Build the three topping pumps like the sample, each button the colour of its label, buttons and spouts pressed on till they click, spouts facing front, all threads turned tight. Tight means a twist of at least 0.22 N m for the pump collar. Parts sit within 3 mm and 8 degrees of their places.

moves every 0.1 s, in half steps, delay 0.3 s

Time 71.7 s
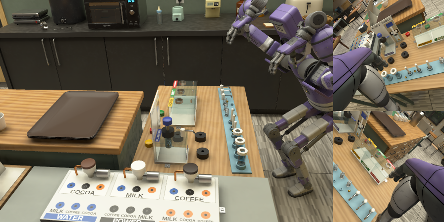C530 R595632658500600500403500474096t515488623i521606624m504606625r487607622e610627726 L620630551500600500597500526096t515512623i521394624m504394625r487393622e681642536

hold
R500496500 L500496500
R502486500e504486500 L502486500e502486502
R504472500e506474500 L504472502e506474502
R504460502e506464500 L504460502500500502500e506462502
R502454502500500502500e506458498 L502452500e502456504
R500446500e508452496 L500444500e498450508
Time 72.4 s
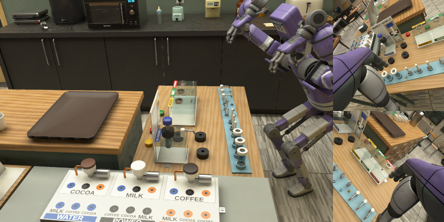C530 R595630658500600500403500474096t515488623i521606624m504606625r487607622e611626725 L620628551500600500597500526096t515512623i521394624m504394625r487393622e681641536

R500446500e508454494 L500446500e496450508
R500452500e506458496 L500454500e498456506
R500458500e506460498 L500460500e502460504
R500460498e506460500 L500460500e504458504
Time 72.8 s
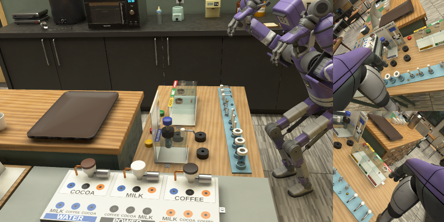C530 R596619658499600500403499474096t515488623i521606624m504606625r487607622e612617725 L620618552499600500597500526096t515512623i521394624m504394625r487393622e681632537

R500460500e504462498 L500460500e502458504
R500458500e504462498 L498458500e500458504
R498456500e506460498 L498456500e500456504
R498458500e506460500 L500458500e502458504
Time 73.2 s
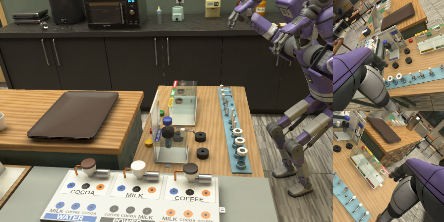C530 R596610658499600500403499474096t515488623i521606624m504606625r487607622e614609724 L620609552500600500597500526096t515512623i521394624m504394625r487393622e681623538

R500458500e506460500 L500458500e502458504
R500460500e504462498 L500460500e502460504
R498460500e504462498 L498460500e500460504
R498458500e504460498 L498456498e500458504
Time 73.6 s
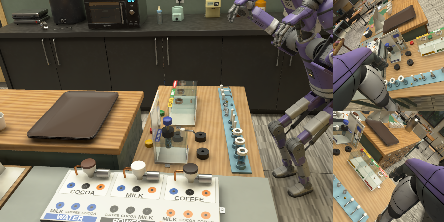C530 R596601658499600500403499474096t515488623i521606624m504606625r487607622e615600724 L620600552500600500597500526096t515512623i521394624m504394625r487393622e681614539

R498456500e504458498 L498456498e500456504
R498458498e504458498 L498460500e502456502
R498468498e504462502 L498468500e506462500
R498482500500500498500e502476502 L498482500e504476500
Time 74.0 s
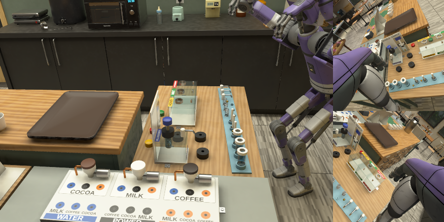C530 R596593658499600500403499474096t515488623i521606624m504606625r487607622e616592724 L620591551500600500597500526096t515512623i521394624m504394625r487393622e682605540

Re500492502 L498494500500500498500
hold
R500500500
hold
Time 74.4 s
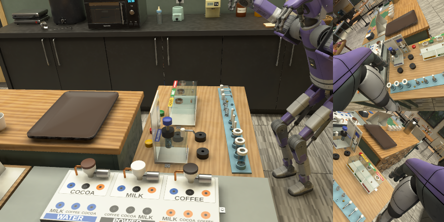C530 R595587658500600500403500474096t515488623i521606624m504606625r487607622e617585724 L620586551500600500597500526096t515512623i521394624m504394625r487393622e682598540

hold
B501501499
B506504494
B515510485
B525516474
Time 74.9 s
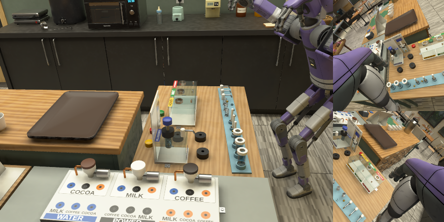C530 R595587658500600500403500474096t515488623i521606624m504606625r487607622e616585724 L620586551501600500597499526096t515512623i521394624m504394625r487393622e682597540

B535523465
B543527458
B549531452
B552532448
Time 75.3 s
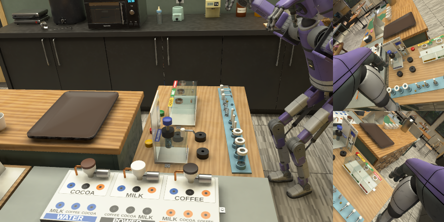C530 R590587658500600500402500479096t515488623i521606624m504606625r487607622e615585723 L609585550500600500598500521096t515512623i521394624m504394625r487393622e673597537

B553533446
B553533446
B551532449
B545529455
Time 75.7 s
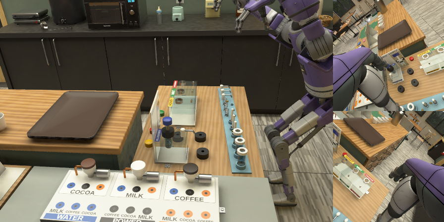C530 R573587658500600500400500493096t515488623i521606624m504606625r487607622e608585719 L577585548501600500600499507096t515512623i521394624m504394625r487393622e641597527

B538524462
B529519469
B519512480
B509506490
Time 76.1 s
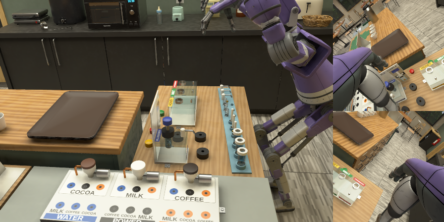C530 R557587660500600500400500507096t515488623i521606624m504606625r487607622e600585716 L545586551501600500600499493096t515512623i521394624m504394625r487393622e605597521

hold
hold
R504498500
hold
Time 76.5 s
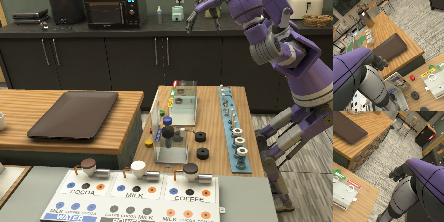C530 R552587662500600500401500512096t515488623i521606624m504606625r487607622e596585715 L534586554501600500599499488096t515512623i521394624m504394625r487393622e589597520

hold
hold
hold
hold
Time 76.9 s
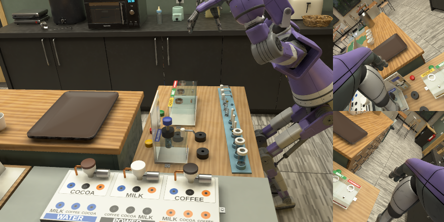C530 R552587662500600500401500512096t515488623i521606624m504606625r487607622e597585715 L535585554500600500599500488096t515512623i521394624m504394625r487393622e589597520

hold
Li501500500m501500500r500516501
Li502500500r500543492
Li502500500m502500500r502562465
Lr503547448
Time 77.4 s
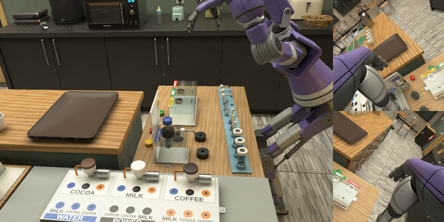C530 R552587662500600500401500512096t515488623i521606624m504606625r487607622e597585715 L535585554500600500599500488096t515512623i521394624m504394625r487394622e589597520

hold
Lr501503481
Lr500501494
Lr500499496
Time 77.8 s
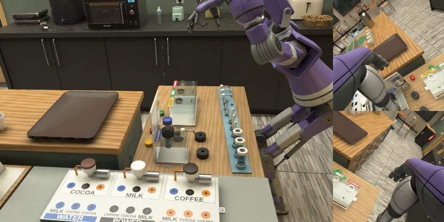C530 R552587662500600500401500512096t515488623i521606624m504606625r487607622e597585715 L535585554500600500599500488096t515512623i523394624m506394625r490460579e589597520

Ri499500500m500496500
Ri497500500m500476497r500484501 Lr500499498
Ri496500500m501450480r500456492
Ri495500500m502446456r502438465
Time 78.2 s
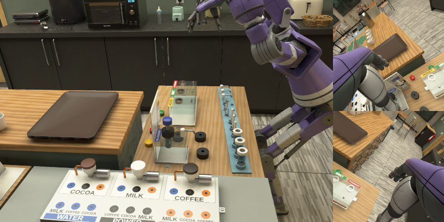C530 R552587662500600500401500512096t515488623i521606624m504606625r487607622e597585715 L535585554500600500599500488096t515512623i523394624m506394625r490460567e589597520

Rm502467457r503454448
Rm501488475r502480458
hold
Rm500499495r500500492
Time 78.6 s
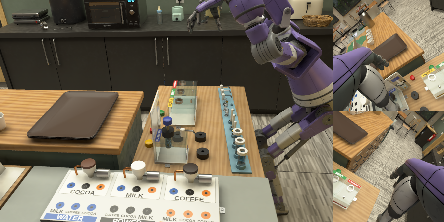C530 R552587662500600500401500512074t515488623i516605624m505549593r489548600e597585715 L535585554500600500599500488096t515512623i523394624m506394625r490460566e589597520

hold
hold
hold
R500504496498500500500
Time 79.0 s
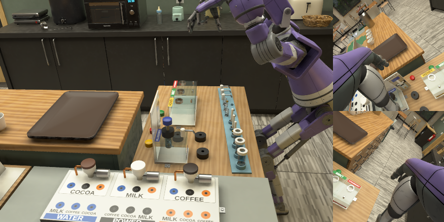C530 R552587662500600500401500512072t515488623i515605624m506544576r490540567e597585715 L535585554500600500599500488096t515512623i523394624m506394625r490460566e589597520

R498508488494498498500
R499516476486496495500e498508504
R499522464480494493500e498510506
R502528454472494491500e496514508
R506534442467494485500e494518508
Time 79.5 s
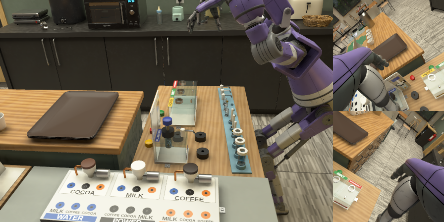C530 R552588661501600498401501511072t515488623i515605624m506544575r490540566e596586715 L535585554500600500599500488096t515512623i523394624m506394625r490460566e589597520

R513540432459494480500e494522510
R521538423451496474500e494526512
R531534417445498466500e492530512
R540530411440502456500e491534514
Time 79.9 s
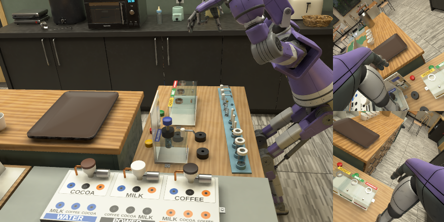C530 R553593651508598480401509506072t515488623i515605624m506544575r490540566e595588716 L535585554500600500599500488096t515512623i523394624m506394625r490460566e589597520

R548520412434506445500e493540518
R553508414431512433500e493544518
R553494418429516421500e495544518
R547478428430520409500e497544518
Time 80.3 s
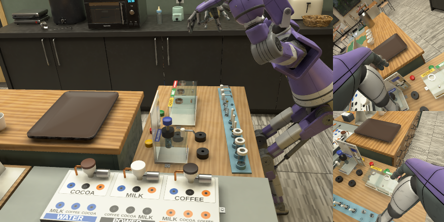C530 R560600632529579447406533497072t515488623i515605624m506544575r490540566e594594718 L535585554500600500599500488096t515512623i523394624m506394625r490460566e589597520

R534466441430524397500e499548520
R514460459434528385500e499550518
R491460472437532373500e501552518
R467470487441532364500e505554518
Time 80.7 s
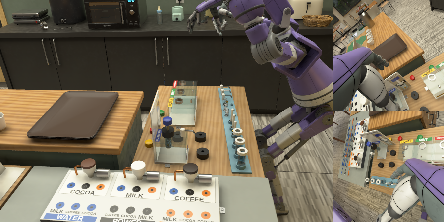C530 R571597614550522416434572480072t515488623i515605624m506544575r490540566e593602722 L535585554500600500599499488096t515512623i523394624m506394625r490460566e589597520

R442486500446532356500e503552514
R424510511452532354500e506546512
R417522513456530354500
R422526507459526360500
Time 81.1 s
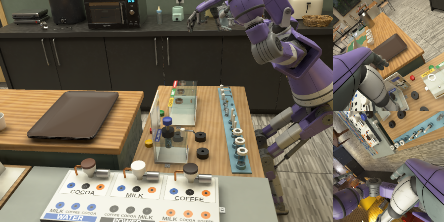C530 R569586608515450415501586450072t515488623i515605624m506544574r490540566e593612725 L535585554500600500599500488096t515512623i523394624m506394625r490460566e589597520

R430538499463524366500
R442562498469526371500
R456588500475526369500e487512485
R476606501483526377500e487512485
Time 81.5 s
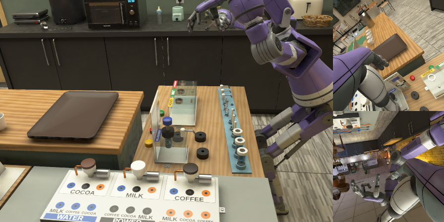C530 R550589610440450438554532422072t515488623i515605624m506544574r490540566e593620727 L535585554500600500599500488096t515512623i523394624m506394625r490460566e589597520

R496620502491526382500e487514485
R516626505497528386500
R536624509502526394500
R551614514508524406500e492506492
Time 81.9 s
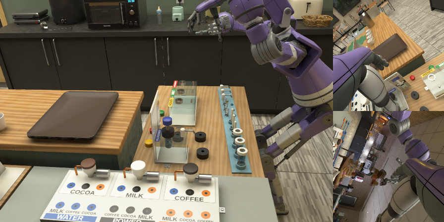C530 R540608611411513456538470413072t515488623i515605624m506544574r490540566e590622724 L535585554500600500599500488096t515512623i523394624m506394625r490460566e589597520

R563606519513524412500e490508488
R569592521517522423500e490506488
R567576523519520435500e492506492
R563562523518516445500e492504488
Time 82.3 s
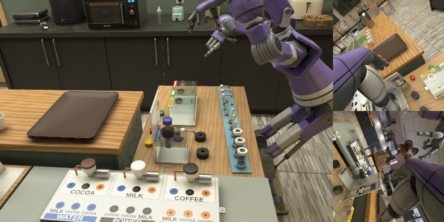C530 R547636613438573472492458410072t515488623i515605624m506544574r490540566e588625721 L535585554500600500599500488096t515512623i523394624m506394625r490460566e589597520

R557546522518514455500e494502494
R549536520517512463500e492500490
R541526518515508471500
R528518513511504480500
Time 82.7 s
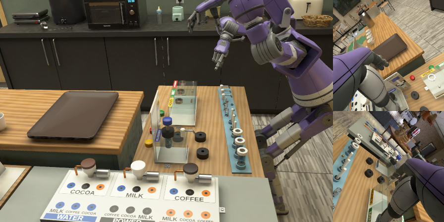C530 R562654618477597488463481409072t515488623i515605624m506544574r490540566e587626720 L535585554500600500599500488096t515512623i523394624m506394625r490460566e589597520

R516508507504502490500
R506504502502502496500
hold
hold
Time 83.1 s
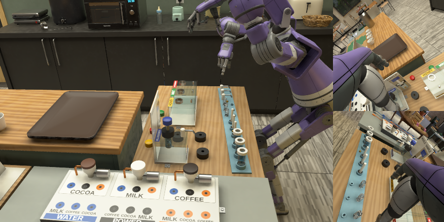C530 R572660622498600499455499411072t515488623i515605624m506544574r490540566e586626718 L535585554500600500599499488096t515512623i523394624m506394625r490460566e589597520

hold
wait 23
R500522500t500505502i500489502 L510524492500504500500t500495501i500509501m500506500
R500546500t500511502i500483502 L521548483500508500500t500489501i500514501m500511500
R500566500t500512501i500485501 L529570473500510500500t500489501i501514500m500512500
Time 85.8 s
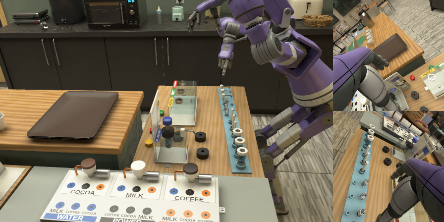C530 R573660623500600500454500411072t515488623i515605624m506544574r490540566e586626718 L535585554500600500599500488096t515512623i523394624m506394625r490460566e589597520

R500576500t500511500i500489500 L535580469500512500500t500487500i501511500m500512500
R500584500i500489500 L539590468500512500500t500493500i500505500m500510500
R500584500i500489500 L541592468502514500500t500495500i500503500m500505500
R500574500t500503499i500496500 L539594468502514498500t500495500i500502500
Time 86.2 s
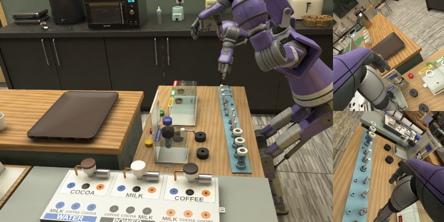C530 R572668623500600500454500411056t515496625i515590626m506544574r490540566e586631719 L539594551500600500599500484081t515502624i523408625m506404625r490460566e593604514

R500562500t500509500i500496500 L539594468500514498500t500484500i499508500m500506500r500500498
R500552500498498500500t500511500 L539598468500514500500t500497500i500502500m500502500r500500499
R502540500t500510500 L541598468500514500500t500503500i500498500r500500501
R500522500t500503499i501493499 L539596468502514500500m500498500r500500501e611518486
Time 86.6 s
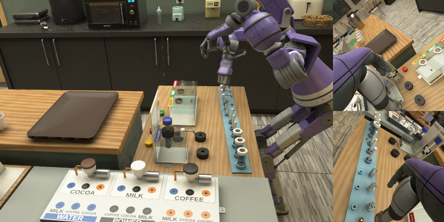C530 R572685623500600500454500411042t515504625i515578626m506544574r490540566e589642719 L547613544500600500597500474066t515494624i524414625m506413625r490460566e610616503

Rt501520496i503477494m500500497r500501498 L537596469502514500500t500503500e600516496
Rt500502500i500501500m501500500r500501500 L535596469502514500500e594518502
Rm500500501r500500501 L537600469500514498500
Rt499493501 L537600469500514500500
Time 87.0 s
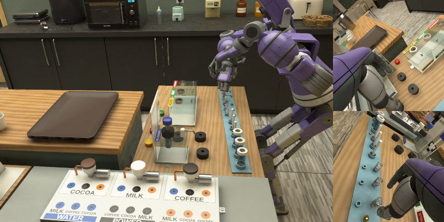C530 R573693623500600499455499411029t515515625i515575625m506544574r490540566e591647720 L555633538500600499594500465061t515491625i524415625m506415625r490460566e634621498

L533596471500514500500
L531600473500514500500
L529596475500512500500e538510511
Re498494500 L525586481500512500500e530514509
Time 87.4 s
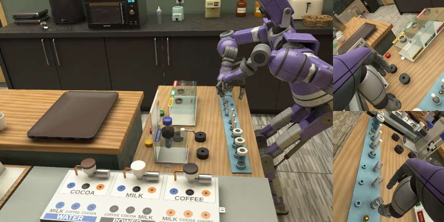C530 R572693623500600499455499411026t515519624i516575625m506544574r490540566e591648720 L562653532500600500590500456063t515492624i524414625m506414625r490460566e651624499

L519574485500510500500e520510505
R500500500 L512562490498508500500e508504502
L506548494498506500500
L502526498
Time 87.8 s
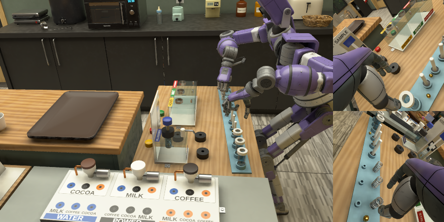C530 R572693623500600499455500411026t515518624i515575625m506544574r490540566e591647720 L568673527500600501585500447063t515492624i524414625m506414625r490460566e661626501

L500508498
hold
L500500500
L500502500t500497500i500503500m500503500
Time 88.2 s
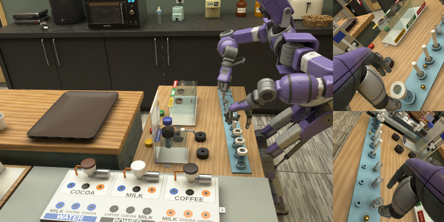C530 R573693623500600499455500411026t515518624i515575625m506544574r490540566e591647720 L570683525500600500583500444063t515492624i524414625m506414625r490460566e661626502

L500516502t500495500i500505500m500505500
L500530502502502500500t500495500i500505500m500505500
L502536500t500496500i500505500m500505500
L502534500t500496500i500505500m500505500
L500526500t500496500i500505500m500505500
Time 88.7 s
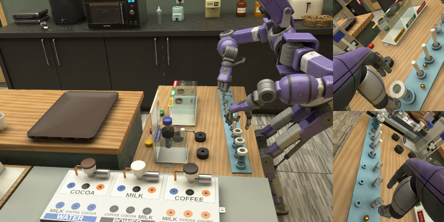C530 R573693623500600499455500411026t515518624i515575625m506544574r490540566e591647720 L570684525500600500583500444058t515490625i524417625m506417625r490460566e661626501

L500516500t500496500i500505500m500505500
L500508500t500496500i500505500m500505500
Lt500496500i500505500m500505500
Lt500496500i500505500m500505500
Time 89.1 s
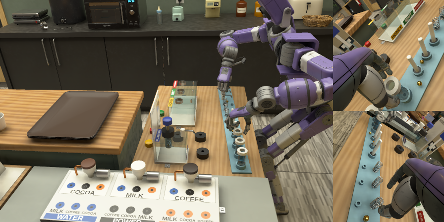C530 R573693623500600499455500411026t515518624i515575625m506544574r490540566e591647720 L570691525500600501582500443046t515485625i524423625m506423625r490460566e660626501

Lt500496500i500505500m500505500
Lt499500500i500505500m500505500
Lt500496499i500501499m500501499
L500496500t500490498i500502499m500502498r500500498
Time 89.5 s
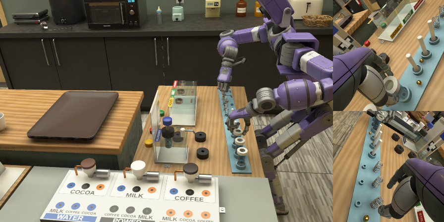C530 R573693623500600499455500411026t515518624i515575625m506544574r490540566e591647720 L570692525500600501582500443036t515480625i524429625m506429625r490460566e660626501

L500474500t501487497i499503499m500503498r500500497e504504502
L498450502500502500500t501491499r500500497e508502502
L494434512500506500500t501493499r500500497e496502500
L485430523500510500500r500500497
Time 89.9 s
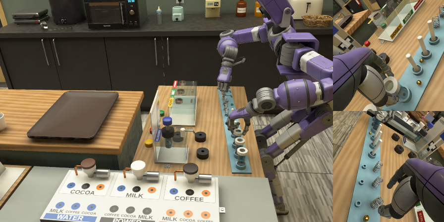C530 R572693623500600499455500411026t515518624i515575625m506544574r490540566e591647720 L570692525500600501582500443034t515480624i524431625m506431625r490460565e660626501

L470430543500512500500t500494499m500504499r500500497
L460434560500514500500i500503499r500500497
L453444572500514500500r500499498
L449452578500514500500
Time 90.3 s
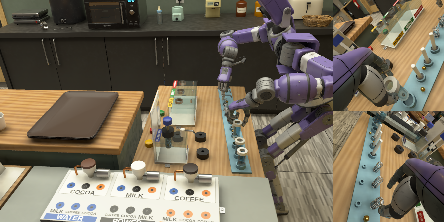C530 R573693623500600499455500411026t515518624i515575625m506544574r490540566e591647720 L569680528500600501580501440033t516479624i523431625m506430625r490460561e660627501

L445458584500514500500m500503500r500499499
L443464586500514500500
L443468586500514500500t500494499m500503499r500499500
L443472586500514500500
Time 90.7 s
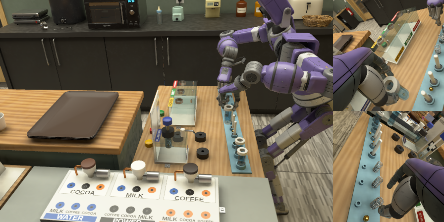C530 R572693623500600500455500411026t515518624i515575625m506544574r490540566e591647720 L561668539500600500575500433033t515479624i524431625m506431625r490459558e645625498

L442474588500514500500
L442478588502514500500
L442480588502514502500e398488536
L442482588500516502500e400484544
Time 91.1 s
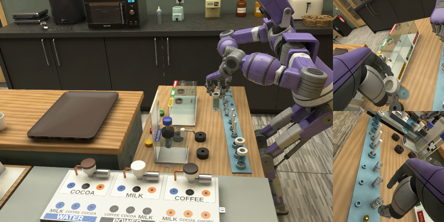C530 R573693623500600500455500411026t515518624i515575625m506544574r490540566e591647720 L548660559500600500566500425033t515479624i524431625m506430625r490458558e622623499

L440484590500516502500e404482552
L442488588500514500500
L440490590500514502500
L442494588500514502500
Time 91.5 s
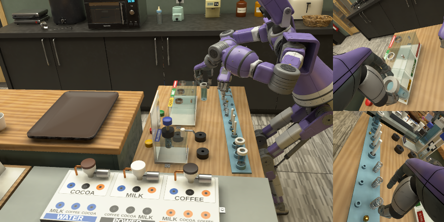C530 R572693623500600500455500411026t515518624i515575625m506544574r490540566e591647720 L536656577500600500558500419033t515479624i524431625m506430625r490458558e601621507

L442498588502514502500
L445502584502512500500
L451508574500512502500e445494572
L460510560500510502500
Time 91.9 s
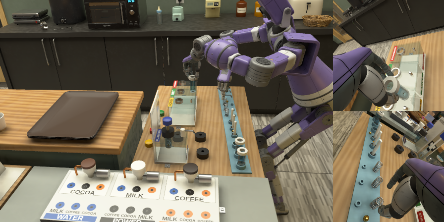C530 R572693623500600500455500411026t515518624i515575625m506544574r490540566e591647720 L524654596500600500549499413033t515479624i524431625m506430625r490458558e582619520

L468516547500508502500
L479522531
L489516516500502502500
hold
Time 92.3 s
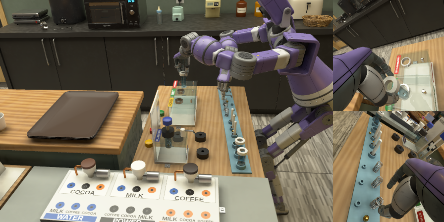C530 R572693623500600500455500411026t515518624i515575625m506544574r490540566e591647720 L513655611500600500541500409033t515479624i524431625m506430625r490458558e571618535

hold
hold
L500506498500500502500t500493499m500504499
L500510498498500502500t501488498i499505499m500506498
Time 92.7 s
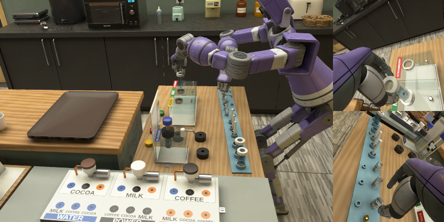C530 R572693623500600499455500411026t515518624i515575625m506544574r490540566e591647720 L510658616500600500539500408033t515479624i524431625m506430625r490458558e568620540

L500514498t501487497i499506499m500507498r500500499
L500514500r500499498
L500514500
L500514498
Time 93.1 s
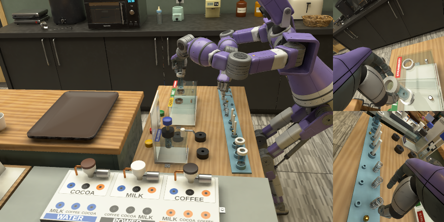C530 R572693623500600499455500411026t515518624i515575625m506544574r490540566e591647720 L511659615499600499539500408033t515479624i524431625m506431625r490458558e568620539

L500514498
L500514500
hold
hold
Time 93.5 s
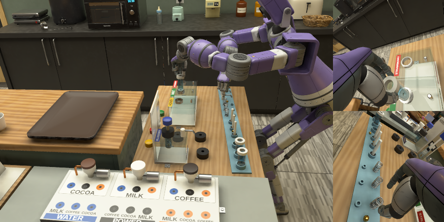C530 R572693623500600499455500411026t515518624i515575625m506544574r490540566e591647720 L510662615499600499539499408032t516478624i524431625m506431625r490457556e568622539

hold
L500514500
L500528500
L500544500
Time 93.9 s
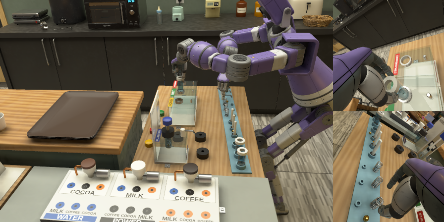C530 R572693623500600499455500411026t515518624i515575625m506544574r490540566e591647720 L510664615499600499539499408032t516478624i524431625m506431625r490457556e568623539

L500550500
L502552500e500516500
L500546500
L500534500
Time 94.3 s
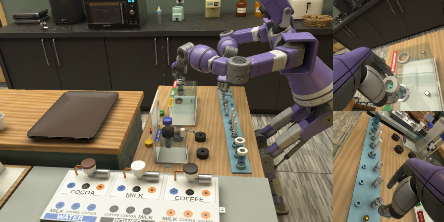C530 R572693623500600499455500411026t515518624i515575625m506544574r490540566e591647720 L511671615499600499539499408032t516478624i524431625m506431625r490457556e568625539

L500526498
L500512500
hold
hold
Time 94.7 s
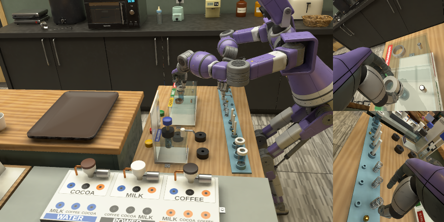C530 R572693623500600499455500411026t515518624i515575625m506544574r490540566e591647720 L511679615499600499539499408032t516478624i524431625m506431625r490457556e568629539

L500500500
Lt500491498i499505499m500505498
Lt500497500i500502500m500502500
L500498500t500501500i500499500m500499500
Lt500501500i500498500m500498500
L500494500t500501500i500498500m500498500
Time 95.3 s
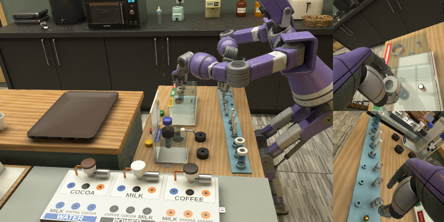C530 R572693623500600499455500411026t515518624i515575625m506544574r490540566e591647720 L511680615499600499539499408032t516478624i524431625m506431625r490457556e568629539

L500474498500498500500t500502500i500497500m500498500
L502454490500492500500t500505500i500493500m500494500r500501501
L507452470500486500500t500507500i500491500m500491500r500502505
L514462447500482500500t500505500r500503506
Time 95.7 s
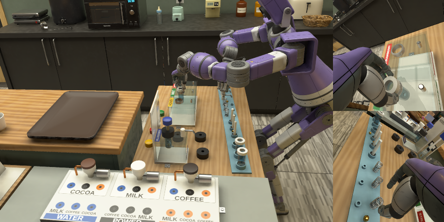C530 R572693623500600499455500411026t515518624i515575625m506544574r490540566e591647720 L511680615499600499539499408036t515480624i524429625m506429625r490457556e568629539

L521476419500478500500r500502506e545482434
L528486399500474500500r500501505e561486420
L536496393500472500500e571494421
L540502392500472498500e579498423
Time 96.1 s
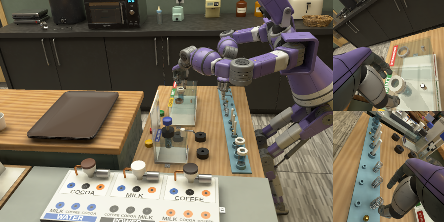C530 R572693623500600499455499411026t515518624i515575625m506544574r490540566e591647720 L512671610499600499547500412051t515486624i524421625m506420625r490459561e571625533

L546512396500472498500
L552518398500472498500
L560518404500472500500
L566522409500472498500
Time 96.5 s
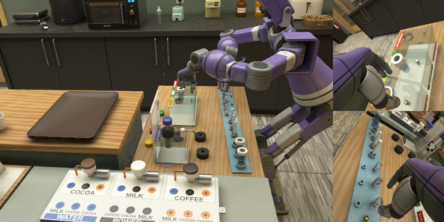C530 R572693623500600499455499411026t515518624i515575625m506544574r490540566e591646720 L519669588499600499563500422053t515487624i524420625m506419625r490460565e586623517

L571526415500470498500r500500501
L575528417500470498500
L581532425500472500500
L587534431500472500500
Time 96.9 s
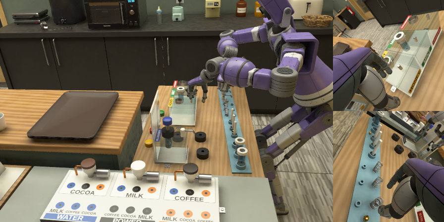C530 R573693623500600499455499411026t515518624i515575625m506544574r490540566e591647720 L531673568499600499578500437053t515487624i524420625m506419625r490460565e606625504

L591538438500472498500e619498489
L590542442500472498500e618496499
L590546448502470500500e618498509
L590548454502472500500
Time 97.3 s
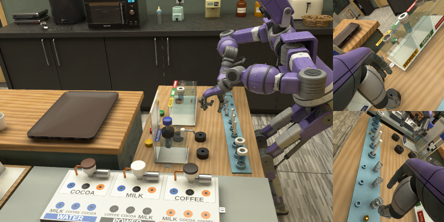C530 R572693623500600499455500411026t515518624i515575625m506544574r490540566e591647720 L548680552499600499589500454053t515487624i524420625m506419625r490460566e630624498

L580550463500474498500
L563550472500478498500
L543550480500482498500
L527542487500488500500e524518509
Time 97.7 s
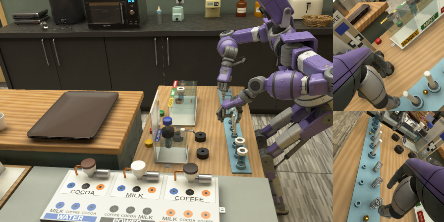C530 R572693623500600499455499411026t515518624i515575625m506544574r490540566e591647720 L566689541499600500597501474053t515487624i524420625m506419625r490460566e654623499

L510526494500494500500e510514502
hold
hold
hold
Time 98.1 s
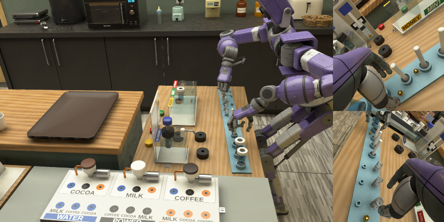C530 R573693623500600499455500411026t515518624i515575625m506544574r490540566e591647720 L576699537500600500599500487053t515487624i524420625m506419625r490460566e663624502

Lt500501500i500498500m500501500
Lt500506501i498492501m499511495
Lt500515501i495483501m499529479
Lt500521500i494479499m500534460
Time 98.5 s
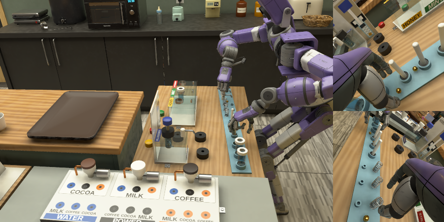C530 R572693623500600499455500411026t515518624i515575625m506544574r490540566e591647720 L577700537500600500599500488053t515487624i524420625m506419625r490460566e664625502

Lt500518498i494484497m501523458
Lm501509476
Lm501502491
Lm500500495
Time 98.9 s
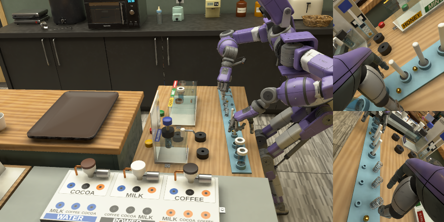C530 R573693623500600499455500411026t515518624i515575625m506544574r490540566e591647720 L577700537500600500599500487065t515506625i518399625m505453594r490460566e664625502

Li499500500
Lt500495501i499505501
L500498500t500489501i500511502
Lt500488501i500512501
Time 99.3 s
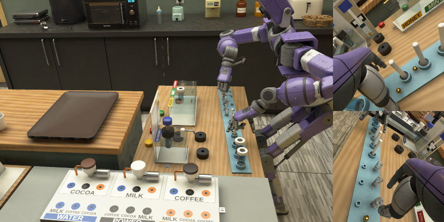C530 R573693623500600499455500411026t515518624i515575625m506544574r490540566e591647720 L577700537500600500599500487071t515512623i516394624m506457577r490460566e664625502

Lt500489499i500513496
Lt500490493i500512490
Lt500488486i501512483
Lt500490484i501510487
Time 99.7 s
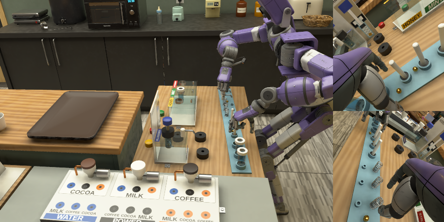C530 R572693623500600499455500411026t515518624i515575625m506544574r490540566e591647720 L577700537500600500599500487053t515500624i515407625m506457574r490460566e664624502

Lt501491489i501509493
Li500503498
Li500503499
Lt500497499i500501500
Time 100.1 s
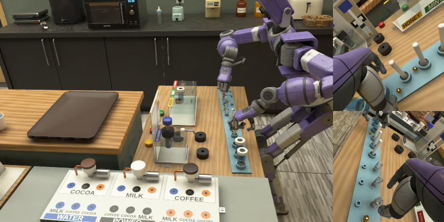C530 R572693623500600499455500411026t515518624i515575625m506544574r490540566e591647720 L577700537500600500599500487031t516486610i516423609m506457574r490460566e664624502

Li501503499m500500499r500500499
Li500501500m500499500
Li500501500m501500500
Lt500498500i500503500m500500498r500499498
L500514498t501496500i501505500m500500501r500500501
L498540496t501491500i501510500m500500501r500500501
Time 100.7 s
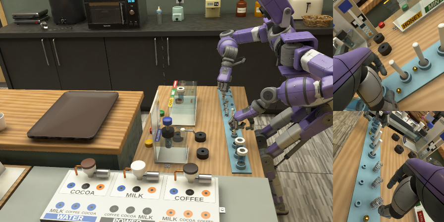C530 R572693623500600499455500411026t515518624i515575625m506544574r490540566e591647720 L577700537500600500599500487022t516480606i517428607m506457574r490460566e664624502

L496558496t501489500i501510501
L498562498i500505500
L500552500498498500500t500495500i500501500
L500538500t500504499i501503499m500500499r500500499
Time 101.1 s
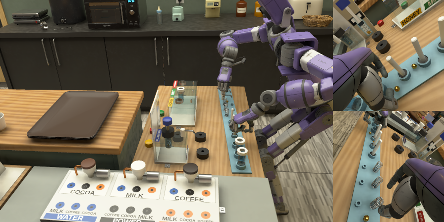C530 R573693623500600499455500411026t515518624i515575625m506544574r490540566e591647720 L577703536500600500599500488015t517475606i517434607m506456574r490460566e662625502

L500520500500500500500t500505500i500502500m499500500r500500501
Lt500499500r500500501
Lt500497500m500500501
Lt500496500
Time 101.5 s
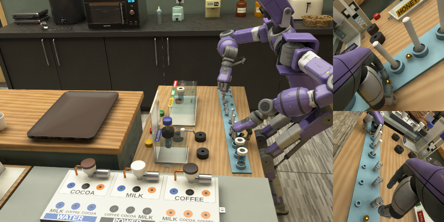C530 R573693623500600499455500411026t515518624i515575625m506544574r490540566e591647720 L576714536500600500599500488006t517469606i518440607m507456574r490460566e658630501

Lt500500499i500502499r500500499
Lt500499499i500503499m500500497r500500497
hold
Lt501498499i501503499m500500497r500500497
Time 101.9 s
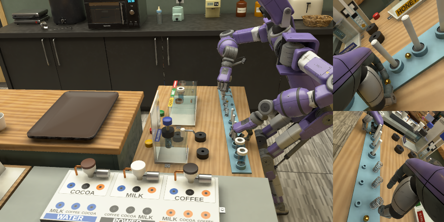C530 R573693623500600499455500411026t515518624i515575625m506544574r490540566e591647720 L576715536500600500599500488004t517468606i518441608m506457574r490460567e658630501

Lt500498499m500500497r500500497
L498484500500502500500t500498499i500504499m500500497r500500497e506496500
Re500500502 L498460500500504500500i500504499m500500497r500500497e512482502
L492436504500508500500m500500497r500499498e510468502
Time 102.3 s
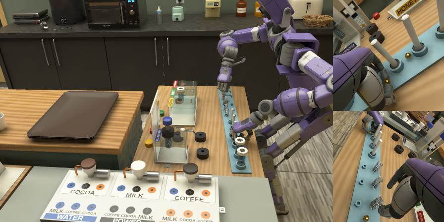C530 R572693623500600499455500411026t515518624i515575625m506544574r490540566e591647720 L576715536500600500599500488003t518467606i519442608m506457571r490460563e658630501

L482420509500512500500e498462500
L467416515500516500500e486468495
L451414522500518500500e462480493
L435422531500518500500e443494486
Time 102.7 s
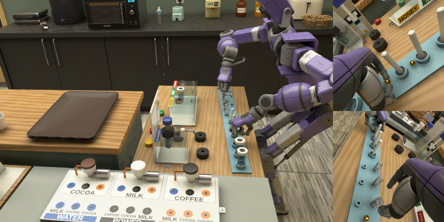C530 R573693623500600499455500411026t515518624i515575625m506544574r490540566e591647720 L575705536500600500599500484003t518467606i518442608m506456567r490459560e660627501

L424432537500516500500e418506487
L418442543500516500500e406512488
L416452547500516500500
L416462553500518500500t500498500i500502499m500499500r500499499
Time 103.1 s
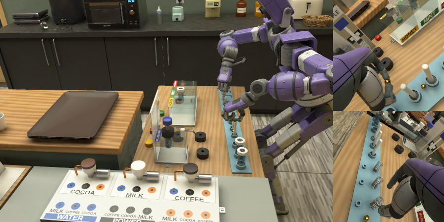C530 R573693623500600499455500411026t515518624i515575625m506544574r490540566e591647720 L564689542500600500596500472002t518467606i518442608m506457566r490459559e653622499

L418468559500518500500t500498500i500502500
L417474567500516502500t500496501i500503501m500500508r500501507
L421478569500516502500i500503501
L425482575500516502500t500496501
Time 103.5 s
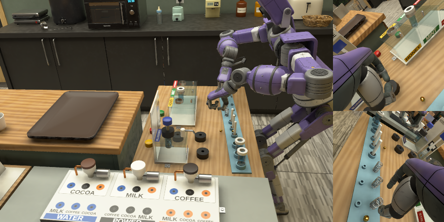C530 R573693623500600500455500411026t515518624i515575625m506544574r490540566e591647720 L547679552501600500592499460000t518465605i519446607m506456566r490458559e632624498

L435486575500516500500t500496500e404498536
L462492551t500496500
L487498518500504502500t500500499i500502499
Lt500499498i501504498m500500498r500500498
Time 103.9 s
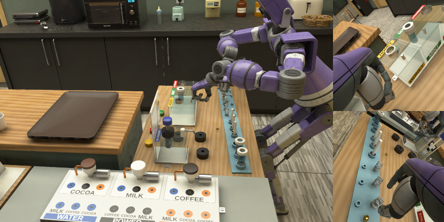C530 R572693623500600500455500411026t515518624i515575625m506544574r490540566e591647720 L531675566500600500587500450000t518461606i519448608m507457574r490459566e610626503

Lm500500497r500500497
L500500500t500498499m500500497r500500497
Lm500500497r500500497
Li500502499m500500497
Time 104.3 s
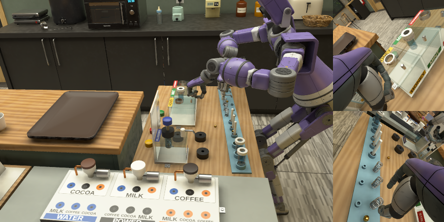C530 R573693623500600500455500411026t515518624i515575625m506544574r490540566e591647720 L528674571500600500585500447000t518460606i519449608m507457573r490459565e602625506

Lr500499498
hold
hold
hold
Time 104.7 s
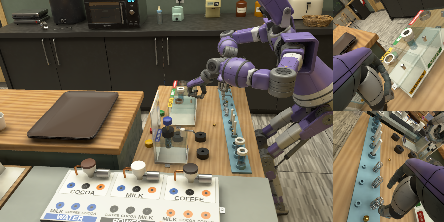C530 R573693623500600499455500411026t515518624i515575625m506544574r490540566e591647720 L528674571500600500585500447000t517461606i519449608m507456569r490459562e602625506

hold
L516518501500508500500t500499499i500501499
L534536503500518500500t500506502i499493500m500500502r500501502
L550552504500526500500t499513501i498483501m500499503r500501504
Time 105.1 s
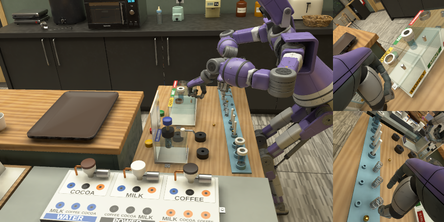C530 R572693623500600499455500411026t515518624i515575625m506544574r490540566e591647720 L528674571500600500585500447000t517461606i519449608m507456568r490458561e602625506

L558558504500528500500t499516500i497480500m499499504r500501505
L562568502500532500500t499513500m500500502
L560568504500532498500t500506499i499494499m500501503
L554564504500530498500t500502500
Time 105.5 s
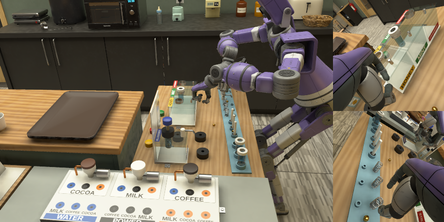C530 R573693623500600499455500411026t515518624i515575625m506544574r490540566e591647720 L535682571499600500577500436007t517469607i518438608m507456571r490459564e606627504

L544556504500524500500
L530546501500520500500
L520538501500514500500
L510522500500508498500
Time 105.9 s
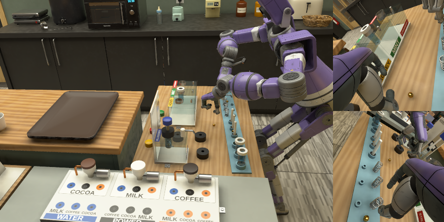C530 R572693623500600499455500411026t515518624i515575625m506544574r490540566e591647720 L547695572500600500562500421021t517478606i517428607m506457574r490460566e611629502

hold
hold
hold
L496526500502500502500t501494500i501505500
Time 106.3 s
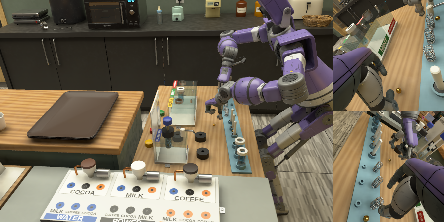C530 R572693623500600499455500411026t515518624i515575625m506544574r490540566e591647720 L551702572500600500554499416021t516478607i517428607m506457574r490460566e612630502

L494552500t501489500i501511501
L496562500t501489500i501512501
L498558500i500505500
L500544500t500501500i500501499
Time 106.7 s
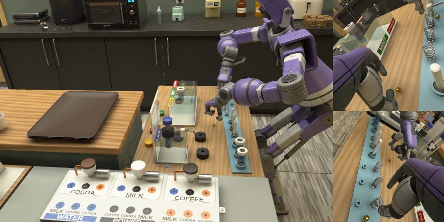C530 R573693623500600499455500411026t515518624i515575625m506544574r490540566e591647720 L550705572500600500554500416016t517475607i517431607m506457574r490460566e612631502

L500528500t500504499i501503498m500500498r500500498
L500512500t500505499i501503499m500499500r499500500
Lt500501499i501505499m500500498r500500498
Lt500496501i500500501m500500501r500500501
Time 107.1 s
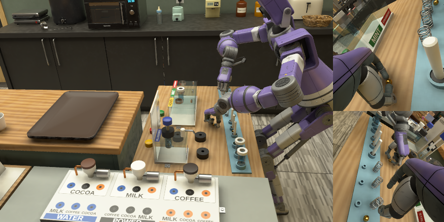C530 R572693623500600499455500411026t515518624i515575625m506544574r490540566e591647720 L550716572500600500554501416005t518468607i518439608m506457574r490460566e608634504

L500500500t500496501
Lt500501500i499500500
Lt500500499i500504499m500500499r500500499
Lm500500497r500500497
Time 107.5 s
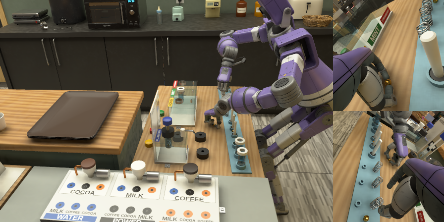C530 R573693623500600499455500411026t515518624i515575625m506544574r490540566e591647720 L550717572500600500554500416005t518469607i519442607m507457573r490460565e608635504

Lt500497499m500500497
L500494500t500497499m500500497r500500497
L498474500t500497499i500503499m500500497r500500497
L496450504m500500497
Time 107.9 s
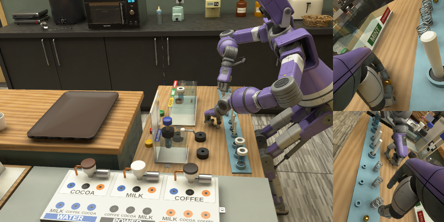C530 R572693623500600499455500411026t515518624i515575625m506544574r490540566e591647720 L550717572500600500554501416004t517469606i519443607m507457572r490460564e608635504

L490430512i501504498m500500497r500499498e502476496
L479420523m500499498
L467418535
L458420546
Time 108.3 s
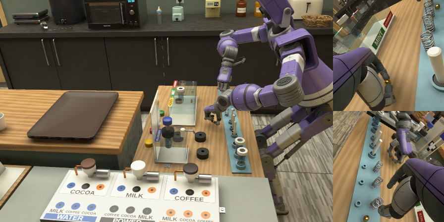C530 R572693623500600499455500411026t515518624i515575625m506544574r490540566e591647720 L549710573500600500555501416003t518467606i518443608m507457568r490460560e609633503

L448422554
L444430560
L441438564
L439444566
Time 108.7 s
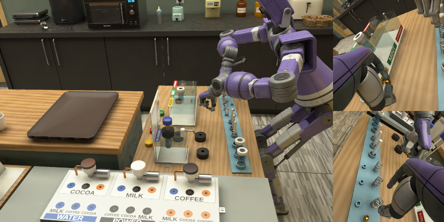C530 R573693623500600499455500411026t515518624i515575625m506544574r490540566e591647720 L542693581500600500554500416003t518467606i519443608m507456566r490459560e604630505

L437450568500500500500e428482555
L435454569
L435462567
L435470567
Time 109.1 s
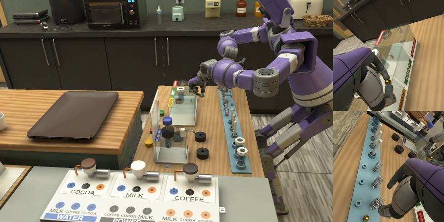C530 R573693623500600500455500411026t515518624i515575625m506544574r490540566e591647720 L530680594500600500554500416003t518467606i519443608m507456566r490459560e590628513

L442482562
L450492554
L462506541
L475518525
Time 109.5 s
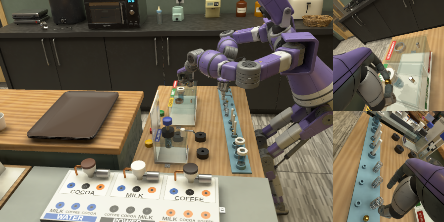C530 R572693623500600500455500411026t515518624i515575625m506544574r490540566e591647720 L516673608501600500554500416003t518467606i519443608m507456566r490459560e576626527

L488516512
hold
hold
hold
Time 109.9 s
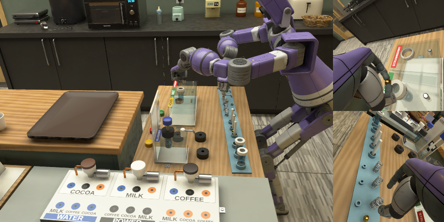C530 R572693623500600499455500411026t515518624i515575625m506544574r490540566e591647720 L509675615500600500554500416003t518467606i519443608m507456566r490459560e569626537

R500516500t500506500i500495500 L500506496
R500534500t500511500i500489500 L500512496
R500540500t500512500i500488500 L500518496
R500538502t500501500i500498499 L500520498e498500502
R500528502t500505499i500495498m500500497r500500498 L500520500
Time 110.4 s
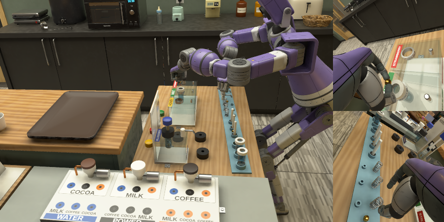C530 R572694623500600499455500411025t515519624i515575625m506544574r490540566e591647720 L509675615500600500554500416003t518467606i519443608m507456566r490459560e569627538

R500518500t500502500i500497500m500500499r501500500 L500518500
R500508500i499498501m500500501r500500501 L500512500
R500504500502502500500t500499500i500502500m500500501r500500501
Rt500503499i500498499m500500499r500500498
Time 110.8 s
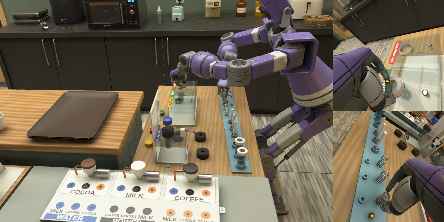C530 R572702623500600499455500411012t515528624i516565625m506544574r490540566e593652720 L509679615500600500554500416003t518467606i519443608m507456566r490459560e569628537

R500500500500500500500t501506499i501495499m500500497r500500497
Rm500500497r500500497
Rm500500497r500500497
R500500500t500505499i500495499m500500497r500500497 Lt500499499i500503498r500500499
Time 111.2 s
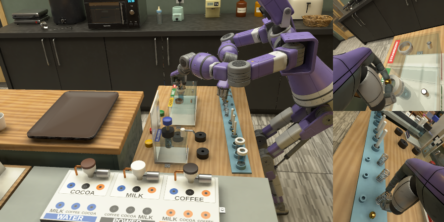C530 R572703623500600500454500411009t515530624i516564625m506544574r490540566e593652719 L509681615500600500554500416003t518467606i519443608m507456566r490459560e569629537

Rm500500497 L500498500t500499500i500501500r500500499
Rm500500497r500501498 Lt500501500i500499500r500500501
Lt500502500i500499500r500500501
Lt500502500i500498500
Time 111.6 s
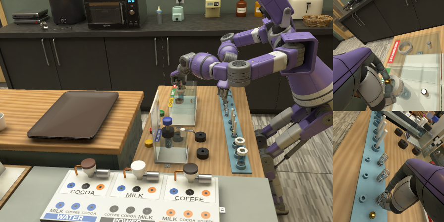C530 R572703623500600500455500411007t515531624i516563625m506544570r490540562e593652719 L509681615500600500554500416003t518467606i519443608m507456566r490459559e569629537

Lt500503500i500498500
R500496500 L500494500t500505500i500493500m500500501r500500501
R500474500500502500500 L500472500t499510500i499488499m500501504r500501503
R498450500502506500500 L502448498t499507500m500501505r500501504
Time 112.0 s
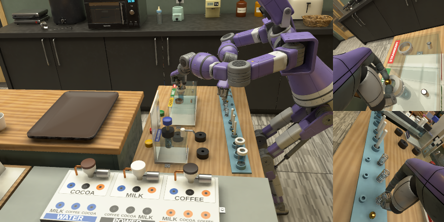C530 R572703623500600500455500411007t515531624i515563625m506544567r490541560e593652719 L509681615500600500554500416006t518469607i518441608m507456567r490459560e569628537

R486434497504512498500 L508438492m500500505r500501504
R470432495504518496500e469456481 L517442483i499499500m500500504r500500503
R448434490504522496500 L534460459t500499500
R428434489506526496500 L552476440r500500501
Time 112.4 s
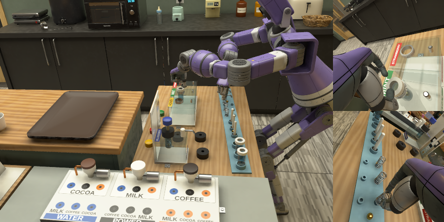C530 R572698623500600500453500412007t515531624i515563625m506544567r490541560e592650719 L509675615500600500554500416020t517478607i518430608m507457570r490460563e569626537

R414440487508526494500 L565490425
R406444486508528494500 L573500417e571496421
R402454486506528494500 L577510413
R402458486504528496500 L577516415
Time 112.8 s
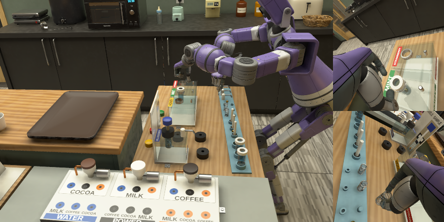C530 R563684622503600503440505420007t515531624i515563625m506544567r490541560e585641714 L516666607499600500555501416020t517478607i517429608m507457574r490460566e574623529

R398462486504528496500e470464443 L575520415
R398466486506528496500e472464437 L575524415
R398472488506526494500e475466431 L575526415
R400476486504526494500 L575528415
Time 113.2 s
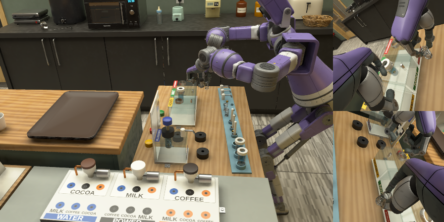C530 R543674619509599507426511433007t515531624i515563625m506544567r490541560e578634704 L531667590499600500555501416020t517478607i517429608m507457574r490460566e591624512

R408482488504524496500 L575530417
R422488491502520498500 L573532419
R440498494502516498500 L573534419
R456504494502512498500 L569534423e604498492
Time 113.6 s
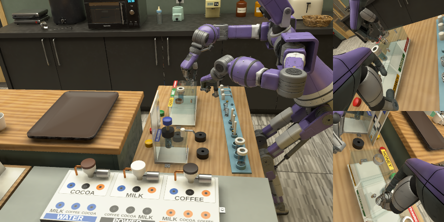C530 R523667616516598508416518449007t515531624i515563625m506544567r490541560e572627690 L547673573499600500555501416020t517478607i517429608m507457574r490460566e613625501

R476506497 L563534430
R490502500500502502500 L552532440
L540530454498500498500
L527526467
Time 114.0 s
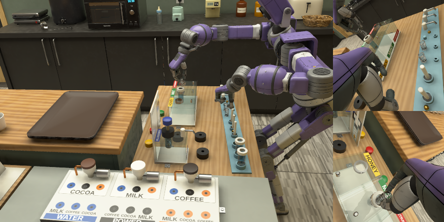C530 R511666615519598508411521459007t515531624i515563625m506544567r490541560e570625677 L560678558499600500555501416020t517478607i517429608m507457574r490460566e637624498

R500502500 L515516483
L506506492
hold
hold
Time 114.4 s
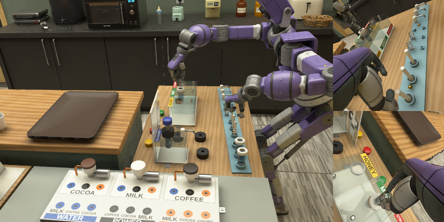C530 R509666614519598508410520461007t515531624i515563625m506544567r490541560e570625676 L571685546500600500554500416020t517478607i517429608m507457574r490460566e649623499

Rt499504499i501495498m500500499r500501499
Lt500502504i499496506
Lt501511513i498486515
Lt502523517i498474516
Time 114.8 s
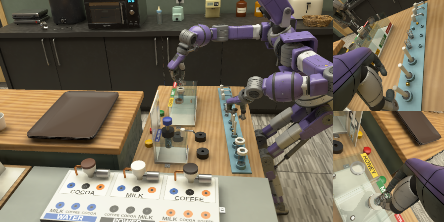C530 R509667614519598508410520461007t515531624i515563625m506544567r490541560e570625676 L572686545500600500554500416020t517478607i517429608m507457574r490460566e650623499

Lt498530511i500472508
Lt498523503i501483501
Lt498512499i501493499
Lt499504499
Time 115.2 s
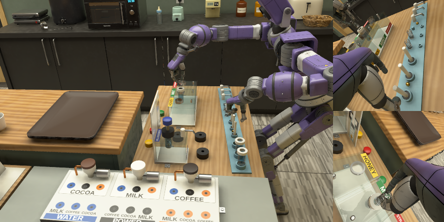C530 R509667614519598508410520461007t514531624i516563625m506544566r490542559e570625676 L572686545500600500554500416048t518495623i514406625m507457574r490460566e650623499

hold
Lt500493501i500502501
R500504500t501505499 Lt500488501i500507501
R502508502498500502500 L500498500t500485501i500512501
R502514502 Lt500487500i500513500
R500516502498500502500 Lt500488500i500511500
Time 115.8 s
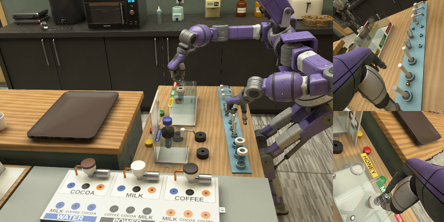C530 R509667614519598508410520461007t514531624i516563625m506544566r490542559e570625676 L572686545500600500554500416066t515508624i515397625m507457574r490460566e650623499

R498516498498500504500 Lt500486500i500512500
R498512498496500508500 Lt500485500i500512500
R504510502491500520500 Li500512500
R512510506489500528500e513518569 Lt500501500i500502500
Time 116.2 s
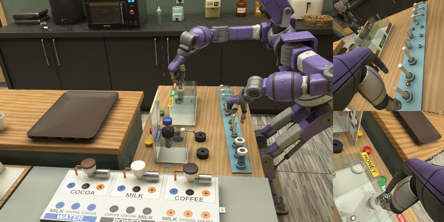C530 R509669615517598506410519461007t514531624i516563625m506544566r490542559e571627678 L572686545500600500554500416041t515491624i515413625m507457574r490460566e650623499

R514512509489500524500 Lt500497499i500505499m500500498r500500498
R510512504493500516500 Lt500499500i500504500m499500500r500500501
R504514500 Lt500498500i500504500r500500501
R502516498 Lt500496500i500505500m500500498r500500498
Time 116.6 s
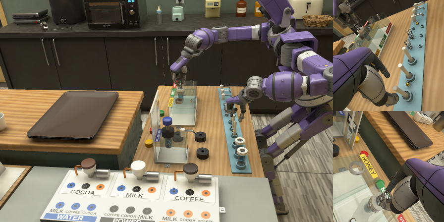C530 R510672615503600501408503460007t514531624i516563625m506544566r490542559e572630686 L572686545500600500554500416026t515481624i515424625m507457574r490460566e650623499

R500512500 Lt500499500i500501500m500500501r500499500
Lt500495499i500505499m500500499r500500499
Lt500501500i500499500m500500502r500500502
hold
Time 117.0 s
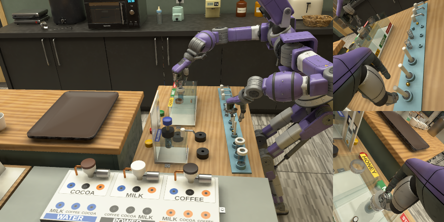C530 R510675615499600499408498460007t514531624i516563625m506544566r490542559e573632690 L572686545500600500554500416019t515477624i515430625m506457572r490460565e650623499

L500504500t499500501i499501501r500500501
L500520500t500493500i500508500
L500540500t500488500i501512500
L498548500t500496499i500504499r500500499
Rt502505499 L500546500t500494499i500505499m500500497r500500497
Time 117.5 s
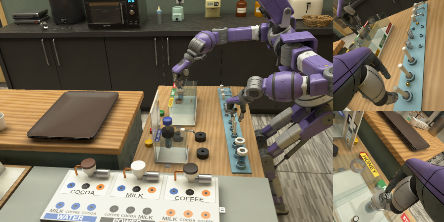C530 R510675615499600499408498460007t514531624i516563625m506544566r490542559e573633690 L572686545500600500554500416019t515477624i515429625m506457574r490460566e650623499

L500534500t500498500i500503500m500499500r500501500
L500522500m500500501r500500501
Li500499500
Lt500496499i500504499m500500499r500499500
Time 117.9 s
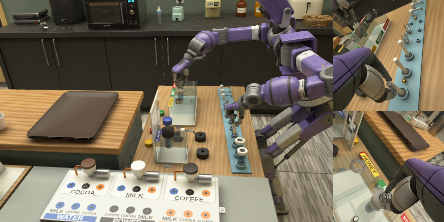C530 R510675615499600499408498460007t515531624i516563625m506544566r490542559e573633690 L571695545500600500554500416006t515468624i516439625m506457574r490460565e647623498

L500500500t500495499i501506499m500500497r500500497
hold
Rt500504499i500497500 Lt501495499m500500497r500500497
Rt500501500i500499500 Lm500500497r500500497
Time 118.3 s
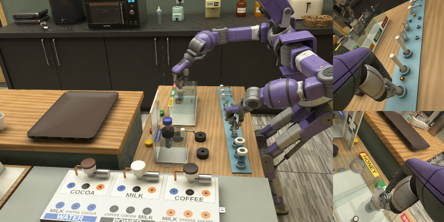C530 R510675615499600499408498460007t516531624i516563625m506544566r490542559e573633690 L571698545500600500554500416002t515466624i516441625m506457574r490460566e646623498

R500498500t500499500i500500499 L500494500t500494498i500505498m500500497
Rt500498500i500501499 L500472500m500500497r500499498
Rt500498500i500502500 L498450504e514506503
Rt500498500i500503501 L489438514
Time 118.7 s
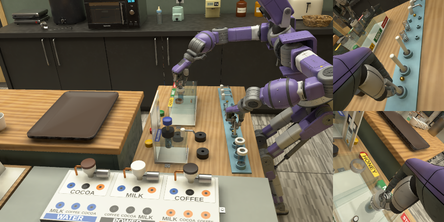C530 R510675615499600499408498460008t516531624i515563625m506544566r490542559e573633690 L571698545500600500554500416001t515466624i516443625m506456571r490460562e646623498

R500496500t500494500i500506501m500500502r500499501 L477438527
R506480504500496500500t500490500i500509500m500499503r500499504 L458440546
R516470511500492500500m500498504r500499505 L444444562
R537476525500486500500m500500506r500499505 L437450574
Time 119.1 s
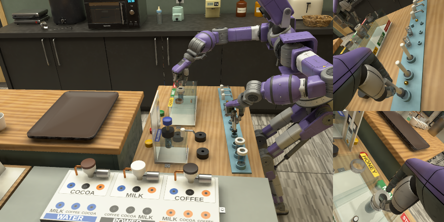C530 R510675615499600499408498460011t516528624i515565625m506544566r490542559e573633690 L571689546500600500555500416001t515465624i516443625m506456567r490459560e648624498

R561494538500482500500i500502500e521498565 L435456575
R580510551500478498500r500500502e535506585 L431460579
R588522556500474498500r500500501e543516588 L431464581t502495499m500500499r500500499
R592532558500472498500m500500501e550520590 L429468581
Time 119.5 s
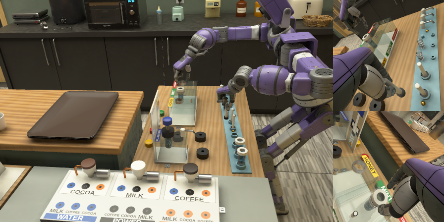C530 R514670617499600499411498455024t515519624i515574625m506542571r490541564e574631694 L560677558501600500554499416001t515465624i516443625m506456567r490459560e634624498

R592534558500472498500 L429468581
R594536558500472498500 L429472583e396490548
R590538558500472498500 L431474581
R592542558502472498500 L427476581
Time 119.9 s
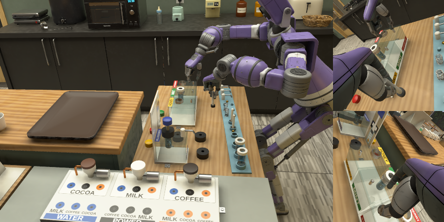C530 R531673628498600499420498441026t516518624i515575625m506543574r490540566e582633712 L546670574501600500554499416001t516465624i516443625m506456567r490459559e611625502

R590544556502474498500 L429480581
R586542553500474498500 L431482581
R582544551500474498500 L431484577e429486575
R576542547500476498500 L435488571
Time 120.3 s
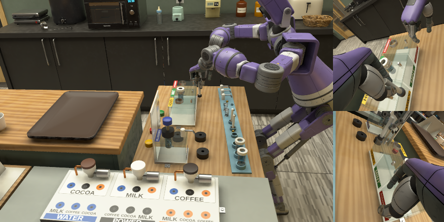C530 R550681640499600499433498426026t516518624i515575625m506543574r490540566e596637728 L531664591501600500554499416001t516465624i516443625m506456566r490459559e589623514

R564540541500480498500 L446492562
R547534530500484498500 L458500546
R533530521502488498500 L469506535
R516518509502492500500 L483506517
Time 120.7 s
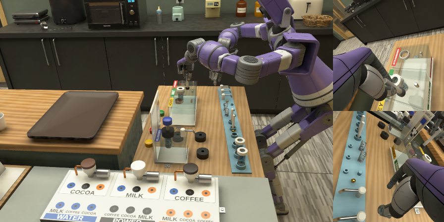C530 R567690651499600499447499415026t516518624i515575625m506543574r490540566e612639739 L517661607501600499554499416001t516465624i516443625m506456566r490459559e574620529

R506506502 L494502506
hold
hold
hold
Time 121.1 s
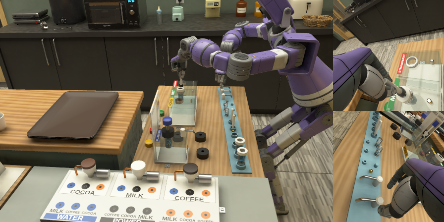C530 R574696655500600500455500411026t516518624i515575625m506543574r490540566e619639743 L510661615501600499554499416001t516465624i516443625m506456566r490459559e569621538

Rt499497500i500505501m500500504
Rt499488501i502515502m499505522 Lt500494499
Rt500477501i505523501m498524542
Rt500474499i506521499m498554544
Rt500482497i506515497m499552527
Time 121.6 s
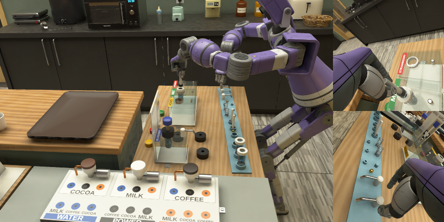C530 R574696656500600500455500410027t515518624i515576625m506543575r490540566e619639743 L510661615500600500555500416001t516465624i516443625m506456566r490459559e569621538

Rm503538507
Ri502504499m502517499
hold
hold
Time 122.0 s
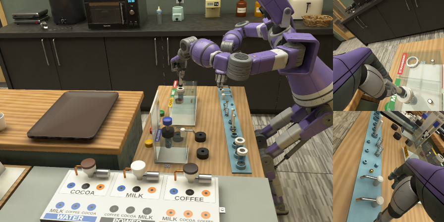C530 R574696655500600500455500410090t515491624i522602625m504590626r490540566e619639743 L510661615500600500554500416001t515465625i516443625m506456566r490459559e569621538

hold
Rt500510501i500493501m500494500 L498508500502500502500
R500498500t500515501i500488501m500488500 L498516498504500502500
Rt500515501i500487500m500487500 L498524498
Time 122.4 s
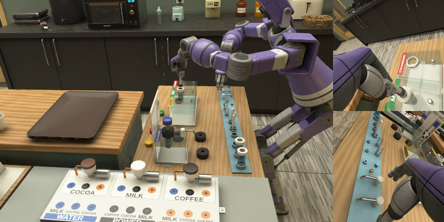C530 R574696655500600500455500410096t515488623i524606624m506607625r490540566e619639743 L510661615500600500555500416001t515465625i516443625m506456566r490459559e569621538

Rt500513500i500489500m500487500 L498524498
Rt500514500i500488500m500488500 L500518500
Rt500513500i500487500m500488500
Rt500506500i500488500m500488500
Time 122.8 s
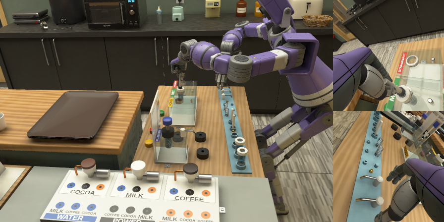C530 R574695655500600500455500410075t515503624i523592625m506594625r490540566e619639743 L510665615499600501554502416001t515465625i516443625m506456566r490459559e569623537

Rt500503500i500495500m500495500
Rt500502500i500497500m500495500
Rm500499500
Rt501504500i500497500m500498500r500500497
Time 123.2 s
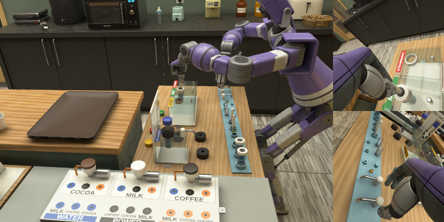C530 R574695655500600500455500410047t515516624i523577625m506579625r490540566e619639743 L510666615499600501554502416001t515465625i516443625m506456566r490459559e569624537

Rt501500500i500499500r500500501
Rt500505500i500497500m500497500r500500499 L500502500
Rt500499500i500501500m500499500r500500502 L500516500
L500532500
L500536500
L500530500e500506500
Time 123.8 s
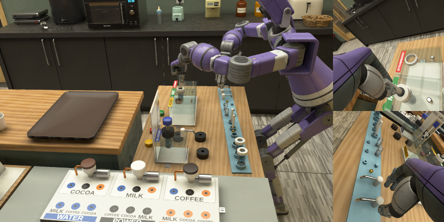C530 R574696655500600500455500410040t515519624i523574625m506575625r490540565e619639743 L510666615499600501554502416001t515465625i516443625m506456566r490459559e569624537

L500516500
hold
hold
R500518500t500505500i500495500m500495500
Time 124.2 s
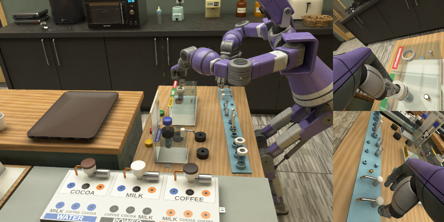C530 R574695655500600500455500410042t515518624i523575625m506575625r490540566e619639743 L510673615499600501554501416001t515465625i516443625m506456566r490459559e569626537

R500536500500502498500
R502544500t500505500i500495500
R502540500t500504500i500495500m500495500e498510498
R500530500t500504500i500495500
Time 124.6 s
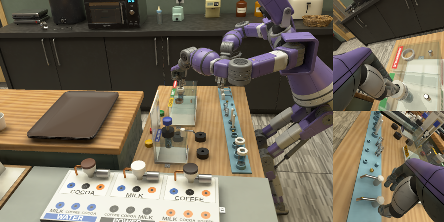C530 R574698655500600500455500411037t515520624i523573625m506572625r490540566e619640743 L510673615499600501554502416001t515465625i516443625m506456566r490459559e569626536

R500520500t500504500i500495500m500495500
Rt500504500i500495500m501495500
Rt500504500i500495500m501495500
Rt500505500i500495500m500495500
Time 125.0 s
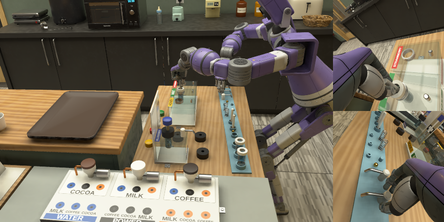C530 R574705655501600500455500411026t515526624i523566625m506567625r490540566e619642742 L510673615499600501554502416001t515465625i516443625m506456566r490459559e569626536

Rt500505500i500495500m500495500
Rt500505500i500495500m500498500
Rt500502499i500499499
Rt500507498i499497499m500497499r500500499 Lt500496499i501504499
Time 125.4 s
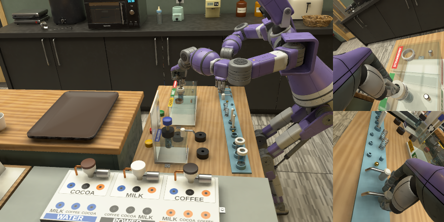C530 R575706655501600500455500411016t515530625i523560626m506561625r490540566e619643742 L510673615499600501554502416001t515465625i516443625m506456566r490459559e569626536

Rt501511496i499495498m499495497r500500497 Lt500499500i500501500
R500496500t500510497i499495498 L500498500t500501500i500499500
R500474500t500508498m500495498r500500497 Lt500501500i500499500
R498450498i499496499r500500497 L500494500t500502500i500498500
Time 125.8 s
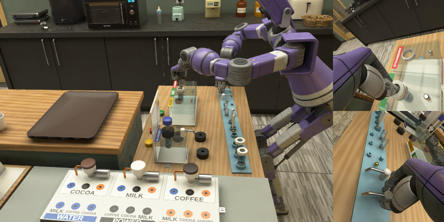C530 R575706655501600500455500411014t515531624i524559626m507561626r490540566e619643742 L510673615499600501554502416001t515465625i516442625m506456566r490459559e569626536

R488438492m500496499r500500497 L500474500t500502500i499497500
R477432481500502500500t501507498r500500497 L500452498t500506500i499494500m500500501r500500501
R461432464 L500438494t500510500i499489500m500501503r500501504
R446436452500502500500i500497499r500501498 L505442482t500514500i500485500m500502504r500501505
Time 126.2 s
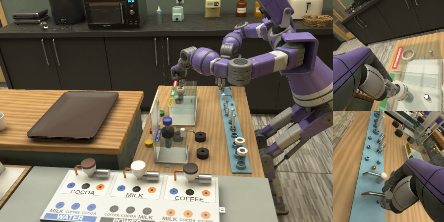C530 R574699655500600500455500411013t515531624i523559625m507560625r490540562e619641742 L510673615499600501554501416004t515467625i516440625m506456566r490459559e569626536

R434444443e420482455 L509458462500498500500t500517500i500483500m500501504r500501505
R428450437500502500500r500501499 L518480443t500518500i500482500
R429456435500502500500 L525502421t500517500i500484500m500499504e542498442
R427460433 L528516405r500500501
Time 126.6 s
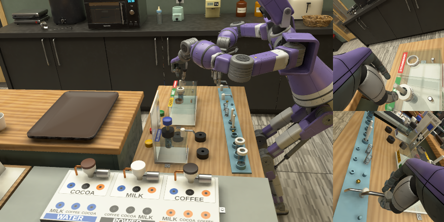C530 R565686648500600500453500412013t516531624i524559626m506560625r490541559e609638738 L510661613499600501555502416022t515479625i515427626m507458570r490460563e570622536

R425464435500502502500 L528528401500498500500
R425470433 L530538401498498498500
R425472433500502502500 L530542403498498498500
R425478435 L530548405
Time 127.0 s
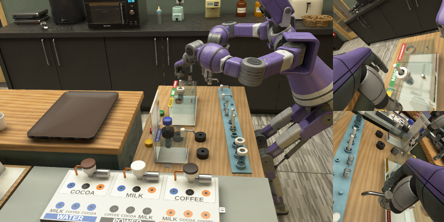C530 R550677634501600500453500412013t516531624i524559625m506560625r490542558e593634725 L515661596499600502555502417050t515498625i515408626m507457574r490460566e578621524

R432482441500502502500 L528552407500498500500
R442490450 L528554409
R456498460498502502500 L526558411498498498500
R467504473e485496467 L525562413498498498500
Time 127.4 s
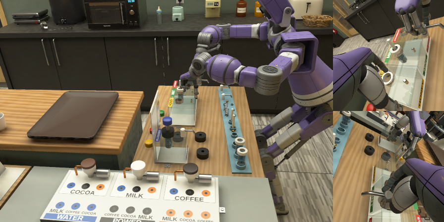C530 R535672621501600500452500412013t516531624i524559625m506560625r490542558e581632710 L521670576499600501557501418052t515499625i515408626m507457574r490460566e591626512

R482506487500502502500 L523564421
R492502496 L523568425500498500500
L518564441500498500500
L514564453
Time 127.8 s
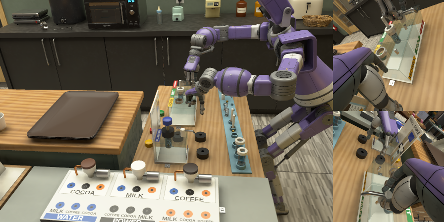C530 R526671613500600499451500413013t516531624i524559625m506560625r490542558e576631699 L527683558500600500558500418052t515499625i515408626m507457574r490460566e603628505

L507554470498498500500
Rt500506499r500500501 L505544484
L502526494
hold
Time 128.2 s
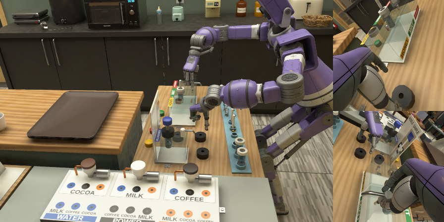C530 R526671613500600500450500413013t516531624i524559625m506560625r490542558e575631698 L530696546500600500558500419052t515499625i515408626m507457574r490460566e610630503

L500502500
hold
hold
Lt500501500i501497500m499500504
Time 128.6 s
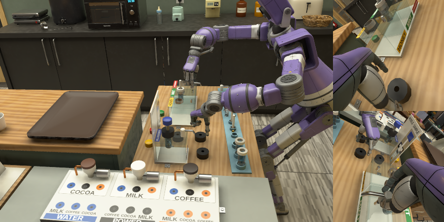C530 R526671613500600500450500413014t515531625i524559625m506560625r490542559e575631698 L531700545500600500559500419052t515499625i515408626m507457574r490460566e610631503

Lt500505500i504493500m499495522
Lt500510499i506489499m498473543
Lt500511498i507490498m499448543
Li505494499m498445526
Lm503465506
Li501499500m502484500
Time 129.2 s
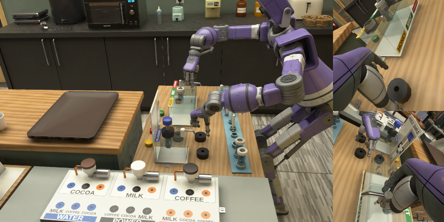C530 R526671613500600500450500413014t515531625i524559625m506560625r490542559e575631698 L531700545500600500559500419064t515505625i519401625m505451600r490460566e610631503

hold
hold
hold
R502508500500498498500t500511497i499495498m500495498 L500498500t500490501i500505501m500506500
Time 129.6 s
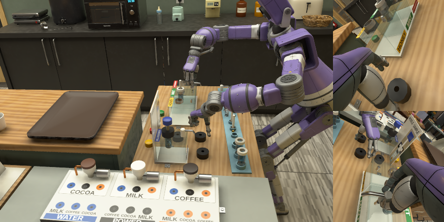C530 R526671613500600500450500413014t515531625i524559625m506560625r490542559e575631698 L531700545500600500559500419096t515512623i524394624m506396625r490460566e610631503

R502516500502494496500t501514496i499493498m500494497r500501498 Li500511501m500512500
R502524500m500493497 L500498500t500492501i500512501m500512500
R500524500 Lt500495500i500505500m500505500
R500516500i498494498r500501499
Lt500491501i500502500m500502500r500500499
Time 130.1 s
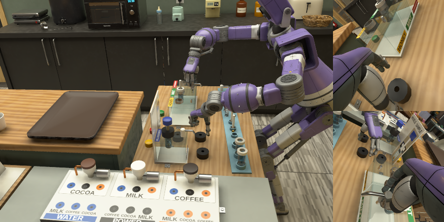C530 R526674613501600500453501412012t515532624i524558625m507560625r490542558e575632698 L531700545500600500559500419085t515503624i524403626m506403625r490460566e610631503

Lt500499500i500502500m500501500r500499500
Lr500500501
R500502500t502517495i499492497m499492497 Lr500500501
R500508500t503525491i498488496m499488495
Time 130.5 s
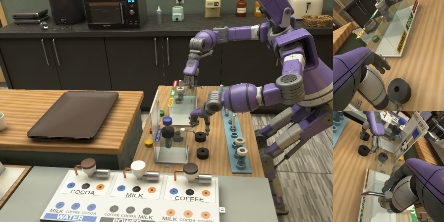C530 R526676613501600501453501412013t515532625i523558625m507560625r490543557e575633697 L531700545500600500559500419075t515496625i524407626m506407625r490460566e610631503

R500516500t503526490i498488495
R500520500i497487495m499487494
R500520500t502526490r500500499
R500520500t501519494i498491497m500490496
R500526502t502521492i499490496
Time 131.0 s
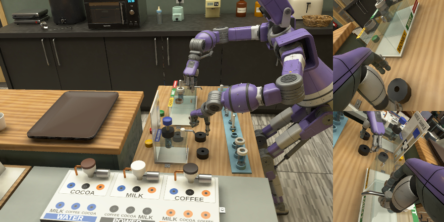C530 R526678613501600501453501412011t516533624i524558625m506560625r490543557e575634697 L531700545500600500559500419076t515499624i524408626m506407625r490460566e610631503

R500532502t502524491i499489496m500489495
R500536502t502526490i498488496m499488495
Ri497489496
hold
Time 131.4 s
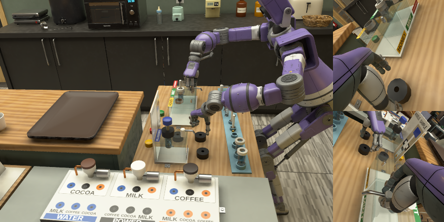C530 R526679613501600500453500412011t516532624i523557625m507559625r490543556e575635697 L531700545500600500559500419076t515499624i524408626m506407625r490460566e610631503

hold
R500522502t501521493i499492497m500492497
R500514502t501517495i499494498m500494498
R500504502t501514496i499495498m500495499
R502496502t500512497i499496499m500496499
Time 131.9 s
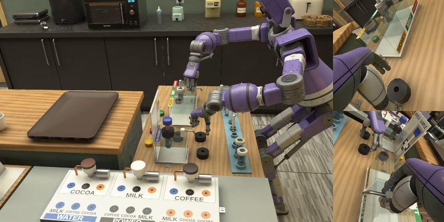C530 R526680613500600500453500412011t516531624i523556625m506558624r490543556e575636697 L531700545500600500559500419076t515499624i524408626m506407625r490460566e610631503

R500492500t500510497i499497499
R500490500t500509498m500496499
Rt500508498r500499501
Rt500507498i499497499r500499502
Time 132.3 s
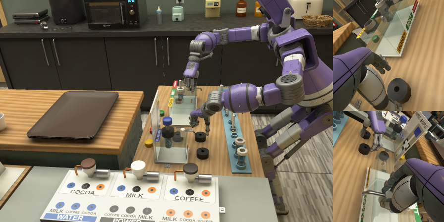C530 R526679613501600501453501412012t516531625i524557625m506559625r490543556e575635697 L531700545500600500559500419076t515499624i524408626m506407625r490460566e610631503

hold
Rt500506498r500499502
R500494500 L500504500t500496500i500502500m500503500e498494500
Rt500506499r500499502 L502518500t500494500i500504500m500505500
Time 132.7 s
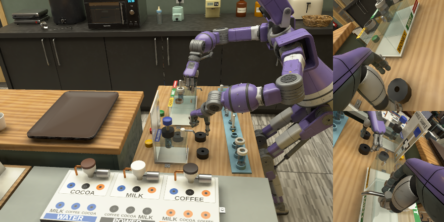C530 R526679613502600501453501412013t516531625i524558626m507560626r490543557e575635697 L531700545500600500559500419076t515499624i524408626m506407625r490460566e610631503

L502530500500500498500t500494500i500504500
L502540500t500494500i500505500m500505500
L500538500t500495500i500505500m500505500
L500530500t500495500i500505500m500505500
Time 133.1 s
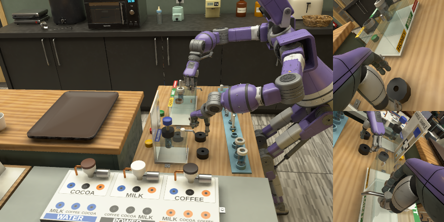C530 R526678613501600501453501412013t516531625i524558626m507560626r490541559e575635697 L531702545500600500559500419069t515494624i524410625m506411625r490460566e610631503

L500518500t500495500i500505500m500505500
Lt500496500i500505500m500505500
Lt500496500i500505500m500505500
Lt500501500i500505500m500505500
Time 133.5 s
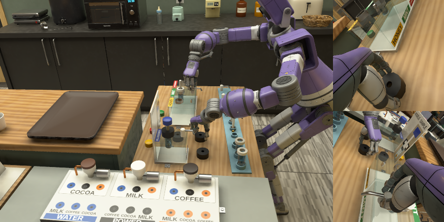C530 R526678613501600501453501412013t516531625i524558626m507560626r490541560e575635697 L531709545501600500559499419057t515488624i524416625m506417625r490460566e608633504

Lt500499500i500501500m500501500
Lt500493499i500502499m500502499r500500498
Lt501486499i499503500m500503499r500500497
Rt500504499i500498499m499497498 Li499504500m500505499r500500497
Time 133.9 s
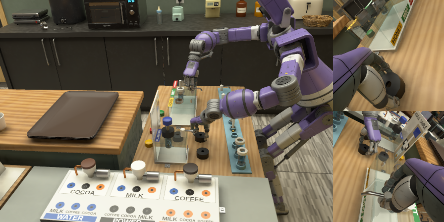C530 R526678613501600501453501412013t516531625i524558626m507560626r490541560e575635697 L531710545501600500559499419052t515488624i524421626m506421626r490460566e607633504

Rt500501500i500499500m500499500 Lt501489499i499506500r500500497
R500494500t500499500i500501500m500501500 Lt500492499i500506499r500500497
Rt500499500i500501500 Lt500493499i500505499r500500497
R502494500t500498500i500502500m500502500 L500494500r500500497
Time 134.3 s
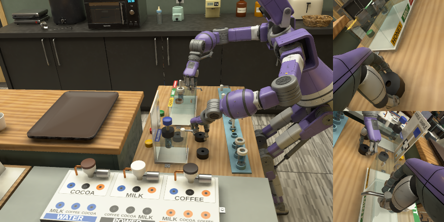C530 R526678613501600501453501412014t516531625i524558626m506560626r490541560e575635697 L531710545501600500559499419050t515485624i524420626m506420625r490460563e607633504

R504478504t500498500i500503500m500503500e500482506 L500474500t500493500i499503500m500504499r500499497
R508460510500498500500t500495500i500507500m500506500r500500501 L498448504
R525462529500496500500t500491499i500511499m500510499r500499503 L495424516500502500500r500499499
R544480550500494500500t500490499i500513499m500511499r500499505 L493412530i500503500m501503500r500499500
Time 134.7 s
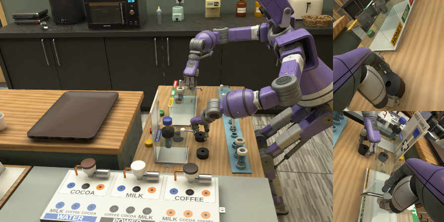C530 R526677613501600501453501412017t516529625i524560626m507562626r490541560e575635697 L531709545501600500559499419050t515486624i524421625m506421625r490460560e607633504

R559498570500494500500t499494500i500509500 L488410546500502500500t500493499
R569510581500492500500t499498500r500500503 L482412559
R573520587500492498500e562510593 L477418573500502500500t500494499m500504499e463484513
R573526587500492498500e569508589 L477428579500502500500e453484522
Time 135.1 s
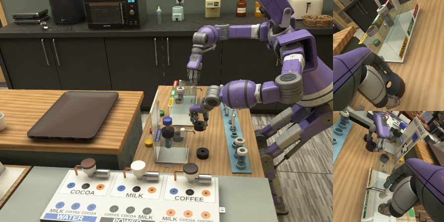C530 R533671620501600501455501411039t516519625i524573625m507573625r490540564e578631704 L530693549500600500558500419050t515486625i524421626m506421626r490458558e609630503

R575530587500492498500e579512585 L475432587500502500500e443484526
R573534585500492498500e583516577 L474442589500502500500m500503499
R571536583498492500500e589510572 L472448593
R569540583500492500500 L472454593502502500500
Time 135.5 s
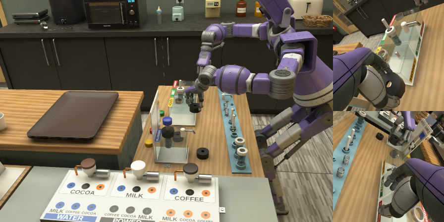C530 R548675638500600500460501408042t515519625i524576625m507575625r490540566e590633723 L525677564500600500557499418050t515486624i524421626m506421625r490458558e602627506

R567542581500492498500 L472458597
R565546577500492498500 L470460599500502500500
R557546566500492500500 L470466599500502502500e435480565
R546544556500492500500 L472472595500502502500e446478562
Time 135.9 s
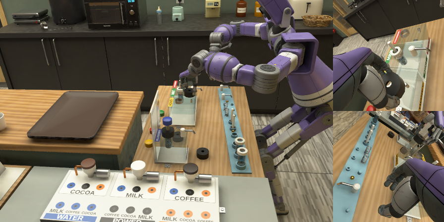C530 R562682655500600500465500406042t515519625i524576625m507575625r490540566e608635738 L520666583501600500556500417050t515486624i524421626m506421625r490458558e589625514

R532542539 L475480587
R521540525500496498500 L479490575500502500500
R510522510 L482494559
R504508504 L486504541
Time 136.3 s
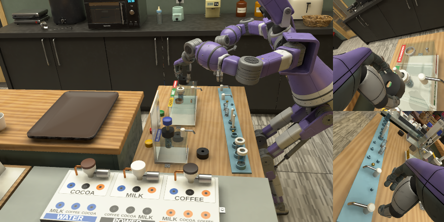C530 R573692668500600499470499404042t515519625i524576625m507575625r490540566e626635746 L514660603500600500555500417050t515486624i524421626m506421625r490458558e576621527

L493504522
R500500500 L498502508
hold
hold
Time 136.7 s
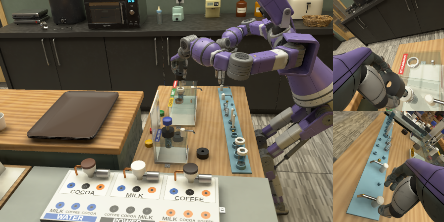C530 R575696671500600499472500404042t515519625i524576625m507575625r490540566e630636747 L510659615500600500555500416050t515486624i524421626m506421625r490458558e569620537

R500518500t500507500i500495500m500495500 L502510508500500498500t501489499i499505499m500505499
R500534498502502500500 L501520516500500494500t502486498i499506499m500507499r500500499
R500542498t500506500i500494500m500495500 L501532514r500499499
R500538500t500505500i500494500m500495500 L500538506t501486498i499507499r500499498
R500530500500500502500t500505500i500494500m500495500 L500538500
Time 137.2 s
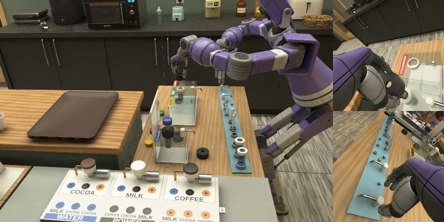C530 R575697671500600500472500404040t515520625i524574626m507574625r490540566e630637747 L510660616500600500555500416050t515486624i524421625m506421625r490458558e569620538

R500520500t500505500i500494500m500495500e498500498 L500532498e500508498
Rt500505500i500494500m500495500 L500526494
Rt500505500i500494500m500495500 L500520490
Rt500505500i500494500m500495500 L501528486
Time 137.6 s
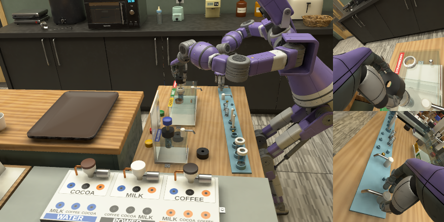C530 R575705670500600500471500404024t515528625i524566626m507567625r490540566e629640746 L510667618503600500555499416049t516485624i524421625m506421625r490457556e568624539

Rt500500499i500499499m500498500 L498528488
Rt501506498i499497499m500499499 L498532490
Rt501512496i499496498m499497498r500500498 L500532494
Rt501515496i498493498m499495498r500500497 L500532498
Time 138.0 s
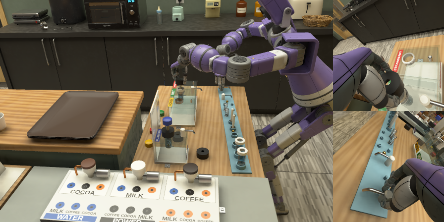C530 R575706670500600500471500404015t515532625i524560626m507562625r490540566e629639746 L510670616502600500555499416049t516485624i524421625m506421625r490457556e568625538

L500524500t499492499i500507500m500506499
Rm500494498r500500497 L500518500i500508499m500505499
Rt501512496r500500497 Lt499494499i500508499
Lt499493499i499508499m500503499
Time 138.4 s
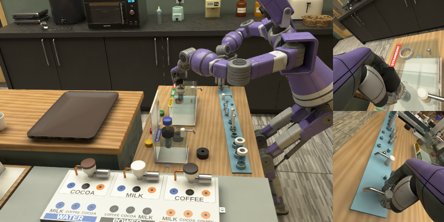C530 R575706670500600500471500404013t515533624i524560626m506562625r490540564e629639746 L510675615502600500555499416037t516477623i523425625m506426625r490457556e569627538

Rr500500497 Lm500503500
Lt499495500i499505500
Rr500501497 Lt500498500i500502500m500501500
L500500500t500501500i500500499m500499500
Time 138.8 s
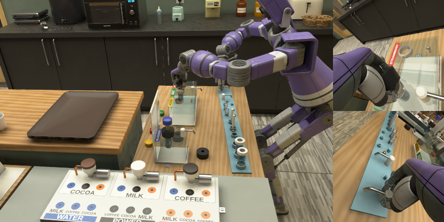C530 R575706671500600500471500404012t515534624i523561626m506562625r490540560e629639746 L510678615502600500555499416030t516474623i524428625m506430624r490457556e569628538

L498496504500500502500i500499500m500497500
Rr500501499 L492492510500500504500t500502500i500499500m500497500
L469492513500500504500t500502500i500498500m500496500
L447496514t500506500i500495500m500493500r500501501
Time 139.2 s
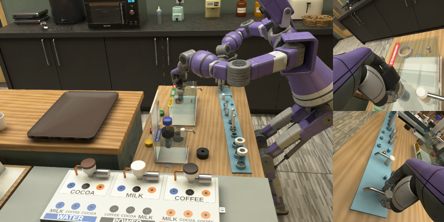C530 R575706671500600500471500404012t515534624i523560626m506562625r490541557e629639746 L510678615502600500555499416032t516476623i524426625m506431624r490457556e569628538

L447500522t499515501i499488500m500487501r500502505
L459502532t499515501i499488500m500487501r500503507e478494551
L478502545t500511501i499493500m500491501r500502506e482494547
L498500550500500502500t500506500r500501505
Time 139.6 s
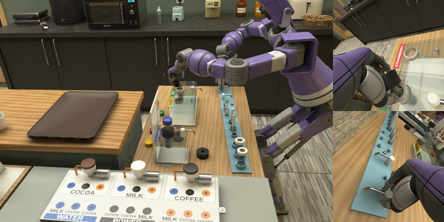C530 R575706670500600500471500404012t515534624i523560626m506561625r490542556e629639746 L504677617500600500555500416040t516479623i525423625m506426624r490457556e566628542

L520500545t500502500m500498500r500500503
L537500531m500499500
L548500510
L550502490r500500501
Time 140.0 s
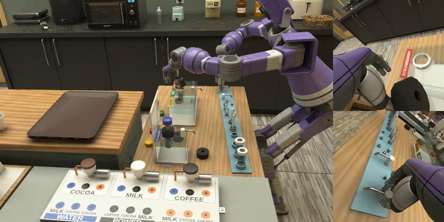C530 R575706671500600500471500404012t515534624i523560626m506561625r490542556e629639746 L499677626501600500554500416067t515494624i523412625m506413625r490460564e562628552

L541502468
L524502455
L500500450e515496465
L480500455e511496478
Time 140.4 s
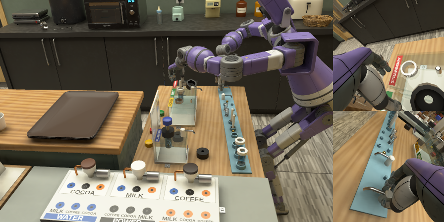C530 R575706671500600500471500404012t515534624i523560626m506561625r490542556e629639746 L508677629500600500555500416068t515495624i523412625m506412625r490460566e564627548

R500500500 L461500468
L451502484
L452502510
L461502532
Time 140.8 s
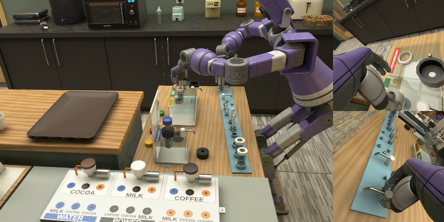C530 R575706670500600500471500404012t515534624i523560626m506561625r490542556e629639746 L509677620500600500554500416068t515495624i523412625m506412625r490460566e567627541

L478502545
L496500552
Rt500511496m500494497r499501500 L520500545
L541502536e502490494
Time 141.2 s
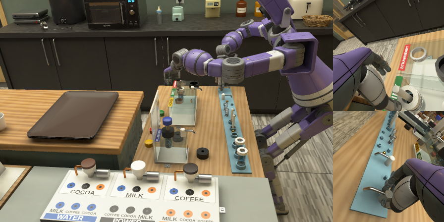C530 R575706670500600500471500404012t515534624i523560626m506561625r490542556e629639746 L500677620500600500554500416068t515495624i523412625m506412625r490460566e564628548

L550502512t503501500e507488476
L548500490
L539502468
L524502453t500503500
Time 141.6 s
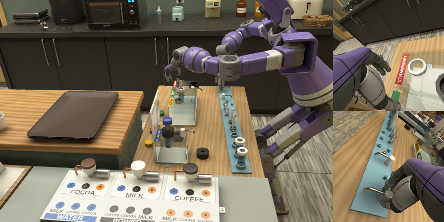C530 R575706670500600500471500404012t514533624i523560626m506561625r489543556e629639746 L503678630500600500554500416067t514494624i523412625m506412625r490460566e562628552

L500502450t499501500
L480502453
L463502471
L451500486
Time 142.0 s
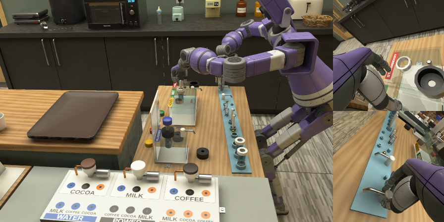C530 R575706670500600500471500404012t514533624i523560625m506561625r489543556e629639746 L511678624500600500555500416068t516495624i523412625m506412625r490460566e566627543

L451500512
L461502530
L478502547t500499500e480494549
L498502552
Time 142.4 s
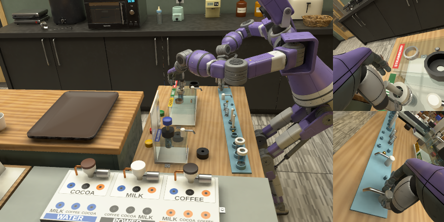C530 R575706670500600500471500404012t514533624i523560625m506561625r489543556e629639746 L504678618500600500554500416069t515496624i523412625m506412625r490460566e566628543

L520500547t501498500
L539500534t503499500
L552502512t506500501
L552502490t504501500
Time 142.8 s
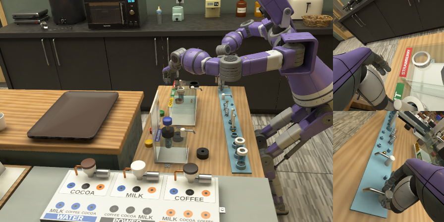C530 R575706670500600500471500404012t514533624i523560625m506561625r489543556e629639746 L499678626500600500554500416068t512495624i523412625m506412625r490460566e562628552

L541502468t501502500
L524502453t500504500
L500500450t499502500e517496463
L486502453
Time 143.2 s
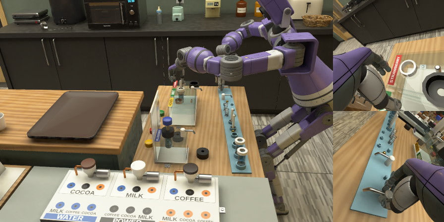C530 R575706671500600500471500404012t514533624i523560625m506561625r489543556e629639746 L506678630500600500554500416065t516492624i523412625m506412625r490460566e564627548

L492506460t498500500
L505510466
L511506480
hold
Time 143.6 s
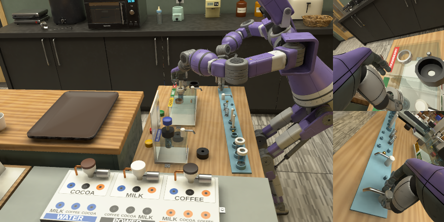C530 R575706670500600500471500404012t514533624i523560625m506561625r489543556e629639746 L509679620500600500554500416068t517495624i523412625m506412625r490460566e567627540

hold
hold
L500500500500480500500t500495500i500506500m500505500
L500500500500462500500
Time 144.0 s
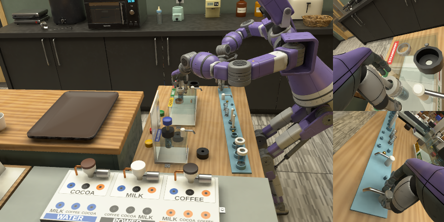C530 R575706670500600500471500404012t514533624i523560625m506561625r489543556e629639746 L511680615500600500554500416068t515495624i523412625m506412625r490460566e569628537

L500500500500452500500t500495500i500506500m500505500
L500500500500454500500t500495500i500505500m500505500
L500498502500472500500i500505500m500505500
L500500500500490500500t500496500i500505500m500505500
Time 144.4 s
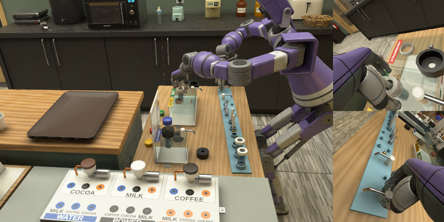C530 R575706670500600500471500404012t514533624i523560625m506561625r489543556e629639746 L510680615500600500565500424060t515492624i523417625m506416625r490460566e570627536

L500500500500498500500t500496500i500505500m500505500
Lt500496500i500504500m500505500
Lt500496500i500504500m500505500
L500500500500504500500t500496500i500504500m500505500e500492500
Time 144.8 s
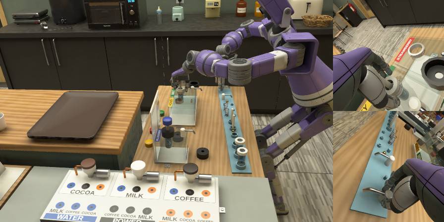C530 R575706670500600500471500404012t514533624i523560625m506561625r489543556e629639746 L510680615500600500580500440050t515487624i523423625m506421625r490460566e569626537

L500500500500520500500t500496500i500504500m500505500
L500500500500536500500t500496500i500504500m500505500
Rt502512497m500495498 L500502498500546500500t500499500i500504500m500501500
L500502498500550500500t500496499i500501500m500502499
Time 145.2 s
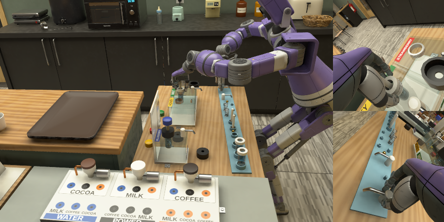C530 R575706670500600500471500404012t514533624i523560625m506561625r489543556e629639746 L510680615500600500579500439039t515482624i523428625m506428625r490460566e569625536

L500502500500548500500t500486497i499505499m500507498r500500498
L500502500500546500500t501477494i499510497m500511496r500500497
L500500500500530500500t502475494i499512497m499512496r500500497
Lt502475493i499513496m499513495r500500497
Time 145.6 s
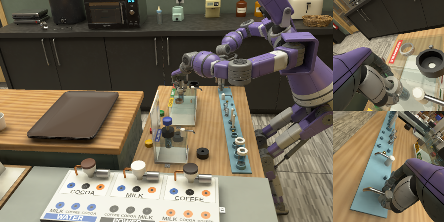C530 R575706670500600500471500404013t515533624i523560625m506561625r489543556e629639746 L510680615500600500558500419036t515480624i524430625m506429625r490460566e569627537

Lt502475493i498512497r500500497
Lr500500497
L498500500500504500500m500513496r500500497
L498500500500524500500
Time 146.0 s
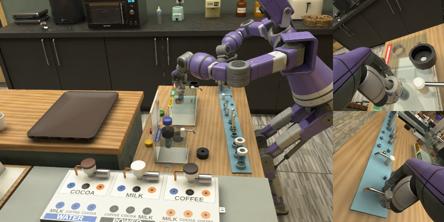C530 R575706670500600500471500404013t515533624i523560626m506561625r489543556e629639746 L511680615500600500539500408032t515478624i524431625m506431625r490460563e568629538

L500500500500544500500i499513497r500499497
L500500500500558500500e483508537
L500500500500558500500
L500500500500540502500r500499499
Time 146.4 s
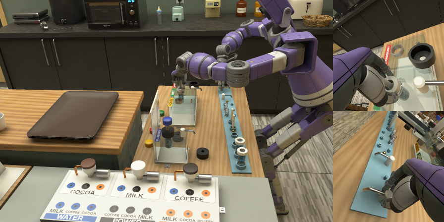C530 R575706670500600500471500404012t515533624i523560626m506561625r489543556e629639746 L510680615500600500533500406032t515478624i523431625m506431625r490460559e568630539

hold
hold
Rt500511497 Lr500499499
Lt501481496i499509498m500510497
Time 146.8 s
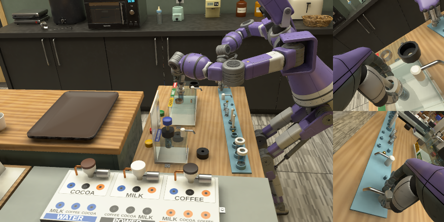C530 R575706671500600500471500404012t515533624i523560626m506561625r489543556e629639746 L510680615500600501498501400032t515478624i524431625m506431625r490459557e565632547

Lt500493499i500503499m500503499r499500500
L500498500t500501500i500499500m500499500r500501501
Lt500501500m500499500
Lt500501500i500498500m500498500
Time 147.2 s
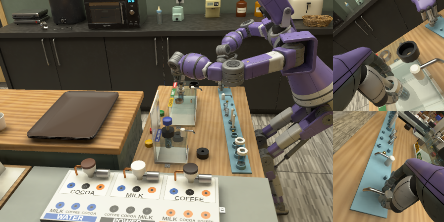C530 R575706670500600500471500404013t514533624i523560625m506561625r489543556e629639746 L510680615500600500496500400032t515478624i524431625m506431625r490457556e565632547

L500500500t500502500i500498500m500498500
L500502500500494500500t500505500i500494500m500494500r500500501
L500502500500466500500t500509500i500489500m500489500r500501505
L500502500498434498500t500513500i500485500m500485500r500501505
L500498500500418500500r500501506e522472451
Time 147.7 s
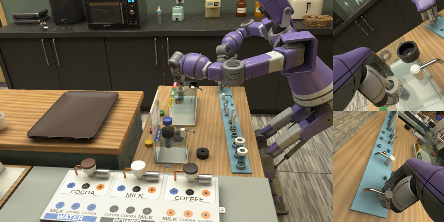C530 R575706670500600500471500404013t514533624i523560625m506561625r489543556e629639746 L510680615500600500496500400038t515481624i524429625m506428626r490458557e565632547

L500498500502422500500t500505500r500500505
L502498500502450500500
L500500500r500500502
hold
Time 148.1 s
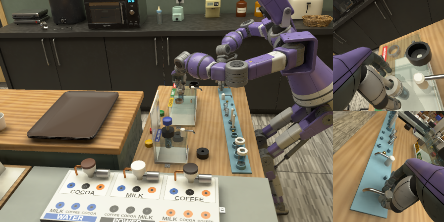C530 R575706670500600500471500404013t514533624i523560625m506561625r489543556e629639746 L510680615500600499535499406065t515493625i524414626m506413626r490460562e568629540

hold
L500500500500480500500t500498500i500503500m500503500
L500500500500460500500t500496500i500505500m500505500
L500500500500452500500t500496500m500505500
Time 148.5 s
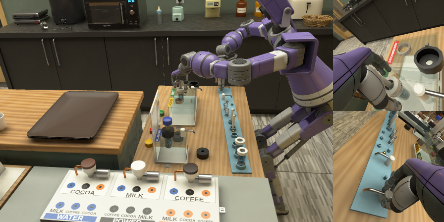C530 R575706670500600500471500404013t514533624i523560625m506561625r489543556e629639746 L510680615500600500554500416068t515495625i524412625m506412626r490460566e569626537

L500500500500456500500t500496500i500505500m500505500e500486500
L500500502502470500500t500496500i500505500m500505500
Lt500496500i500505500m500505500
Lt500496500i500505500m500505500
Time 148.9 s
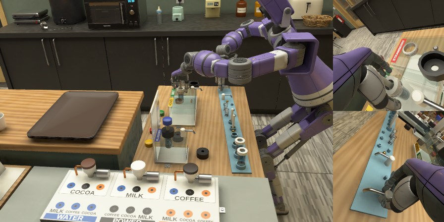C530 R575706670500600500471500404013t514533624i523560625m506561625r489543556e629639746 L510680615500600500571500430060t515492625i524417625m506416626r490460566e569625536

Lt500496500i500505500m500506500
Lt500496500i500505500m500506500
L500500500500504500500t500496500i500505500m500506500
L500500500498520500500t500496500i500505500m500506500
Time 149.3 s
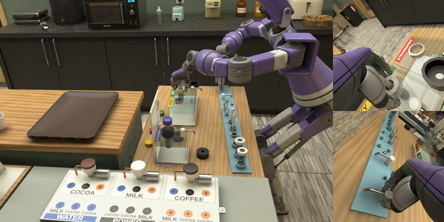C530 R575706670500600500471500404013t514533624i523560625m506561625r489543556e629639746 L510680615500600500580500440050t515487625i524423625m506422626r490460566e569624537

L500500498498536500500t500495500i500505500m500506500
L500500500500546500500t500495500i500505500m500506500
L500500500500550500500t500499500i500501500m500502499
L502502500500550500500t500490498i499505498m500506497r500500499
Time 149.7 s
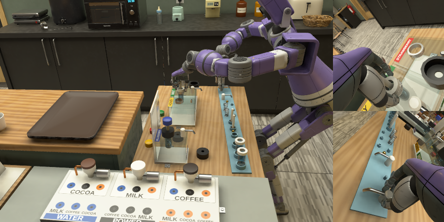C530 R575706670500600500471500404013t514533624i523560625m506561625r489543556e629639746 L510680615500600500576500435038t515482625i524429625m506429626r490460566e569624537

Rt502512497 L502502498500546500500t501480495i498509497m500510495r500500497
L500500498500530500500t502474493i498513497m500513495
Lm500514495r500500497
Lt501484496i499509498m500511497r500500497
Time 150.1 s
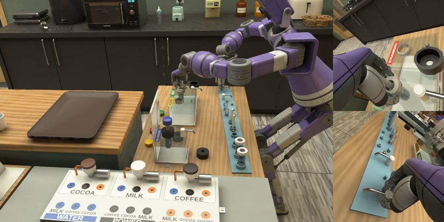C530 R575706670500600500471500404013t514533624i523560625m506561625r489543556e629639746 L510680615500600500554500416035t515481625i524431626m506431626r490460566e569627537

L500500500500500500500m500510497
Lr500500497
hold
L500500498500504500500r500499497
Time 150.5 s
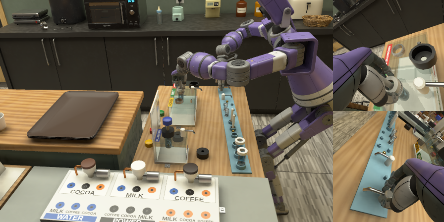C530 R575706670500600500471500404013t515533625i523560625m506561625r489543556e629639746 L510680615500600500539500408032t515478624i524432625m506431625r490460562e568628539

L500500498500522500500e491500514
L500500500500544500500
L502500500500558500500t502481496i498509498m499512496r500499499
L502500500500558500500t502478494i498511497m499513495r500499499
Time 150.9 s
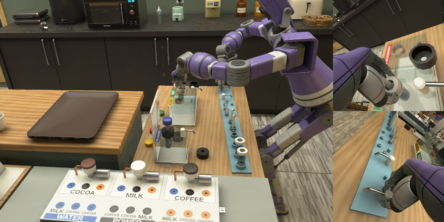C530 R575706670500600500471500404013t515533625i523560625m506561625r489543556e629639746 L510680615500600500538500407032t515479624i524432625m506431626r490459558e568628539

L502500500500538500500t502476494i498512497m499514495r500499499
L500500500500516500500r500499499
Lt502479495i499510497m500511496
Lt501484497i499508498m501509497
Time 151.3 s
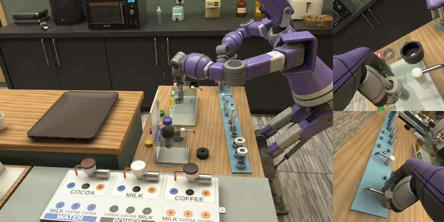C530 R575706670500600500471500404013t515533625i523560625m506561625r489543556e629639746 L510680615500600500504500400032t515479624i524432625m506431626r490458557e565631545

Lt501488498i499506499m501507498
Lt500496499i499502499m500503499
L500498498498500500500t500500499i500499500m499500500
Lt500501500i500499500m499499500
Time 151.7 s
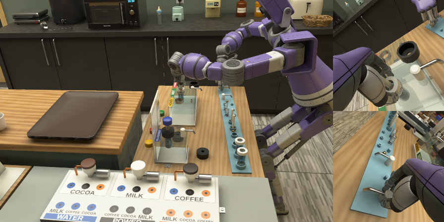C530 R575706670500600500471500404013t515533625i523560625m506561625r489543556e629639746 L510680615500600501496501400032t515479624i524432625m506432625r490457556e565631547

Lt500501500i500498500m499498500
L500500500t500502500i500498500m500498500
L500502500500494500500t500505500i500493500m500493500r500501502
L500502500500466500500t500509500i500488500m501489499r500501505
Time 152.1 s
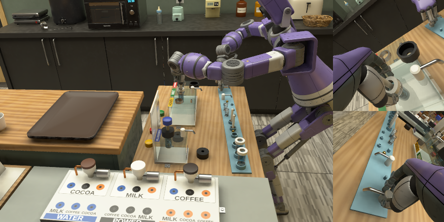C530 R575706670500600500471500404013t515533625i523560625m506561625r489543556e629639746 L511680615500600500496500400035t515481624i524431625m505430626r490457556e565631547

L500502500500434500500t500513500i500485500m501485499r500503506e522480449
L500498500500418500500i500489500r500502506
L502498500502422500500t500505500r500501505
L500498502502450500500
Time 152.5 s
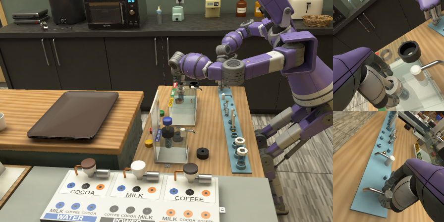C530 R575706670500600500471500404013t515533625i523560625m506561625r489543556e629639746 L510680615500600499506499400048t515486624i524423626m505423626r490458558e565631545

L500500500502480500500r500500502
hold
hold
Rt500512496
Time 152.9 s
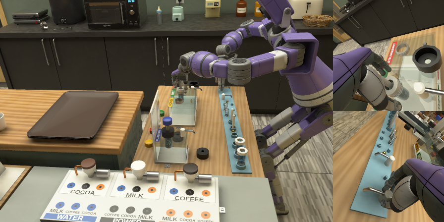C530 R575706670500600500471500404013t515533625i523560625m506561625r489543556e629639746 L510680615500600500553500415068t515495624i524412626m506412625r490460565e569625537

L500500500500496500500t500496500i500502500m500503500
L500500500500480500500t500494500i500504500m500505500
L500500500500462500500t500494500i500504500
L500500500500454500500t500495500i500504500m500505500e500480500
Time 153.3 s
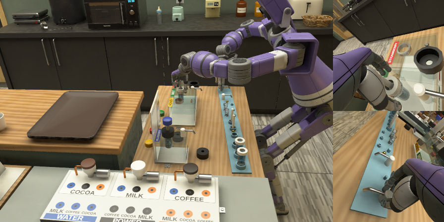C530 R575706670500600500471500404013t515533624i523560625m506561625r489543556e629639746 L510680615500600500554500416068t515495624i524412626m506412625r490460566e569625537

L500500500500454500500t500495500i500505500m500505500
L500500502500470500500t500496500i500505500m500505500
L500500502500488500500t500496500i500505500m500505500
Lt500496500i500505500m500505500
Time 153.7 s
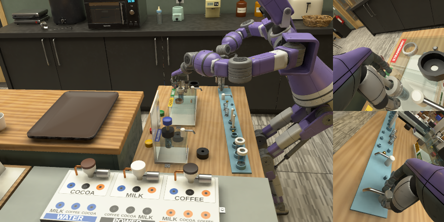C530 R575706670500600500471500404012t514533624i523560625m506561625r489543556e629639746 L510680615500600500571500430056t515489624i524417626m506418625r490460566e569623536

Lt500496500i500506500m500504500
Lt500496500i500506500m500504500
L502500500500504500500t500496500i500506500m500504500
L502500500500520500500t500496500i500506500m500504500
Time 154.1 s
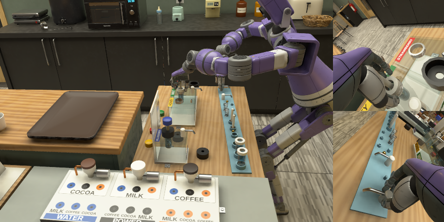C530 R575706670500600500471500404012t514533624i523560625m506561625r489543556e629639746 L510680615500600500580500440045t515484624i524423626m506424625r490460566e569622537

L500502498500536500500t500496500i500506500m500504500
L498502498500546500500t500501500i500502499m501500500
L500500498500548500500t500491498i499505498m500504498r500500499
L500500500500550500500t501481495i498510497m500508497r500500497
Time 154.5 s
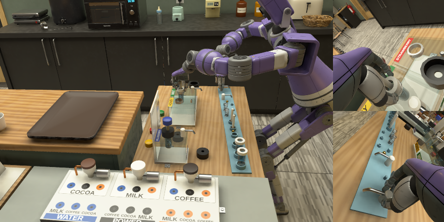C530 R575706670500600500471500404012t514533624i523560625m506561625r489543556e629639746 L511680615500600500576500436035t515479624i524430626m506429625r490460566e569622537

L500500500500546500500t502474493i498513497m499511497
L498500500500530500500m500511497r500500497
L500500500500514500500i498514496m500512496r500500497
L500500500
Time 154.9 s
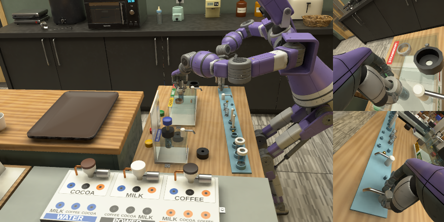C530 R575706670500600500471500404012t514533624i523560625m506561625r489543556e629639746 L511680615500600500551500414032t515478624i524431625m506430625r490460564e569625537

Lt501476493r500500497
L500500500500502500500
L500500498500522500500i498513497r500499497e491500514
L500500500500544500500
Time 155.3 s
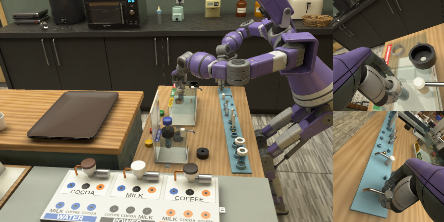C530 R575706670500600500471500404012t514533624i523560625m506561625r489543556e629639746 L511680615500600500539500408031t516477624i524432625m506431625r490460561e568627539

L498500500500558500500
Rt502511497 L500500500500558500500r500499499
L500500500500540500500
hold
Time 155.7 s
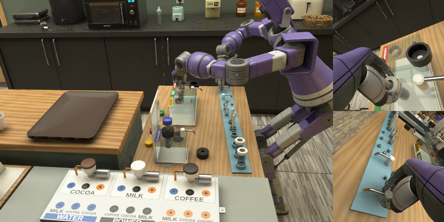C530 R575706670500600500471500404012t514533624i523560625m506561625r489543556e629639746 L511680615500600500524500403031t515477624i524432626m506430625r490459557e567628541

Li498513496r500499499
hold
Lt502481495i499510497m500509497
Lt500494499i500503499m500503499
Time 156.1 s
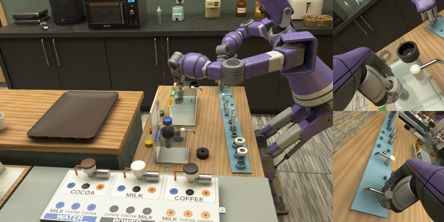C530 R575706670500600500471500404013t515533624i523560625m506561625r489543556e629639746 L511680615500600500496500400031t515477624i524432626m506430625r490458556e565630547

L500498500t500501500i500499500m500499500r500501501
Lt500501500i499499500m500499500
Lt500501500i499498500m500498500
Lt500502500i500498500m500498500
L500502500500494500500t500505500i500493500m500494500r500500501
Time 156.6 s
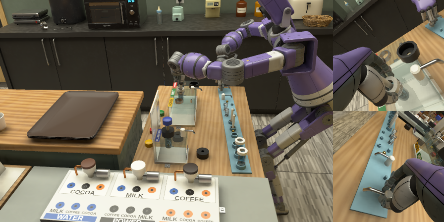C530 R575706670500600500471500404013t515533624i523560625m506561625r489543556e629639746 L511680615500600500496500400033t515478624i525431625m506430625r490457556e565630547

L500502500500466500500t500510500i500488500m500489500r500501505
L500502500500434500500t500514500i500484500m500485500r500501505e522478449
L500498498500418500500m500490500r500501506
L500498500500420500500t500506500r500501505
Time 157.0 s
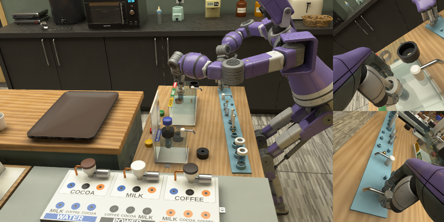C530 R575706670500600500471500404013t515533624i523560625m506561625r489543556e629639746 L510680615500600500498500400039t515481624i524428626m506426625r490458557e565630547

L500498502502450500500
Lm500499500r500500502
hold
L500500500500500500500
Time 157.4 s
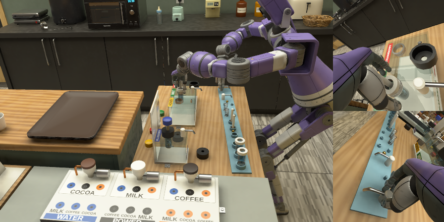C530 R575706670500600500471500404013t515533624i523560625m506561625r489543556e629639746 L510680615500600499547499412067t515494624i524412626m506413625r490460564e569625538

hold
hold
L500500500500480500500t500497500i500502500m500503500
L500500500500462500500t500495500i500504500m500505500
L500500500500452500500t500495500m500505500
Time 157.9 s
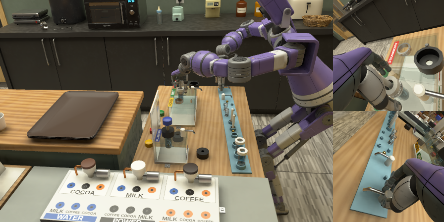C530 R575706670500600500471500404013t515533624i523560625m506561625r489543556e629639746 L510680615500600500554500416068t515495624i524412626m506412625r490460566e569624537

L500500500500454500500t500495500i500504500m500505500e500484502
L500500500500470500500t500496500i500504500m500505500
L500498500500488500500t500496500i500504500m500505500
Lt500496500i500505500m500505500
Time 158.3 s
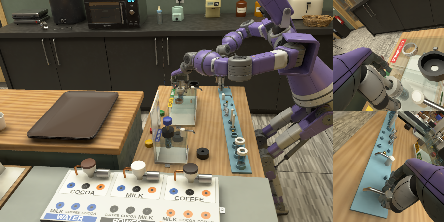C530 R575706670500600500471500404013t515533624i523560625m506561625r489543556e629639746 L510680615500600500571500430060t515491624i524415626m506416625r490460566e569622537

Lt500496500i500505500m500505500
Lt500496500i500505500m500505500
L500500502500504500500t500496500i500506500m500505500
L500502500500520500500t500496500i500506500m500505500
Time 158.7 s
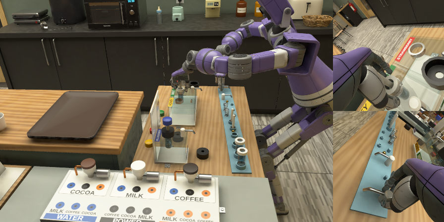C530 R575706670500600500471500404013t515533624i523560625m506561625r489543556e629639746 L510680615500600500580500440050t515486624i524420626m506422625r490460566e569621537

L500502500500536500500t500496500i500506500m500505500
L500500498500546500500t500496500i500506500m500505500
Rt500511497i500493498m499496499 L500500500500548500500t500496500i500506500m500499500
L500500500500548500500t500495499i499504499m500503499
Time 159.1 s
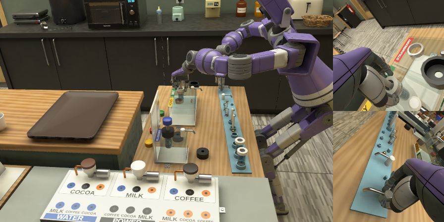C530 R575706670500600500471500404013t515533624i523560625m506561625r489543556e629639746 L510680615500600500578500438040t515482624i524426626m506427625r490460566e569621537

L500500500500548500500t501486497i498507498m500508497r500500498e494514512
L500500500500532500500t502476494i498512497m500512496r500500497
Lt502475493i498513496m499512496r500500497
Lt502474492i498514496m499513495r500500497
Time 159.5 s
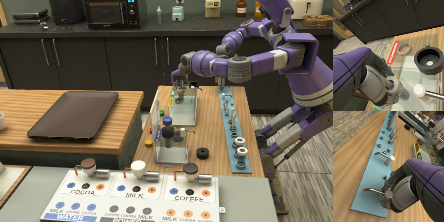C530 R575706670500600500471500404012t514533624i525559625m505561625r489543556e629639746 L510680615500600500551500414034t515479625i524431626m506429625r490460566e569624537

Lm499514495r500500497
L500500498500504500500r500500497
L500500498500522500500r500500497
L500500500500544500500
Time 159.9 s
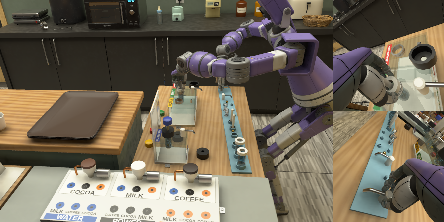C530 R575706670500600500471500404012t514533624i525559625m505561625r489543556e629639746 L510680615500600500539500408031t515478624i524432625m506431625r490460562e568625539

L500500500500558500500r500499498
Rt502511497m500495498 L500500500500558500500
L500500500500538500500
Lt501474492r500499499
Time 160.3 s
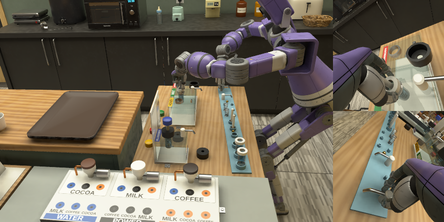C530 R575706670500600500471500404012t514533624i525559625m505561625r489543556e629639746 L511680615500600500524500403031t516477624i524432625m505431625r490460559e567627541

hold
L500500500500500502500
Lr500499499
hold
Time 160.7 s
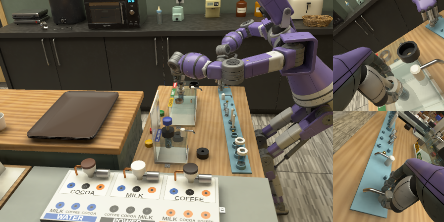C530 R575706670500600500471500404012t514533624i525559625m505561625r489543556e629639746 L510680615501600500497500400031t516478624i523432625m505431625r490459557e564630547

Lt500480495i499510497m501510497
L500498500t500493499i500504499m500503499
Lt500501500i500499500m499500500r500501501
Lm499499500
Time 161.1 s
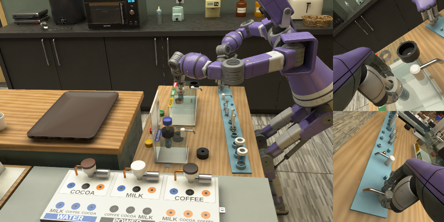C530 R575706670500600500471500404012t514533624i525559625m505561625r489543556e629639746 L510680615500600500497500400031t515478624i523432625m505431625r490457556e565630547

Lt500501500i499498500m500498500
Lt500502500i500498500m500498500
L500500500500496500500t500505500i500493500m500495500r500500501
L500502500500466500500t500510500i500489500m501490500r500501505e511484472
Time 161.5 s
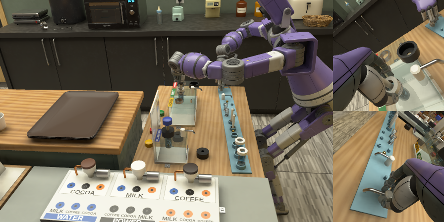C530 R575706670500600500471500404012t514533624i525559625m505561625r489543556e629639746 L511680615500600500497500400035t515480624i524430626m505430625r490458557e565630547

Rt503512497i498494498 L500502498498434498500t500513500i500485500m501485500r500501505
L500500498500416500500i500488500m501488500r500501506
L500498500502420500500r500501504
L502498502504450500500i500498500r500500503
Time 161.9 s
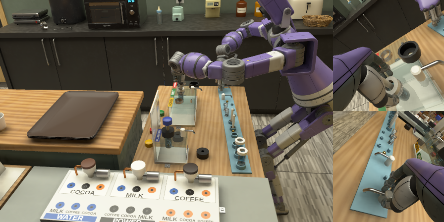C530 R575706670500600500471500404012t514533624i525559625m505561625r489543556e629639746 L510680615500600500505500400046t515485624i524423626m505424626r490458558e565629545

Lr500500502
L500500500500496500500
hold
L500500500
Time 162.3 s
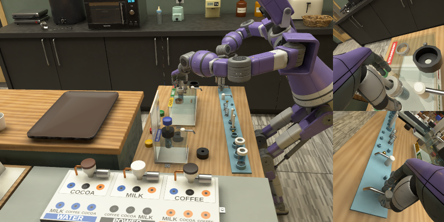C530 R575706670500600500471500404012t515533625i524559626m505561625r489543556e629639746 L510680615500600500553500415068t515495624i524412626m506412626r490460565e569623537

L500500500500498498500t500497500i500501500m500503500
L500500500500480498500t500495500i500504500m500505500
L500500500500462500500t500495500m500505500e502476498
Rt501511497i498493497 L500500500500452500500t500495500i500504500m500505500
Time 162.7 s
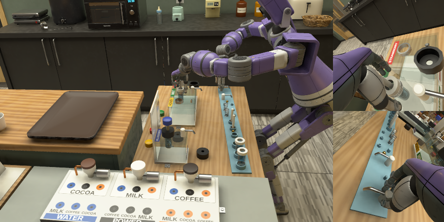C530 R575706670500600500471500404012t515533625i524559626m505561625r489543556e629639746 L510680615499600500554500416068t515495624i524412626m506412626r490460566e569623537

L500500502500454500500t500495500i500504500m500505500
L500502502500470500500t500496500i500504500m500505500
Lt500496500i500504500m500505500
Lt500496500i500505500m500505500
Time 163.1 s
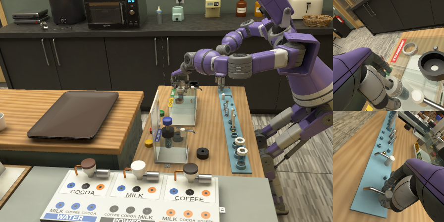C530 R575706670500600500471500404012t515533625i524559625m505561625r489543556e629639746 L510680615500600500571500430058t515490624i524416626m506418626r490460566e569619537

Lt500496500i500505500m500505500
Lt500496500i500505500m500506500
L500500500500504500500t500496500i500506500m500506500
L500500500500520500500t500496500i500506500m500506500
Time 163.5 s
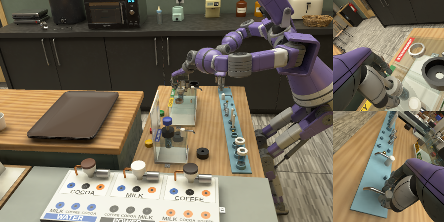C530 R575706670500600500471500404012t515533625i524559625m505561625r489543556e629639746 L510680615500600500580500440047t515485624i524421626m506424626r490460566e569619537

L500500498500536500500t500496500i500506500m500500499
L500500498500546500500t500501500i500506500
L500500498500550500500t500496499i500504499m500505498
L500500500500550500500t501485497i499508498m500510498r500500498
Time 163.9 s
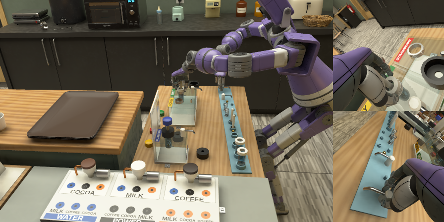C530 R575706670500600500471500404012t515533625i524559625m505561625r489543556e629639746 L510680615500600500578500438037t515480624i524427626m506429626r490460566e569619537

L500500500500546500500t501476494i498511497m500513497r500500497
Rt500511497m501496498 L500500500500530500500t501474493i498512497m500513496r500500497
Lt501474492i498513496m500514495r500500497
Lr500500497
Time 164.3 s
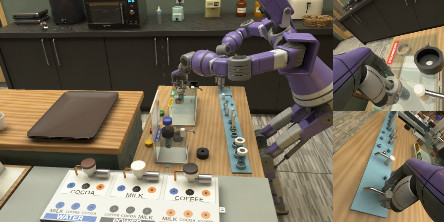C530 R575706670500600500471500404012t515533625i524559625m505561625r489543556e629639746 L510680615500600500551500414033t516479624i524431626m506431625r490460565e569623538

Lr500500497
L500500498500504500500r500500497e500494500
L500500498498522500500
L500500498498544500500r500499497
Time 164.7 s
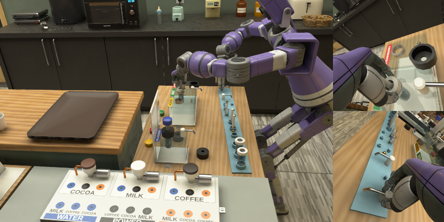C530 R575706670500600500471500404012t514533625i524559625m506561625r489543556e629639746 L510680615500600500539500408031t516478624i524432625m506431625r490460562e568625539

L500502500500558500500
L500502500502558500500
L502500500500538500500t501475493r500499499
hold
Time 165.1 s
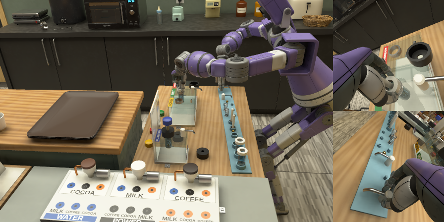C530 R575706671500600500471500404012t514533625i524559625m506561625r489543556e629639746 L510680615500600499524499403031t516477624i524431625m507431625r490459558e567626541

L500500500
Rt502512496m500495498 L500500500500500500500
hold
Lt501480495i499509498m499511496r500499500
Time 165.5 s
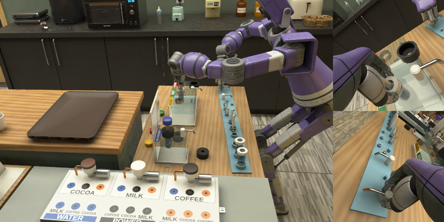C530 R575706670500600500471500404012t514533625i524559625m506561625r489543556e629639746 L511680615500600500497500400031t516478624i524432625m507431625r490458556e565629547

Lt500493499i500503499m500504499
Lt500501500i500499500m500499500r500501500
L500498500t500501500i500499500r500501500
Lt500501500i500498500m500498500
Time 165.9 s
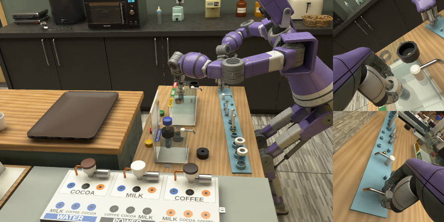C530 R575706670500600500471500404012t514533624i524559625m506561625r489543556e629639746 L511680615500600500496500400031t515478624i524432625m506431625r490458556e564629547

L500500500t500502500i500498500m500498500
L500502500500494500500t500505500i499494500m500494500r500500502
L498502500500466500500t500509500i500489500m500489500r500501505e511486474
L500502498498434500500t500513500i500485500m500485500r500502506
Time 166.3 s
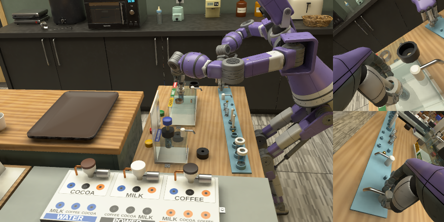C530 R575706670500600500471500404012t514533624i524559625m506561625r489543556e629639746 L511680615500600500497500400036t515480624i524430625m506429626r490458556e564629547

L500498498500418500500i500488500r500501506
L502500500502422500500r500500505
L500498502502448500500e509468484
Lm500499500r500500502
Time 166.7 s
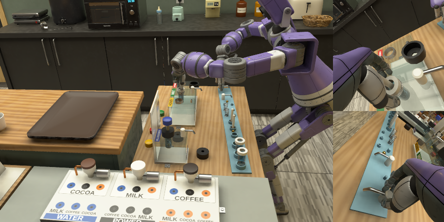C530 R575706670500600500471500404012t514533624i524559625m506561625r489543556e629639746 L510680615500600499520499402056t515489624i524418626m506418626r490459560e567626542

hold
hold
L500500500500480500500t500496500i500502500m500503500
L500500500500460500500t500495500i500504500m500505500
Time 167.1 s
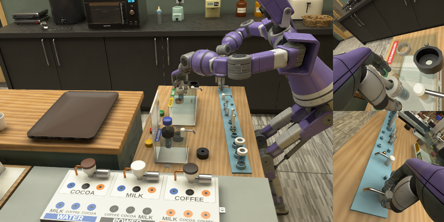C530 R575706670500600500471500404012t514533624i524559625m506561625r489543556e629639746 L510680615500600500554500416068t515495624i524412625m506412626r490459565e569621538

L500498500500452500500t500495500i500504500m500505500
L500498500500454500500t500495500i500505500m500505500
L500500502502470500500t500495500i500505500m500505500
Li500505500m500505500
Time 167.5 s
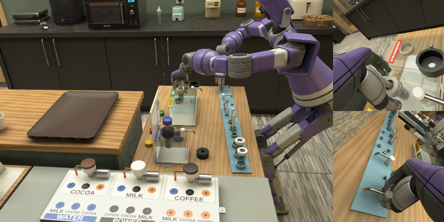C530 R575706670500600500471500404012t514533624i524559625m506561625r489543556e629639746 L510680615500600500561500421065t515493624i523413625m506413626r490460566e569619537

L500500500500498500500t499496500i500505500m500506500
Lt499496500i500505500m500506500
L500500500t500496500i500505500m500506500
L500502500500504500500t500496500i500505500m500506500
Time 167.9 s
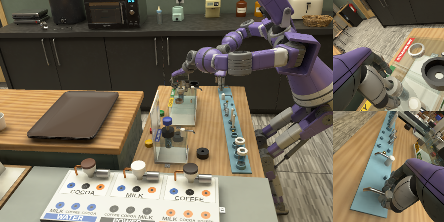C530 R575706670500600500471500404012t514533624i524559625m506561625r489543556e629639746 L510680615500600500580500440051t516487624i523420625m506421626r490460566e569617538

L500502500500520500500t500496500i500505500m500506500
L500500498500536500500t500496500i500505500m500501500
L500500498500546500500t500496500i500505500
L502500500500548500500t500495500i500501500
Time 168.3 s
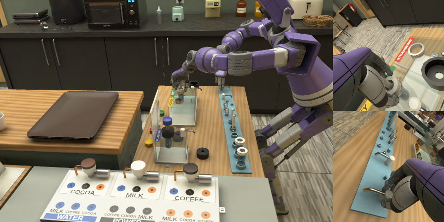C530 R575706670500600500471500404012t514533624i524559625m506561625r489543556e629639746 L510680615500600500579500439040t515482624i523426626m506428626r490460566e569617538

L502500500500550500500t500495499i500504499m500505498
L500500500500548500500t501486497i499508498m500510497r500500498e494520510
L498500500500530500500t502477493i498513496m499514495r500500497
L500500500500512500500t502475493i498513497m499514496
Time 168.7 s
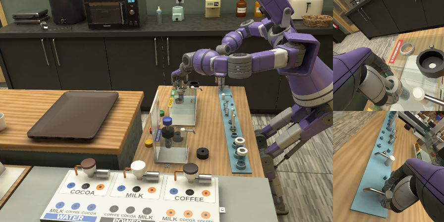C530 R575706670500600500471500404012t514533624i524559625m506561625r489543556e629639746 L510680615500600500559500419035t515479625i524429626m506429626r490460566e569620537

Lt502475493i499513497r500500497
Lr500500497
L500500500500502500500m500514495
Rt503512496i499494498m499494497 L498500498498522500500r500500497
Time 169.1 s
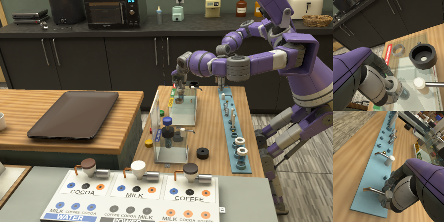C530 R575706670500600500471500404012t514533624i524559625m506561625r489543556e629639746 L510680615500600500539500408031t515477624i523431625m506431625r490460563e568623539

L498500498498544500500
L500500500500558500500t501478494i498510497m500513495r500499497
L502500500502560500500t500482496i498508498m500510497e482516541
L502500500500540500500
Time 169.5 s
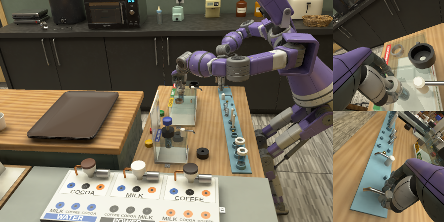C530 R575706670500600500471500404012t514533624i524559625m506561625r489543556e629639746 L510680615500600500534500406031t515477624i524432625m506431626r490460560e568624540

Lt501480495i498510498m500512496r500499499
Rt501512497m501496498 Lt501478494
Lr499499499
Lt501483496i499508498m500509497
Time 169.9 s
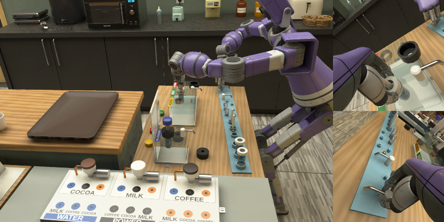C530 R575706670500600500471500404012t516533624i524559625m505560624r489543556e629639746 L510680615500600500497500400032t515478624i524431625m506431626r490459557e565627547

Lt500494499i500503499m500503499r501500500
L500498500t500501500i500499500m500499500r501501501
Lt500501500i500499500m500499500
Lt500501500i500498500m500498500
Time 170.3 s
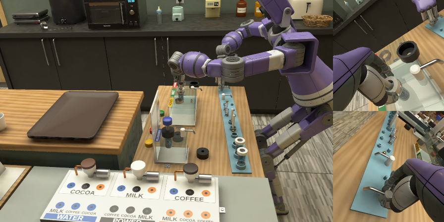C530 R575706670500600500471500404012t515533624i524559625m506561624r489543556e629639746 L511680615500600500497500400032t515478624i524431626m506431626r490457556e564627547

Lt500502500i500498500m500498500
L500502500500494500500t500505500i500494500m500494500r500500501
L500502500500466500500t500510500i500489500m500489500r500501505
L500502498500434500500t500513500i500485500m500486500r500501505
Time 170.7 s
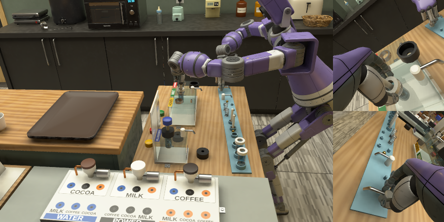C530 R575706670500600500471500404012t515533624i524559625m506561624r489543556e629639746 L511680615500600500497500400036t515480625i524430626m506429626r491458557e564627547

Rt500512496 L500500498500418500500i500488500m500489500r500501506e524464451
L500498500502420500500r499500504
L502498502502450500500r499500503
Lr500500502
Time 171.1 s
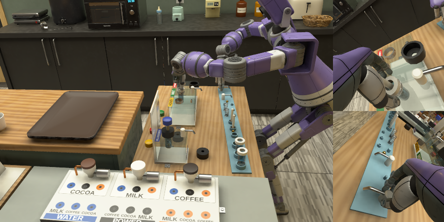C530 R575706670500600500471500404012t515533624i524559625m506561624r489543556e629639746 L510680615500600499519499402056t515489625i524418626m506418626r491459561e566626542

Lm500499499
hold
L500500500500496500500t500498500i500502500m500503500
L500500500500480500500t500496500i500504500m500505500
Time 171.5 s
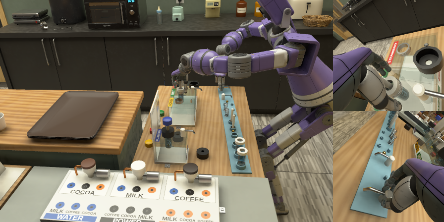C530 R575706670500600500471500404012t515533624i524559625m506561624r489543556e629639746 L511680615500600500554500416068t515495625i524412626m506412626r490460565e569620538

L500500500500464500500t500496500m500505500e504474498
L500500500500454500500t500496500i500504500m500505500
L500498502500454500500t500496500i500504500m500505500
L500502502500468500500t500496500i500504500m500505500
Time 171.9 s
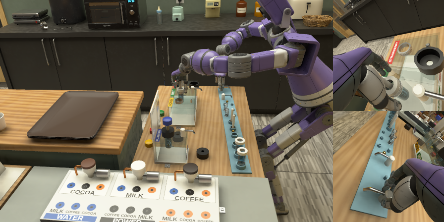C530 R575706670500600500471500404012t515533624i524559625m506561624r489543556e629639746 L510680615500600500559500419064t515493625i524413626m506414625r490460566e569619537

Lt500496500i500505500m500505500
Lt500496500i500505500m500505500
Lt500496500i500505500m500505500
Lt500496500i500506500m500505500
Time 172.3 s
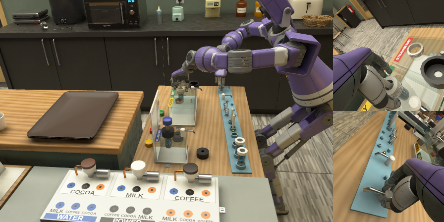C530 R575706670500600500471500404012t515533624i524559625m506561624r489543556e629639746 L510680615500600500579500439054t515488625i524419626m506421625r490460566e569615538

L500500500500504500500t500496500i500506500m500505500
L500500498500520500500t500496500i500506500m500505500
L500500498500536500500t500495500i500506500m500501500
L500500498500546500500t500495500i500502500
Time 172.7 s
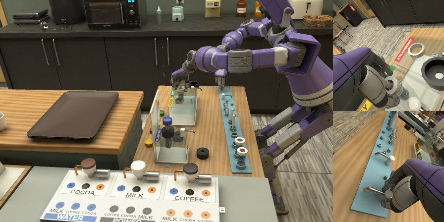C530 R575706670500600500471500404012t515533624i524559625m506561624r489543556e629639746 L510680615500600500580500440043t515484625i524425626m506427625r490460566e569615538

L500500500500550500500t500495500
L500500500500550500500t500495499i499505499m500504499
L500500500500548500500t501486496i499511497m500509497r500500498
L500500500500530500500t502477493i498515496m500514495r500500497
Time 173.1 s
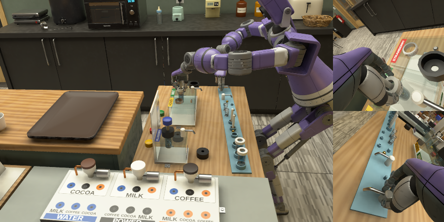C530 R575706670500600500471500404012t515533624i524559625m506561624r489543556e629639746 L510680615500600500565500424035t515479625i524429626m506429626r490460566e569617538

L500500500500512500500t502475493i498515496
Lt501478494i498513497m500511496r500500497
Lt501483496i498510498m500509497r500500497
L500500498500504500500
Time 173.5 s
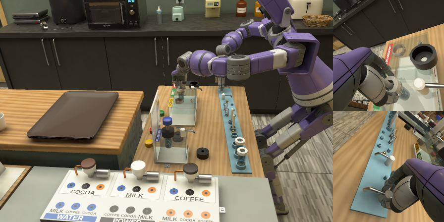C530 R575706670500600500471500404012t515533624i524559625m506561624r489543556e629639746 L510680615500600500540500408032t516478624i524431625m506431625r490460564e568622539

L500500498500522500500t501482496r500500497e496504508
L500500498500544500500
L500500500500558500500t501480495i499512497m499510497r500499497
L500500500500560500500t501481495i499511497
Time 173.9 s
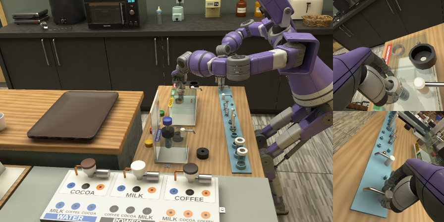C530 R575706670500600500471500404012t515533624i524559625m506561624r489543556e629639746 L511680615500600500538500407032t515478624i524431626m507431625r490460561e568623539

L500500500500540500500t501478494i498512496m499511496
Lt502476493i498513496m500512496r499499499
L500500500t502478494i498512497m500511496
Lt501482496i499510498m500509497r500499499
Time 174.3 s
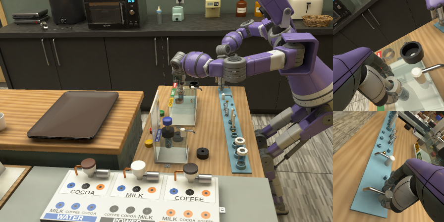C530 R575706670500600500471500404012t515533624i524559625m506561624r489543556e629639746 L511680615500600500503500400031t515478624i525432626m506431625r490459557e565627545

Lt501487497i499507498m500507498
Lt500495499i499503499m500502499
L500498500t500501500i500499500m500499500r500501501
Lt500501500i500499500m500499500
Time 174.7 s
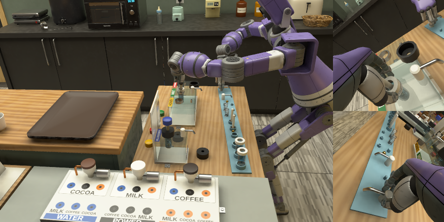C530 R575706670500600500471500404012t515533624i524559625m506561624r489543556e629639746 L511680615500600500496500400031t515478624i524432626m506431625r490458556e564627547

Lt500501500i500498500m500498500
Lt500502500i500498500m500498500
L500502500500494500500t500505500i500493500m500494500r500500501
L498502500500464500500t500510500i500488500m500490500r500501505e511484472
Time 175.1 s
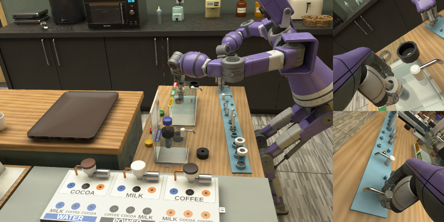C530 R575706670500600500471500404012t515533624i524559625m506561624r489543556e629639746 L511680615500600500496500400035t515480624i525430626m506429625r490458557e564627547

L500502498498434500500t500514500i499485500m500485500r500501505
L500498498500418500500t500510500i499489500r500501506
L502498500502420502500r500500504
Rt502512497m499495499 L500498502502448500500r500500503
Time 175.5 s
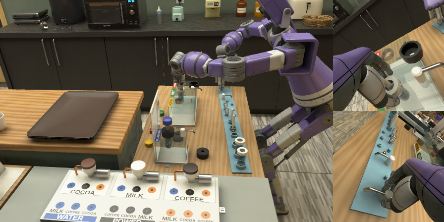C530 R575706670500600500471500404012t515533624i524559625m506561624r489543556e629639746 L510680615500600500512500401052t515487624i525420626m506421625r490459560e565626545

Lr500500502
hold
L500502500500500500500
hold
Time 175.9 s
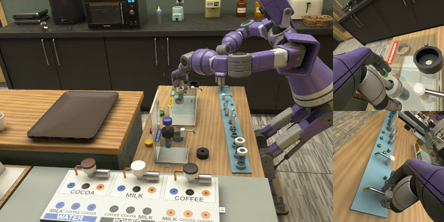C530 R575706670500600500471500404012t515533624i524559625m506561625r489543556e629639746 L510680615500600500554500416068t515495624i524412626m506412625r490460565e569619538

hold
L500500500500480500500t500497500i500501500m501503500e502480500
L500500500500460500500t500495500i500504500m501505500
L500498500500452500500t500495500m500505500
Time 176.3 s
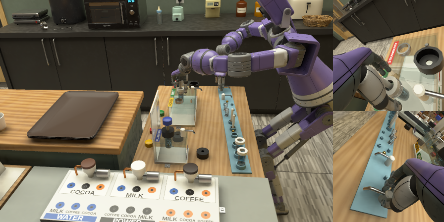C530 R575706670500600500471500404012t515533624i524560625m505561625r489543556e629639746 L510680615500600500554500416068t515495624i524412626m506412625r490460566e569619538

L500500500500456500500t500495500i500504500m500505500
L500498500500470500500t500495500i500504500m500505500
Li500504500m500505500
L500500500t500496500i500504500m500505500
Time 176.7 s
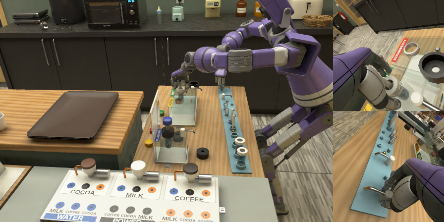C530 R575706670500600500471500404012t515533624i524560625m505561625r489543556e629639746 L510680615500600500574500433059t515490624i524416626m506417625r490460566e569615538

Lt500496500i500505500m500505500
Lt500496500i500505500m500505500
L500500500500504500500t500496500i500506500m500505500
L500500500500520500500t500496500i500506500m500505500
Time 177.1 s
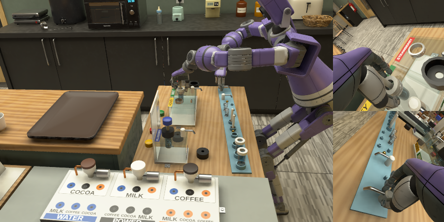C530 R575706670500600500471500404012t515533624i524560625m505561625r489543556e629639746 L510680615500600500580500440049t515485624i524421626m506423625r490460566e569613539

L500500500500536500500t500496500i500506500m500505500
L500500500500546500500t500496500i500506500m500500499
L500500498500550500500t500496500i500501500m500499500e496520502
L500502498500550500500t500495499i500504499m500504499
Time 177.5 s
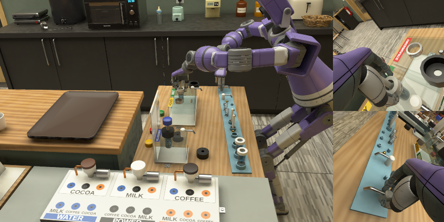C530 R575706670500600500471500404012t515533624i524560625m505561625r489543556e629639746 L510680615500600500574500433037t515481624i524428626m506428626r490460566e569614539

L500500500500546500500t501486497i499509498m500509498r500500498
Rt500512496 L500502500502530500500t502477494i498514496m499513496r500500497
L500500500t502475493i498514496m499512496r500500497
L500500500500502500500t502474492i498515496m500513496r500500497
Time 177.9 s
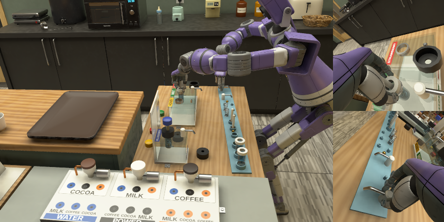C530 R575706670500600500471500404012t515533624i524560625m505561625r489543556e629639746 L510680615500600500547500412034t515479624i524429626m506429625r490460566e569618538

L500500500m500513496r500500497
L500500500500504500500r500500497
L500500498498522500500i498514496r500499497
L500500500498544500500
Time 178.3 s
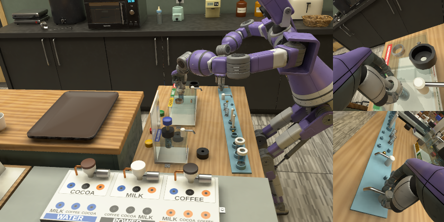C530 R575706670500600500471500404012t514533624i524559625m505561625r489543556e629639746 L510680615500600500539500408031t516477624i524431625m506431625r490460562e568621539

L500502500500558500500t501475493r500499497
L500500500502560500500
L500500500500540500500e487508532
Lr500499499
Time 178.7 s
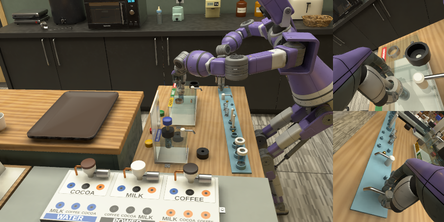C530 R575706670500600500471500404012t514533624i524559625m505561625r489543556e629639746 L510680615500600500520499402031t516477624i524431625m506431625r490459558e567623541

hold
L500500500500500500500
hold
Lt500481495i499510498m500510497
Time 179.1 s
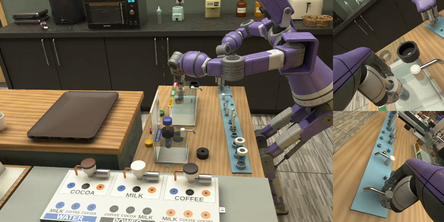C530 R575706670500600500471500404012t514533624i524559625m505561625r489543556e629639746 L510680615500600500497500400031t516477624i524431625m506431625r490458556e564626547

Lt500493499i500503499m500503499
L500498498t500501500i500499500m500499500
Lt500501500i500499500m500499500
Lt500501500i499498500m500498500
Rm501494497 L500500500t500502500i500498500m500498500
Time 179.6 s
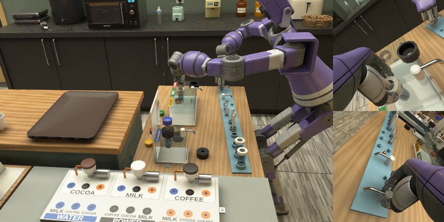C530 R575706670500600500471500404012t514533624i524559625m505561625r489543556e629639746 L510680615500600500496500400032t516478624i524431626m506431626r490457556e564626547

L500502500500494500500t500505500i500494500m500494500r500501502
L500502500500466500500t500509500i500490500m500490500r500501505
L500502500500434500500t500513500i500486500m500486500r500502506
L500498500500416500500i500489500m500489500r500501506e526454451
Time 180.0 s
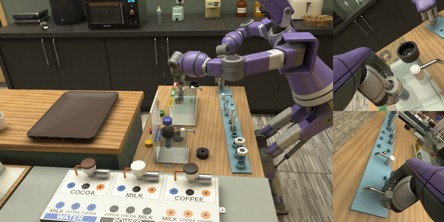C530 R575706670500600500471500404012t514533624i524559625m506561625r489543556e629639746 L510680615500600500497500400037t516480625i524428626m506428626r490457556e564626547

L502498500502422500500t499506500r500501505
L502498502502450500500
Lr500500502
Rt502512496 L498500500500496500500
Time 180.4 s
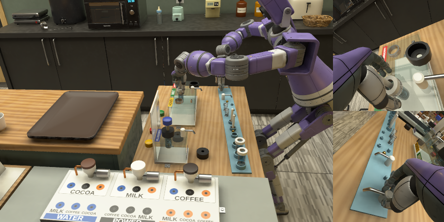C530 R575706670500600500471500404012t514533624i524559625m507561625r489543556e629639746 L510680615500600499534499406063t516492625i524414626m506414626r490460562e568621540

hold
hold
L500500500500480500500t500498500i500502500m501503500
L500502500500462500500t500496500i500504500m501505500
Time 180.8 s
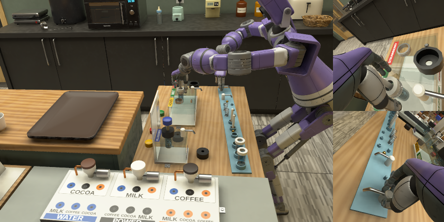C530 R575706670500600500471500404012t514533624i524559625m507561625r489543556e629639746 L510680615500600500554500416068t515495625i524412626m506412626r490460566e569617538

L502500502500452500500e502468506
L502500500500456500500t500496500i500504500m500505500
L500498500500470500500t500496500i500504500m500506500
Lt500496500i500505500m500506500
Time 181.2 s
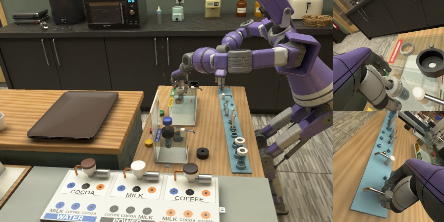C530 R575706670500600500471500404012t515533624i524559625m507561625r489543556e629639746 L510680615500600500565500424064t515493625i524414626m507415626r490460566e569615538

Lt500496500i500505500m500506500
Lt500496500i500505500m500506500
Lt500496500i500505500m500506500
L500500500500502500500t500496500i500506500m500506500
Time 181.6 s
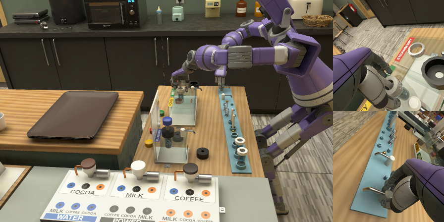C530 R575706670500600500471500404012t515533624i524559625m507561625r489543556e629639746 L510680615500600500580500440053t515488625i524419626m507422626r490460566e569611539

L500500500500518500500t500496500i500506500m500506500
L500500500500538500500t500495500i500506500m500501499
L500502500500548500500t500495500i500506500
L502502500500548500500t500495500i500501500
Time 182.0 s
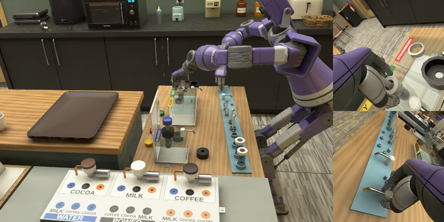C530 R575706670500600500471500404012t515533624i524559625m507561625r489543556e629639746 L510680615500600500580500440043t515484625i524425626m507428626r490460566e569611539

L500500498500548500500t500495499i499504499m500504499e494526504
L498500498500546500500t501486497i499508498m499509498r500500498
L500500500500532500500t502478494i498514496m499513496r500500497
Lt502475493i498514496m499513496r500500497
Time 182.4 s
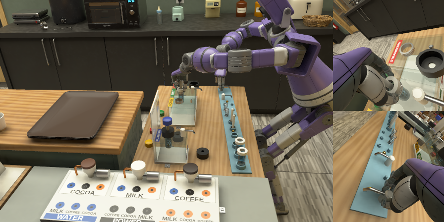C530 R575706670500600500471500404012t515533624i524559625m507561625r489543556e629639746 L511680615500600500558500419035t515479625i524430626m507429625r490460566e569616538

Lt501475492i498515496m500514495r500500497
Lr500500497
L500500500500504500500t501475493r500500497
L500500500500522500500r500500497
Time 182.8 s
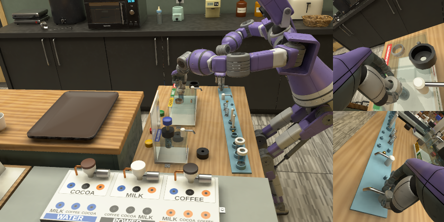C530 R575706670500600500471500404012t515533624i524559625m507561625r489543556e629639746 L511680615500600500539500408031t516477624i524432625m506431625r490460563e568619539

L500500498500544500500
L500500498500558500500i498514496r500499497
L500500500500558500500
L500500500500538500500e487510530
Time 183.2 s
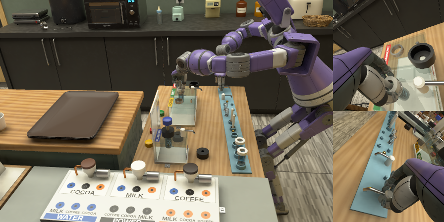C530 R575706670500600500471500404012t515533624i524559625m507561625r489543556e629639746 L510680615500600500533500406031t515477624i524432626m506431625r490460559e568621540

Lr500499499
hold
hold
Rt502511497m499495498 Lt501480495i499510497m499510497r500499500
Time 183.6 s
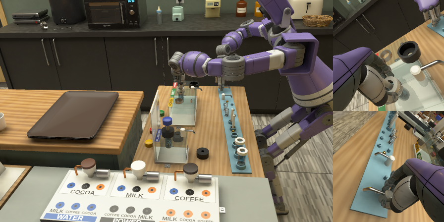C530 R575706670500600500471500404012t515533624i524559625m507561625r489543556e629639746 L511680615500600500497500400031t515478624i524433625m506431625r490459557e564626546

R500496500t502509498i499495499 L498498500t500493499i500503499m500504499r500499500
R500474500t502508498m500496498 Lt500501500i500499500m500499500r500501500
R498446498t502507499i499496499 L500494500t500501500i499499500m500499500r500501500
R493428486m500497499 L500474500t500501500i499498500m500498500
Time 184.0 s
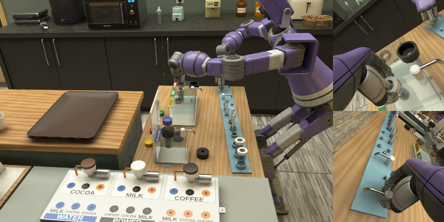C530 R575706670500600500471500404012t515533624i524559625m506561625r489543556e629639746 L511680615500600500497500400031t515478624i524433625m506431625r490458556e564625547

R483422473t500507498m500498499 L500446500t500502500i500498500m500498500
R470422453500502498500r500499501 L500422500500498500500t500505500i500493500m500495500r500500502e504456498
R460428436t500506498 L502414496500494500500t500509500i500488500m500490500r500501505
R453436424i499497499 L507424484500490500500t500511500i500486500m500487500r500502506
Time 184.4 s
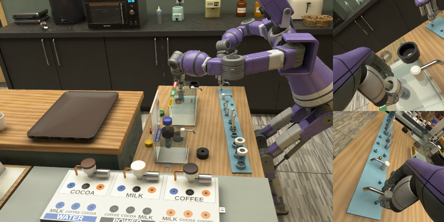C530 R575697670499600500471500404013t516532625i524560625m506561624r489543556e629637747 L510678615500600500497500400035t515480625i524430626m506429626r490458556e564624547

R451446418498502500500r501500501 L513444470500490500500r500501506
R447450414e406490448 L524458445500488500500r500500505
R445456414r500500501e406484438 L535470423500486498500e545486424
R444460410e409484428 L542484406500484498500r500500502e558492412
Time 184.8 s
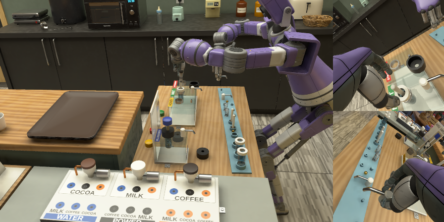C530 R567682658500600500470501405013t515532625i524560625m506561624r489542557e615635741 L511662614500600500501500400054t515488625i524419626m506419626r490459561e566616545

R444464408500502502500e417486423 L544492402500484500500e564498410
R444470410e427486419 L546504400500482500500e573508419
R444474410e433484415 L546506402500482498500e575512423
R444478410 L546510400500484498500e575516433
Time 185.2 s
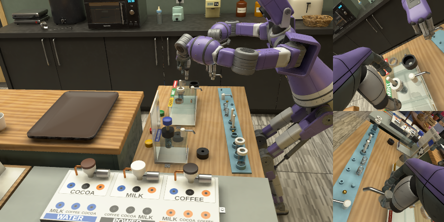C530 R556672640501600500469500405013t515532624i524560626m506561624r490542558e595633728 L517655600500600500511500401063t515492625i524414626m506414626r490459566e574613530

R442482408500502500500 L546514398500484498500e581522437
R442486408 L544516402500484500500e582522445
R442490406498502502500 L546520402500482500500e586522451
R442496408 L546520402498482500500
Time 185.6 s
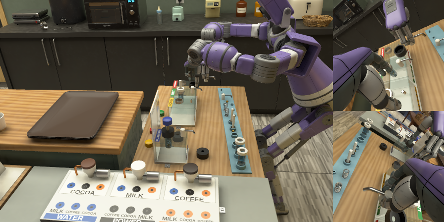C530 R544667621501600500468500405013t515532624i524560626m506561624r490542558e581629710 L527656579500600500523500403064t515493625i524414626m506414626r490460566e590615514

R443504412 L546522402498484498500
R451516424500502502500 L544524404500484498500
R458524436 L544526402500482498500
R472532457t499506499m500499500r500500501 L544526404500482500500
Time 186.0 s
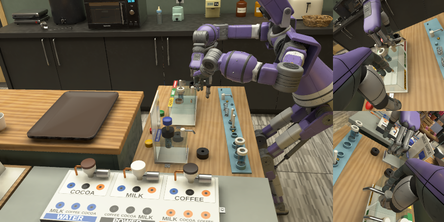C530 R534664603501600500467500405013t515532624i524560626m506561624r490542558e572627689 L535659561499600500534501406064t515493625i524414626m506414626r490460566e608620503

R481536473e499504466 L546526400500484500500
R490526492 L544528402500484500500
L544530404498482500500e564520499
R500500502 L544530406498482498500e558522502
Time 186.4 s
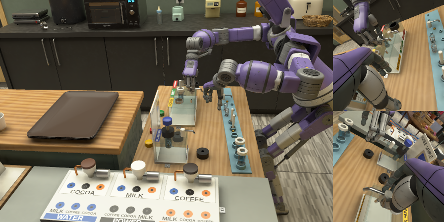C530 R524667588501600500467500406013t515532624i524560626m506561624r490542558e570629672 L545664540500600500545500411064t515493625i524414626m506414626r490460566e625625499

L544532404500482498500
L542532406500484500500
R500504500 L542536408498484500500
L537532419498486500500
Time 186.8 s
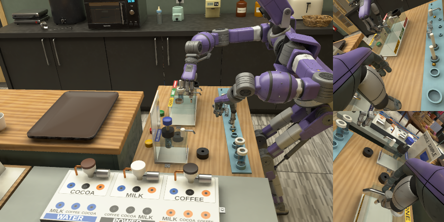C530 R523672586500600500466500406013t514533625i524560626m506562625r490542559e570629670 L555671517500600500557500418064t515493625i524414626m506414626r490460566e639629498

L533528433498488500500
L524526447500490500500
Rt502505498m500497499 L518522461500492500500
L509514478
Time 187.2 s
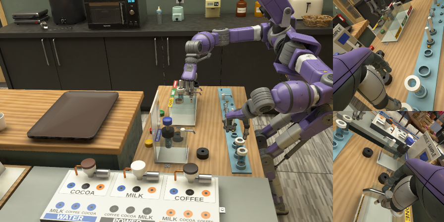C530 R523672586500600500466500406013t514533625i524560626m506562625r490542559e570629670 L564678499500600500566500425064t515493625i524414626m506414626r490460566e647630499

hold
hold
hold
hold
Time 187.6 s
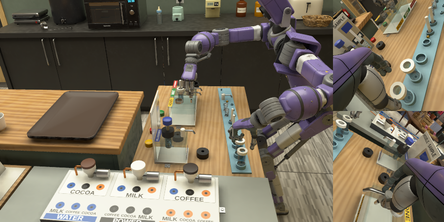C530 R523672586500600500466500406013t515532624i524560626m506562625r490542559e570629670 L568683490500600500570500429064t515493625i524414626m506414626r490460566e649631499

R502508502498498500500t500507499i499496499
R504516502494494500500t501512497i499494498m500496498r500500499
R504522502t501513497i499493498m500495498r500500498
R502522500t501512496r500501498
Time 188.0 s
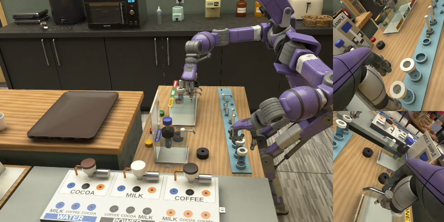C530 R523672586500600499467499406013t515532624i524560626m506561625r490542559e570629670 L568683490500600500570500429064t515493625i524414626m506414626r490460566e649631499

R500516500r500501498
hold
hold
hold
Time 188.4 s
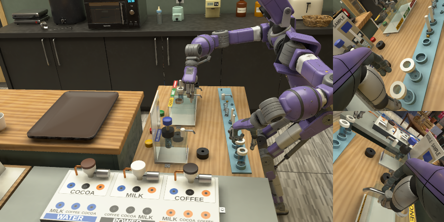C530 R523676586500600497469497405012t515533624i524560626m506561625r490543557e571632672 L568682490500600500570500429064t515493625i524414626m506414626r490460566e649631499

R500508500500502498500t502518494i498490496m500491496
R500516500500504498500t503523491i497487495m499489495
R500522500500504500500t503524491
R500520500m499489495
R500520500
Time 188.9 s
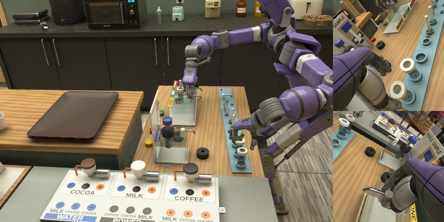C530 R523677586501600497468497405012t515534624i524559625m507561625r490543556e571633672 L568682490500600500570500429064t515493625i524414626m506414626r490460566e649631499

R500526500t503524491
R498530500 L498502500
R500532502t503525490m500490496
R500532502
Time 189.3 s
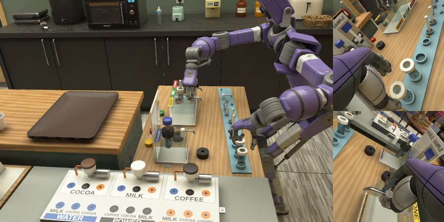C530 R523680586500600496467496406011t514534624i523559625m505560624r490543556e571634672 L568682490500600500570500429064t515493625i524414626m506414626r490460566e649631499

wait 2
R498522502t503520493i499491497m500493498
R498512500t502515495i499493498m501495499
R500504500t502512497i499494499m501496500
R500496500t501510498i499496499m500497500
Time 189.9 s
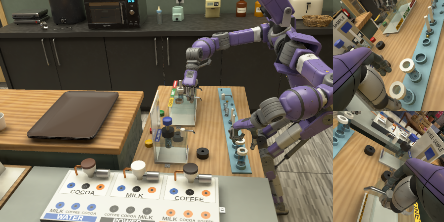C530 R523680586500600496467496406011t514534624i523559625m505560623r490543556e571635672 L568682491500600500570500429064t515493625i524414626m506414626r490460566e649631499

R500492500t501509498
R500490500t501508498i499496499m500497499
Rt501507498m500498499
R500492500t501506498i499496499r500499501
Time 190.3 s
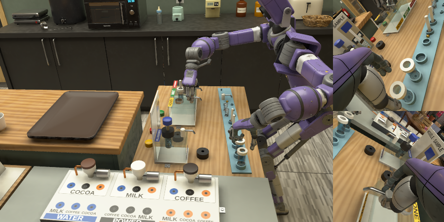C530 R523679586500600497467497406012t515533624i524559626m506561625r490543556e571635672 L568683490500600500570500429064t515493625i524414626m506414626r490460566e649631499

Rr500499502
hold
Rt500504499i499497499m500498499
Rt500501500i500499500m500499500r500500499
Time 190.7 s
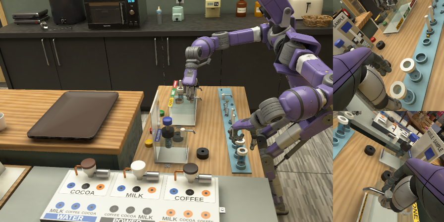C530 R523679586501600497467497406013t515533625i524560626m506562625r490543556e571634672 L568683490500600500570500429064t515493625i524414626m506414626r490460566e649631499

R500494500t500499500i500501500m500501500
Rt500499500i500501500m500502500
R500496500t500498500i500502500m500502500
R500480502500502496500t500498500i500503500m500503500
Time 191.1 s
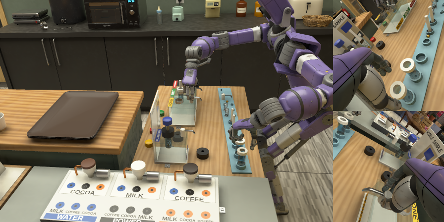C530 R523678586500600497467497406015t515532625i524561626m506562626r490542557e571634672 L568683490500600500570500429064t515493625i524414626m506414626r490460566e649631499

R500460506498506492500t500495500i500507500m500505500r500500501
R501454522496510488500t500490500i500511499m500510500r500499505e497472520
R504460542495514484500t500486500i500514499m500514500r500498506
R505470568491520480500t501484500i500516500m500517500r500499506
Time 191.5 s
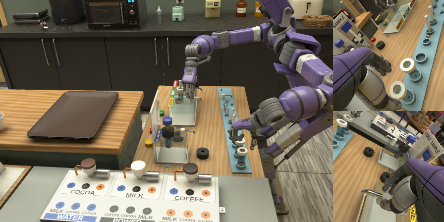C530 R523675586502600497466497406020t514529625i524563626m506565626r490542557e571633672 L568683490500600500570500429064t515493625i524414626m506414626r490460566e649631499

R507480582489522478500t501484500i500515500m500516500r500499504
R508490594489524476500m500509500r500500503
R510496594487522475500
R510504594485524475500e528516589
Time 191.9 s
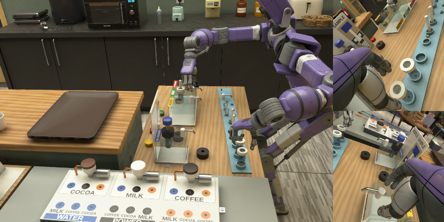C530 R524667596513599490455497411054t515513625i524581626m506583626r490540564e571629680 L568683490500600500570500429064t515493625i524414626m506414626r490460566e649631499

R510508592485524475500
R509512584487520479500
R507516576487518481500
R506520558489514486500
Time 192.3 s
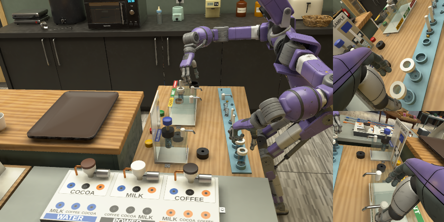C530 R527666615527594478440498420068t515505625i524588626m506589626r490540566e575633699 L568683490500600500570500429064t515493625i524414626m506414626r490460566e649631499

R504520540490512490500
R503514518496506494500
R502506508
R500500500
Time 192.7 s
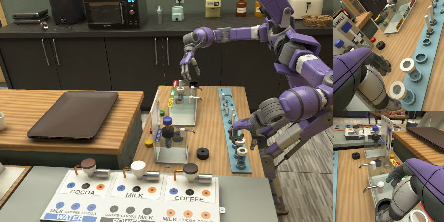C530 R529669629534588466431499428068t515505625i524588626m506589626r490540566e583638712 L568682490500600500570500429064t515493625i524414626m506414626r490460566e649631499

R500500500500500500500
hold
Rt500499500i499503500m500495498
Rt499493500i496509500m499477490
Rt499487499i493514499m499463472
Rt500486498i493514498m500464460
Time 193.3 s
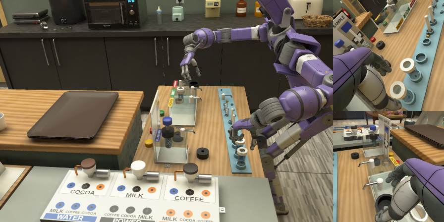C530 R529671631535586464429499430068t515505625i524588626m506588626r490540566e584639714 L568683490500600500570500429064t515493625i524414626m506414626r490460566e649631499

Rt500490498i495508498m502480462
Rm501493478
Rt500498500
Rm500500497
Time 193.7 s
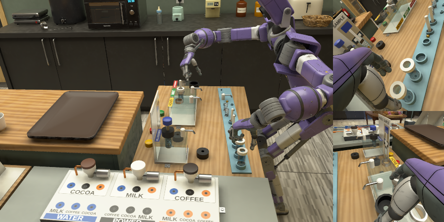C530 R529671631535586464429499430069t515493624i517603625m505551597r490540566e584639714 L568683490500600500570500429064t515493625i524414626m506414626r490460566e649631499

hold
Rm500500499
hold
hold
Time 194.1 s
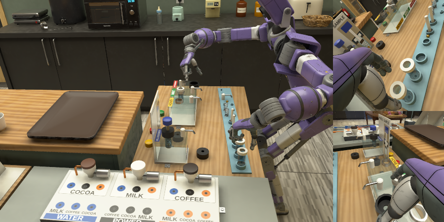C530 R529671630535586464429499430072t515488623i515605624m506544575r490540566e584639714 L568683490500600500570500429064t515493625i524414626m506414626r490460566e649631499

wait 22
R500500500500510500500t500505501i500488502
R500500500500518500500t500510501i500483502
R502498502500524500500t500512501
R502500502500524500500t500512500i500495500
R502508502500524500500t500502500i500498500
R502518500500522500500t500505501i500493500m500500497r500500498e511494516
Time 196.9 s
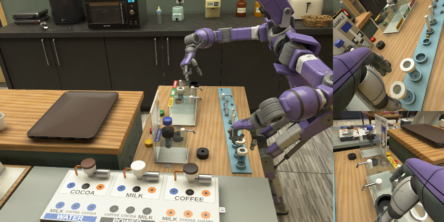C530 R529671630533587462425500434061t515493624i515594625m506544574r490540566e585639715 L568683490500600500570500429064t515493625i524414626m506414626r490460566e649631499

R502526500500514500500t500501500i499500500m500499500r501500500
R500526500t500507500i500497500m500500499r500500499
R500528500t500499500i500503500m500500502r500500501
R500526500t500499500i501500500m500500501
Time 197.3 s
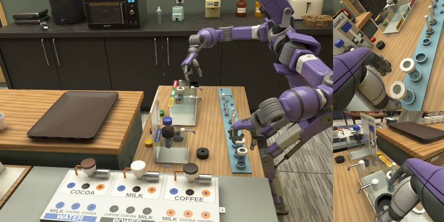C530 R529672630526587457415500448048t515502625i515587626m506544574r490540565e588638719 L568683490500600500570500429064t515493625i524414626m506414626r490460566e649631499

R500524500t500499500i500502500
R500522500
R500518500
R500514500i500501500
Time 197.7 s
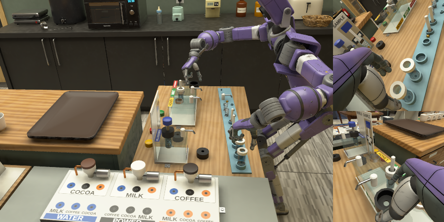C530 R529678631525587456414499450046t515505625i515587626m506543574r490540565e589640719 L568683490500600500570500429064t515493625i524414626m506414626r490460566e649631499

hold
hold
hold
Rt500503500i500496500
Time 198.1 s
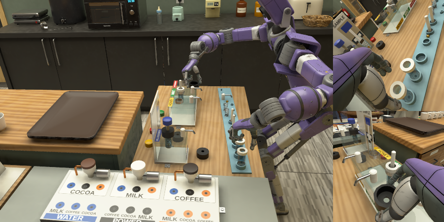C530 R529681631525587457414499449045t515505625i515588626m506543574r490540566e589642719 L568683490500600500570500429064t515493625i524414626m506414626r490460566e649631499

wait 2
Rt500503500i500496500
Ri500496500
Rt500503500i500496500
Ri500496500
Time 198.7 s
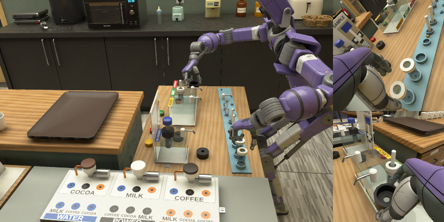C530 R529682631525587457414499449041t515508625i515584626m506543574r490540566e589642719 L568683490500600500570500429064t515493625i524414626m506414626r490460566e649631499

Rt500503500i500495500
Rt500503500i500495500
Rt500499500i500499500
Rt500504499i500495499m500500499
Rt501509499i501491498m500500497r500500497
Rt501512499i501489498
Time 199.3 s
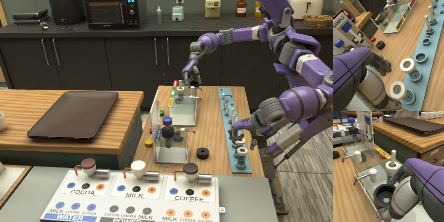C530 R529682631525587457414499449035t515511625i515578626m506543574r490540566e589642719 L568683490500600500570500429064t515493625i524414626m506414626r490460566e649631499

Rm500500497r500500497
Rt501513499i501488499m500500497r500500497
Rm500500497
Rm500500497r500500497
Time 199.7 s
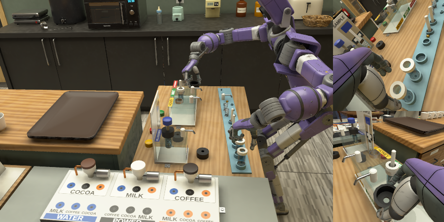C530 R529682631525587457414499449033t515512624i515576625m506543571r490540563e589642719 L568683490500600500570500429064t515493625i524414626m506414626r490460566e649631499

hold
Rm500500497r500501497
R500488500502500500500
R500466498506496502500m500500497r500501498
R502450502512492508500
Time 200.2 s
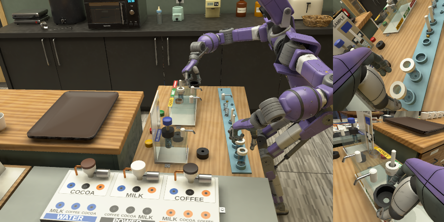C530 R529682631525587457414499449033t515512624i515576626m506543567r490541559e589642719 L568683490500600500570500429064t515493625i524414626m506414626r490460566e649631499

R508452508520486513500
R515464521525482517500m500501499r500501499
R521478529527480519500e505462514
R523492535527480519500e511466520
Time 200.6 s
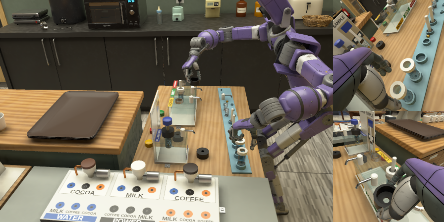C530 R529675631523590463416499446033t515512624i515576626m506543564r490542557e588639719 L568683490500600500570500429064t515493625i524414626m506414626r490460566e649631499

R525500537527480521500e517476525
R527506535525480521500
R525506535523480523500
R525512535523480523500
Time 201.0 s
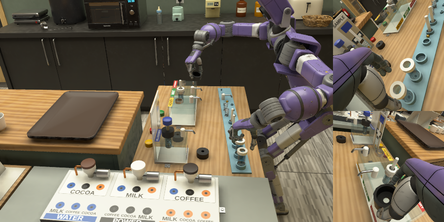C530 R533672638514598484424500435033t515512624i515576626m506544563r490543556e589631722 L568683490500600500570500429064t515493625i524414626m506414626r490460566e649631499

R525514535521480523500
R525518535521482523500
R525520535521482525500
R525524533519480525500
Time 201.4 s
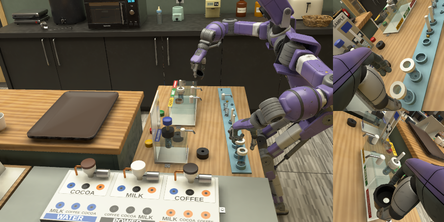C530 R538674646498600501434500425033t515512624i515576626m506544563r490543556e593629727 L568683490500600500570500429064t515493625i524414626m506414626r490460566e649631499

R525526533519480527500
R525528533517480527500
R523530531517480529500
R521532531515480529500
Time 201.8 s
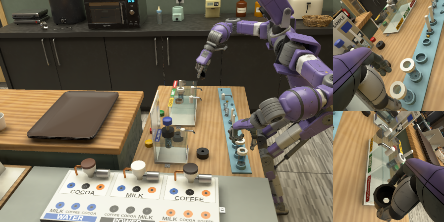C530 R542678654479597514445500416033t515512624i515576626m506544563r490543556e599630732 L568683490500600500570500429064t515493625i524414626m506414626r490460566e649631499

R521534529515482529500
R521538527513482531500
R521540525513480531500
R519542525511480530500
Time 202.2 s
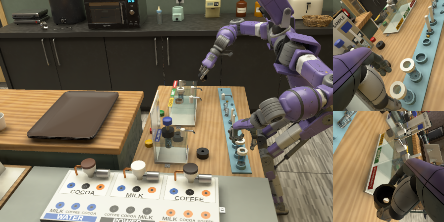C530 R546684660457588520458500409033t515512624i515576626m506544563r490543556e608633738 L568683490500600500570500429064t515493625i524414626m506414626r490460566e649631499

R515544523511480530500
R513548519509480532500
R511548516509480534500
R510546512507482532500
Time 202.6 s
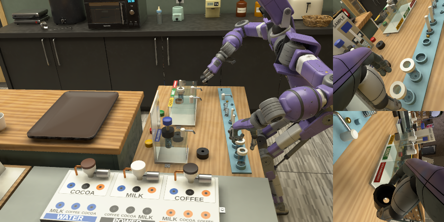C530 R549691666437575520470500405033t515512624i515576626m506544563r490543556e619638743 L568683490500600500570500429064t515493625i524414626m506414626r490460566e649631499

R506546508505482530500
R504536504503486524500e524526497
R502520502504492512500
R500504500
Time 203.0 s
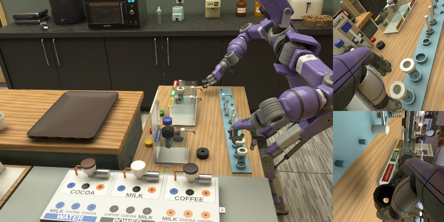C530 R551700668421559514482500402033t515512624i515576626m506544563r490543556e629645745 L568683490500600500570500429064t515493625i524414626m506414626r490460566e649631499

hold
hold
R500508500
R500516500
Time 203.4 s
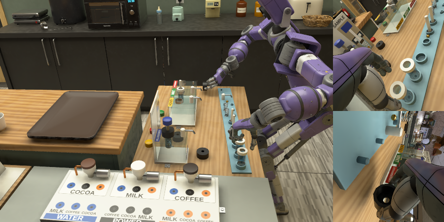C530 R551704668414551510489501401033t515512624i515576626m506544563r490543556e632648744 L568683490500600500570500429064t515493625i524414626m506414626r490460566e649631499

R500520500
R500514500
R500510500
R500506500
Rt499513499m500501499
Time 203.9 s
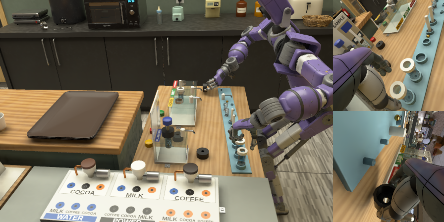C530 R551707669414550510489501401033t515512624i515576626m506544563r490543556e632650744 L568683490500600500570500429064t515493625i524414626m506414626r490460566e649631499

hold
hold
Rt501506499i501494499
Rt501500500i500499500m500499501
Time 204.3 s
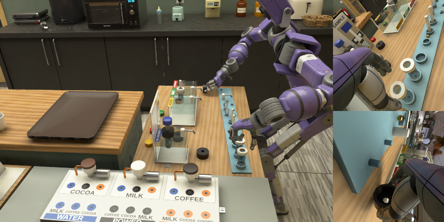C530 R551708668414550510489501401034t515512624i515576626m506545563r490543556e632651744 L568683490500600500570500429064t515493625i524414626m506414626r490460566e649631499

Rt501499500i500501500
Rt501499500i500502500
Rt500498500i500502500
Rt500497500i500503500
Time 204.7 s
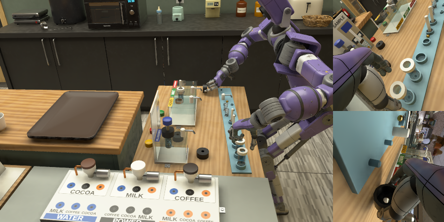C530 R551708668414551510489501401034t514512624i515577626m506545562r490543556e632651744 L568683490500600500570500429064t515493625i524414626m506414626r490460566e649631499

Rt500492500i500510500m500499504r500499504
Rt500492500i500511500m500500506r500498506
Rt500496500m500500506r500498507
Rm500500506r500499505
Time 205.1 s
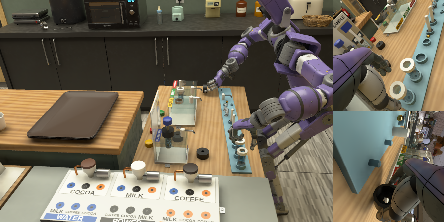C530 R551708669414550510489501401038t515509624i515579626m506544563r490543556e632651744 L568683490500600500570500429064t515493625i524414626m506414626r490460566e649631499

Rt500501500m500500505r500500504
hold
R500498500498500492500m500500502
R502492500497500480500
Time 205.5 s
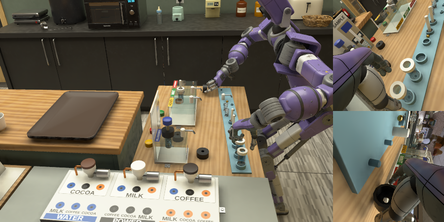C530 R551708669414550510489501401050t515502624i515590626m506544570r490540563e632651744 L568683490500600500570500429064t515493625i524414626m506414626r490460566e649631499

R502488500495500470500
R500488500495500464500
R498490498496500462500
R496490498496500462500
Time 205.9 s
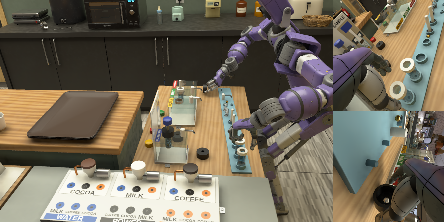C530 R551708669416554510489500401049t515503624i515590626m506544574r490541565e631648744 L568683490500600500570500429064t515493625i524414626m506414626r490460566e649631499

R496492500496500462500
R496494502496500462500
R494494502496500462500
R492494502495502464500e441424472
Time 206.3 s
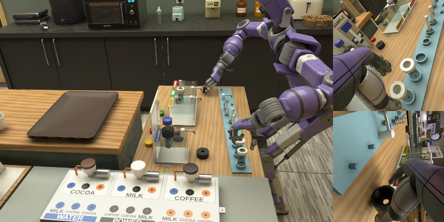C530 R552706668434575507489500401049t515503624i515590626m506544574r490541566e622637744 L568683490500600500570500429064t515493625i524414626m506414626r490460566e649631499

R492494504497502468500e447430470
R492496502497502470500e461460474
R490494502495502470500e475490483
R492496500495500468500
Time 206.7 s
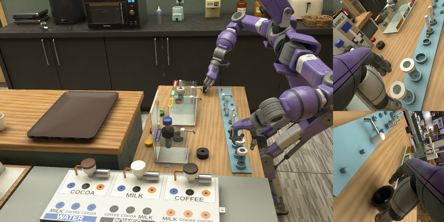C530 R551706669455589505489500401049t515503624i515590626m506544574r490541566e611623740 L568683490500600500570500429064t515493625i524414626m506414626r490460566e649631499

R494500500495500464500
R492498500495500464500
R492498500493500464500
R492500500493500464500
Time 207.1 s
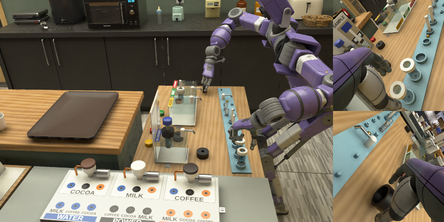C530 R550705669476597503488500401049t515503624i515590626m506544574r490541566e606619737 L568683490500600500570500429064t515493625i524414626m506414626r490460566e649631499

R490504502495502464500
R490504502495500464500
R490504502495500464500
R492506502495500464500
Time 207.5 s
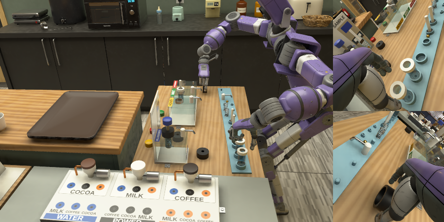C530 R550705669502600499489499401049t515503624i515590626m506544574r490541566e601624733 L568683490500600500570500429064t515493625i524414626m506414626r490460566e649631499

R494508502497500464500
R496510500497500464500e470538461
R496512500497500466500e472546459
R498512500497500474500
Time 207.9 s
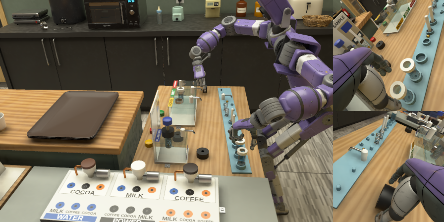C530 R549706669527596496488499401049t515503624i515590626m506544574r490541566e593629727 L568683490500600500570500429064t515493625i524414626m506414626r490460566e649631499

R500506500
hold
hold
Rt500501500
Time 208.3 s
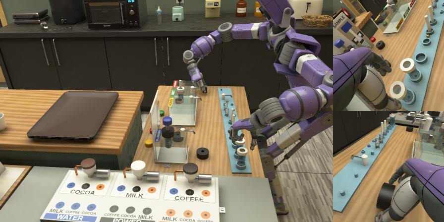C530 R549707669547588494488499401049t515503624i515590626m506544574r490541566e587637719 L568683490500600500570500429064t515493625i524414626m506414626r490460566e649631499

Rt500505500i500497500
R500500500
Rt500505500i500497500
Rt500504500i500497500
Rt500504500i500497500
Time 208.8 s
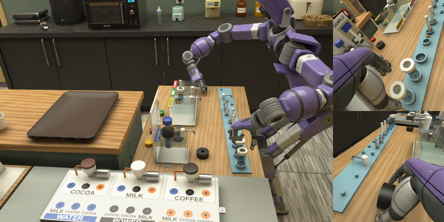C530 R549708669550587493488499401047t515504624i515590626m506544574r490541566e587637719 L568683490500600500570500429064t515493625i524414626m506414626r490460566e649631499

Rt500504500i500496500
Rt500504500i500496500
Ri500496500
Rt500503500i500496500
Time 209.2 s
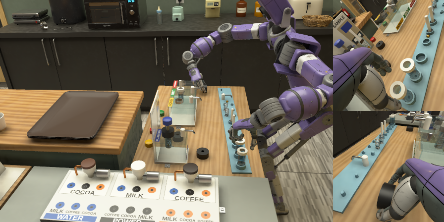C530 R549708669550587493488499401039t515511624i515585626m506544574r490541566e587637719 L568683490500600500570500429064t515493625i524414626m506414626r490460566e649631499

Rt500503500i500495500
Rt500499500i500499500
Rt500504500i500496500m500500499
Rt501509499i501492499m500500497r500500497
Rt501512499i501489499
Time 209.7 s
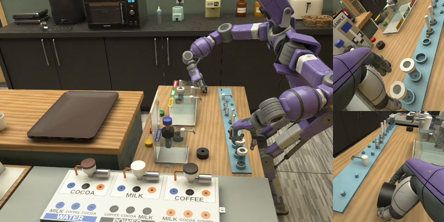C530 R549708669550587493488499401034t515513624i515580626m506544574r490541566e587637719 L568683490500600500570500429064t515493625i524414626m506414626r490460566e649631499

Rm500500497r500500497
Rt501513498i501488498m500500497r500500497
Rm500500497
Rm500500497r500500497
Rm500500497r500501497
R500490500
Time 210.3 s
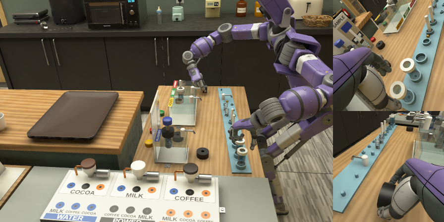C530 R549708669550587493488499401032t515515624i515579625m506544570r490541561e587637719 L568683490500600500570500429064t515493625i524414626m506414626r490460566e649631499

R500478500m500500497r500501498
R502478500504504508500
R504490498511510522500m500501497r500501498
R506496498517512531500
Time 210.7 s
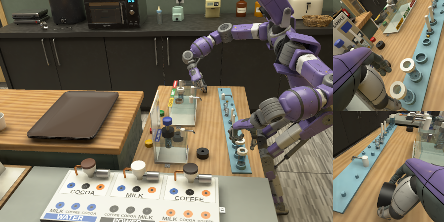C530 R549706669550587493488499401031t515515624i515579625m506544566r490542558e587637719 L568683490500600500570500429064t515493625i524414626m506414626r490460566e649631499

R506494498517512533500
R504492498517512533500
R506494498517514535500e533456531
R506494496517514533500
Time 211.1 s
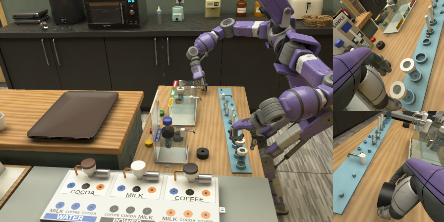C530 R549705669535594498482505402032t515515624i515579625m506545563r490543556e592631725 L568683490500600500570500429064t515493625i524414626m506414626r490460566e649631499

R506496496517512533500
R506498498517512533500
R506498498517512535500e520480513
R506498496517512533500e519506515
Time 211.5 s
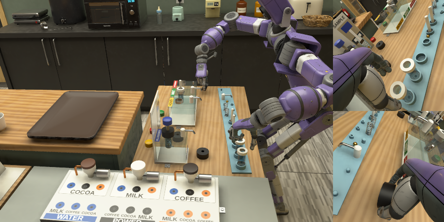C530 R549704669515599507471511405032t515515624i515579625m506545563r490543556e598623731 L568682490500600500570500429064t515493625i524414626m506414626r490460566e649631499

R504500496517512533500
R504504496517512533500
R502502496517512535500
R502504498517514535500
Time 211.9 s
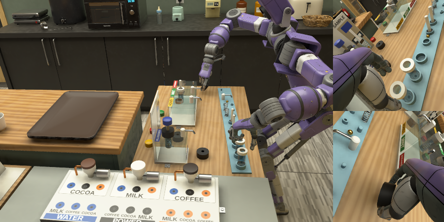C530 R550703669491598520459515410032t515515624i515579625m506545563r490543556e602619734 L568683490500600500570500429064t515493625i524414626m506414626r490460566e649631499

R502504498517514535500
R502506498517514535500
R502506496517512533500
R504508496519512535500
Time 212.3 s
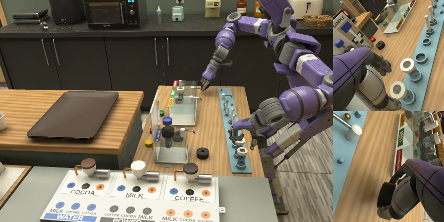C530 R550704669471590533448514416032t515515624i515579625m506545563r490543556e604625736 L568683490500600500570500429064t515493625i524414626m506414626r490460566e649631499

R504508496519512535500
R502510496517512535500e473548467
R502512496517512533500
R502516496519512533500
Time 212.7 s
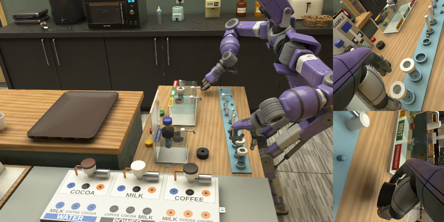C530 R550705669455576547438510423032t515515624i515579625m506545563r490543556e602634734 L568683490500600500570500429064t515493625i524414626m506414626r490460566e649631499

R502518496519512533500
R502514496513510525500
R502506498506504512500
hold
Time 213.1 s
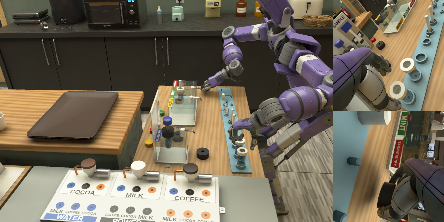C530 R550707668444558559429503429032t515515624i515579625m506545563r490543556e597644727 L568683490500600500570500429064t515493625i524414626m506414626r490460566e649631499

hold
R500508500
R500516500
R500520500
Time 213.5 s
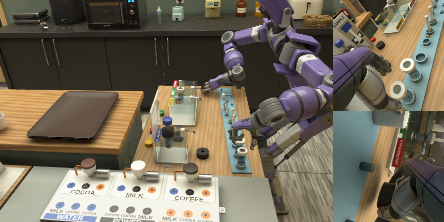C530 R551708668441550563427500431032t515515624i515579625m506545563r490543556e595650723 L568683490500600500570500429064t515493625i524414626m506414626r490460566e649631499

R498514500e496502494
R500510500
R500506500
hold
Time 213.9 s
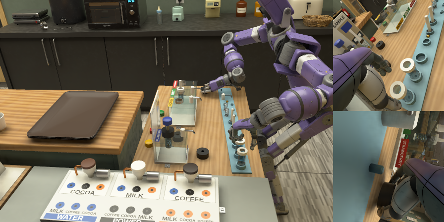C530 R551711668441550563427500431032t515515624i515579625m506545563r490543556e595652722 L568683490500600500570500429064t515493625i524414626m506414626r490460566e649631499

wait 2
R500498500t500506500i500494500
Rt500499500i500499500
Ri500501500
R500496500t500499500i500502500
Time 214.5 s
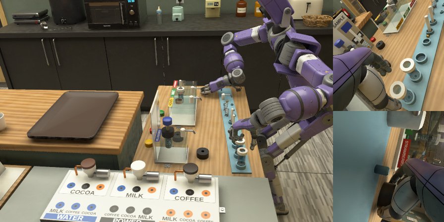C530 R551712668441550563427500431032t515515624i515579625m506545563r490543556e595652722 L568683490500600500570500429064t515493625i524414626m506414626r490460566e649631499

R500480500496500496500t500499500i500502500
R498466502492500492500t500497500i500503500
R498468502483500485500t500492500i500508500m500499504r500499504
R498478502475500477500t500489500i500510500m500498507r500498506
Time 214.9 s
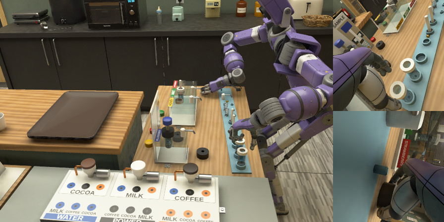C530 R551711668441550563427500431035t515513624i515581625m506545563r490543556e595652722 L568683490500600500570500429064t515493625i524414626m506414626r490460566e649631499

R498484504471500473500m500498507r500497507e523456535
R496486504471500473500m500500506r500499505
R496488504469500473500m500501505r500500504
R496488504471500473500
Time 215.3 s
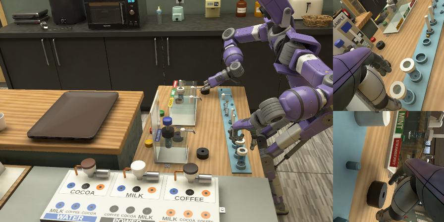C530 R550706668447563557427500431045t515506624i515589626m506543567r490541559e598646727 L568683490500600500570500429064t515493625i524414626m506414626r490460566e649631499

R496486504471498473500
R498488504471498473500r500500501
R496488504469500473500
R496490506469500473500
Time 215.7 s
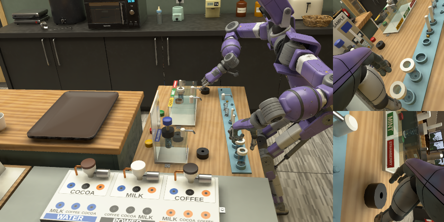C530 R550704668461582542427500431052t515501624i515592625m506544574r490540565e603637734 L568683490500600500570500429064t515493625i524414626m506414626r490460566e649631499

R494490506471500471500e516466513
R496490504471500471500e510466508
R496490502471500471500
R496492502471500475500
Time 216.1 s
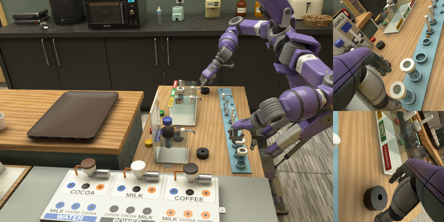C530 R550702668478595523428500431052t515501624i515592625m506544574r490540566e609631739 L568683490500600500570500429064t515493625i524414626m506414626r490460566e649631499

R496494502481500485500
hold
hold
hold
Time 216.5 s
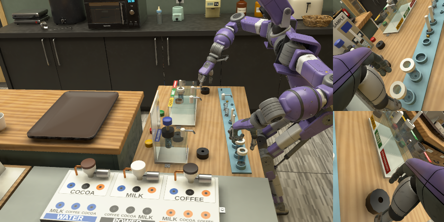C530 R550701668495600505428500431052t515501624i515592625m506544574r490540566e610625740 L568683490500600500570500429064t515493625i524414626m506414626r490460566e649631499

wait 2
R500500500500500498500t500498500i501503500m500500504
Rt500494500i504507500m499505522
Rt500490500i506511500m499523542
Rt500490499i507510499m500554544
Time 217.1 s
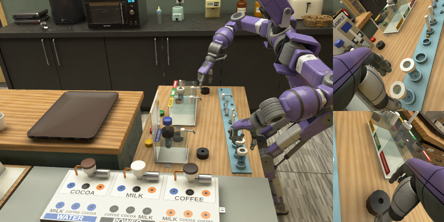C530 R550700668499600499428499431052t515501624i515592625m506544574r490540566e611625740 L568683490500600500570500429064t515493625i524414626m506414626r490460566e649631499

Rt500493499m501555527
Rm501536506
Rm501516500
hold
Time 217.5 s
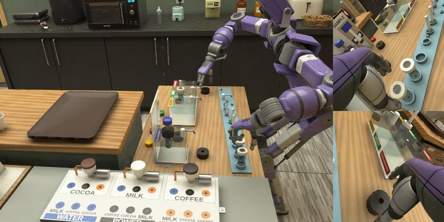C530 R550700668500600499428499431079t515491624i521604625m505567618r490540566e610625740 L568683490500600500570500429064t515493625i524414626m506414626r490460566e649631499

Rm500503500
Rt500507501i500497501m500497500
Rt500509501i500492501m500491500
R500498500t500508501i500489501m500488500
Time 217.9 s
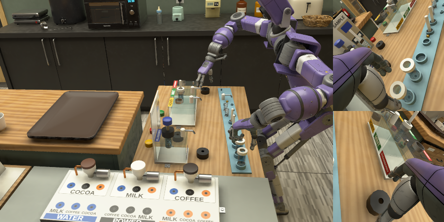C530 R550700668500600499428499431096t515488623i523606624m506606626r490540566e610625740 L568683490500600500570500429064t515493625i524414626m506414626r490460566e649631499

Rt500506500i500496500m500490500
Rt500504500i500497500m500495500
Ri500499500m500499500
Rt500507501i500495500m500497500r500500498
R500502500t500504500i500497500r500499500
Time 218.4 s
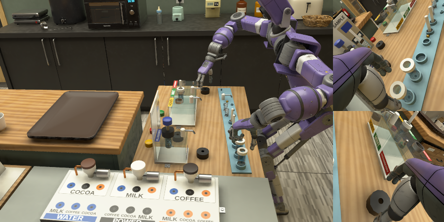C530 R550700668500600499428499431082t515498624i523595626m506594625r490540566e610625740 L568683490500600500570500429064t515493625i524414626m506414626r490460566e649631499

R500516500t500504500i500496500m500495500r500500501
R500532502502502500500t500503500i500496500m500495500r500500501
R500542502t500504500m500495500
R500538502t500504500i500496500m500495500
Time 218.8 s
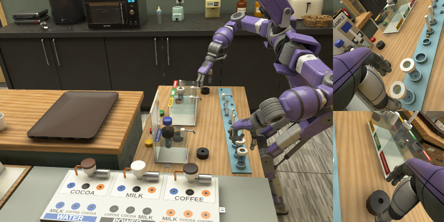C530 R550700668500600499428499431072t515505625i523592626m506591626r490540565e610625740 L568683490500600500570500429064t515493625i524414626m506414626r490460566e649631499

R500528502t500503500i500496500m500495500
R500518500t500503500i500496500m500495500
R500508500t500504500i500496500m500495500
R500504500i500496500m500495500
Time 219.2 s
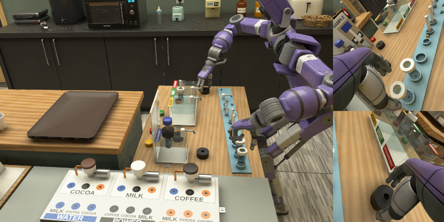C530 R550708669500600500427500431062t515509625i523587626m506584626r490540566e609629739 L568683490500600500570500429064t515493625i524414626m506414626r490460566e649631499

Rt500504500i500496500m500495500
Rt500499500i500496500m500499500
Ri500495500
Ri500495500
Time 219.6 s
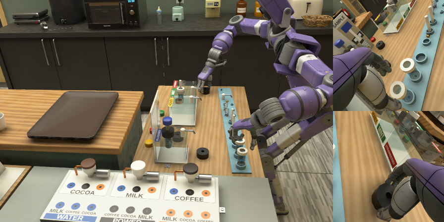C530 R550710669500600500427500431053t515512625i523582626m506579626r490540566e609630739 L568683490500600500570500429064t515493625i524414626m506414626r490460566e649631499

Ri500494500
R500498500t500503500i500499500m500498500
Rt500509499i500498499m500496499r500500498
Rt501512499i500497499m500495499r500500497
R500494500t501509499m500496499r500500497
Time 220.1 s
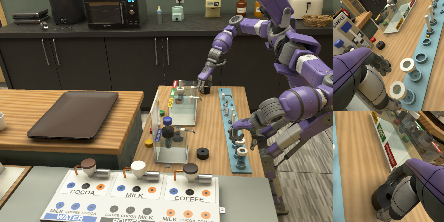C530 R550710669500600500427500431052t515510625i523576626m506578626r490540566e609630739 L568683490500600500570500429064t515493625i524414626m506414626r490460566e649631499

R500472500i500495500m500495499r500500497e502480502
R498446498500498500500t500507500r500500497e504464504
R494422492500496502500r500500497
R489408484500494500500i499496499m500496499r500501497
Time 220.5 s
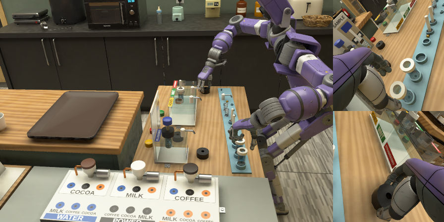C530 R550709669500600500427500431050t516512624i524577625m506577625r490540563e609630739 L568683490500600500570500429064t515493625i524414626m506414626r490460566e649631499

R481400473500494500500i499497499m500497499
R473398465500494500500t500507499r500501499
R466406455500494500500e465454473
R458412446500494498500i500497500r500501500e454452460 Le498498500
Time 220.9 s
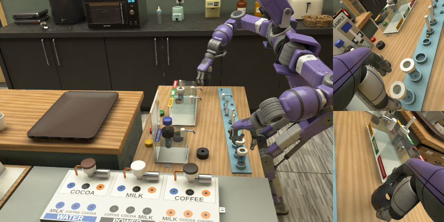C530 R548692666499600500429500429050t515511625i524576625m506576625r490541559e610622740 L568682490500600500570500429064t515493625i524414626m506414626r490460566e649632499

R454422438500494498500e446458452
R451430432500494500500t500507500e444468446
R445436426498494502500e440470436
R443448422500494500500e441476430
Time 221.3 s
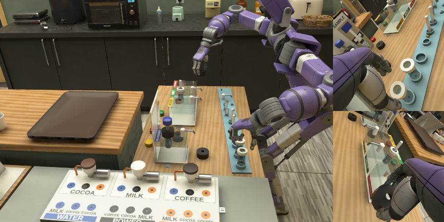C530 R542675658500600500432500427050t515511624i523576625m506577625r490542559e603612734 L568682490500600500570500429064t515493625i524414626m506414626r490460566e649631499

R439454418500494500500e439480420
R437464415e443488416
R437474415498496502500e447494412
R437484415498494502500
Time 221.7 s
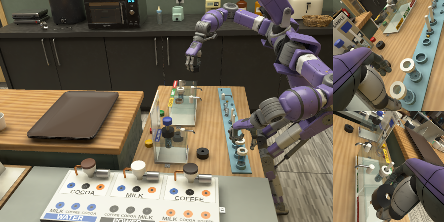C530 R529660641500600500436500423050t515512624i524577625m506577625r490542559e591606721 L568683490500600500570500429064t515493625i524414626m506414626r490460566e649631499

R443494424500494502500
R452506436500496502500
R464518455500498502500
R475524471500498502500
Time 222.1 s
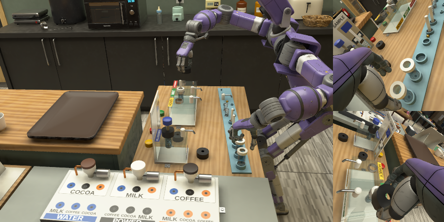C530 R516655623500600499439500421050t515512624i524577625m506577625r490542559e579605703 L568683490500600500570500429064t515493625i524414626m506414626r490460566e649631499

R488518488
hold
R500500500
R500500500
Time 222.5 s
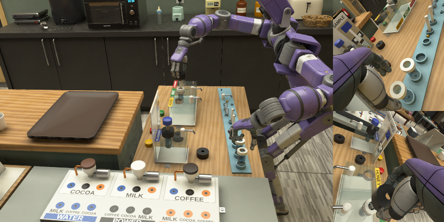C530 R510659615500600500441500420050t515512624i524577625m506577625r490542559e574609690 L568683490500600500570500429064t515493625i524414626m506414626r490460566e649631499

R500502500t500509499i500496499m500496499 L500502500t500498500i500502500m500503500
R500510500t500513499i499494499m500494499r500500499 L500516500500498500500t500495500i500504500m500505500
R500518500502500502500t500515499i499493499m500493499 L500530500i500505500m500505500
R500530498r500501498 L502538498t500496500i500505500m500505500
R500538498502500500500e498510498 L500536498t500496500i500505500m500505500
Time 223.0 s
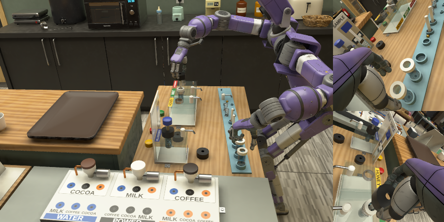C530 R510660614500600500440499420050t515512624i524577625m506577625r490542559e574610689 L568683490500600500570500429064t515493625i524414626m506414626r490460566e649631499

R500544500t501514498 L500528500t500496500i500505500m500505500
R500542500 L500516502t500496500i500505500m500506500
R502544500 L500508500t500496500i500506500m500505500
R502542500 Lt500496500i500506500m500506500
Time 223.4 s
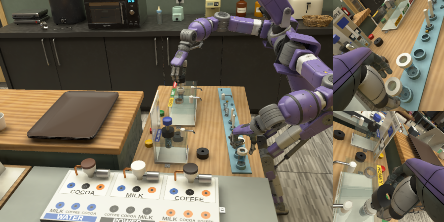C530 R510665614499600501440500420049t515512625i523576625m506577626r490543557e573612689 L568689490500600500571500429051t515487625i524421626m506421626r490460566e649632499

R500536500 Lt500496500i500506500m500506500
R500528500 Lt500495500i500506500m500506500
R500516500 Lt499500500i500506500m500503500
Lt500497499i499502499m500502499
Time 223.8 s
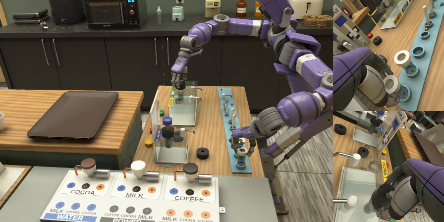C530 R510674614499600501440500420049t516513624i523576625m506577626r490543556e573616689 L568692490500600500571500429039t515482625i524428626m506428626r490460566e649632499

R500502500 Lt500491498i499503499m500503498r500500498
Lt501486498i499504499m500505498r500500497
Rt500511499i500496500m500495499r500500499 Lr500500497
Rt500504500i500499500m500498500r500500499 Li499506498m500506498r500500497
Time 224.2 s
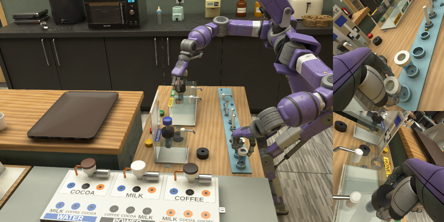C530 R510678614499600501440500420049t516512624i523575625m506576625r490543556e572619689 L568692490500600500571500429035t515482625i524432626m506432626r490460566e649632499

R498500500t500499500i500501500m500501500r500500501 Lr500500497
R494496496500500498500t500499500i500501500r500500501 Lr500500497
R494492488498500498500t500498500i500502500m500502500 Lt501490498i499505499r500500497
R499492466t500499500i500503500m500503500e495496474 Lr500499497
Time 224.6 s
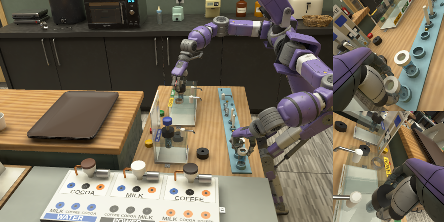C530 R510678614499600500440500420049t516511624i524575625m506576625r490543556e572619689 L568692490500600500571500429033t515480624i524432626m506432625r490460562e649632499

R506494446t500498500i500508500m500508500r500499501e494492460
R498496438t500499500i500510500m500510500r500498504e492496446 Lr500499498
R482496443t498503500i500508500m500508500r500499505
R462500460t495505500r500499506 L500502500500500498500
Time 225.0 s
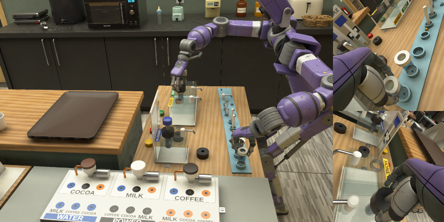C530 R509677612500600500440500420060t515503624i524578625m506578625r490543557e572619687 L568692490500600500571500429033t515480624i524432625m506432625r490459558e649632499

R447498480t492507500r500499505 Lm500505499r500499499
R444500508t489506500
R449502532t487503500r500499502
R470504551t488497500
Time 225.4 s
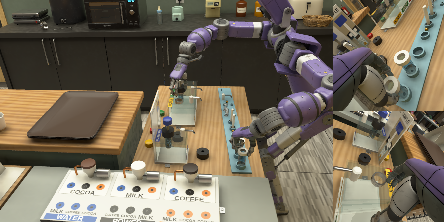C530 R507677601500600500440500420073t523499624i524588625m506588625r490541562e570620675 L568692490500600500571500429033t515480624i524432625m506432625r490458557e649632499

R490506558t491492500
R514506555t495488500
R534504539t500487499
R549500518t504489499
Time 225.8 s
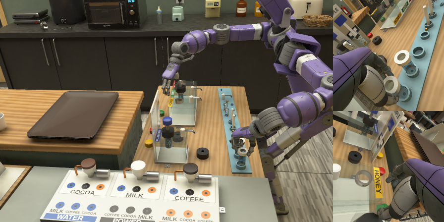C530 R498676604500600499440499420059t513514624i524588625m506588625r490540566e570624669 L568692490500600500571500429033t515480624i524432625m506432626r490457556e649632499

R554500498t507492500
R545500474t509496500
R530502457t510501501
R508502446t508504501
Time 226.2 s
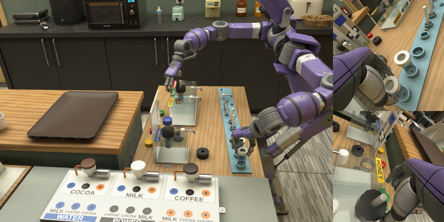C530 R503677613499600500440500420071t505502623i524588625m506588625r490540566e571622682 L568692490501600500571500429033t515480624i524432625m506432626r490457556e649632499

R484500447t505507501
R461500462t501509501
R447500480t497509501
R444502506t493508500e500532450
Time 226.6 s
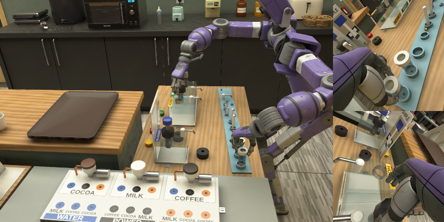C530 R510677605500600500440500420078t517494624i524588625m506588625r490540566e571620682 L568692490500600500571500429033t515480624i524432625m506432626r490457556e649632499

R449504530t490505500
R466506553t488500500
R488504560t489494500
R512504559t491488500
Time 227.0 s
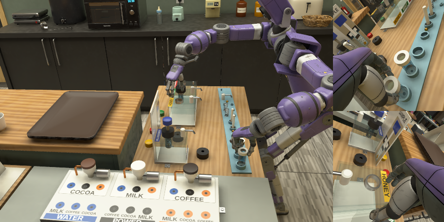C530 R502677599500600499440500420066t525507625i524588625m506588625r490540566e570625669 L568692490500600500571500429033t515480624i524432625m506432626r490457556e649632499

R534506543t496483500
R549504522t502485499
R554502498t506489499
R545502474t509494500
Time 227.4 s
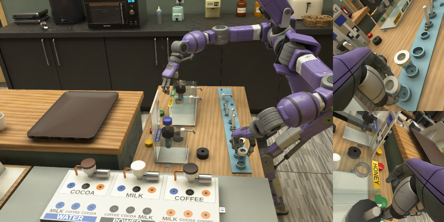C530 R498677608500600500440500420058t511515624i524588625m506588625r490540566e570626675 L568692490500600500571500429033t515480624i524432625m506432626r490457556e649632499

R532502457t509499501e500488492
R508502448t508502501e494492460
R484502447t506505501
R461502462t502507501
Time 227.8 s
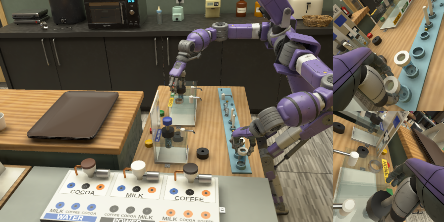C530 R508678611499600500440500420077t509496623i524588625m506588625r490540566e571625686 L568692490500600500571500429033t515480624i524432625m506432626r490457556e649632499

R449502482t498508501
R444502506t494509500
R447504530t491508500 Li500504499r500499500
R466506553t488501500
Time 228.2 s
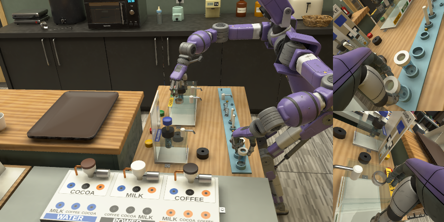C530 R507678601500600500440500420077t523496624i524588625m506588625r490540566e570625675 L568692490500600500571500429033t515480624i524432625m506432626r490457556e649632499

R488506562t486494500
R512506557t489489500
R534506545t494483500e505492580
R549504522t500484499e507486572
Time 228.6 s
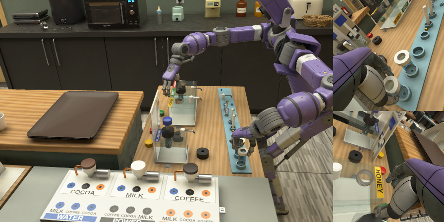C530 R498678604500600499440500420058t520515624i524588625m506588625r490540566e570627669 L568692490500600500571500429033t515480624i524432625m506432626r490457556e649632499

R554504504t505487500e508486554
R546506506t509491500
R529508517t509498501
R515508519t506504501
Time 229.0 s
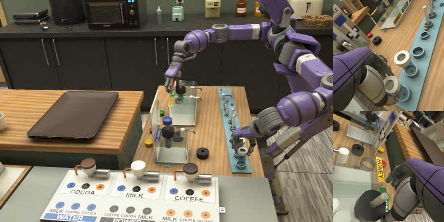C530 R503678613499600500440499420068t504505623i524588625m506588625r490540566e571626683 L568692490501600500571500429033t515480624i524432625m506432626r490456556e648632499

Rt503508501
Rt501508501
Rt500505500
R500500500500496500500i500497500m500497500
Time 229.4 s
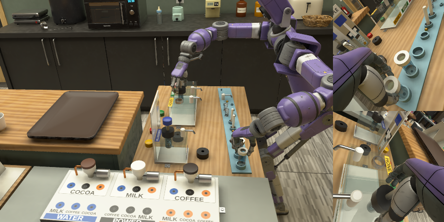C530 R510680615500600500440499420076t514497624i524588625m506588625r490540566e573625690 L568692490500600500571500429033t515480624i524432625m506432626r490456556e649632499

R500500500500480500500t500504500i500495500m500495500
R498500500500462500500t500505500i500495500m500495500
R498500500500454500500t500505500i500495500m500495500
R500500500498454500500t500504500i500495500m500495500
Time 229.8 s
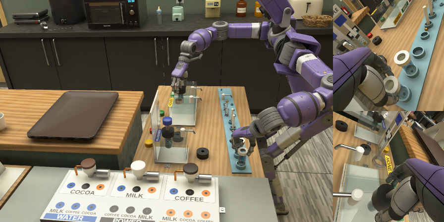C530 R510680615500600500441500419068t515505624i524587625m506588625r490540566e573625690 L568692490500600500571500429033t515480624i524432625m506432626r490456556e649632499

R502500500498470500500t500504500i500495500m500495500
R500502500500488500500t500504500i500495500m500495500
Rt500504500i500495500m500495500
R500500500t499501500i500499500m500499500
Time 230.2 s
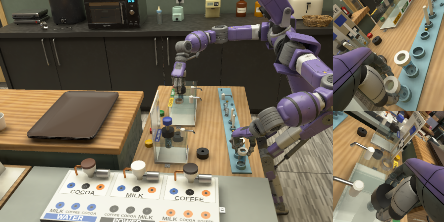C530 R510680615500600499467499406056t515510624i524580625m506581625r490540566e572630686 L568692490500600500571500429033t515480624i524432625m506432626r490456556e649632499

Rt500511499i499496500m500496499r500500499
R500500502500504500500t501521497i499492498m500492497r500500497
R500500502500520500500t502527495i499488498m500488496
R498500500500536500500r500500497e503478524
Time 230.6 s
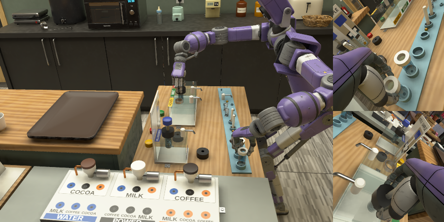C530 R510680615500600499472499404051t515511625i524577626m506577626r490540566e572631685 L568692490500600500571500429033t515480624i524432625m506432626r490456556e649632499

R498498500500546500500t503527495i498486498m499486497r500500497 Lt502490499m499506498
R498498500500550500500
R498498502500552500500t506527494m499485496r500501497
R496498504500548500500t509528495r500501497
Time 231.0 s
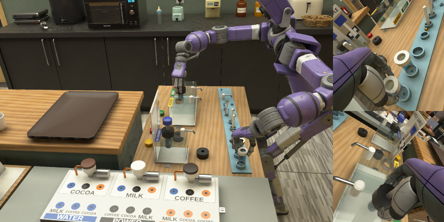C530 R510680615500600499460499408048t514514624i524576625m507577625r490540563e572629688 L568692490500600500571500429033t515480624i524432625m506432626r490456556e649632499

R496498504500532500500t513528495
Rt515528495r500501498
Rt517528495r500501498 Lt499490498
hold
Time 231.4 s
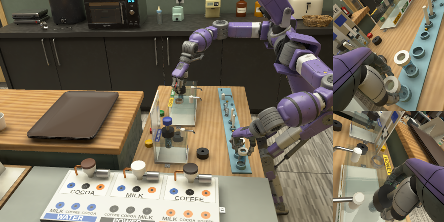C530 R511680614500600499432499426047t507514624i525574625m508577625r490541559e573623691 L568692490500600500571500429033t517480625i524432625m506432625r490456556e649632499

Rt512522497i498492498m498488497r500501499 L500496500
Rt504507500i499497500m499496500r500500501 L500472500t500492499i500503500m500504499
Rt499500500i500501500m500501500 L498442502500502500500t500493499r500501501e502500500
Rt499499500i500501500m500501500 L494418510500506500500t500494499r500501502e500496500
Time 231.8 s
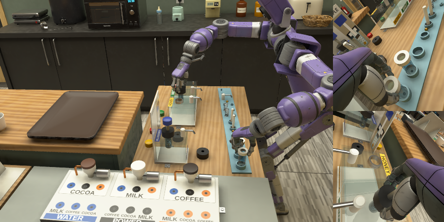C530 R511680614500600499429499429047t509514624i525574625m508577625r490542556e573622691 L568692490500600500571500429033t516480625i524432625m506432625r490456556e649632499

R496494504t499498500i499501500m500501500 L487406522500508500500m500504499r500501502e490492498
R498474504t500498500i499501500m500501500 L476406539500508500500r500501502e478488495
R498450502t501495500i499506500m500505500r500499501 L466414555500508500500t500493499e470488495
R500426500t504493499i499512499m499509499r500499505e504458500 L455424570500510500500e460486494
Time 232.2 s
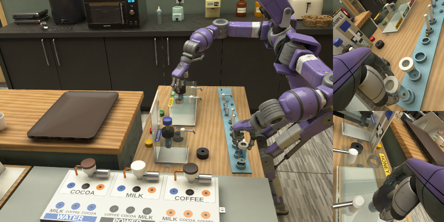C530 R511680614500600499428499430051t509512624i526576626m508580626r490542557e573622691 L568682491500600500569500428034t515480625i525432626m506432626r490457557e649631499

R502416500500496500500t505495500i499510500m499506500r500499506e504454500 L451440580500510500500e452486496
R514428505500494500500t504498501i499505500m499503500r500499506 L444454588500510500500
R528456511500492500500t503501501 L444464590502510500500
R549480520500492500500i500499500r500500502 L440472596502510500500
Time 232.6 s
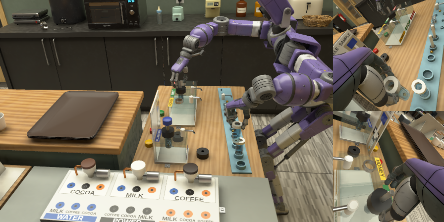C530 R510671615500600499428499431062t510507624i525583626m508585626r490541559e573617691 L561664501500600500565500424034t515481625i525432626m506432626r490458559e643629498

R569502529500490500500r500500501 L440480596500510500500
R583522535500490500500r500500501 L440486598500510500500
R589536538500488498500e531506569 L440490600500508502500
R589544536500488498500e532508563 L440496596502508502500
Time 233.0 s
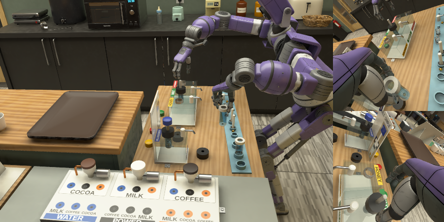C530 R516660617499600499431499427067t515506625i524588626m507588626r490540565e575611696 L550655520500600500559500419034t515481625i525432626m506432626r490458559e632625498

R589546534500486498500e534514561 L440500596502510500500
R589552536500486498500e536520557 L438502598500510500500
R585556535500488498500 L440504598500508500500
R585556533500488498500 L440504598500510502500e418482543
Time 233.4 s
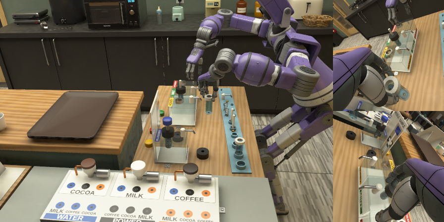C530 R533666624499600499437499422067t515506625i524588626m507588626r490540566e582612710 L537653540500600500554499416034t515481625i525432626m506432626r490458559e616622500

R585558533500488498500 L440508596500510502500e420486547
R581558533500488500500 L440510594500508502500e422486553
R577558531500488500500 L442514594502508502500e426492557
R565552527500488500500 L449512586502508502500
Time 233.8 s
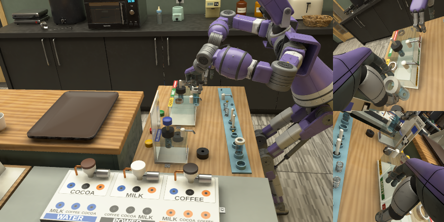C530 R551677631500600499445499417067t515506625i524588626m507588626r490540566e589617722 L525654560501600500548499412034t515481625i525432626m506432626r490458559e599619508

R553548522500490498500 L455514570500508500500
R543542516502492498500 L464510557
R530534511 L472508543500504502500
R514520507500498500500 L485504523
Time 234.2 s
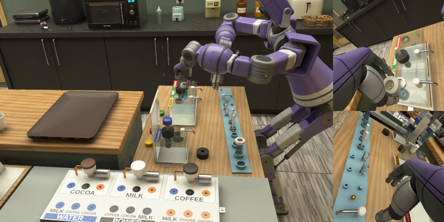C530 R566689638499600499452499412067t515506625i524588626m507588626r490540566e597624730 L513657579500600500542500409034t515481625i525432626m506432626r490458559e583617519

R506508502
hold
hold
hold
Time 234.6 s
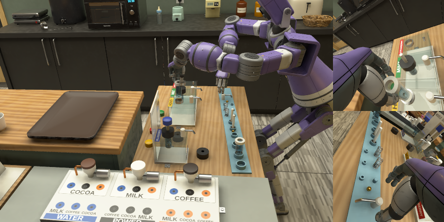C530 R573696640500600499455499411067t515506625i524588626m507588626r490540566e600629733 L507658588500600500539500408034t515481625i525432626m506432626r490458559e576617527

hold
R498498500t500504500i500495500m500494500 L500504500t501489498i499505499m500506498
Rt500509500i500490500m500489500 L500510500498500498500t501486497i498506498m500507497r500499499
R500498500t500510500i500489500m500489500 L500514500r500499498
Rt500509500i500495500m500494500 L500514500t501485497i499507498m500508497
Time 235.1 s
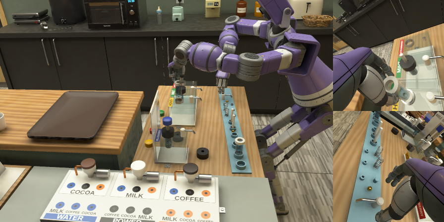C530 R573696640500600499455499411067t515506625i524588626m507588626r490540566e600629733 L507658588500600500539500408034t515481625i525432626m506432626r490458559e576617527

Rt500502500i500497500 L500514500t501489498i500505499m500506498r500499498
Rt500502500 L500514500
Rt500503499i500496499m500497499 L500514500
Rt500502500i500499500m500499500 L500514500
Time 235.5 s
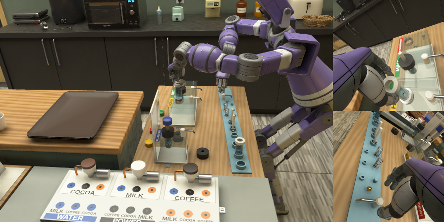C530 R573695640500600499455499411046t515516625i524577626m507576626r490540566e600629733 L507661588501600499539499408033t515480624i524432625m506432625r490457557e576618527

hold
hold
hold
R500518500t500503500i500497500m500496500 L500514500
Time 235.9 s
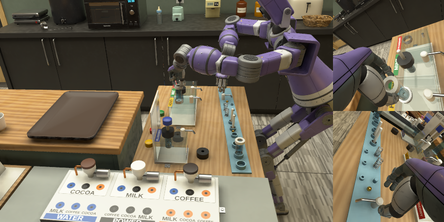C530 R573695640500600499455499411040t515519624i524574625m507574625r490540566e600629733 L507664588501600499539499408033t516480624i524432625m506432625r490456556e576619527

R502536502502500500500t500506500i500494500m500494500 L500528500e502504498
R502544502i500494500m500494500 L500544500
R500540502t500506500i500494500m500494500 L500548500
R500532500t500506500i500494500m500494500 L500552500
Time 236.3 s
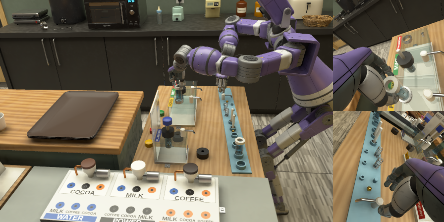C530 R573695640500600499455499411041t515519625i524575626m507575626r490540566e600629733 L507664588501600499539499408033t516480624i524432625m506432625r490456556e576620527

R500520500t500506500i500494500m500494500 L500546500
Rt500506500i500494500m500494500 L500536500
R502504500t500506500i500494500m500494500 L500526500
Rt500506500i500494500m500494500 L500510500
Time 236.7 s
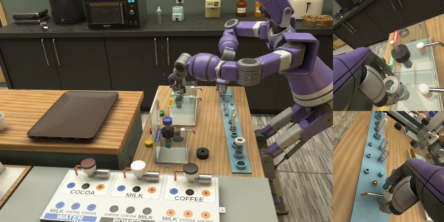C530 R573705641500600500455500411025t515526625i524567626m507566626r490540566e600634732 L507675588501600499539499408033t516480624i524432625m506432625r490456556e576623527

R500500500t500501499i500493499m500499499
Rt500507498i499497499m499496498 L500500500
Rt501512496i499496498m499494497r500501498
R500496500r500500497 Lt500492499i499504499m500505499
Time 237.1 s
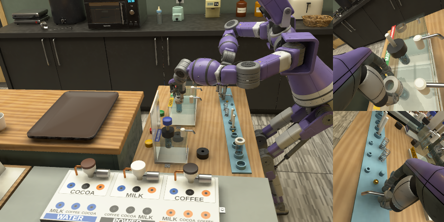C530 R573706641500600500455500411014t515531625i524560626m507561627r490540566e600635732 L507680588501600499539499408033t516480624i524432625m506432625r490456556e576626527

R500474500t501509498i499497499m500495498r500500497 L500498500t500497500i500501500m500502500
R496448500t501508498r500500497e498462504 Lt500501500i500499500m500499500
R482434499500502500500t501507498m500496498r500500497e494450502 L500496500t500501500i500498500
R464432501 L500494500t500501500i500498500m500498500
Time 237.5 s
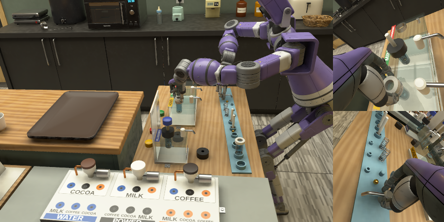C530 R573706641500600500455500411013t515532625i524559626m506560626r490541564e600635732 L507680588501600499539499408033t516480624i524432625m506432625r490456556e576626527

R440432500500502500500r500501498 L502474498t500502500i500498500m500498500e504484496
R422430499500502500500t500507499m500496499 L506454492t500505500i500493500m500493500r500501502e506474492
R412434499500502500500r500501500 L517450477t500510500i500488500m500487500r500502505
R410442498500504500500 L534464457t500510500i500487500m500486500r500501505
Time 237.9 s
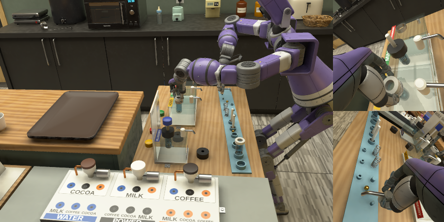C530 R571696641500600500454500411013t515532625i524560626m506560626r490540561e599627732 L507680588501600499539499408037t515482625i524430625m506431626r490456556e576626527

R406444498t501507498 L551470434502498500500t500506500i499491500r500501505
R406450498500504500500t501508498 L563480416t500502500r500501505
R416460497r500500499 L568492411
R426470499e473494469 L570500409r500501503
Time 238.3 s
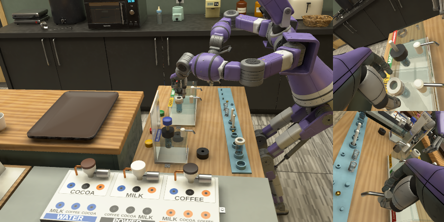C530 R555682641500600500453500412013t515531625i524560626m506560626r490542560e595618728 L509672585500600499539499408053t515489625i524421626m506420626r490458559e580622523

R442486500e481496477 L570506411500498498500
R454496500498502502500e485500479 L572508409e592506452
R476500499e490504490 L572510409e592502462
L570512409500500500500
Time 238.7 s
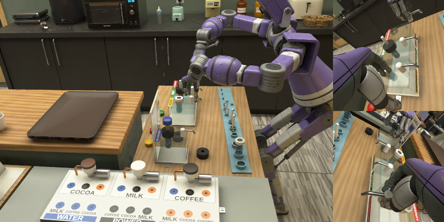C530 R535672640501600500451500413013t515532625i524560626m507560626r490542559e589616721 L524668566500600500540500408064t515493625i523414626m506414626r490459565e596623509

L570518409
L570518411500498500500
L570520411
L568522411
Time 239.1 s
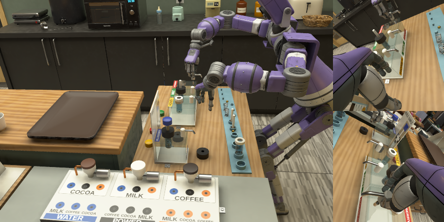C530 R529671640500600499451499413013t515532625i524560626m507560626r490542559e587616719 L538670547500600500541500409064t515493625i523414626m506414626r490460566e615624501

L568524411e570510495
L566526413e566510499
R500500500 L559524424500498498500e554510500
L551524434
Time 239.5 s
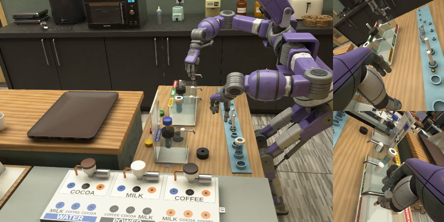C530 R529671640500600499451499413013t515532625i524560626m507560626r490542559e587616719 L553674529499600500542500409064t515493625i523414626m506414626r490460566e633625498

L540526450
L527522465498500500500
L515512481
hold
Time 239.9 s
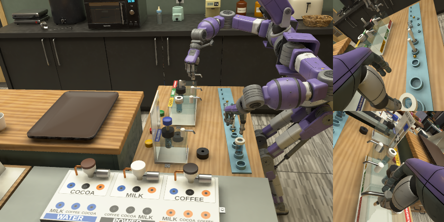C530 R529671640500600499451499413013t515532625i524560626m507560626r490542559e587616719 L564679514500600501543501410064t515493625i523414626m506414626r490460566e645627498

L500502500
hold
R500502500t500510497i499496498m500495497 L500504502t500498500i500502500m500503500
R502508502502500500500t501514496i499494498m499493497r500501499 L498516502t500496500i500504500m500505500
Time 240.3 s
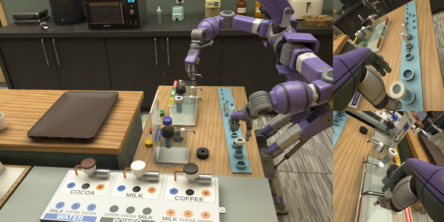C530 R529671640500600499451499413013t515532625i524560626m507560626r490542559e587616719 L569682508500600500543500410064t515493625i523414626m506414626r490460566e647627498

R504516504504498500500t501515495i499493498r500501498 L498530500i500504500m500505500
R502522502m500492497r500501498 L498536500t500496500i500504500m501505500
R500524500m500492497 L500534500500498500500t500496500i500505500m501506500
R500518500t501510497i499494498m500494497r500500499 L500526500t500496500i500505500m500506500
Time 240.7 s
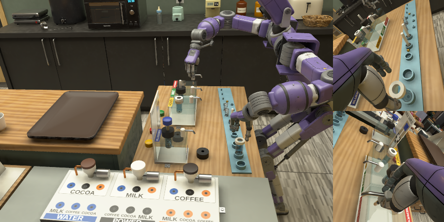C530 R529672640500600499451499413013t515532625i524560625m506560626r490542559e587617719 L569684508500600500543500410060t515491625i523416626m506417626r490460566e647627498

L500518500t500496500i500505500m500506500
L500508500t499496500i500505500m500506500
Ri498495498m500494498 Lt499496500i500505500m500506500
Lt500495500i500505500m500506500
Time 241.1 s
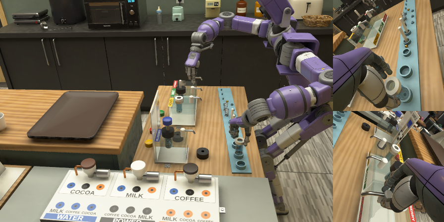C530 R530676640500600501451501413012t515533625i524559626m506560626r490543557e586619719 L569691508500600500543500410049t516486625i523422626m507424626r490460566e646627498

Lt500495500i500506500m500506500
Lt500499500i500506500m500501500
Li500506500m500500499
R500502500t501513496i499494498 Lt500496499i500501499m500503498
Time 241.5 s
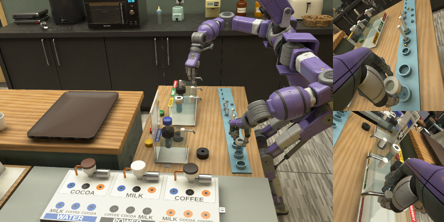C530 R530676640500600501451500413013t515532625i524559625m507560626r490543556e586619719 L569692508500600500543500410038t515482625i523428626m506431626r490460566e646627498

R500508500t502518494i499491497m499491496 Lt501490498i500502499m500506498r500500499
R500516500t502519494m499490496 Lt501489498r500500497
R500520500 Lt501489498i499504499m500506499
R500520500i498491497 Li499505499r500500497
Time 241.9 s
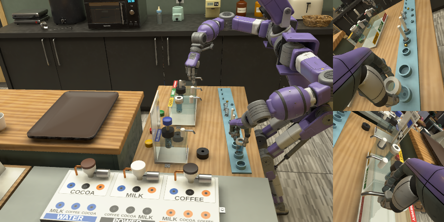C530 R530676640500600501451500413013t515532625i524559625m507560626r490543556e586619719 L569692508500600500543500410035t515482625i524433626m506432625r490460566e646627498

R500520500 Lr500500497
R500526500t502522492i497490496m500490495 Lm499507498
R500530502t503524491i497489496m500489495 Lt500489499i499506499r500500497
R500534502t503527489i498488495m499488494 Lt500489498
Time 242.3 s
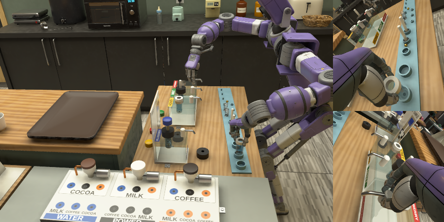C530 R530679640499600501451500413011t515533624i524559625m506559626r490543556e586620719 L569692508500600500543500410033t515480624i524432625m507433626r490460563e646627498

Ri498489496 Lt501488498m500506498r500499497
hold
Rm500489496 Lr500499498
hold
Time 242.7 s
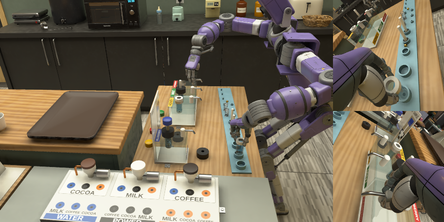C530 R529680640498600500451499413011t515532624i524557625m506558624r490543556e586621719 L569692508500600500543500410032t515480625i523432626m506433626r490460559e646627498

Rt503524492i498491497m501491497
R500520502t502519494i499493498m501493498r500501499 Lt500488498r500499499
R500512502t502516495i499495498m500494498e498498498
R500504502t501513497i499496499m500495499e500494500
R500496502t501511497i499497499m500496499e500494500
R500492502t500510498m500497499e500496500 Lt501487498r500499500
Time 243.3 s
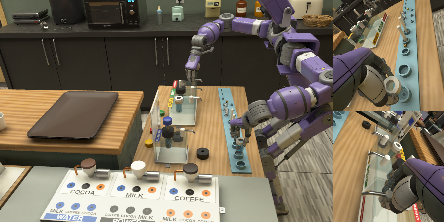C530 R529680640499600500451499413011t515532624i524558625m506558624r490543556e586621719 L569692508500600500543500410032t515480625i523432626m506433626r490458556e646627498

R500490500t500509498i499497499r500499501e500492498 Lm500507498
Rt500508498r500499502 Le498498500
Rt500507498 Lm500507497
Rt500507498r500499502
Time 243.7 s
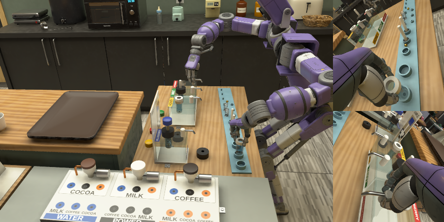C530 R529679640500600501452501413013t515532625i524559625m506559626r490544555e586620719 L569692508500600500543500410032t515480625i523432626m506433626r490457556e646628498

Rr500499502 Lt501486497i500507498
Rt500505499i500498500m500497499 L500496500t500487498i500506499
R500496500t500502500i500499500m500499500r500500499 L500472500t500489498i500505499m500506498
Rt500499500i500501500m500501500r500501498 L498446502t500490498i499504499m500505498
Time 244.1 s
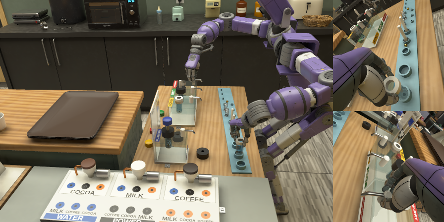C530 R530679640500600501451500413013t515532625i524560625m506559626r490542557e586620719 L569692508500600500543500410032t515480625i523432626m506433625r490457556e646627498

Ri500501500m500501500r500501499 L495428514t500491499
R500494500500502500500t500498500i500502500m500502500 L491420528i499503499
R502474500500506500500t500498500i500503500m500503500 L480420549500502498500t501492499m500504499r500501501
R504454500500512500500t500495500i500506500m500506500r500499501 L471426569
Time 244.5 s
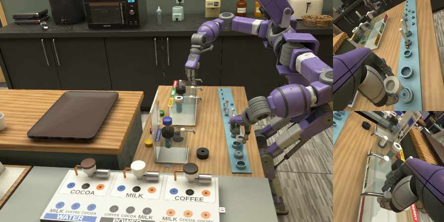C530 R529678640500600501451500413015t515530625i524560626m506560626r490542557e586620719 L569686508500600500543500410032t515480625i524433626m506434625r490457556e647627498

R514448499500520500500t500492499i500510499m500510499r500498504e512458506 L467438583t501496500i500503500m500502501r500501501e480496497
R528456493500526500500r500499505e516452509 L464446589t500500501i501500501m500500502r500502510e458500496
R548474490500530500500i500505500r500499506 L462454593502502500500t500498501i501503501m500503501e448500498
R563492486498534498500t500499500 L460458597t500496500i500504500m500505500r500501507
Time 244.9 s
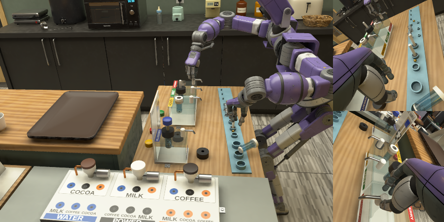C530 R530673640499600501448500415022t515528625i524564626m506564626r490542558e587617719 L565670517501600499543499410022t515473624i523435625m506437624r490457557e645625498

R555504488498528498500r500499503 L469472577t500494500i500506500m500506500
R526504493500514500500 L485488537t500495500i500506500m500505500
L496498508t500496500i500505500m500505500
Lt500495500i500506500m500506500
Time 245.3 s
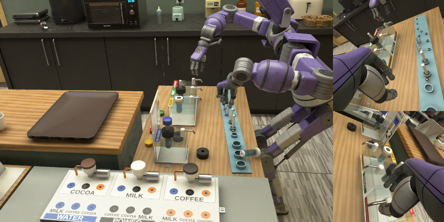C530 R537667639499600501434500425036t515521624i524572625m506572625r490541564e591608722 L558661534501600500542499409018t515471625i524437626m506439626r490460565e634625498

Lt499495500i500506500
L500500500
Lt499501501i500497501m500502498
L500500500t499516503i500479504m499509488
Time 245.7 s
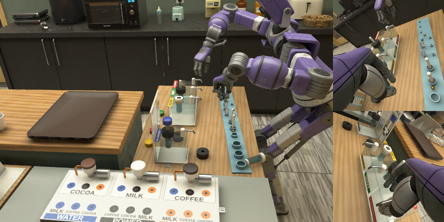C530 R542668638500600501427500432036t515521624i524572625m506572625r490540566e591608722 L555658541501600500542500409003t516464624i524445626m506447626r490460566e631624498

Lt500533502i497461502m499513469
Lt501539499i494459498m499506457
Lt501531497i492469495m501497465
Lt501521496i495480495
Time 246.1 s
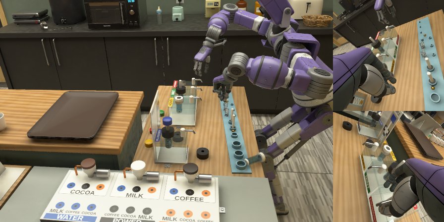C530 R542668638500600501427500432036t515521624i524572625m506572625r490540566e591608722 L555658541501600500542500409004t514466626i524441628m506453621r490460566e631624498

Lt500511497i496489496
Lm501499498
hold
Li500497499
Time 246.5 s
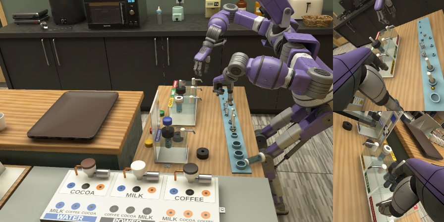C530 R542668638500600501427500432036t515521624i524572625m506572625r490540566e591608722 L555658541501600500542500409063t515507625i517400626m506458576r490460566e631624498

hold
hold
hold
hold
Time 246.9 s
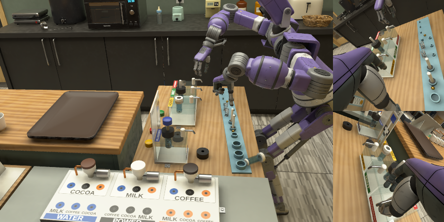C530 R542668638500600501427500432036t515521624i524572625m506572625r490540566e591608722 L555658541501600500542500409070t515512623i515398625m507457574r490460566e631624498

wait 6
R522514495500514500500 L519514483496500506500t500493502i500502501
R544528492500526500500 L537530463492500512500t500487501i500508501
R561536486500534500500 L554544446487500518500t500484501i500512501
R561538486500536500500 L562550440487500522500t500488500i500512500
R561544486500538500500 L567558435485500523500t500489500i500511500e619518519
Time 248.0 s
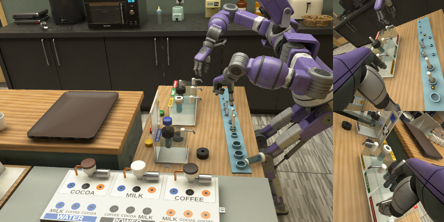C530 R543669638500600501425500434036t515521624i524572625m506572625r490540566e591608722 L556659540499600499542499409069t515511623i515397624m507457574r490460566e633624498

R559542486500538500500 L569560433485500523500t500494500i500509500
R559544486500538500500 L569564433483498523500t500495500i500505500
R557546488500538500500e462534448 L569566433483498523500t500499500i500501500
R557548488498538500500e462540442 L567568433483500523500t500494500i500504500m500500498r500500498
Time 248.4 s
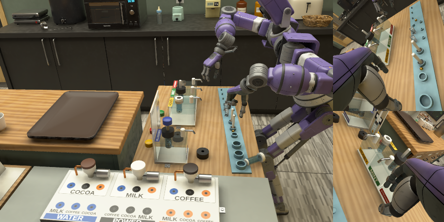C530 R554676635500600501412500452036t515521624i524572625m506572625r490540566e588611719 L566668529487599491542498409046t515495624i515410625m507457574r490460566e655627500

R555548488498538500500e462544436 L563568436485500521500t500499500i500501500m499500500r499500500
R548550490500538498500 L554566448485500519500t500498500i500503500r499500500
R544556492500536498500 L546566456487500518500t500502500i500499500m500500501r500500501e550526542
R530550493500530500500 L529554471489500514500e533508527
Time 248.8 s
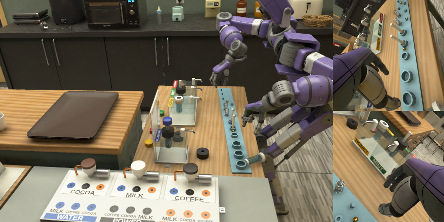C530 R568686632500600500402500481036t515521624i524572625m506572625r490540566e580619710 L582683513468592478544494410036t515488625i515417626m507457574r490460566e677632509

R518542495500524500500 L519546483492500510500e516496513
R508526498500514500500 L510528492e506494504
L504510496498500502500
hold
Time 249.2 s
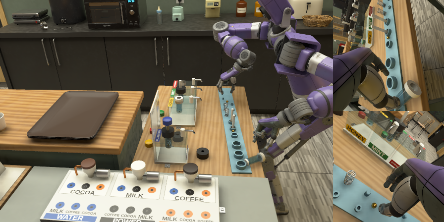C530 R576696631500600500400500506036t515521624i524572625m506572625r490540566e575630698 L590696504457585471545492411035t515488625i515418626m506457574r490460566e687638517

hold
L500516498e492496494
L500534494e486492487
L500542492e483486483
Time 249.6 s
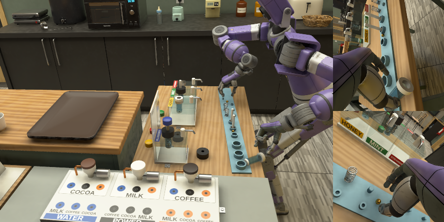C530 R578700630500600500401500512036t515521624i524572625m506572625r490540566e574634695 L592699503455583469545491411036t515488625i515418626m506457574r490460566e688637518

L502538496e487484485
L502528500e486486487
L502520500e488494492
L500510500500502500500e494500496
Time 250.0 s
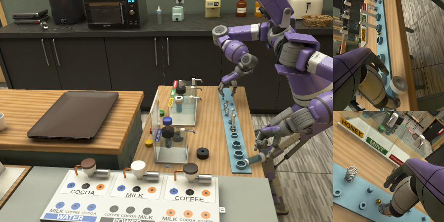C530 R578700630500600500401500512036t515521624i524572625m506572625r490540566e574634695 L592704502455584469545491411036t515488625i515418626m506457574r490460566e686635516

Le498500498
hold
hold
Lt500497500i500503500
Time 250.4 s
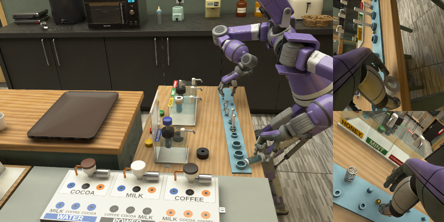C530 R577700630500600500401500512036t515521624i524572625m506572625r490540566e574634695 L592709502455584469545491411036t515488625i515418626m506457574r490460566e685634514

Lt500492500i500508500
Lt500498500i500502500
Lt500493499i500506499m500500499r500500499
Lt500497500i500504500m500499500r500500501
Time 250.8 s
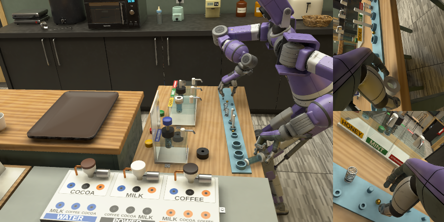C530 R577700630500600500401500512036t515521624i524572625m506572625r490540566e574634695 L592709502454584469544491411034t515487625i515420626m506457574r490460566e684634514

Lt500496500i500505500m500500501r500500501
Lt500499500i500501500m500500501
Lt500494499i500506499m500500499r500500499
Lt501490498i501510498m500500497r500500497
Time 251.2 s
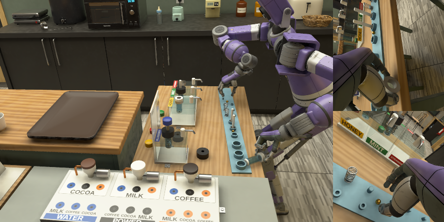C530 R577700630500600500401500512036t515521624i524572625m506572625r490540566e574634695 L592709502454584469544491411024t515481624i515426625m506456574r490460566e685634514

Lt500489498i501511498m500500497
Lt500489498i501511498m500500497r500500497
Lm500500497r500500497
Lt501489498m500500497r500500497
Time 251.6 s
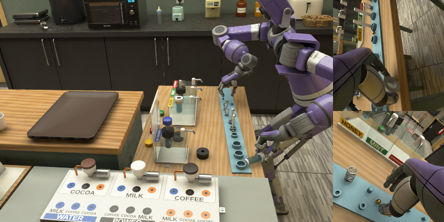C530 R577700630500600500401500512036t515521624i524572625m506572625r490540566e574634695 L592709502454584469544491411021t515478624i515428625m506456572r490460565e685634514

Lm500500497r500500497
hold
L500494500t501490498m500500497r500499497
L498472500502498498500
L498446502504498494500m500500497r500499498
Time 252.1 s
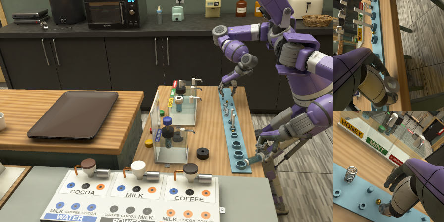C530 R577700630500600500401500512036t515521624i524572625m506572625r490540566e574634695 L592709502454584469544491411021t515478624i515429625m506456568r490460560e685634514

L494422508506498488500
L485410519511496482500m500499498r500499498
L475408535513496478500
L466412551513496476500
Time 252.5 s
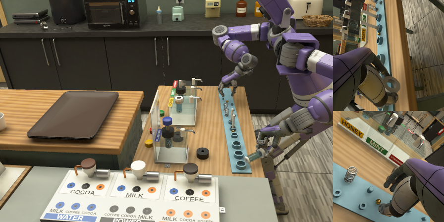C530 R577700630500600500401500512036t515521624i524572625m506572625r490540566e574634695 L592704502456585470545492411021t515478624i515429625m507456565r490459558e685630514

L460420562513494476500
L455430570515494477500
L453438576515494477500
L449442582517496477500
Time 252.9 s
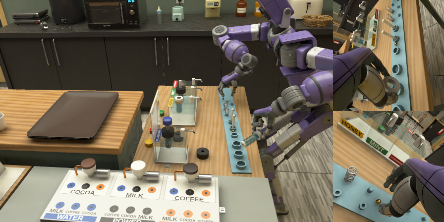C530 R577700630500600500401500512036t515521624i524572625m506572625r490540566e574634695 L587683510472593477546492412021t515478624i515429625m506455563r490458556e679616510

L447450584515494477500
L447454586517494477500
L446460588517494477500
L444464588517494477500
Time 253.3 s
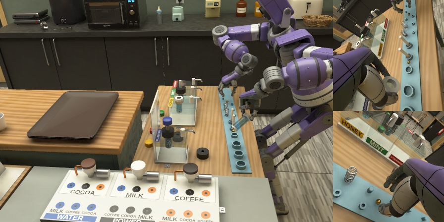C530 R578700630500600500401500512036t515521624i524572625m506572625r490540566e574634695 L578671526489598486548493413021t515478624i515429625m506455563r490458556e666609505

L444468588515494479500
L444470590517494479500
L444472590517494479500
L442474590517494477500
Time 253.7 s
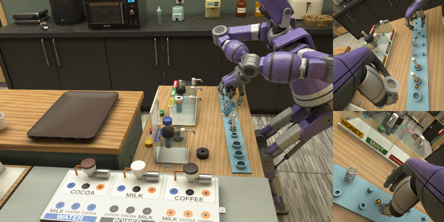C530 R578700630500600500401500512036t515521624i524572625m506572625r490540566e574634695 L567662545507600497551494414021t515478624i515429625m506455563r490458556e645611499

L444478590517496477500e379562527
L444480594517496479500e380550541
L444482594517494479500e392538548
L444486594517494479500
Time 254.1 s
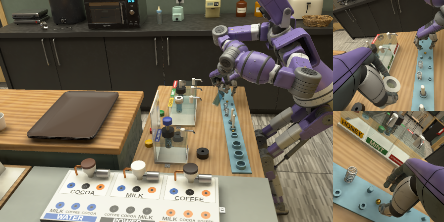C530 R578700630500600500401500512036t515521624i524572625m506572625r490540566e574634695 L556657564523597509553495415021t515478624i515429625m506455563r490458556e620624499

L442488594517494479500
L442490594517494479500
L442492594517494479500
L444494594519494481500
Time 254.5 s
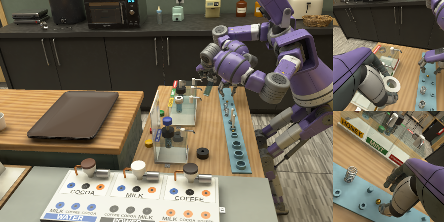C530 R578700630500600500401500512036t515521624i524572625m506572625r490540566e574634695 L547653581536591520555496417021t515478624i515429625m506455563r490458556e597633509

L444496592519494481500
L444500594519494479500e441512580
L444504594517494479500e447508582
L444508594519494481500
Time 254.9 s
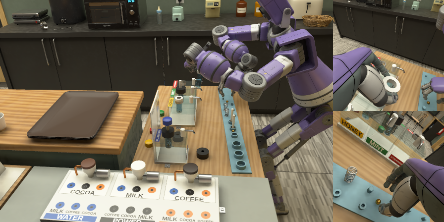C530 R577700630500600500401500512036t515521624i524572625m506572625r490540566e574634695 L535651601549581531558497418021t515478624i515429625m506455563r490458556e580638524

L444512592519494481500
L446516588517494483500
L453522578517494483500
L461526565515494487500
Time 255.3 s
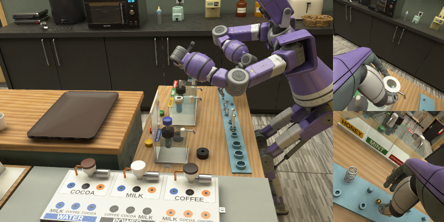C530 R577700630500600500401500512036t515521624i524572625m506572625r490540566e574634695 L523651623560566544560499420021t515478624i515429625m506455563r490458556e568640541

L472534545510496488500
L483532527508496492500
L492522512
hold
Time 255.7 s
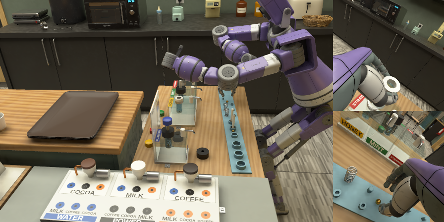C530 R577700630500600500401500512036t515521624i524572625m506572625r490540566e574634695 L514656639566553553563499422021t515478624i515429625m506455563r490458556e562643560

hold
hold
L500504500496500508500
L502506500491500514500
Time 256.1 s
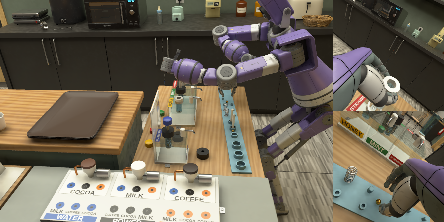C530 R577700630500600500401500512036t515521624i524572625m506572625r490540566e574634695 L512659641567550555564500423021t515478624i515429625m506455563r490458556e562644566

L502510500492500510500
L500512500
L500514500
L500514500
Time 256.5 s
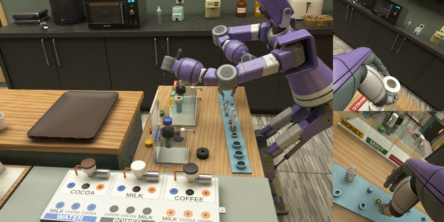C530 R577700630500600500401500512036t515521624i524572625m506572625r490540566e574634695 L513660641563556553564501423021t515478624i515429625m506455563r490458556e562644564

L500514500
L500514500
hold
hold
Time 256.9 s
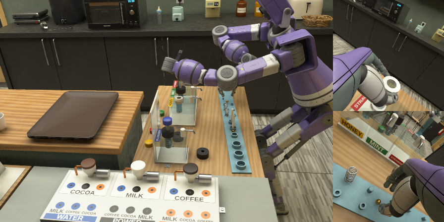C530 R577700630500600500401500512036t515521624i524572625m506572625r490540566e574634695 L513663641563557553564500423021t515478624i515429625m506455563r490458556e562645564

hold
L500514500
L500528500
L500542500e504512502
L500546500e504512504
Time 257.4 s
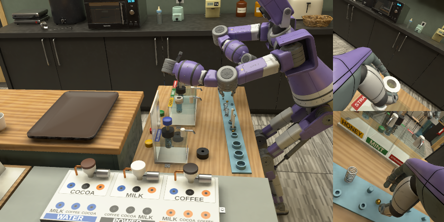C530 R577700630500600500401500512036t515521624i524572625m506572625r490540566e574634695 L513665641563557553564500423021t515478624i515429625m506455563r490458556e563646565

L500548500
L500542500
L500536500
L500526500
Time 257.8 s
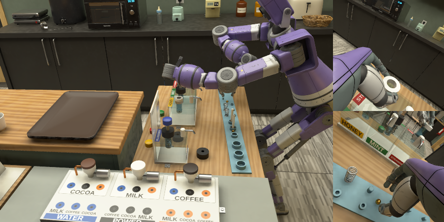C530 R577700630500600500401500512036t515521624i524572625m506572625r490540566e574634695 L512672641563557553564500423021t515478624i515429625m506455563r490458556e563649565

L500514500
L500508500
hold
hold
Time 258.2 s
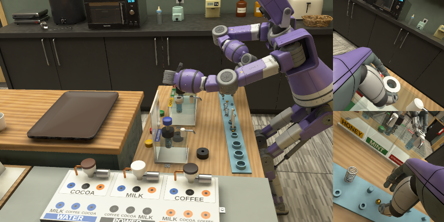C530 R577700630500600500401500512036t515521624i524572625m506572625r490540566e574634695 L513680641563557553564500423021t515478624i515429625m506455563r490458556e564651567

hold
Lt501495499i501506499
L500498500t501500500i500501500
Lt500501500i500499500
L500494500500500502500t500501500i500498500
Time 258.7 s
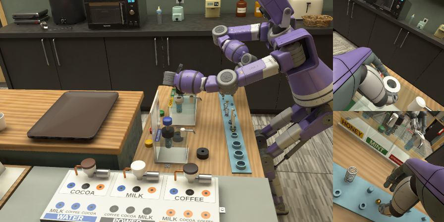C530 R578700630500600500401500512036t515521624i524572625m506572625r490540566e574634695 L513681641563557553564500423021t515478624i515429625m506455563r490458556e564652568

L500474500496500506500t500502500i500498500
L500452498492500510500t500503500i500497500
L494434492487498516500t500508500i500492500m500501504r500501504
L487430483483498521500t500510500i500489500m500501507r500501505
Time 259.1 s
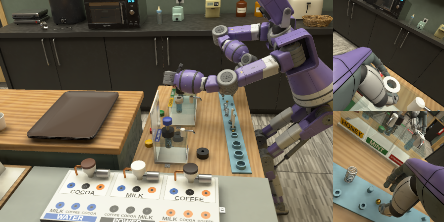C530 R577700630500600500401500512036t515521624i524572625m506572625r490540566e574634695 L513680641563557553564501423024t515480624i515427625m506455563r490458556e564652568

L477438471479498523500m500502507r500501505
L468454461479498523500t500505500m500500506r500501506
L458472452479498525500m500500504r500501505e492450488
L452488444477498527500m500499503
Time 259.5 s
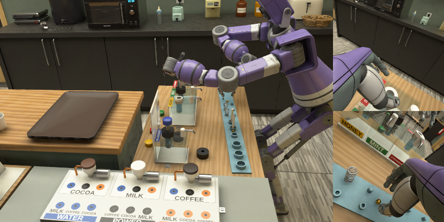C530 R578700630500600500401500512036t515521624i524572625m506572625r490540566e574634695 L510668639554570547565501424036t515488624i515417625m506457568r490459560e563646562

L452502442477498527500r500500502
L452510442475498527500
L452520444475498527500
L452526446477498527500
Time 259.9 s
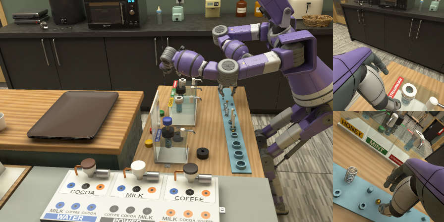C530 R577700630500600500401500512036t515521624i524572625m506572625r490540566e574634695 L501663628540585535566501425041t515492624i515415625m506456574r490460565e561636559

L456536448477496527500
L460538452475496527500
L466544457477498525500
L469546465479498521500
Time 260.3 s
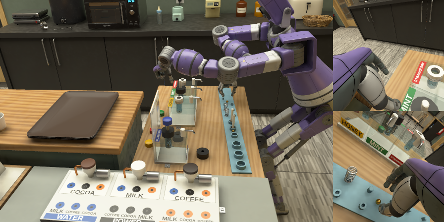C530 R578700630500600500401500512036t515521624i524572625m506572625r490540566e574634695 L491668616522595520567500426041t515492624i515415625m506456574r490460566e561633558

L479546475481498519500
L488536488485500515500
L496522494
hold
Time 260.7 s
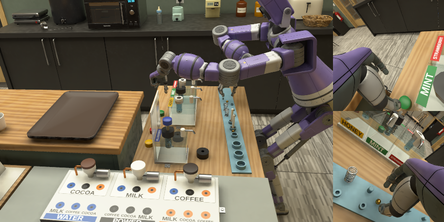C530 R578700630500600500401500512036t515521624i524572625m506572625r490540566e574634695 L484676607507600507568500427041t515492624i515415625m506456574r490460566e562635556

hold
hold
Li500499500m500500501
Lt500505501i502494501m499499512
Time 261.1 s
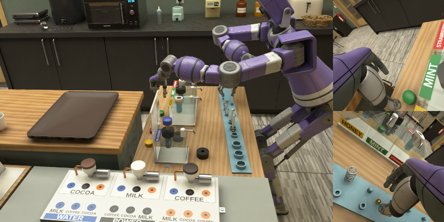C530 R577700630500600500401500512036t515521624i524572625m506572625r490540566e574634695 L482681605500600500568500427041t515492624i515415625m506456574r490460566e563637554

Lt500512501i505486501m498490533
Lt500517499i506483499m499461546
Lt500515498i507487498m501441536
Lm502454517
Lm501473502
hold
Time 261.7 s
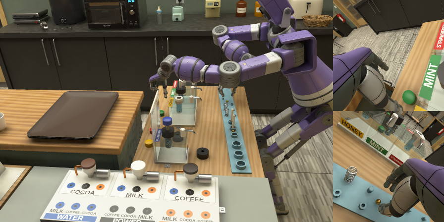C530 R577700630500600500401500512036t515521624i524572625m506572625r490540566e574634695 L482681605500600500568500427066t515503625i519400626m505445609r490460566e563637554

Lm500495499
hold
Lt500493501i500505501m500502500
Lt500488501i500511501m500508500
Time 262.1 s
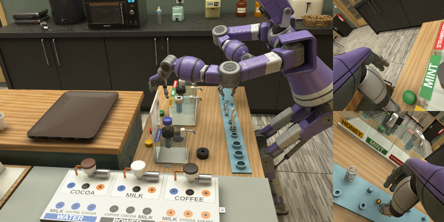C530 R577700630500600500401500512036t515521624i524572625m506572625r490540566e574634695 L482681605500600500568500427096t515512623i524394624m506396626r490460566e563637554

L500502500t500487501i500514501m500512500
L500534500t500487500i500512500m500512500e502510500
L500572500t500494500i500504500m500512500e506528504
L500596500t500494500i500504500m500505500e506542512
L500596500i500504500m500505500e505544518
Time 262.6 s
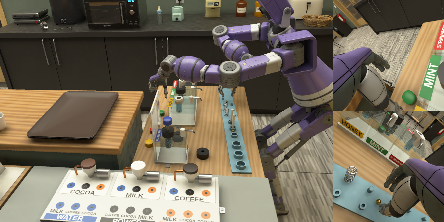C530 R577700630500600500401500512036t515521624i524572625m506572625r490540566e574634695 L482681605500600500568500427087t515503624i524403626m506399625r490460566e563637554

L500564502t500495500i500501500m500501500
L500526500t500491500i500502500m500503500r500500498
L500500500500498502500t500499500i500501500m500501500r500501500
Lt500503500m500502500r500500501
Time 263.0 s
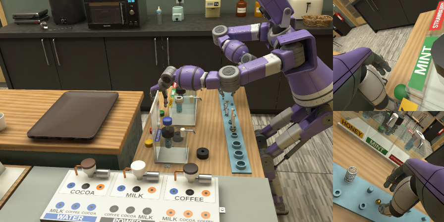C530 R577700630500600500401500512036t515521624i524572625m506572625r490540566e574634695 L482698605501600500568500427066t515493624i524413626m506412625r490460566e563644557

L500500500i500501500r500500501
L500502500t500498500i500502500m500502500
L500516502t500495500i500505500m500505500
L500532500500502500500t500495500
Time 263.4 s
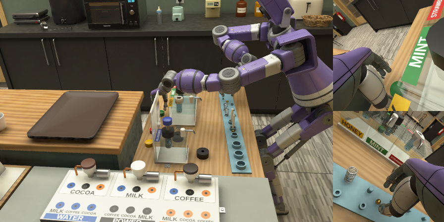C530 R578700630500600500401500512036t515521624i524572625m506572625r490540566e574634695 L482701605500600500569500427060t515489624i524414625m506414625r490460566e564645557

L500542500t500496500i500505500m500505500
L498538500t500496500i500505500m500505500
L500532500t500496500i500505500m500505500
L500520502t500496500i500505500m500505500
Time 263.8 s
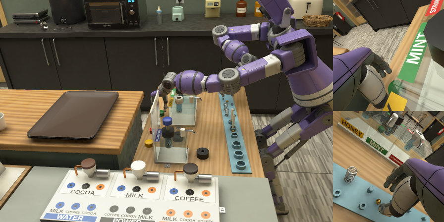C530 R578700630500600500401500512036t515521624i524572625m506572625r490540566e574634695 L482705605500600500568500427054t515487624i524418626m506418625r490460566e564647558

Lt500496500i500505500m500505500
L500502500t500496500i500505500m500505500
Lt500496500i500505500m500505500
Lt500496500i500506500m500505500
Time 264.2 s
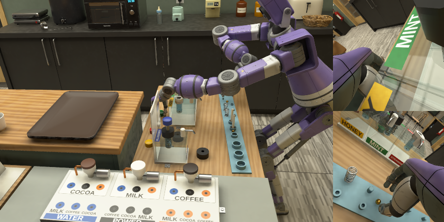C530 R577700630500600500401500512036t515521624i524572625m506572625r490540566e574634695 L482711606500600500568500427043t515483624i524424626m506424625r490460566e564650561

Lt499500500i500501500m501500500
Lt500495499i500502499m500502499r500500499
Lt501489498i499504499m500504499r500500497
Lt501489498m500505499
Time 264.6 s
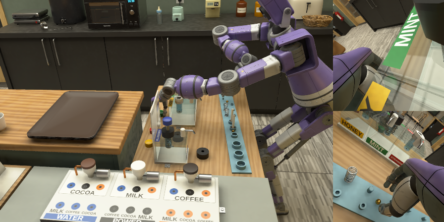C530 R578700630500600500401500512036t515521624i524572625m506572625r490540566e574634695 L482711606500600500568500427036t515480625i524430626m506429626r490460566e564650561

L500496500i499505499r500500497
L500476500t501492499r500500497
L500454500500502500500
L502432500500504500500t501493499i500504499m500504499r500500497
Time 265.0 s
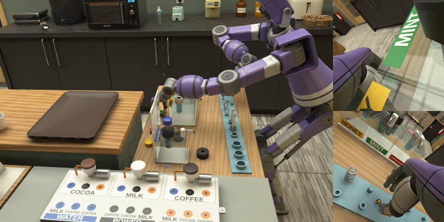C530 R577700630500600500401500512036t515521624i524572625m506572625r490540566e574634695 L482711606500600500568500427034t515479624i524430626m506430626r490460564e564650561

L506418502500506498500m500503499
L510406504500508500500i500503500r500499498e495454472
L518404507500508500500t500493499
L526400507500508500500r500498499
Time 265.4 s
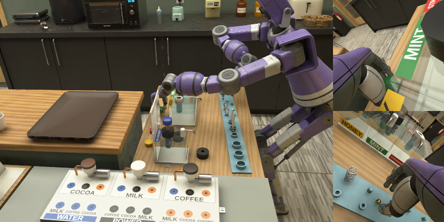C530 R577700630500600500401500512036t515521624i524572625m506572625r490540566e574634695 L482703606500600500567500426034t515479624i524430625m506430626r490460560e564647558

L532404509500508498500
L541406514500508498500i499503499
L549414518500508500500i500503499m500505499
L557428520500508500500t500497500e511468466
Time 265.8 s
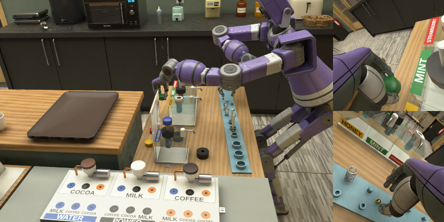C530 R577700630500600500401500512036t515521624i524572625m506572625r490540566e574634695 L485684607500600500563500422034t515479624i524430626m506430625r490458558e564638552

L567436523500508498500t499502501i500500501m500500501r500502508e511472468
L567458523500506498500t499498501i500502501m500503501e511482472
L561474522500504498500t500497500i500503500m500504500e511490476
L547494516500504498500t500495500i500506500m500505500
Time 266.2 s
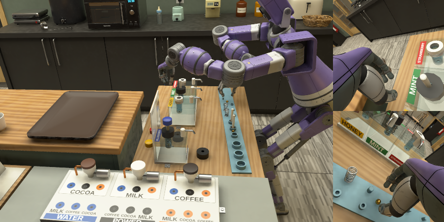C530 R577700630500600500401500512036t515521624i524572625m506572625r490540566e574634695 L495666610499600500559500419023t516472624i524435625m506434624r490458558e565631545

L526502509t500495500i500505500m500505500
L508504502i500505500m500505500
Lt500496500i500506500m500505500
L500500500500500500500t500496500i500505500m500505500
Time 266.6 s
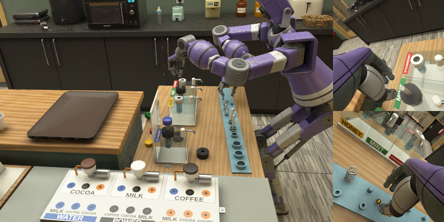C530 R578700630500600500401500512036t515521624i524572625m506572625r490540566e574634695 L508659614500600499556500417017t515470624i524438625m506438625r490460566e568628540

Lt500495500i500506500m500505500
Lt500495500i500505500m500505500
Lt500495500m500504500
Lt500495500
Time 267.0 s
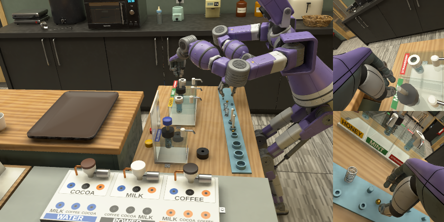C530 R577700630500600500401500512036t515521624i524572625m506572625r490540566e574634695 L509660615500600500555500417007t515466624i524444626m506443625r490460566e568629540

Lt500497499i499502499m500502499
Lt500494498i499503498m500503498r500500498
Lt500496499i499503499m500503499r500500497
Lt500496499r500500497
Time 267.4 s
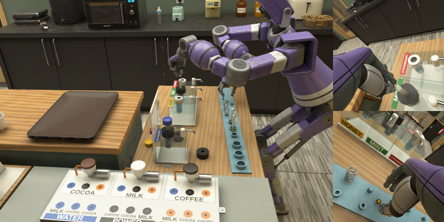C530 R577700630500600500401500512036t515521624i524572625m506572625r490540566e574634695 L509660615500600500555500417000t515460625i524449626m506449626r490460566e568629540

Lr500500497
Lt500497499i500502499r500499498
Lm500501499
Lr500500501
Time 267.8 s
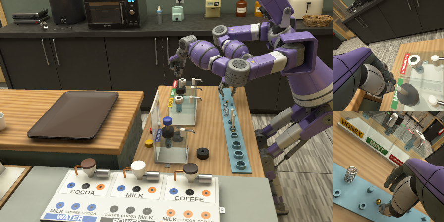C530 R577700630500600500401500512036t515521624i524572625m506572625r490540566e574634695 L509660615500600500555500417000t515459625i524450626m507450625r490460563e568629540

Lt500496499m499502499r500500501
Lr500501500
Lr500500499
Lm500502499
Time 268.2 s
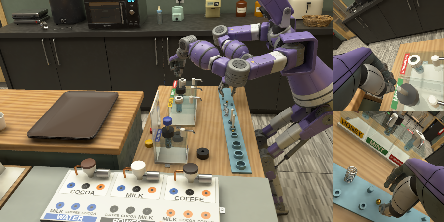C530 R577700630500600500401500512036t515521624i524572625m506572625r490540566e574634695 L509660615500600500555500417000t515459624i524450625m507450625r490459561e568629540

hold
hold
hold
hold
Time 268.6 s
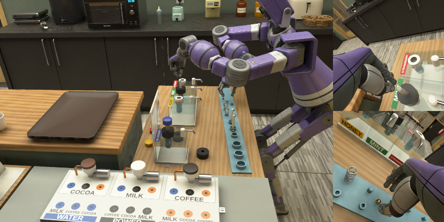C530 R577700630500600500401500512036t515521624i524572625m506572625r490540566e574634695 L509660615500600500555500417000t515459625i524450625m506450625r490459561e568629540

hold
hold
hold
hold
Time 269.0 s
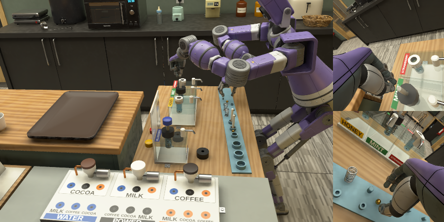C530 R577700630500600500401500512036t515521624i524572625m506572625r490540566e574634695 L509660615500600500555500417000t515459625i524450625m506450625r490459561e568629540

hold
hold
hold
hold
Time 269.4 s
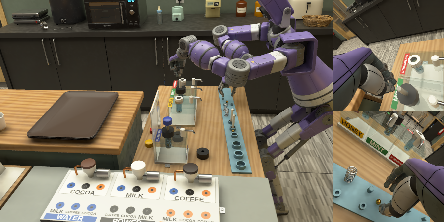C530 R577700630500600500401500512036t515521624i524572625m506572625r490540566e574634695 L509660615500600500555500417000t515459625i524450625m506450625r490459561e568629540

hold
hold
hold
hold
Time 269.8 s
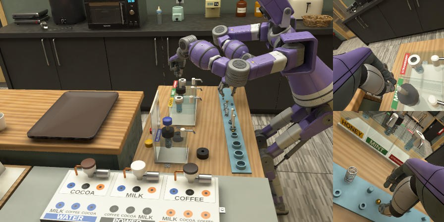C530 R577700630500600500401500512036t515521624i524572625m506572625r490540566e574634695 L509660615500600500555500417000t515459625i524450625m506450625r490459561e568629540

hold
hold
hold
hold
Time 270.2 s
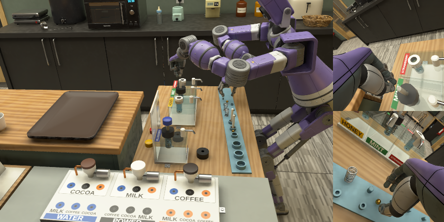C530 R577700630500600500401500512036t515521624i524572625m506572625r490540566e574634695 L509660615500600500555500417000t515459625i524450625m506450625r490459561e568629540

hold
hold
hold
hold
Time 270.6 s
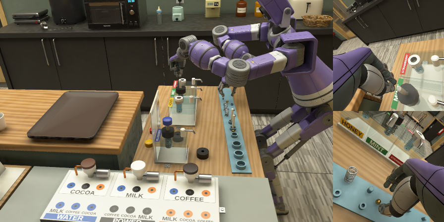C530 R577700630500600500401500512036t515521624i524572625m506572625r490540566e574634695 L509660615500600500555500417000t515459625i524450625m506450625r490459561e568629540

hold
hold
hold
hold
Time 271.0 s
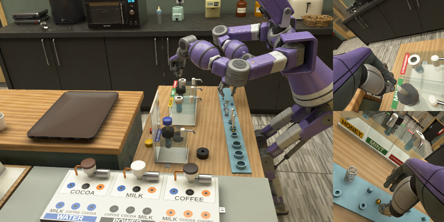C530 R577700630500600500401500512036t515521624i524572625m506572625r490540566e574634695 L509660615500600500555500417000t515459625i524450625m506450625r490459561e568629540

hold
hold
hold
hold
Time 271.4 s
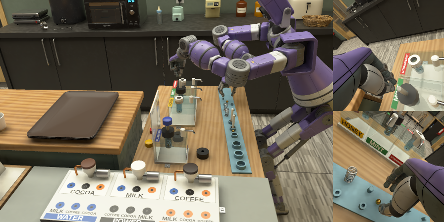C530 R577700630500600500401500512036t515521624i524572625m506572625r490540566e574634695 L509660615500600500555500417000t515459625i524450625m506450625r490459561e568629540

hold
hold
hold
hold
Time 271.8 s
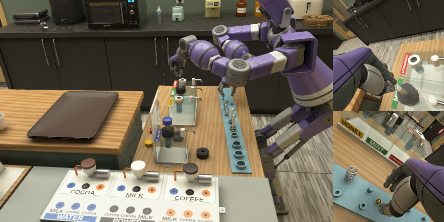C530 R577700630500600500401500512036t515521624i524572625m506572625r490540566e574634695 L509660615500600500555500417000t515459625i524450625m506450625r490459561e568629540

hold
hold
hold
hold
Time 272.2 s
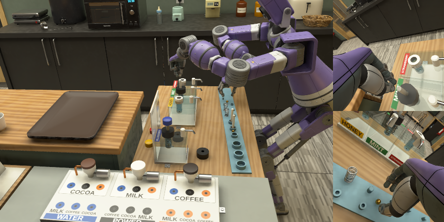C530 R577700630500600500401500512036t515521624i524572625m506572625r490540566e574634695 L509660615500600500555500417000t515459625i524450625m506450625r490459561e568629540

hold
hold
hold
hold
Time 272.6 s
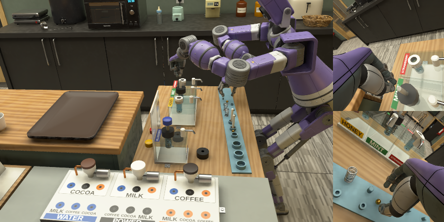C530 R577700630500600500401500512036t515521624i524572625m506572625r490540566e574634695 L509660615500600500555500417000t515459625i524450625m506450625r490459561e568629540

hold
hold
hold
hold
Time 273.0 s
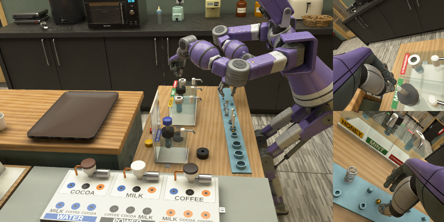C530 R577700630500600500401500512036t515521624i524572625m506572625r490540566e574634695 L509660615500600500555500417000t515459625i524450625m506450625r490459561e568629540

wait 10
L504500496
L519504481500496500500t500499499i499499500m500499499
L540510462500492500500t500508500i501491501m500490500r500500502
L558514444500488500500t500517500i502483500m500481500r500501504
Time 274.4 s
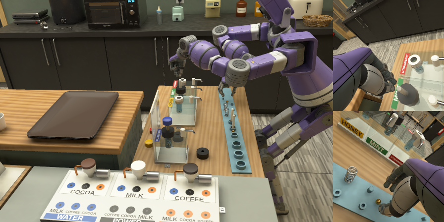C530 R577700630500600500401500512036t515521624i524572625m506572625r490540566e574634695 L509660615500600500555500417000t515459625i524450625m506450625r490459561e568629540

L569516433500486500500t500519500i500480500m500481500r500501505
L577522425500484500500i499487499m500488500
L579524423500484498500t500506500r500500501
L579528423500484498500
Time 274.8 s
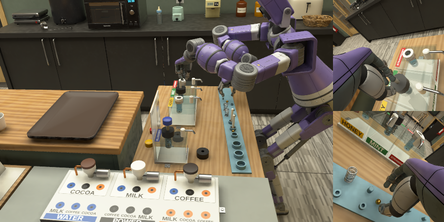C530 R577700630500600500401500512036t515521624i524572625m506572625r490540566e574634695 L517662606499600499560500420018t515469625i525438626m506436625r490460564e573630531

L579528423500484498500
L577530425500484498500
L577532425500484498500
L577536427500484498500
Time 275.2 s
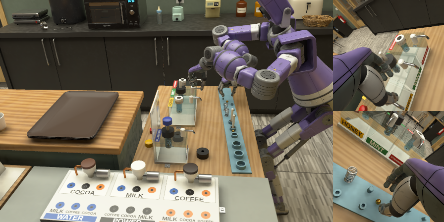C530 R577700630500600500401500512036t515521624i524572625m506572625r490540566e574634695 L532666592499600500568500427035t515479624i524429625m506428625r490460566e590631514

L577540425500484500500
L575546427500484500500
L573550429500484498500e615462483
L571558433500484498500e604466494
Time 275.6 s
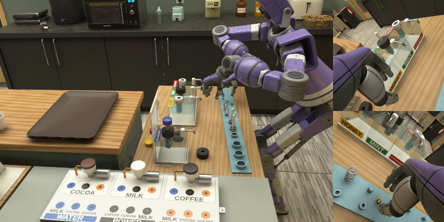C530 R577700630500600500401500512036t515521624i524572625m506572625r490540566e574634695 L550674575500600500577500437035t515479624i524429625m506428625r490460566e612628502

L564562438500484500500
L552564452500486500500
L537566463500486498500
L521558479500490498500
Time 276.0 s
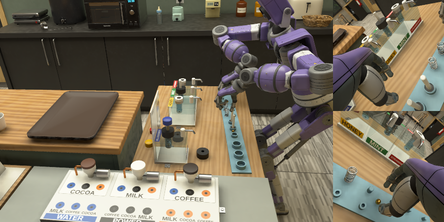C530 R577700630500600500401500512036t515521624i524572625m506572625r490540566e574634695 L565685561500600500584500446035t515479624i524429625m506428625r490460566e636620498

L510548488500492500500
L504528496
hold
hold
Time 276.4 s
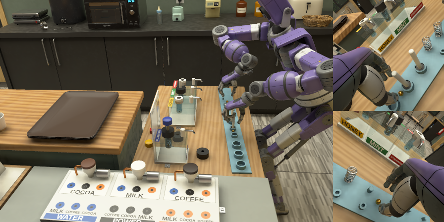C530 R577700630500600500401500512036t515521624i524572625m506572625r490540566e574634695 L572697554500600500589500453035t515479625i524429625m506428625r490460566e644616498

L500500500
hold
Rt500497501i499505501m500496498
Rt500487502i497516502m499483487
Rt500475500i495526500m499476471
Rt500472498i494526497m500478457
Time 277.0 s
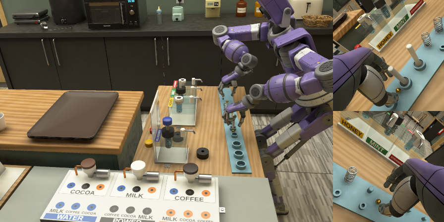C530 R577700630500600500401500512036t515521624i524572625m506572625r490540566e574634695 L572700554500600500589500455035t515479624i524429625m506428625r490460566e643617498

Rt500479497i494517496
Rm501497484
Rm501499494
Rm500500496
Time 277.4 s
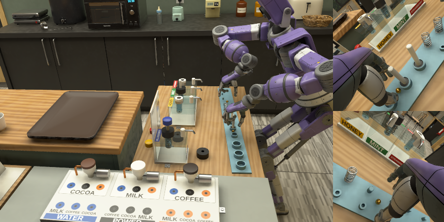C530 R577700630500600500401500512054t515503626i520594627m505550602r490540566e574634695 L572700554500600500589500455035t515479625i524429625m506428625r490460566e643617498

hold
hold
Rt500509502i500489502
R500498500t500515502i499484501
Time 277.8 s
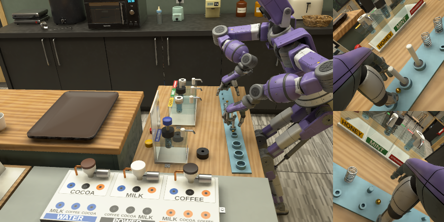C530 R577700630500600500401500512072t515488623i515606623m506543576r490540566e574634695 L572700554500600500589500455035t515479625i524429625m506428625r490460566e643617498

Rt500515499i500484496
Rt500511495i500487488
Rt500509490i501488484
Rt501511484i501490488
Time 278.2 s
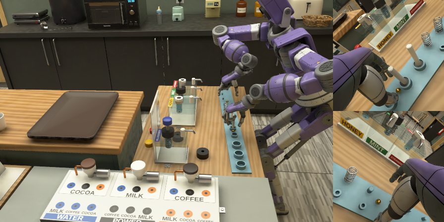C530 R578699630500600500401500512054t515499625i515592625m506543575r490540566e574634695 L572700554500600500589500455035t515479625i524429625m506428625r490460566e643617498

Rt501510487i501492494
Rt501509492i501497499
Rt500503498i500497500
Rt500504499
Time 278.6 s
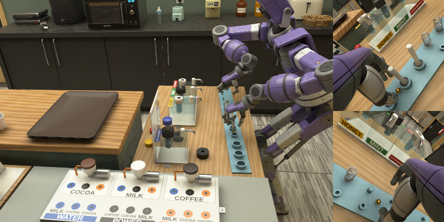C530 R577699630500600500401500512031t516514611i516576608m506543575r490540566e574634695 L572700554500600500589500455035t515479624i524429625m506428625r490460566e643617498

Rt500501499i500497499m500500499
Ri500499500
Ri500499500
Rt500502500i500498499m500500498r500501498
R500504500t500504500i500498500m501500500r500500501
R500526502t501509500i501493500m500500501r500500501
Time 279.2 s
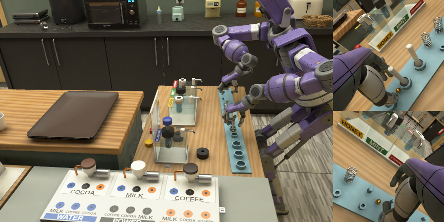C530 R577699630500600500401500512022t516520606i517571607m506543574r490540566e574634695 L572700554500600500589500455035t515479625i524429625m506428625r490460566e643617498

R500550504t501511500i501489501
R500562506t501509500i501495500
R500558504t501506500i501495500e504530496
R500546502t500495500i500498499m500500499r500500499
R500528500t500494500i500498500m501500500r500500501
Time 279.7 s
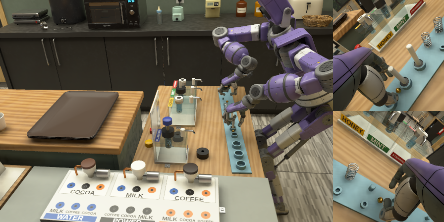C530 R577705631500600500401500512011t517528606i518564608m506543574r490540566e575637695 L572700554500600500589500455035t515479625i524429625m506428625r490460566e643617498

R500514500t500501500i500499500r500500501
R500506500t500503500i500499500m500500501r500500501
Rt500504500
Rt500500499i500499500r500500499
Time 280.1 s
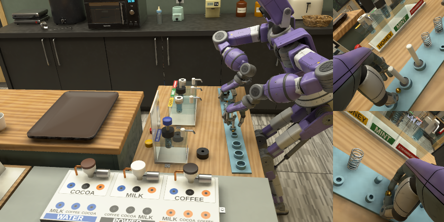C530 R577714631500600500401500512008t518529606i518560608m506543574r490540566e576642695 L572700554500600500589500455035t515479625i524429625m506428625r490460566e644618498

Rt500502499i500497499m500500498r500500497
Rm500500497
Rm500500497r500500497
R500500500t500502499i500497499m500500497r500500497
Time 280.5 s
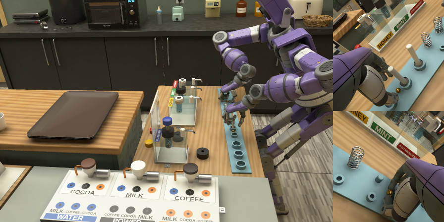C530 R577715631500600500401500512004t518532606i518560608m506543574r490540567e576643695 L572700554500600500589500455035t515479625i524429625m506428625r490460566e644618498

R500494500m500500497r500500497
R498470500500496500500m500500497r500500497
R496444500500490500500t500502499i500496499m500500497r500501498e495454514
R484422503500484500500m500501498e499432526
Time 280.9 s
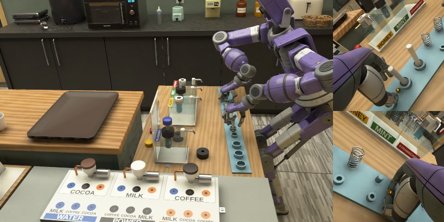C530 R577715631500600500401500512003t517533606i518559607m506543571r490540563e576643695 L572700554500600500589500455035t515479625i524429625m506428625r490460566e644618498

R470410505500478500500r500501499e506416540
R452406508500476500500e516406555
R437408512500474500500
R423418515500474500500
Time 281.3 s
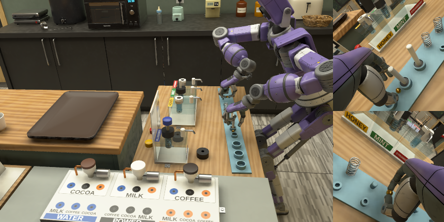C530 R576705631500600500400500505003t517533606i518558608m506544567r490541560e575635698 L572700554500600500589500455035t515479625i524429625m506428625r490460566e643617498

R413426517500474500500
R405440518500474500500e534456541
R397446518500474500500e529464533
R395456520500474500500e519474519
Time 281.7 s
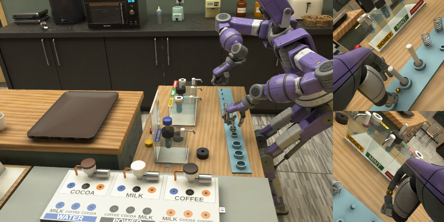C530 R564686634500600500401500487003t517534606i518558608m506544567r490542559e580617710 L572700554500600500589501455035t515479624i524429625m506428625r490460566e644618498

R395464520500474500500e510486508
R391472520500474502500e500494498
R395484520500474502500e490504488
R403496518500476502500
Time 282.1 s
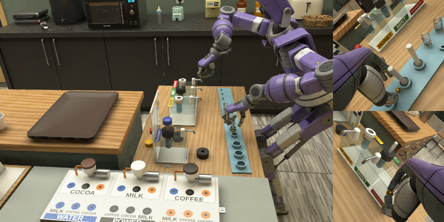C530 R544675637501600500405501470003t517534606i518558608m506544567r490542559e586610716 L572700554500600500589500455035t515479625i524429625m506428625r490460566e643618498

R417506517500480500500
R441518512500484500500
R460526508500488502500
R482520503
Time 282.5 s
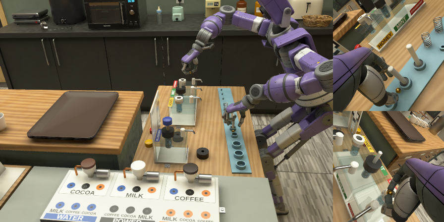C530 R522671641501600500412500453003t517534606i518558608m506544567r490542559e585610715 L572700554500600500589500455035t515479625i524429625m506428625r490460566e643618498

hold
hold
hold
R500500500 Li500499501
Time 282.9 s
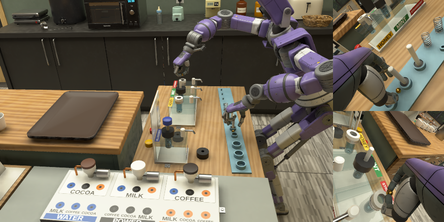C530 R513675643500600499416500445003t517534606i518558608m506544567r490542559e582615712 L572700554500600500589500455035t515479624i524429625m506428625r490460566e643618498

Lt500503501i499494502m500504498
Lt500513501i497484502m499517487
R500500500500498500500 Lt500525500i495474500m499526469
Lt500528498i494474497m500522461
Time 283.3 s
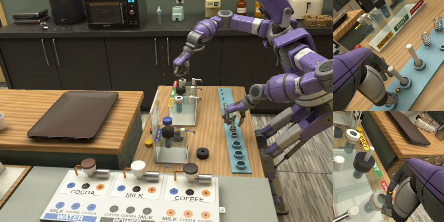C530 R513675643500600499416500446003t517534606i518558608m506544567r490542559e582615712 L572700554500600500589500455036t515479624i524428625m506428625r490460566e643618498

Lt500521497i494483496m501510469
Lm501502481
hold
Lm500500496
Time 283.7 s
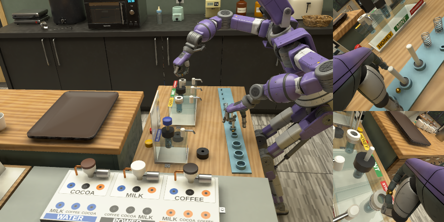C530 R513675643500600499417500445003t517534606i518558608m506544567r490542559e582615712 L572700554500600500589500455064t515506625i518398625m505456588r490460566e643618498

Lt500493501i500503501m500500498
R502506500 L500498500t500487502i500508502
R502510500 Lt500485500i500511502
R502518500 Lt500487494i500512500
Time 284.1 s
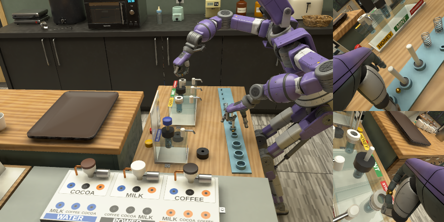C530 R513675643500600499417500445003t517534606i518558608m506544567r490542559e582615712 L572700554500600500589500455072t515512623i515394624m506457575r490460566e643618498

R500520500 Lt500489488i500511494
R500522500 Lt501489484i500510489
R500518500 Lt501491488i501511483
R500512500 Li501510488
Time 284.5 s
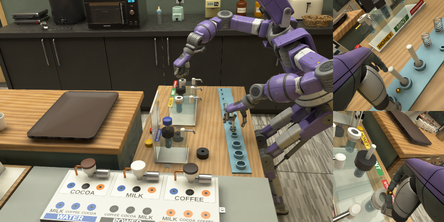C530 R513677643500600499417500445003t517534606i518558608m506544567r490542559e582616712 L572700554500600500589500455046t515493621i515409625m506456574r490460566e644617498

Lt500497498i501509494
Lt500495499i500503498
Lt500498499
Lt500497499i500502499m500500499r500500499
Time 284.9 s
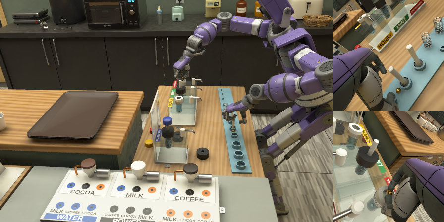C530 R513681643500600499417500445003t517534606i518558608m506544567r490542559e582618712 L572700554500600500589500455029t516483607i516423609m506456574r490460566e644617498

Lt501500500i500502500m500500501r500499500
Lt500501500i500501500m501500500r500499500
Lt500498500i500502500m500500498r500500498
L500504500t500497500i500503500m499500500r500501500
L498526498t501491500i501508500m500500501
L494550496498500498500t501489501i501511501m500500501
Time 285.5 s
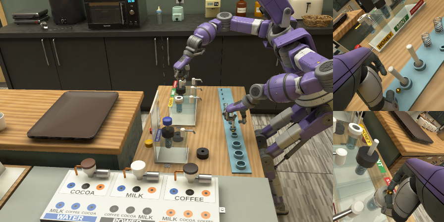C530 R513681643500600499417500445003t517534606i518558608m506544567r490542559e582618712 L572700554500600500589500455023t517480606i517428607m506457574r490459566e644617498

Rt501501500i501496498 L496560498t501491500
L498558498t501494500
L500542498t500503500i500501499
L500528500t500504499i501504498m500500498r500499498
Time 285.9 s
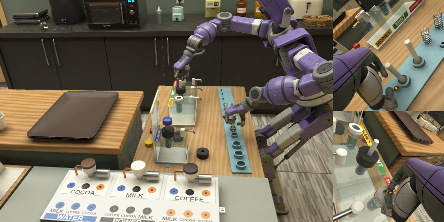C530 R513681643500600499417500445003t517534606i518558608m506544567r490542559e582618712 L572705553500600500589500455011t517472607i518435608m506457574r490460566e641619498

Lt500501500i500501500m500500501r500499500
L500504500t500497500m500500501r500500501
L500500500t500496500
Lt500499499i500502499
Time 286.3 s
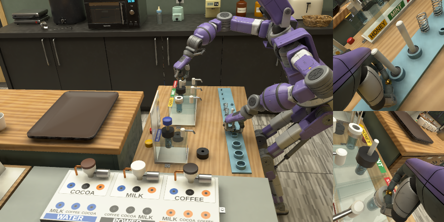C530 R513681643500600499417500445003t518533607i519558608m506544567r490542559e582618712 L571714553501600499589499455006t517470606i518440607m506457573r490460565e635623498

Lt500498498i500504498m500500497r500500497
Lt500499499
Ri500497498 Lt500498499m500500497r500500497
R500498500t500501500i500499500 Li500503499m500500497r500500497
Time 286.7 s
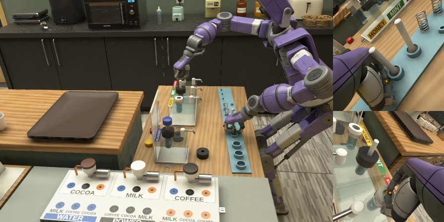C530 R513681643500600499417500445003t518533607i519558608m506544567r490542559e582618712 L571715553500600499589499455004t518467606i518440608m506457574r490460566e635623498

Rt500499500i500501500 L500494500t500498499m500500497
Rt500498500i500501500 L500472500m500500497r500499498
R500498500t500498500i500502500 L498448500500502500500r500499498
Rt500497500i500503500 L488434500500506500500m500499498e528480501
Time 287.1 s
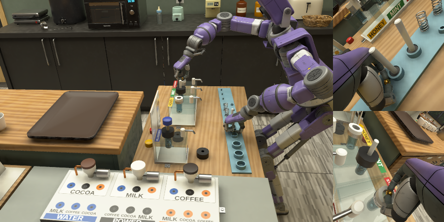C530 R513681643500600499417500445003t518533607i518558608m506544567r490542559e582618712 L571715553500600499589499455003t518467606i518442607m506457570r490460562e635623498

R500494500t499495500i499507500m500500501r500500501e500488498 L474434497500510500500
R500474500t499490499i499511499m500499504r500499504 L446438494500514500500
R500452498t497488500i498513499m500499505r500499505 L422442493500516500500
R512448492500498498500t499493500m500500505r500499505 L406446496500518500500
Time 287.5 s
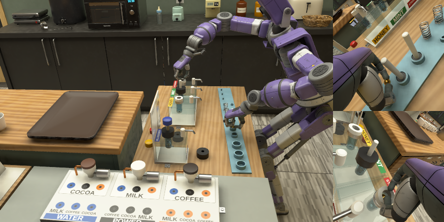C530 R513680643500600499417500445007t518530607i518561608m506544567r490542559e582618712 L570706553501600499588499453002t518466606i518442608m506456567r490459560e639620498

R527456485i499505500 L400450502502520500500
R553480470500496500500m500500502r500500502 L397456512502520500500
R576502455500494500500e508484506 L397460522500518500500
R590518446500492500500m500500501e504488502 L398462536500518502500
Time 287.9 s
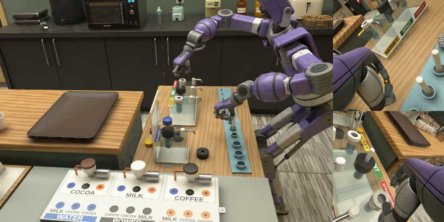C530 R514673642500600499417500444026t516518607i516574607m506543572r490540564e583613712 L556693552500600499583499444003t518466606i518442608m506456566r490459559e633620498

R592526444500492500500e496496492 L402466546500518502500
R590530444500492500500e492504490 L410468558500518502500
R592538446500492498500e487512483 L417472569500518500500e400518550
R592540446500492498500 L425472579500518502500
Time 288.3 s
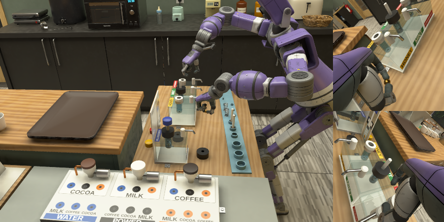C530 R525671636500600499419500442026t517518607i516576607m506543574r490540566e584610713 L537686555501600500575499434003t518466606i518442608m506456566r490459559e614628501

R588538447500492500500 L435476581498518502500
R588542447500492500500 L449484580500516500500
R584542449500494500500e476534461 L457486570500514502500
R574542455500494498500e478534457 L468488557500510502500
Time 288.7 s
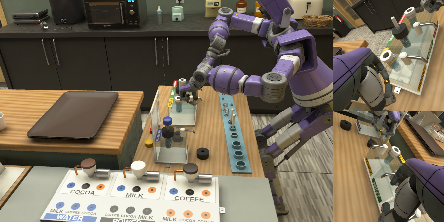C530 R547678623500600500422500437026t517518607i516576607m506544574r490540566e582612710 L517679570500600500564500424003t518466606i518442608m506456566r490459559e594632511

R564538460500494498500e480530459 L476490545500508502500
R547536472e485534467 L489498526
R533528479500496500500e489524478
R516518491 Lt500499500i501504498
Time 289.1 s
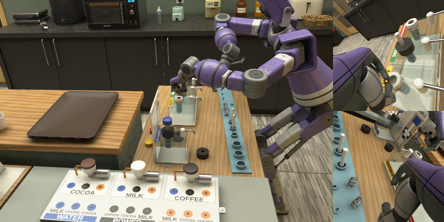C530 R564687613500600500425500433026t517518607i516576607m506544574r490540566e577619702 L508675585500600500556500417003t518466606i518442608m506456566r490459559e581633523

R508508496
hold
hold
hold
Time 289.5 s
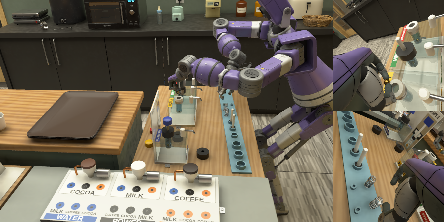C530 R571693608500600500427500431026t517518607i516576607m506544574r490540566e574624697 L507675588500600500555500416003t518466606i518442608m506456566r490459559e578634525

Rt500498504i499503506
Rt501491512i498512514
Rt502480516i499523516
Rt499475512i500524509
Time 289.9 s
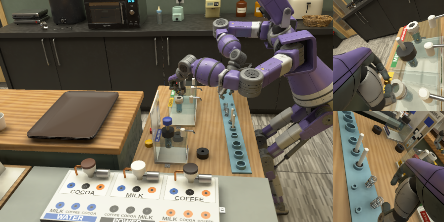C530 R572693608500600500427500431027t517518607i516576608m506544574r490540566e574624697 L506675588500600500555500416003t518467607i519442607m506456566r490459559e578634525

Rt498481505
Ri501505499
Rt499496499
hold
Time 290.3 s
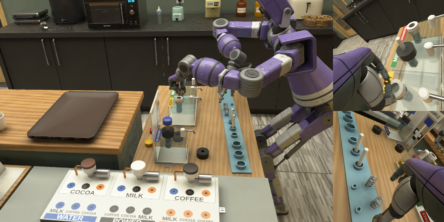C530 R572693608500600500427500431064t517495624i515603624m506544574r490540566e574624697 L506675588500600500555500416003t518467607i519442608m506456566r490459559e578634525

Ri500501500
hold
Rt500504501i500488502 L500502500
Rt500510501i500488502 L498508500
R500498500t500511501i500489501 L498514498
Rt500512500i500491500 L500520498
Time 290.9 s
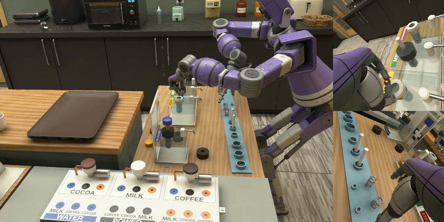C530 R572693608500600500427500431071t515488623i515606624m506544574r490540566e574624697 L506675588500600500555500416003t518467607i519442607m506456566r490459559e578634525

Rt500511500i500489500 L502522500
Rt500512500i500489500 L500522500
Rt500512500i500489500 L500516500
Rt500510500i500496500
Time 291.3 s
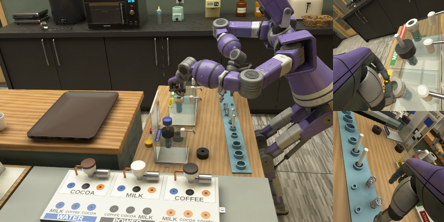C530 R572693608500600500427500431049t516502624i515589626m506544574r490540566e574624697 L506678587500600500555500416003t518467607i519442607m506456566r490459559e578635525

Rt500503500i500496500
Rt500502500
Rt500499500
Rt500505499i500493499m500500498r500500498
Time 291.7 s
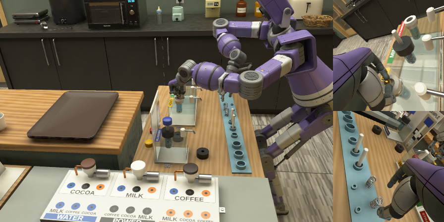C530 R571693608500600500427500431030t516516625i515578626m506544574r490540566e574624697 L506681587500600500555500416003t518467607i519442607m506456566r490459559e579636525

Rt499500500i500499500m499500500r500500501 Lt501498498i500503499
R500508500t500505499i500495499m500500499r500500499
R500524500t500503500i500497500m500500501r500500501
R500538500t500509500i500491500
R500542500t500510500i500491500
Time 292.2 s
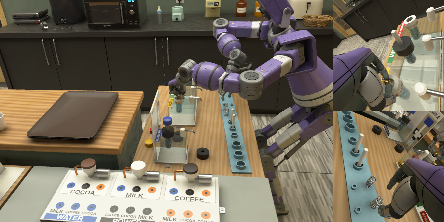C530 R571693608500600500427500431026t515518624i515573625m506543573r490540566e574624697 L506681587500600500555500416003t518467606i518442608m506456566r490459559e579636525

R498534502t500510500i500496500
R500524500t500503500i500496500
R500514500t500502500
Ri500497499
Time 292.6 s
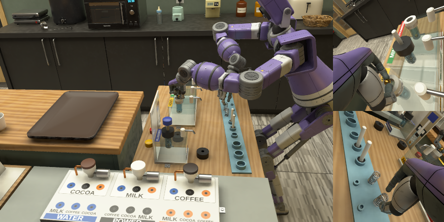C530 R571700608501600500427500431011t515527624i515564625m506543574r490540566e574629697 L506681587500600500555500416003t519466606i518442608m506456566r490459559e579636525

R500502500t500504499i500495499m500500498r500500497
Rm500500497
Rt500506499m500500497r500500497
Ri501495499m500500497r500500497 Lt500499500i501502499
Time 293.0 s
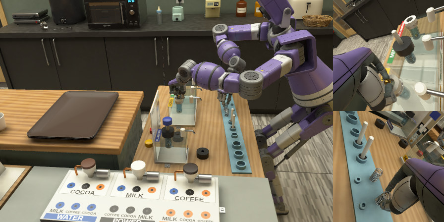C530 R571702608500600500427500431009t515529624i515563625m506543574r490540566e575632696 L506681587500600500555500416003t519466606i518442608m506456566r490459559e579636525

Rt500506499m500500497 Lt500499500i500501500
R500486500m500500497r500501497e498484498 L500498500t500501500i500499500
R498460500m500500497e498464500 Lt500502500i499498500
R494434504502500500500e500442506 Lt500503500i500498499
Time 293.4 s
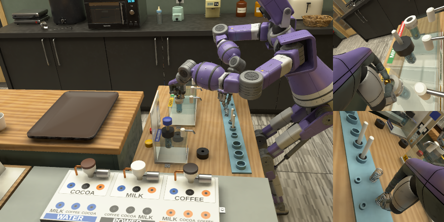C530 R571702608500600500427500431008t515530624i515562626m506544570r490540562e575632696 L506681587500600500555500416003t519467606i519442608m506456566r490459559e579636525

R482420509504500496500e505430514 Lt500503500i500497500
R465414519504500494500e513420525 L500490502t499507500i499492500m500500503r500500502
R445414530504500494500 L500466502500502500500t498512501i498487500m500501505r500501504
R430422537506500494500 L506448500500504500500t498511500i498488499m500500505r500501505
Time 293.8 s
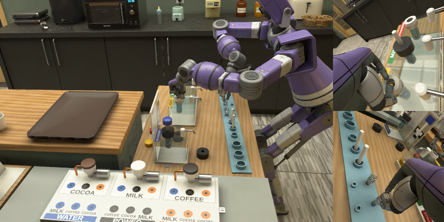C530 R571693609500600501427501431008t515531624i516562626m506544567r490541559e574626697 L506680587500600500555500416007t519469606i518439608m506456566r490459559e579636525

R418430545506500494500 L516442501500510500500t499506500m500500504r500501504
R416444547506500492500 L538460503500516500500m500500503
R408450550504500494500 L568480507500522500500i500499500r500500502
R406458552506500494500 L592502506500526500500e538496459
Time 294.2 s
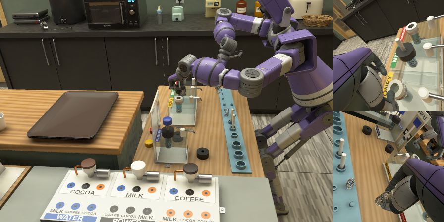C530 R559676615505600505427507432007t515531624i516562626m506544567r490541559e578610703 L507673588499600500553500415025t517481607i516426608m506456571r490460564e578633525

R406466552506500494500e504492502 L602516508500528498500
R402472554506500494500 L608524508500530498500
R404478552506500496500 L606528508500530498500
R408490550506500494500 L608536508500530498500
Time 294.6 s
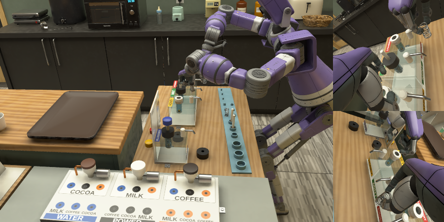C530 R540667626510599508428513432007t515531624i516562626m506544567r490541559e581606707 L522670589499600500539500408027t517482607i516424607m506456574r490460566e583632520

R420500545504500496500 L602538508500530498500
R432510537504500498500 L602542508500530498500
R453522526504500498500 L600546510500530498500
R471522515t502506498 L590546508500528498500
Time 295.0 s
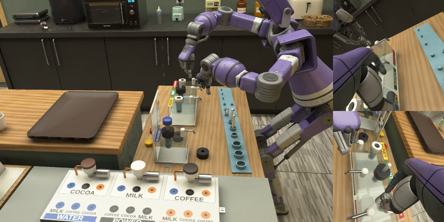C530 R521663636514598512428518433007t515531624i516562626m506544567r490541559e580608705 L544676591499600500519500402027t517482607i516424607m506456574r490460566e593633512

R488514508502500500500 L578548507500524500500
R496504502 L558546504500520500500e514502493
Re500494498 L540542504500516498500
Rt500505499 L522530501500510498500
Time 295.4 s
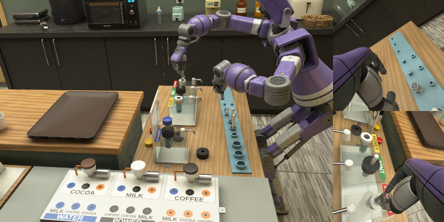C530 R512666641516598513429521433007t516531624i516562626m506544567r490541559e577612701 L563685592500600500498500400027t517482607i516424607m506456574r490460566e600635508

L510516502
L502506500500502500500
hold
hold
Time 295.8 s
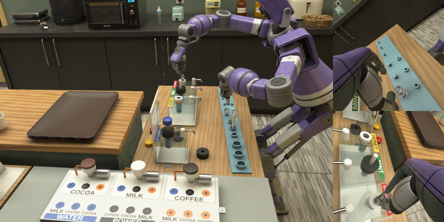C530 R512666641515598514429521433007t516531624i516562626m506544567r490541559e577612700 L571693593500600500488500401027t517482607i516424607m506456574r490460566e602636507

Li500499502
Lt501504507i499494509
Lt502514515i498483516
Lt500523516i499479514
Lt500524509i501480506
Lt498516501i501488500
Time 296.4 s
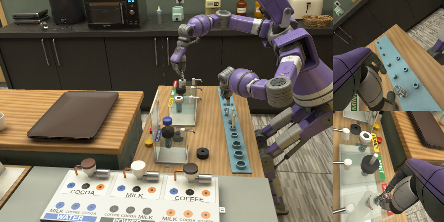C530 R512667641515598514429521433007t516531624i516562626m506544567r490541559e577612700 L571693593500600500488500401029t517483608i516422611m506456574r490460566e602636507

Lt498508499
Lt498503499
hold
R500502500 Lt499490501i500505501
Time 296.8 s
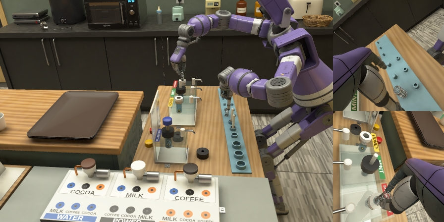C530 R512667641515598514429521433007t516531624i516562626m506544567r490541559e577612700 L571693593500600500488500401068t517509624i515396624m506456574r490460566e602636507

R502506500496500504500 L500498500t500484502i500510502
R502512500 Lt500485501i500511501
R500514500 Lt500488500i500513500
R498516498498500502500 Lt500489500i500512500
R498514498496500506500 Lt500487500i500512500
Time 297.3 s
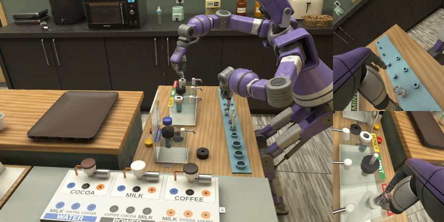C530 R512667641514598513429519433007t516531624i516562626m506544567r490541559e577612701 L570693593500600500488500401060t515503624i515400625m506456574r490460566e602636507

R500510502490500512500 Lt500494500i500512500
R508510508481500519500 Lt500497500i500505500
R512510512479500521500 Lt500498500i500505500
R512510510483500515500e524512545
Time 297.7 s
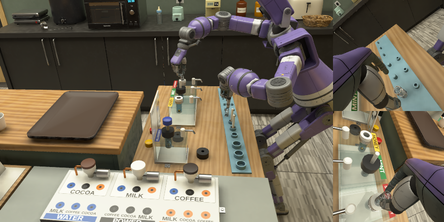C530 R512670641512599511428516432007t516531624i516562626m506544567r490541559e577614703 L570693593500600500488500401036t515488625i515416625m506456574r490460566e602636507

R506512504492500508500e511506520 Lt500500499i500502500
R502516500e504504506 Lt500495499i500506499m500500498r500500498
R500514498 Lt500499500i500501500m500500501r500499500
R500506500 Li500499500m500500501r500500501
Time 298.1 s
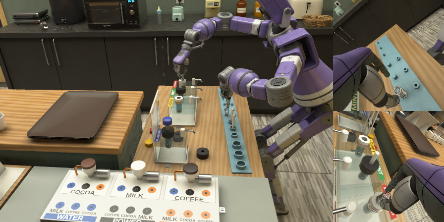C530 R513672642499600499427499432007t516531624i516562626m506544567r490541559e582617713 L571693593500600500488500401028t515483625i515424625m506456574r490460566e602636507

Lr500500501
hold
hold
L500516500t500495500i500504500
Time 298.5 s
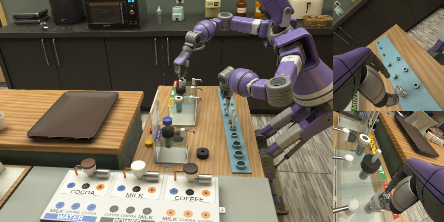C530 R513674642498600497427497432007t516531624i516562626m506544567r490541559e583618714 L570693593500600500488500401025t515481624i515427625m506457574r490460566e602636507

Rt499505499i501494498 L498532498502500500500t500489500i500510500
L498540498t500488500i500511500
L500538500t500499500i500501500
L500530500t500495499i500505499m500500498r500500498
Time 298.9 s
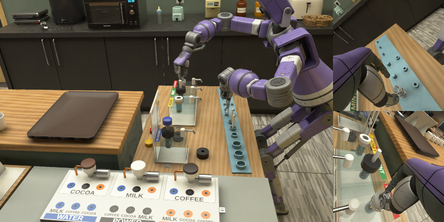C530 R514675642498600498427497432007t516531624i516562626m506544567r490541559e583618714 L571695593500600500488500401023t515480624i515427625m506456574r490460566e602636507

L500518500t500497500i500504500m499500500r500500499
L500508500i500504500r500500501
Lt500501500i500499500m500500501r500500501
Lt500497499i500503499m500500499r500500499
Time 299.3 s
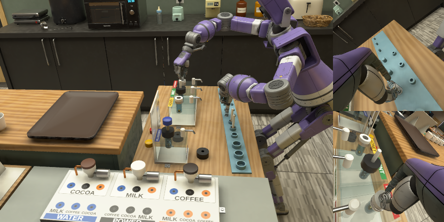C530 R514675642498600498427497432008t515530624i516562625m506544567r490541559e583618714 L570702593500600501488501401011t515472624i515435625m506456573r490460565e602639508

Lt500496499m501500497r500500497
Rt501505499i500496499 Lt500494499i500505499r500500497
Rt500502500i500499500 Lm500500497r500500497
R500498500t500499500i500501500 L500494500i501505499m500500497r500500497
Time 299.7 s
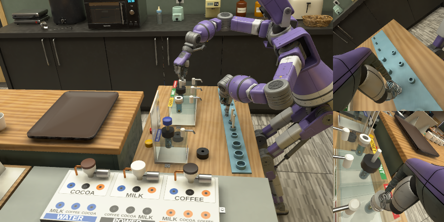C530 R514675642498600498427497432008t515530624i516562625m506544567r490541559e583618714 L570702593500600501488501401009t515470624i515437625m506456573r490460565e602639508

Rt500499500i500501500 L500474500498498500500m500500497r500500497
Rt500498500i500502500 L498452498498496502500m500500497r500499498
Rt500497500i500502500 L488440492498490502500
R500496500t500494500i500506500m500500501r500500501 L477438481496484500500
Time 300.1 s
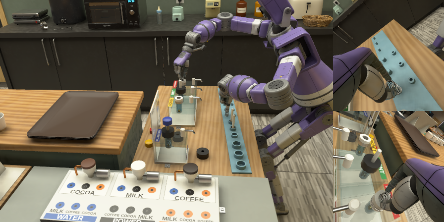C530 R514675642498600498427497432009t515529624i516563625m506544567r490541559e583618714 L570702593500600500488501401007t515469624i515437625m507456569r490460561e602639508

R502478496500498500500i499507500m500499503r500499504 L461436468494480498500
R506460488500494500500m500498504r500499505 L446436456492478500500
R521456469500492500500m500499504r500499504 L432438449492476500500
R538466449500490500500r500500503 L424444451492476500500
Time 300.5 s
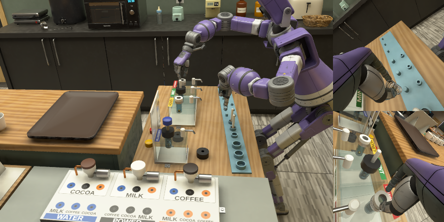C530 R514674642498600498427497432016t514524624i516567625m506544567r490541560e583618714 L567689590499600498496498400007t515469624i516437625m507456567r490459560e603635506

R551480428500486500500m500500502 L416450459492476498500
R559494416500484500500m500501502 L413454469492476498500
R566504407502484500500e482482461 L405456480492474500500e449492528
R568510407502484498500e480482455 L404460492492476500500e441490536
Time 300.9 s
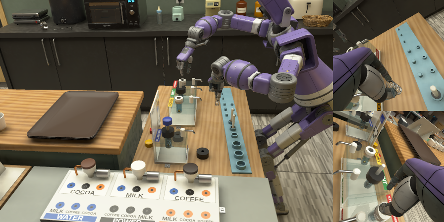C530 R519666635498600497431497427019t514523624i515571626m507542571r490540565e583614712 L553677580501600493513493401007t515469624i516437625m507456567r490459560e603631506

R568514407500484498500m500501501e478488451 L402464508492476500500e430490547
R564518410500484498500 L403470522492476498500e426488557
R564520410500484500500 L405478534492476498500
R566522411500484500500 L410484540492476500500
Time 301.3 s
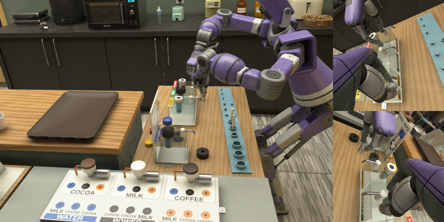C530 R533667616499600499440498420020t514522624i515571626m507543573r490540566e579611705 L534668576504599488530487405007t515469624i516437625m507456567r490459560e593630511

R566524411500484500500 L424494543494480500500
R566526409500484498500e481508425 L436502542494482500500
R566528409500484498500e483506421 L453512532496486500500
R564528412500484500500 L469520523498490500500
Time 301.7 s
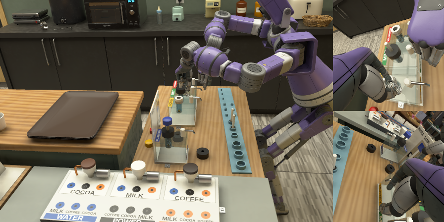C530 R546671597499600499450499413020t514522624i515571626m507544574r490540566e574611693 L515663583509598484545482413007t515469624i516437625m507456567r490459560e578627524

R566532411500484500500e491534424 L485518513498494500500
R559532414500486500500e493566426
R555532422500486500500e497582434
R549532436500488500500e502580444
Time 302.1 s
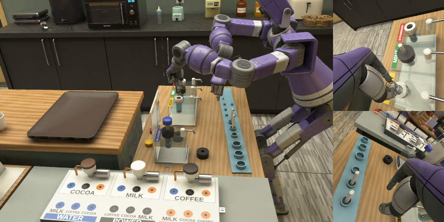C530 R559677579500600500460500408020t514522624i515571626m507544574r490540566e571613677 L506666589512598483553479418007t515469624i516437625m507456567r490459560e571627534

R534524451500490500500e508564456 L498496500
R527524465500492500500e509554466
R513516480e507536484
R504506494
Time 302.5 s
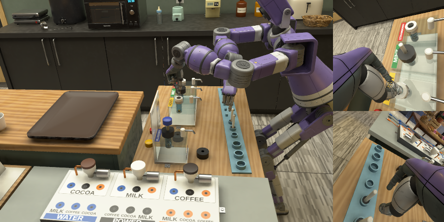C530 R569683565501600500468500405020t514522624i515571626m507544574r490540566e571627663 L506666589512598483553479418007t515469624i516437625m507456567r490459560e570628535

R500500500
hold
R500504500t500503500i500497500
R500520500t500509500i500491500e504526502 L500504498500500502500
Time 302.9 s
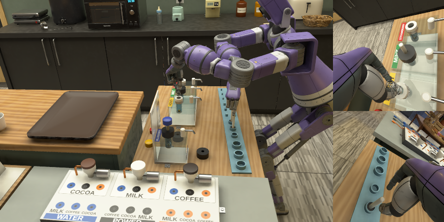C530 R573686560501600500471500404020t514522624i515571626m507544574r490540566e572635658 L506666589511598483553479418007t515469624i516437625m507456567r490459560e570627535

R500538500t501507500e510552502 L500508496502500502500
R498548500500500502500t501506499i501494499m500500499r500500499e514562503 L500514498
R498544500t500501500i500497500m500500501r500500501e514556501 L500516500
R500534500t500503500i501496500r500500501e510540500 L500516502502500502500
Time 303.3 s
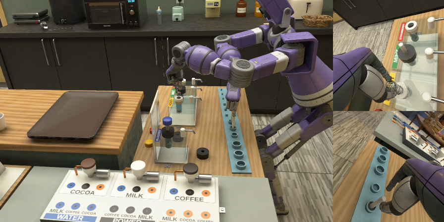C530 R573689560501600500471500404012t515528625i515566626m507544574r490540566e572637659 L506667589511598483553480418007t515469624i516437625m507456567r490459560e570627535

R500522500i500496500e506520500 L498512500508500506500
Rt500504500 L502510494518500513500
Rt500503499i500496499m500500499r500500499 L509510486525500517500
Rt500501500i500499500 L511512486524500513500
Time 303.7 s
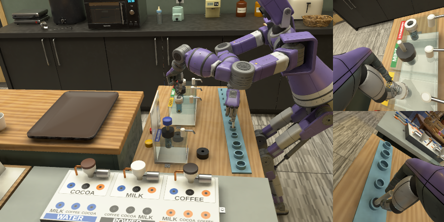C530 R572697560500600500471500404006t515531624i516560626m507543574r490540566e575648659 L506670589509598484554482418007t515469624i516437625m507456567r490459560e571629534

Rt500502499i500498499 L506512492514500509500
Rt501505499i501495499m500500497r500500498 L502518496506500504500
Rr500500497 L500520498t502496499m500500499r500499499
Rt500505499m500500497r500500497 L500516500
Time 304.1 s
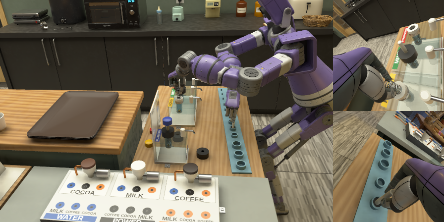C530 R573697560500600500471500404003t515533624i516558625m507544574r490540566e575649659 L507671588500600499554499416007t514469624i516437625m507456567r490459560e577633526

Rt500505499m500500497r500500497
Rt500506499m500500497r500500497
Rm500500497
R500496500500502500500t500505499r500501498 Lt501497499i500504499
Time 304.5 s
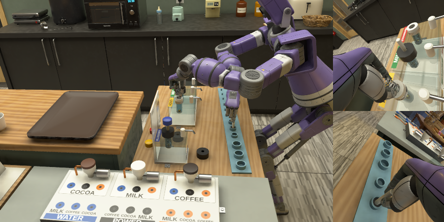C530 R572697560500600500471500404001t515534624i516557625m507544571r490541563e575649659 L507674588498600501555501416007t515469624i516437625m507456566r490458559e579635525

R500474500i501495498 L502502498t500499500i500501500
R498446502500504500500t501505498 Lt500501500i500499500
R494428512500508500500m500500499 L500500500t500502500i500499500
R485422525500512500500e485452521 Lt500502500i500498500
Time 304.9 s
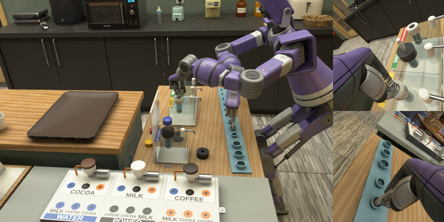C530 R573697560500600500471500404001t515535624i516558626m507544567r490541559e575649659 L507674588498600501555501416007t515469624i515436625m507456566r490458559e579635525

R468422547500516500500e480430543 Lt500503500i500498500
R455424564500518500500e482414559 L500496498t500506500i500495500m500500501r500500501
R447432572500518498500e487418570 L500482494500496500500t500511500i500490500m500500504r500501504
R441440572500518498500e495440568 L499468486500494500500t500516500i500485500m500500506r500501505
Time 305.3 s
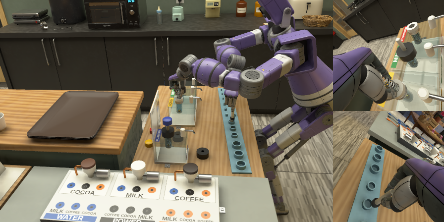C530 R570682564499600500465499407001t515535624i517557625m507544567r490542559e573642661 L507674588499600500555501416011t515471624i515434626m507456566r490458559e579635525

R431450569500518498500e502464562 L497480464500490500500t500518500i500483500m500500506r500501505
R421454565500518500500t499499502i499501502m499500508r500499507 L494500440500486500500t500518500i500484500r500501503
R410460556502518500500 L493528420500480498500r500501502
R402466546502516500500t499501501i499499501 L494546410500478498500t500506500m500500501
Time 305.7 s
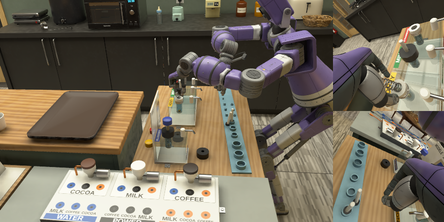C530 R561670577500600499454499411000t516539623i517553624m507544566r490542559e570626674 L507671586499600500556501417026t515481624i515424626m507457570r490459562e579634524

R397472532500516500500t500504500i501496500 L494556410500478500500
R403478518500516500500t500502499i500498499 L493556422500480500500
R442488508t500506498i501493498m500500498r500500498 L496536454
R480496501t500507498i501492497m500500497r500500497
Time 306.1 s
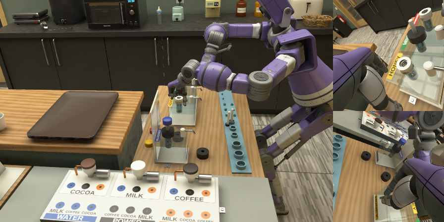C530 R540660589500600500442500418000t515539624i516554626m506544574r490540566e571622682 L506677569499600500568501427052t515499624i515408626m507457574r490460566e585634518

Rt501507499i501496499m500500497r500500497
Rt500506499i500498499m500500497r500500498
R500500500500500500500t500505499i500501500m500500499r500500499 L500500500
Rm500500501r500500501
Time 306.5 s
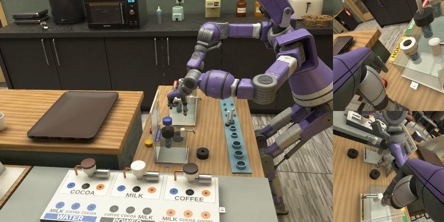C530 R530658591501600500438500422000t515539625i517549625m506544572r490541564e571622680 L505683561499600501573501431052t515499624i515408626m507457574r490460566e589636515

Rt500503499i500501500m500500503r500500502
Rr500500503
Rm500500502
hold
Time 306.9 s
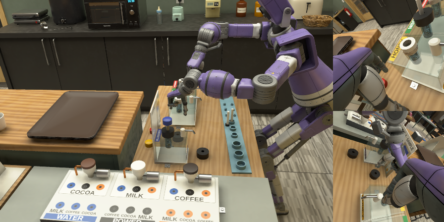C530 R530658591500600500438500422000t515539625i517550625m506544571r490541563e571622680 L505683561499600500573501431052t515499624i515408626m507457574r490460566e589636515

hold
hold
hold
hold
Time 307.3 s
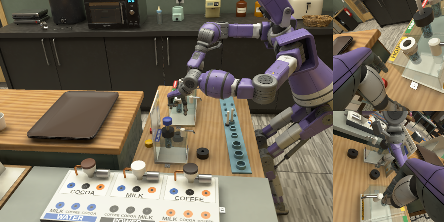C530 R530658591500600500438500422000t515539625i517550625m506544574r490541565e571622680 L505683561499600500573501431052t515499624i515408626m507457574r490460566e589636515

hold
hold
Ri500502500
hold
hold
Ri500501500
hold
hold
hold
hold
hold
Rt500503499
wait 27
Ri500502500
hold
hold
R514506495500496500500t500500499i500504501
R537514485500492500500t500492500i499512502
R561524478500486500500t500483500i498521501m500500501
R577530473500482500500t500483500i498522500
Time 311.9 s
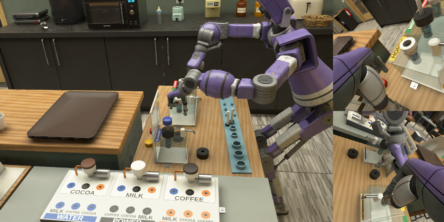C530 R530658591500600500438500422000t515539625i517551625m506544574r490541565e571622680 L505683561499600500573501431052t515499624i515408626m507457574r490460566e589636515

R587536469500478500500i499513498
R595542466500478500500e498518488
R595542466500478500500t500499500i499501500e499514484
R593544466500478500500
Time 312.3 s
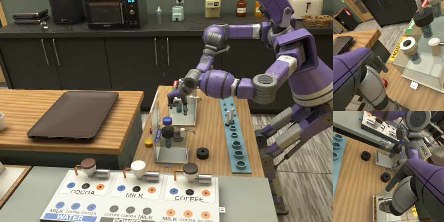C530 R543663586500600500446500416019t514523625i516570626m506544574r490541565e571624680 L505683561499600500573501431052t515499624i515408626m507457574r490460566e589636515

R585540469500478498500t500501500
R575540473500480498500
R559536478500484500500
R541534486500488500500
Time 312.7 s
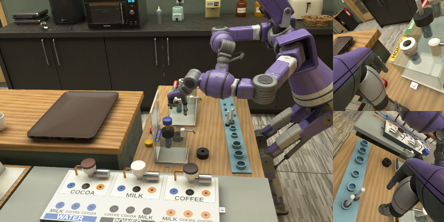C530 R562672579500600500460500408023t515521624i515573626m506544574r490541565e571628678 L505682561499600500573501431052t515499624i515408626m507457574r490460566e589636515

R522522493t500501500
R510510496
R502502498500498500500
hold
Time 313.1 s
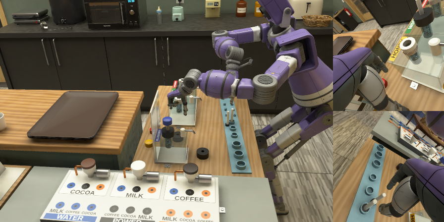C530 R573679576500600500470500405022t515521624i515573626m506544574r490541565e571634674 L505683561499600500573501431052t515499624i515408626m507457574r490460566e589636515

hold
R498502500500498500500 L500504498
R492508494500488500500 L499516484500494500500
R485516485500476500500 L497530468500490500500
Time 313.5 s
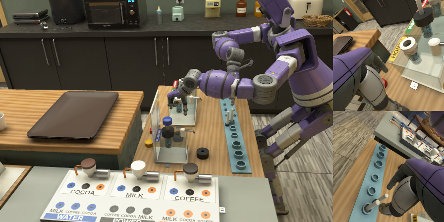C530 R574680575500600500471500404021t515522624i515573626m506544574r490541565e571634673 L505683561499600500573501431052t515499624i515408626m507457574r490460566e589636515

R479520479500468500500 L496542456500486500500
R479520479500468500500 L496550454500486500500
R479520481500468500500 L498552456500486500500
R483518483500470500500e503508478 L499548464500486500500
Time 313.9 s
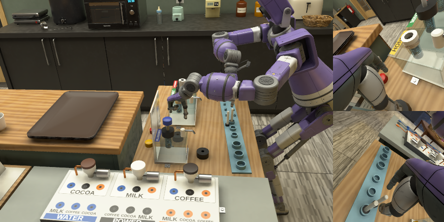C530 R572682573500600500482500402021t515522624i515573626m506544574r490541565e571635672 L504687557499600500576501435052t515499624i515408626m507457574r490460566e590637514

R488510490498480500500 L499540474500488500500
R496504496 L499532484500492500500
L498520494
L498506500498498500500
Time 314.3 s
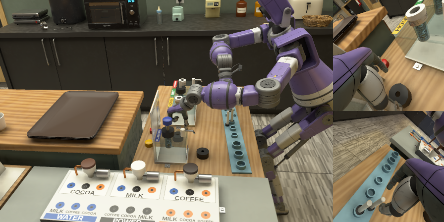C530 R568686569500600500504500400021t515522624i515573626m506544574r490541565e571638668 L504697548500600500582501443052t515499624i515408626m507457574r490460566e593640513

hold
L500500500
R500502500t500503500i500496500
R498520500502500500500t500508500i500490500
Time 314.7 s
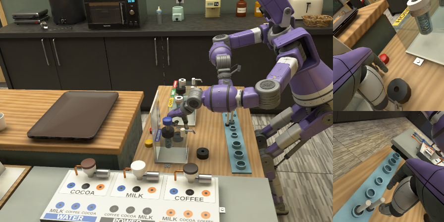C530 R568686569500600499506499400021t515522624i515573626m506544574r490541565e572638667 L504700547500600500584500445052t515499624i515408626m507457574r490460566e593641513

R498538500t500512500i500488500
R500548500502500500500i500493499
R500544500t500504500i500496499
R500534500i501496499
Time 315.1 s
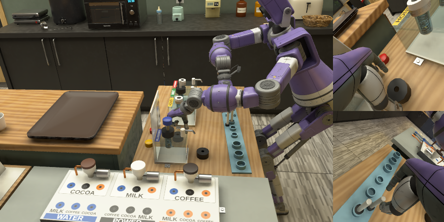C530 R567687569500600500506500400016t515525624i515569626m506544574r490541565e572639667 L504700547500600500584500445052t515499624i515408626m507457574r490460566e593641513

R500522500t501503499i501494499m500500497r500500498
R500512500t500501500i500501500m501500500r500500501
Rt500505499i500498499m500500499r500500499
Ri500497499m500500497r500500497
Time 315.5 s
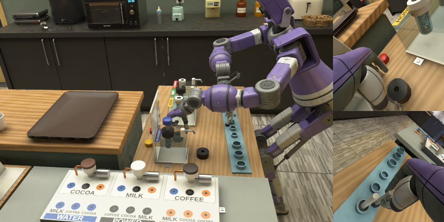C530 R567697569500600501506501400003t515534624i516560625m506544574r490541565e573644666 L504700547500600500584500445052t515499624i515408626m507457574r490460566e593641513

Rt501505499r500500497
R500494500500502500500i501496499m500500497r500500497
R500472500500504500500i501495499m500500497r500500497
R496444500500508500500m500500497e492464506
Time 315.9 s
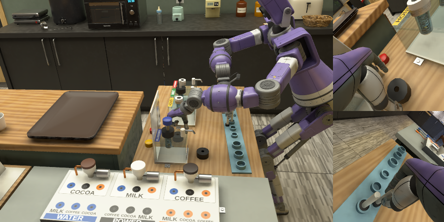C530 R567698569500600501506501400001t515535624i516559625m506544572r490541563e573645666 L504700547500600500584500445052t515499624i515408626m507457574r490460566e593641513

R486420503500516500500t500505499m500500497r500501498e488446508
R474408509500526500500e489442514
R455408516500532500500e491442516
R435412519500534500500e495440518
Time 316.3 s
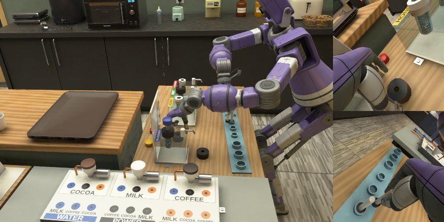C530 R567690569500600501501501400001t515535624i516558625m506544568r490541560e572641667 L504700547500600500584500445052t515499624i515408626m507457574r490460566e593641513

R423422523500534500500e497430516
R413428527500534500500e500432512 L500500500
R407438528500534500500e502448508
R405448528500532500500
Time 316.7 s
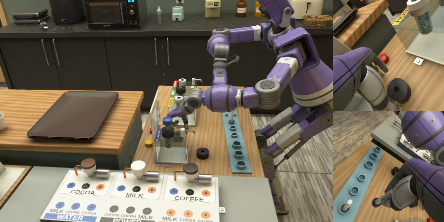C530 R557671573500600500479501402001t515536625i516558625m506544567r490542559e570629670 L504700547500600500584500445052t515499624i515408626m507457574r490460566e593641513

R399454530500534502500
R399464532500532502500
R397474532500532502500
R401488532500532500500
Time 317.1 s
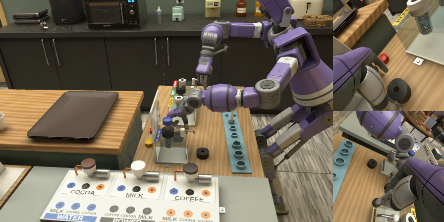C530 R537659579501600500456501410001t515536625i516558625m506544567r490542559e571618671 L504700547500600500584500445052t515499624i515408626m507457574r490460566e593641513

R411504528500530500500e501496470
R425518523500526502500e501500472
R451532514500520502500
R474536507500514502500
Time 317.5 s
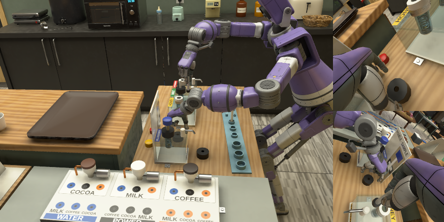C530 R516655585501600500437501423001t515536625i516558625m506544567r490542559e571616667 L504700547500600500584500445052t515499624i515408626m507457574r490460566e593641513

R490528502500508502500
hold
hold
hold
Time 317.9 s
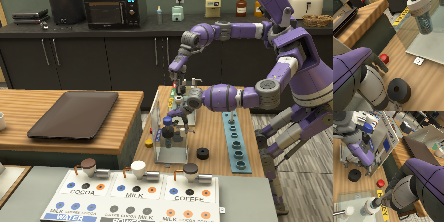C530 R507661588501600500427500431001t515536625i516558625m506544567r490542559e571618663 L504700547500600500584500445052t515499624i515408626m507457574r490460566e593641513

R498506502500500502500
R498516502
R500524500500500502500
R502524498
R500518500
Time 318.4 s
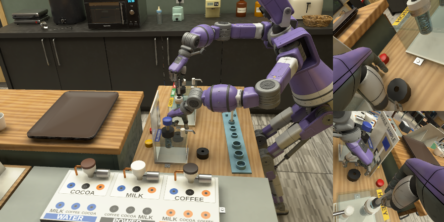C530 R507662588500600500427500432001t515536625i516558625m506544567r490542559e571618663 L504700547500600500584500445052t515499624i515408626m507457574r490460566e593641513

hold
R500500500
hold
R500502500
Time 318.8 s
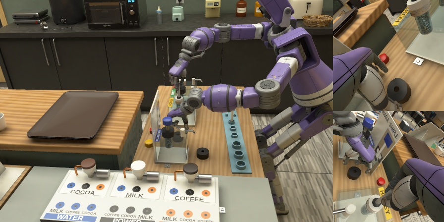C530 R507666588499600500427499432001t515536625i516558625m506544567r490542559e571621664 L504700547500600500584500445052t515499624i515408626m507457574r490460566e593641513

R500516500
R500532500
R500536500
R500530500
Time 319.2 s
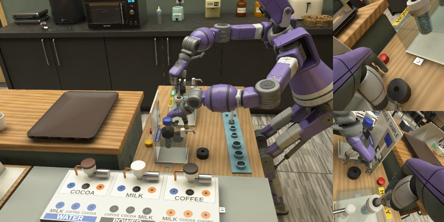C530 R507666588499600500427499432001t515536625i516558625m506544567r490542559e571621664 L504700547500600500584500445052t515499624i515408626m507457574r490460566e593641513

R500516500
hold
hold
hold
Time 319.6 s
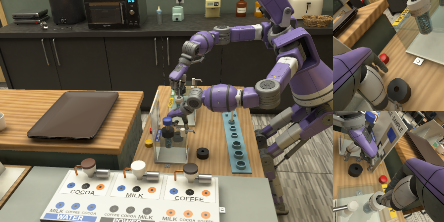C530 R507672588499600500427499432001t515536625i516558625m506544567r490542559e571625664 L504700547500600500584500445052t515499624i515408626m507457574r490460566e593641513

R500498500t501503499i500497499
Rt500501500i500499500
R500498500t500499500i500501500
R500494500t500498500i500502500
R500472500t500498500i500503500
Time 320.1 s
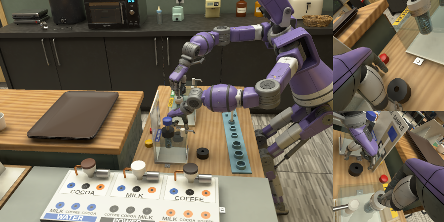C530 R507673588499600500427499432001t515536625i516559625m506544567r490542559e571625664 L504700547500600500584500445052t515499624i515408626m507457574r490460566e593641513

R502450500500498500500t500497500i500503500
R512444496500494500500t500492500i499508500m500500502r500499503e502464506
R528452495500490500500t500489500i499510500m500499505r500499505
R559478488500484500500r500499505
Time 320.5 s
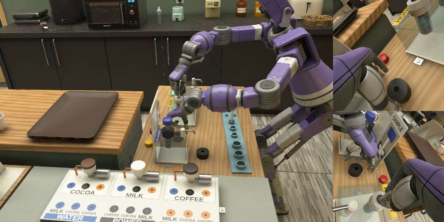C530 R507671588499600500427499432004t515533625i516561625m506544567r490542559e571624664 L504700547500600500584500445052t515499624i515408626m507457574r490460566e593641513

R585502485500480498500m500500505r500500504
R603518480500478498500t500499500i500501500m500500502r500500502
R605526480500480498500m500500502e501504536
R607534480500478498500e499506522
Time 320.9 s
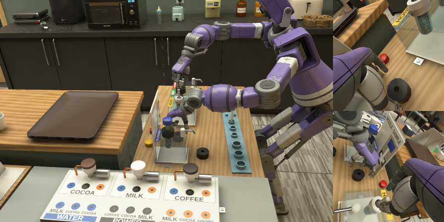C530 R513662587498600500432499427018t515523625i515570626m506543571r490540564e571618668 L504700547500600500584500445052t515499624i515408626m507457574r490460566e593641513

R605536480500478498500e499508514
R605540480500478498500
R603544480502478498500r500500501
R603544480500478498500
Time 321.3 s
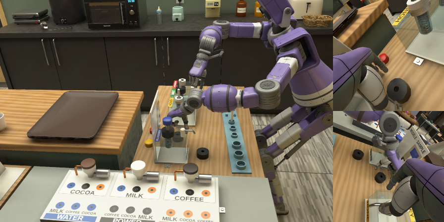C530 R535667583499600500444499417020t515522625i515572626m506543574r490540565e571619675 L504700547500600500584500445052t515499624i515408626m507457574r490460566e593641513

R597544480500478498500
R589544483500480498500e500522488
R575540485500482500500e501520486
R554536490500486500500e500520488
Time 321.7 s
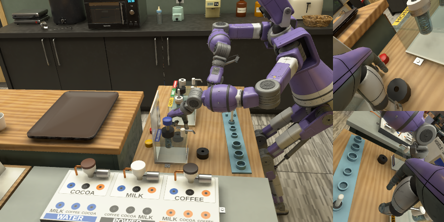C530 R556675579499600500457500410020t515522625i515572626m506543574r490540566e570623676 L504700547500600500584500445052t515499624i515408626m507457574r490460566e593641513

R538532494500490498500e500520490
R520518497e500510494
R506506498
hold
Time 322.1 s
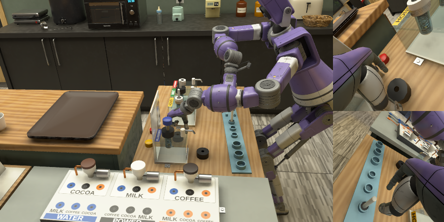C530 R571684576499600500469500405020t515522625i515572626m506543574r490540566e570628674 L504700547500600500584500445052t515499624i515408626m507457574r490460566e593641513

hold
R498520500t500504500i500497500
R496540500500500502500t500510500i500491500
R498550500t500512500i500488500
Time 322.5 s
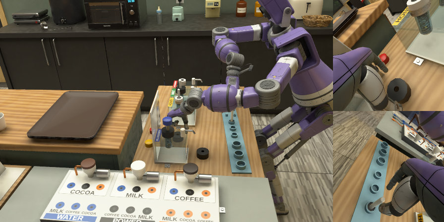C530 R574686575500600500471500404020t515522625i515572626m506543574r490540566e570629673 L504700547500600500584500445052t515499624i515408626m507457574r490460566e593641513

R498544500t500505499i500495499r500500499
R500532500t500502500i500497500
R500520500t500502499i500498499
R500512500t501506499i501493499m500500498r500500499
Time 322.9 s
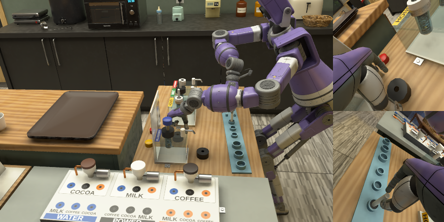C530 R574694575500600500471500404005t515532625i515562626m506543574r490540566e571634673 L504700547500600500584500445052t515499624i515408626m507457574r490460566e593641513

Rt500501500i500499500m500500501r500500501
Rt500503499i500497499m499500500r500500499
Rt500504499i500497499m500500497r500500497
R500496500t501505499i501495499
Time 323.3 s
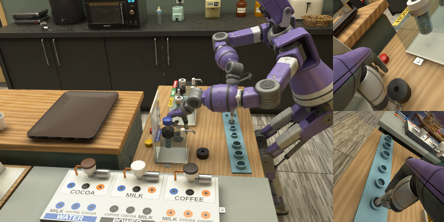C530 R574697575500600500471500404002t515534624i516559625m506543573r490540565e571637672 L504700547500600500584500445052t515499624i515408626m507457574r490460566e593641513

R500472500r500500497
R498444502500504500500m500500497r500500497e494458502
R490424512500508500500t500505499m500500497
R479416525500512500500i500495499m500500497r500501498
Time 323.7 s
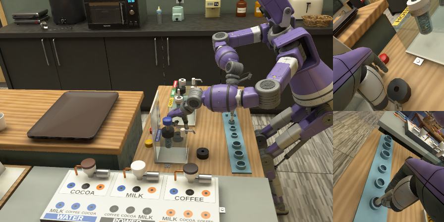C530 R574697575500600500471500404001t515535624i516558625m506543571r490540563e571637672 L504700547500600500584500445052t515499624i515408626m507457574r490460566e593641513

R462418541500514498500
R450422556500514498500
R439430566500516500500
R435438571500516500500e513460565
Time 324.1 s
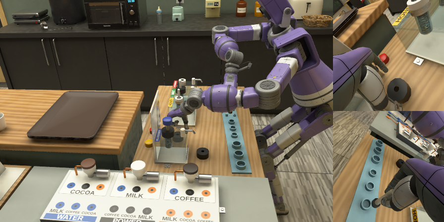C530 R571681579499600500465499406001t515535624i516558625m507544567r490541560e570628675 L504700547500600500584500445052t515499624i515408626m507457574r490460566e593641513

R433446577502516500500
R431454577502516500500
R429460579500516500500
R427462581500516500500
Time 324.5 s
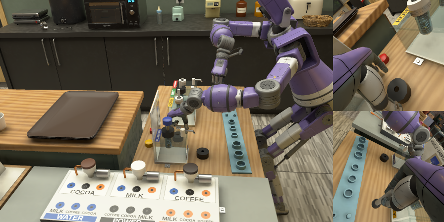C530 R558667592500600499454499411001t515535624i516558626m507543567r490541559e572619688 L504700547500600500584500445052t515499624i515408626m507457574r490460566e593641513

R427468583500516500500
R427472581500516500500e520488543
R425478585500516500500
R423480585502516500500
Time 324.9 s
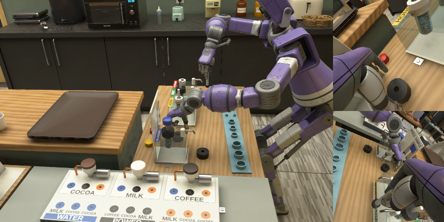C530 R543659609500600500445500417001t515535624i516558626m507543567r490541559e576616700 L504700547500600500584500445052t515499624i515408626m507457574r490460566e593641513

R425490583502516500500
R425498583500516500500
R435512573500514500500
R448522560500512500500e506506510
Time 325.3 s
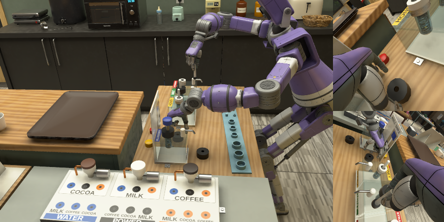C530 R528654626500600500436500423001t515535624i516558626m507543567r490541559e580615709 L504700547500600500584500445052t515499624i515408626m507457574r490460566e593641513

R464530541502510500500e504508506
R479534525502508500500
R492526510
R496508502500502502500
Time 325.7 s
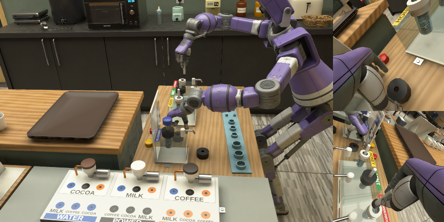C530 R515657640500600500429500430001t515535624i516558626m507543567r490541559e582617712 L504700547500600500584500445052t515499624i515408626m507457574r490460566e593641513

hold
hold
Li500499500
Lt500501500i501497500m499500504
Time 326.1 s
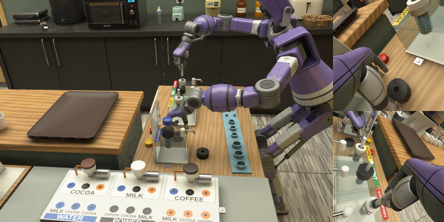C530 R513661642500600500427500432001t515535624i516558626m507543567r490541559e582619712 L504700547500600500584500445052t515499624i515408626m507457574r490460566e593640513

Lt500505500i503493500m498496522
Lt500510499i506490499m498473543
Lt500511499i507490499m501448544
Lt500508499i504494499m501445526
Li503497499m501465506
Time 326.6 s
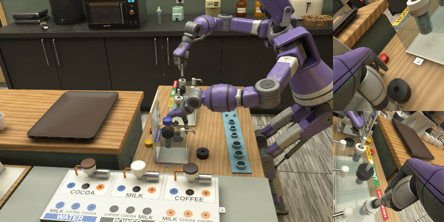C530 R513661642500600500427500432001t515535624i516558626m507543567r490541559e582619713 L504700547500600500584500445058t515502624i517402626m505456589r490460566e593640513

Lm501483500
hold
R500502500 Lt500498500i500502500m500505500
R502508500496500504500 Lt500492501i500506500m500512500
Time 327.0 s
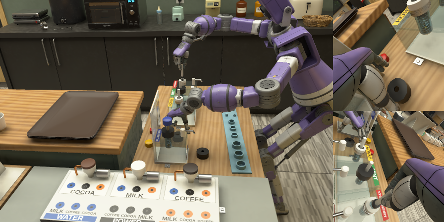C530 R513661642500600500427500432001t515535624i516558626m507543567r490541559e582619713 L504700547500600500584500445096t515512623i523396625m506398625r490460566e593640513

R504514500492500508500 L500498500t500491501i500508499m500512500
R504520500 Lt500492501i500506499m500505500
R502524500 Lt500494500i500501499m500502500
R500518500t502506498i501495498m500501499 Lt500496501i500500501m500502500
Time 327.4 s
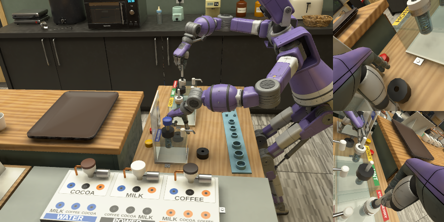C530 R514662642498600499427498432001t515535624i516558626m507543567r490541559e582620713 L504700547500600500584500445089t515507624i524403627m506403625r490460566e593640513

Lt500494501i500502500m500504500r500499498
Lt500499500i500501500m500501500r500500501
R500500500 Lm500499500r500500501
R500504500
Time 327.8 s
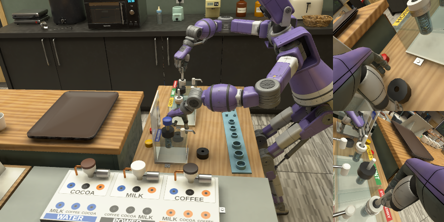C530 R514666642496600497427495432001t515535624i516558625m507544566r490541559e584623715 L504700547500600500584500445077t515499625i524407626m506408625r490460566e593640513

R500518500t500505499
R500532500
R500536500
R500528500
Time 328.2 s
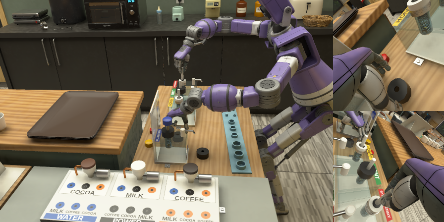C530 R514666642496600497427495432001t516536624i516558625m507544566r490541559e584623715 L504700547500600500584500445076t515499625i524408626m506408625r490460566e593640513

R500516500
hold
hold
hold
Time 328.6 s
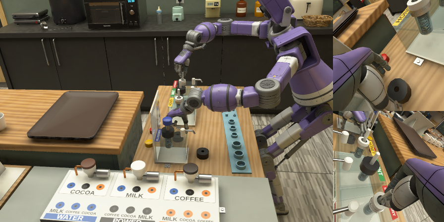C530 R514672642497600497427495432001t515535624i516558625m507544566r490541559e584626715 L504700547500600500584500445076t515499624i524408626m506407625r490460566e593640513

L500516500t500495500i500504500m500505500
L500534500502500500500
L502542500i500504500m500505500
L500538500t500496500i500504500m500505500
L500528500t500496500i500504500m500505500
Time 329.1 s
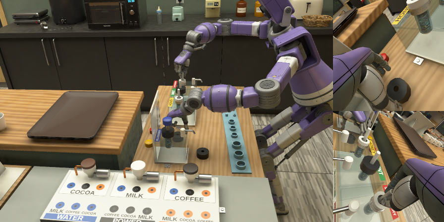C530 R514673642496600497427495432001t515535624i516558625m507544566r490541559e584627715 L504701547500600500584500445074t515498624i523409626m506408625r490460566e593641514

L500520500t500496500i500504500m500505500
Lt500496500i500504500m500505500
Lt500496500i500504500m500505500
L500500500t500496500i500505500m500505500
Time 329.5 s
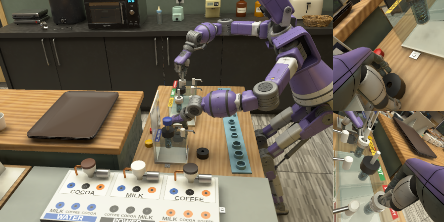C530 R514673642496600497427495432001t515535624i516558625m507544566r490541559e584627715 L504709547500600501584500445061t515491624i523415626m506416625r490460566e593644515

Lt500496500i500505500m500505500
Lt500501500i500505500m500500499
Li500505500m500499500
Rt500504499i500496499 Lt500496500i500501500m500502500
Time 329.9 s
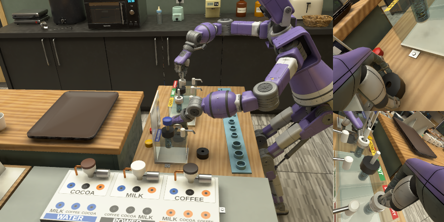C530 R514673642496600497427495432001t515535624i516558625m507544566r490541559e584627715 L504710547500600500584500445052t515488625i523420626m506421625r490460566e593644515

R500498500t500501500i500499500 L500498500t500490499i500502499m500505499r500500498
Rt500499500i500501500 L500494500t501488499m500506499r500500497
Rt500499500i500501500 L500472504500502500500t500491499m500504499r500500497
R500496500t500498500i500502500 L500448508500504500500i500504500m500505499r500500497
R500478500t500498500i500503500 L501424518500506500500t500493499r500500497
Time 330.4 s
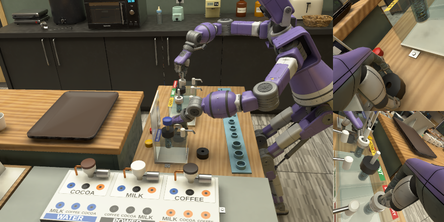C530 R514673642497600497427495432002t515535625i516559625m507544566r490541559e584627715 L504710547500600500584500445051t515488624i524422626m506422625r490460566e593644515

R500458500t500494500i499506500m500500501r500500501 L503412532500508500500t500493500r500500497
R504446498500496500500m500499503r500499504e502468502 L504404544500510500500i499503500r500500497
R514446501502494498500m500499505r500499505 L504404552500512500500t500493500m500504500r500499498
R534452501504494498500m500499505r500499504 L504406558500512500500e482470507
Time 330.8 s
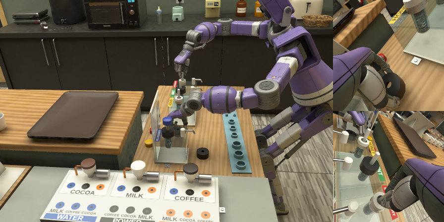C530 R514671642497600497427495432005t515533625i516561625m507544566r490541559e584626715 L504700549500600500582500443050t515487624i524422625m506422625r490460562e593641514

R552462502504494496500i500501500m500500505r500500503 L505410564500510498500e475470513
R562470502502492496500m500500502 L507410570500510498500m500504499r500499500
R558476502502492496500m499500502r500500501 L507414572500510500500
R548486502502494496500 L505422574500510500500
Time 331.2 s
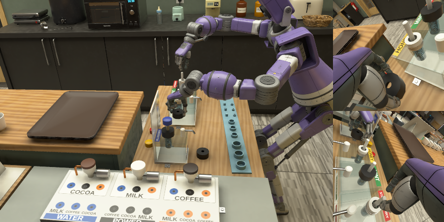C530 R517661642497600498429496430012t515528625i515566626m507543571r490540564e584620716 L505681559499600500578501437050t515488625i523423626m506423626r490459559e591636514

R538488500 L505428576500510500500
R522494501 L505448572500510500500
L505472564500508500500
L504502546500506500500
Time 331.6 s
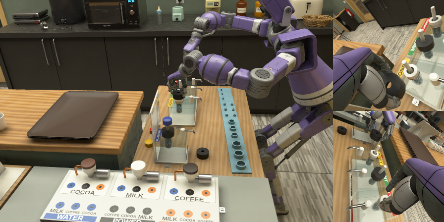C530 R529655643499600500432499426012t515528625i515567626m506543574r490540566e588617721 L506663574500600500573500432050t515488625i523423626m506423626r490458559e584630519

L501522526500504500500e494504508
L502524510e500502500
hold
hold
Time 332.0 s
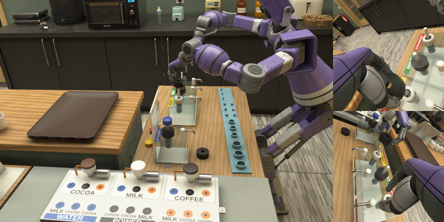C530 R532655643500600500433500426012t515528625i515567626m506543574r490540566e589617722 L507656587500600500569500428050t515488625i523423626m506423626r490458559e578629525

hold
L498508500t501489499i500504500m500505499
L496518502t501486498i500506499m500507498r500500499
L496530502500500502500r500499498
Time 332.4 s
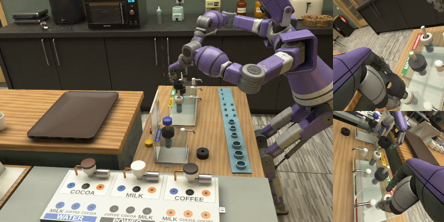C530 R532655643500600500433500426012t515528625i515567626m506543574r490540566e589617722 L507659588500600500568500427050t515488625i523423626m506423626r490458559e578629525

L498536500t501485498i499507499m500508498
L500542500
L500542500
L500544500
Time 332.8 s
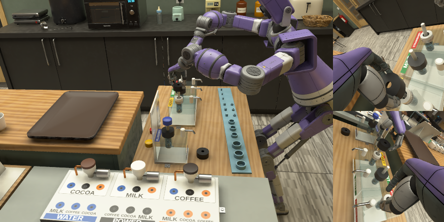C530 R531655643500600500433500426012t515528625i515567626m506543574r490540566e589617722 L507664588499600500568500427049t516487624i524423625m507423625r490457557e578630525

L500542498
L500536498
L500528498
L500518500
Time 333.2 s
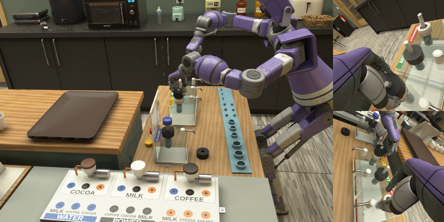C530 R531655643500600500433500426012t515528625i515567626m506543574r490540566e589617722 L507673588499600500568501427049t516487624i524423625m507423625r490457557e579634524

hold
hold
hold
L500498500t500493499i500503499m500504499
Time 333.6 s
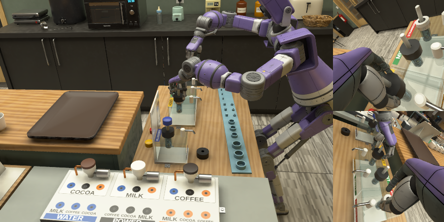C530 R531655643500600500433500426012t515528625i515567626m506543574r490540566e589617722 L507678588499600500568501427049t516487624i524423625m507423625r490457557e580637524

L500496500t499500500i500501500m500501500
L496494504500500498500t500501500i500499500m500499500
L490490508t500501500i500498500m500498500
L468492505t500501500i500497500m500497500
L448496504t500501500i500497500m500497500
L441498514t499502500i500491500m500491500r500501503
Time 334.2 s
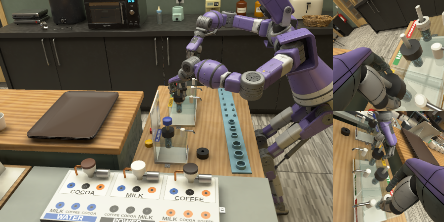C530 R532655643500600500433500426012t515528625i515567626m506543574r490540566e589617722 L506677588500600500569500427053t516490624i524422625m507422625r490457557e580637524

L449498530t499498500r500501505
L468498549t502496501r500501505e468492545
R500500502500498500500 L490500558t505494501r500501505
R502500500 L514500555t508494501r500502504
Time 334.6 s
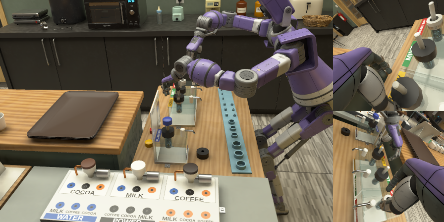C530 R531655642500600500433500426012t515528625i515567626m506543574r490540566e589617722 L497677589500600500569500427070t512501624i524415626m507415626r490458558e575637531

L536502547t514495502r500501503
L553502528t520502502
L560506502t517510501r500500501
L549506474t509511500
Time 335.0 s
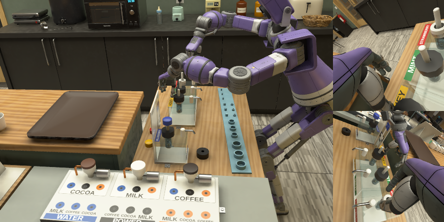C530 R531655643500600500433500425012t515528625i515567626m506543574r490540566e589617722 L494676598499600500568500427065t501492623i524412625m507412625r490459564e570636538

L534504455t502511499
L510502448t498508499
L488502449t496506499
L467502463t494503500
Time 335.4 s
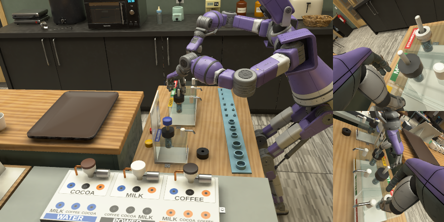C530 R532655643500600500433500425012t515528625i515567626m506543574r490540566e589617722 L505677599499600500568500427067t524494625i524412625m507412625r490460566e574637532

L453502476t492500500
L450502504t491497500e473494535
L451502526t492493500
L468502547t497492500
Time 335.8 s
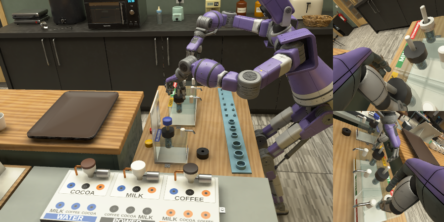C530 R532655643500600500433500425012t515528625i515567626m506543574r490540566e589617722 L502677589500600500569500427077t522503624i524412625m507412625r490460566e577637527

L488502558t502492501
L514502555t507494501
L536502545t512496502
L553504528t517501502
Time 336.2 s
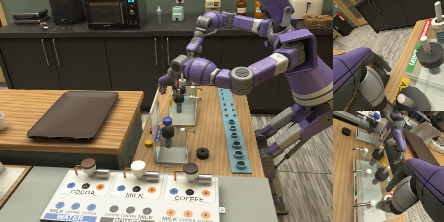C530 R531655643500600500433500425012t515528625i515567626m506543574r490540566e589617722 L494677594500600500568500427071t506498623i524412625m507412625r490460566e571636535

L558506502t516509501
L549506474t510513500
L536508455t504515500
L512506448t498512499e525496465
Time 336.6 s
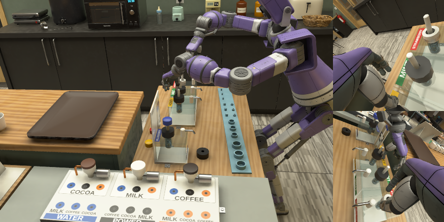C530 R532655643500600500433500425012t515528625i515567626m506543574r490540566e589617722 L500677602499600500568500427057t515484624i524412625m507412625r490460566e571637536

L490504450t495509499e515492479
L468502461t493505499
L453502476t492501500
L450500504t492497501
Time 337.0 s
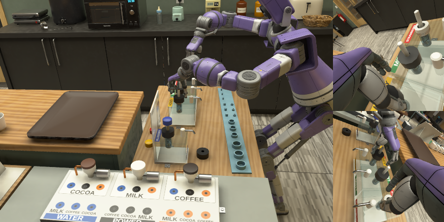C530 R532655643500600500433500425012t515528625i515567626m506543574r490540566e589617722 L506678593500600500569500427072t524499624i524412625m507412625r490460566e577637528

L453500526t493494501
L470502545t497492501
L490502556t502490501
L514502555t506490501
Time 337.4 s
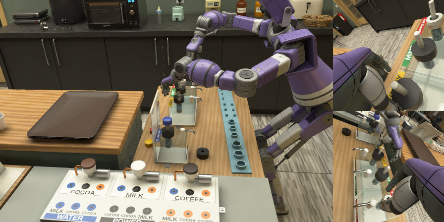C530 R532655642500600500433500425012t515528625i515567626m506543574r490540566e589617722 L497678590500600500569500427078t513505623i524412625m507412625r490460566e575636531

L536502547t512492502
L553504528t517498502
L560506504t517507501
L551506474t511511500e532494451
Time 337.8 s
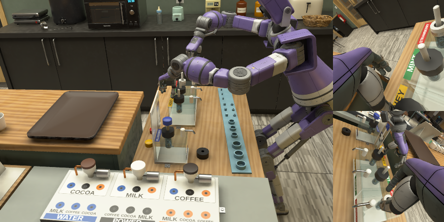C530 R531655643500600500433500425012t515528625i515567626m506543574r490540566e589617722 L495678599499600500568500427063t502490623i524412625m507412625r490460566e570636537

L536506455t505514500e532496455
L510502446t499512500e525494465
L494504448t495510500
L500506458t493506500
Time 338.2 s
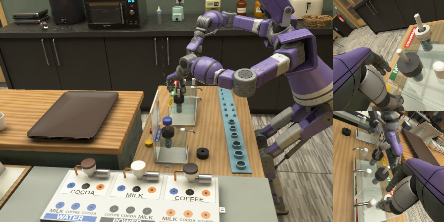C530 R532655643500600500433500425012t515528625i515567626m506543574r490540566e589617722 L505678599499600500568500427063t524490624i524412625m507412625r490460566e574637532

L513510468t492502500
L515508483t494497500
Lt496494500
L502500500
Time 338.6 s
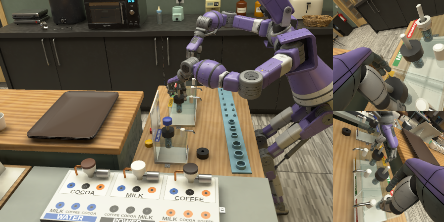C530 R532655643500600500433500425012t515528625i515567626m506543574r490540566e589617722 L506679589500600500569500427074t520501624i524412625m507412625r490460566e579636526

Lt500496500
L500500500500498500500i500503500m500503500
R500500500 L500500500500482500500t500495500i500505500m500505500
L500500500500462500500t500495500i500505500m500505500
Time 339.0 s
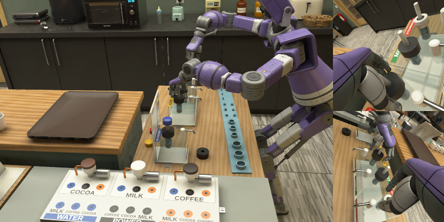C530 R532655643500600500433500425012t515528625i515567626m506543574r490540566e589617722 L507680588500600500568500427069t515496624i524412625m507412625r490460566e581636523

L500500500500454500500t500495500i500505500m500505500
L500500500500454500500t500495500i500505500m500505500
L500500500500470500500t500495500i500505500m500505500
Lt500496500i500501500m500505500
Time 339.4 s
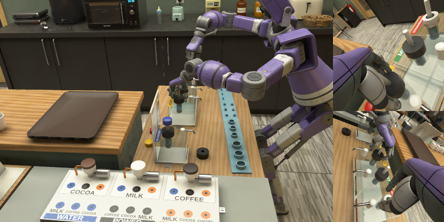C530 R532655643500600500433500425012t515528625i515567626m506543574r490540566e589617722 L507680588500600500580500440059t515491624i524417625m507417626r490460566e581636523

L500500500t500496500i500499500m500500499
Lt500495500i499503500m500503499
Lt501486498i499508499m499508498r500500498
L500500500500502500500t502477496i499513498m499513497r500500497
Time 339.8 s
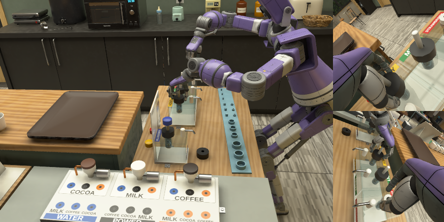C530 R532655643500600500433500425012t515528625i515567626m506543574r490540566e589617722 L507680588500600500589500455052t515487624i524420625m507420625r490460566e581636523

L500500500500518500500t502475495i499513498m499514497r500500497
L500500500500538500500t502474495i499514498m500515497r500500497
L500500500500548500500r500500497
L500500500500548500500t501474494i499514498r500500497
L500500500500548500500r500500497
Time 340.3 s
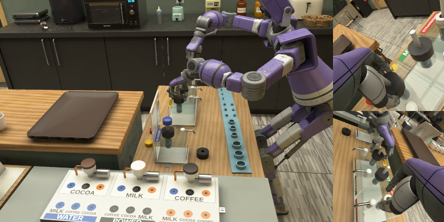C530 R532655643500600500433500425012t515528625i515567626m506543574r490540566e589617722 L507680588500600500585500447048t516485624i524421625m506422625r490460563e581636523

L502500500500546500500
L502500500502530500500r500499497
hold
L500500500500502500500
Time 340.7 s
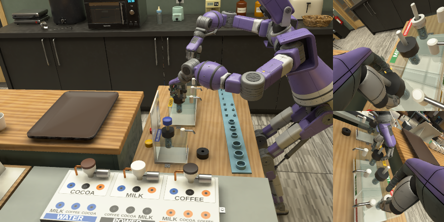C530 R532655643500600500433500425012t515528625i515567626m506543574r490540566e589617722 L507680588500600500565500424048t516485624i524422625m506422625r490460559e580637524

Lm500514496r500499499
L500500500500504500500
L500500500500524500500e492496510
L500500500500544500500
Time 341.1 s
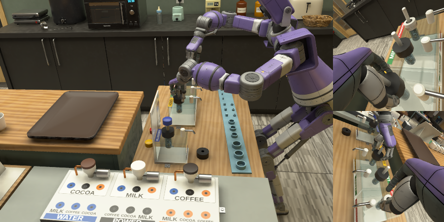C530 R532655643500600500433500425012t515528625i515567626m506543574r490540566e589617722 L507680588500600500555500416048t515485624i524422625m506422626r490459557e579638525

L500500500498558500500
L502500500500558500500
L502500500500538500500
L500500500500516500500
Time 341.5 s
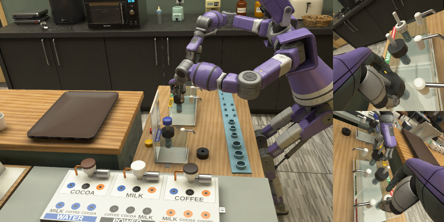C530 R532655643500600500433500425012t515528625i515567626m506543574r490540566e589617722 L507680588500600500536500407048t515485624i524422625m506422625r490458556e577637527

hold
hold
L500498500t501480497i499510499m500510498r500499500
Lt500493500i500503500m500504500
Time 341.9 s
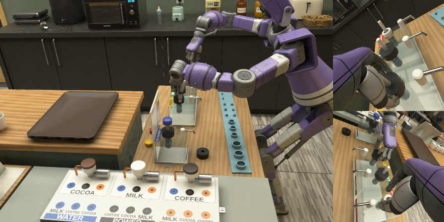C530 R531655643500600500433500425012t515528625i515567626m506543574r490540566e589617722 L507680588500600500514500401048t515485624i524422625m506422625r490458556e573638533

Lt500501500i500499500m500499500r500501500
Lt500501500i500499500m500499500r500501500
Lt500501500i500498500m500498500
L500500500500494500500t500502500i500498500m500498500
L500500500500466500500t500505500i500495500m500495500r500500502
L500502500500434500500t500508500i500492500m500492500r500501505
L502500498500418500500t500506500r500502506e536486449
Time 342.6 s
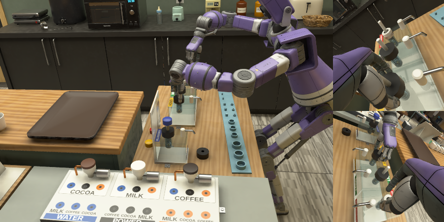C530 R532655643500600500433500425012t515528625i515567626m506543574r490540566e589617722 L507680588500600500514500401053t515488625i524420626m506419626r490458556e573638533

L502500500500420500500r500501506
L500498502502448500500t501500500i499499500r500500505
hold
Lr500500502
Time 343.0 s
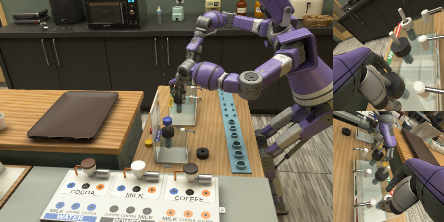C530 R532655643500600500433500425012t515528625i515567626m506543574r490540566e589617722 L507680587500600499556499417068t514495625i524412626m506412626r490460561e578637526

hold
L500500500500498500500t500498500i500502500m500503500
L502500500500480500500t500496500i500504500m500505500
L500500500500462500500t500496500
L500500500500454500500t500496500i500504500m500505500
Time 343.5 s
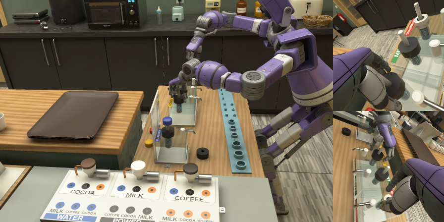C530 R532655643500600500433500425012t515528625i515567626m506543574r490540566e589617722 L507680588500600500568500427068t515495625i523412626m506411626r490460566e580636523

L500500500500456500500t500496500i500504500m500506500
L500500500500472500500t500496500i500504500
L500500500500488500500t500496500i500505500m500506500
Lt500496500i500505500m500501499
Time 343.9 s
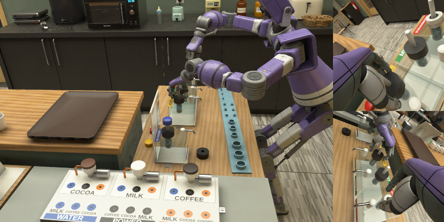C530 R532655643500600500433500425012t515528625i515567626m506543574r490540566e589617722 L507680588500600500583500444060t515491625i523416626m506417626r490460566e581635523

Lt500501500i500505500
Lt500495500i500502500m500505499
L502500500500504500500t501485498i500507499m500510498r500500498
L502500500500520500500t501475495i499512498m499514497r500500497
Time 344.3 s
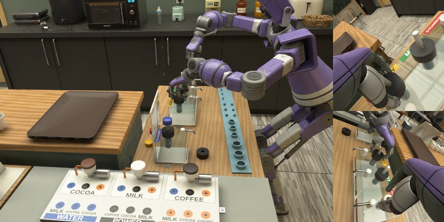C530 R532655643500600500433500425012t515528625i515567626m506543574r490540566e589617722 L507680588500600500589500455052t515487625i524421626m507420626r490460566e581636523

L502500500500538500500t501475495i499513498
L500500500500546500500t501474495i499515498m500516496r500500497
L500500500500548500500r500500497
L500500500500550500500i499515497
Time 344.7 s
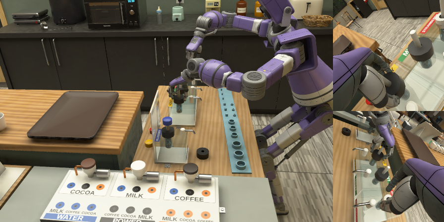C530 R532655643500600500433500425012t515528625i515567626m506543574r490540566e589617722 L507680588500600500585500447048t515485624i524421626m506422625r490460564e581636523

L502500500500548500500t502474494r500500497e490498512
L502500500500532500500
Lr500499497
hold
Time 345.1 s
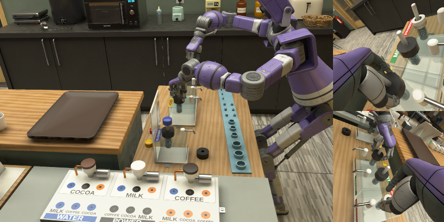C530 R532655643500600500433500425012t515528625i515567626m506543574r490540566e589617722 L507680588500600500562500422048t515485625i524422625m506422625r490460560e580636524

hold
L502500500500522500500i498514498r499499499
L502500500498546500500
L500500500498560500500
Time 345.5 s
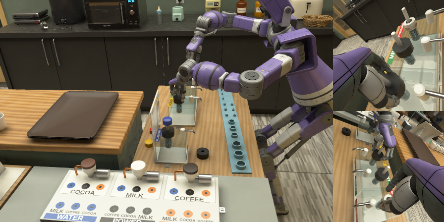C530 R531655643500600500433500425012t515528625i515567626m506543574r490540566e589617722 L507680588500600500554500416048t515485624i524422625m506422625r490459557e579636525

L500500500500560500500
L502500500500538500500
hold
hold
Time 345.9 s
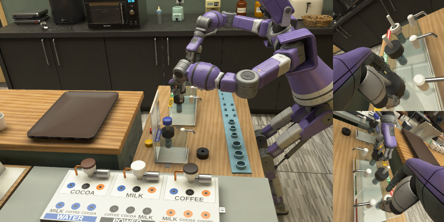C530 R532655643500600500433500425012t515528625i515567626m506543574r490540566e589617722 L507680588500600500525500403048t515485624i524422625m506422625r489458556e576637529

L502500500500502500500
hold
hold
L502498500t500480496i499511498m500511497r500499499
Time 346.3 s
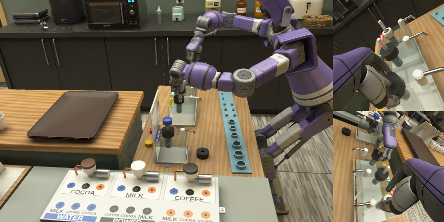C530 R531655643500600500433500425012t515528625i515567626m506543574r490540566e589617722 L507680588500600500515500401048t516485624i523422625m506423625r489458556e573637533

Lt500493499i500504499m500504499r500499500
Lt500501500i500499500m500499500r500501500
Lt500501500i500499500r500501501
Lt500501500i500498500m500498500
L500500498498494500500t500502500i500498500m500498500
L500502498498464500500t500505500i500495500m500495500r500500501
L500502498500432500500t500508500i500492500m501490500r500501505e534490451
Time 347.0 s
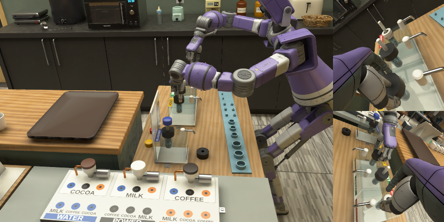C530 R532655643500600500433500425012t515528625i515567626m506543574r490540566e589617722 L507680588500600501514501401052t516488624i523421625m506421626r489458556e573637533

L502500498500416502500t499506500m501492500
L500498500502420502500t499503500m500496500r501501506
L500498504502450500500r501501505
L500498502502480500500m500501500
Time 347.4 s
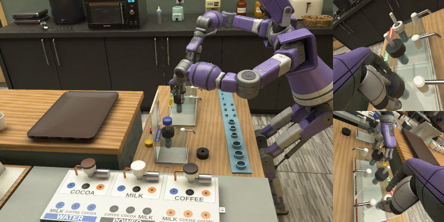C530 R532655643500600500433500425012t515528625i515567626m506543574r490540566e589617722 L507680587501600500544499410065t516494624i523414625m506413626r489459560e577637528

Lt500499500r500500502
hold
L500500500500496500500t500497500i500503500m500503500
L500502500500480500500t500495500i500505500m500505500
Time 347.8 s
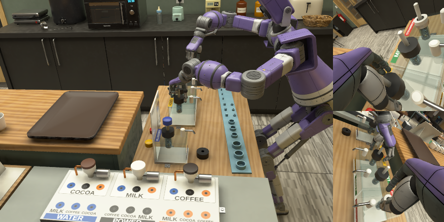C530 R532655643500600500433500425012t515528625i515567626m506543574r490540566e589617722 L507680588500600500568500427069t515495624i523412625m506411626r490460565e580635523

L500502500500464500500t500495500m500505500
L500500500500454500500t500495500i501505500m500505500
L500498500500454500500t500496500i501505500m500505500
L500498500500470500500t500496500i500505500m500506500
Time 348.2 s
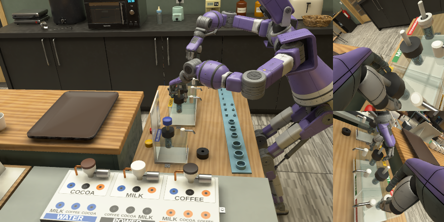C530 R532655643500600500433500425012t515528625i515567626m506543574r490540566e589617722 L507680588500600500575500433061t515492624i523415625m506415626r490460566e581635523

Lt500496500i499500500m500501500
Lt500496500
Li500502500m500503499
Lt500488499i500509500m500509498r500500498
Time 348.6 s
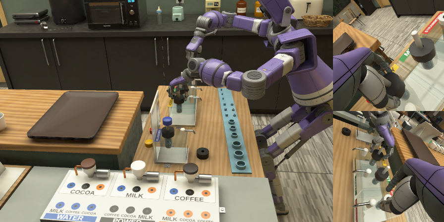C530 R532655643500600500433500425012t515528625i515567626m506543574r490540566e589617722 L507680588500600500589500455052t515487624i524420625m506419626r490460566e581635522

L500500500500504500500t501479496i499514498m500514496r500500497
L500500500500520500500t501476495i499514498m499515496r500500497
L500500500500536500500t501474494i499515497m499515496r500500497
L500500500500546500500r500500497
L502500500500550500500t498475495m501514497r500500497
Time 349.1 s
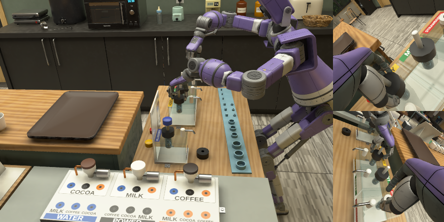C530 R532655643500600500433500425012t515528625i515567626m506543574r490540566e589617722 L507680588500600500589500454049t516485624i524421626m506420625r490460564e581635522

L502500500500550500500t496475494r500500497
L502500500500548500500e490498512
L500500500500532500500t492475494r500499497
L500500500
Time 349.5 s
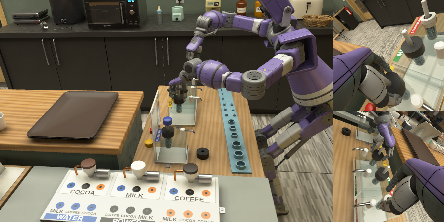C530 R532655643500600500433500425012t515528625i515567626m506543574r490540566e589617722 L507680588500600500572500431047t520484624i524422625m505422625r490460560e581635523

Lt488476494i499513498
Lt487476494r500499499
R500500504 Lt491482496i500510499m501509498
R503496524 Lt496494500i500503500m501503500
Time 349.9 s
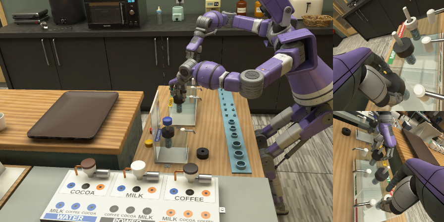C530 R532655643500600500433500425012t515528625i515567626m506543574r490540566e589617722 L507680588500600500556500417046t523483624i524422625m505423625r490459557e579635525

R506494550 L500498498t500501500i500499500m500499500r500501501
R509492574e542500544 Lt500501500i500499500m500499500
R511492586e548498546 L500494500t500502500i500499500m500499500
R512492593e556502548 L502472500t499502500i500498500m500498500
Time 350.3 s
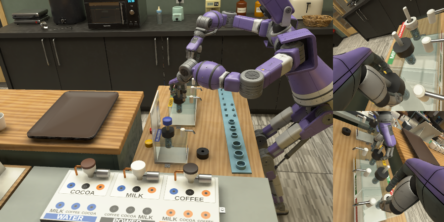C530 R532655644500600500433500425012t515528625i515567626m506543574r490540566e590617723 L507680588500600500556500417047t523484624i524422625m505422625r490458556e579635525

R512494597 L502446500500500500500t498506500i500495500m500495500r500500501
R511498588 L500428500500492500500t495511500i500489500m501489499r500501505
R509506576 L502428500500482498500t494512500i500489500m501489500r500501506
R508510556 L514436497500474500500t495508500i500493500r500501506
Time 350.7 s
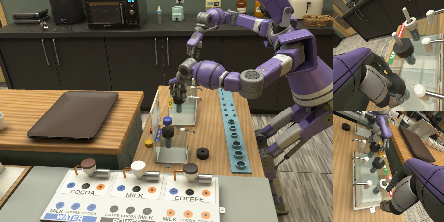C530 R534653661500600500433500425012t515528625i515567626m506543574r490540566e600618733 L507678588500600500555500417052t523486625i524419625m505420626r490459557e579634525

R504512538 L530454489500468500500t497504500i500498500m501497500r500500504
R503510520 L547476482500464500500t498501500
L559492476500462500500
L565504475500462500500r500500501
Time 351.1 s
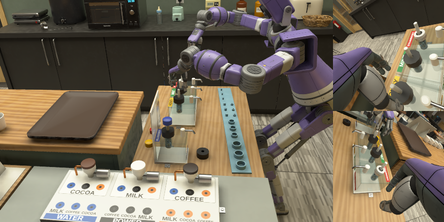C530 R536654677500600499433499425012t515528625i515567626m506543574r490540566e609620739 L508663587500600500564500423075t517498625i524408625m505408626r490460563e580628523

L565510473500462498500
L561514472500462498500
L559518470500460498500
L559522466500460498500
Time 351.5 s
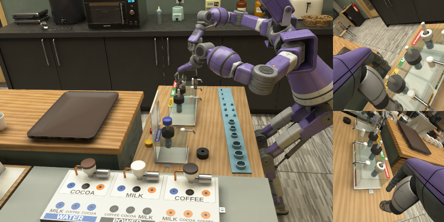C530 R536655680500600500433500425012t515528625i515567626m506543574r490540566e611620740 L520660583499600500582500443077t516499625i524407625m506407625r490460565e589626515

L555522464502460500500
L554524462500462500500
L550528458500460498500
L544530456500462498500
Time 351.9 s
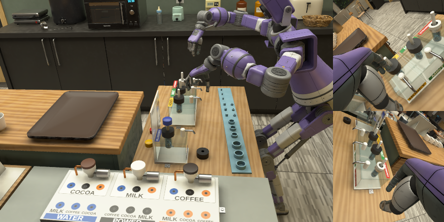C530 R536655680500600500433500425012t515528625i515567626m506543574r490540566e611620740 L532664577500600500595500468077t516499625i524407625m506407625r490460566e599626508

L538532451500462500500
L532534447500460500500
L526534445500460498500
L518534443500462498500
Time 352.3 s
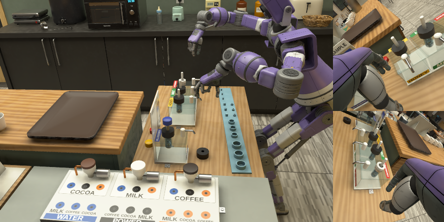C530 R536655680500600500433500425012t515528625i515567626m506543574r490540566e611620740 L542669568500600500600500495077t516499625i524407625m506407625r490460566e609626503

L510536442500462500500
L502538438500460500500
L496536438498460500500
L490534440498462498500
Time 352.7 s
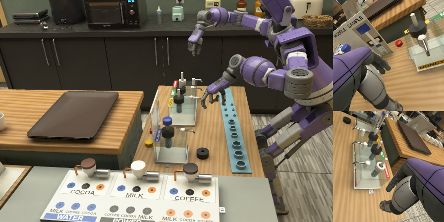C530 R536655680500600500433500425012t515528625i515567626m506543574r490540566e611620740 L548676557500600500597500523077t516499625i524407625m506407625r490460566e616625500

L484532441500462500500
L478530443500462500500
L476532443500460500500
L472530443500460500500
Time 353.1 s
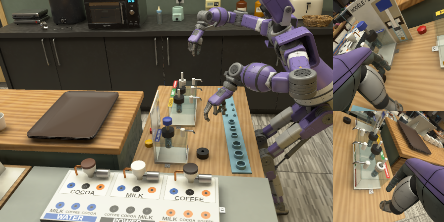C530 R536655680500600500433500425012t515528625i515567626m506543574r490540566e611620740 L548684544500600500587500549077t516499625i524407625m506407625r490460566e619625500

L470530443498460500500
L468528445498462500500
L466528447500462500500
L464528447500462500500e468510511
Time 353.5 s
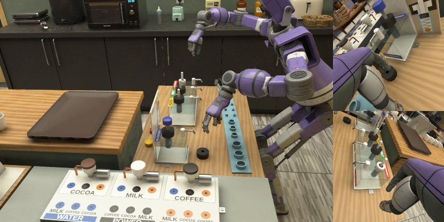C530 R536655680500600500433500425012t515528625i515567626m506543574r490540566e611620740 L543690532500600501570499572077t516499625i524407625m506407625r490460566e616627501

L466528449498462500500
L468520455498466502500
L475518465500472500500
L485512479500484500500
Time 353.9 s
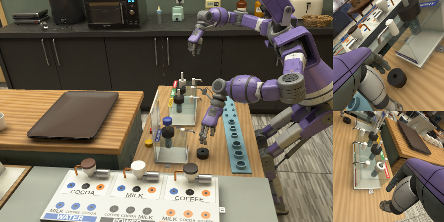C530 R536655680500600500433500425012t515528625i515567626m506543574r490540566e611621740 L536696521501600501548499588077t516499625i524407625m506407625r490460566e610630503

L494504492
hold
R500500502
L500502500t499498500i500503500m500503500
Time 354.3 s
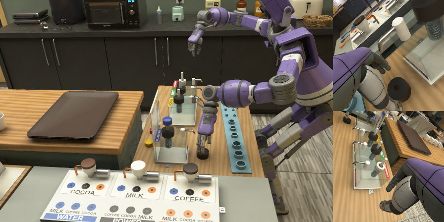C530 R536655680500600500433500425012t515528625i515567626m506543574r490540566e611621740 L531700513501600501529499596077t516499625i524407625m506407625r490460566e604633506

L498516500t499496500i500505500m500505500
L498532500t500496500i500505500m500505500
L500540500498502502500t500496500i500505500m500505500
L500538500t500496500i500505500m500505500
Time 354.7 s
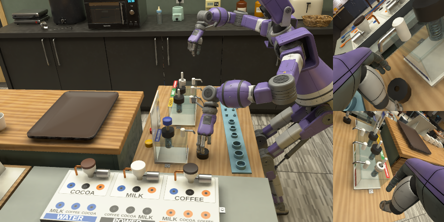C530 R536655680500600500433500425012t515528625i515567626m506543574r490540566e611621740 L531700513500600500529500596077t515499625i524407625m506407625r490460566e604633506

L500528500i500505500m500505500
L500520500t500497500i500505500m500505500
Lt500496500i500505500m500505500
Li500505500m500505500
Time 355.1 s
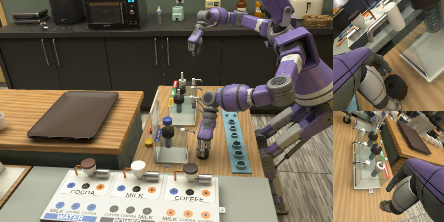C530 R536655680500600500433500425012t515528625i515567626m506543574r490540566e611621740 L530707513500600499530501595064t515494625i524415625m506414625r490460566e603635506

Lt500496500i500505500m500505500
Lt500496500i500505500m500505500
Lt500501500i500501500m500502500
Lt500495500i500502500
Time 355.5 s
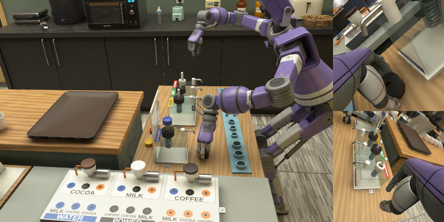C530 R536655680500600500433500425012t515528625i515567626m506543574r490540566e611621740 L530710513499600499530501595054t515490625i524421625m506421625r490460566e603636507

L500496502t501489499i499503499m500503499r500500497
L505480514500508500500t501488499i499504499m500504499
L513460529500518500500i499505499m500506499r500500497
L522450549500528500500t500492500r500500497
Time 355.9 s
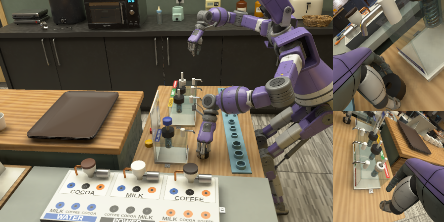C530 R536655680500600500433500425012t515528625i515567626m506543574r490540566e611621740 L530710513499600499530501595051t515489625i524423626m506423626r490460566e603636507

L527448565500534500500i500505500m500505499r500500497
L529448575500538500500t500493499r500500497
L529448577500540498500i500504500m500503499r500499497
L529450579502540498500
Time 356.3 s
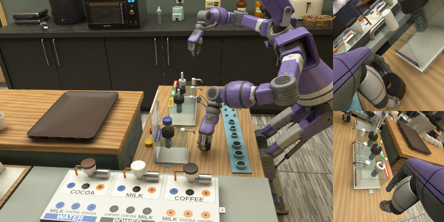C530 R536655680500600500433500425012t515528625i515567626m506543574r490540566e611621740 L534702521499600499544501590050t515489625i523424625m506424626r490460561e606633505

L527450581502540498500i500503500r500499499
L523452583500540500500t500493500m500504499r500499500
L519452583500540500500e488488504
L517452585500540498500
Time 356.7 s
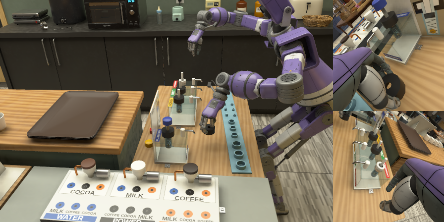C530 R536655680500600500433500425012t515528625i515567626m506543574r490540566e611621740 L540691537499600500567501574050t515488624i524424626m506423625r490459558e610630503

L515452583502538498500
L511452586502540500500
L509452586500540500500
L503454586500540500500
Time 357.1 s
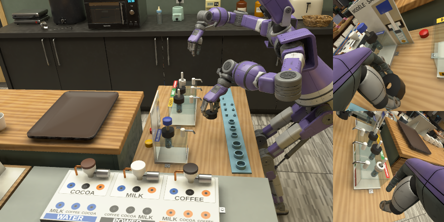C530 R536655680500600500433500425012t515528625i515567626m506543574r490540566e611621740 L543681554500600499585501552050t515489624i524424626m506423625r490458558e608628504

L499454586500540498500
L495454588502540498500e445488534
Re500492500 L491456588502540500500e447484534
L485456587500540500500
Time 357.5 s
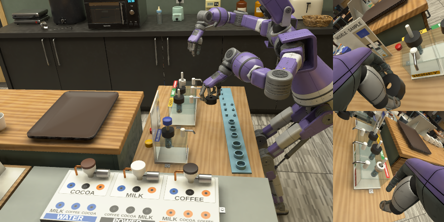C530 R536655680500600500433500425012t515528625i515567626m506543574r490540566e611621740 L545671572499600500597501526050t515489624i524424626m506423625r490458558e600628507

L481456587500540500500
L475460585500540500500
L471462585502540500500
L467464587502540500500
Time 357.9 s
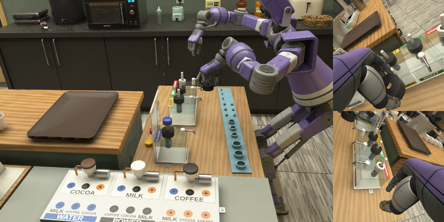C530 R536655680500600500433500425012t515528625i515567626m506543574r490540566e611620740 L542662590500600500600500497050t515489624i524424626m506423625r490458558e588626515

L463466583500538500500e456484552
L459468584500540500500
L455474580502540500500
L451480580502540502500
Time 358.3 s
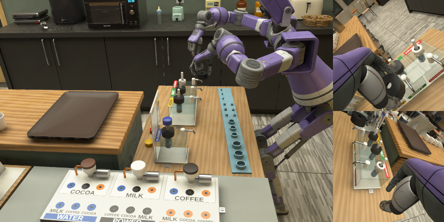C530 R536655680500600500433500425012t515528625i515567626m506543574r490540566e611620740 L536654607500600500595500469050t515489624i524424626m506423625r490458558e577624526

L447484580502538502500
L445494580500538502500
R500500500 L445508578500538500500
L451526564500536500500
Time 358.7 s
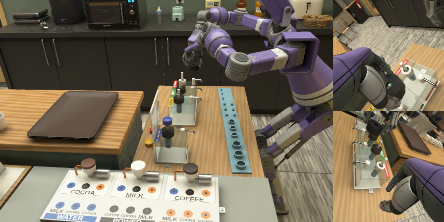C530 R536655680500600500433500425012t515528625i515567626m506543574r490540566e611620740 L527649624500600500583500444050t515489624i524424626m506423625r490458558e568621539

L460540548502532502500
L473548531502528502500
L487546516500520502500e497524514
L496530504500512500500e500510502
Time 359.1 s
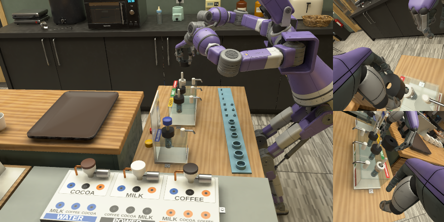C530 R536655680500600500433500425012t515528625i515567626m506543574r490540566e611620740 L516652639501600499565499424050t515488624i524424626m506423625r490458558e562623554

hold
hold
L500500500
L500502500t500491499i499504499
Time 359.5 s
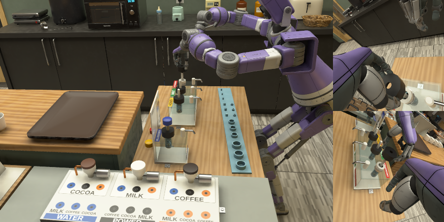C530 R536655680500600500433500425012t515528625i515567626m506543574r490540566e611620740 L513659642500600500554500416050t515488624i524424626m506423625r490458558e561627559

L500510502504500500500t500487499i499506499m500506499
L500518502508500500500t500486499m500507499r500499499
L500530502t501485498i499508498m500508498r500499498
L500538500502500498500i499508499
L500542500
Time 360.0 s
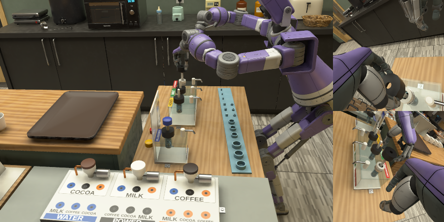C530 R536655680500600500433500425012t515528625i515567626m506543574r490540566e611620740 L513660642500600501555500416049t515488624i524425626m506423625r490458558e561628558

L500544500
L502544502
L502542502
L500536502
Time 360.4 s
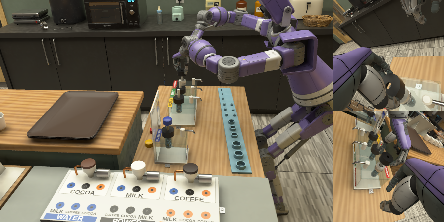C530 R536655680500600500433500425012t515528625i515567626m506543574r490540566e611620740 L513667643501600503555502416048t515488624i524425625m506424625r490457556e562632557

L500528502
L500516500
hold
L500500500
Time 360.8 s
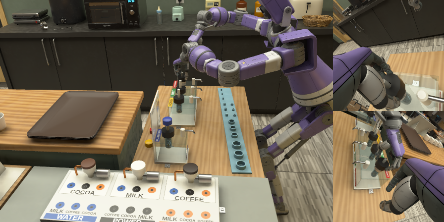C530 R536655680500600500433500425012t515528625i515567626m506543574r490540566e611620740 L514676643501600503555502416048t515488624i524425626m506424625r490457556e562637557

hold
Lt500489499i499505499m500506499
Lt500496500i500502500m500502500
L500498500t500501500i500499500m500499500
L498494504496500502500t500501500i500499500m500499500
L490490508494500502500t500502500i500498500m500498500
L470492509494500502500t500502500i500497500m500497500
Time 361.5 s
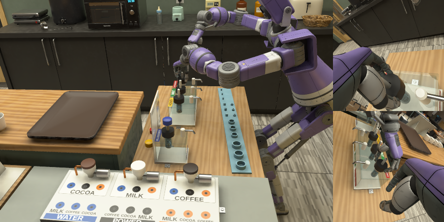C530 R536655680500600500433500425012t515528625i515567626m506543574r490540566e611620740 L513678643501600503555502416050t515489624i524425626m506424626r490457556e563638557

L449496512t500503500i500493500m500493500r500501501
L445498522t499503500i500489500m500490500r500501505e488486554
L455500536r500502506e490486560
L476500551t502496501r500502506
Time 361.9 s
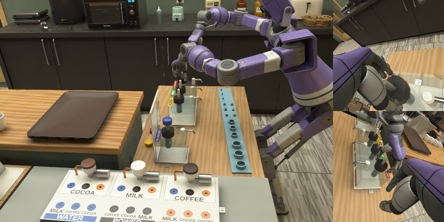C530 R536655680500600500433500425012t515528625i515567626m506543574r490540566e611620740 L510677644500600500555500416062t516498624i524422626m506421626r490457556e562637560

L500500558t505494501r500501505
L524500553t508494501
L542502540t514495502
L559502520t520500502
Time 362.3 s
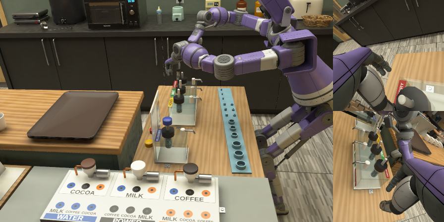C530 R536655680500600500433500425012t515528625i515567626m506543574r490540566e611620740 L502676651500600499554500416074t506501623i524412626m506412626r490460563e560634571

L560506492t520510501
L543506464t511513500
L522504451t503512499
L500502448t498508499e506498452
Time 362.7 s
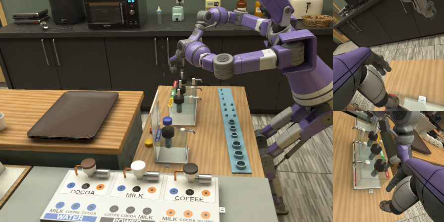C530 R536655680500600500433500425012t515528625i515567626m506543574r490540566e611620740 L510676658500600500554500416060t518486625i524412626m506412626r490460566e560635574

L482502453t496505499
L463500469t494502500
L451502486t492499500
L450502510t491496501
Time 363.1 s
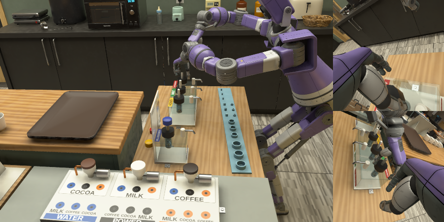C530 R536655680500600500433500425012t515528625i515567626m506543574r490540566e611620740 L513677648500600500555500416073t524500624i524412626m506412626r490460566e561636563

L459502532t492493501
L476502551t497492501
L498502558t501490501
L524502553t506490501
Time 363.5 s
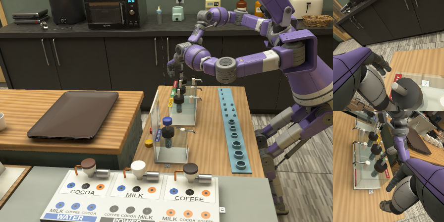C530 R536655680500600500433500425012t515528625i515567626m506543574r490540566e611620740 L504677646500600500555500416078t514504624i524412626m506412626r490460566e561635565

L544502542t511493501
L557502520t517498502e501500478
L558504494t517508502
L543504466t511513501
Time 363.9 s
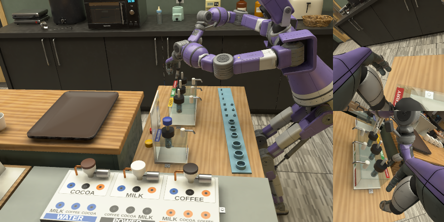C530 R536655680500600500433500425012t515528625i515567626m506543574r490540566e611620740 L503677655500600499554500416063t501490623i524412626m506412626r490460566e560635575

L526506451t505516500
L500506448t499514499
L480504451t495510499
L461504466t493506499
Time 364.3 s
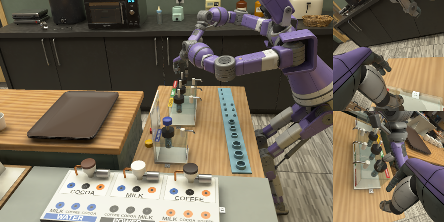C530 R536655680500600500433500425012t515528625i515567626m506543574r490540566e611620740 L514677653499600500554500416063t524490625i524412626m506412626r490460566e560635568

L451502486t492502500
L451502512t492498500
L459500532t493495500
L478502549t496493500
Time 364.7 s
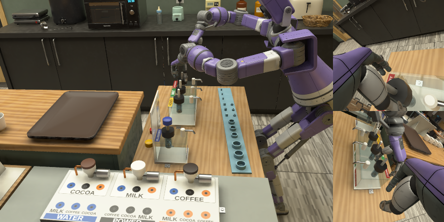C530 R536655680500600500433500425012t515528625i515567626m506543574r490540566e611620740 L509678645500600500555500416078t521504624i524412626m506412626r490460566e561636562

L500502558t501492501
L524502553t506493501e499494526
L542502542t511495502
L557502520t518499502
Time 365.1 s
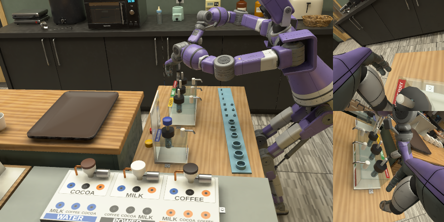C530 R536655680500600500433500425012t515528625i515567626m506543574r490540566e611620740 L502678651500600499554499416074t506501623i524412626m506412626r490460566e560635571

L562504494t519508502
L545504466t512513500
L526504449t505515499
L500504446t499512499
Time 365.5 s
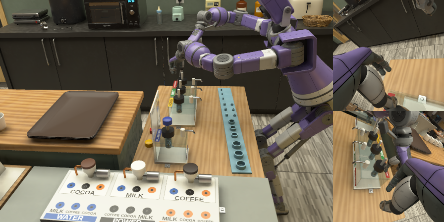C530 R536655680500600500433500425012t515528625i515567626m506543574r490540566e611620740 L509678658500600500554500416058t514484624i524412626m506412626r490460566e560635574

L486504451t496509499
L494506458t494505500
L507510466t492502500
L511508480t494496501
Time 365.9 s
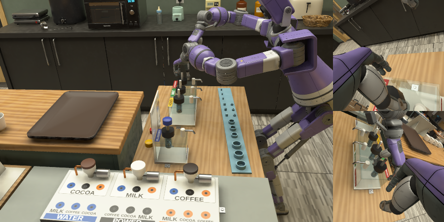C530 R536655680500600500433500425012t515528625i515567626m506543574r490540566e611620740 L513678648500600500555500416073t525499624i524412626m506412626r490460566e561636563

Lt496493501e502494488
L502500500
Lt499496500
L500500500500496500500t500499500i500501500m500503500
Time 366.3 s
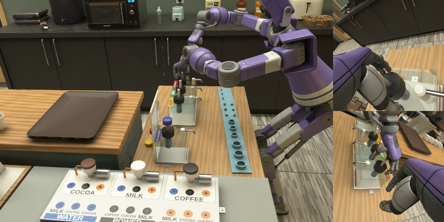C530 R536655680500600500433500425012t515528625i515567626m506543574r490540566e611620740 L514680642500600500555500416074t516501624i524412626m506412626r490460566e563637557

L500500500500480500500t500497500i500504500m500505500
L500500500500464500500t500496500m500505500
L500500500500454500500i500504500m500505500
L500500500500454500500t500497500i500504500m500505500
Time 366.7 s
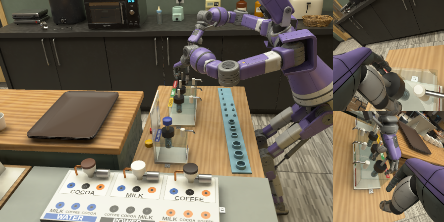C530 R536655680500600500433500425012t515528625i515567626m506543574r490540566e611620740 L514680642500600500557500418068t515496625i524412626m506413626r490460566e562636557

L500500502500470500500t500496500i500504500m500505500
Li500505500m500505500
Lt500496500i500505500m500501500
Lt500496500i500506500
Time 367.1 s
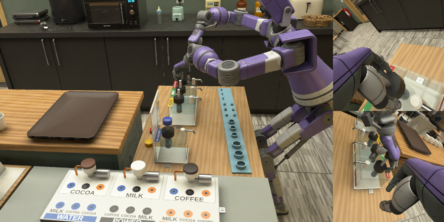C530 R536655680500600500433500425012t515528625i515567626m506543574r490540566e611620740 L514680642500600500579500438058t515491625i524418626m506419626r490460566e562636557

Lt500496500i500501500
L502500500500504500500i499503499m500503499
L502500500500520500500t501487499i499508499m500508498r500500498
L500500500500538500500t501478496i499513498m500513497r500500497
L500500498500546500500t502475495i499515498m500514497
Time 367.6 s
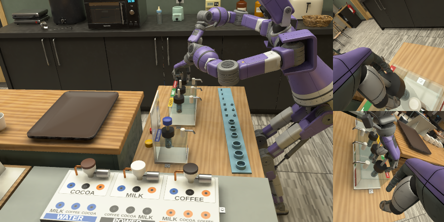C530 R536655680500600500433500425012t515528625i515567626m506543574r490540566e611620740 L514680642500600500580500440052t515487625i524421626m506420626r490460566e562636558

L500498498500550500500t502474494i499516497m500515496r500500497
L500498500500550500500r500500497
L502498500500546500500i498516497e498498508
L502498500502528500500r500500497
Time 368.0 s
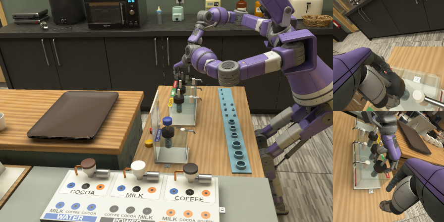C530 R536655680500600500433500425012t515528625i515567626m506543574r490540566e611620740 L514680642500600500562500422048t515485625i524422626m506422625r490460563e562637557

L502498500500512500500
hold
Lr500499498
L502498500500504500500
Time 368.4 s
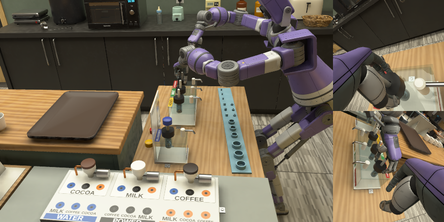C530 R536655680500600500433500425012t515528625i515567626m506543574r490540566e611620740 L514680642500600501540501408048t515486624i524423625m506423625r490460559e562637558

L502498500500522500500
L502498498500544500500r500499499
L500498498500558500500
L500498500500558500500
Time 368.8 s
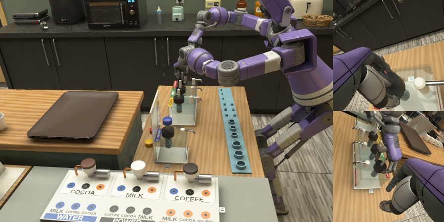C530 R536655680500600500433500425012t515528625i515567626m506543574r490540566e611620740 L514680642500600500537500407048t515486624i524423625m506423625r490459557e562637558

L502498500500540500500
hold
hold
hold
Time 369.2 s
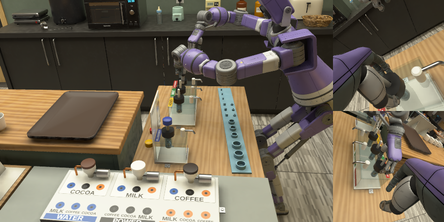C530 R536655680500600500433500425012t515528625i515567626m506543574r490540566e611620740 L514680642500600501500501400048t515486624i524423625m506423625r490458556e561638564

Lt501486498i499508499m500507498
L500496498t501500500i500500501m500501500
Lt500501500i500499500m500499500
Lt500501500i500499500m500499500
Lt500502500i500498500m500498500
L500500500498494500500t500502500i500498500m500498500
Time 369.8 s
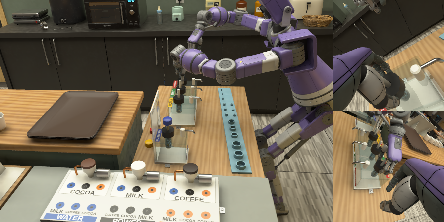C530 R536655680500600500433500425012t515528625i515567626m506543574r490540566e611620740 L514680642500600501496501400050t515487624i524422626m506422625r490458556e561638566

L500502500498464500500t500507500i500492500m500492500r500501504
L500502500500434500500i500492500m500492500r500501505e508492448
L502502498502418500500r500501505
L502498500502420500500i500498499r500501506
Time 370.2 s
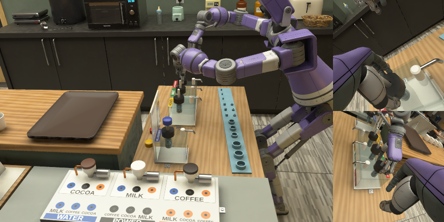C530 R536655680500600500433500425012t515528625i515567626m506543574r490540566e611620740 L514679642500600500498500400054t515489624i524420626m506420626r490458556e561638566

L500498502502448500500
hold
L500502500
Lr500500501
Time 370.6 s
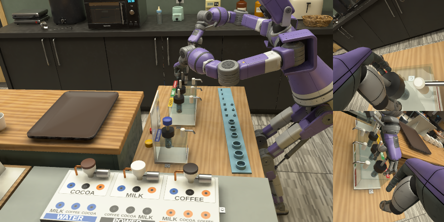C530 R536655680500600500433500425012t515528625i515567626m506543574r490540566e611620740 L514680642500600500547500411068t515495624i524412626m506412626r490459562e562636557

L500500500500496500500t500496500i500504500m500503499
L500500500500480500500t500494500i500506500m500505499
L500500500500462498500i500506500m500505500
L500500500500452498500t500495500i500506500m500505500
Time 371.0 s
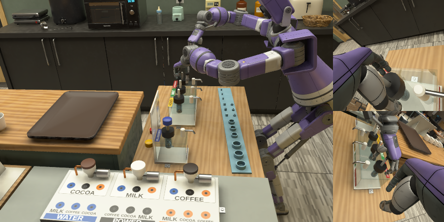C530 R536655680500600500433500425012t515528625i515567626m506543574r490540566e611620740 L514680642500600500554500416068t515495624i524412625m506412626r490460566e562636556

L500500500500456500500t500495500i500505500m500505500
L500500500500472500500i500505500m500505500e498492504
Lt500496500i499500500m500505500
Li499502500m500501500
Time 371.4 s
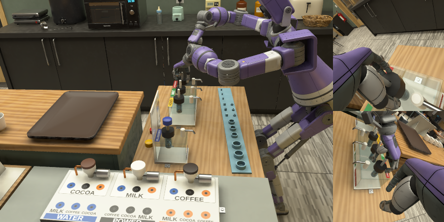C530 R536655680500600500433500425012t515528625i515567626m506543574r490540566e611620740 L514680642500600500574500433055t515489624i524419625m506418625r490460566e562635557

Lt501487499i499507500m500505499r500500498
Lt502477496i499512498m500510497r500500497
L500500500500502500500t502475495i499513498m500512497
L500500500500518500500t502474495i499515498m500514497r500500497
L500500500500538500500t502474494r500500497
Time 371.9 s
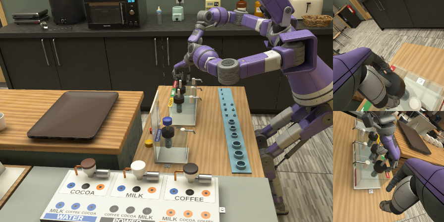C530 R536655680500600500433500425012t515528625i515567626m506543574r490540566e611620740 L514680642500600500580500440049t515485624i524421625m506421625r490460565e562634558

L500500500500548500500m500513497
L502500500500548500500r500500497
L502500500500548500500
L500500500500546502500r500499497
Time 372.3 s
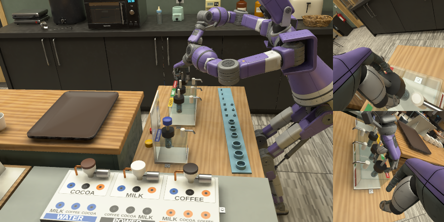C530 R536655680500600500433500425012t515528625i515567626m506543574r490540566e611620740 L514680642500600500568500427048t515484624i524422625m506422625r490460561e562635557

L500500500500530502500
hold
Lr499499499
hold
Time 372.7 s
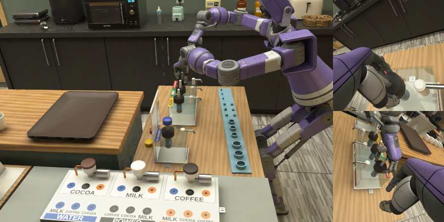C530 R536655680500600500433500425012t515528625i515567626m506543574r490540566e611620740 L514680642500600500544500410048t515484624i524422625m506422625r490459558e562636557

L502500502500504500500
L502500500500524500500r500499499
L500500500498544500500
L500500500498558500500
L500500500500558500500
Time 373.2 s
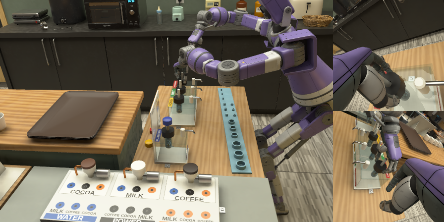C530 R536655680500600500433500425012t515528625i515567626m506543574r490540566e611620740 L514680642500600500538501408048t515484624i524422625m506422625r489458556e562636558

L502500500500538500500
L502500500500516500500
hold
hold
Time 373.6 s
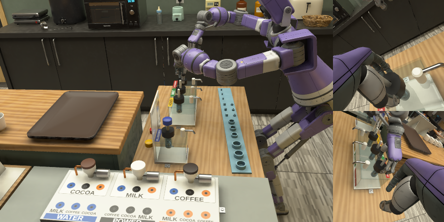C530 R536655680500600500433500425012t515528625i515567626m506543574r490540566e611620740 L514680642500600500504500400048t515484624i524422625m506422625r490457556e561637564

L502498500t501480497i499511499m500509498
Lt500493499i500504499m500503499
Lt500501500i500499500m500499500
Lt500501500m500499500
Lt500501500i500498500m500498500
L500500500500494500500t500501500i500498500m500498500e500492492
L500502500498466500500t501505500i500495500m500494500r500501502
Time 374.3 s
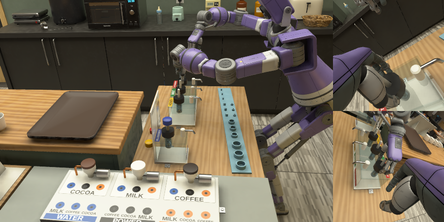C530 R536655680500600500433500425012t515528625i515567626m506543574r490540566e611620740 L514680642500600500497500400049t515486624i524421625m506421625r490457556e561638566

L498500500498434500500t501510500i500492500m501492500r500501505
L500500500500418500500t500507500m501494500r500503506
L500498500502422500500r500502506
L500500500502450500500t499500500r500501505
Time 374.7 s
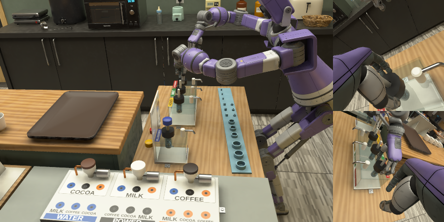C530 R536655680500600500433500425012t515528625i515567626m506543574r490540566e611620740 L514680642500600499513499401059t515490624i524416626m506416625r490458557e561636564

L500498502502480500500
Lt500499500r500500502
hold
L500500500500498500500t500498500i499503500m500503500
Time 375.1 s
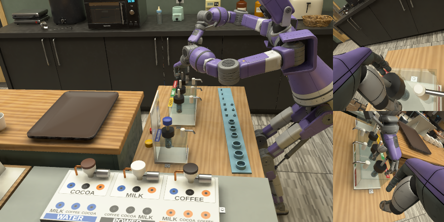C530 R536655680500600500433500425012t515528625i515567626m506543574r490540566e611620740 L514680642500600500554500416069t515496624i524411625m506412625r490460564e562634557

L500502500500482500500t500495500i499505500m500505500
L500502498500462500500i500505500m500505500
L500500500500452500500t500496500i500505500m500505500e498488502
L500498500500454500500t500496500i500505500m500505500
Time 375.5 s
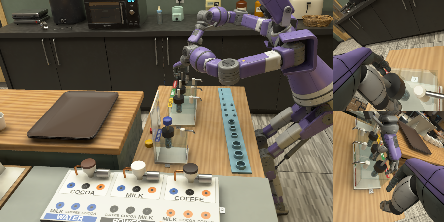C530 R536655680500600500433500425012t515528625i515567626m506543574r490540566e611620740 L514680642500600500556500417066t515494624i524413625m506413625r490460566e562634557

L500500502500470500500t500496500i500505500m500505500
L500500500t500496500i500505500m500505500
Lt500496500i500499500m500499500
Li500502500m500502500
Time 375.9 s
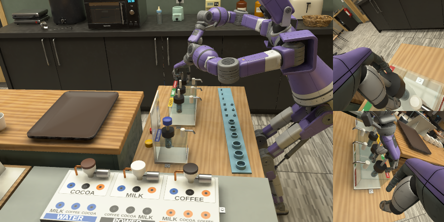C530 R536655680500600500433500425012t515528625i515567626m506543574r490540566e611620740 L514680642500600500577500436056t515489624i524419625m506419625r490460566e562633557

Lt501487498i499507499m500508498r500499498
L500500500500504500500t501478496i499513498m499513497r500500497
L500500500500520500500t502476495i499514498m499514496
L500500500500536500500t501475495i499515498m499516496r500500497
L500500500500546500500t500475495r500500497
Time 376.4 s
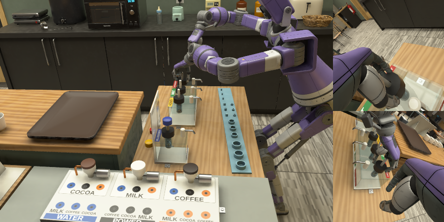C530 R536655680500600500433500425012t515528625i515567626m506543574r490540566e611620740 L514680642500600500580500440049t515485624i524421625m507421625r490459564e562633557

L500500500500550500500
L502500500500550500500m501514497r500499497
L502500500500548500500t495474495m501513497
L502500500500532500500
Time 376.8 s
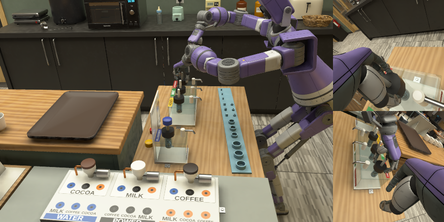C530 R536655680500600500433500425012t515528625i515567626m506543574r490540566e611620740 L514680642500600500562500422047t519485624i524423625m505423625r490460561e562633556

Lt491475494r500499498
Lt489475494
Lt488475494r500499498
Lt493482496i499511498m501510497
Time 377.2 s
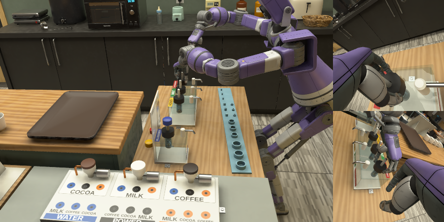C530 R536655680500600500433500425012t515528625i515567626m506543574r490540566e611620740 L514680642500600500540500409046t523484625i524423625m504423625r490459558e562635558

L502498500t497494499i500504499m501503499r500500501
Lt500501500i500499500m500499500
Lt500501500i500499500m500499500
L500494498t500502500i500498500m500499500
L500472498t500502500i500498500m500498500
L500444500500500500500t499505500i500495500m500495500r500501501e496468500
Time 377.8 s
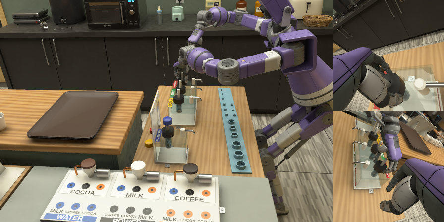C530 R536655680500600500433500425012t515528625i515567626m506543574r490540566e611620740 L514680642500600500540500408048t523485624i523422625m504422625r490458557e562635558

L500418500500492500500t496508500i500492500m501491500r500502504e496452498
L498406498500482500500t494506500i500494500m502493500r500501505e496446500
L494400490500472500500r500501506e500444494
L491402480500468500500t496501500e502444490
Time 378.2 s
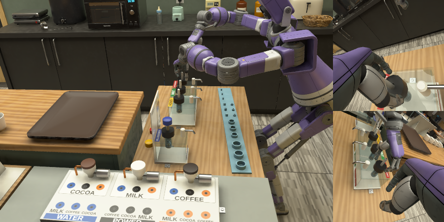C530 R536655680500600500433500425012t515528625i515567626m506543574r490540566e611620740 L514674642500600500540500408054t523488624i523418625m504419625r490458558e562632558

L481416463500466500500r500500503e507450482
L474438449500468500500e509462476
L465458433500468500500
L459484418500466500500
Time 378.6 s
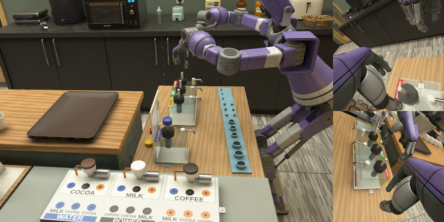C530 R536655680500600500433500425012t515528625i515567626m506543574r490540566e611620740 L513654640500600500555500416067t517494625i524413625m506412625r490460564e561620556

L454502408500464500500
L452518406500464500500
L452534406500462500500e516508461
L452542408498460500500
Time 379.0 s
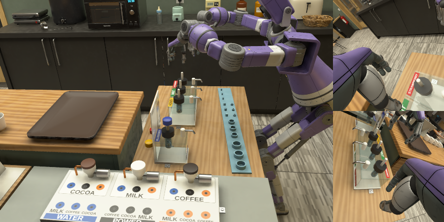C530 R536655680500600500433500425012t515528625i515567626m506543574r490540566e611620740 L506645627500600500573500432067t515494625i523413625m506412625r490459566e564615550

L454548410498460500500
L455556412500462500500
L457560414500462500500
L459562418500462500500
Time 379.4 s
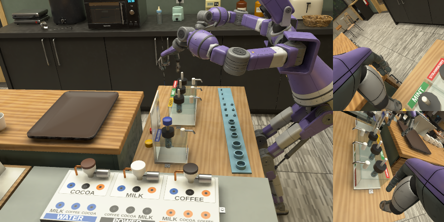C530 R536655680500600500433500425012t515528625i515567626m506543574r490540566e611619740 L496650608500600500589500454067t515494625i523413625m506412625r490459566e567617542

L461566422500462502500
L461570424498462502500e502522496
L463574428498462500500e496522506
L465578431500460500500e496526510
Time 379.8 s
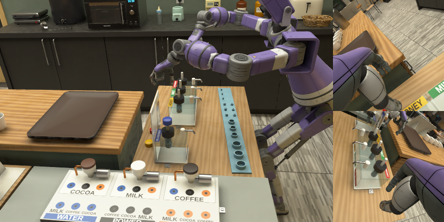C530 R536655680500600500433500425012t515528625i515567626m506543574r490540566e611620740 L487662590501600501598499480067t515494625i523413625m506412625r490459566e569622538

L468582437500462502500
L470586441500462502500
L476584453500466500500
L481572469500472500500
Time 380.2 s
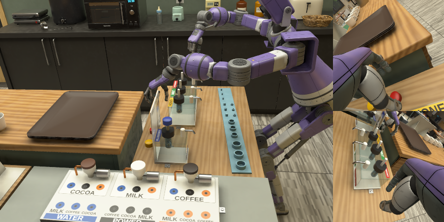C530 R536655680500600500433500425012t515528625i515567626m506543574r490540566e611620740 L480677575501600500600499507067t515494625i523413625m506412625r490459566e569628538

L489562480498478500500
L494548490498482502500
L498528496
L500510498500496500500
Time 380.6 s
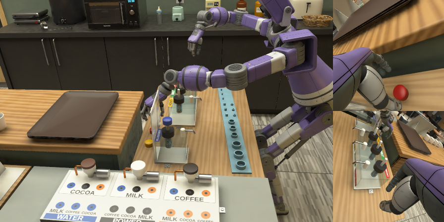C530 R536655680500600500433500425012t515528625i515567626m506543574r490540566e611619740 L475694565500600501595499531067t515494625i523413625m506412625r490459566e567635543

hold
L500498502
hold
hold
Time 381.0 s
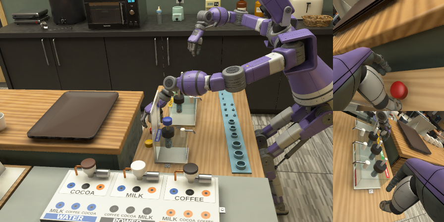C530 R536655680500600500433500425012t515528625i515567626m506543574r490540566e611619740 L474701563500600500592500539067t515494625i523413625m506412625r490459566e566639546

L498518500t500495500i500505500m500505500
L498536500
L500546500i500505500m500505500
L500540500t500496500i500505500m500505500
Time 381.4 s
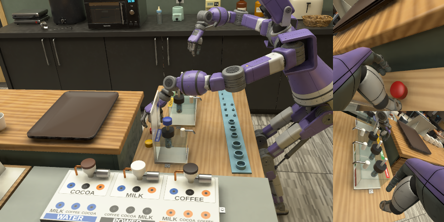C530 R536655680500600500433500425012t515528625i515567626m506543574r490540566e611619740 L474701563500600500592500539067t515494625i523413625m506412625r490459566e566638547

L500530500t499496500i500505500m500505500
L500520500t499496500i500505500m500505500
L500510500t500496500i500505500m500505500
Lt500496500i500505500m500505500e498494500
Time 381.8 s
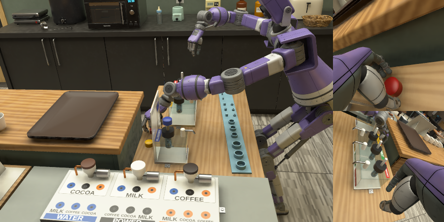C530 R536655680500600500433500425012t515528625i515567626m506543574r490540566e611619740 L474709563500600500592500539054t515488625i523420625m506419625r490459566e566642550

Lt500496500i500505500m500505500
Lt500496500i500505500m500505500
Lt500496500i500505500m500505500
Lt500495500i500505500m500505500
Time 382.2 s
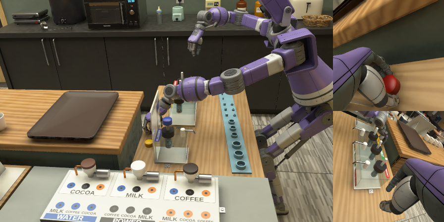C530 R536655680500600500433500425012t515528625i515567626m506543574r490540566e611620740 L474711563500600500592500539043t515483625i523426625m506426625r490459566e566643551

Lt500500499i500505500m500502500
L500498500t500495499i500502499m500502499
L500494500t501490498i500503499m500503498r500500498
L500470502500504502500t501489499r500500497
L502446506500508502500t501491499m500503499
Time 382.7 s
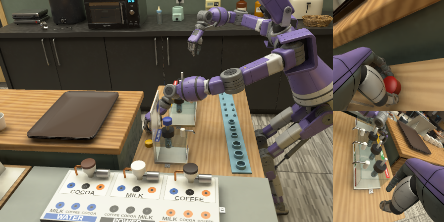C530 R536655680500600500433500425012t515528625i515567626m506543574r490540566e611620740 L474711563500600500592500539035t515481625i524431626m506430626r490459566e566643550

L509422516500514500500t500493499r500500497
L517412533500518498500r500500497
L524406549500520500500
L532412561500520500500t501494499r500499497e505456476
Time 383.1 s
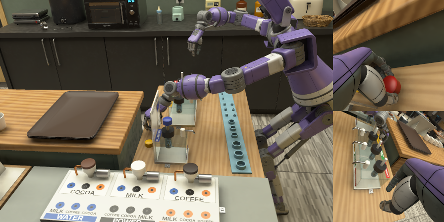C530 R536655680500600500433500425012t515528625i515567626m506543574r490540566e611620740 L474706564499600500593501537034t515480624i524431625m506430625r490459563e566640547

L537420572500520500500
L539428580500520498500
L543436584500520498500t500494499
L544438590500522498500
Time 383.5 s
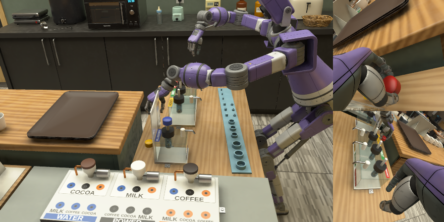C530 R536655680500600500433500425012t515528625i515567626m506543574r490540566e611620740 L478687573499600500597501524034t515480624i524431625m506430625r490459560e568632541

L546446590500522498500e489472518
L546452592500520498500e489472522
L546454596502520500500e487476528
L548460596502520500500e487482532
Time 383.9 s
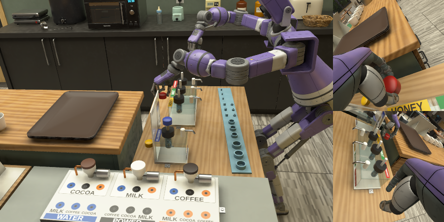C530 R536655680500600500433500425012t515528625i515567626m506543574r490540566e611620740 L487673590499600500600501510034t515480624i524431625m506431625r490458558e567626541

L548464596500520498500e484480539
L550468598500520498500
L550476600500520498500
L548478596500520500500
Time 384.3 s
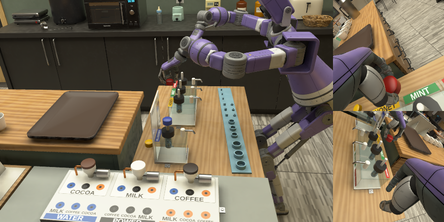C530 R536655680500600500433500425012t515528625i515567626m506543574r490540566e611619740 L497664609499600500600501495034t515480624i524431625m506431625r490458558e565621546

L545488586500518500500
L539498576500516500500e490490546
L528510555502512500500
L518518539502510500500
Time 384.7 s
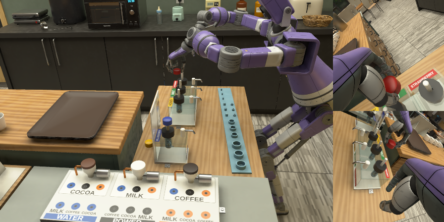C530 R536655680500600500433500425012t515528625i515567626m506543574r490540566e611620740 L507658629500600500598500481034t515480624i524431625m506431625r490458558e562619556

L509516518
hold
hold
L500500500
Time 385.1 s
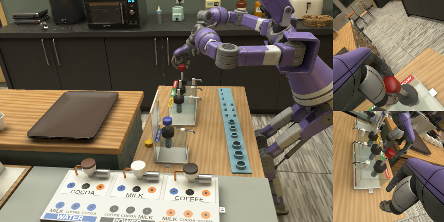C530 R536655680500600500433500425012t515528625i515567626m506543574r490540566e611620740 L513660642500600500596500472034t515480624i524431625m506431625r490458558e560618563

L500502500t501492499i499504499r500500501
L498508498502500498500t501487498i499506499m500505499r500499500
L496516498502500496500t501486498m500506499r500499499
L496524498502500496500i499507498m500507498r500499498
L498528500i499508498
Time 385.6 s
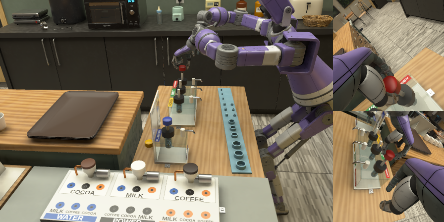C530 R536655680500600500433500425012t515528625i515567626m506543574r490540566e611620740 L514661643500600500596500471034t515480624i524431625m506431625r490458559e560619563

L500520500
hold
hold
hold
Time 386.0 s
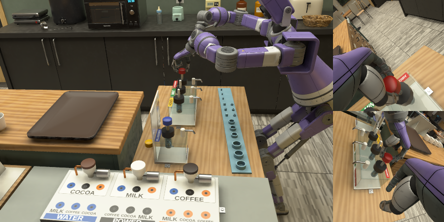C530 R536655680500600500433500425012t515528625i515567626m506543574r490540566e611620740 L513666643502600502596498471033t515479625i524432625m506431625r490457557e560622563

L500502500t502475494i498512497m500510497
L500506500t503462486i498519494m500517493
L500514500t504458483i497521493m499519492
L500520500t504458482i497522492m499521491
L500526500m499521492r500500499
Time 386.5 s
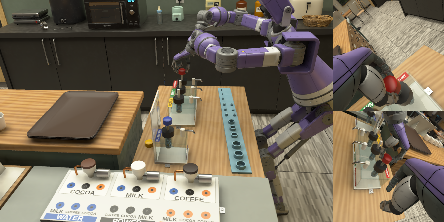C530 R536655680500600500433500425012t515528625i515567626m506543574r490540566e611620740 L513666643502600502596499471032t515479625i524432625m506432625r490457557e560622563

L500532498t504460483i497523492
L500540498i497521493m499521492
L500544498
L500544498
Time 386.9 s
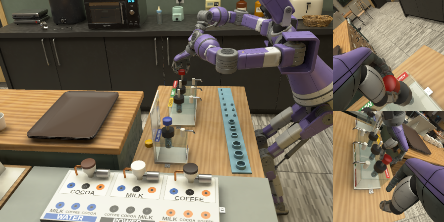C530 R536655680500600500433500425012t515528625i515567626m506543574r490540566e611620740 L513668643501600502596500471029t515477624i524433625m506432625r490457556e560624562

hold
hold
hold
L502528496t503465488i498516495m500516495
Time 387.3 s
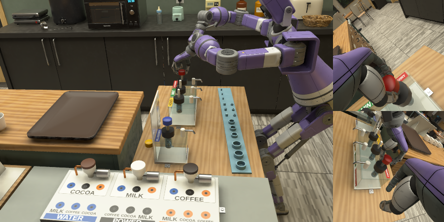C530 R537655680500600500433500425012t515528625i515567626m506543574r490540566e611620740 L513669643500600503596501471029t515477624i524434625m506433624r490457556e560625562

L502516496t502473492i499512497m500512497r500499499
L502506498t501481495i499508498m500509498
L502494498t501485497i499506499m500507499e500486500
L502480500t500487498i499505499m500506499
L502466500t500489498i499505499m500505499r500500501
L502464500t500491498i499504499m500505499
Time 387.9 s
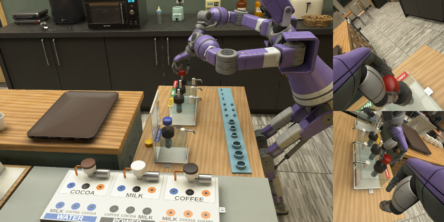C530 R536655680500600500433500425012t515528625i515567626m506543574r490540566e611620740 L513668643501600502596500471030t516478624i524434625m506433624r490456555e560624562

L502470500t500492498m500504499r500501501
L500482500i499503500r500501501
Lt500493499r500501502
hold
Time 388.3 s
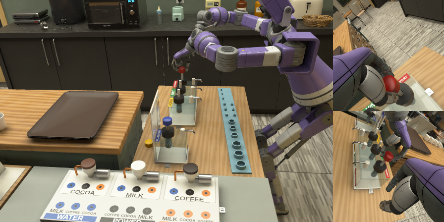C530 R536655680500600500433500425012t515528625i515567626m506543574r490540566e611620740 L513664642502600502596499471031t516479625i524433625m506432625r490456555e560621562

Lt500493499m500504499r500501502
L502498500t500491499i499504499
L500512500t501487497i499506498m500506498
L500526500t501485497i499507498m500507498r500499499
L500536500r500499498
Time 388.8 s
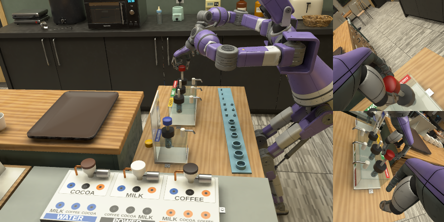C530 R536655680500600500433500425012t515528625i515567626m506543574r490540566e611620740 L513661642502600502596499471032t515480625i524433626m506432625r490458558e560620563

L502532500m500508498
L502518500
hold
hold
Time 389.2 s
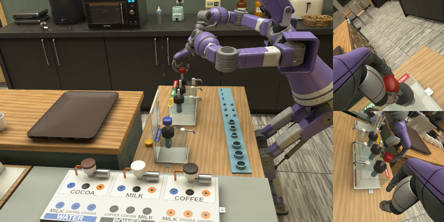C530 R536655680500600500433500425012t515528625i515567626m506543574r490540566e611620740 L513666643502600502596499471031t516478624i524433625m506432625r490457557e560622563

R503496526 Lt501489498i499505499m500506498r500500499
R506494554 Lt500496500i500502500m500502500r500500499
R509492574 L500498500t500501500i500499500m500499500r500500501
R511490576 L500494500t500501500i500499500r500500501
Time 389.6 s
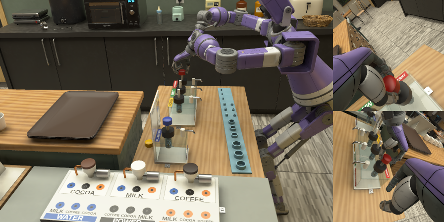C530 R536655680500600500433500425012t515528625i515567626m506543574r490540566e611620740 L513668643502600502596499471031t516478624i524433625m506432625r490457557e560624562

R509490564 L500478500500502500500t500501500i500498500m500498500
R506494550 L500460500500508500500t500502500i500497500m500498500
R503498528 L504456498500518500500t500505500i500493500m500493500r500501501
L508462496498530500500t500508500i500489500m500490500r500502505e505480480
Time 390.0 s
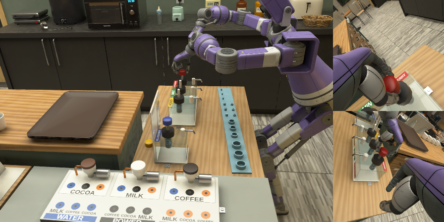C530 R538653693500600500433499425012t515528625i515567626m506543574r490540566e617620743 L513667643502600502596499471034t516481625i524432626m506431625r490457557e560623562

R500500500 L516470495498534500500t500506500r500501505e505486478
L524478493500536500500t499502500r500501506e507492470
L530482493500536502500i499499500r500501504
L530484491500534502500r500501503
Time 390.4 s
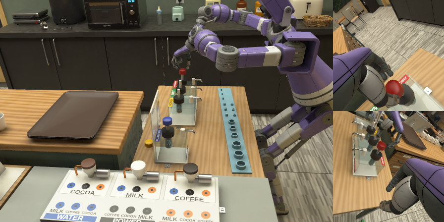C530 R538652700500600500433499425012t515528625i515567626m506543574r490540566e620621744 L514660642502600501591499459046t516485625i524424626m506424626r490459559e561620561

L532486491500536500500
L534488491500536500500r500500501
L532490491500536500500
L534490491500536500500
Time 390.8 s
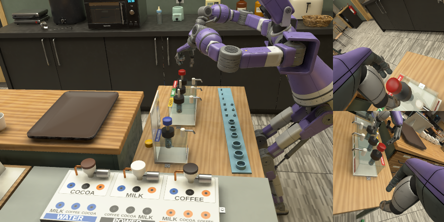C530 R538652700500600500433500425012t515528625i515567626m506543574r490540566e620621744 L520655641501600500578499438053t515487625i524420626m506420626r490460565e562619555

L532492491500534500500
L530492491500532500500
L520496495500520500500
hold
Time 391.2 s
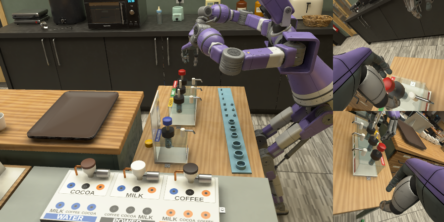C530 R538652700500600500433500425012t515528625i515567626m506543574r490540566e620621744 L526653639500600500560500420053t515487625i523420626m506420626r490460566e563620550

hold
hold
B501501502
B505506510
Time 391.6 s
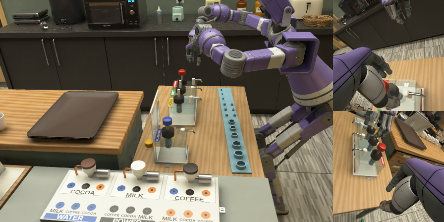C530 R538652700500600500433500425012t515528625i515567626m506543574r490540566e620621744 L531652638500600500547500412053t515487625i523420626m506420626r490460566e564621547

B510512520
B516519532
B521524541
B525530550
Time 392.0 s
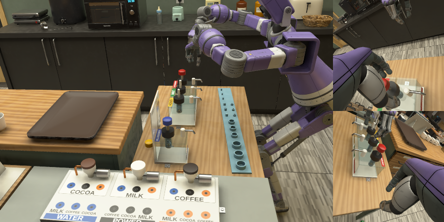C530 R536652697500600499435499424012t515528625i515567626m506543574r490540566e618621743 L530652635500600500549500413053t515487625i523420626m506419626r490460566e564621546

B528534556
B530537562
B530538563
B531540565
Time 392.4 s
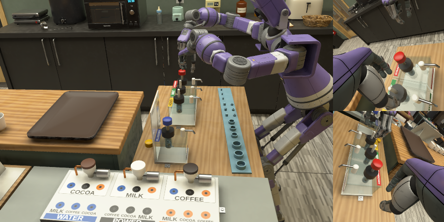C530 R518652671500600499445499417012t515528625i515567626m506543574r490540566e596621729 L519652609500600500559500419053t515487625i523420626m506419626r490460566e564621527

B530538563
B529536560
B526532554
B523529548
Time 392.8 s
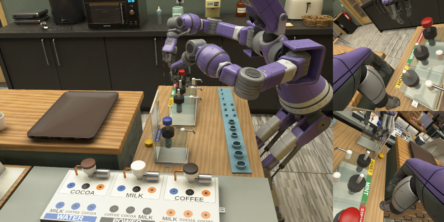C530 R497652628500600500461500408012t515528625i515567626m506543574r490540566e564621701 L509652567500600500573500432053t515487625i523420626m506419626r490460566e569621496

B519524540
B515518531
B509511519
hold
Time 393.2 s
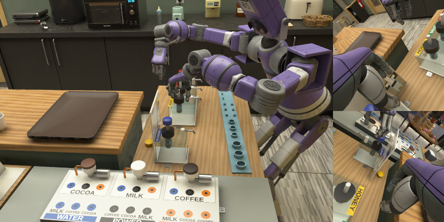C530 R486652591500600500475500403012t515528625i515567626m506543574r490540566e540621671 L508652533500600500582500443053t515487625i523420626m506419626r490460566e578621470

hold
hold
hold
hold
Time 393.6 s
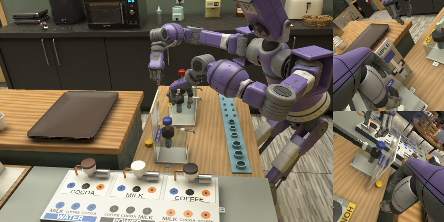C530 R484652579500600500480500402012t515528625i515567626m506543574r490540566e532621658 L508652521500600500585500447053t515487625i523420626m506419626r490460566e583621460

hold
hold
hold
Rt500499500i500502500m500501501
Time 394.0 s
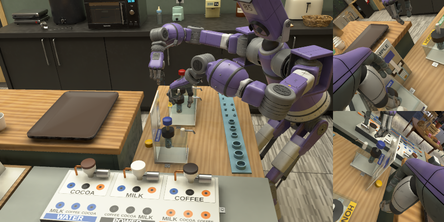C530 R484652580500600500480500402012t515528625i515567626m506543574r490540566e532621659 L508652522500600500585500447053t515487625i523420626m506419626r490460566e583621461

Rt500490502i500512502m500501512
Rt500477502i501523502m499512533
Rt500467499i504531499m498539546
Rt500471496i508525497m500559536
Ri507516497m501545516
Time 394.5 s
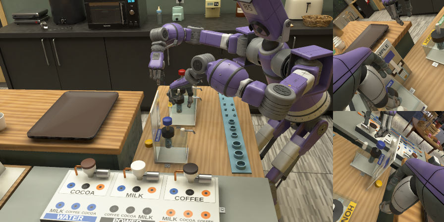C530 R484652580500600500480500402022t515522626i515575627m506543582r490540566e532621659 L508652522500600500585500447053t515487625i523420626m506419626r490460566e583621461

Rt500492498m502527502
hold
hold
hold
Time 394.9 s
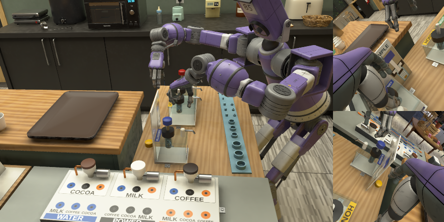C530 R484652580500600500480500402096t515490623i523605625m505599626r490540566e532621659 L508652522500600500585500447053t515487625i523420626m506419626r490460566e583621461

hold
R493486522500496500500t500502501i500497501m500497500
R483478537500492500500t500508501i500491501m500492500
R473490525500490500500t500512501i500489500m500488500
R466514493500488500500t500513501i500491499m500488500
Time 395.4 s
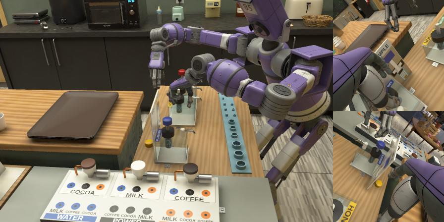C530 R484652580500600500480500402096t515488623i523604625m506606625r490540566e532621659 L508652522500600500585500447053t515487625i523420626m506419626r490460566e583621461

R466542455500486500500i500491499m500488500
R469560429500484500500i500495500m500495500
R477568417502484500500t500503498i500495500m500495500
R481570413500484502500t500498500m500498500e463520428
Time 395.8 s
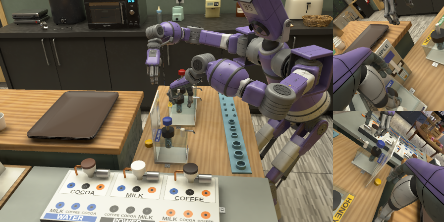C530 R479651584500600500486500401079t515499626i523592625m506594625r490540566e531621657 L509652523500600500585500447053t515487625i523420626m506419626r490460566e583621461

R483570413500484502500t500503500i500495500m500495499r500500499
R485568413500484502500t500504500i501500500m500499500r500500501
R487568411500490500500t500504500i500499500m500499500r499500500
R487568411t500499499i500502500m500501500r500500501
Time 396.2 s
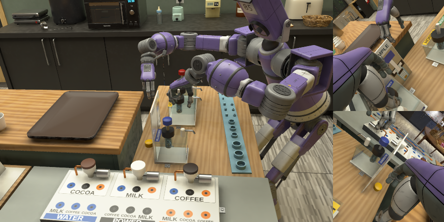C530 R474664568500600500498500400067t515504625i523586625m506586625r490540566e523625643 L508652522500600500585500447053t515487625i523420626m506419626r490460566e583621461

R489560422t500500499i500500501
R491552434t500501500i500501500
R492544444
R494534454
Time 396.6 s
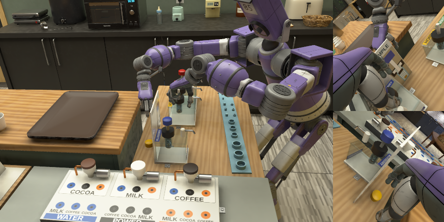C530 R471678550501600500506500400063t515507625i523584625m506585625r490540566e517631626 L508652522500600500585500447053t515487625i523420626m506419626r490460566e583621461

R497520472
hold
hold
R500500502
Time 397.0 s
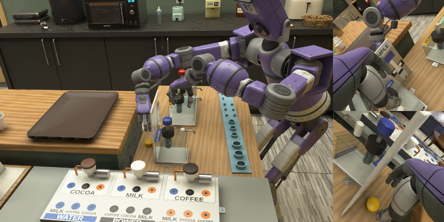C530 R470688537501600500506500400062t515508625i524585625m506585625r490540566e517636613 L508652522500600500585500447053t515487625i523420626m506419626r490460566e583621461

hold
hold
R500524500e500506496
R500550500e502516492
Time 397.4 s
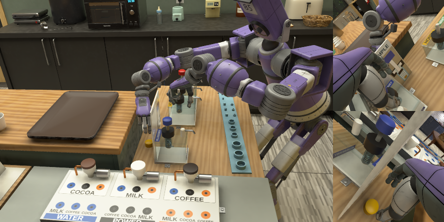C530 R469689536500600500505500400062t515508625i524585625m506585625r490540566e517636612 L508652522500600500585500447053t515487625i523420626m506419626r490460566e583621461

R500564500
R500562500
R500550502500500502500
R500538500
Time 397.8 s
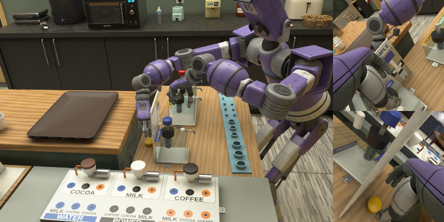C530 R469695536500600500505500400062t515508625i524585625m506585625r490540566e517638611 L508652522500600500585500447053t515487625i523420626m506419626r490460566e583621461

R500520500
hold
hold
hold
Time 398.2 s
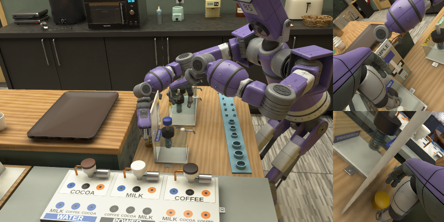C530 R469704536500600500506500400062t515508625i524585625m506585625r490540566e518643609 L508652522500600500585500447053t515487625i523420626m506419626r490460566e583621461

hold
R500514500t500502500i500497500m500498500
R500528500t500504500i500495500m500495500
R500532500t500504500i500495500
R500524500t500504500i500495500m500495500
R500514500t500504500i500495500m500496500
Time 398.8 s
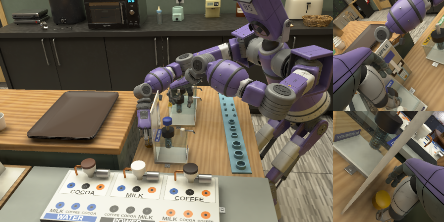C530 R469706536499600500506500400062t515508625i523585625m506585625r490540566e518644609 L508652522500600500585500447053t515487625i523420626m506419626r490460566e583621461

R500506500t500504500i500495500m500496500
Rt500504500i500495500m500496500
Rt500504500i500495500m500496500
Rt500504500i500495500m500496500
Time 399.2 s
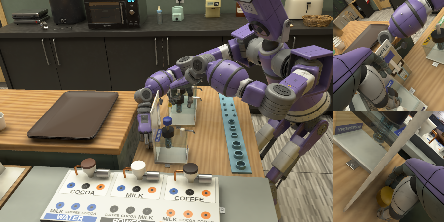C530 R469711536500600500506500400050t515513625i523578625m506579625r490540566e519647607 L508652522500600500585500447053t515487625i523420626m506419626r490460566e583621461

Rt500505500i500496500m500496500
Rt500505500i500495500m500496500
Rt500505500i500495500m500496501
R500498500t500500499i500501500m500496501
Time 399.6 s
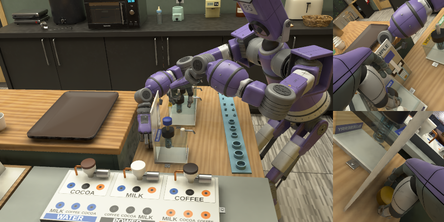C530 R469711536500600500506500400040t515518625i523572625m506574625r490540566e519647607 L508652522500600500585500447053t515487625i523420626m506419626r490460566e583621461

Rt500504499i500499499m500500499r500500499
Rt501510498i499496499m500499498r500500498
R500496500t501512498m500498498r500500497
R500476504t500509499m500497499r500500497
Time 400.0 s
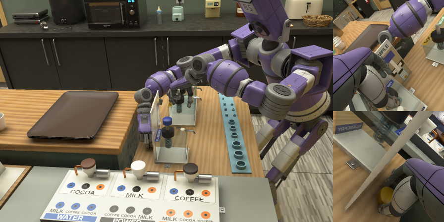C530 R469711536500600500506500400035t515520625i524569626m506570626r490540566e519647607 L508652522500600500585500447053t515487625i523420626m506419626r490460566e583621461

R500452512t500507499r500500497
R499436530t500506499i500495499r500500497
R498428548r500500497e492460560
R499426566t501506499i500496499r500500497e497458574
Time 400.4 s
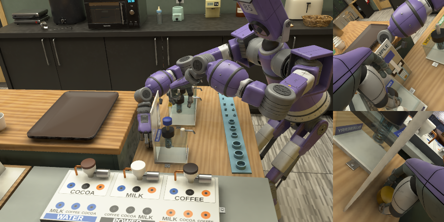C530 R469709537500600500506500400033t515522624i523570626m506571625r490540563e519646608 L508652522500600500585500447053t515487625i523420626m506419626r490460566e583621461

R503428574r500501498e503460578
R507430580500508498500
R513432579500518498500
R521432581500524498500t500506499r500501500
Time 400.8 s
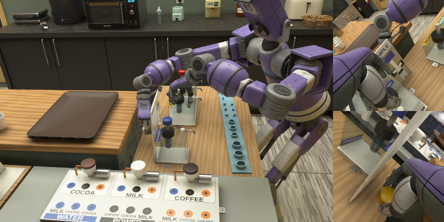C530 R469695545499600500506500400034t515521624i524569625m506571625r490540560e518639620 L508652522500600500585500447053t515487625i523420626m506419626r490460566e583621461

R531438577500524500500
R541436576500524500500
R551440568500524498500m500498500
R562442562500524498500
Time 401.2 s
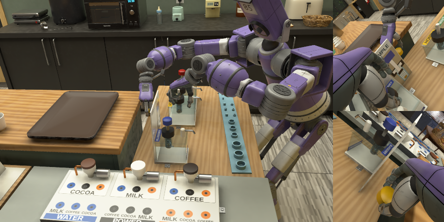C530 R472681562500600500495500400034t515521624i524569625m506571625r490542559e521632639 L508652522500600500585500447053t515487625i523420626m506419626r490460566e583621461

R572448555500524498500
R578454547500524498500
R583460539500522498500
R579472529500520498500
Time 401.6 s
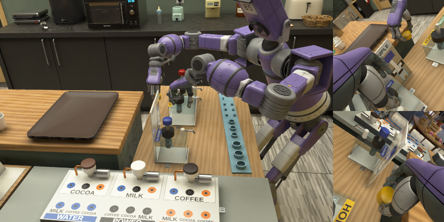C530 R482668577499600500477500403034t515521624i524569625m506571625r490542559e531626658 L508652522500600500585500447053t515487625i523420626m506419626r490460566e583621461

R569484521500516498500
R553498514500514498500
R538510511500510500500
R520510505500506500500
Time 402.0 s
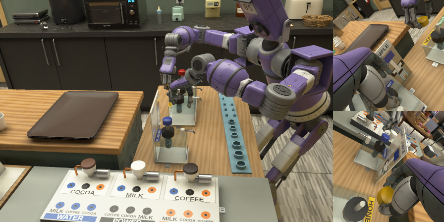C530 R498660585499600500462500408034t515521624i524569625m506571625r490542559e544623671 L509652522500600500585500447053t515487625i523420626m506419626r490460566e583621461

hold
R500502500500500498500
Rt502505499m500497499
Rt502507499i499496499
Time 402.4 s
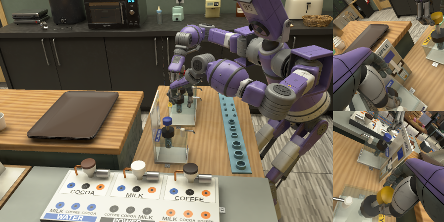C530 R507661588499600500455500411034t515521624i524569625m506571625r490542559e550623675 L508652522500600500585500447053t515487625i523420626m506419626r490460566e583621461

R502506500502500502500t502512498i499494499m500495498r500500499
R502514500504500504500t501513498i499493499
R502524500m500495499r500501498
R502526502
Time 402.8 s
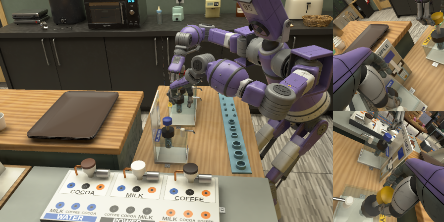C530 R507661588500600500455500411034t516521624i524569625m506570625r490542559e550623675 L508652522500600500585500447053t515487625i523420626m506419626r490460566e583621461

R500518500m500494498
R500506500
hold
hold
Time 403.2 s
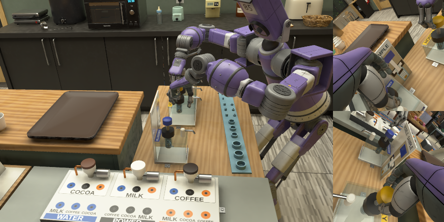C530 R507665588498600502455501411033t516522624i524569626m506570625r490543557e550624676 L508652522500600500585500447053t515487625i523420626m506419626r490460566e583621461

R500502500t500517496i499491498m500493498
R500506500t502530490i498485495m500487495
R500514500t504541484i497479493m499482493
R500520500t504540484
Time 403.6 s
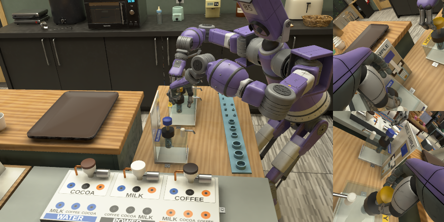C530 R507666588498600502455501411033t516522624i524569626m506570624r490543556e550624676 L508652522500600500585500447053t515487625i523420626m506419626r490460566e583621461

R500524500t504540483i497478492m499481492
R500532502
R500538502t505540483i498478493m500481493
R500542504502500498500
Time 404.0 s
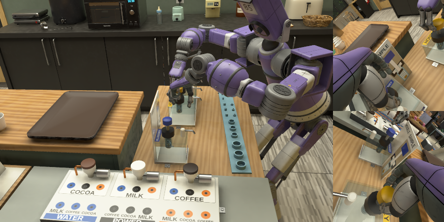C530 R507667588498600501455500411030t515523624i523568625m506569624r490543556e550624676 L508652522500600500585500447053t515487625i523420626m506419626r490460566e583621461

R500538504
hold
hold
Rt507530487i497478492m500491497r500500499
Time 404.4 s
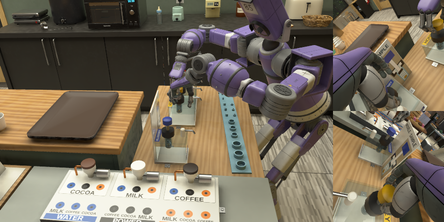C530 R507670587497600500455499411028t513524624i524567625m505566623r490543556e551624676 L509652522500600500585500447053t515487625i523420626m506419626r490460566e583621461

Rt505524489m500495499
Rt505522491i496484495m500496500
Rt505516495i495489497m501501501
Rt505509498i496492498m501504502
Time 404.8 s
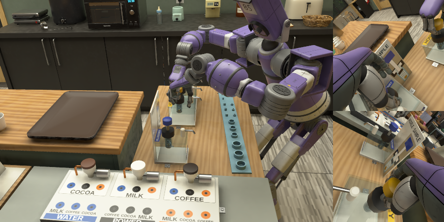C530 R507674588498600501454500411004t514539620i525561623m505554619r490543556e551625676 L508652523500600500585500447053t515487625i523420626m506419626r490460566e583621461

Rt504505500i499494499m501506503
R500492498t503498502i500497500m501508504r499501498
R500480498t502495502i500499500m500507502r499500500
R500468498r500499502
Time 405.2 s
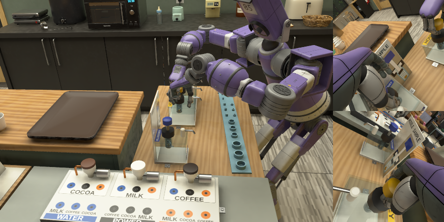C530 R507674588498600501454500411007t513536621i523562624m506555621r490543556e551625676 L508652522500600500585500447053t515487625i523420626m506419626r490460566e583621461

R502466500t500502500i499496500m500499500r500498504
R500470500r500499504
R500482500t499504499i500497500
hold
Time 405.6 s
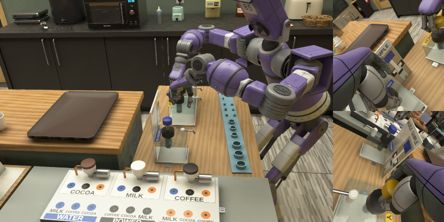C530 R507670588498600501455500411018t515530624i524562625m506563624r489543556e551624676 L508652522500600500585500447053t515487625i523420626m506419626r490460566e583621461

hold
R500510500t501507499i499495499r500499501
R500528500t501511497i499493498m500498499r501500500
R502536500t501513497i499492498m500496499r500501498
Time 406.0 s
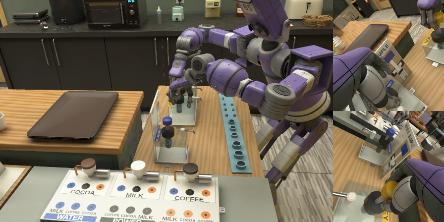C530 R507667588498600502455501411018t513528624i524563626m506561624r489542559e550624676 L508652522500600500585500447053t515487625i523420626m506419626r490460566e583621461

R502532500i499492497r500501497
R500518500i498491497
Rt503510497r500501498
Rm500499499
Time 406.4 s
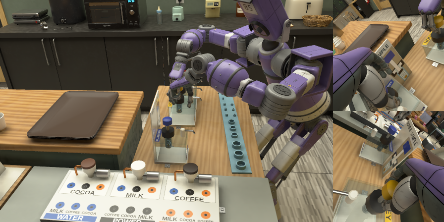C530 R507671588498600501455500411015t513531624i524562626m506559624r490542559e551625676 L508652522500600500585500447053t515487625i523420626m506419626r490460566e583621461

hold
Rt502507498i499493498
Rt501502500i500498500m500500501
R500498500t500499500i500501500m500501501
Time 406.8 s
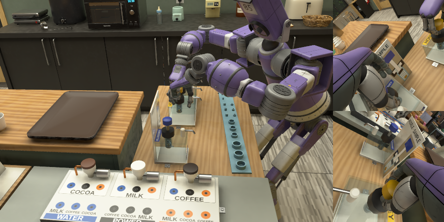C530 R507673588498600501455500411013t512532623i524562625m506558624r490543556e551625676 L508652522500600500585500447053t515487625i523420626m506419626r490460566e583621461

Rt500499500i500501500m500502500
Rt500499500i500501500m500503500
Rt500498500i500502500m500503500
Rt501494500i499506500m500508501r500499502
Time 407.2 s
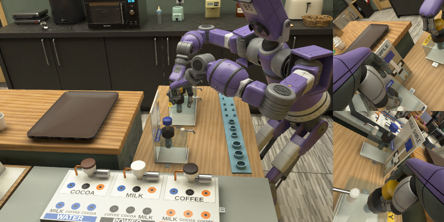C530 R507673588498600501455500411016t512530624i525564626m506558624r490543556e551625676 L508652522500600500585500447053t515487625i523420626m506419626r490460566e583621461

Rt502487500i499512499m500514501r500498505
Rt502486501i499513500m500516501r500497507
Rt502491501i500509500r500498506
R500498500m500506500r500499505
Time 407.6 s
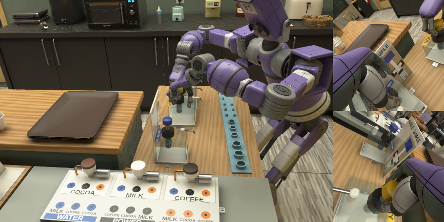C530 R507673588498600501455500411026t512526624i524568626m506565624r490543557e551625676 L508652522500600500585500447053t515487625i523420626m506419626r490460566e583621461

R500488500m500502500
R500476500
R500470500
R500472500
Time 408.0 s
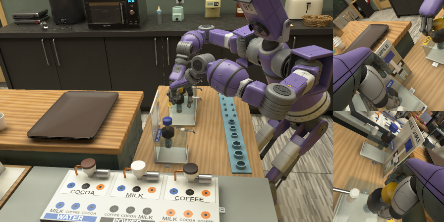C530 R507673588498600501455500411050t515514625i524579625m506579625r490540565e551625676 L508652522500600500585500447053t515487625i523420626m506419626r490460566e583621461

R502482500
hold
hold
hold
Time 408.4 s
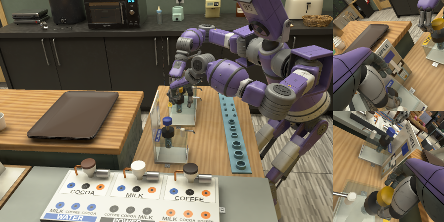C530 R507667588498600501455500411050t515514625i524579625m506579625r490540566e550624676 L508652522500600500585500447053t515487625i523420626m506419626r490460566e583621461

Rt500506500i500495500m500495500
hold
Rt500506500i500495500m500495500
Rt500505500i500495500m500496500
Rt500505500i500495500m500496500
Rt500501500i500495500m500499500
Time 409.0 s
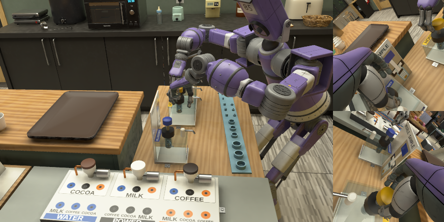C530 R507667588498600501455500411042t515518625i524576626m506575625r490540566e550624676 L508652522500600500585500447053t515487625i523420626m506419626r490460566e583621461

Rt500502499i500499500
Rt501508498i500498499m500498499r500500499
Rt501513497i499496499m500495499r500500497
Rt501514497i499493498m500494498
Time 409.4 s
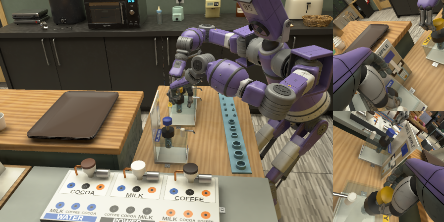C530 R507667588498600501455500411036t515521625i524571626m506572625r490540566e550624676 L508652522500600500585500447053t515487625i523420626m506419626r490460566e583621461

Rr500500497
Rr500500497
hold
Rr500501497
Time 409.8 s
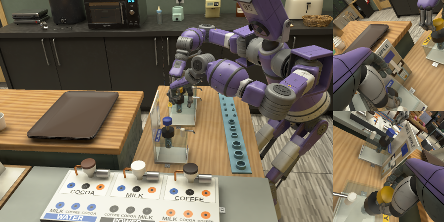C530 R507667588498600501455500411034t515523624i524571625m506572625r490540563e550624676 L508652522500600500585500447053t515487625i523420626m506419626r490460566e583621461

hold
R498498500t501510498i499495499m500496499r500501497
R498494500t501508499i499496500
R500484500t500507499m500497500r500501498
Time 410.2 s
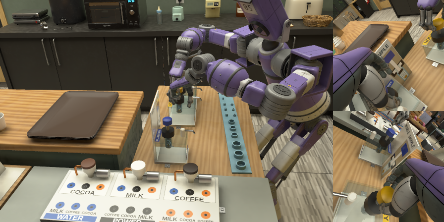C530 R507667588498600501455500411033t515523624i524571625m506572625r490540560e550624676 L508652522500600500585500447053t515487625i523420626m506419626r490460566e583621461

R500474500t500506499i500497499
R500468500i500497499r500501500
R500468500t500505499m500497499r500500501
R500478500r500500502
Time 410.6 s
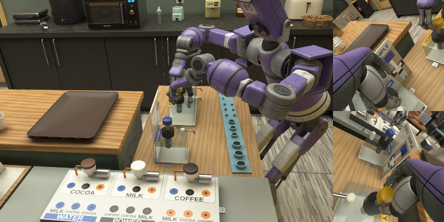C530 R507665588498600501455500411034t515523624i524571626m506572625r490542557e550624676 L508652522500600500585500447053t515487625i523420626m506419626r490460566e583621461

R500488500m500498499
R500494500r500499502
hold
Ri499498500
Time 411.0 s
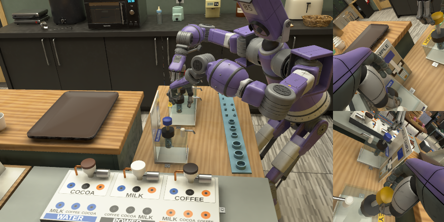C530 R507660588498600502455500411035t515522624i524571625m506572625r490542557e550623675 L508652522500600500585500447053t515487625i523420626m506419626r490460566e583621461

R500506500t501509499i499496500m500496499
R500522500t501513498i499493499m500494499r500501499
R500532500m500493498r500501498
R500532500t501513497i499492498r500501498
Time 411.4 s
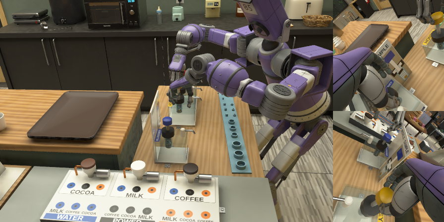C530 R507659588498600501455500411035t515522624i524571625m506572625r490541559e550623675 L508652522500600500585500447053t515487625i523420626m506419626r490460566e583621461

R502522500r500501498
hold
R500502500
hold
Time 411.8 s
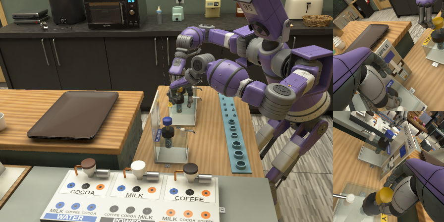C530 R507665588498600501455500411033t515523625i524571625m507572625r490542557e550624676 L508652522500600500585500447053t515487625i523420626m506419626r490460566e583621461

hold
hold
Rt500507499i500497499m500497499
R500498500t500501500i500499500m500499500
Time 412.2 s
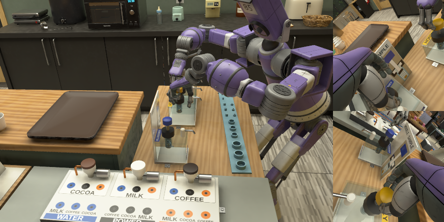C530 R507666588498600501455500411033t515523624i524570625m507572625r490543556e550624676 L508652522500600500585500447053t515487625i523420626m506419626r490460566e583621461

Rt500499500i500501500m500501500
R500496500t500499500i500502500m500502500
R500478500t500498500i500502500m500503500
R506458500t500497500i500503500m500503500
R522448505t500492500i500507500m500507500r500499503
R542448508m500505500r500498506
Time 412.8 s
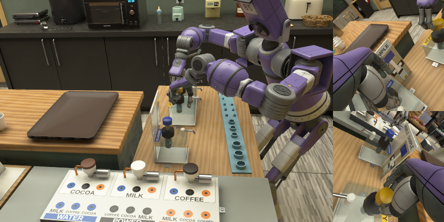C530 R507665588498600501455500411037t515521625i524572625m507573625r490543556e550624676 L508652522500600500585500447053t515487625i523420626m506419626r490460566e583621461

R554452510t500496500r500497507
R556460512r500499505
R550470510r500500503
R538480507r500500502
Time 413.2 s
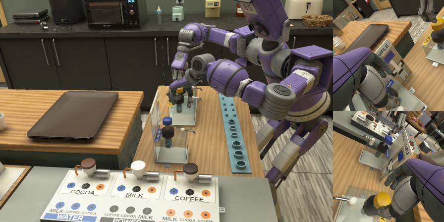C530 R511656589498600501455500411050t515514625i524578625m507580625r490542559e552622677 L508652522500600500585500447053t515487625i523420626m506419626r490460566e583621461

R522490505
R508496502
hold
hold
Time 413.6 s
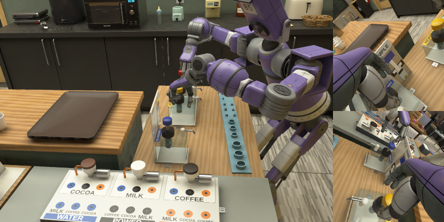C530 R522649591498600501455500411052t515513625i524580625m507580625r490541565e557621679 L508652522500600500585500447053t515487625i523420626m506419626r490460566e583621461

hold
B496499499
B490499497
B483498495
B476497493
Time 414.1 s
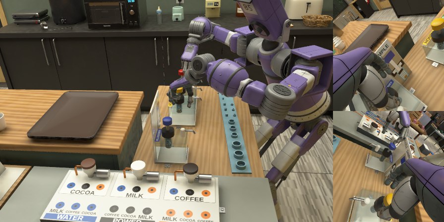C530 R523649591498600501455500411052t515513625i524580625m507580625r490540566e557621680 L508652522500600500585500447053t515487625i523420626m506419626r490460566e583621461

B469496491
B463496489
B457495487
B451495485
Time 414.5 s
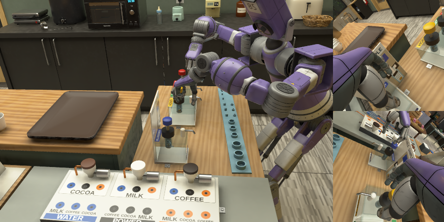C530 R529649596498600502453501412052t515513625i524580625m507580625r490540566e564621684 L514652528500600500584500446053t515487625i523420626m506419626r490460566e587621465

B445494484
B441494483
B437493481
B434493480
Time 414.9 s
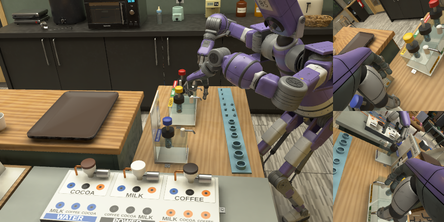C530 R547649609498600502450500413052t515513625i524580625m507580625r490540566e583621695 L529652542500600500582500443053t515487625i523420626m506419626r490460566e598621475

B431493479
B428493479
B426492478
B425492478
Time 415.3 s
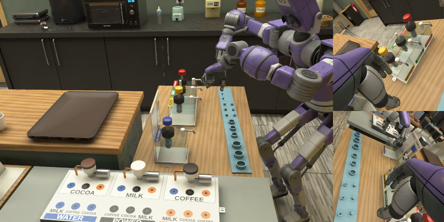C530 R572649627498600502445500416052t515513625i524580625m507580625r490540566e613621710 L551652560500600500579500438053t515487625i523420626m506419626r490460566e615621489

B423492477
B423492477
B426493478
B426493478
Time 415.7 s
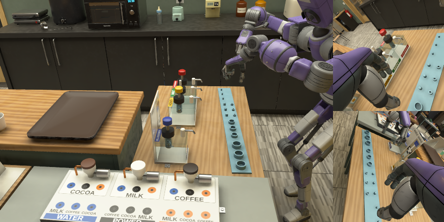C530 R603649645499600502440501420052t515513625i524580625m507580625r490540566e648621725 L577652580501600500575500433053t515487625i523420626m506419626r490460566e637621505

B427493478
B431492479
B434493480
B439493482
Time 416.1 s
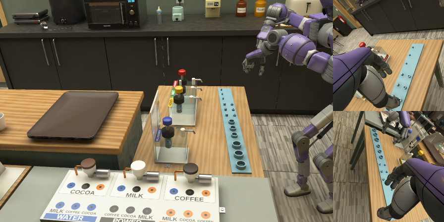C530 R635649661498600502435500424052t515513625i524580625m507580625r490540566e685621738 L605652598500600500570500429053t515487625i523420626m506419626r490460566e660621519

B444494484
B450495485
B455495487
B460495488
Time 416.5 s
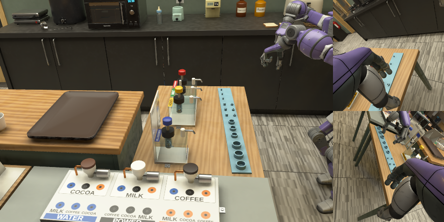C530 R664649674498600502431500428052t515513625i524580625m507580625r490540566e719621748 L631652613500600500566500425053t515487625i523420626m506419626r490460566e681621531

B467496490
B474497492
B481498494
B487499496
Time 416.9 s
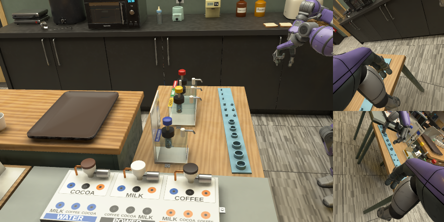C530 R684649682498600502428500430052t515513625i524580625m507580625r490540566e743621754 L648652621500600500563500422053t515487625i523420626m506419626r490460566e697621538

hold
hold
hold
hold
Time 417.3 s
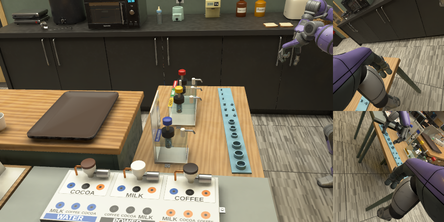C530 R692649684498600502427500432052t515513625i524580625m507580625r490540566e754621756 L655652625500600500562500421053t515487625i523420626m506419626r490460566e704621541

hold
hold
hold
hold
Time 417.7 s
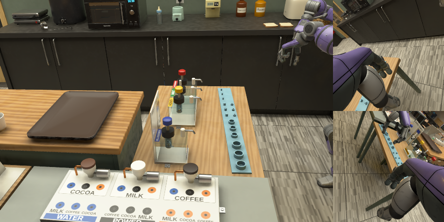C530 R691649684499600502427500432052t515513625i524580625m507580625r490540566e754621756 L655652625500600500562500422053t515487625i523420626m506419626r490460566e704621541

R482518493500502500500 L495520484500496500500
R463538487500506500500 L489540468500492500500
R443556480500508500500 L484560451500488500500
R435564477500508500500 L480566445500486500500
R429570475500508500500 L478576437500484500500
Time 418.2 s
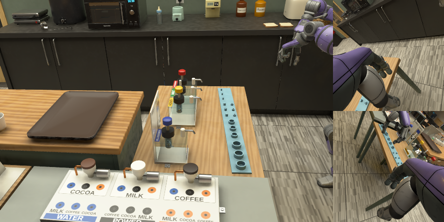C530 R690650684498600502427500432052t515513625i524580625m507580625r490540566e753621756 L655653624500600500563500422053t515487625i523420626m506419626r490460566e704621541

R425574475500510500500 L479578435500484500500
R421578473500512502500 L479584431500482500500e531532467
R423576473498512502500 L481582433500482500500e529526471
R423578473498510502500 L485586435500482500500
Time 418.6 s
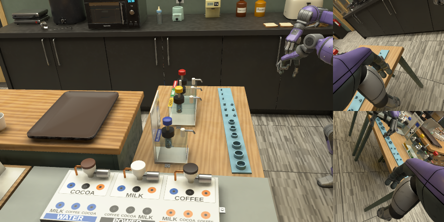C530 R678662680499600502423501436052t515513625i524580625m507580625r490540566e741625753 L651666613500600500570500428053t515487625i523420626m506419626r490460566e709628534

R427580475500510502500e443534464 L488586437500482500500
R433586475500512502500e447534462 L496590442500482500500
R441590476500514502500 L504592446500482502500
R457598478500514500500 L518594453500480502500
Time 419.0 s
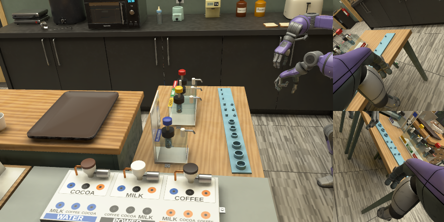C530 R662678674500600501418501442052t515513625i524580625m507580625r490540566e728632747 L647684599501600500578500438053t515487625i523420626m506419626r490460566e715635528

R471606479500514502500 L528596459500480500500
R493608484500514502500 L535594467500480500500
R512608488500514502500 L543594474500480500500
R532602495498516502500 L553590482500480500500e536538491
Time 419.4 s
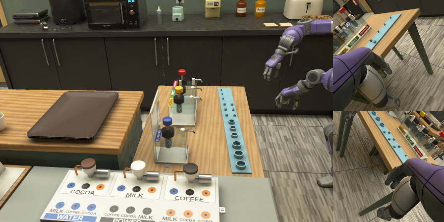C530 R650697669500600501414501449052t515513625i524580625m507580625r490540566e718641739 L648703588500600500586500449053t515487625i523420626m506419626r490460566e722643524

R546600498498514500500 L560588490500482500500e536538495
R560594500500512500500 L566584497498482500500
R568590503500512500500 L570584501498482500500
R574586503500512502500e540544504 L572580503500484500500
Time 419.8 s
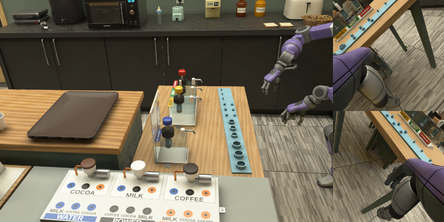C530 R652719666500600501409500459052t515513625i524580625m507580625r490540566e718652734 L657722582500600501592500462053t515487625i523420626m506419626r490460566e730651522

R574582505500512502500 L572578505500484502500
R572580505500510500500 L570576503500484500500
R568576505500510500500 L566572505500484500500
R558566504500508500500 L554560502500488500500
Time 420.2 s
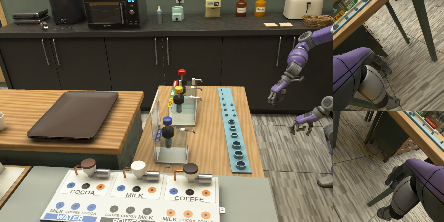C530 R663735666500600500406500466052t515513625i524580625m507580625r490540566e725661734 L669737582500600500596500472053t515487625i523420626m506419626r490460566e738661522

R550556502500508500500 L548552504500490500500e526528511
R538542502500506500500 L536540501500492500500e518520509
R530534501500504500500 L528532501500494500500e516516509
R516518501 L516518501e510510506
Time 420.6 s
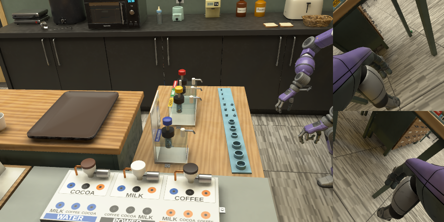C530 R679753668500600500404500474052t515513625i524580625m507580625r490540566e734670733 L684754583500600500599500484053t515487625i523420626m506419626r490460566e747670524

R506506500 L506506500
hold
hold
R495500514500516500500
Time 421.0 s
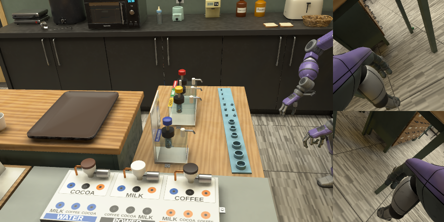C530 R685760668500600500403500477052t515513625i524580625m507580625r490540566e738674732 L690760583500600501599500488053t515487625i523420626m506419626r490460566e750673525

R491500530500534500500
R491500538500542500500e508506498
R493500536500540500500
R495500536500540500500
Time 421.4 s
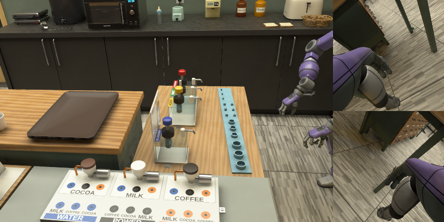C530 R685760669500600500402500480052t515513625i524580625m507580625r490540566e739674732 L690760583500600500599500488053t515487625i523420626m506419626r490460566e750673525

R498500538500542500500
R502500538500542500500
R505500536500540500500
R507500536502540500500
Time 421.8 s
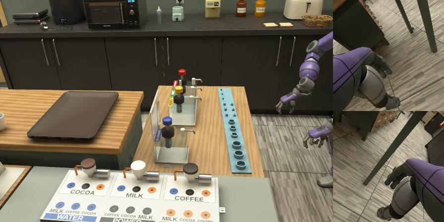C530 R683760677500600500401500513052t515513625i524580625m507580625r490540566e741675732 L690760583500600500599500488053t515487625i523420626m506419626r490460566e750673525

R511500536502540500500e506504498
R513500535500542500500
R515500535500542500500
R519500533500540500500
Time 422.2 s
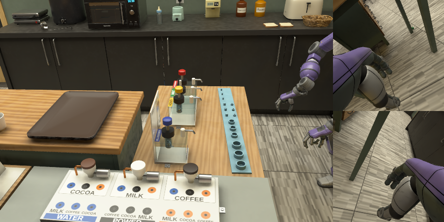C530 R684760685500600500409500541052t515513625i524580625m507580625r490540566e744677731 L690760583500600500599500488053t515487625i523420626m506419626r490460566e750673525

R519500531500540500500
R521500529500540500500
R523500527502540500500
R527500527502542500500e508506496
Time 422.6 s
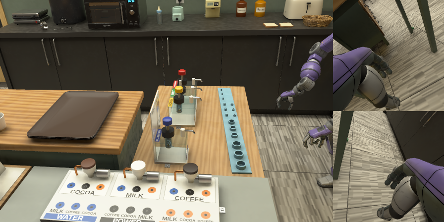C530 R688760692500600500425500566052t515513625i524580625m507580625r490540566e746678731 L690760583500600500599500488053t515487625i523420626m506419626r490460566e750673525

R529500525500542500500
R529500523500540498500
R531502519500540498500
R533502517500540500500
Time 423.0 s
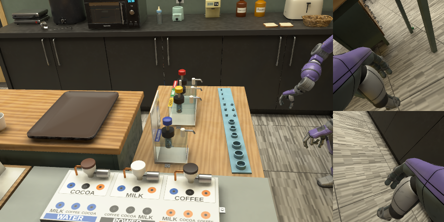C530 R692760697499600500444500583052t515513625i524580625m507580625r490540566e748680730 L690760583500600500599500488053t515487625i523420626m506419626r490460566e750673525

R531500515500538500500
R520500509502524500500
hold
hold
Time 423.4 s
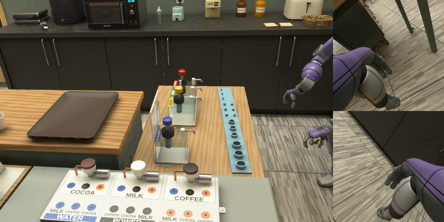C530 R700760702500600499474500597052t515513625i524580625m507580625r490540566e751682729 L690760583500600500599500488053t515487625i523420626m506419626r490460566e750673525

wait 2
B500499501
B500497502
R500500500 B500495504
B499493505
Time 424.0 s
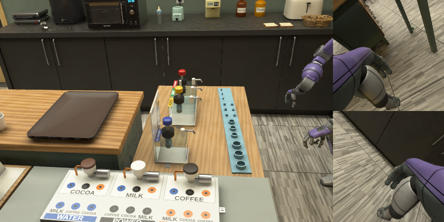C530 R701760702500600500481500598052t515513625i524580625m507580625r490540566e752683728 L690760583500600500599500488053t515487625i523420626m506419626r490460566e750673525

B499492507
B499491508
B499489509
B499487510
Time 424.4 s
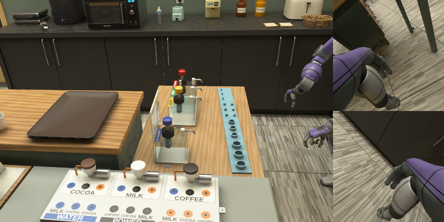C530 R700760703500600500480500598052t515513625i524580625m507580625r490540566e751683730 L691760584500600500599500489053t515487625i523420626m506419626r490460566e751673527

B499485512
B498484513
B498483514
B498482515
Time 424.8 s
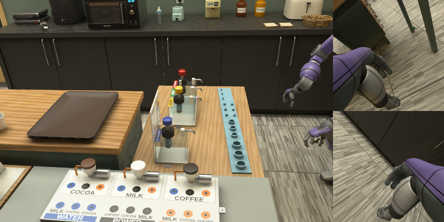C530 R699760705500600500477499597052t515513625i524580625m507580625r490540566e749683733 L692760586500600501600500491053t515487625i523420626m506419626r490460566e754673530

B498480516
B498478517
B498477519
B498476520
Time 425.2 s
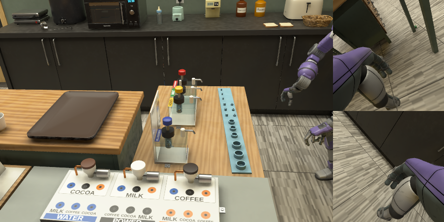C530 R696760709500600500473499596052t515513625i524580625m507580625r490540566e745683738 L694760589500600500600500495053t515487625i523420626m506419626r490460566e758673536

B498474521
B498473522
B498472523
B497470524
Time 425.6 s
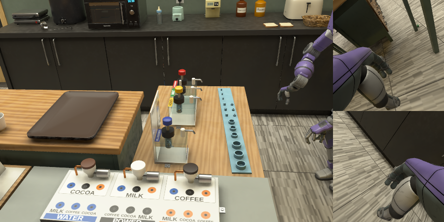C530 R692760713500600500468499595052t515513625i524580625m507580625r490540566e740683746 L697760593500600501600500501053t515487625i523420626m506419626r490460566e764673544

B497469525
B497468526
B497467527
B497466528
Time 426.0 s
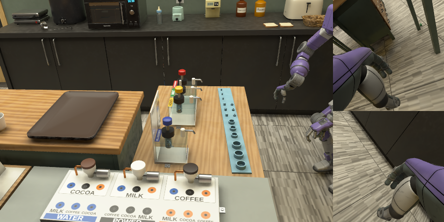C530 R687760719500600500462499593052t515513625i524580625m507580625r490540566e733683754 L700760599500600501600500507053t515487625i523420626m506419626r490460566e769673554

B497465529
B497464529
B497463529
B497462530
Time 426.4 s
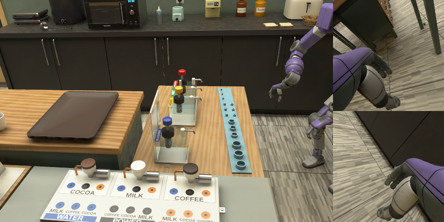C530 R681760724500600500455499589052t515513625i524580625m507580625r490540566e724683763 L703760606500600501599500515053t515487625i523420626m506419626r490460566e776673567

B497462531
B497460533
B497460532
B497459533
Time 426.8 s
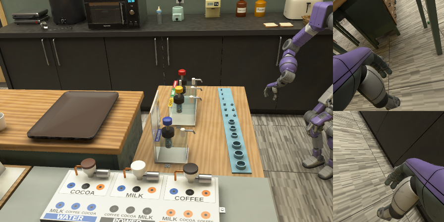C530 R674760730500600500448500585052t515513625i524580625m507580625r490540566e713683772 L705760615500600500597500523053t515487625i523420626m506419626r490460566e781673581

B497459533
B497459534
B497458534
B497457535
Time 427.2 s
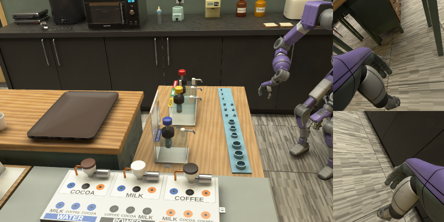C530 R665760736500600500440500580052t515513625i524580625m507580625r490540566e700683781 L707760624500600500595500532053t515487625i523420626m506419626r490460566e786673598

B497456535
B497456535
B497456536
B496456536
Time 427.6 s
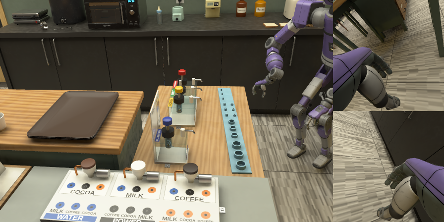C530 R656760741500600500432499574052t515513625i524580625m507580625r490540566e686683789 L708760633500600501591500541053t515487625i523420626m506419626r490460566e789673615

B496457535
B497457535
B497457535
B497457535
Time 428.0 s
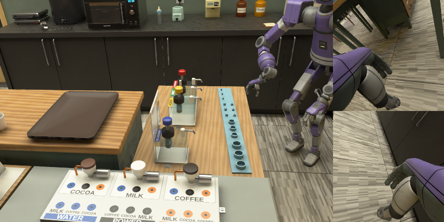C530 R645760745500600500425500566052t515513625i524580625m507580625r490540566e670683796 L709760643500600500586500550053t515487625i523420626m506419626r490460566e791673633

B497457535
B497456535
B496457535
B496458534
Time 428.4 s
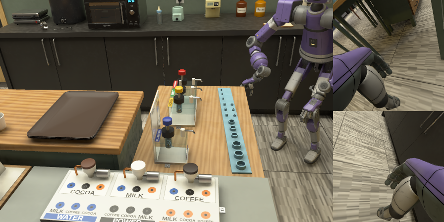C530 R634760748500600500419500559052t515513625i524580625m507580625r490540566e654683802 L708760653500600500581500559053t515487625i523420626m506419626r490460566e791673652

B497458535
B497458534
B497458534
B497459533
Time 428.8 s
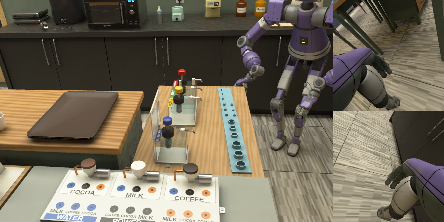C530 R624760750500600500413500550052t515513625i524580625m507580625r490540566e638683805 L706760663500600500574500567053t515487625i523420626m506419626r490460566e789673670

B497460532
B497461532
B497462531
B497462531
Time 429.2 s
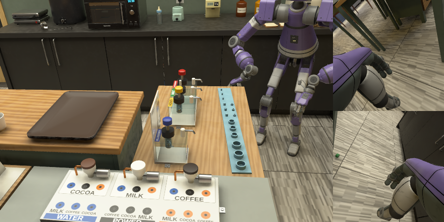C530 R613760751500600500409500541052t515513625i524580625m507580625r490540566e622683807 L704760672500600500568500574053t515487625i523420626m506419626r490460566e785673687

B497463530
B497464530
B497465528
B497466527
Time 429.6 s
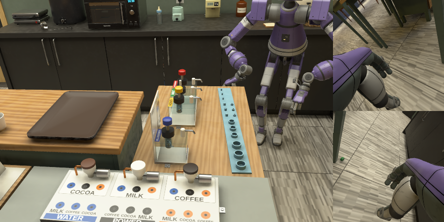C530 R603760750500600500406500533052t515513625i524580625m507580625r490540566e607683807 L700760680500600500561500579053t515487625i523420626m506419626r490460566e780673703

B497467526
B497468526
B498470525
B498470524
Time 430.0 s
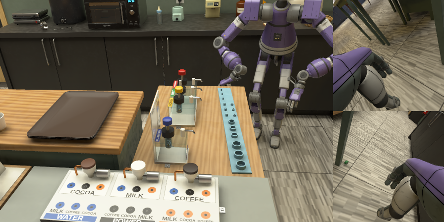C530 R594760749499600500403500525052t515513625i524580625m507580625r490540566e593683807 L697760688500600500554500584053t515487625i523420626m506419626r490460566e775673716

B498471523
B497472522
B497475521
B498476520
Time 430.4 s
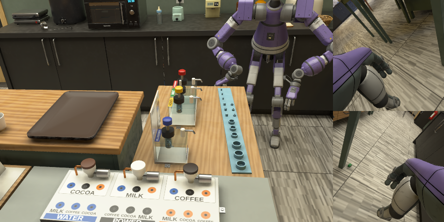C530 R586760748499600500402499518052t515513625i524580625m507580625r490540566e581683805 L693760694500600500548500588053t515487625i523420626m506419626r490460566e769673728

B498477519
B498478518
B498480516
B498482515
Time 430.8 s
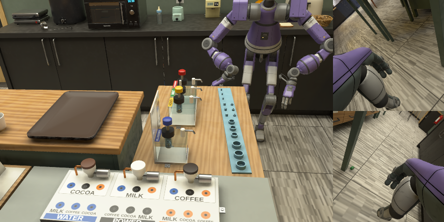C530 R580760746500600500401500512052t515513625i524580625m507580625r490540566e571683803 L690760699500600500542500591053t515487625i523420626m506419626r490460566e763673738

B498483514
B499484513
B499486511
B499488510
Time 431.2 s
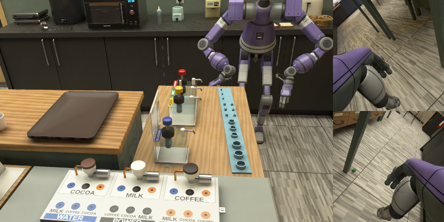C530 R574760745500600500400500507052t515513625i524580625m507580625r490540566e563683801 L687760703500600500538500593053t515487625i523420626m506419626r490460566e758673745

B499489509
B499490508
B499492506
B499494505
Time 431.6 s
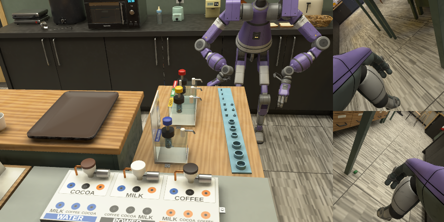C530 R571760743500600500400500504052t515513625i524580625m507580625r490540566e558683799 L685760705500600500535500594053t515487625i523420626m506419626r490460566e755673750

B499496504
B500497502
hold
hold
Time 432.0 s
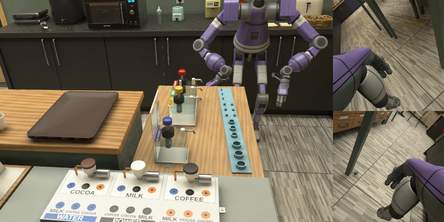C530 R569760743500600500400500502052t515513625i524580625m507580625r490540566e555683798 L683760706500600500533500594053t515487625i523420626m506419626r490460566e752673753

hold
hold
hold
L493500520500512500500
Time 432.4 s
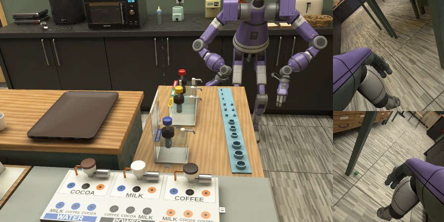C530 R568760742500600500400500502052t515513625i524580625m507580625r490540566e554683798 L683760707500600500533500595053t515487625i523420626m506419626r490460566e752673753

L486500541500522500500
L484500553500528500500
L484500549500528500500
L486500541500524500500
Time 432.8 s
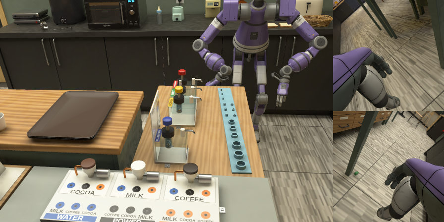C530 R568760742500600500400500502052t515513625i524580625m507580625r490540566e554683798 L683760708500600500535500594053t515487625i523420626m506419626r490460566e752673753

L489500532500518500500
L493500518500510500500
hold
L500500500
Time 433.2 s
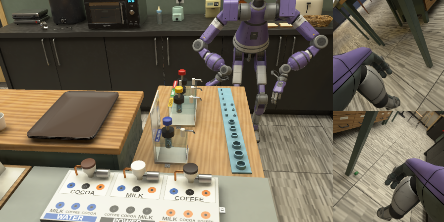C530 R568760742500600500400500502052t515513625i524580625m507580625r490540566e554683798 L679760718500600500552500585053t515487625i523420626m506419626r490460566e754672755

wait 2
B500499500
B500497500
L500500500 B500495500
B501492500
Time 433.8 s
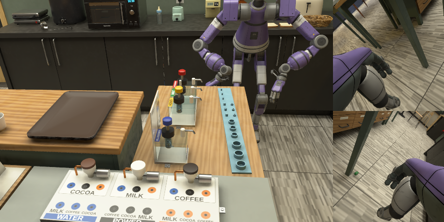C530 R568760742500600500400500502052t515513625i524580625m507580625r490540566e554683798 L678760720500600500556500583053t515487625i523420626m506419626r490460566e754672756

B501490500
B501488501
B501486501
B501484501
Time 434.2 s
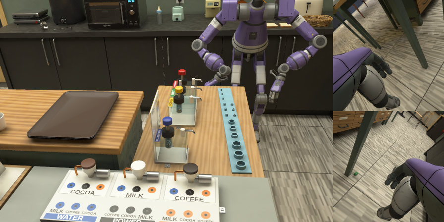C530 R566760743499600500400499502052t515513625i524580625m507580625r490540566e552683798 L676760720500600500556500583053t515487625i523420626m506419626r490460566e753672756

B501482500
B501480501
B502477501
B502475501
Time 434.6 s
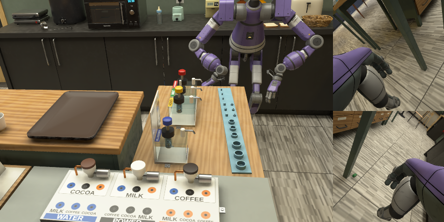C530 R560760743500600500400500501052t515513625i524580625m507580625r490540566e546683798 L670760721500600500556500583053t515487625i523420626m506419626r490460566e747672757

B502474501
B502473501
B502471501
B502469501
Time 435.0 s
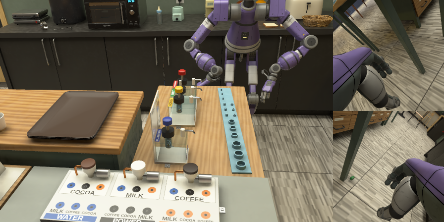C530 R551760743500600500400500501052t515513625i524580625m507580625r490540566e537683799 L661760722500600500555500583053t515487625i523420626m506419626r490460566e738672758

B502467501
B502465501
B503464501
B503463501
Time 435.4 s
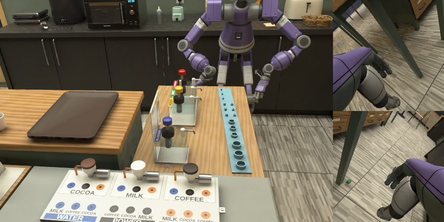C530 R539760744500600500400500501052t515513625i524580625m507580625r490540566e526683799 L649760723500600500555500583053t515487625i523420626m506419626r490460566e726672759

B503463501
B502461502
B503461502
B503460501
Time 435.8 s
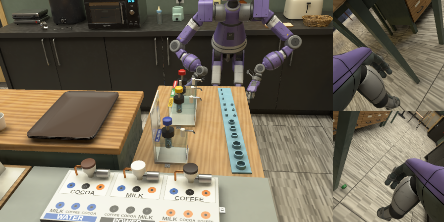C530 R524760745500600500400500501052t515513625i524580625m507580625r490540566e511683800 L634760724500600500555500584053t515487625i523420626m506419626r490460566e712672760

B503458501
B503458501
B503458502
B503458502
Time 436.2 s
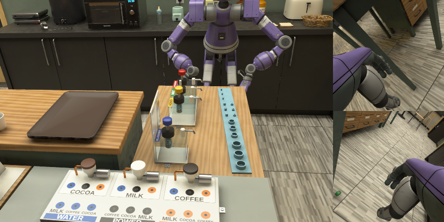C530 R508760746500600500400500500052t515513625i524580625m507580625r490540566e495683801 L618760725500600500555500584053t515487625i523420626m506419626r490460566e696672762

B503457502
B503457501
B503458501
B503458502
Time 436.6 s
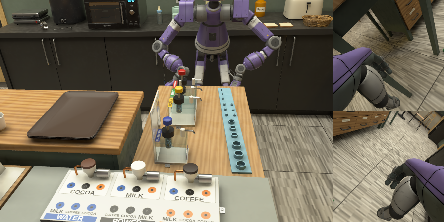C530 R491760746499600500400499500052t515513625i524580625m507580625r490540566e477683802 L601760726500600500554500584053t515487625i523420626m506419626r490460566e679672763

B503458502
B503458501
B503458501
B503459501
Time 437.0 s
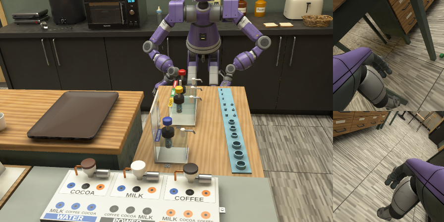C530 R473760747500600500400500499052t515513625i524580625m507580625r490540566e460683802 L584760728500600500554500584053t515487625i523420626m506419626r490460566e661672765

B503460502
B503460502
B502462502
B502462501
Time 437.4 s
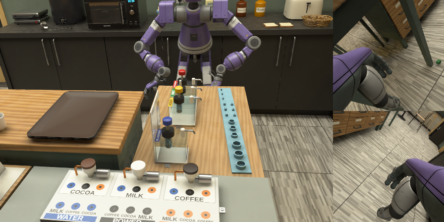C530 R457760748500600500400500499052t515513625i524580625m507580625r490540566e443683803 L567760729500600500553500584053t515487625i523420626m506419626r490460566e644672766

B502464501
B503465501
B503467501
B502468501
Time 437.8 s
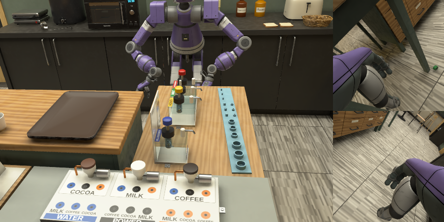C530 R441760749500600500400500498052t515513625i524580625m507580625r490540566e427683804 L552760730500600500553500585053t515487625i523420626m506419626r490460566e628672768

B502469501
B502471501
B502473501
B502475501
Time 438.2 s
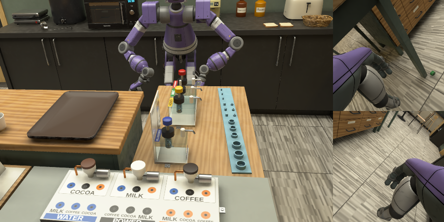C530 R427760749500600500400500498052t515513625i524580625m507580625r490540566e413683804 L538760731500600500553500585053t515487625i523420626m506419626r490460566e614672769

B502476501
B501478501
B501480501
B501483501
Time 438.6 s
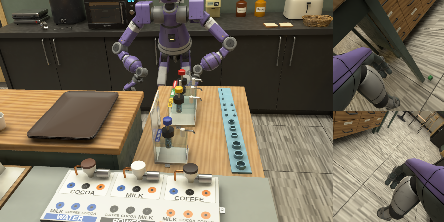C530 R417760749500600500400500498052t515513625i524580625m507580625r490540566e401683804 L527760731500600500553500585053t515487625i523420626m506419626r490460566e603672770

B501485500
B501487500
B501488500
B501491501
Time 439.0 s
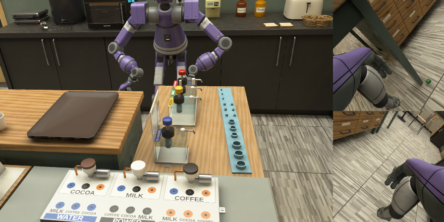C530 R409760749500600500400500498052t515513625i524580625m507580625r490540566e393683804 L520760732500600500552500585053t515487625i523420626m506419626r490460566e595672770

B501493500
B500496500
hold
B500498501
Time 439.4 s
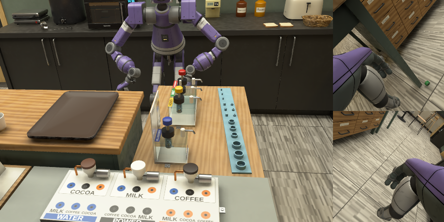C530 R405760749500600500400500498052t515513625i524580625m507580625r490540566e388683804 L516760732500600500552500585053t515487625i523420626m506419626r490460566e590672771

B501495503
B502490506
B503484509
B504479512
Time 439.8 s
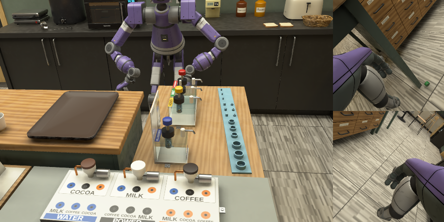C530 R404760750499600500400499497052t515513625i524580625m507580625r490540566e387683804 L515760732500600500552500585053t515487625i523420626m506419626r490460566e589672771

B505475515
B506472517
B507468519
B508465521
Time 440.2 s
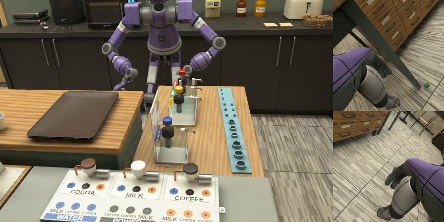C530 R399760747499600500400499495052t515513625i524580625m507580625r490540566e381683802 L510760732500600500550500587053t515487625i523420626m506419626r490460566e584672773

B508464522
B508462523
B508461523
B509461523
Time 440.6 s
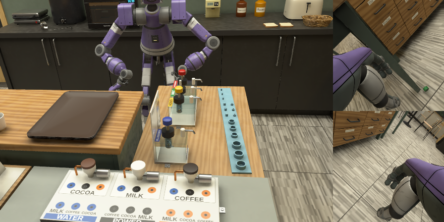C530 R389760740500600500401500489052t515513625i524580625m507580625r490540566e370683794 L501760732500600500545500589053t515487625i523420626m506419626r490460566e574672776

B509462523
B509462523
B508464522
B507467520
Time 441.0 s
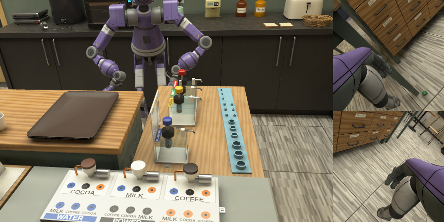C530 R379760732500600500402500482052t515513625i524580625m507580625r490540566e356683785 L491760731500600500539500592053t515487625i523420626m506419626r490460566e561672780

B506469518
B505472516
B505477514
B504482511
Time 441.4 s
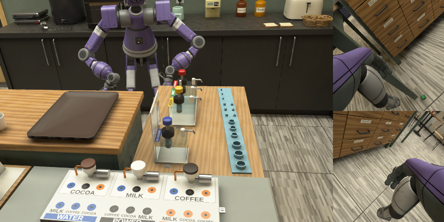C530 R370760724500600500403500476052t515513625i524580625m507580625r490540566e343683775 L482760730500600500533500594053t515487625i523420626m506419626r490460566e548672783

B503486509
B502490506
hold
hold
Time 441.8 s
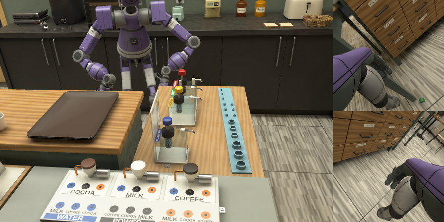C530 R364760718500600500404500473052t515513625i524580625m507580625r490540566e335683768 L476760729500600500529500596053t515487625i523420626m506419626r490460566e539672785

hold
hold
hold
hold
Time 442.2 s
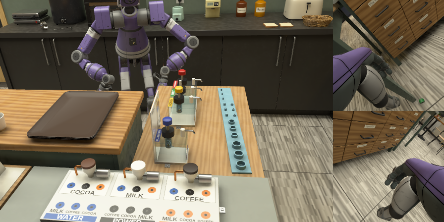C530 R363760717500600500404500472052t515513625i524580625m507580625r490540566e333683766 L475760728500600500529500596053t515487625i523420626m506419626r490460566e537672785

R500504500 L500504500
R500512502e500510500 L500512502e500510500
R500520502e500520500 L500520502e500520500
R500530502e498530500 L500530502e502532500
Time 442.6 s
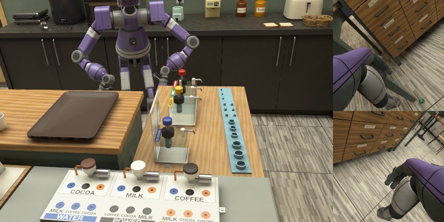C530 R363760717500600500404500472052t515513625i524580625m507580625r490540566e333683766 L475760729500600500529500596053t515487625i523420626m506419626r490460566e537672785

R500536500e498538498 L500538500500500500500e502538500
R500546502e500542498 L500546502e500544498
R500552500e504546500 L500552500e496548500
R500552500502500500500e506546500 L500552500e496548500
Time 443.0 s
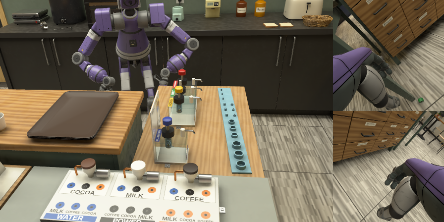C530 R363766718500600500404500472052t515513625i524580625m507580625r490540566e333686766 L475765729500600500529500596053t515487625i523420626m506419626r490460566e537676785

R500552500e504546498 L498552500e496548500
R500544498e500542498 L500544500e500544498
R500544500e498542498 L500544500e500544498
R500544500e498542498 L500544500e500544498
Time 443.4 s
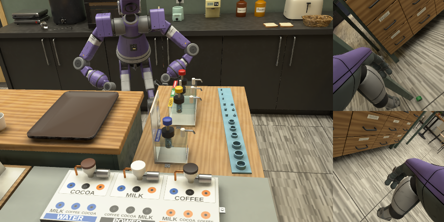C530 R363776718499600501404500472052t515513625i524580625m507580625r490540566e334696766 L475776729500600500529500596053t515487625i523420626m506419626r490460566e536685785

R500542500e498542498 L500542500e500544498
R500544500e498542498 L500544500502500500500e502544498
R500546500e500544498 L500546500e500546498
R500544500e500542498 L500544500e500544498
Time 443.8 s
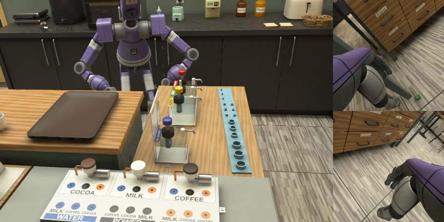C530 R363786718499600501404500472052t515513625i524580625m507580625r490540566e334704765 L475786729500600500529500596053t515487625i523420626m506419626r490460566e536694785

R500542500e498542498 L500542500e502542498
R500542500e496542496 L500542500e504544496
R500542498e496544496 L500542500e504546496
R500546498e498546496 L500546500e502548498
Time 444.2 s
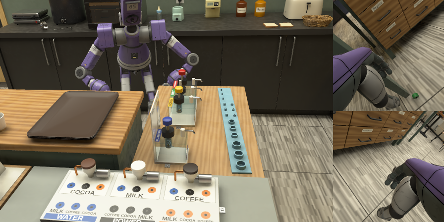C530 R363795718500600501404500472052t515513625i524580625m507580625r490540566e334713765 L475795729500600501529499596053t515487625i523420626m506419626r490460566e537704784

R500542500e496544496 L500544500e504546498
R500544500e496544496 L500544500e504546496
R500542500e496544496 L502542498e504544496
R500546500e498546496 L500544498e504546496
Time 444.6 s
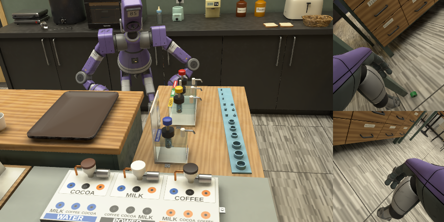C530 R363804718500600501404500472052t515513625i524580625m507580625r490540566e333722764 L475804729500600501529499596053t515487625i523420626m506419626r490460566e537713783

R500542500e496544496 L500542500e504546496
R500542498e496544494 L500542500e504546496
R500542498e496544494 L500544500e504546496
R500540498e494542494 L500540500e504544496
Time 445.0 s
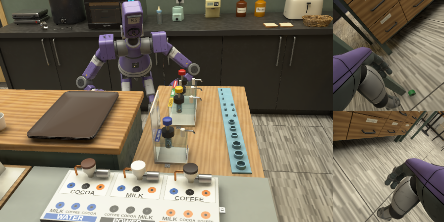C530 R363813718499600501404500472052t515513625i524580625m507580625r490540566e333732763 L475813729500600501529499596053t515487625i523420626m506419626r490460566e538723783

R500540500e496542496 L500540498498500500500e504544496
R500540500498500500500e496542496 L500540498e504544496
R500536500e494540496 L500536498e506540496
R500530500e492538494 L500530500e508538494
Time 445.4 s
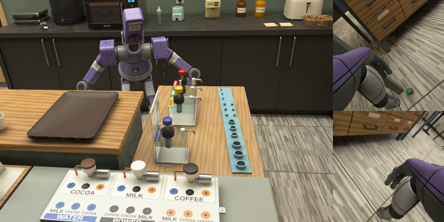C530 R363821717500600501404500472052t515513625i524580625m507580625r490540566e332741762 L475821729500600501529499596053t515487625i523420626m506419626r490460566e539732782

R500522498e492530494 L500522500e508530496
R500512498e496518496 L500512500e504518498
Le500506500
L500502500
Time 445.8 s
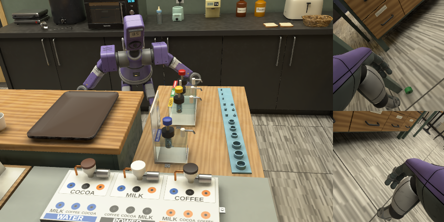C530 R363828717500600500404500472052t515513625i524580625m507580625r490540566e331749761 L475828729500600500529500596053t515487625i523420626m506419626r490460566e540741781

hold
hold
hold
R500504500 L500504500
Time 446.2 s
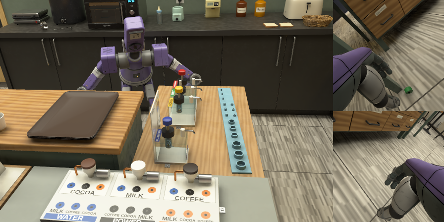C530 R363829717500600500404500472052t515513625i524580625m507580625r490540566e330751761 L475829729500600500529500596053t515487625i523420626m506419626r490460566e541743781

R500516502e500514498 L500516500e500516498
R500532502e498530496 L500532500e502532496
R500540500e498540494 L500540500e504540496
R500534498e498534496 L500534500e502534496
R500520500e500520498 L500522500e502522498
R500506500
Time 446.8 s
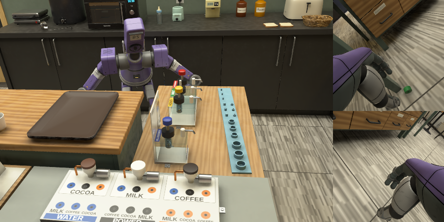C530 R363833717500600500404500472052t515513625i524580625m507580625r490540566e330754760 L475833729500600500529500596053t515487625i523420626m506419626r490460566e541746780

L500500500
hold
hold
L500502496i500499500m500499500
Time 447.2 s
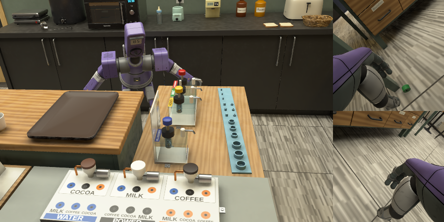C530 R363837717500600500404500472052t515513625i524580625m507580625r490540566e330759760 L475837728500600500529500596053t515487625i523420626m506419626r490460566e541751780

L501506476t500506500i500493500m500494500
L502510452t500511500i500488500m500488500
L505516432498500500500t500514500i500486500m500486500
L505524426
L502550442e473528463
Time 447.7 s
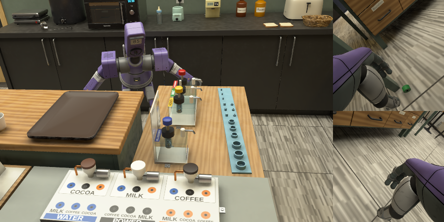C530 R363837717500600500404500472052t515513625i524580625m507580625r490540566e330759760 L475838727500600500529500596056t515488625i523418626m506418626r490460566e541751779

L501578466e463536475
L500590488
L500588498
L500576502
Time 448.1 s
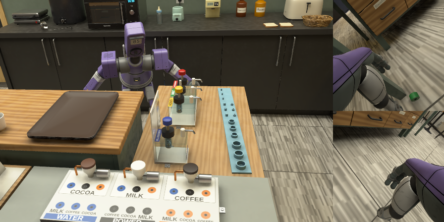C530 R363837717500600500404500472052t515513625i524580625m507580625r490540566e330759760 L476844713500600500529500596083t515502625i523404626m506404626r490460566e537755771

L500564500
L500550500
L500540502
L500522502
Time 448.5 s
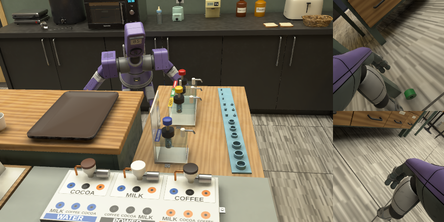C530 R363837717500600500404500472052t515513625i524580625m507580625r490540566e330759760 L476862712500600500529500596084t515503625i523404626m506404626r490460566e527764771

hold
hold
hold
R502506500e509514522 L500504498e496508508
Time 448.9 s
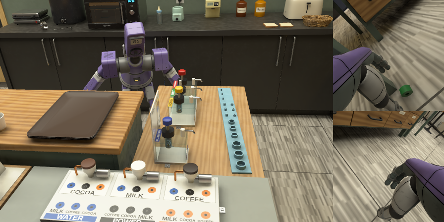C530 R363837717500600500404500472052t515513625i524580625m507580625r490540566e330759760 L476870712500600500529500596084t515503625i523404626m506404626r490460566e521768771

R502518500e528542561 L500518498e483530529
R500534500e550566592 L500534500e470550545
R498542500e570574603 L502544500e464556545
R498544500e588570602 L502542498e463552537
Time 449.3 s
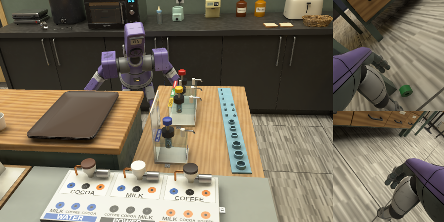C530 R364838717500600500404500472052t515513625i524580625m507580625r490540566e330760761 L476871712500600500529500596084t515503625i523404626m506404626r490460566e521769772

R498536500e602560594 L500534498e467542529
R500524502e613544585 L500524502e469530525
R498510504e584522555 Le479514515
Re541506526
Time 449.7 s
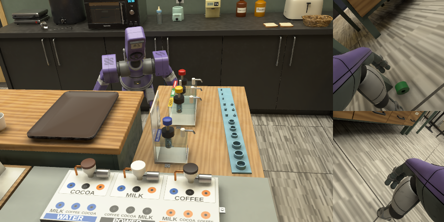C530 R364847717500600501404500472052t515513625i524580625m507580625r490540566e344773780 L476879711500600500529500596084t515503625i523404626m506404626r490460566e514779780

hold
hold
L498528500500502500500
L498554498
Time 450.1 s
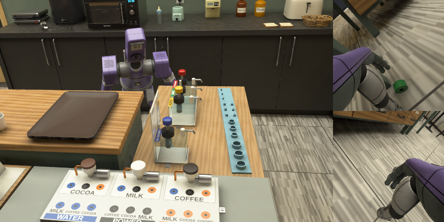C530 R363849717500600500404500472052t515513625i524580625m507580625r490540566e360779792 L476881712500600500529500596084t515503625i523404626m506404626r490460566e510783783

L500566498
L500558498
L500546500
L500532500
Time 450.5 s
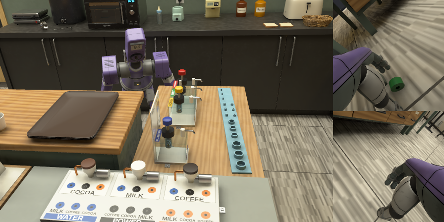C530 R363849717500600500404500472052t515513625i524580625m507580625r490540566e360779792 L476888711500600500530500595084t515503625i523404626m506404626r490460566e506785780

L500520500
L500512502
L502506504
L504500508
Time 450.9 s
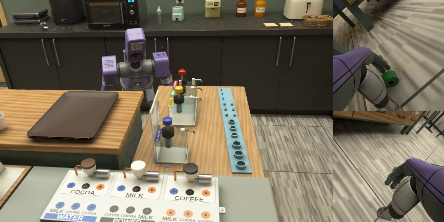C530 R363849717500600500404500472052t515513625i524580625m507580625r490540566e360779792 L476897711500600500530500595084t515503625i523404626m506404626r490460566e498787774

L504498512
L504496512
L504492512
L504490512
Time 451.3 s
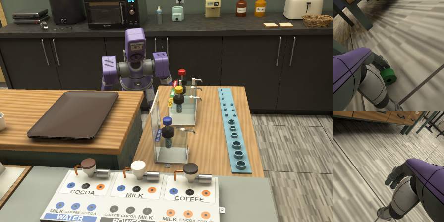C530 R363849717500600500404500472052t515513625i524580625m507580625r490540566e360779792 L476898713500600500530500595084t515503625i523404626m506404626r490460566e496788773

L504488510
L504488512
L504488510
L504488512
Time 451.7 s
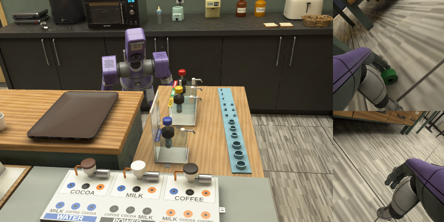C530 R363849717500600500404500472052t515513625i524580625m507580625r490540566e360779792 L477896715500600500530500595084t515503625i523404626m506404626r490460566e498787777

L504488510
L504490510
L502494508
hold
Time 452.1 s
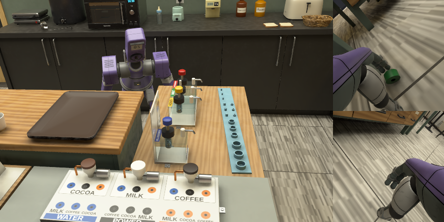C530 R363849717500600500404500472052t515513625i524580625m507580625r490540566e360779792 L478894717500600500530500595084t515503625i523404626m506404626r490460566e501786781

hold
hold
L500498502
L502496506
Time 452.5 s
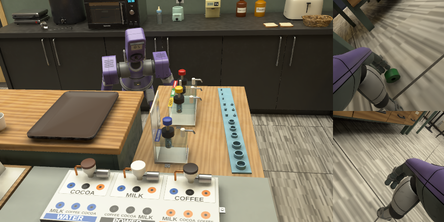C530 R363849717500600500404500472052t515513625i524580625m507580625r490540566e360779792 L478892719500600500530500595084t515503625i523404626m506404626r490460566e503786783

L504496510
L504498512
L504498512
L506498510
L506500512
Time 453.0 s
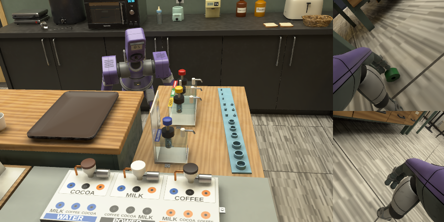C530 R363849717500600500404500472052t515513625i524580625m507580625r490540566e360779792 L478892720500600500530500595084t515503625i523404626m506404626r490460566e504785785

L505500514
L505500516
L505500514
hold
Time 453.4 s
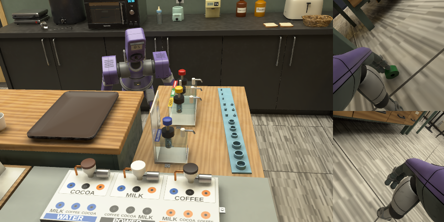C530 R363849717500600500404500472052t515513625i524580625m507580625r490540566e360779792 L479892722500600500530500595084t515503625i523404626m506404626r490460566e504785787

L502500504
hold
L500500500
L498498498i500501500m500502500
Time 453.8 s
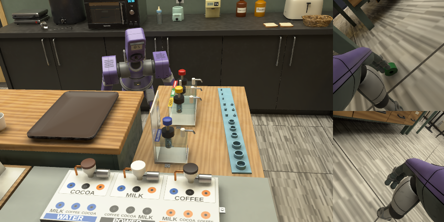C530 R363849717500600500404500472052t515513625i524580625m507580625r490540566e360779792 L480892725500600500530500595084t515503625i523404626m506404626r490460566e505784789

L494490490t500494500i500507500m500508500
L493484482502502500500t500490500i500510500m500512500
L489486470500506500500i500510500m500512500
L485494463500508500500t500492500i500508500m500505500
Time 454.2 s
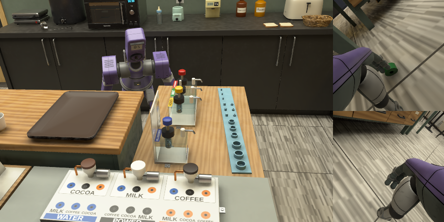C530 R363849717500600500404500472052t515513625i524580625m507580625r490540566e360779792 L480891725500600500530500595082t515502625i523405626m506405626r490460566e505784789

L484498459500510500500t500498500i500503500m500503500
L486500459500510500500t500498500i500503500
L487500465500508500500t500498500
L487498471500506500500
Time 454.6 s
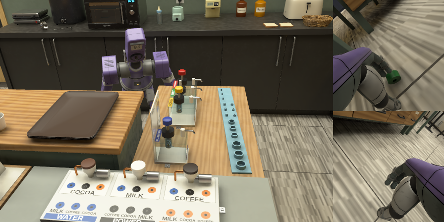C530 R363849717500600500404500472052t515513625i524580625m507580625r490540566e360779792 L477889718500600500534500594059t515491625i523417626m506417626r490460566e507784785

L493498484500504500500
L498500492i500501499m500502499
Lt500495499i500504499m500504499r500500499
Lt500502500i501500500m500501500r501500500
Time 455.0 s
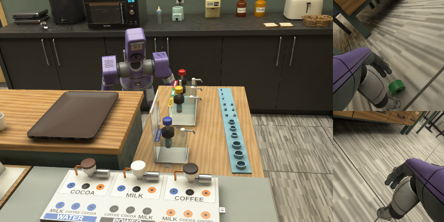C530 R363849717500600500404500472052t515513625i524580625m507580625r490540566e360779792 L475889712500600500539500592056t515489625i523419626m506418626r490460566e508784776

L500502500t500499499i500502500m500502500
L498514498t500496500i500505500m500504500r500500501
L498528496500498500500t500495500i500505500m500505500
L498534496t500495500i500505500m500505500
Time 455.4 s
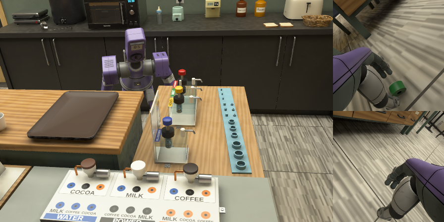C530 R363849717500600500404500472052t515513625i524580625m507580625r490540566e360779792 L475889711500600500539500592051t515487625i524421625m506421625r490460565e508784775

L498530500t500496500i500505500m500504500
L498520500t500496500i500505500m500504500
L500512500t500496500i500505500m500504500
L502506500t500495500i500505500m500504500
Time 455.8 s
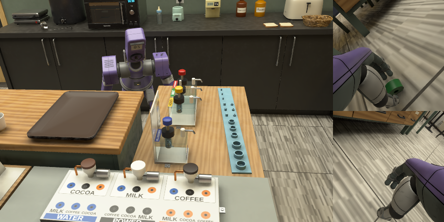C530 R363849717500600500404500472052t515513625i524580625m507580625r490540566e360779792 L474894711500600500538500592042t515483624i524427625m506426625r490460566e503786772

Lt500495500i500505500m500504500
Lt500495500i500505500m500504500
Lt500495500i500505500m500504500
Lt500495500i500505500m500504500
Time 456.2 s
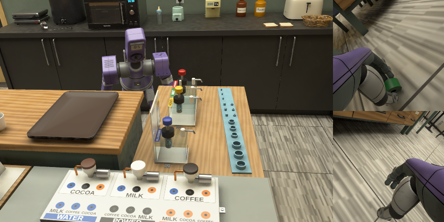C530 R363849717500600500404500472052t515513625i524580625m507580625r490540566e360779792 L474897711500600500538500592031t515478624i524433625m506431625r490460566e500787770

Lt500498500i500503500m500504500
L500498502t500500499i500500499m500505500
L502486502t500494498i499503499m500501499
L500468502t501488497i499505498m500502498r500500497
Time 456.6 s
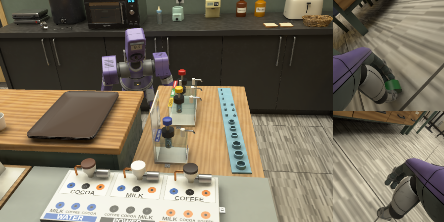C530 R363849717500600500404500472052t515513625i524580625m507580625r490540566e360779792 L474897711500600500538500592022t515474625i524438626m506436625r490460566e500787770

L496450504t501484496i499507498m500504497
L486440499t501486497m500505498r500500497
L467438487r500500497
L443440474
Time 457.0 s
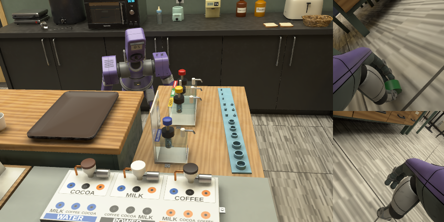C530 R363849717500600500404500472052t515513625i524580625m507580625r490540566e360779792 L474892711500600500538500592020t515472624i524438625m506436625r490460565e503786773

L431446467r500500497
L431452465
L435458467r500499497
L445466474
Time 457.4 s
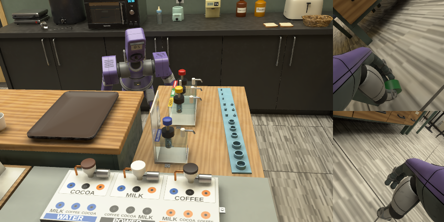C530 R363849717500600500404500472052t515513625i524580625m507580625r490540566e360779792 L466880708500600500538500592020t515472624i524438625m506436625r490460561e509784777

L459474480
L469480483t502487497r500499498
L482488491
L494496498
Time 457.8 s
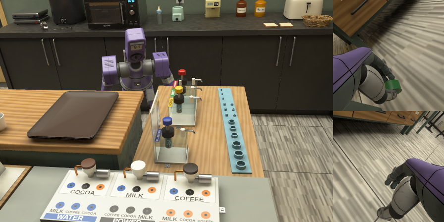C530 R363849717500600500404500472052t515513625i524580625m507580625r490540566e360779792 L455872702500600500538500592020t515472624i524438625m506436625r490459558e504786775

Lm500506498r500499499
hold
hold
R500496500 L500498500
R500490500e500494502 L500492500e500494502
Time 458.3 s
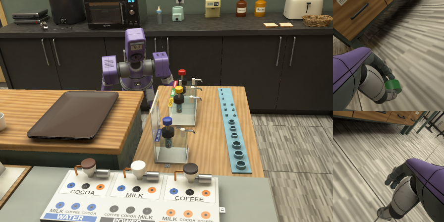C530 R363849717500600500404500472052t515513625i524580625m507580625r490540566e360779792 L451870700500600500538500592020t515472624i524438625m507436625r490458556e502786774

R500484500e500488502 L500482500e498488506
R500476500e500482502 L500474500e496482508
R500466500e500476502 L500466500e496476510
R500458500e500470504 L500458500e496470510
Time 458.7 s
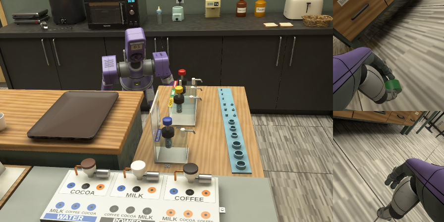C530 R363847717500600500404500472052t515513625i524580625m507580625r490540566e360779792 L451869700500600500538500592020t515472624i524438625m507436625r490457556e502786774

R500452498e498466504 L500452500e496466510
R500446498e498464504 L500444498e498462512
R500446498498500500500e498462504 L500446498e496460510
R500450500e500462504 L500450498e496458508
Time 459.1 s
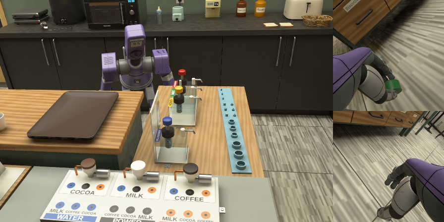C530 R363840717500600500404500472052t515513625i524580625m507580625r490540566e360774793 L451861700500600500538500592020t515472624i524438625m507436625r490457556e501781776

R500456500e502462502 L500456498500498500500e496458504
R500456500e502462500 L502456498e496456504
R500460498e502462500 L500460500e494456504
R500458498e502460500 L500458500e494454504
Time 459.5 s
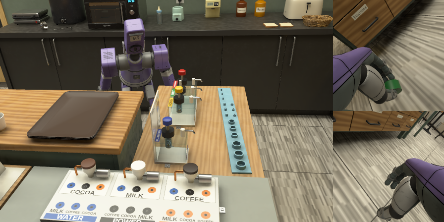C530 R363829717500600499404499472052t515513625i524580625m507580625r490540566e359767793 L451850700500600500538500592020t515472624i524438625m507436625r490457556e500773778

R500456498e502458500 L500454500e494452504
R500456500e500456500 L500456498e492452502
R500456500e500456500 L500456498e492452502
R500456500e502456500 L500456500e494450502
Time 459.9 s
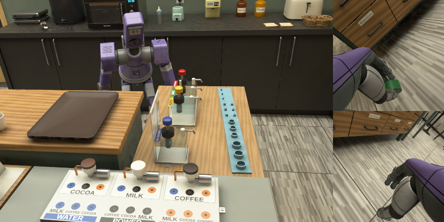C530 R363820717500600499404500472052t515513625i524580625m507580625r490540566e360758793 L451841700500600500538500593020t515472624i524438625m507436625r490457556e499764778

R500458500e502456500 L500458500e494452502
R500456500e502458500 L500458500e494452504
R500456498e502458500 L500456500498500500500e494452504
R500458500e502456500 L500456500e494452502
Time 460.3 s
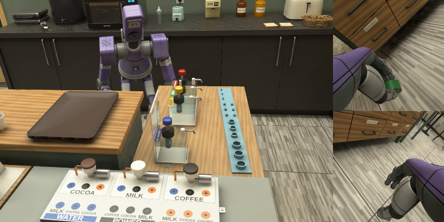C530 R363811717500600499404499472052t515513625i524580625m507580625r490540566e360749794 L451832699500600500538500593020t515472624i524438625m507436625r490457556e498754779

R500460500e502456500 L500460500e492452500
R500456500e500456500 L500456500e492452500
R500458500e500458500 L500458502e494454502
R500458500e500458500 L500458500e494454500
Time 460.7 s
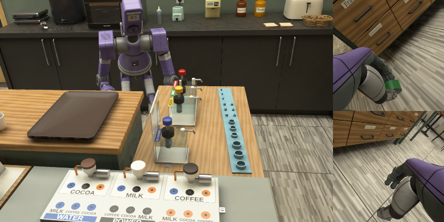C530 R363802717500600499404499472052t515513625i524580625m507580625r490540566e360741794 L451823699500600499538501593020t515472624i524438625m507436625r490457556e496744779

R500458500e502458500 L500460500e494454500
R502456500e502458502 L500456500e494454500
R500456502e500458502 L500456500e496456502
R500460502e500460500 L500458500e494456500
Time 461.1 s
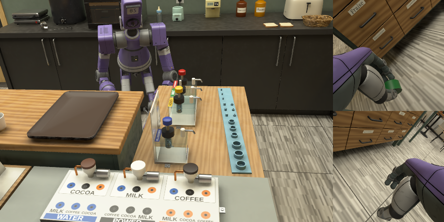C530 R363793717500600499404499472052t515513625i524580625m507580625r490540566e360732794 L451814699500600499538501593020t515472624i524438625m507436625r490457556e495734779

R500456500e500458500 L500456500e496456502
R500458498e502460500 L500456500e496456502
R500456500e500460500 L500456500502500500500e496458502
R500460500e500460500 L500460500e494458500
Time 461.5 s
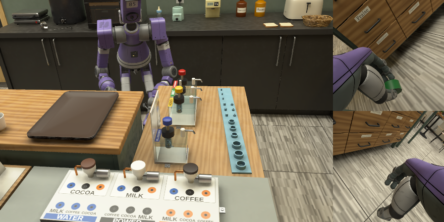C530 R363784717500600499404499472052t515513625i524580625m507580625r490540566e360723794 L451805699500600499538501593020t515472624i524438625m507436625r490457556e494725780

R500458500e500462500 L500460502e496460502
R500456500e500460500 L500458500e498458504
R500458502e500460500 L500456500e498460504
R500460502e500462500 L500458500e496460504
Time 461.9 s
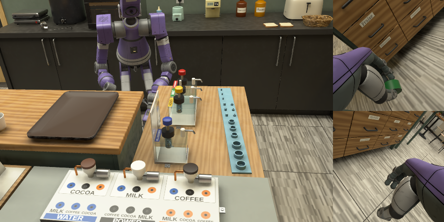C530 R363776717500600499404500472052t515513625i524580625m507580625r490540566e361715794 L451797700500600500538500593020t515472624i524438625m507436625r490457556e493716780

R500462500e500462500 L500462502e494460502
R498468500e502460498 L500470502e492458500
R498476500e502468498 L500478502e492466500
R500486502502500500500e500482500 L498486502e494482502
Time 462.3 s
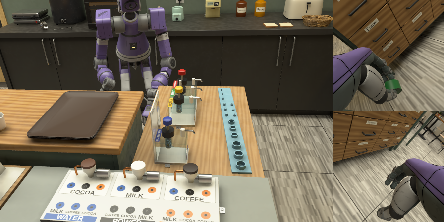C530 R363767717500600499404500472052t515513625i524580625m507580625r490540566e361707794 L451788700500600500538500593020t515472624i524438625m507436625r490457556e492708781

Re500494500 L500492502e496494504
R500496502 L500496500e498500502
hold
Lt503487496m499506497
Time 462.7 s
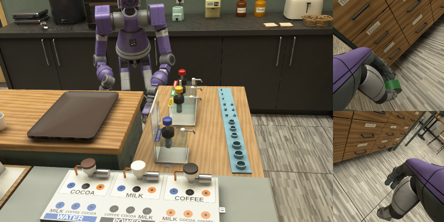C530 R363763717500600500404500472052t515513625i524580625m507580625r490540566e361700794 L451784700500600500538500593020t515472624i524438625m507436625r490457556e491701781

hold
R500498498
R502484488500490500500 L502480498
R505462474500478500500 L502454496500498500500
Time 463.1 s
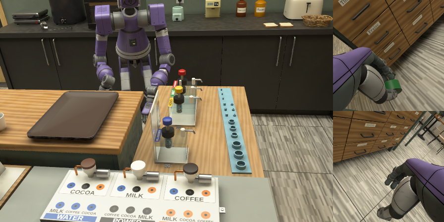C530 R363763717500600500404500472052t515513625i524580625m507580625r490540566e361700794 L451784700500600500538500593020t516472624i524438625m506437625r490457556e490701781

R507444462500468500500 L502428494500496500500t501487497m500505498
R510438458500464500500 L500414494502494500500
R510434456500460500500 L502400492500492500500
R510434456500460500500e455484470 L500394494500492500500
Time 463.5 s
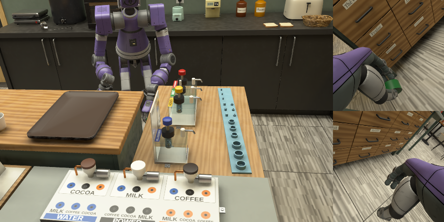C530 R364758714500600500407500463052t515513625i524580625m507580625r490540566e359700793 L451778700500600500537500593020t516472624i524438625m506437624r490457556e492701782

R510436456500462500500e455484466 L502394492500492500500
R510434456500462500500e457482464 L500392490502492500500
R510434458500460498500 L500390490500492500500
R510434460500462498500 L500390492500492500500t500487497
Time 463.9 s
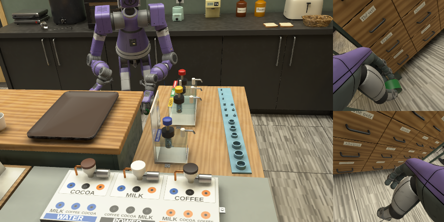C530 R366746706499600500419499441052t515513625i524580625m507580625r490540566e351697789 L451760699500600500532500595020t516472624i524438625m506437624r490457556e495701786

R509436462500462500500 L502390492500492500500
R509436464500462500500 L502390492502492500500
R509436468500462500500 L502392492502492500500
R511436470500462498500 L504392492500490500500
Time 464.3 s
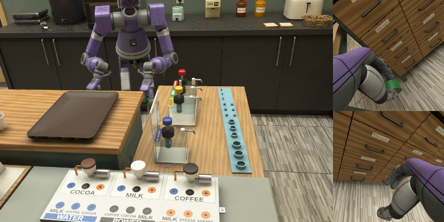C530 R368731697500600500441500419052t515513625i524580625m507580625r490540566e343694781 L451735697500600500526500597020t516472624i524438625m506437624r490457556e497700784

R511438474500462498500e461466464 L506392494500490500500
R511438476500460500500 L508390496502490500500e495478434
R509438480500460500500 L508390496502490500500e511466422
R511438482500462498500 L510392494500490500500e517458419
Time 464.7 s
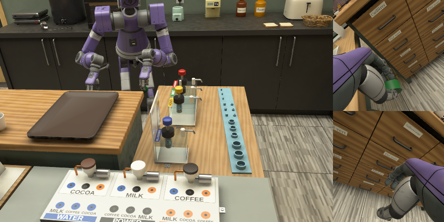C530 R370718690500600500465500406052t515513625i524580625m507580625r490540566e336689774 L452712695499600500520501598020t516472624i524438625m506437624r490457556e495699776

R511438484500462498500 L514396497500490498500e519450419
R511438484500462500500 L514400499500490500500e515446423
R510438488500462500500 L512408498500490500500e545426424
R510440490500462500500 L512424498502492500500e575406431
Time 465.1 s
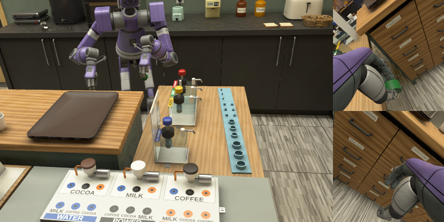C530 R372707687500600500489500401052t515513625i524580625m507580625r490540566e329681767 L454692695499600500513500599020t516472624i524438625m506437624r490457556e496692761

R512440492500460498500 L514440501502492500500e576404445
R512442494500462498500 L510456500502494500500e553426466
R510440496500462500500 L504472500e529456481
R510440498500462500500 Le510482492
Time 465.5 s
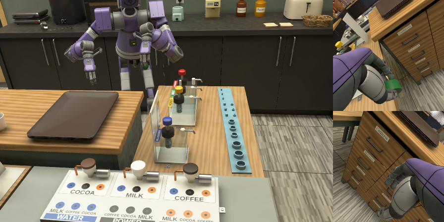C530 R375692684500600500521500402052t515513625i524580625m507580625r490540566e324674760 L457672694500600500506500600020t516472624i524438625m506437624r490457556e505677746

R512444500500462500500
R512440502500462500500
R512442504500462500500
R512440504502460498500 Lt500487497m499505499
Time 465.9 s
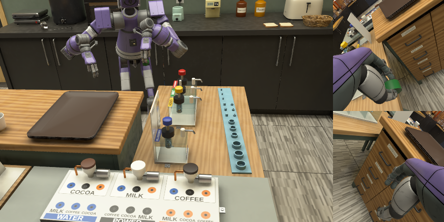C530 R377680683500600500547500412052t515513625i524580625m507580625r490540566e321667754 L458667695500600500504500600020t516472624i524438625m506437624r490457556e512667741

R512442504502462498500
R512444504500462500500
R510450504500466500500
R508458504500472500500
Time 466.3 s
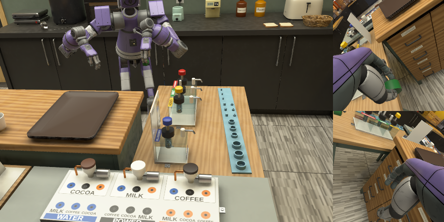C530 R380668684500600500570500428052t515513625i524580625m507580625r490540566e321661748 L458667695500600500504500600020t515472624i524438625m506436625r490457556e512667741

R506472502500482500500
hold
hold
hold
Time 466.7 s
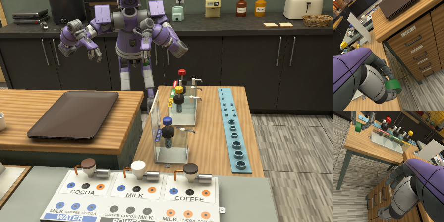C530 R382658685500600500584500446052t515513625i524580625m507580625r490540566e323656740 L458667695500600500504500600020t515472624i524438625m505436625r490457556e512667741

hold
B501502499
B502506499
R502500500 B503509498
L504500500 B503512497
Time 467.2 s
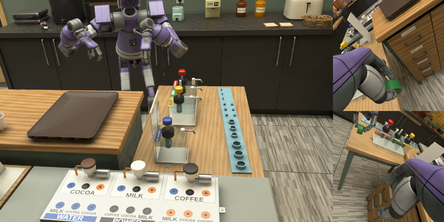C530 R382657685500600500585500447052t515513625i524580625m507580625r490540566e324656739 L458667695500600500504500600020t515472624i524438625m505436625r490457556e512667741

B504515496
B506519495
B507521495
B508524494
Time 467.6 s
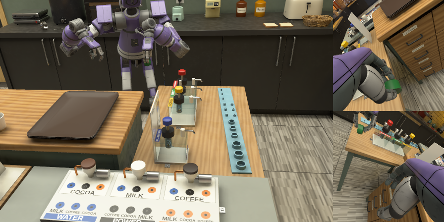C530 R385657685500600500584500446052t515513625i524580625m507580625r490540566e327656739 L461667694500600500504500600020t515472624i524438625m505436625r490457556e515667740

B509527494
B510530493
B510532492
B511534491
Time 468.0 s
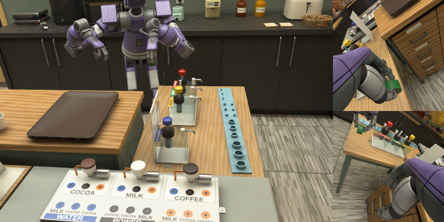C530 R392657684500600500583500445052t515513625i524580625m507580625r490540566e334656739 L469667692500600500506500600020t515472624i524438625m505436625r490457556e523667737

B511536491
B512537491
B513539491
B513540490
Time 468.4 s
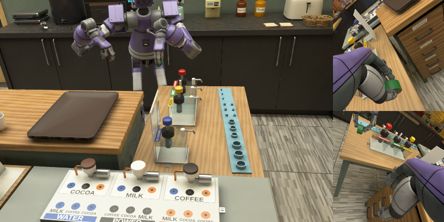C530 R404657682500600500582500443052t515513625i524580625m507580625r490540566e346656739 L480667688500600500508500600020t515472624i524438625m505436625r490457556e535667733

B513541490
B513542489
B513541490
B514541490
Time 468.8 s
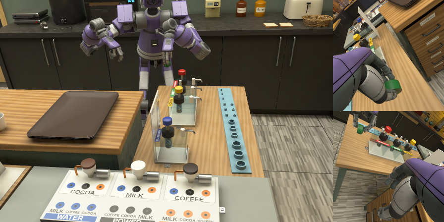C530 R417657680500600500581500441052t515513625i524580625m507580625r490540566e361656738 L493667684500600500511500599020t515472624i524438625m505436625r490457556e549667727

B514542490
B513541490
B513540490
B512538490
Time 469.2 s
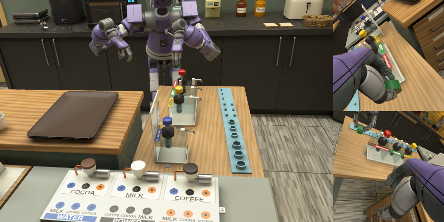C530 R431657677500600500579500438052t515513625i524580625m507580625r490540566e377656737 L507667679500600500514500599020t515472624i524438625m505436625r490457556e564667720

B512536491
B512536491
Lm500506497 B511534492
B510531493
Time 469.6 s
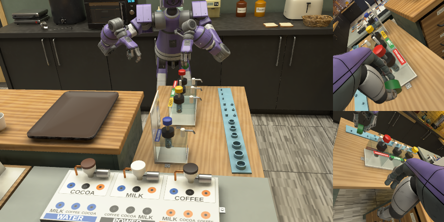C530 R444657674500600500577500436052t515513625i524580625m507580625r490540566e392656736 L521667674500600500517500599020t515472624i524438625m505436625r490457556e579667713

B509529493
B509527493
B508524494
B507521495
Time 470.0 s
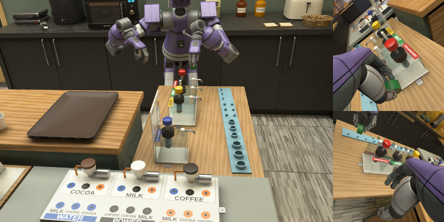C530 R455657671500600500576500434052t515513625i524580625m507580625r490540566e405656734 L532667669500600500519500598020t515472624i524438625m506437625r490457556e591667707

B505518496
B504515496
B504512497
B503509498
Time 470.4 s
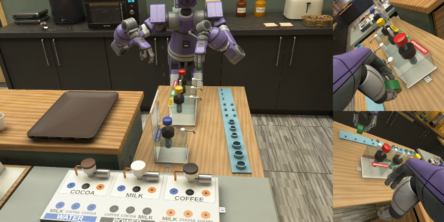C530 R463657669500600500574500433052t515513625i524580625m507580625r490540566e414656732 L539667666500600500521500598020t515472624i524438625m506437625r490457556e600667703

B502505499
hold
hold
hold
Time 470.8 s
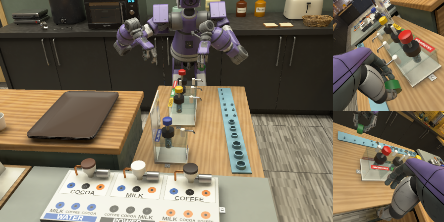C530 R467657668500600500574500433052t515513625i524580625m507580625r490540566e419656732 L543667664500600500522500598020t515472624i524438625m506437625r490457556e604667700

hold
hold
L508518488488496504500e531504517
L517538479474490505500e559510534
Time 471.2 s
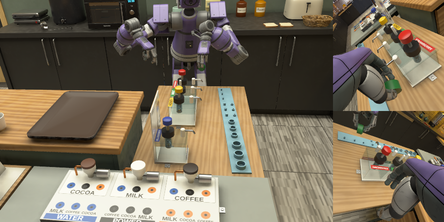C530 R466657668500600500574500433052t515513625i524580625m507580625r490540566e419656732 L543667664500600500522500598020t515472624i524438625m506437625r490457556e605667700

L523550475466488507500e564520549
L523548475466490507500e552528556
L521548475466490505500e538538562
L521550475466488505500e527542565
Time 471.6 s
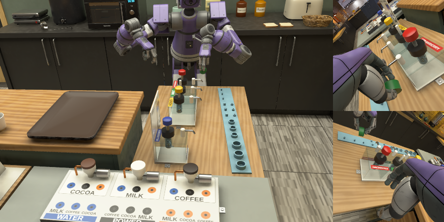C530 R467657668500600500574500433052t515513625i524580625m507580625r490540566e419656732 L545672661498599489517512598020t515472624i524438625m506437625r490457556e610668703

L521554475466488505500
L521552473466488503500
L519554473464488501500
L519554475464488501500
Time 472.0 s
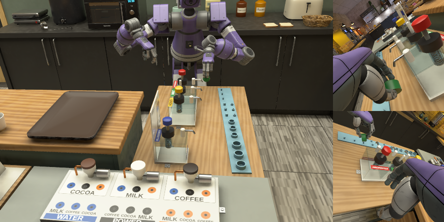C530 R467657668500600500574500433052t515513625i524580625m507580625r490540566e419656732 L549682654496594465509535593020t515472624i524438625m506437625r490457556e619675715

L519556477464488501500
L519554477464488501500e496526540
L513548482470490499500
L509542486474492499500
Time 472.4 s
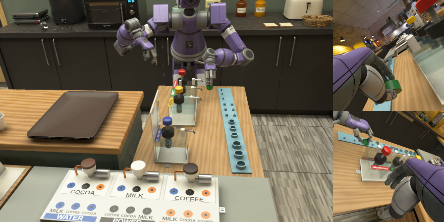C530 R467657668500600500574500433052t515513625i524580625m507580625r490540566e419656732 L554693648499582443501557582020t515472624i524438625m506437625r490457556e622682727

L504536494
L502528498
L500522500
L500518500
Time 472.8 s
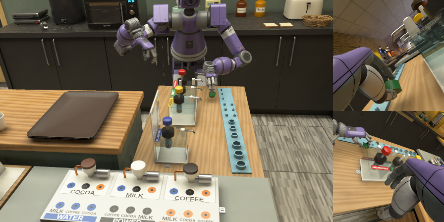C530 R467657668500600500574500433052t515513625i524580625m507580625r490540566e419656732 L556702644504569428496573569020t515472625i524438625m506437625r490457556e620687734

L500514500
L500510500
hold
hold
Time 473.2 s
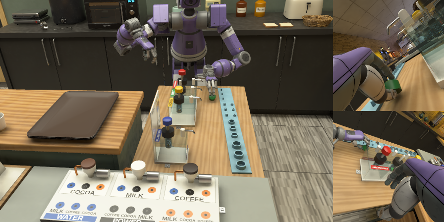C530 R467657668500600500574500433052t515513625i524580625m507580625r490540566e419656732 L556707644504568427496573568020t515472625i524438625m506437625r490457556e619689736

Lt501490498i499505499m500504499
Lt500497500i500502500m500501500
Lt500501500i500499500m500499500
Lt500501500
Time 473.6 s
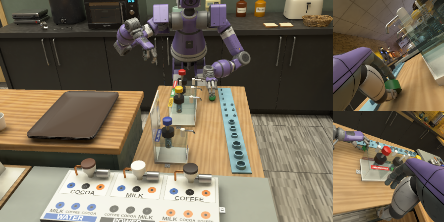C530 R467657668500600500574500433052t515513625i524580625m507580625r490540566e419656732 L556708644504568427496573568020t515472624i524438625m506437625r490457556e618689736

L502500498t500502500i500498500m500498500
Lt500502500i500498500m500498500
Lt500504500i500496500m500496500
Lm500498500
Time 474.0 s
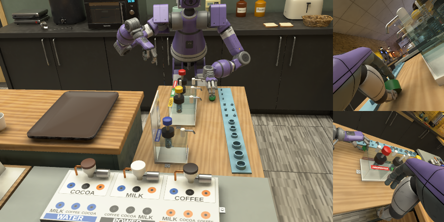C530 R467657668500600500574500433052t515513625i524580625m507580625r490540566e419656732 L556708644504568427496573568023t515474625i524436625m506435625r490457556e618689736

hold
hold
hold
L500500502
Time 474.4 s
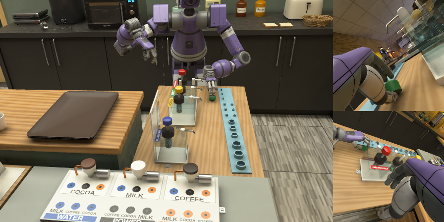C530 R467657668500600500574500433052t515513625i524580625m507580625r490540566e419656732 L557708644504569427496573568030t514477625i524432626m506432625r490457556e619689736

L500500504
L500500508
L500500510
L502498512
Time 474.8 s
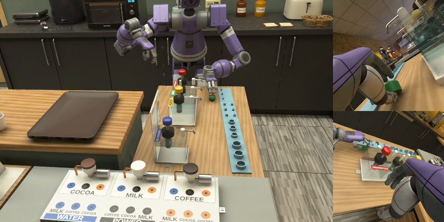C530 R467657668500600500574500433052t515513625i524580625m507580625r490540566e419656732 L557708644504568427496573568031t514478625i524432626m506432625r490457556e619689736

L501498514
L501498514
L499498516
L499496518t500499500i500498500m500499500r500502504
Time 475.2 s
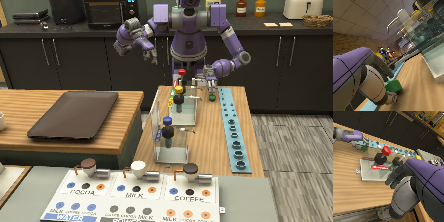C530 R467657668500600500574500433052t515513625i524580625m507580625r490540566e419656732 L557707646504568427496573568031t514478625i524432626m506432625r490457556e619689737

L501492520r500503506e510496504
L501488518r500502508e510494504
L501486518e510494504
L502490510r500500504
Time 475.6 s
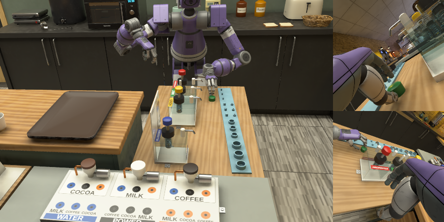C530 R467657668500600500574500433052t515513625i524580625m507580625r490540566e419656732 L557707650504569427496573568031t514477625i524431626m506431625r490459558e620689739

hold
L500500500
Lr500500501
L500498500502500500500t500501500i500498500m501497501
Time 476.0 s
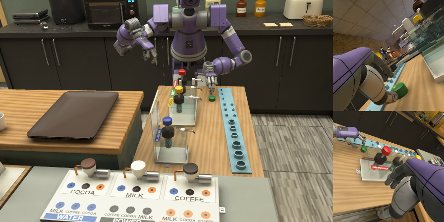C530 R467657668500600500574500433052t515513625i524580625m507580625r490540566e419656732 L557704653504569427496573568031t515477625i524430626m506431625r490460565e622688740

L500488498514504501500t500507500i500492500m501492501
L502478496528506501500t500512500i500487500m500487500
L502472494536508501500t501513500i500487500m500487500
L502476492538508500500
L501484486538508500500m500496500
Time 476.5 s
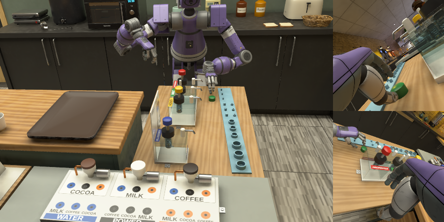C530 R467657668500600500574500433052t515513625i524580625m507580625r490540566e419656732 L557704653503571430497570571036t514479625i524427626m506428626r490460566e622687739

L501492482540508498500
L501498478540508498500e498468446
L501500474540510498500
L501504472538508498500
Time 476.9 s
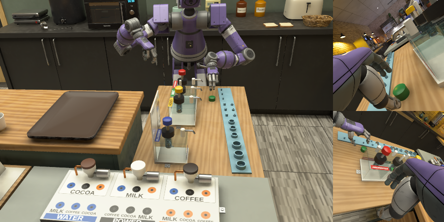C530 R467657668500600500574500433052t515513625i524580625m507580625r490540566e419656732 L557700652500587450501550587061t515491625i524415626m506415626r490460566e625682731

L501506470538508498500
L501506472538508498500
L503504474536508499500
L501502484522506501500
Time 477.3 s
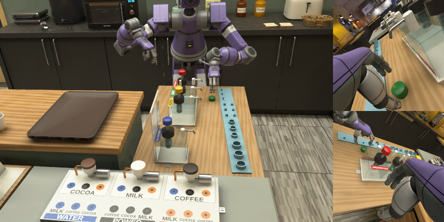C530 R467657668500600500574500433052t515513625i524580625m507580625r490540566e419656732 L558700647499597476507523597062t515492625i524414626m506414626r490460566e623676721

L500500494508502500500
hold
hold
L496518500t500499500i500502500m500503500
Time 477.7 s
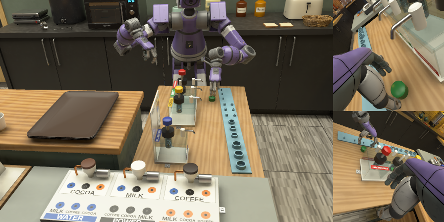C530 R467657668500600500574500433052t515513625i524580625m507580625r490540566e419656732 L558701643500600499512501599062t515492625i524414626m506414626r490460566e620672713

L496536502t500496500i500504500m500505500
L496544502i500504500m500505500
L498540500i500505500m500505500
L498530500t500497500i500505500m500505500
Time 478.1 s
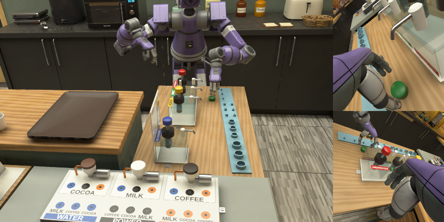C530 R467657668500600500574500433052t515513625i524580625m507580625r490540566e419656732 L558702643500600500512500599062t515491625i524415626m506415626r490460566e619672713

L500518500t499497500i500505500m500506500
L500508500t499497500i500505500m500506500
Lt500496500i500506500m500506500
Lt500495500i500506500m500506500
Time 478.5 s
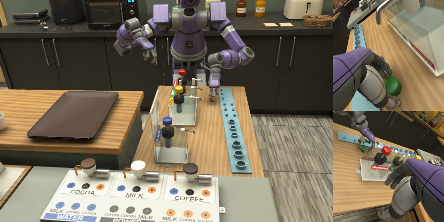C530 R467657668500600500574500433052t515513625i524580625m507580625r490540566e419656732 L557710643500600500512500599053t516488625i524420626m506421626r490460566e618675715

Lt500495500i500506500m500506500
Lt500494500i500506500m500506500
Lt500499500i500506500m500501500
Li500504500m500500499
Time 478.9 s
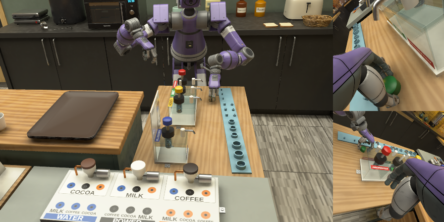C530 R467657668500600500574500433052t515513625i524580625m507580625r490540566e419656732 L557711643500600500512500599039t515483625i524428626m506429626r490460566e618676715

Lt500492498i499502499m500504498r500500499
L500494500t501487498i499503499m500506498r500500497e504492494
L500472498500504500500t501490498i499502499m500505499
L500444494500508500500t500493499i500503499r500500497
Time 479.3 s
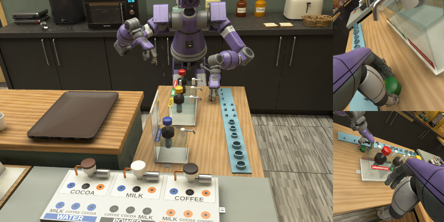C530 R467657668500600500574500433052t515513625i524580625m507580625r490540566e419656732 L557711643500600500512500599036t515483625i524433626m506431626r490460566e618676715

L497422484500514500500m500504499r500500497
L489408470500520500500
L484406451500522500500r500499498
L478412439500522500500
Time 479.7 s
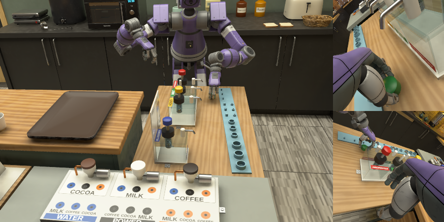C530 R467657668500600500574500433052t515513625i524580625m507580625r490540566e419656732 L557706643500600500515500599034t515481625i524432626m506432626r490460563e619673713

L471414429500522500500r500499499
L463420426500522500500
L451426426498524500500t501493499m500504499
L439434434498524500500t501492499
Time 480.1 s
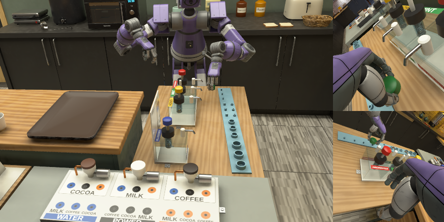C530 R467657668500600500574500433052t515513625i524580625m507580625r490540566e419656732 L554687634500600500529500596033t515481625i524433625m506432626r490459560e616664703

L424440445500522500500
L414446459500522500500r500499499
L403454474498522500500
L400464490498520500500
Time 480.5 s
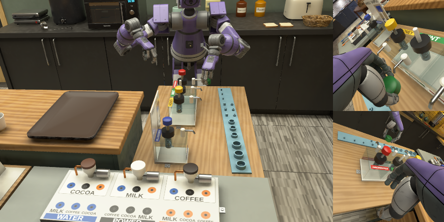C530 R467657668500600500574500433052t515513625i524580625m507580625r490540566e419656732 L544672619500600500545500589033t515481624i524433625m506432626r490459560e602652691

L406476502498518500500
L418484509498516502500
L436496509498514502500e462482497
L454502508500510500500e472486499
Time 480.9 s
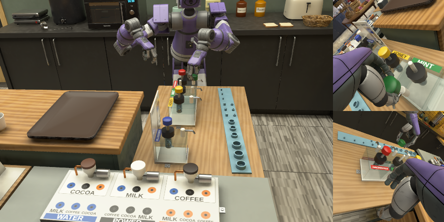C530 R467657668500600500574500433052t515513625i524580625m507580625r490540566e419656732 L525662613500600501558499581033t515480625i524432625m507432626r490458559e584642685

L474506505500506500500
hold
hold
hold
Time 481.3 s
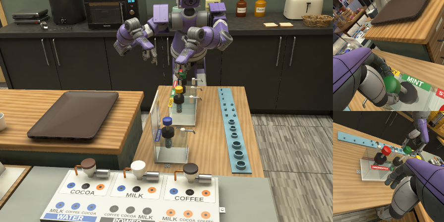C530 R467657668500600500574500433052t515513625i524580625m507580625r490540566e419656732 L511661615500600500566500575033t515480625i524432625m507432626r490458559e575637684

L500508500500500496500t500491499i499504499m500506498
L500516502500500494500t500487498i499506499m499508498r500500499
L500522502500500494500t501486497i499507498m499508497r500500498
L502524500r500499498
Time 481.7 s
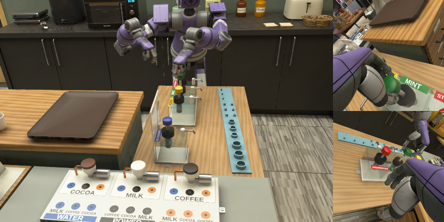C530 R467657668500600500574500433052t515513625i524580625m507580625r490540566e419656732 L510661615500600500567500574033t515480625i524432625m507432626r490458559e574638684

L500516500t501486497
Lt500490498i499504499m500505498r500499499
Lt500488498
L500506500502500500500t500487498i499505499m500506498
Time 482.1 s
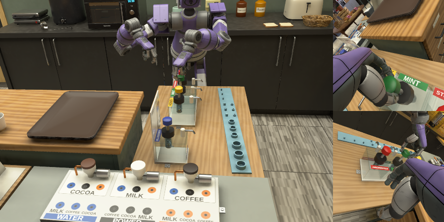C530 R467657668500600500574500433052t515513625i524580625m507580625r490540566e419656732 L510665615503600500567498574031t515480624i524434625m506433625r490457557e573639684

Lt500485497
hold
hold
Lt501486498m500507498
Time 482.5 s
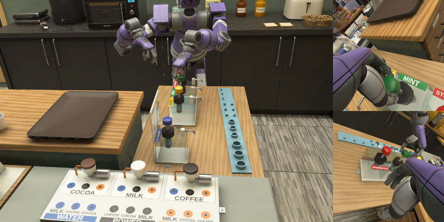C530 R467657668500600500574500433052t515513625i524580625m507580625r490540566e419656732 L510665616503600500567498574032t515480624i524434625m506433625r490457556e573639684

hold
hold
hold
L502500498
L502492498
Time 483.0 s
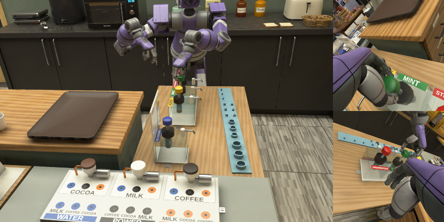C530 R467657668500600500574500433052t515513625i524580625m507580625r490540566e419656732 L510665616503600500567498574031t515480624i524434625m506433625r490457556e573639684

L500486500
L500482500t500490498i500504499m500506498
L500484500
L500488500
L500492500i499504499
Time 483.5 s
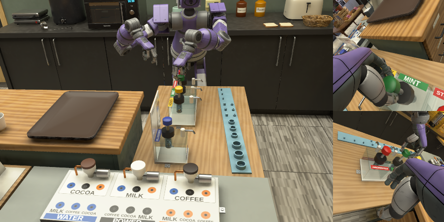C530 R467657668500600500574500433052t515513625i524580625m507580625r490540566e419656732 L510664615503600501567498574032t515479624i524433625m506433625r490457556e573638684

hold
L500500500
hold
L500502500
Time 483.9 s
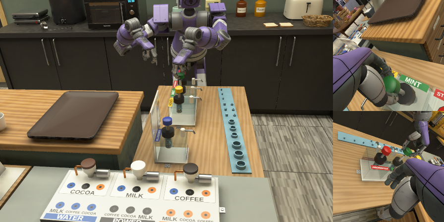C530 R467657668500600500574500433052t515513625i524580625m507580625r490540566e419656732 L510661615503600500567498574032t515480624i524433625m506433625r490457556e573637684

L498508500
L498518500
L498526500
L500526500
L500516500
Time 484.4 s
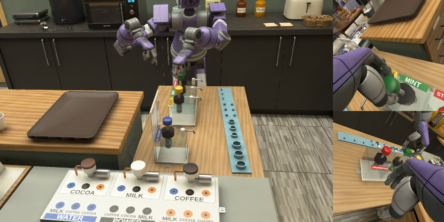C530 R467657668500600500574500433052t515513625i524580625m507580625r490540566e419656732 L510662615503600500567498574032t515480624i524433625m506433625r490457556e573637684

hold
hold
hold
L500502500t500483497i499508499m500509497r500501501
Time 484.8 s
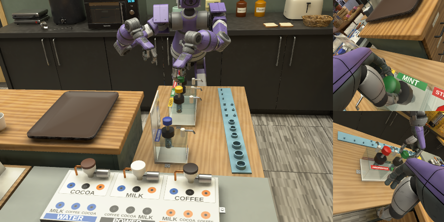C530 R467657668500600500574500433052t515513625i524580625m507580625r490540566e419656732 L510666615503600501567498574032t515480624i524433625m506433625r490457556e573640685

L500508500t502473493i498513497m500514495
L500516500t502469491i498514496m500515494
L500520500t502469490i498515495m500517493r500500499
L500526500t503467490i498516495
L502534500t503463487i498517494m499519492
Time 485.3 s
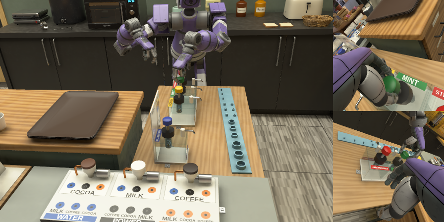C530 R467657668500600500574500433052t515513625i524580625m507580625r490540566e419656732 L510667615503600500567498574030t515479624i524434626m506433625r490457557e573640685

L502540500t504460484i497519493m499521491
L502544500t505458483i497520493
hold
Lr500499500
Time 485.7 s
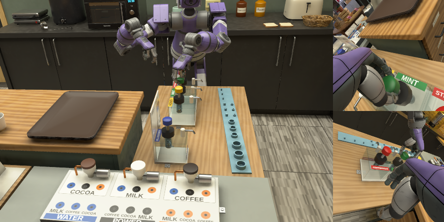C530 R467657669500600500574500433052t515513625i524580625m507580625r490540566e419656732 L509668615502600499567499574029t514478624i524435625m506434625r490457556e573641685

L504540500
hold
L504538500t505460484i496516494m498518493
L504528500t504468489i497512496m498515495r500500499
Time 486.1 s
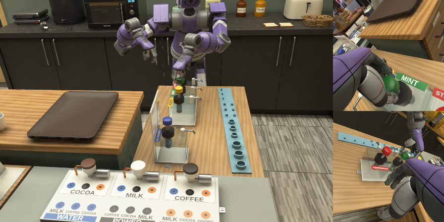C530 R467657669500600500574500433052t515513625i524580625m507580625r490540566e419656732 L509669615502600498567500574028t514479624i525437624m507434624r490457556e573642685

L504518500t503476494i497508498m499511498
L504506500t502482496i498505499m500508499
L504494500t502485497i498504499m500507499
L504482502t501488498i499504499m500506499
L502468502t500490498i499504499r500500501
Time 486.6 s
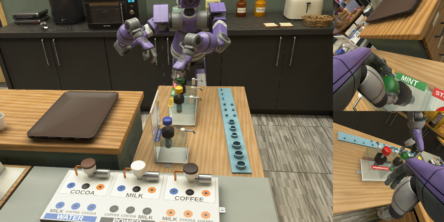C530 R467657669500600500574500433052t515513625i524580625m507580625r490540566e419656732 L509669615502600499567499574029t514479624i525437624m506434624r490456555e573642685

L502464502t500491499i500503499m500505499
L500470502t500492499r500501501
L500482502i500502500r500501502
Lt499493499
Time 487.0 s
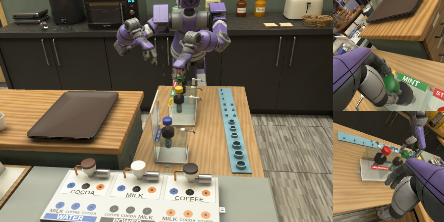C530 R466657668500600500574500433052t515513625i524580625m507580625r490540566e419656732 L510665615503600500567498574031t515480624i524435625m506433625r490457555e573640684

Lm500505499r500501502
Lt499494499i499503499r500501502
L500500502t499492499i499504499m500506498
L500514500t500488498i499506498m500508497
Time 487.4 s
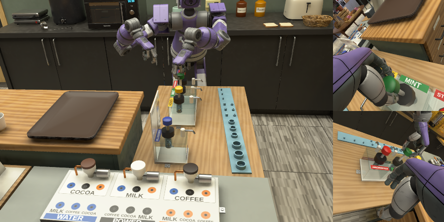C530 R467657668500600500574500433052t515513625i524580625m507580625r490540566e419656732 L510662615503600500567498574032t515480625i524434626m506432626r490458558e572637684

L502528500t500485497i499507498m500509497r500499499
L502536500t500487497i499505498m500508497r500499498
L500530500t500489498i499504499m500507498r500499498
L500518502r500499498
hold
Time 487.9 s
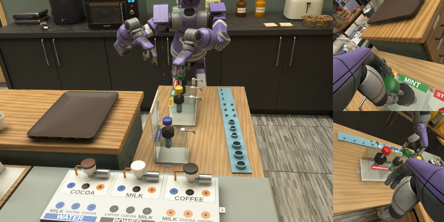C530 R467657668500600500574500433052t515513625i524580625m507580625r490540566e419656732 L510664615503600500567498574031t514480625i524435625m506433625r490458559e572639684

hold
hold
L502500500t500495499i500502499m500504499
Lt500501500i500501500m500501500
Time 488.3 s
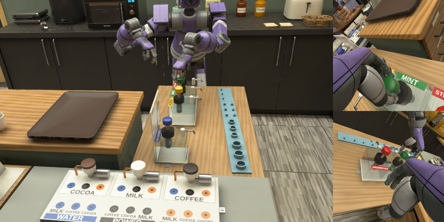C530 R467657668500600500574500433052t515513625i524580625m507580625r490540566e419656732 L510668615503600500567498574031t514480625i524434625m506433625r490457556e573641685

L500498500i500499500m500499500
L500494500t500501500i500498500m500498500
L500474500t500501500i500497500m500497500
L502452502t500502500i500497500m500497500
L516444509500502500500t500507500i500489500m500490500r500502504
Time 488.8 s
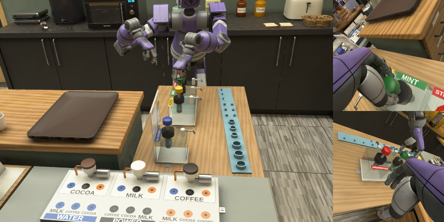C530 R467657668500600500574500433052t515513625i524580625m507580625r490540566e419656732 L510668615503600500567498574034t514482625i524434625m506432626r490457556e573641685

L533454515t501507500i499489500m500490500r500501505e536486495
L563468527500502502500t501504500r500501505e570506499
L587476537500504502500t501499500r500501505
L600486544500504502500r500501504
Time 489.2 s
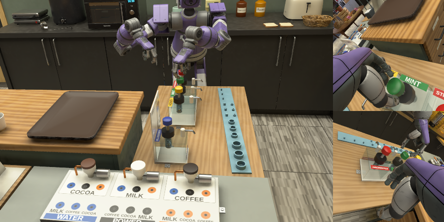C530 R466657668500600500574500433052t515513625i524580625m507580625r490540566e419656732 L512659616503600500568498574046t514486625i524426625m506424626r490458558e573637684

L604494546502504502500i500499500r500501504
L604500546502504502500
L602502546502506500500
L600504546502506500500
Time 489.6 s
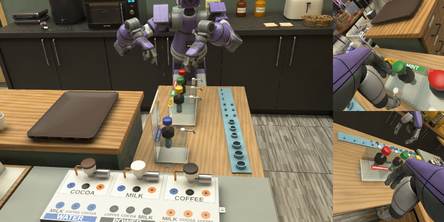C530 R467657668500600500574500433052t515513625i524580625m507580625r490540566e419656732 L529654624502600499569500572052t515487625i524420625m506419626r490459564e590641685

L596506544
L589506540502502502500
L577506533502504502500
L561506526
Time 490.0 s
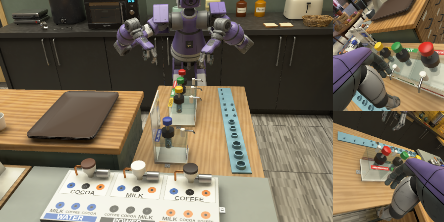C530 R467657668500600500574500433052t515513625i524580625m507580625r490540566e419656732 L550655634501600499572500570052t515487625i524420625m506419626r490460566e609647692

L545506520
L526504511
hold
hold
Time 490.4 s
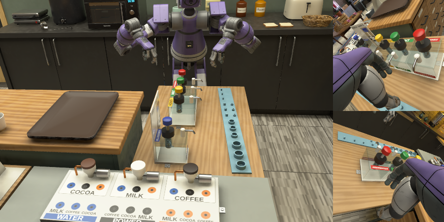C530 R467657668500600500574500433052t515513625i524580625m507580625r490540566e419656732 L565656640500600500573501569052t515487625i524420625m506419626r490460566e622650700

hold
hold
hold
hold
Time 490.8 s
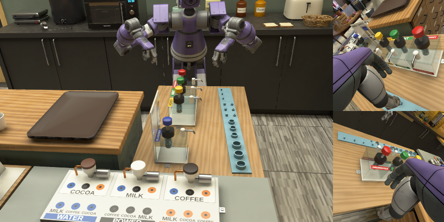C530 R467657668500600500574500433052t515513625i524580625m507580625r490540566e419656732 L567656641500600500573500568052t515487625i524420625m506419626r490460566e624650702

hold
hold
hold
hold
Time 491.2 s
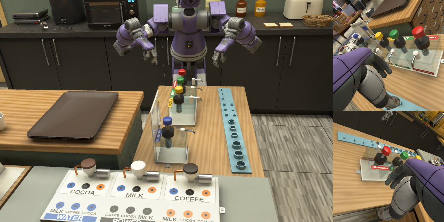C530 R467657668500600500574500433052t515513625i524580625m507580625r490540566e419656732 L567656641500600500573500569052t515487625i524420625m506419626r490460566e624650702

hold
hold
hold
hold
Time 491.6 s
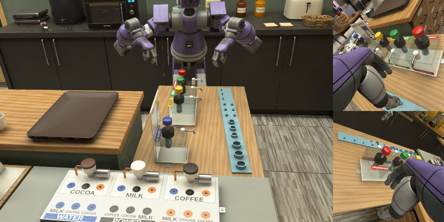C530 R467657668500600500574500433052t515513625i524580625m507580625r490540566e419656732 L567656641500600500573500569052t515487625i524420625m506419626r490460566e624650702

done
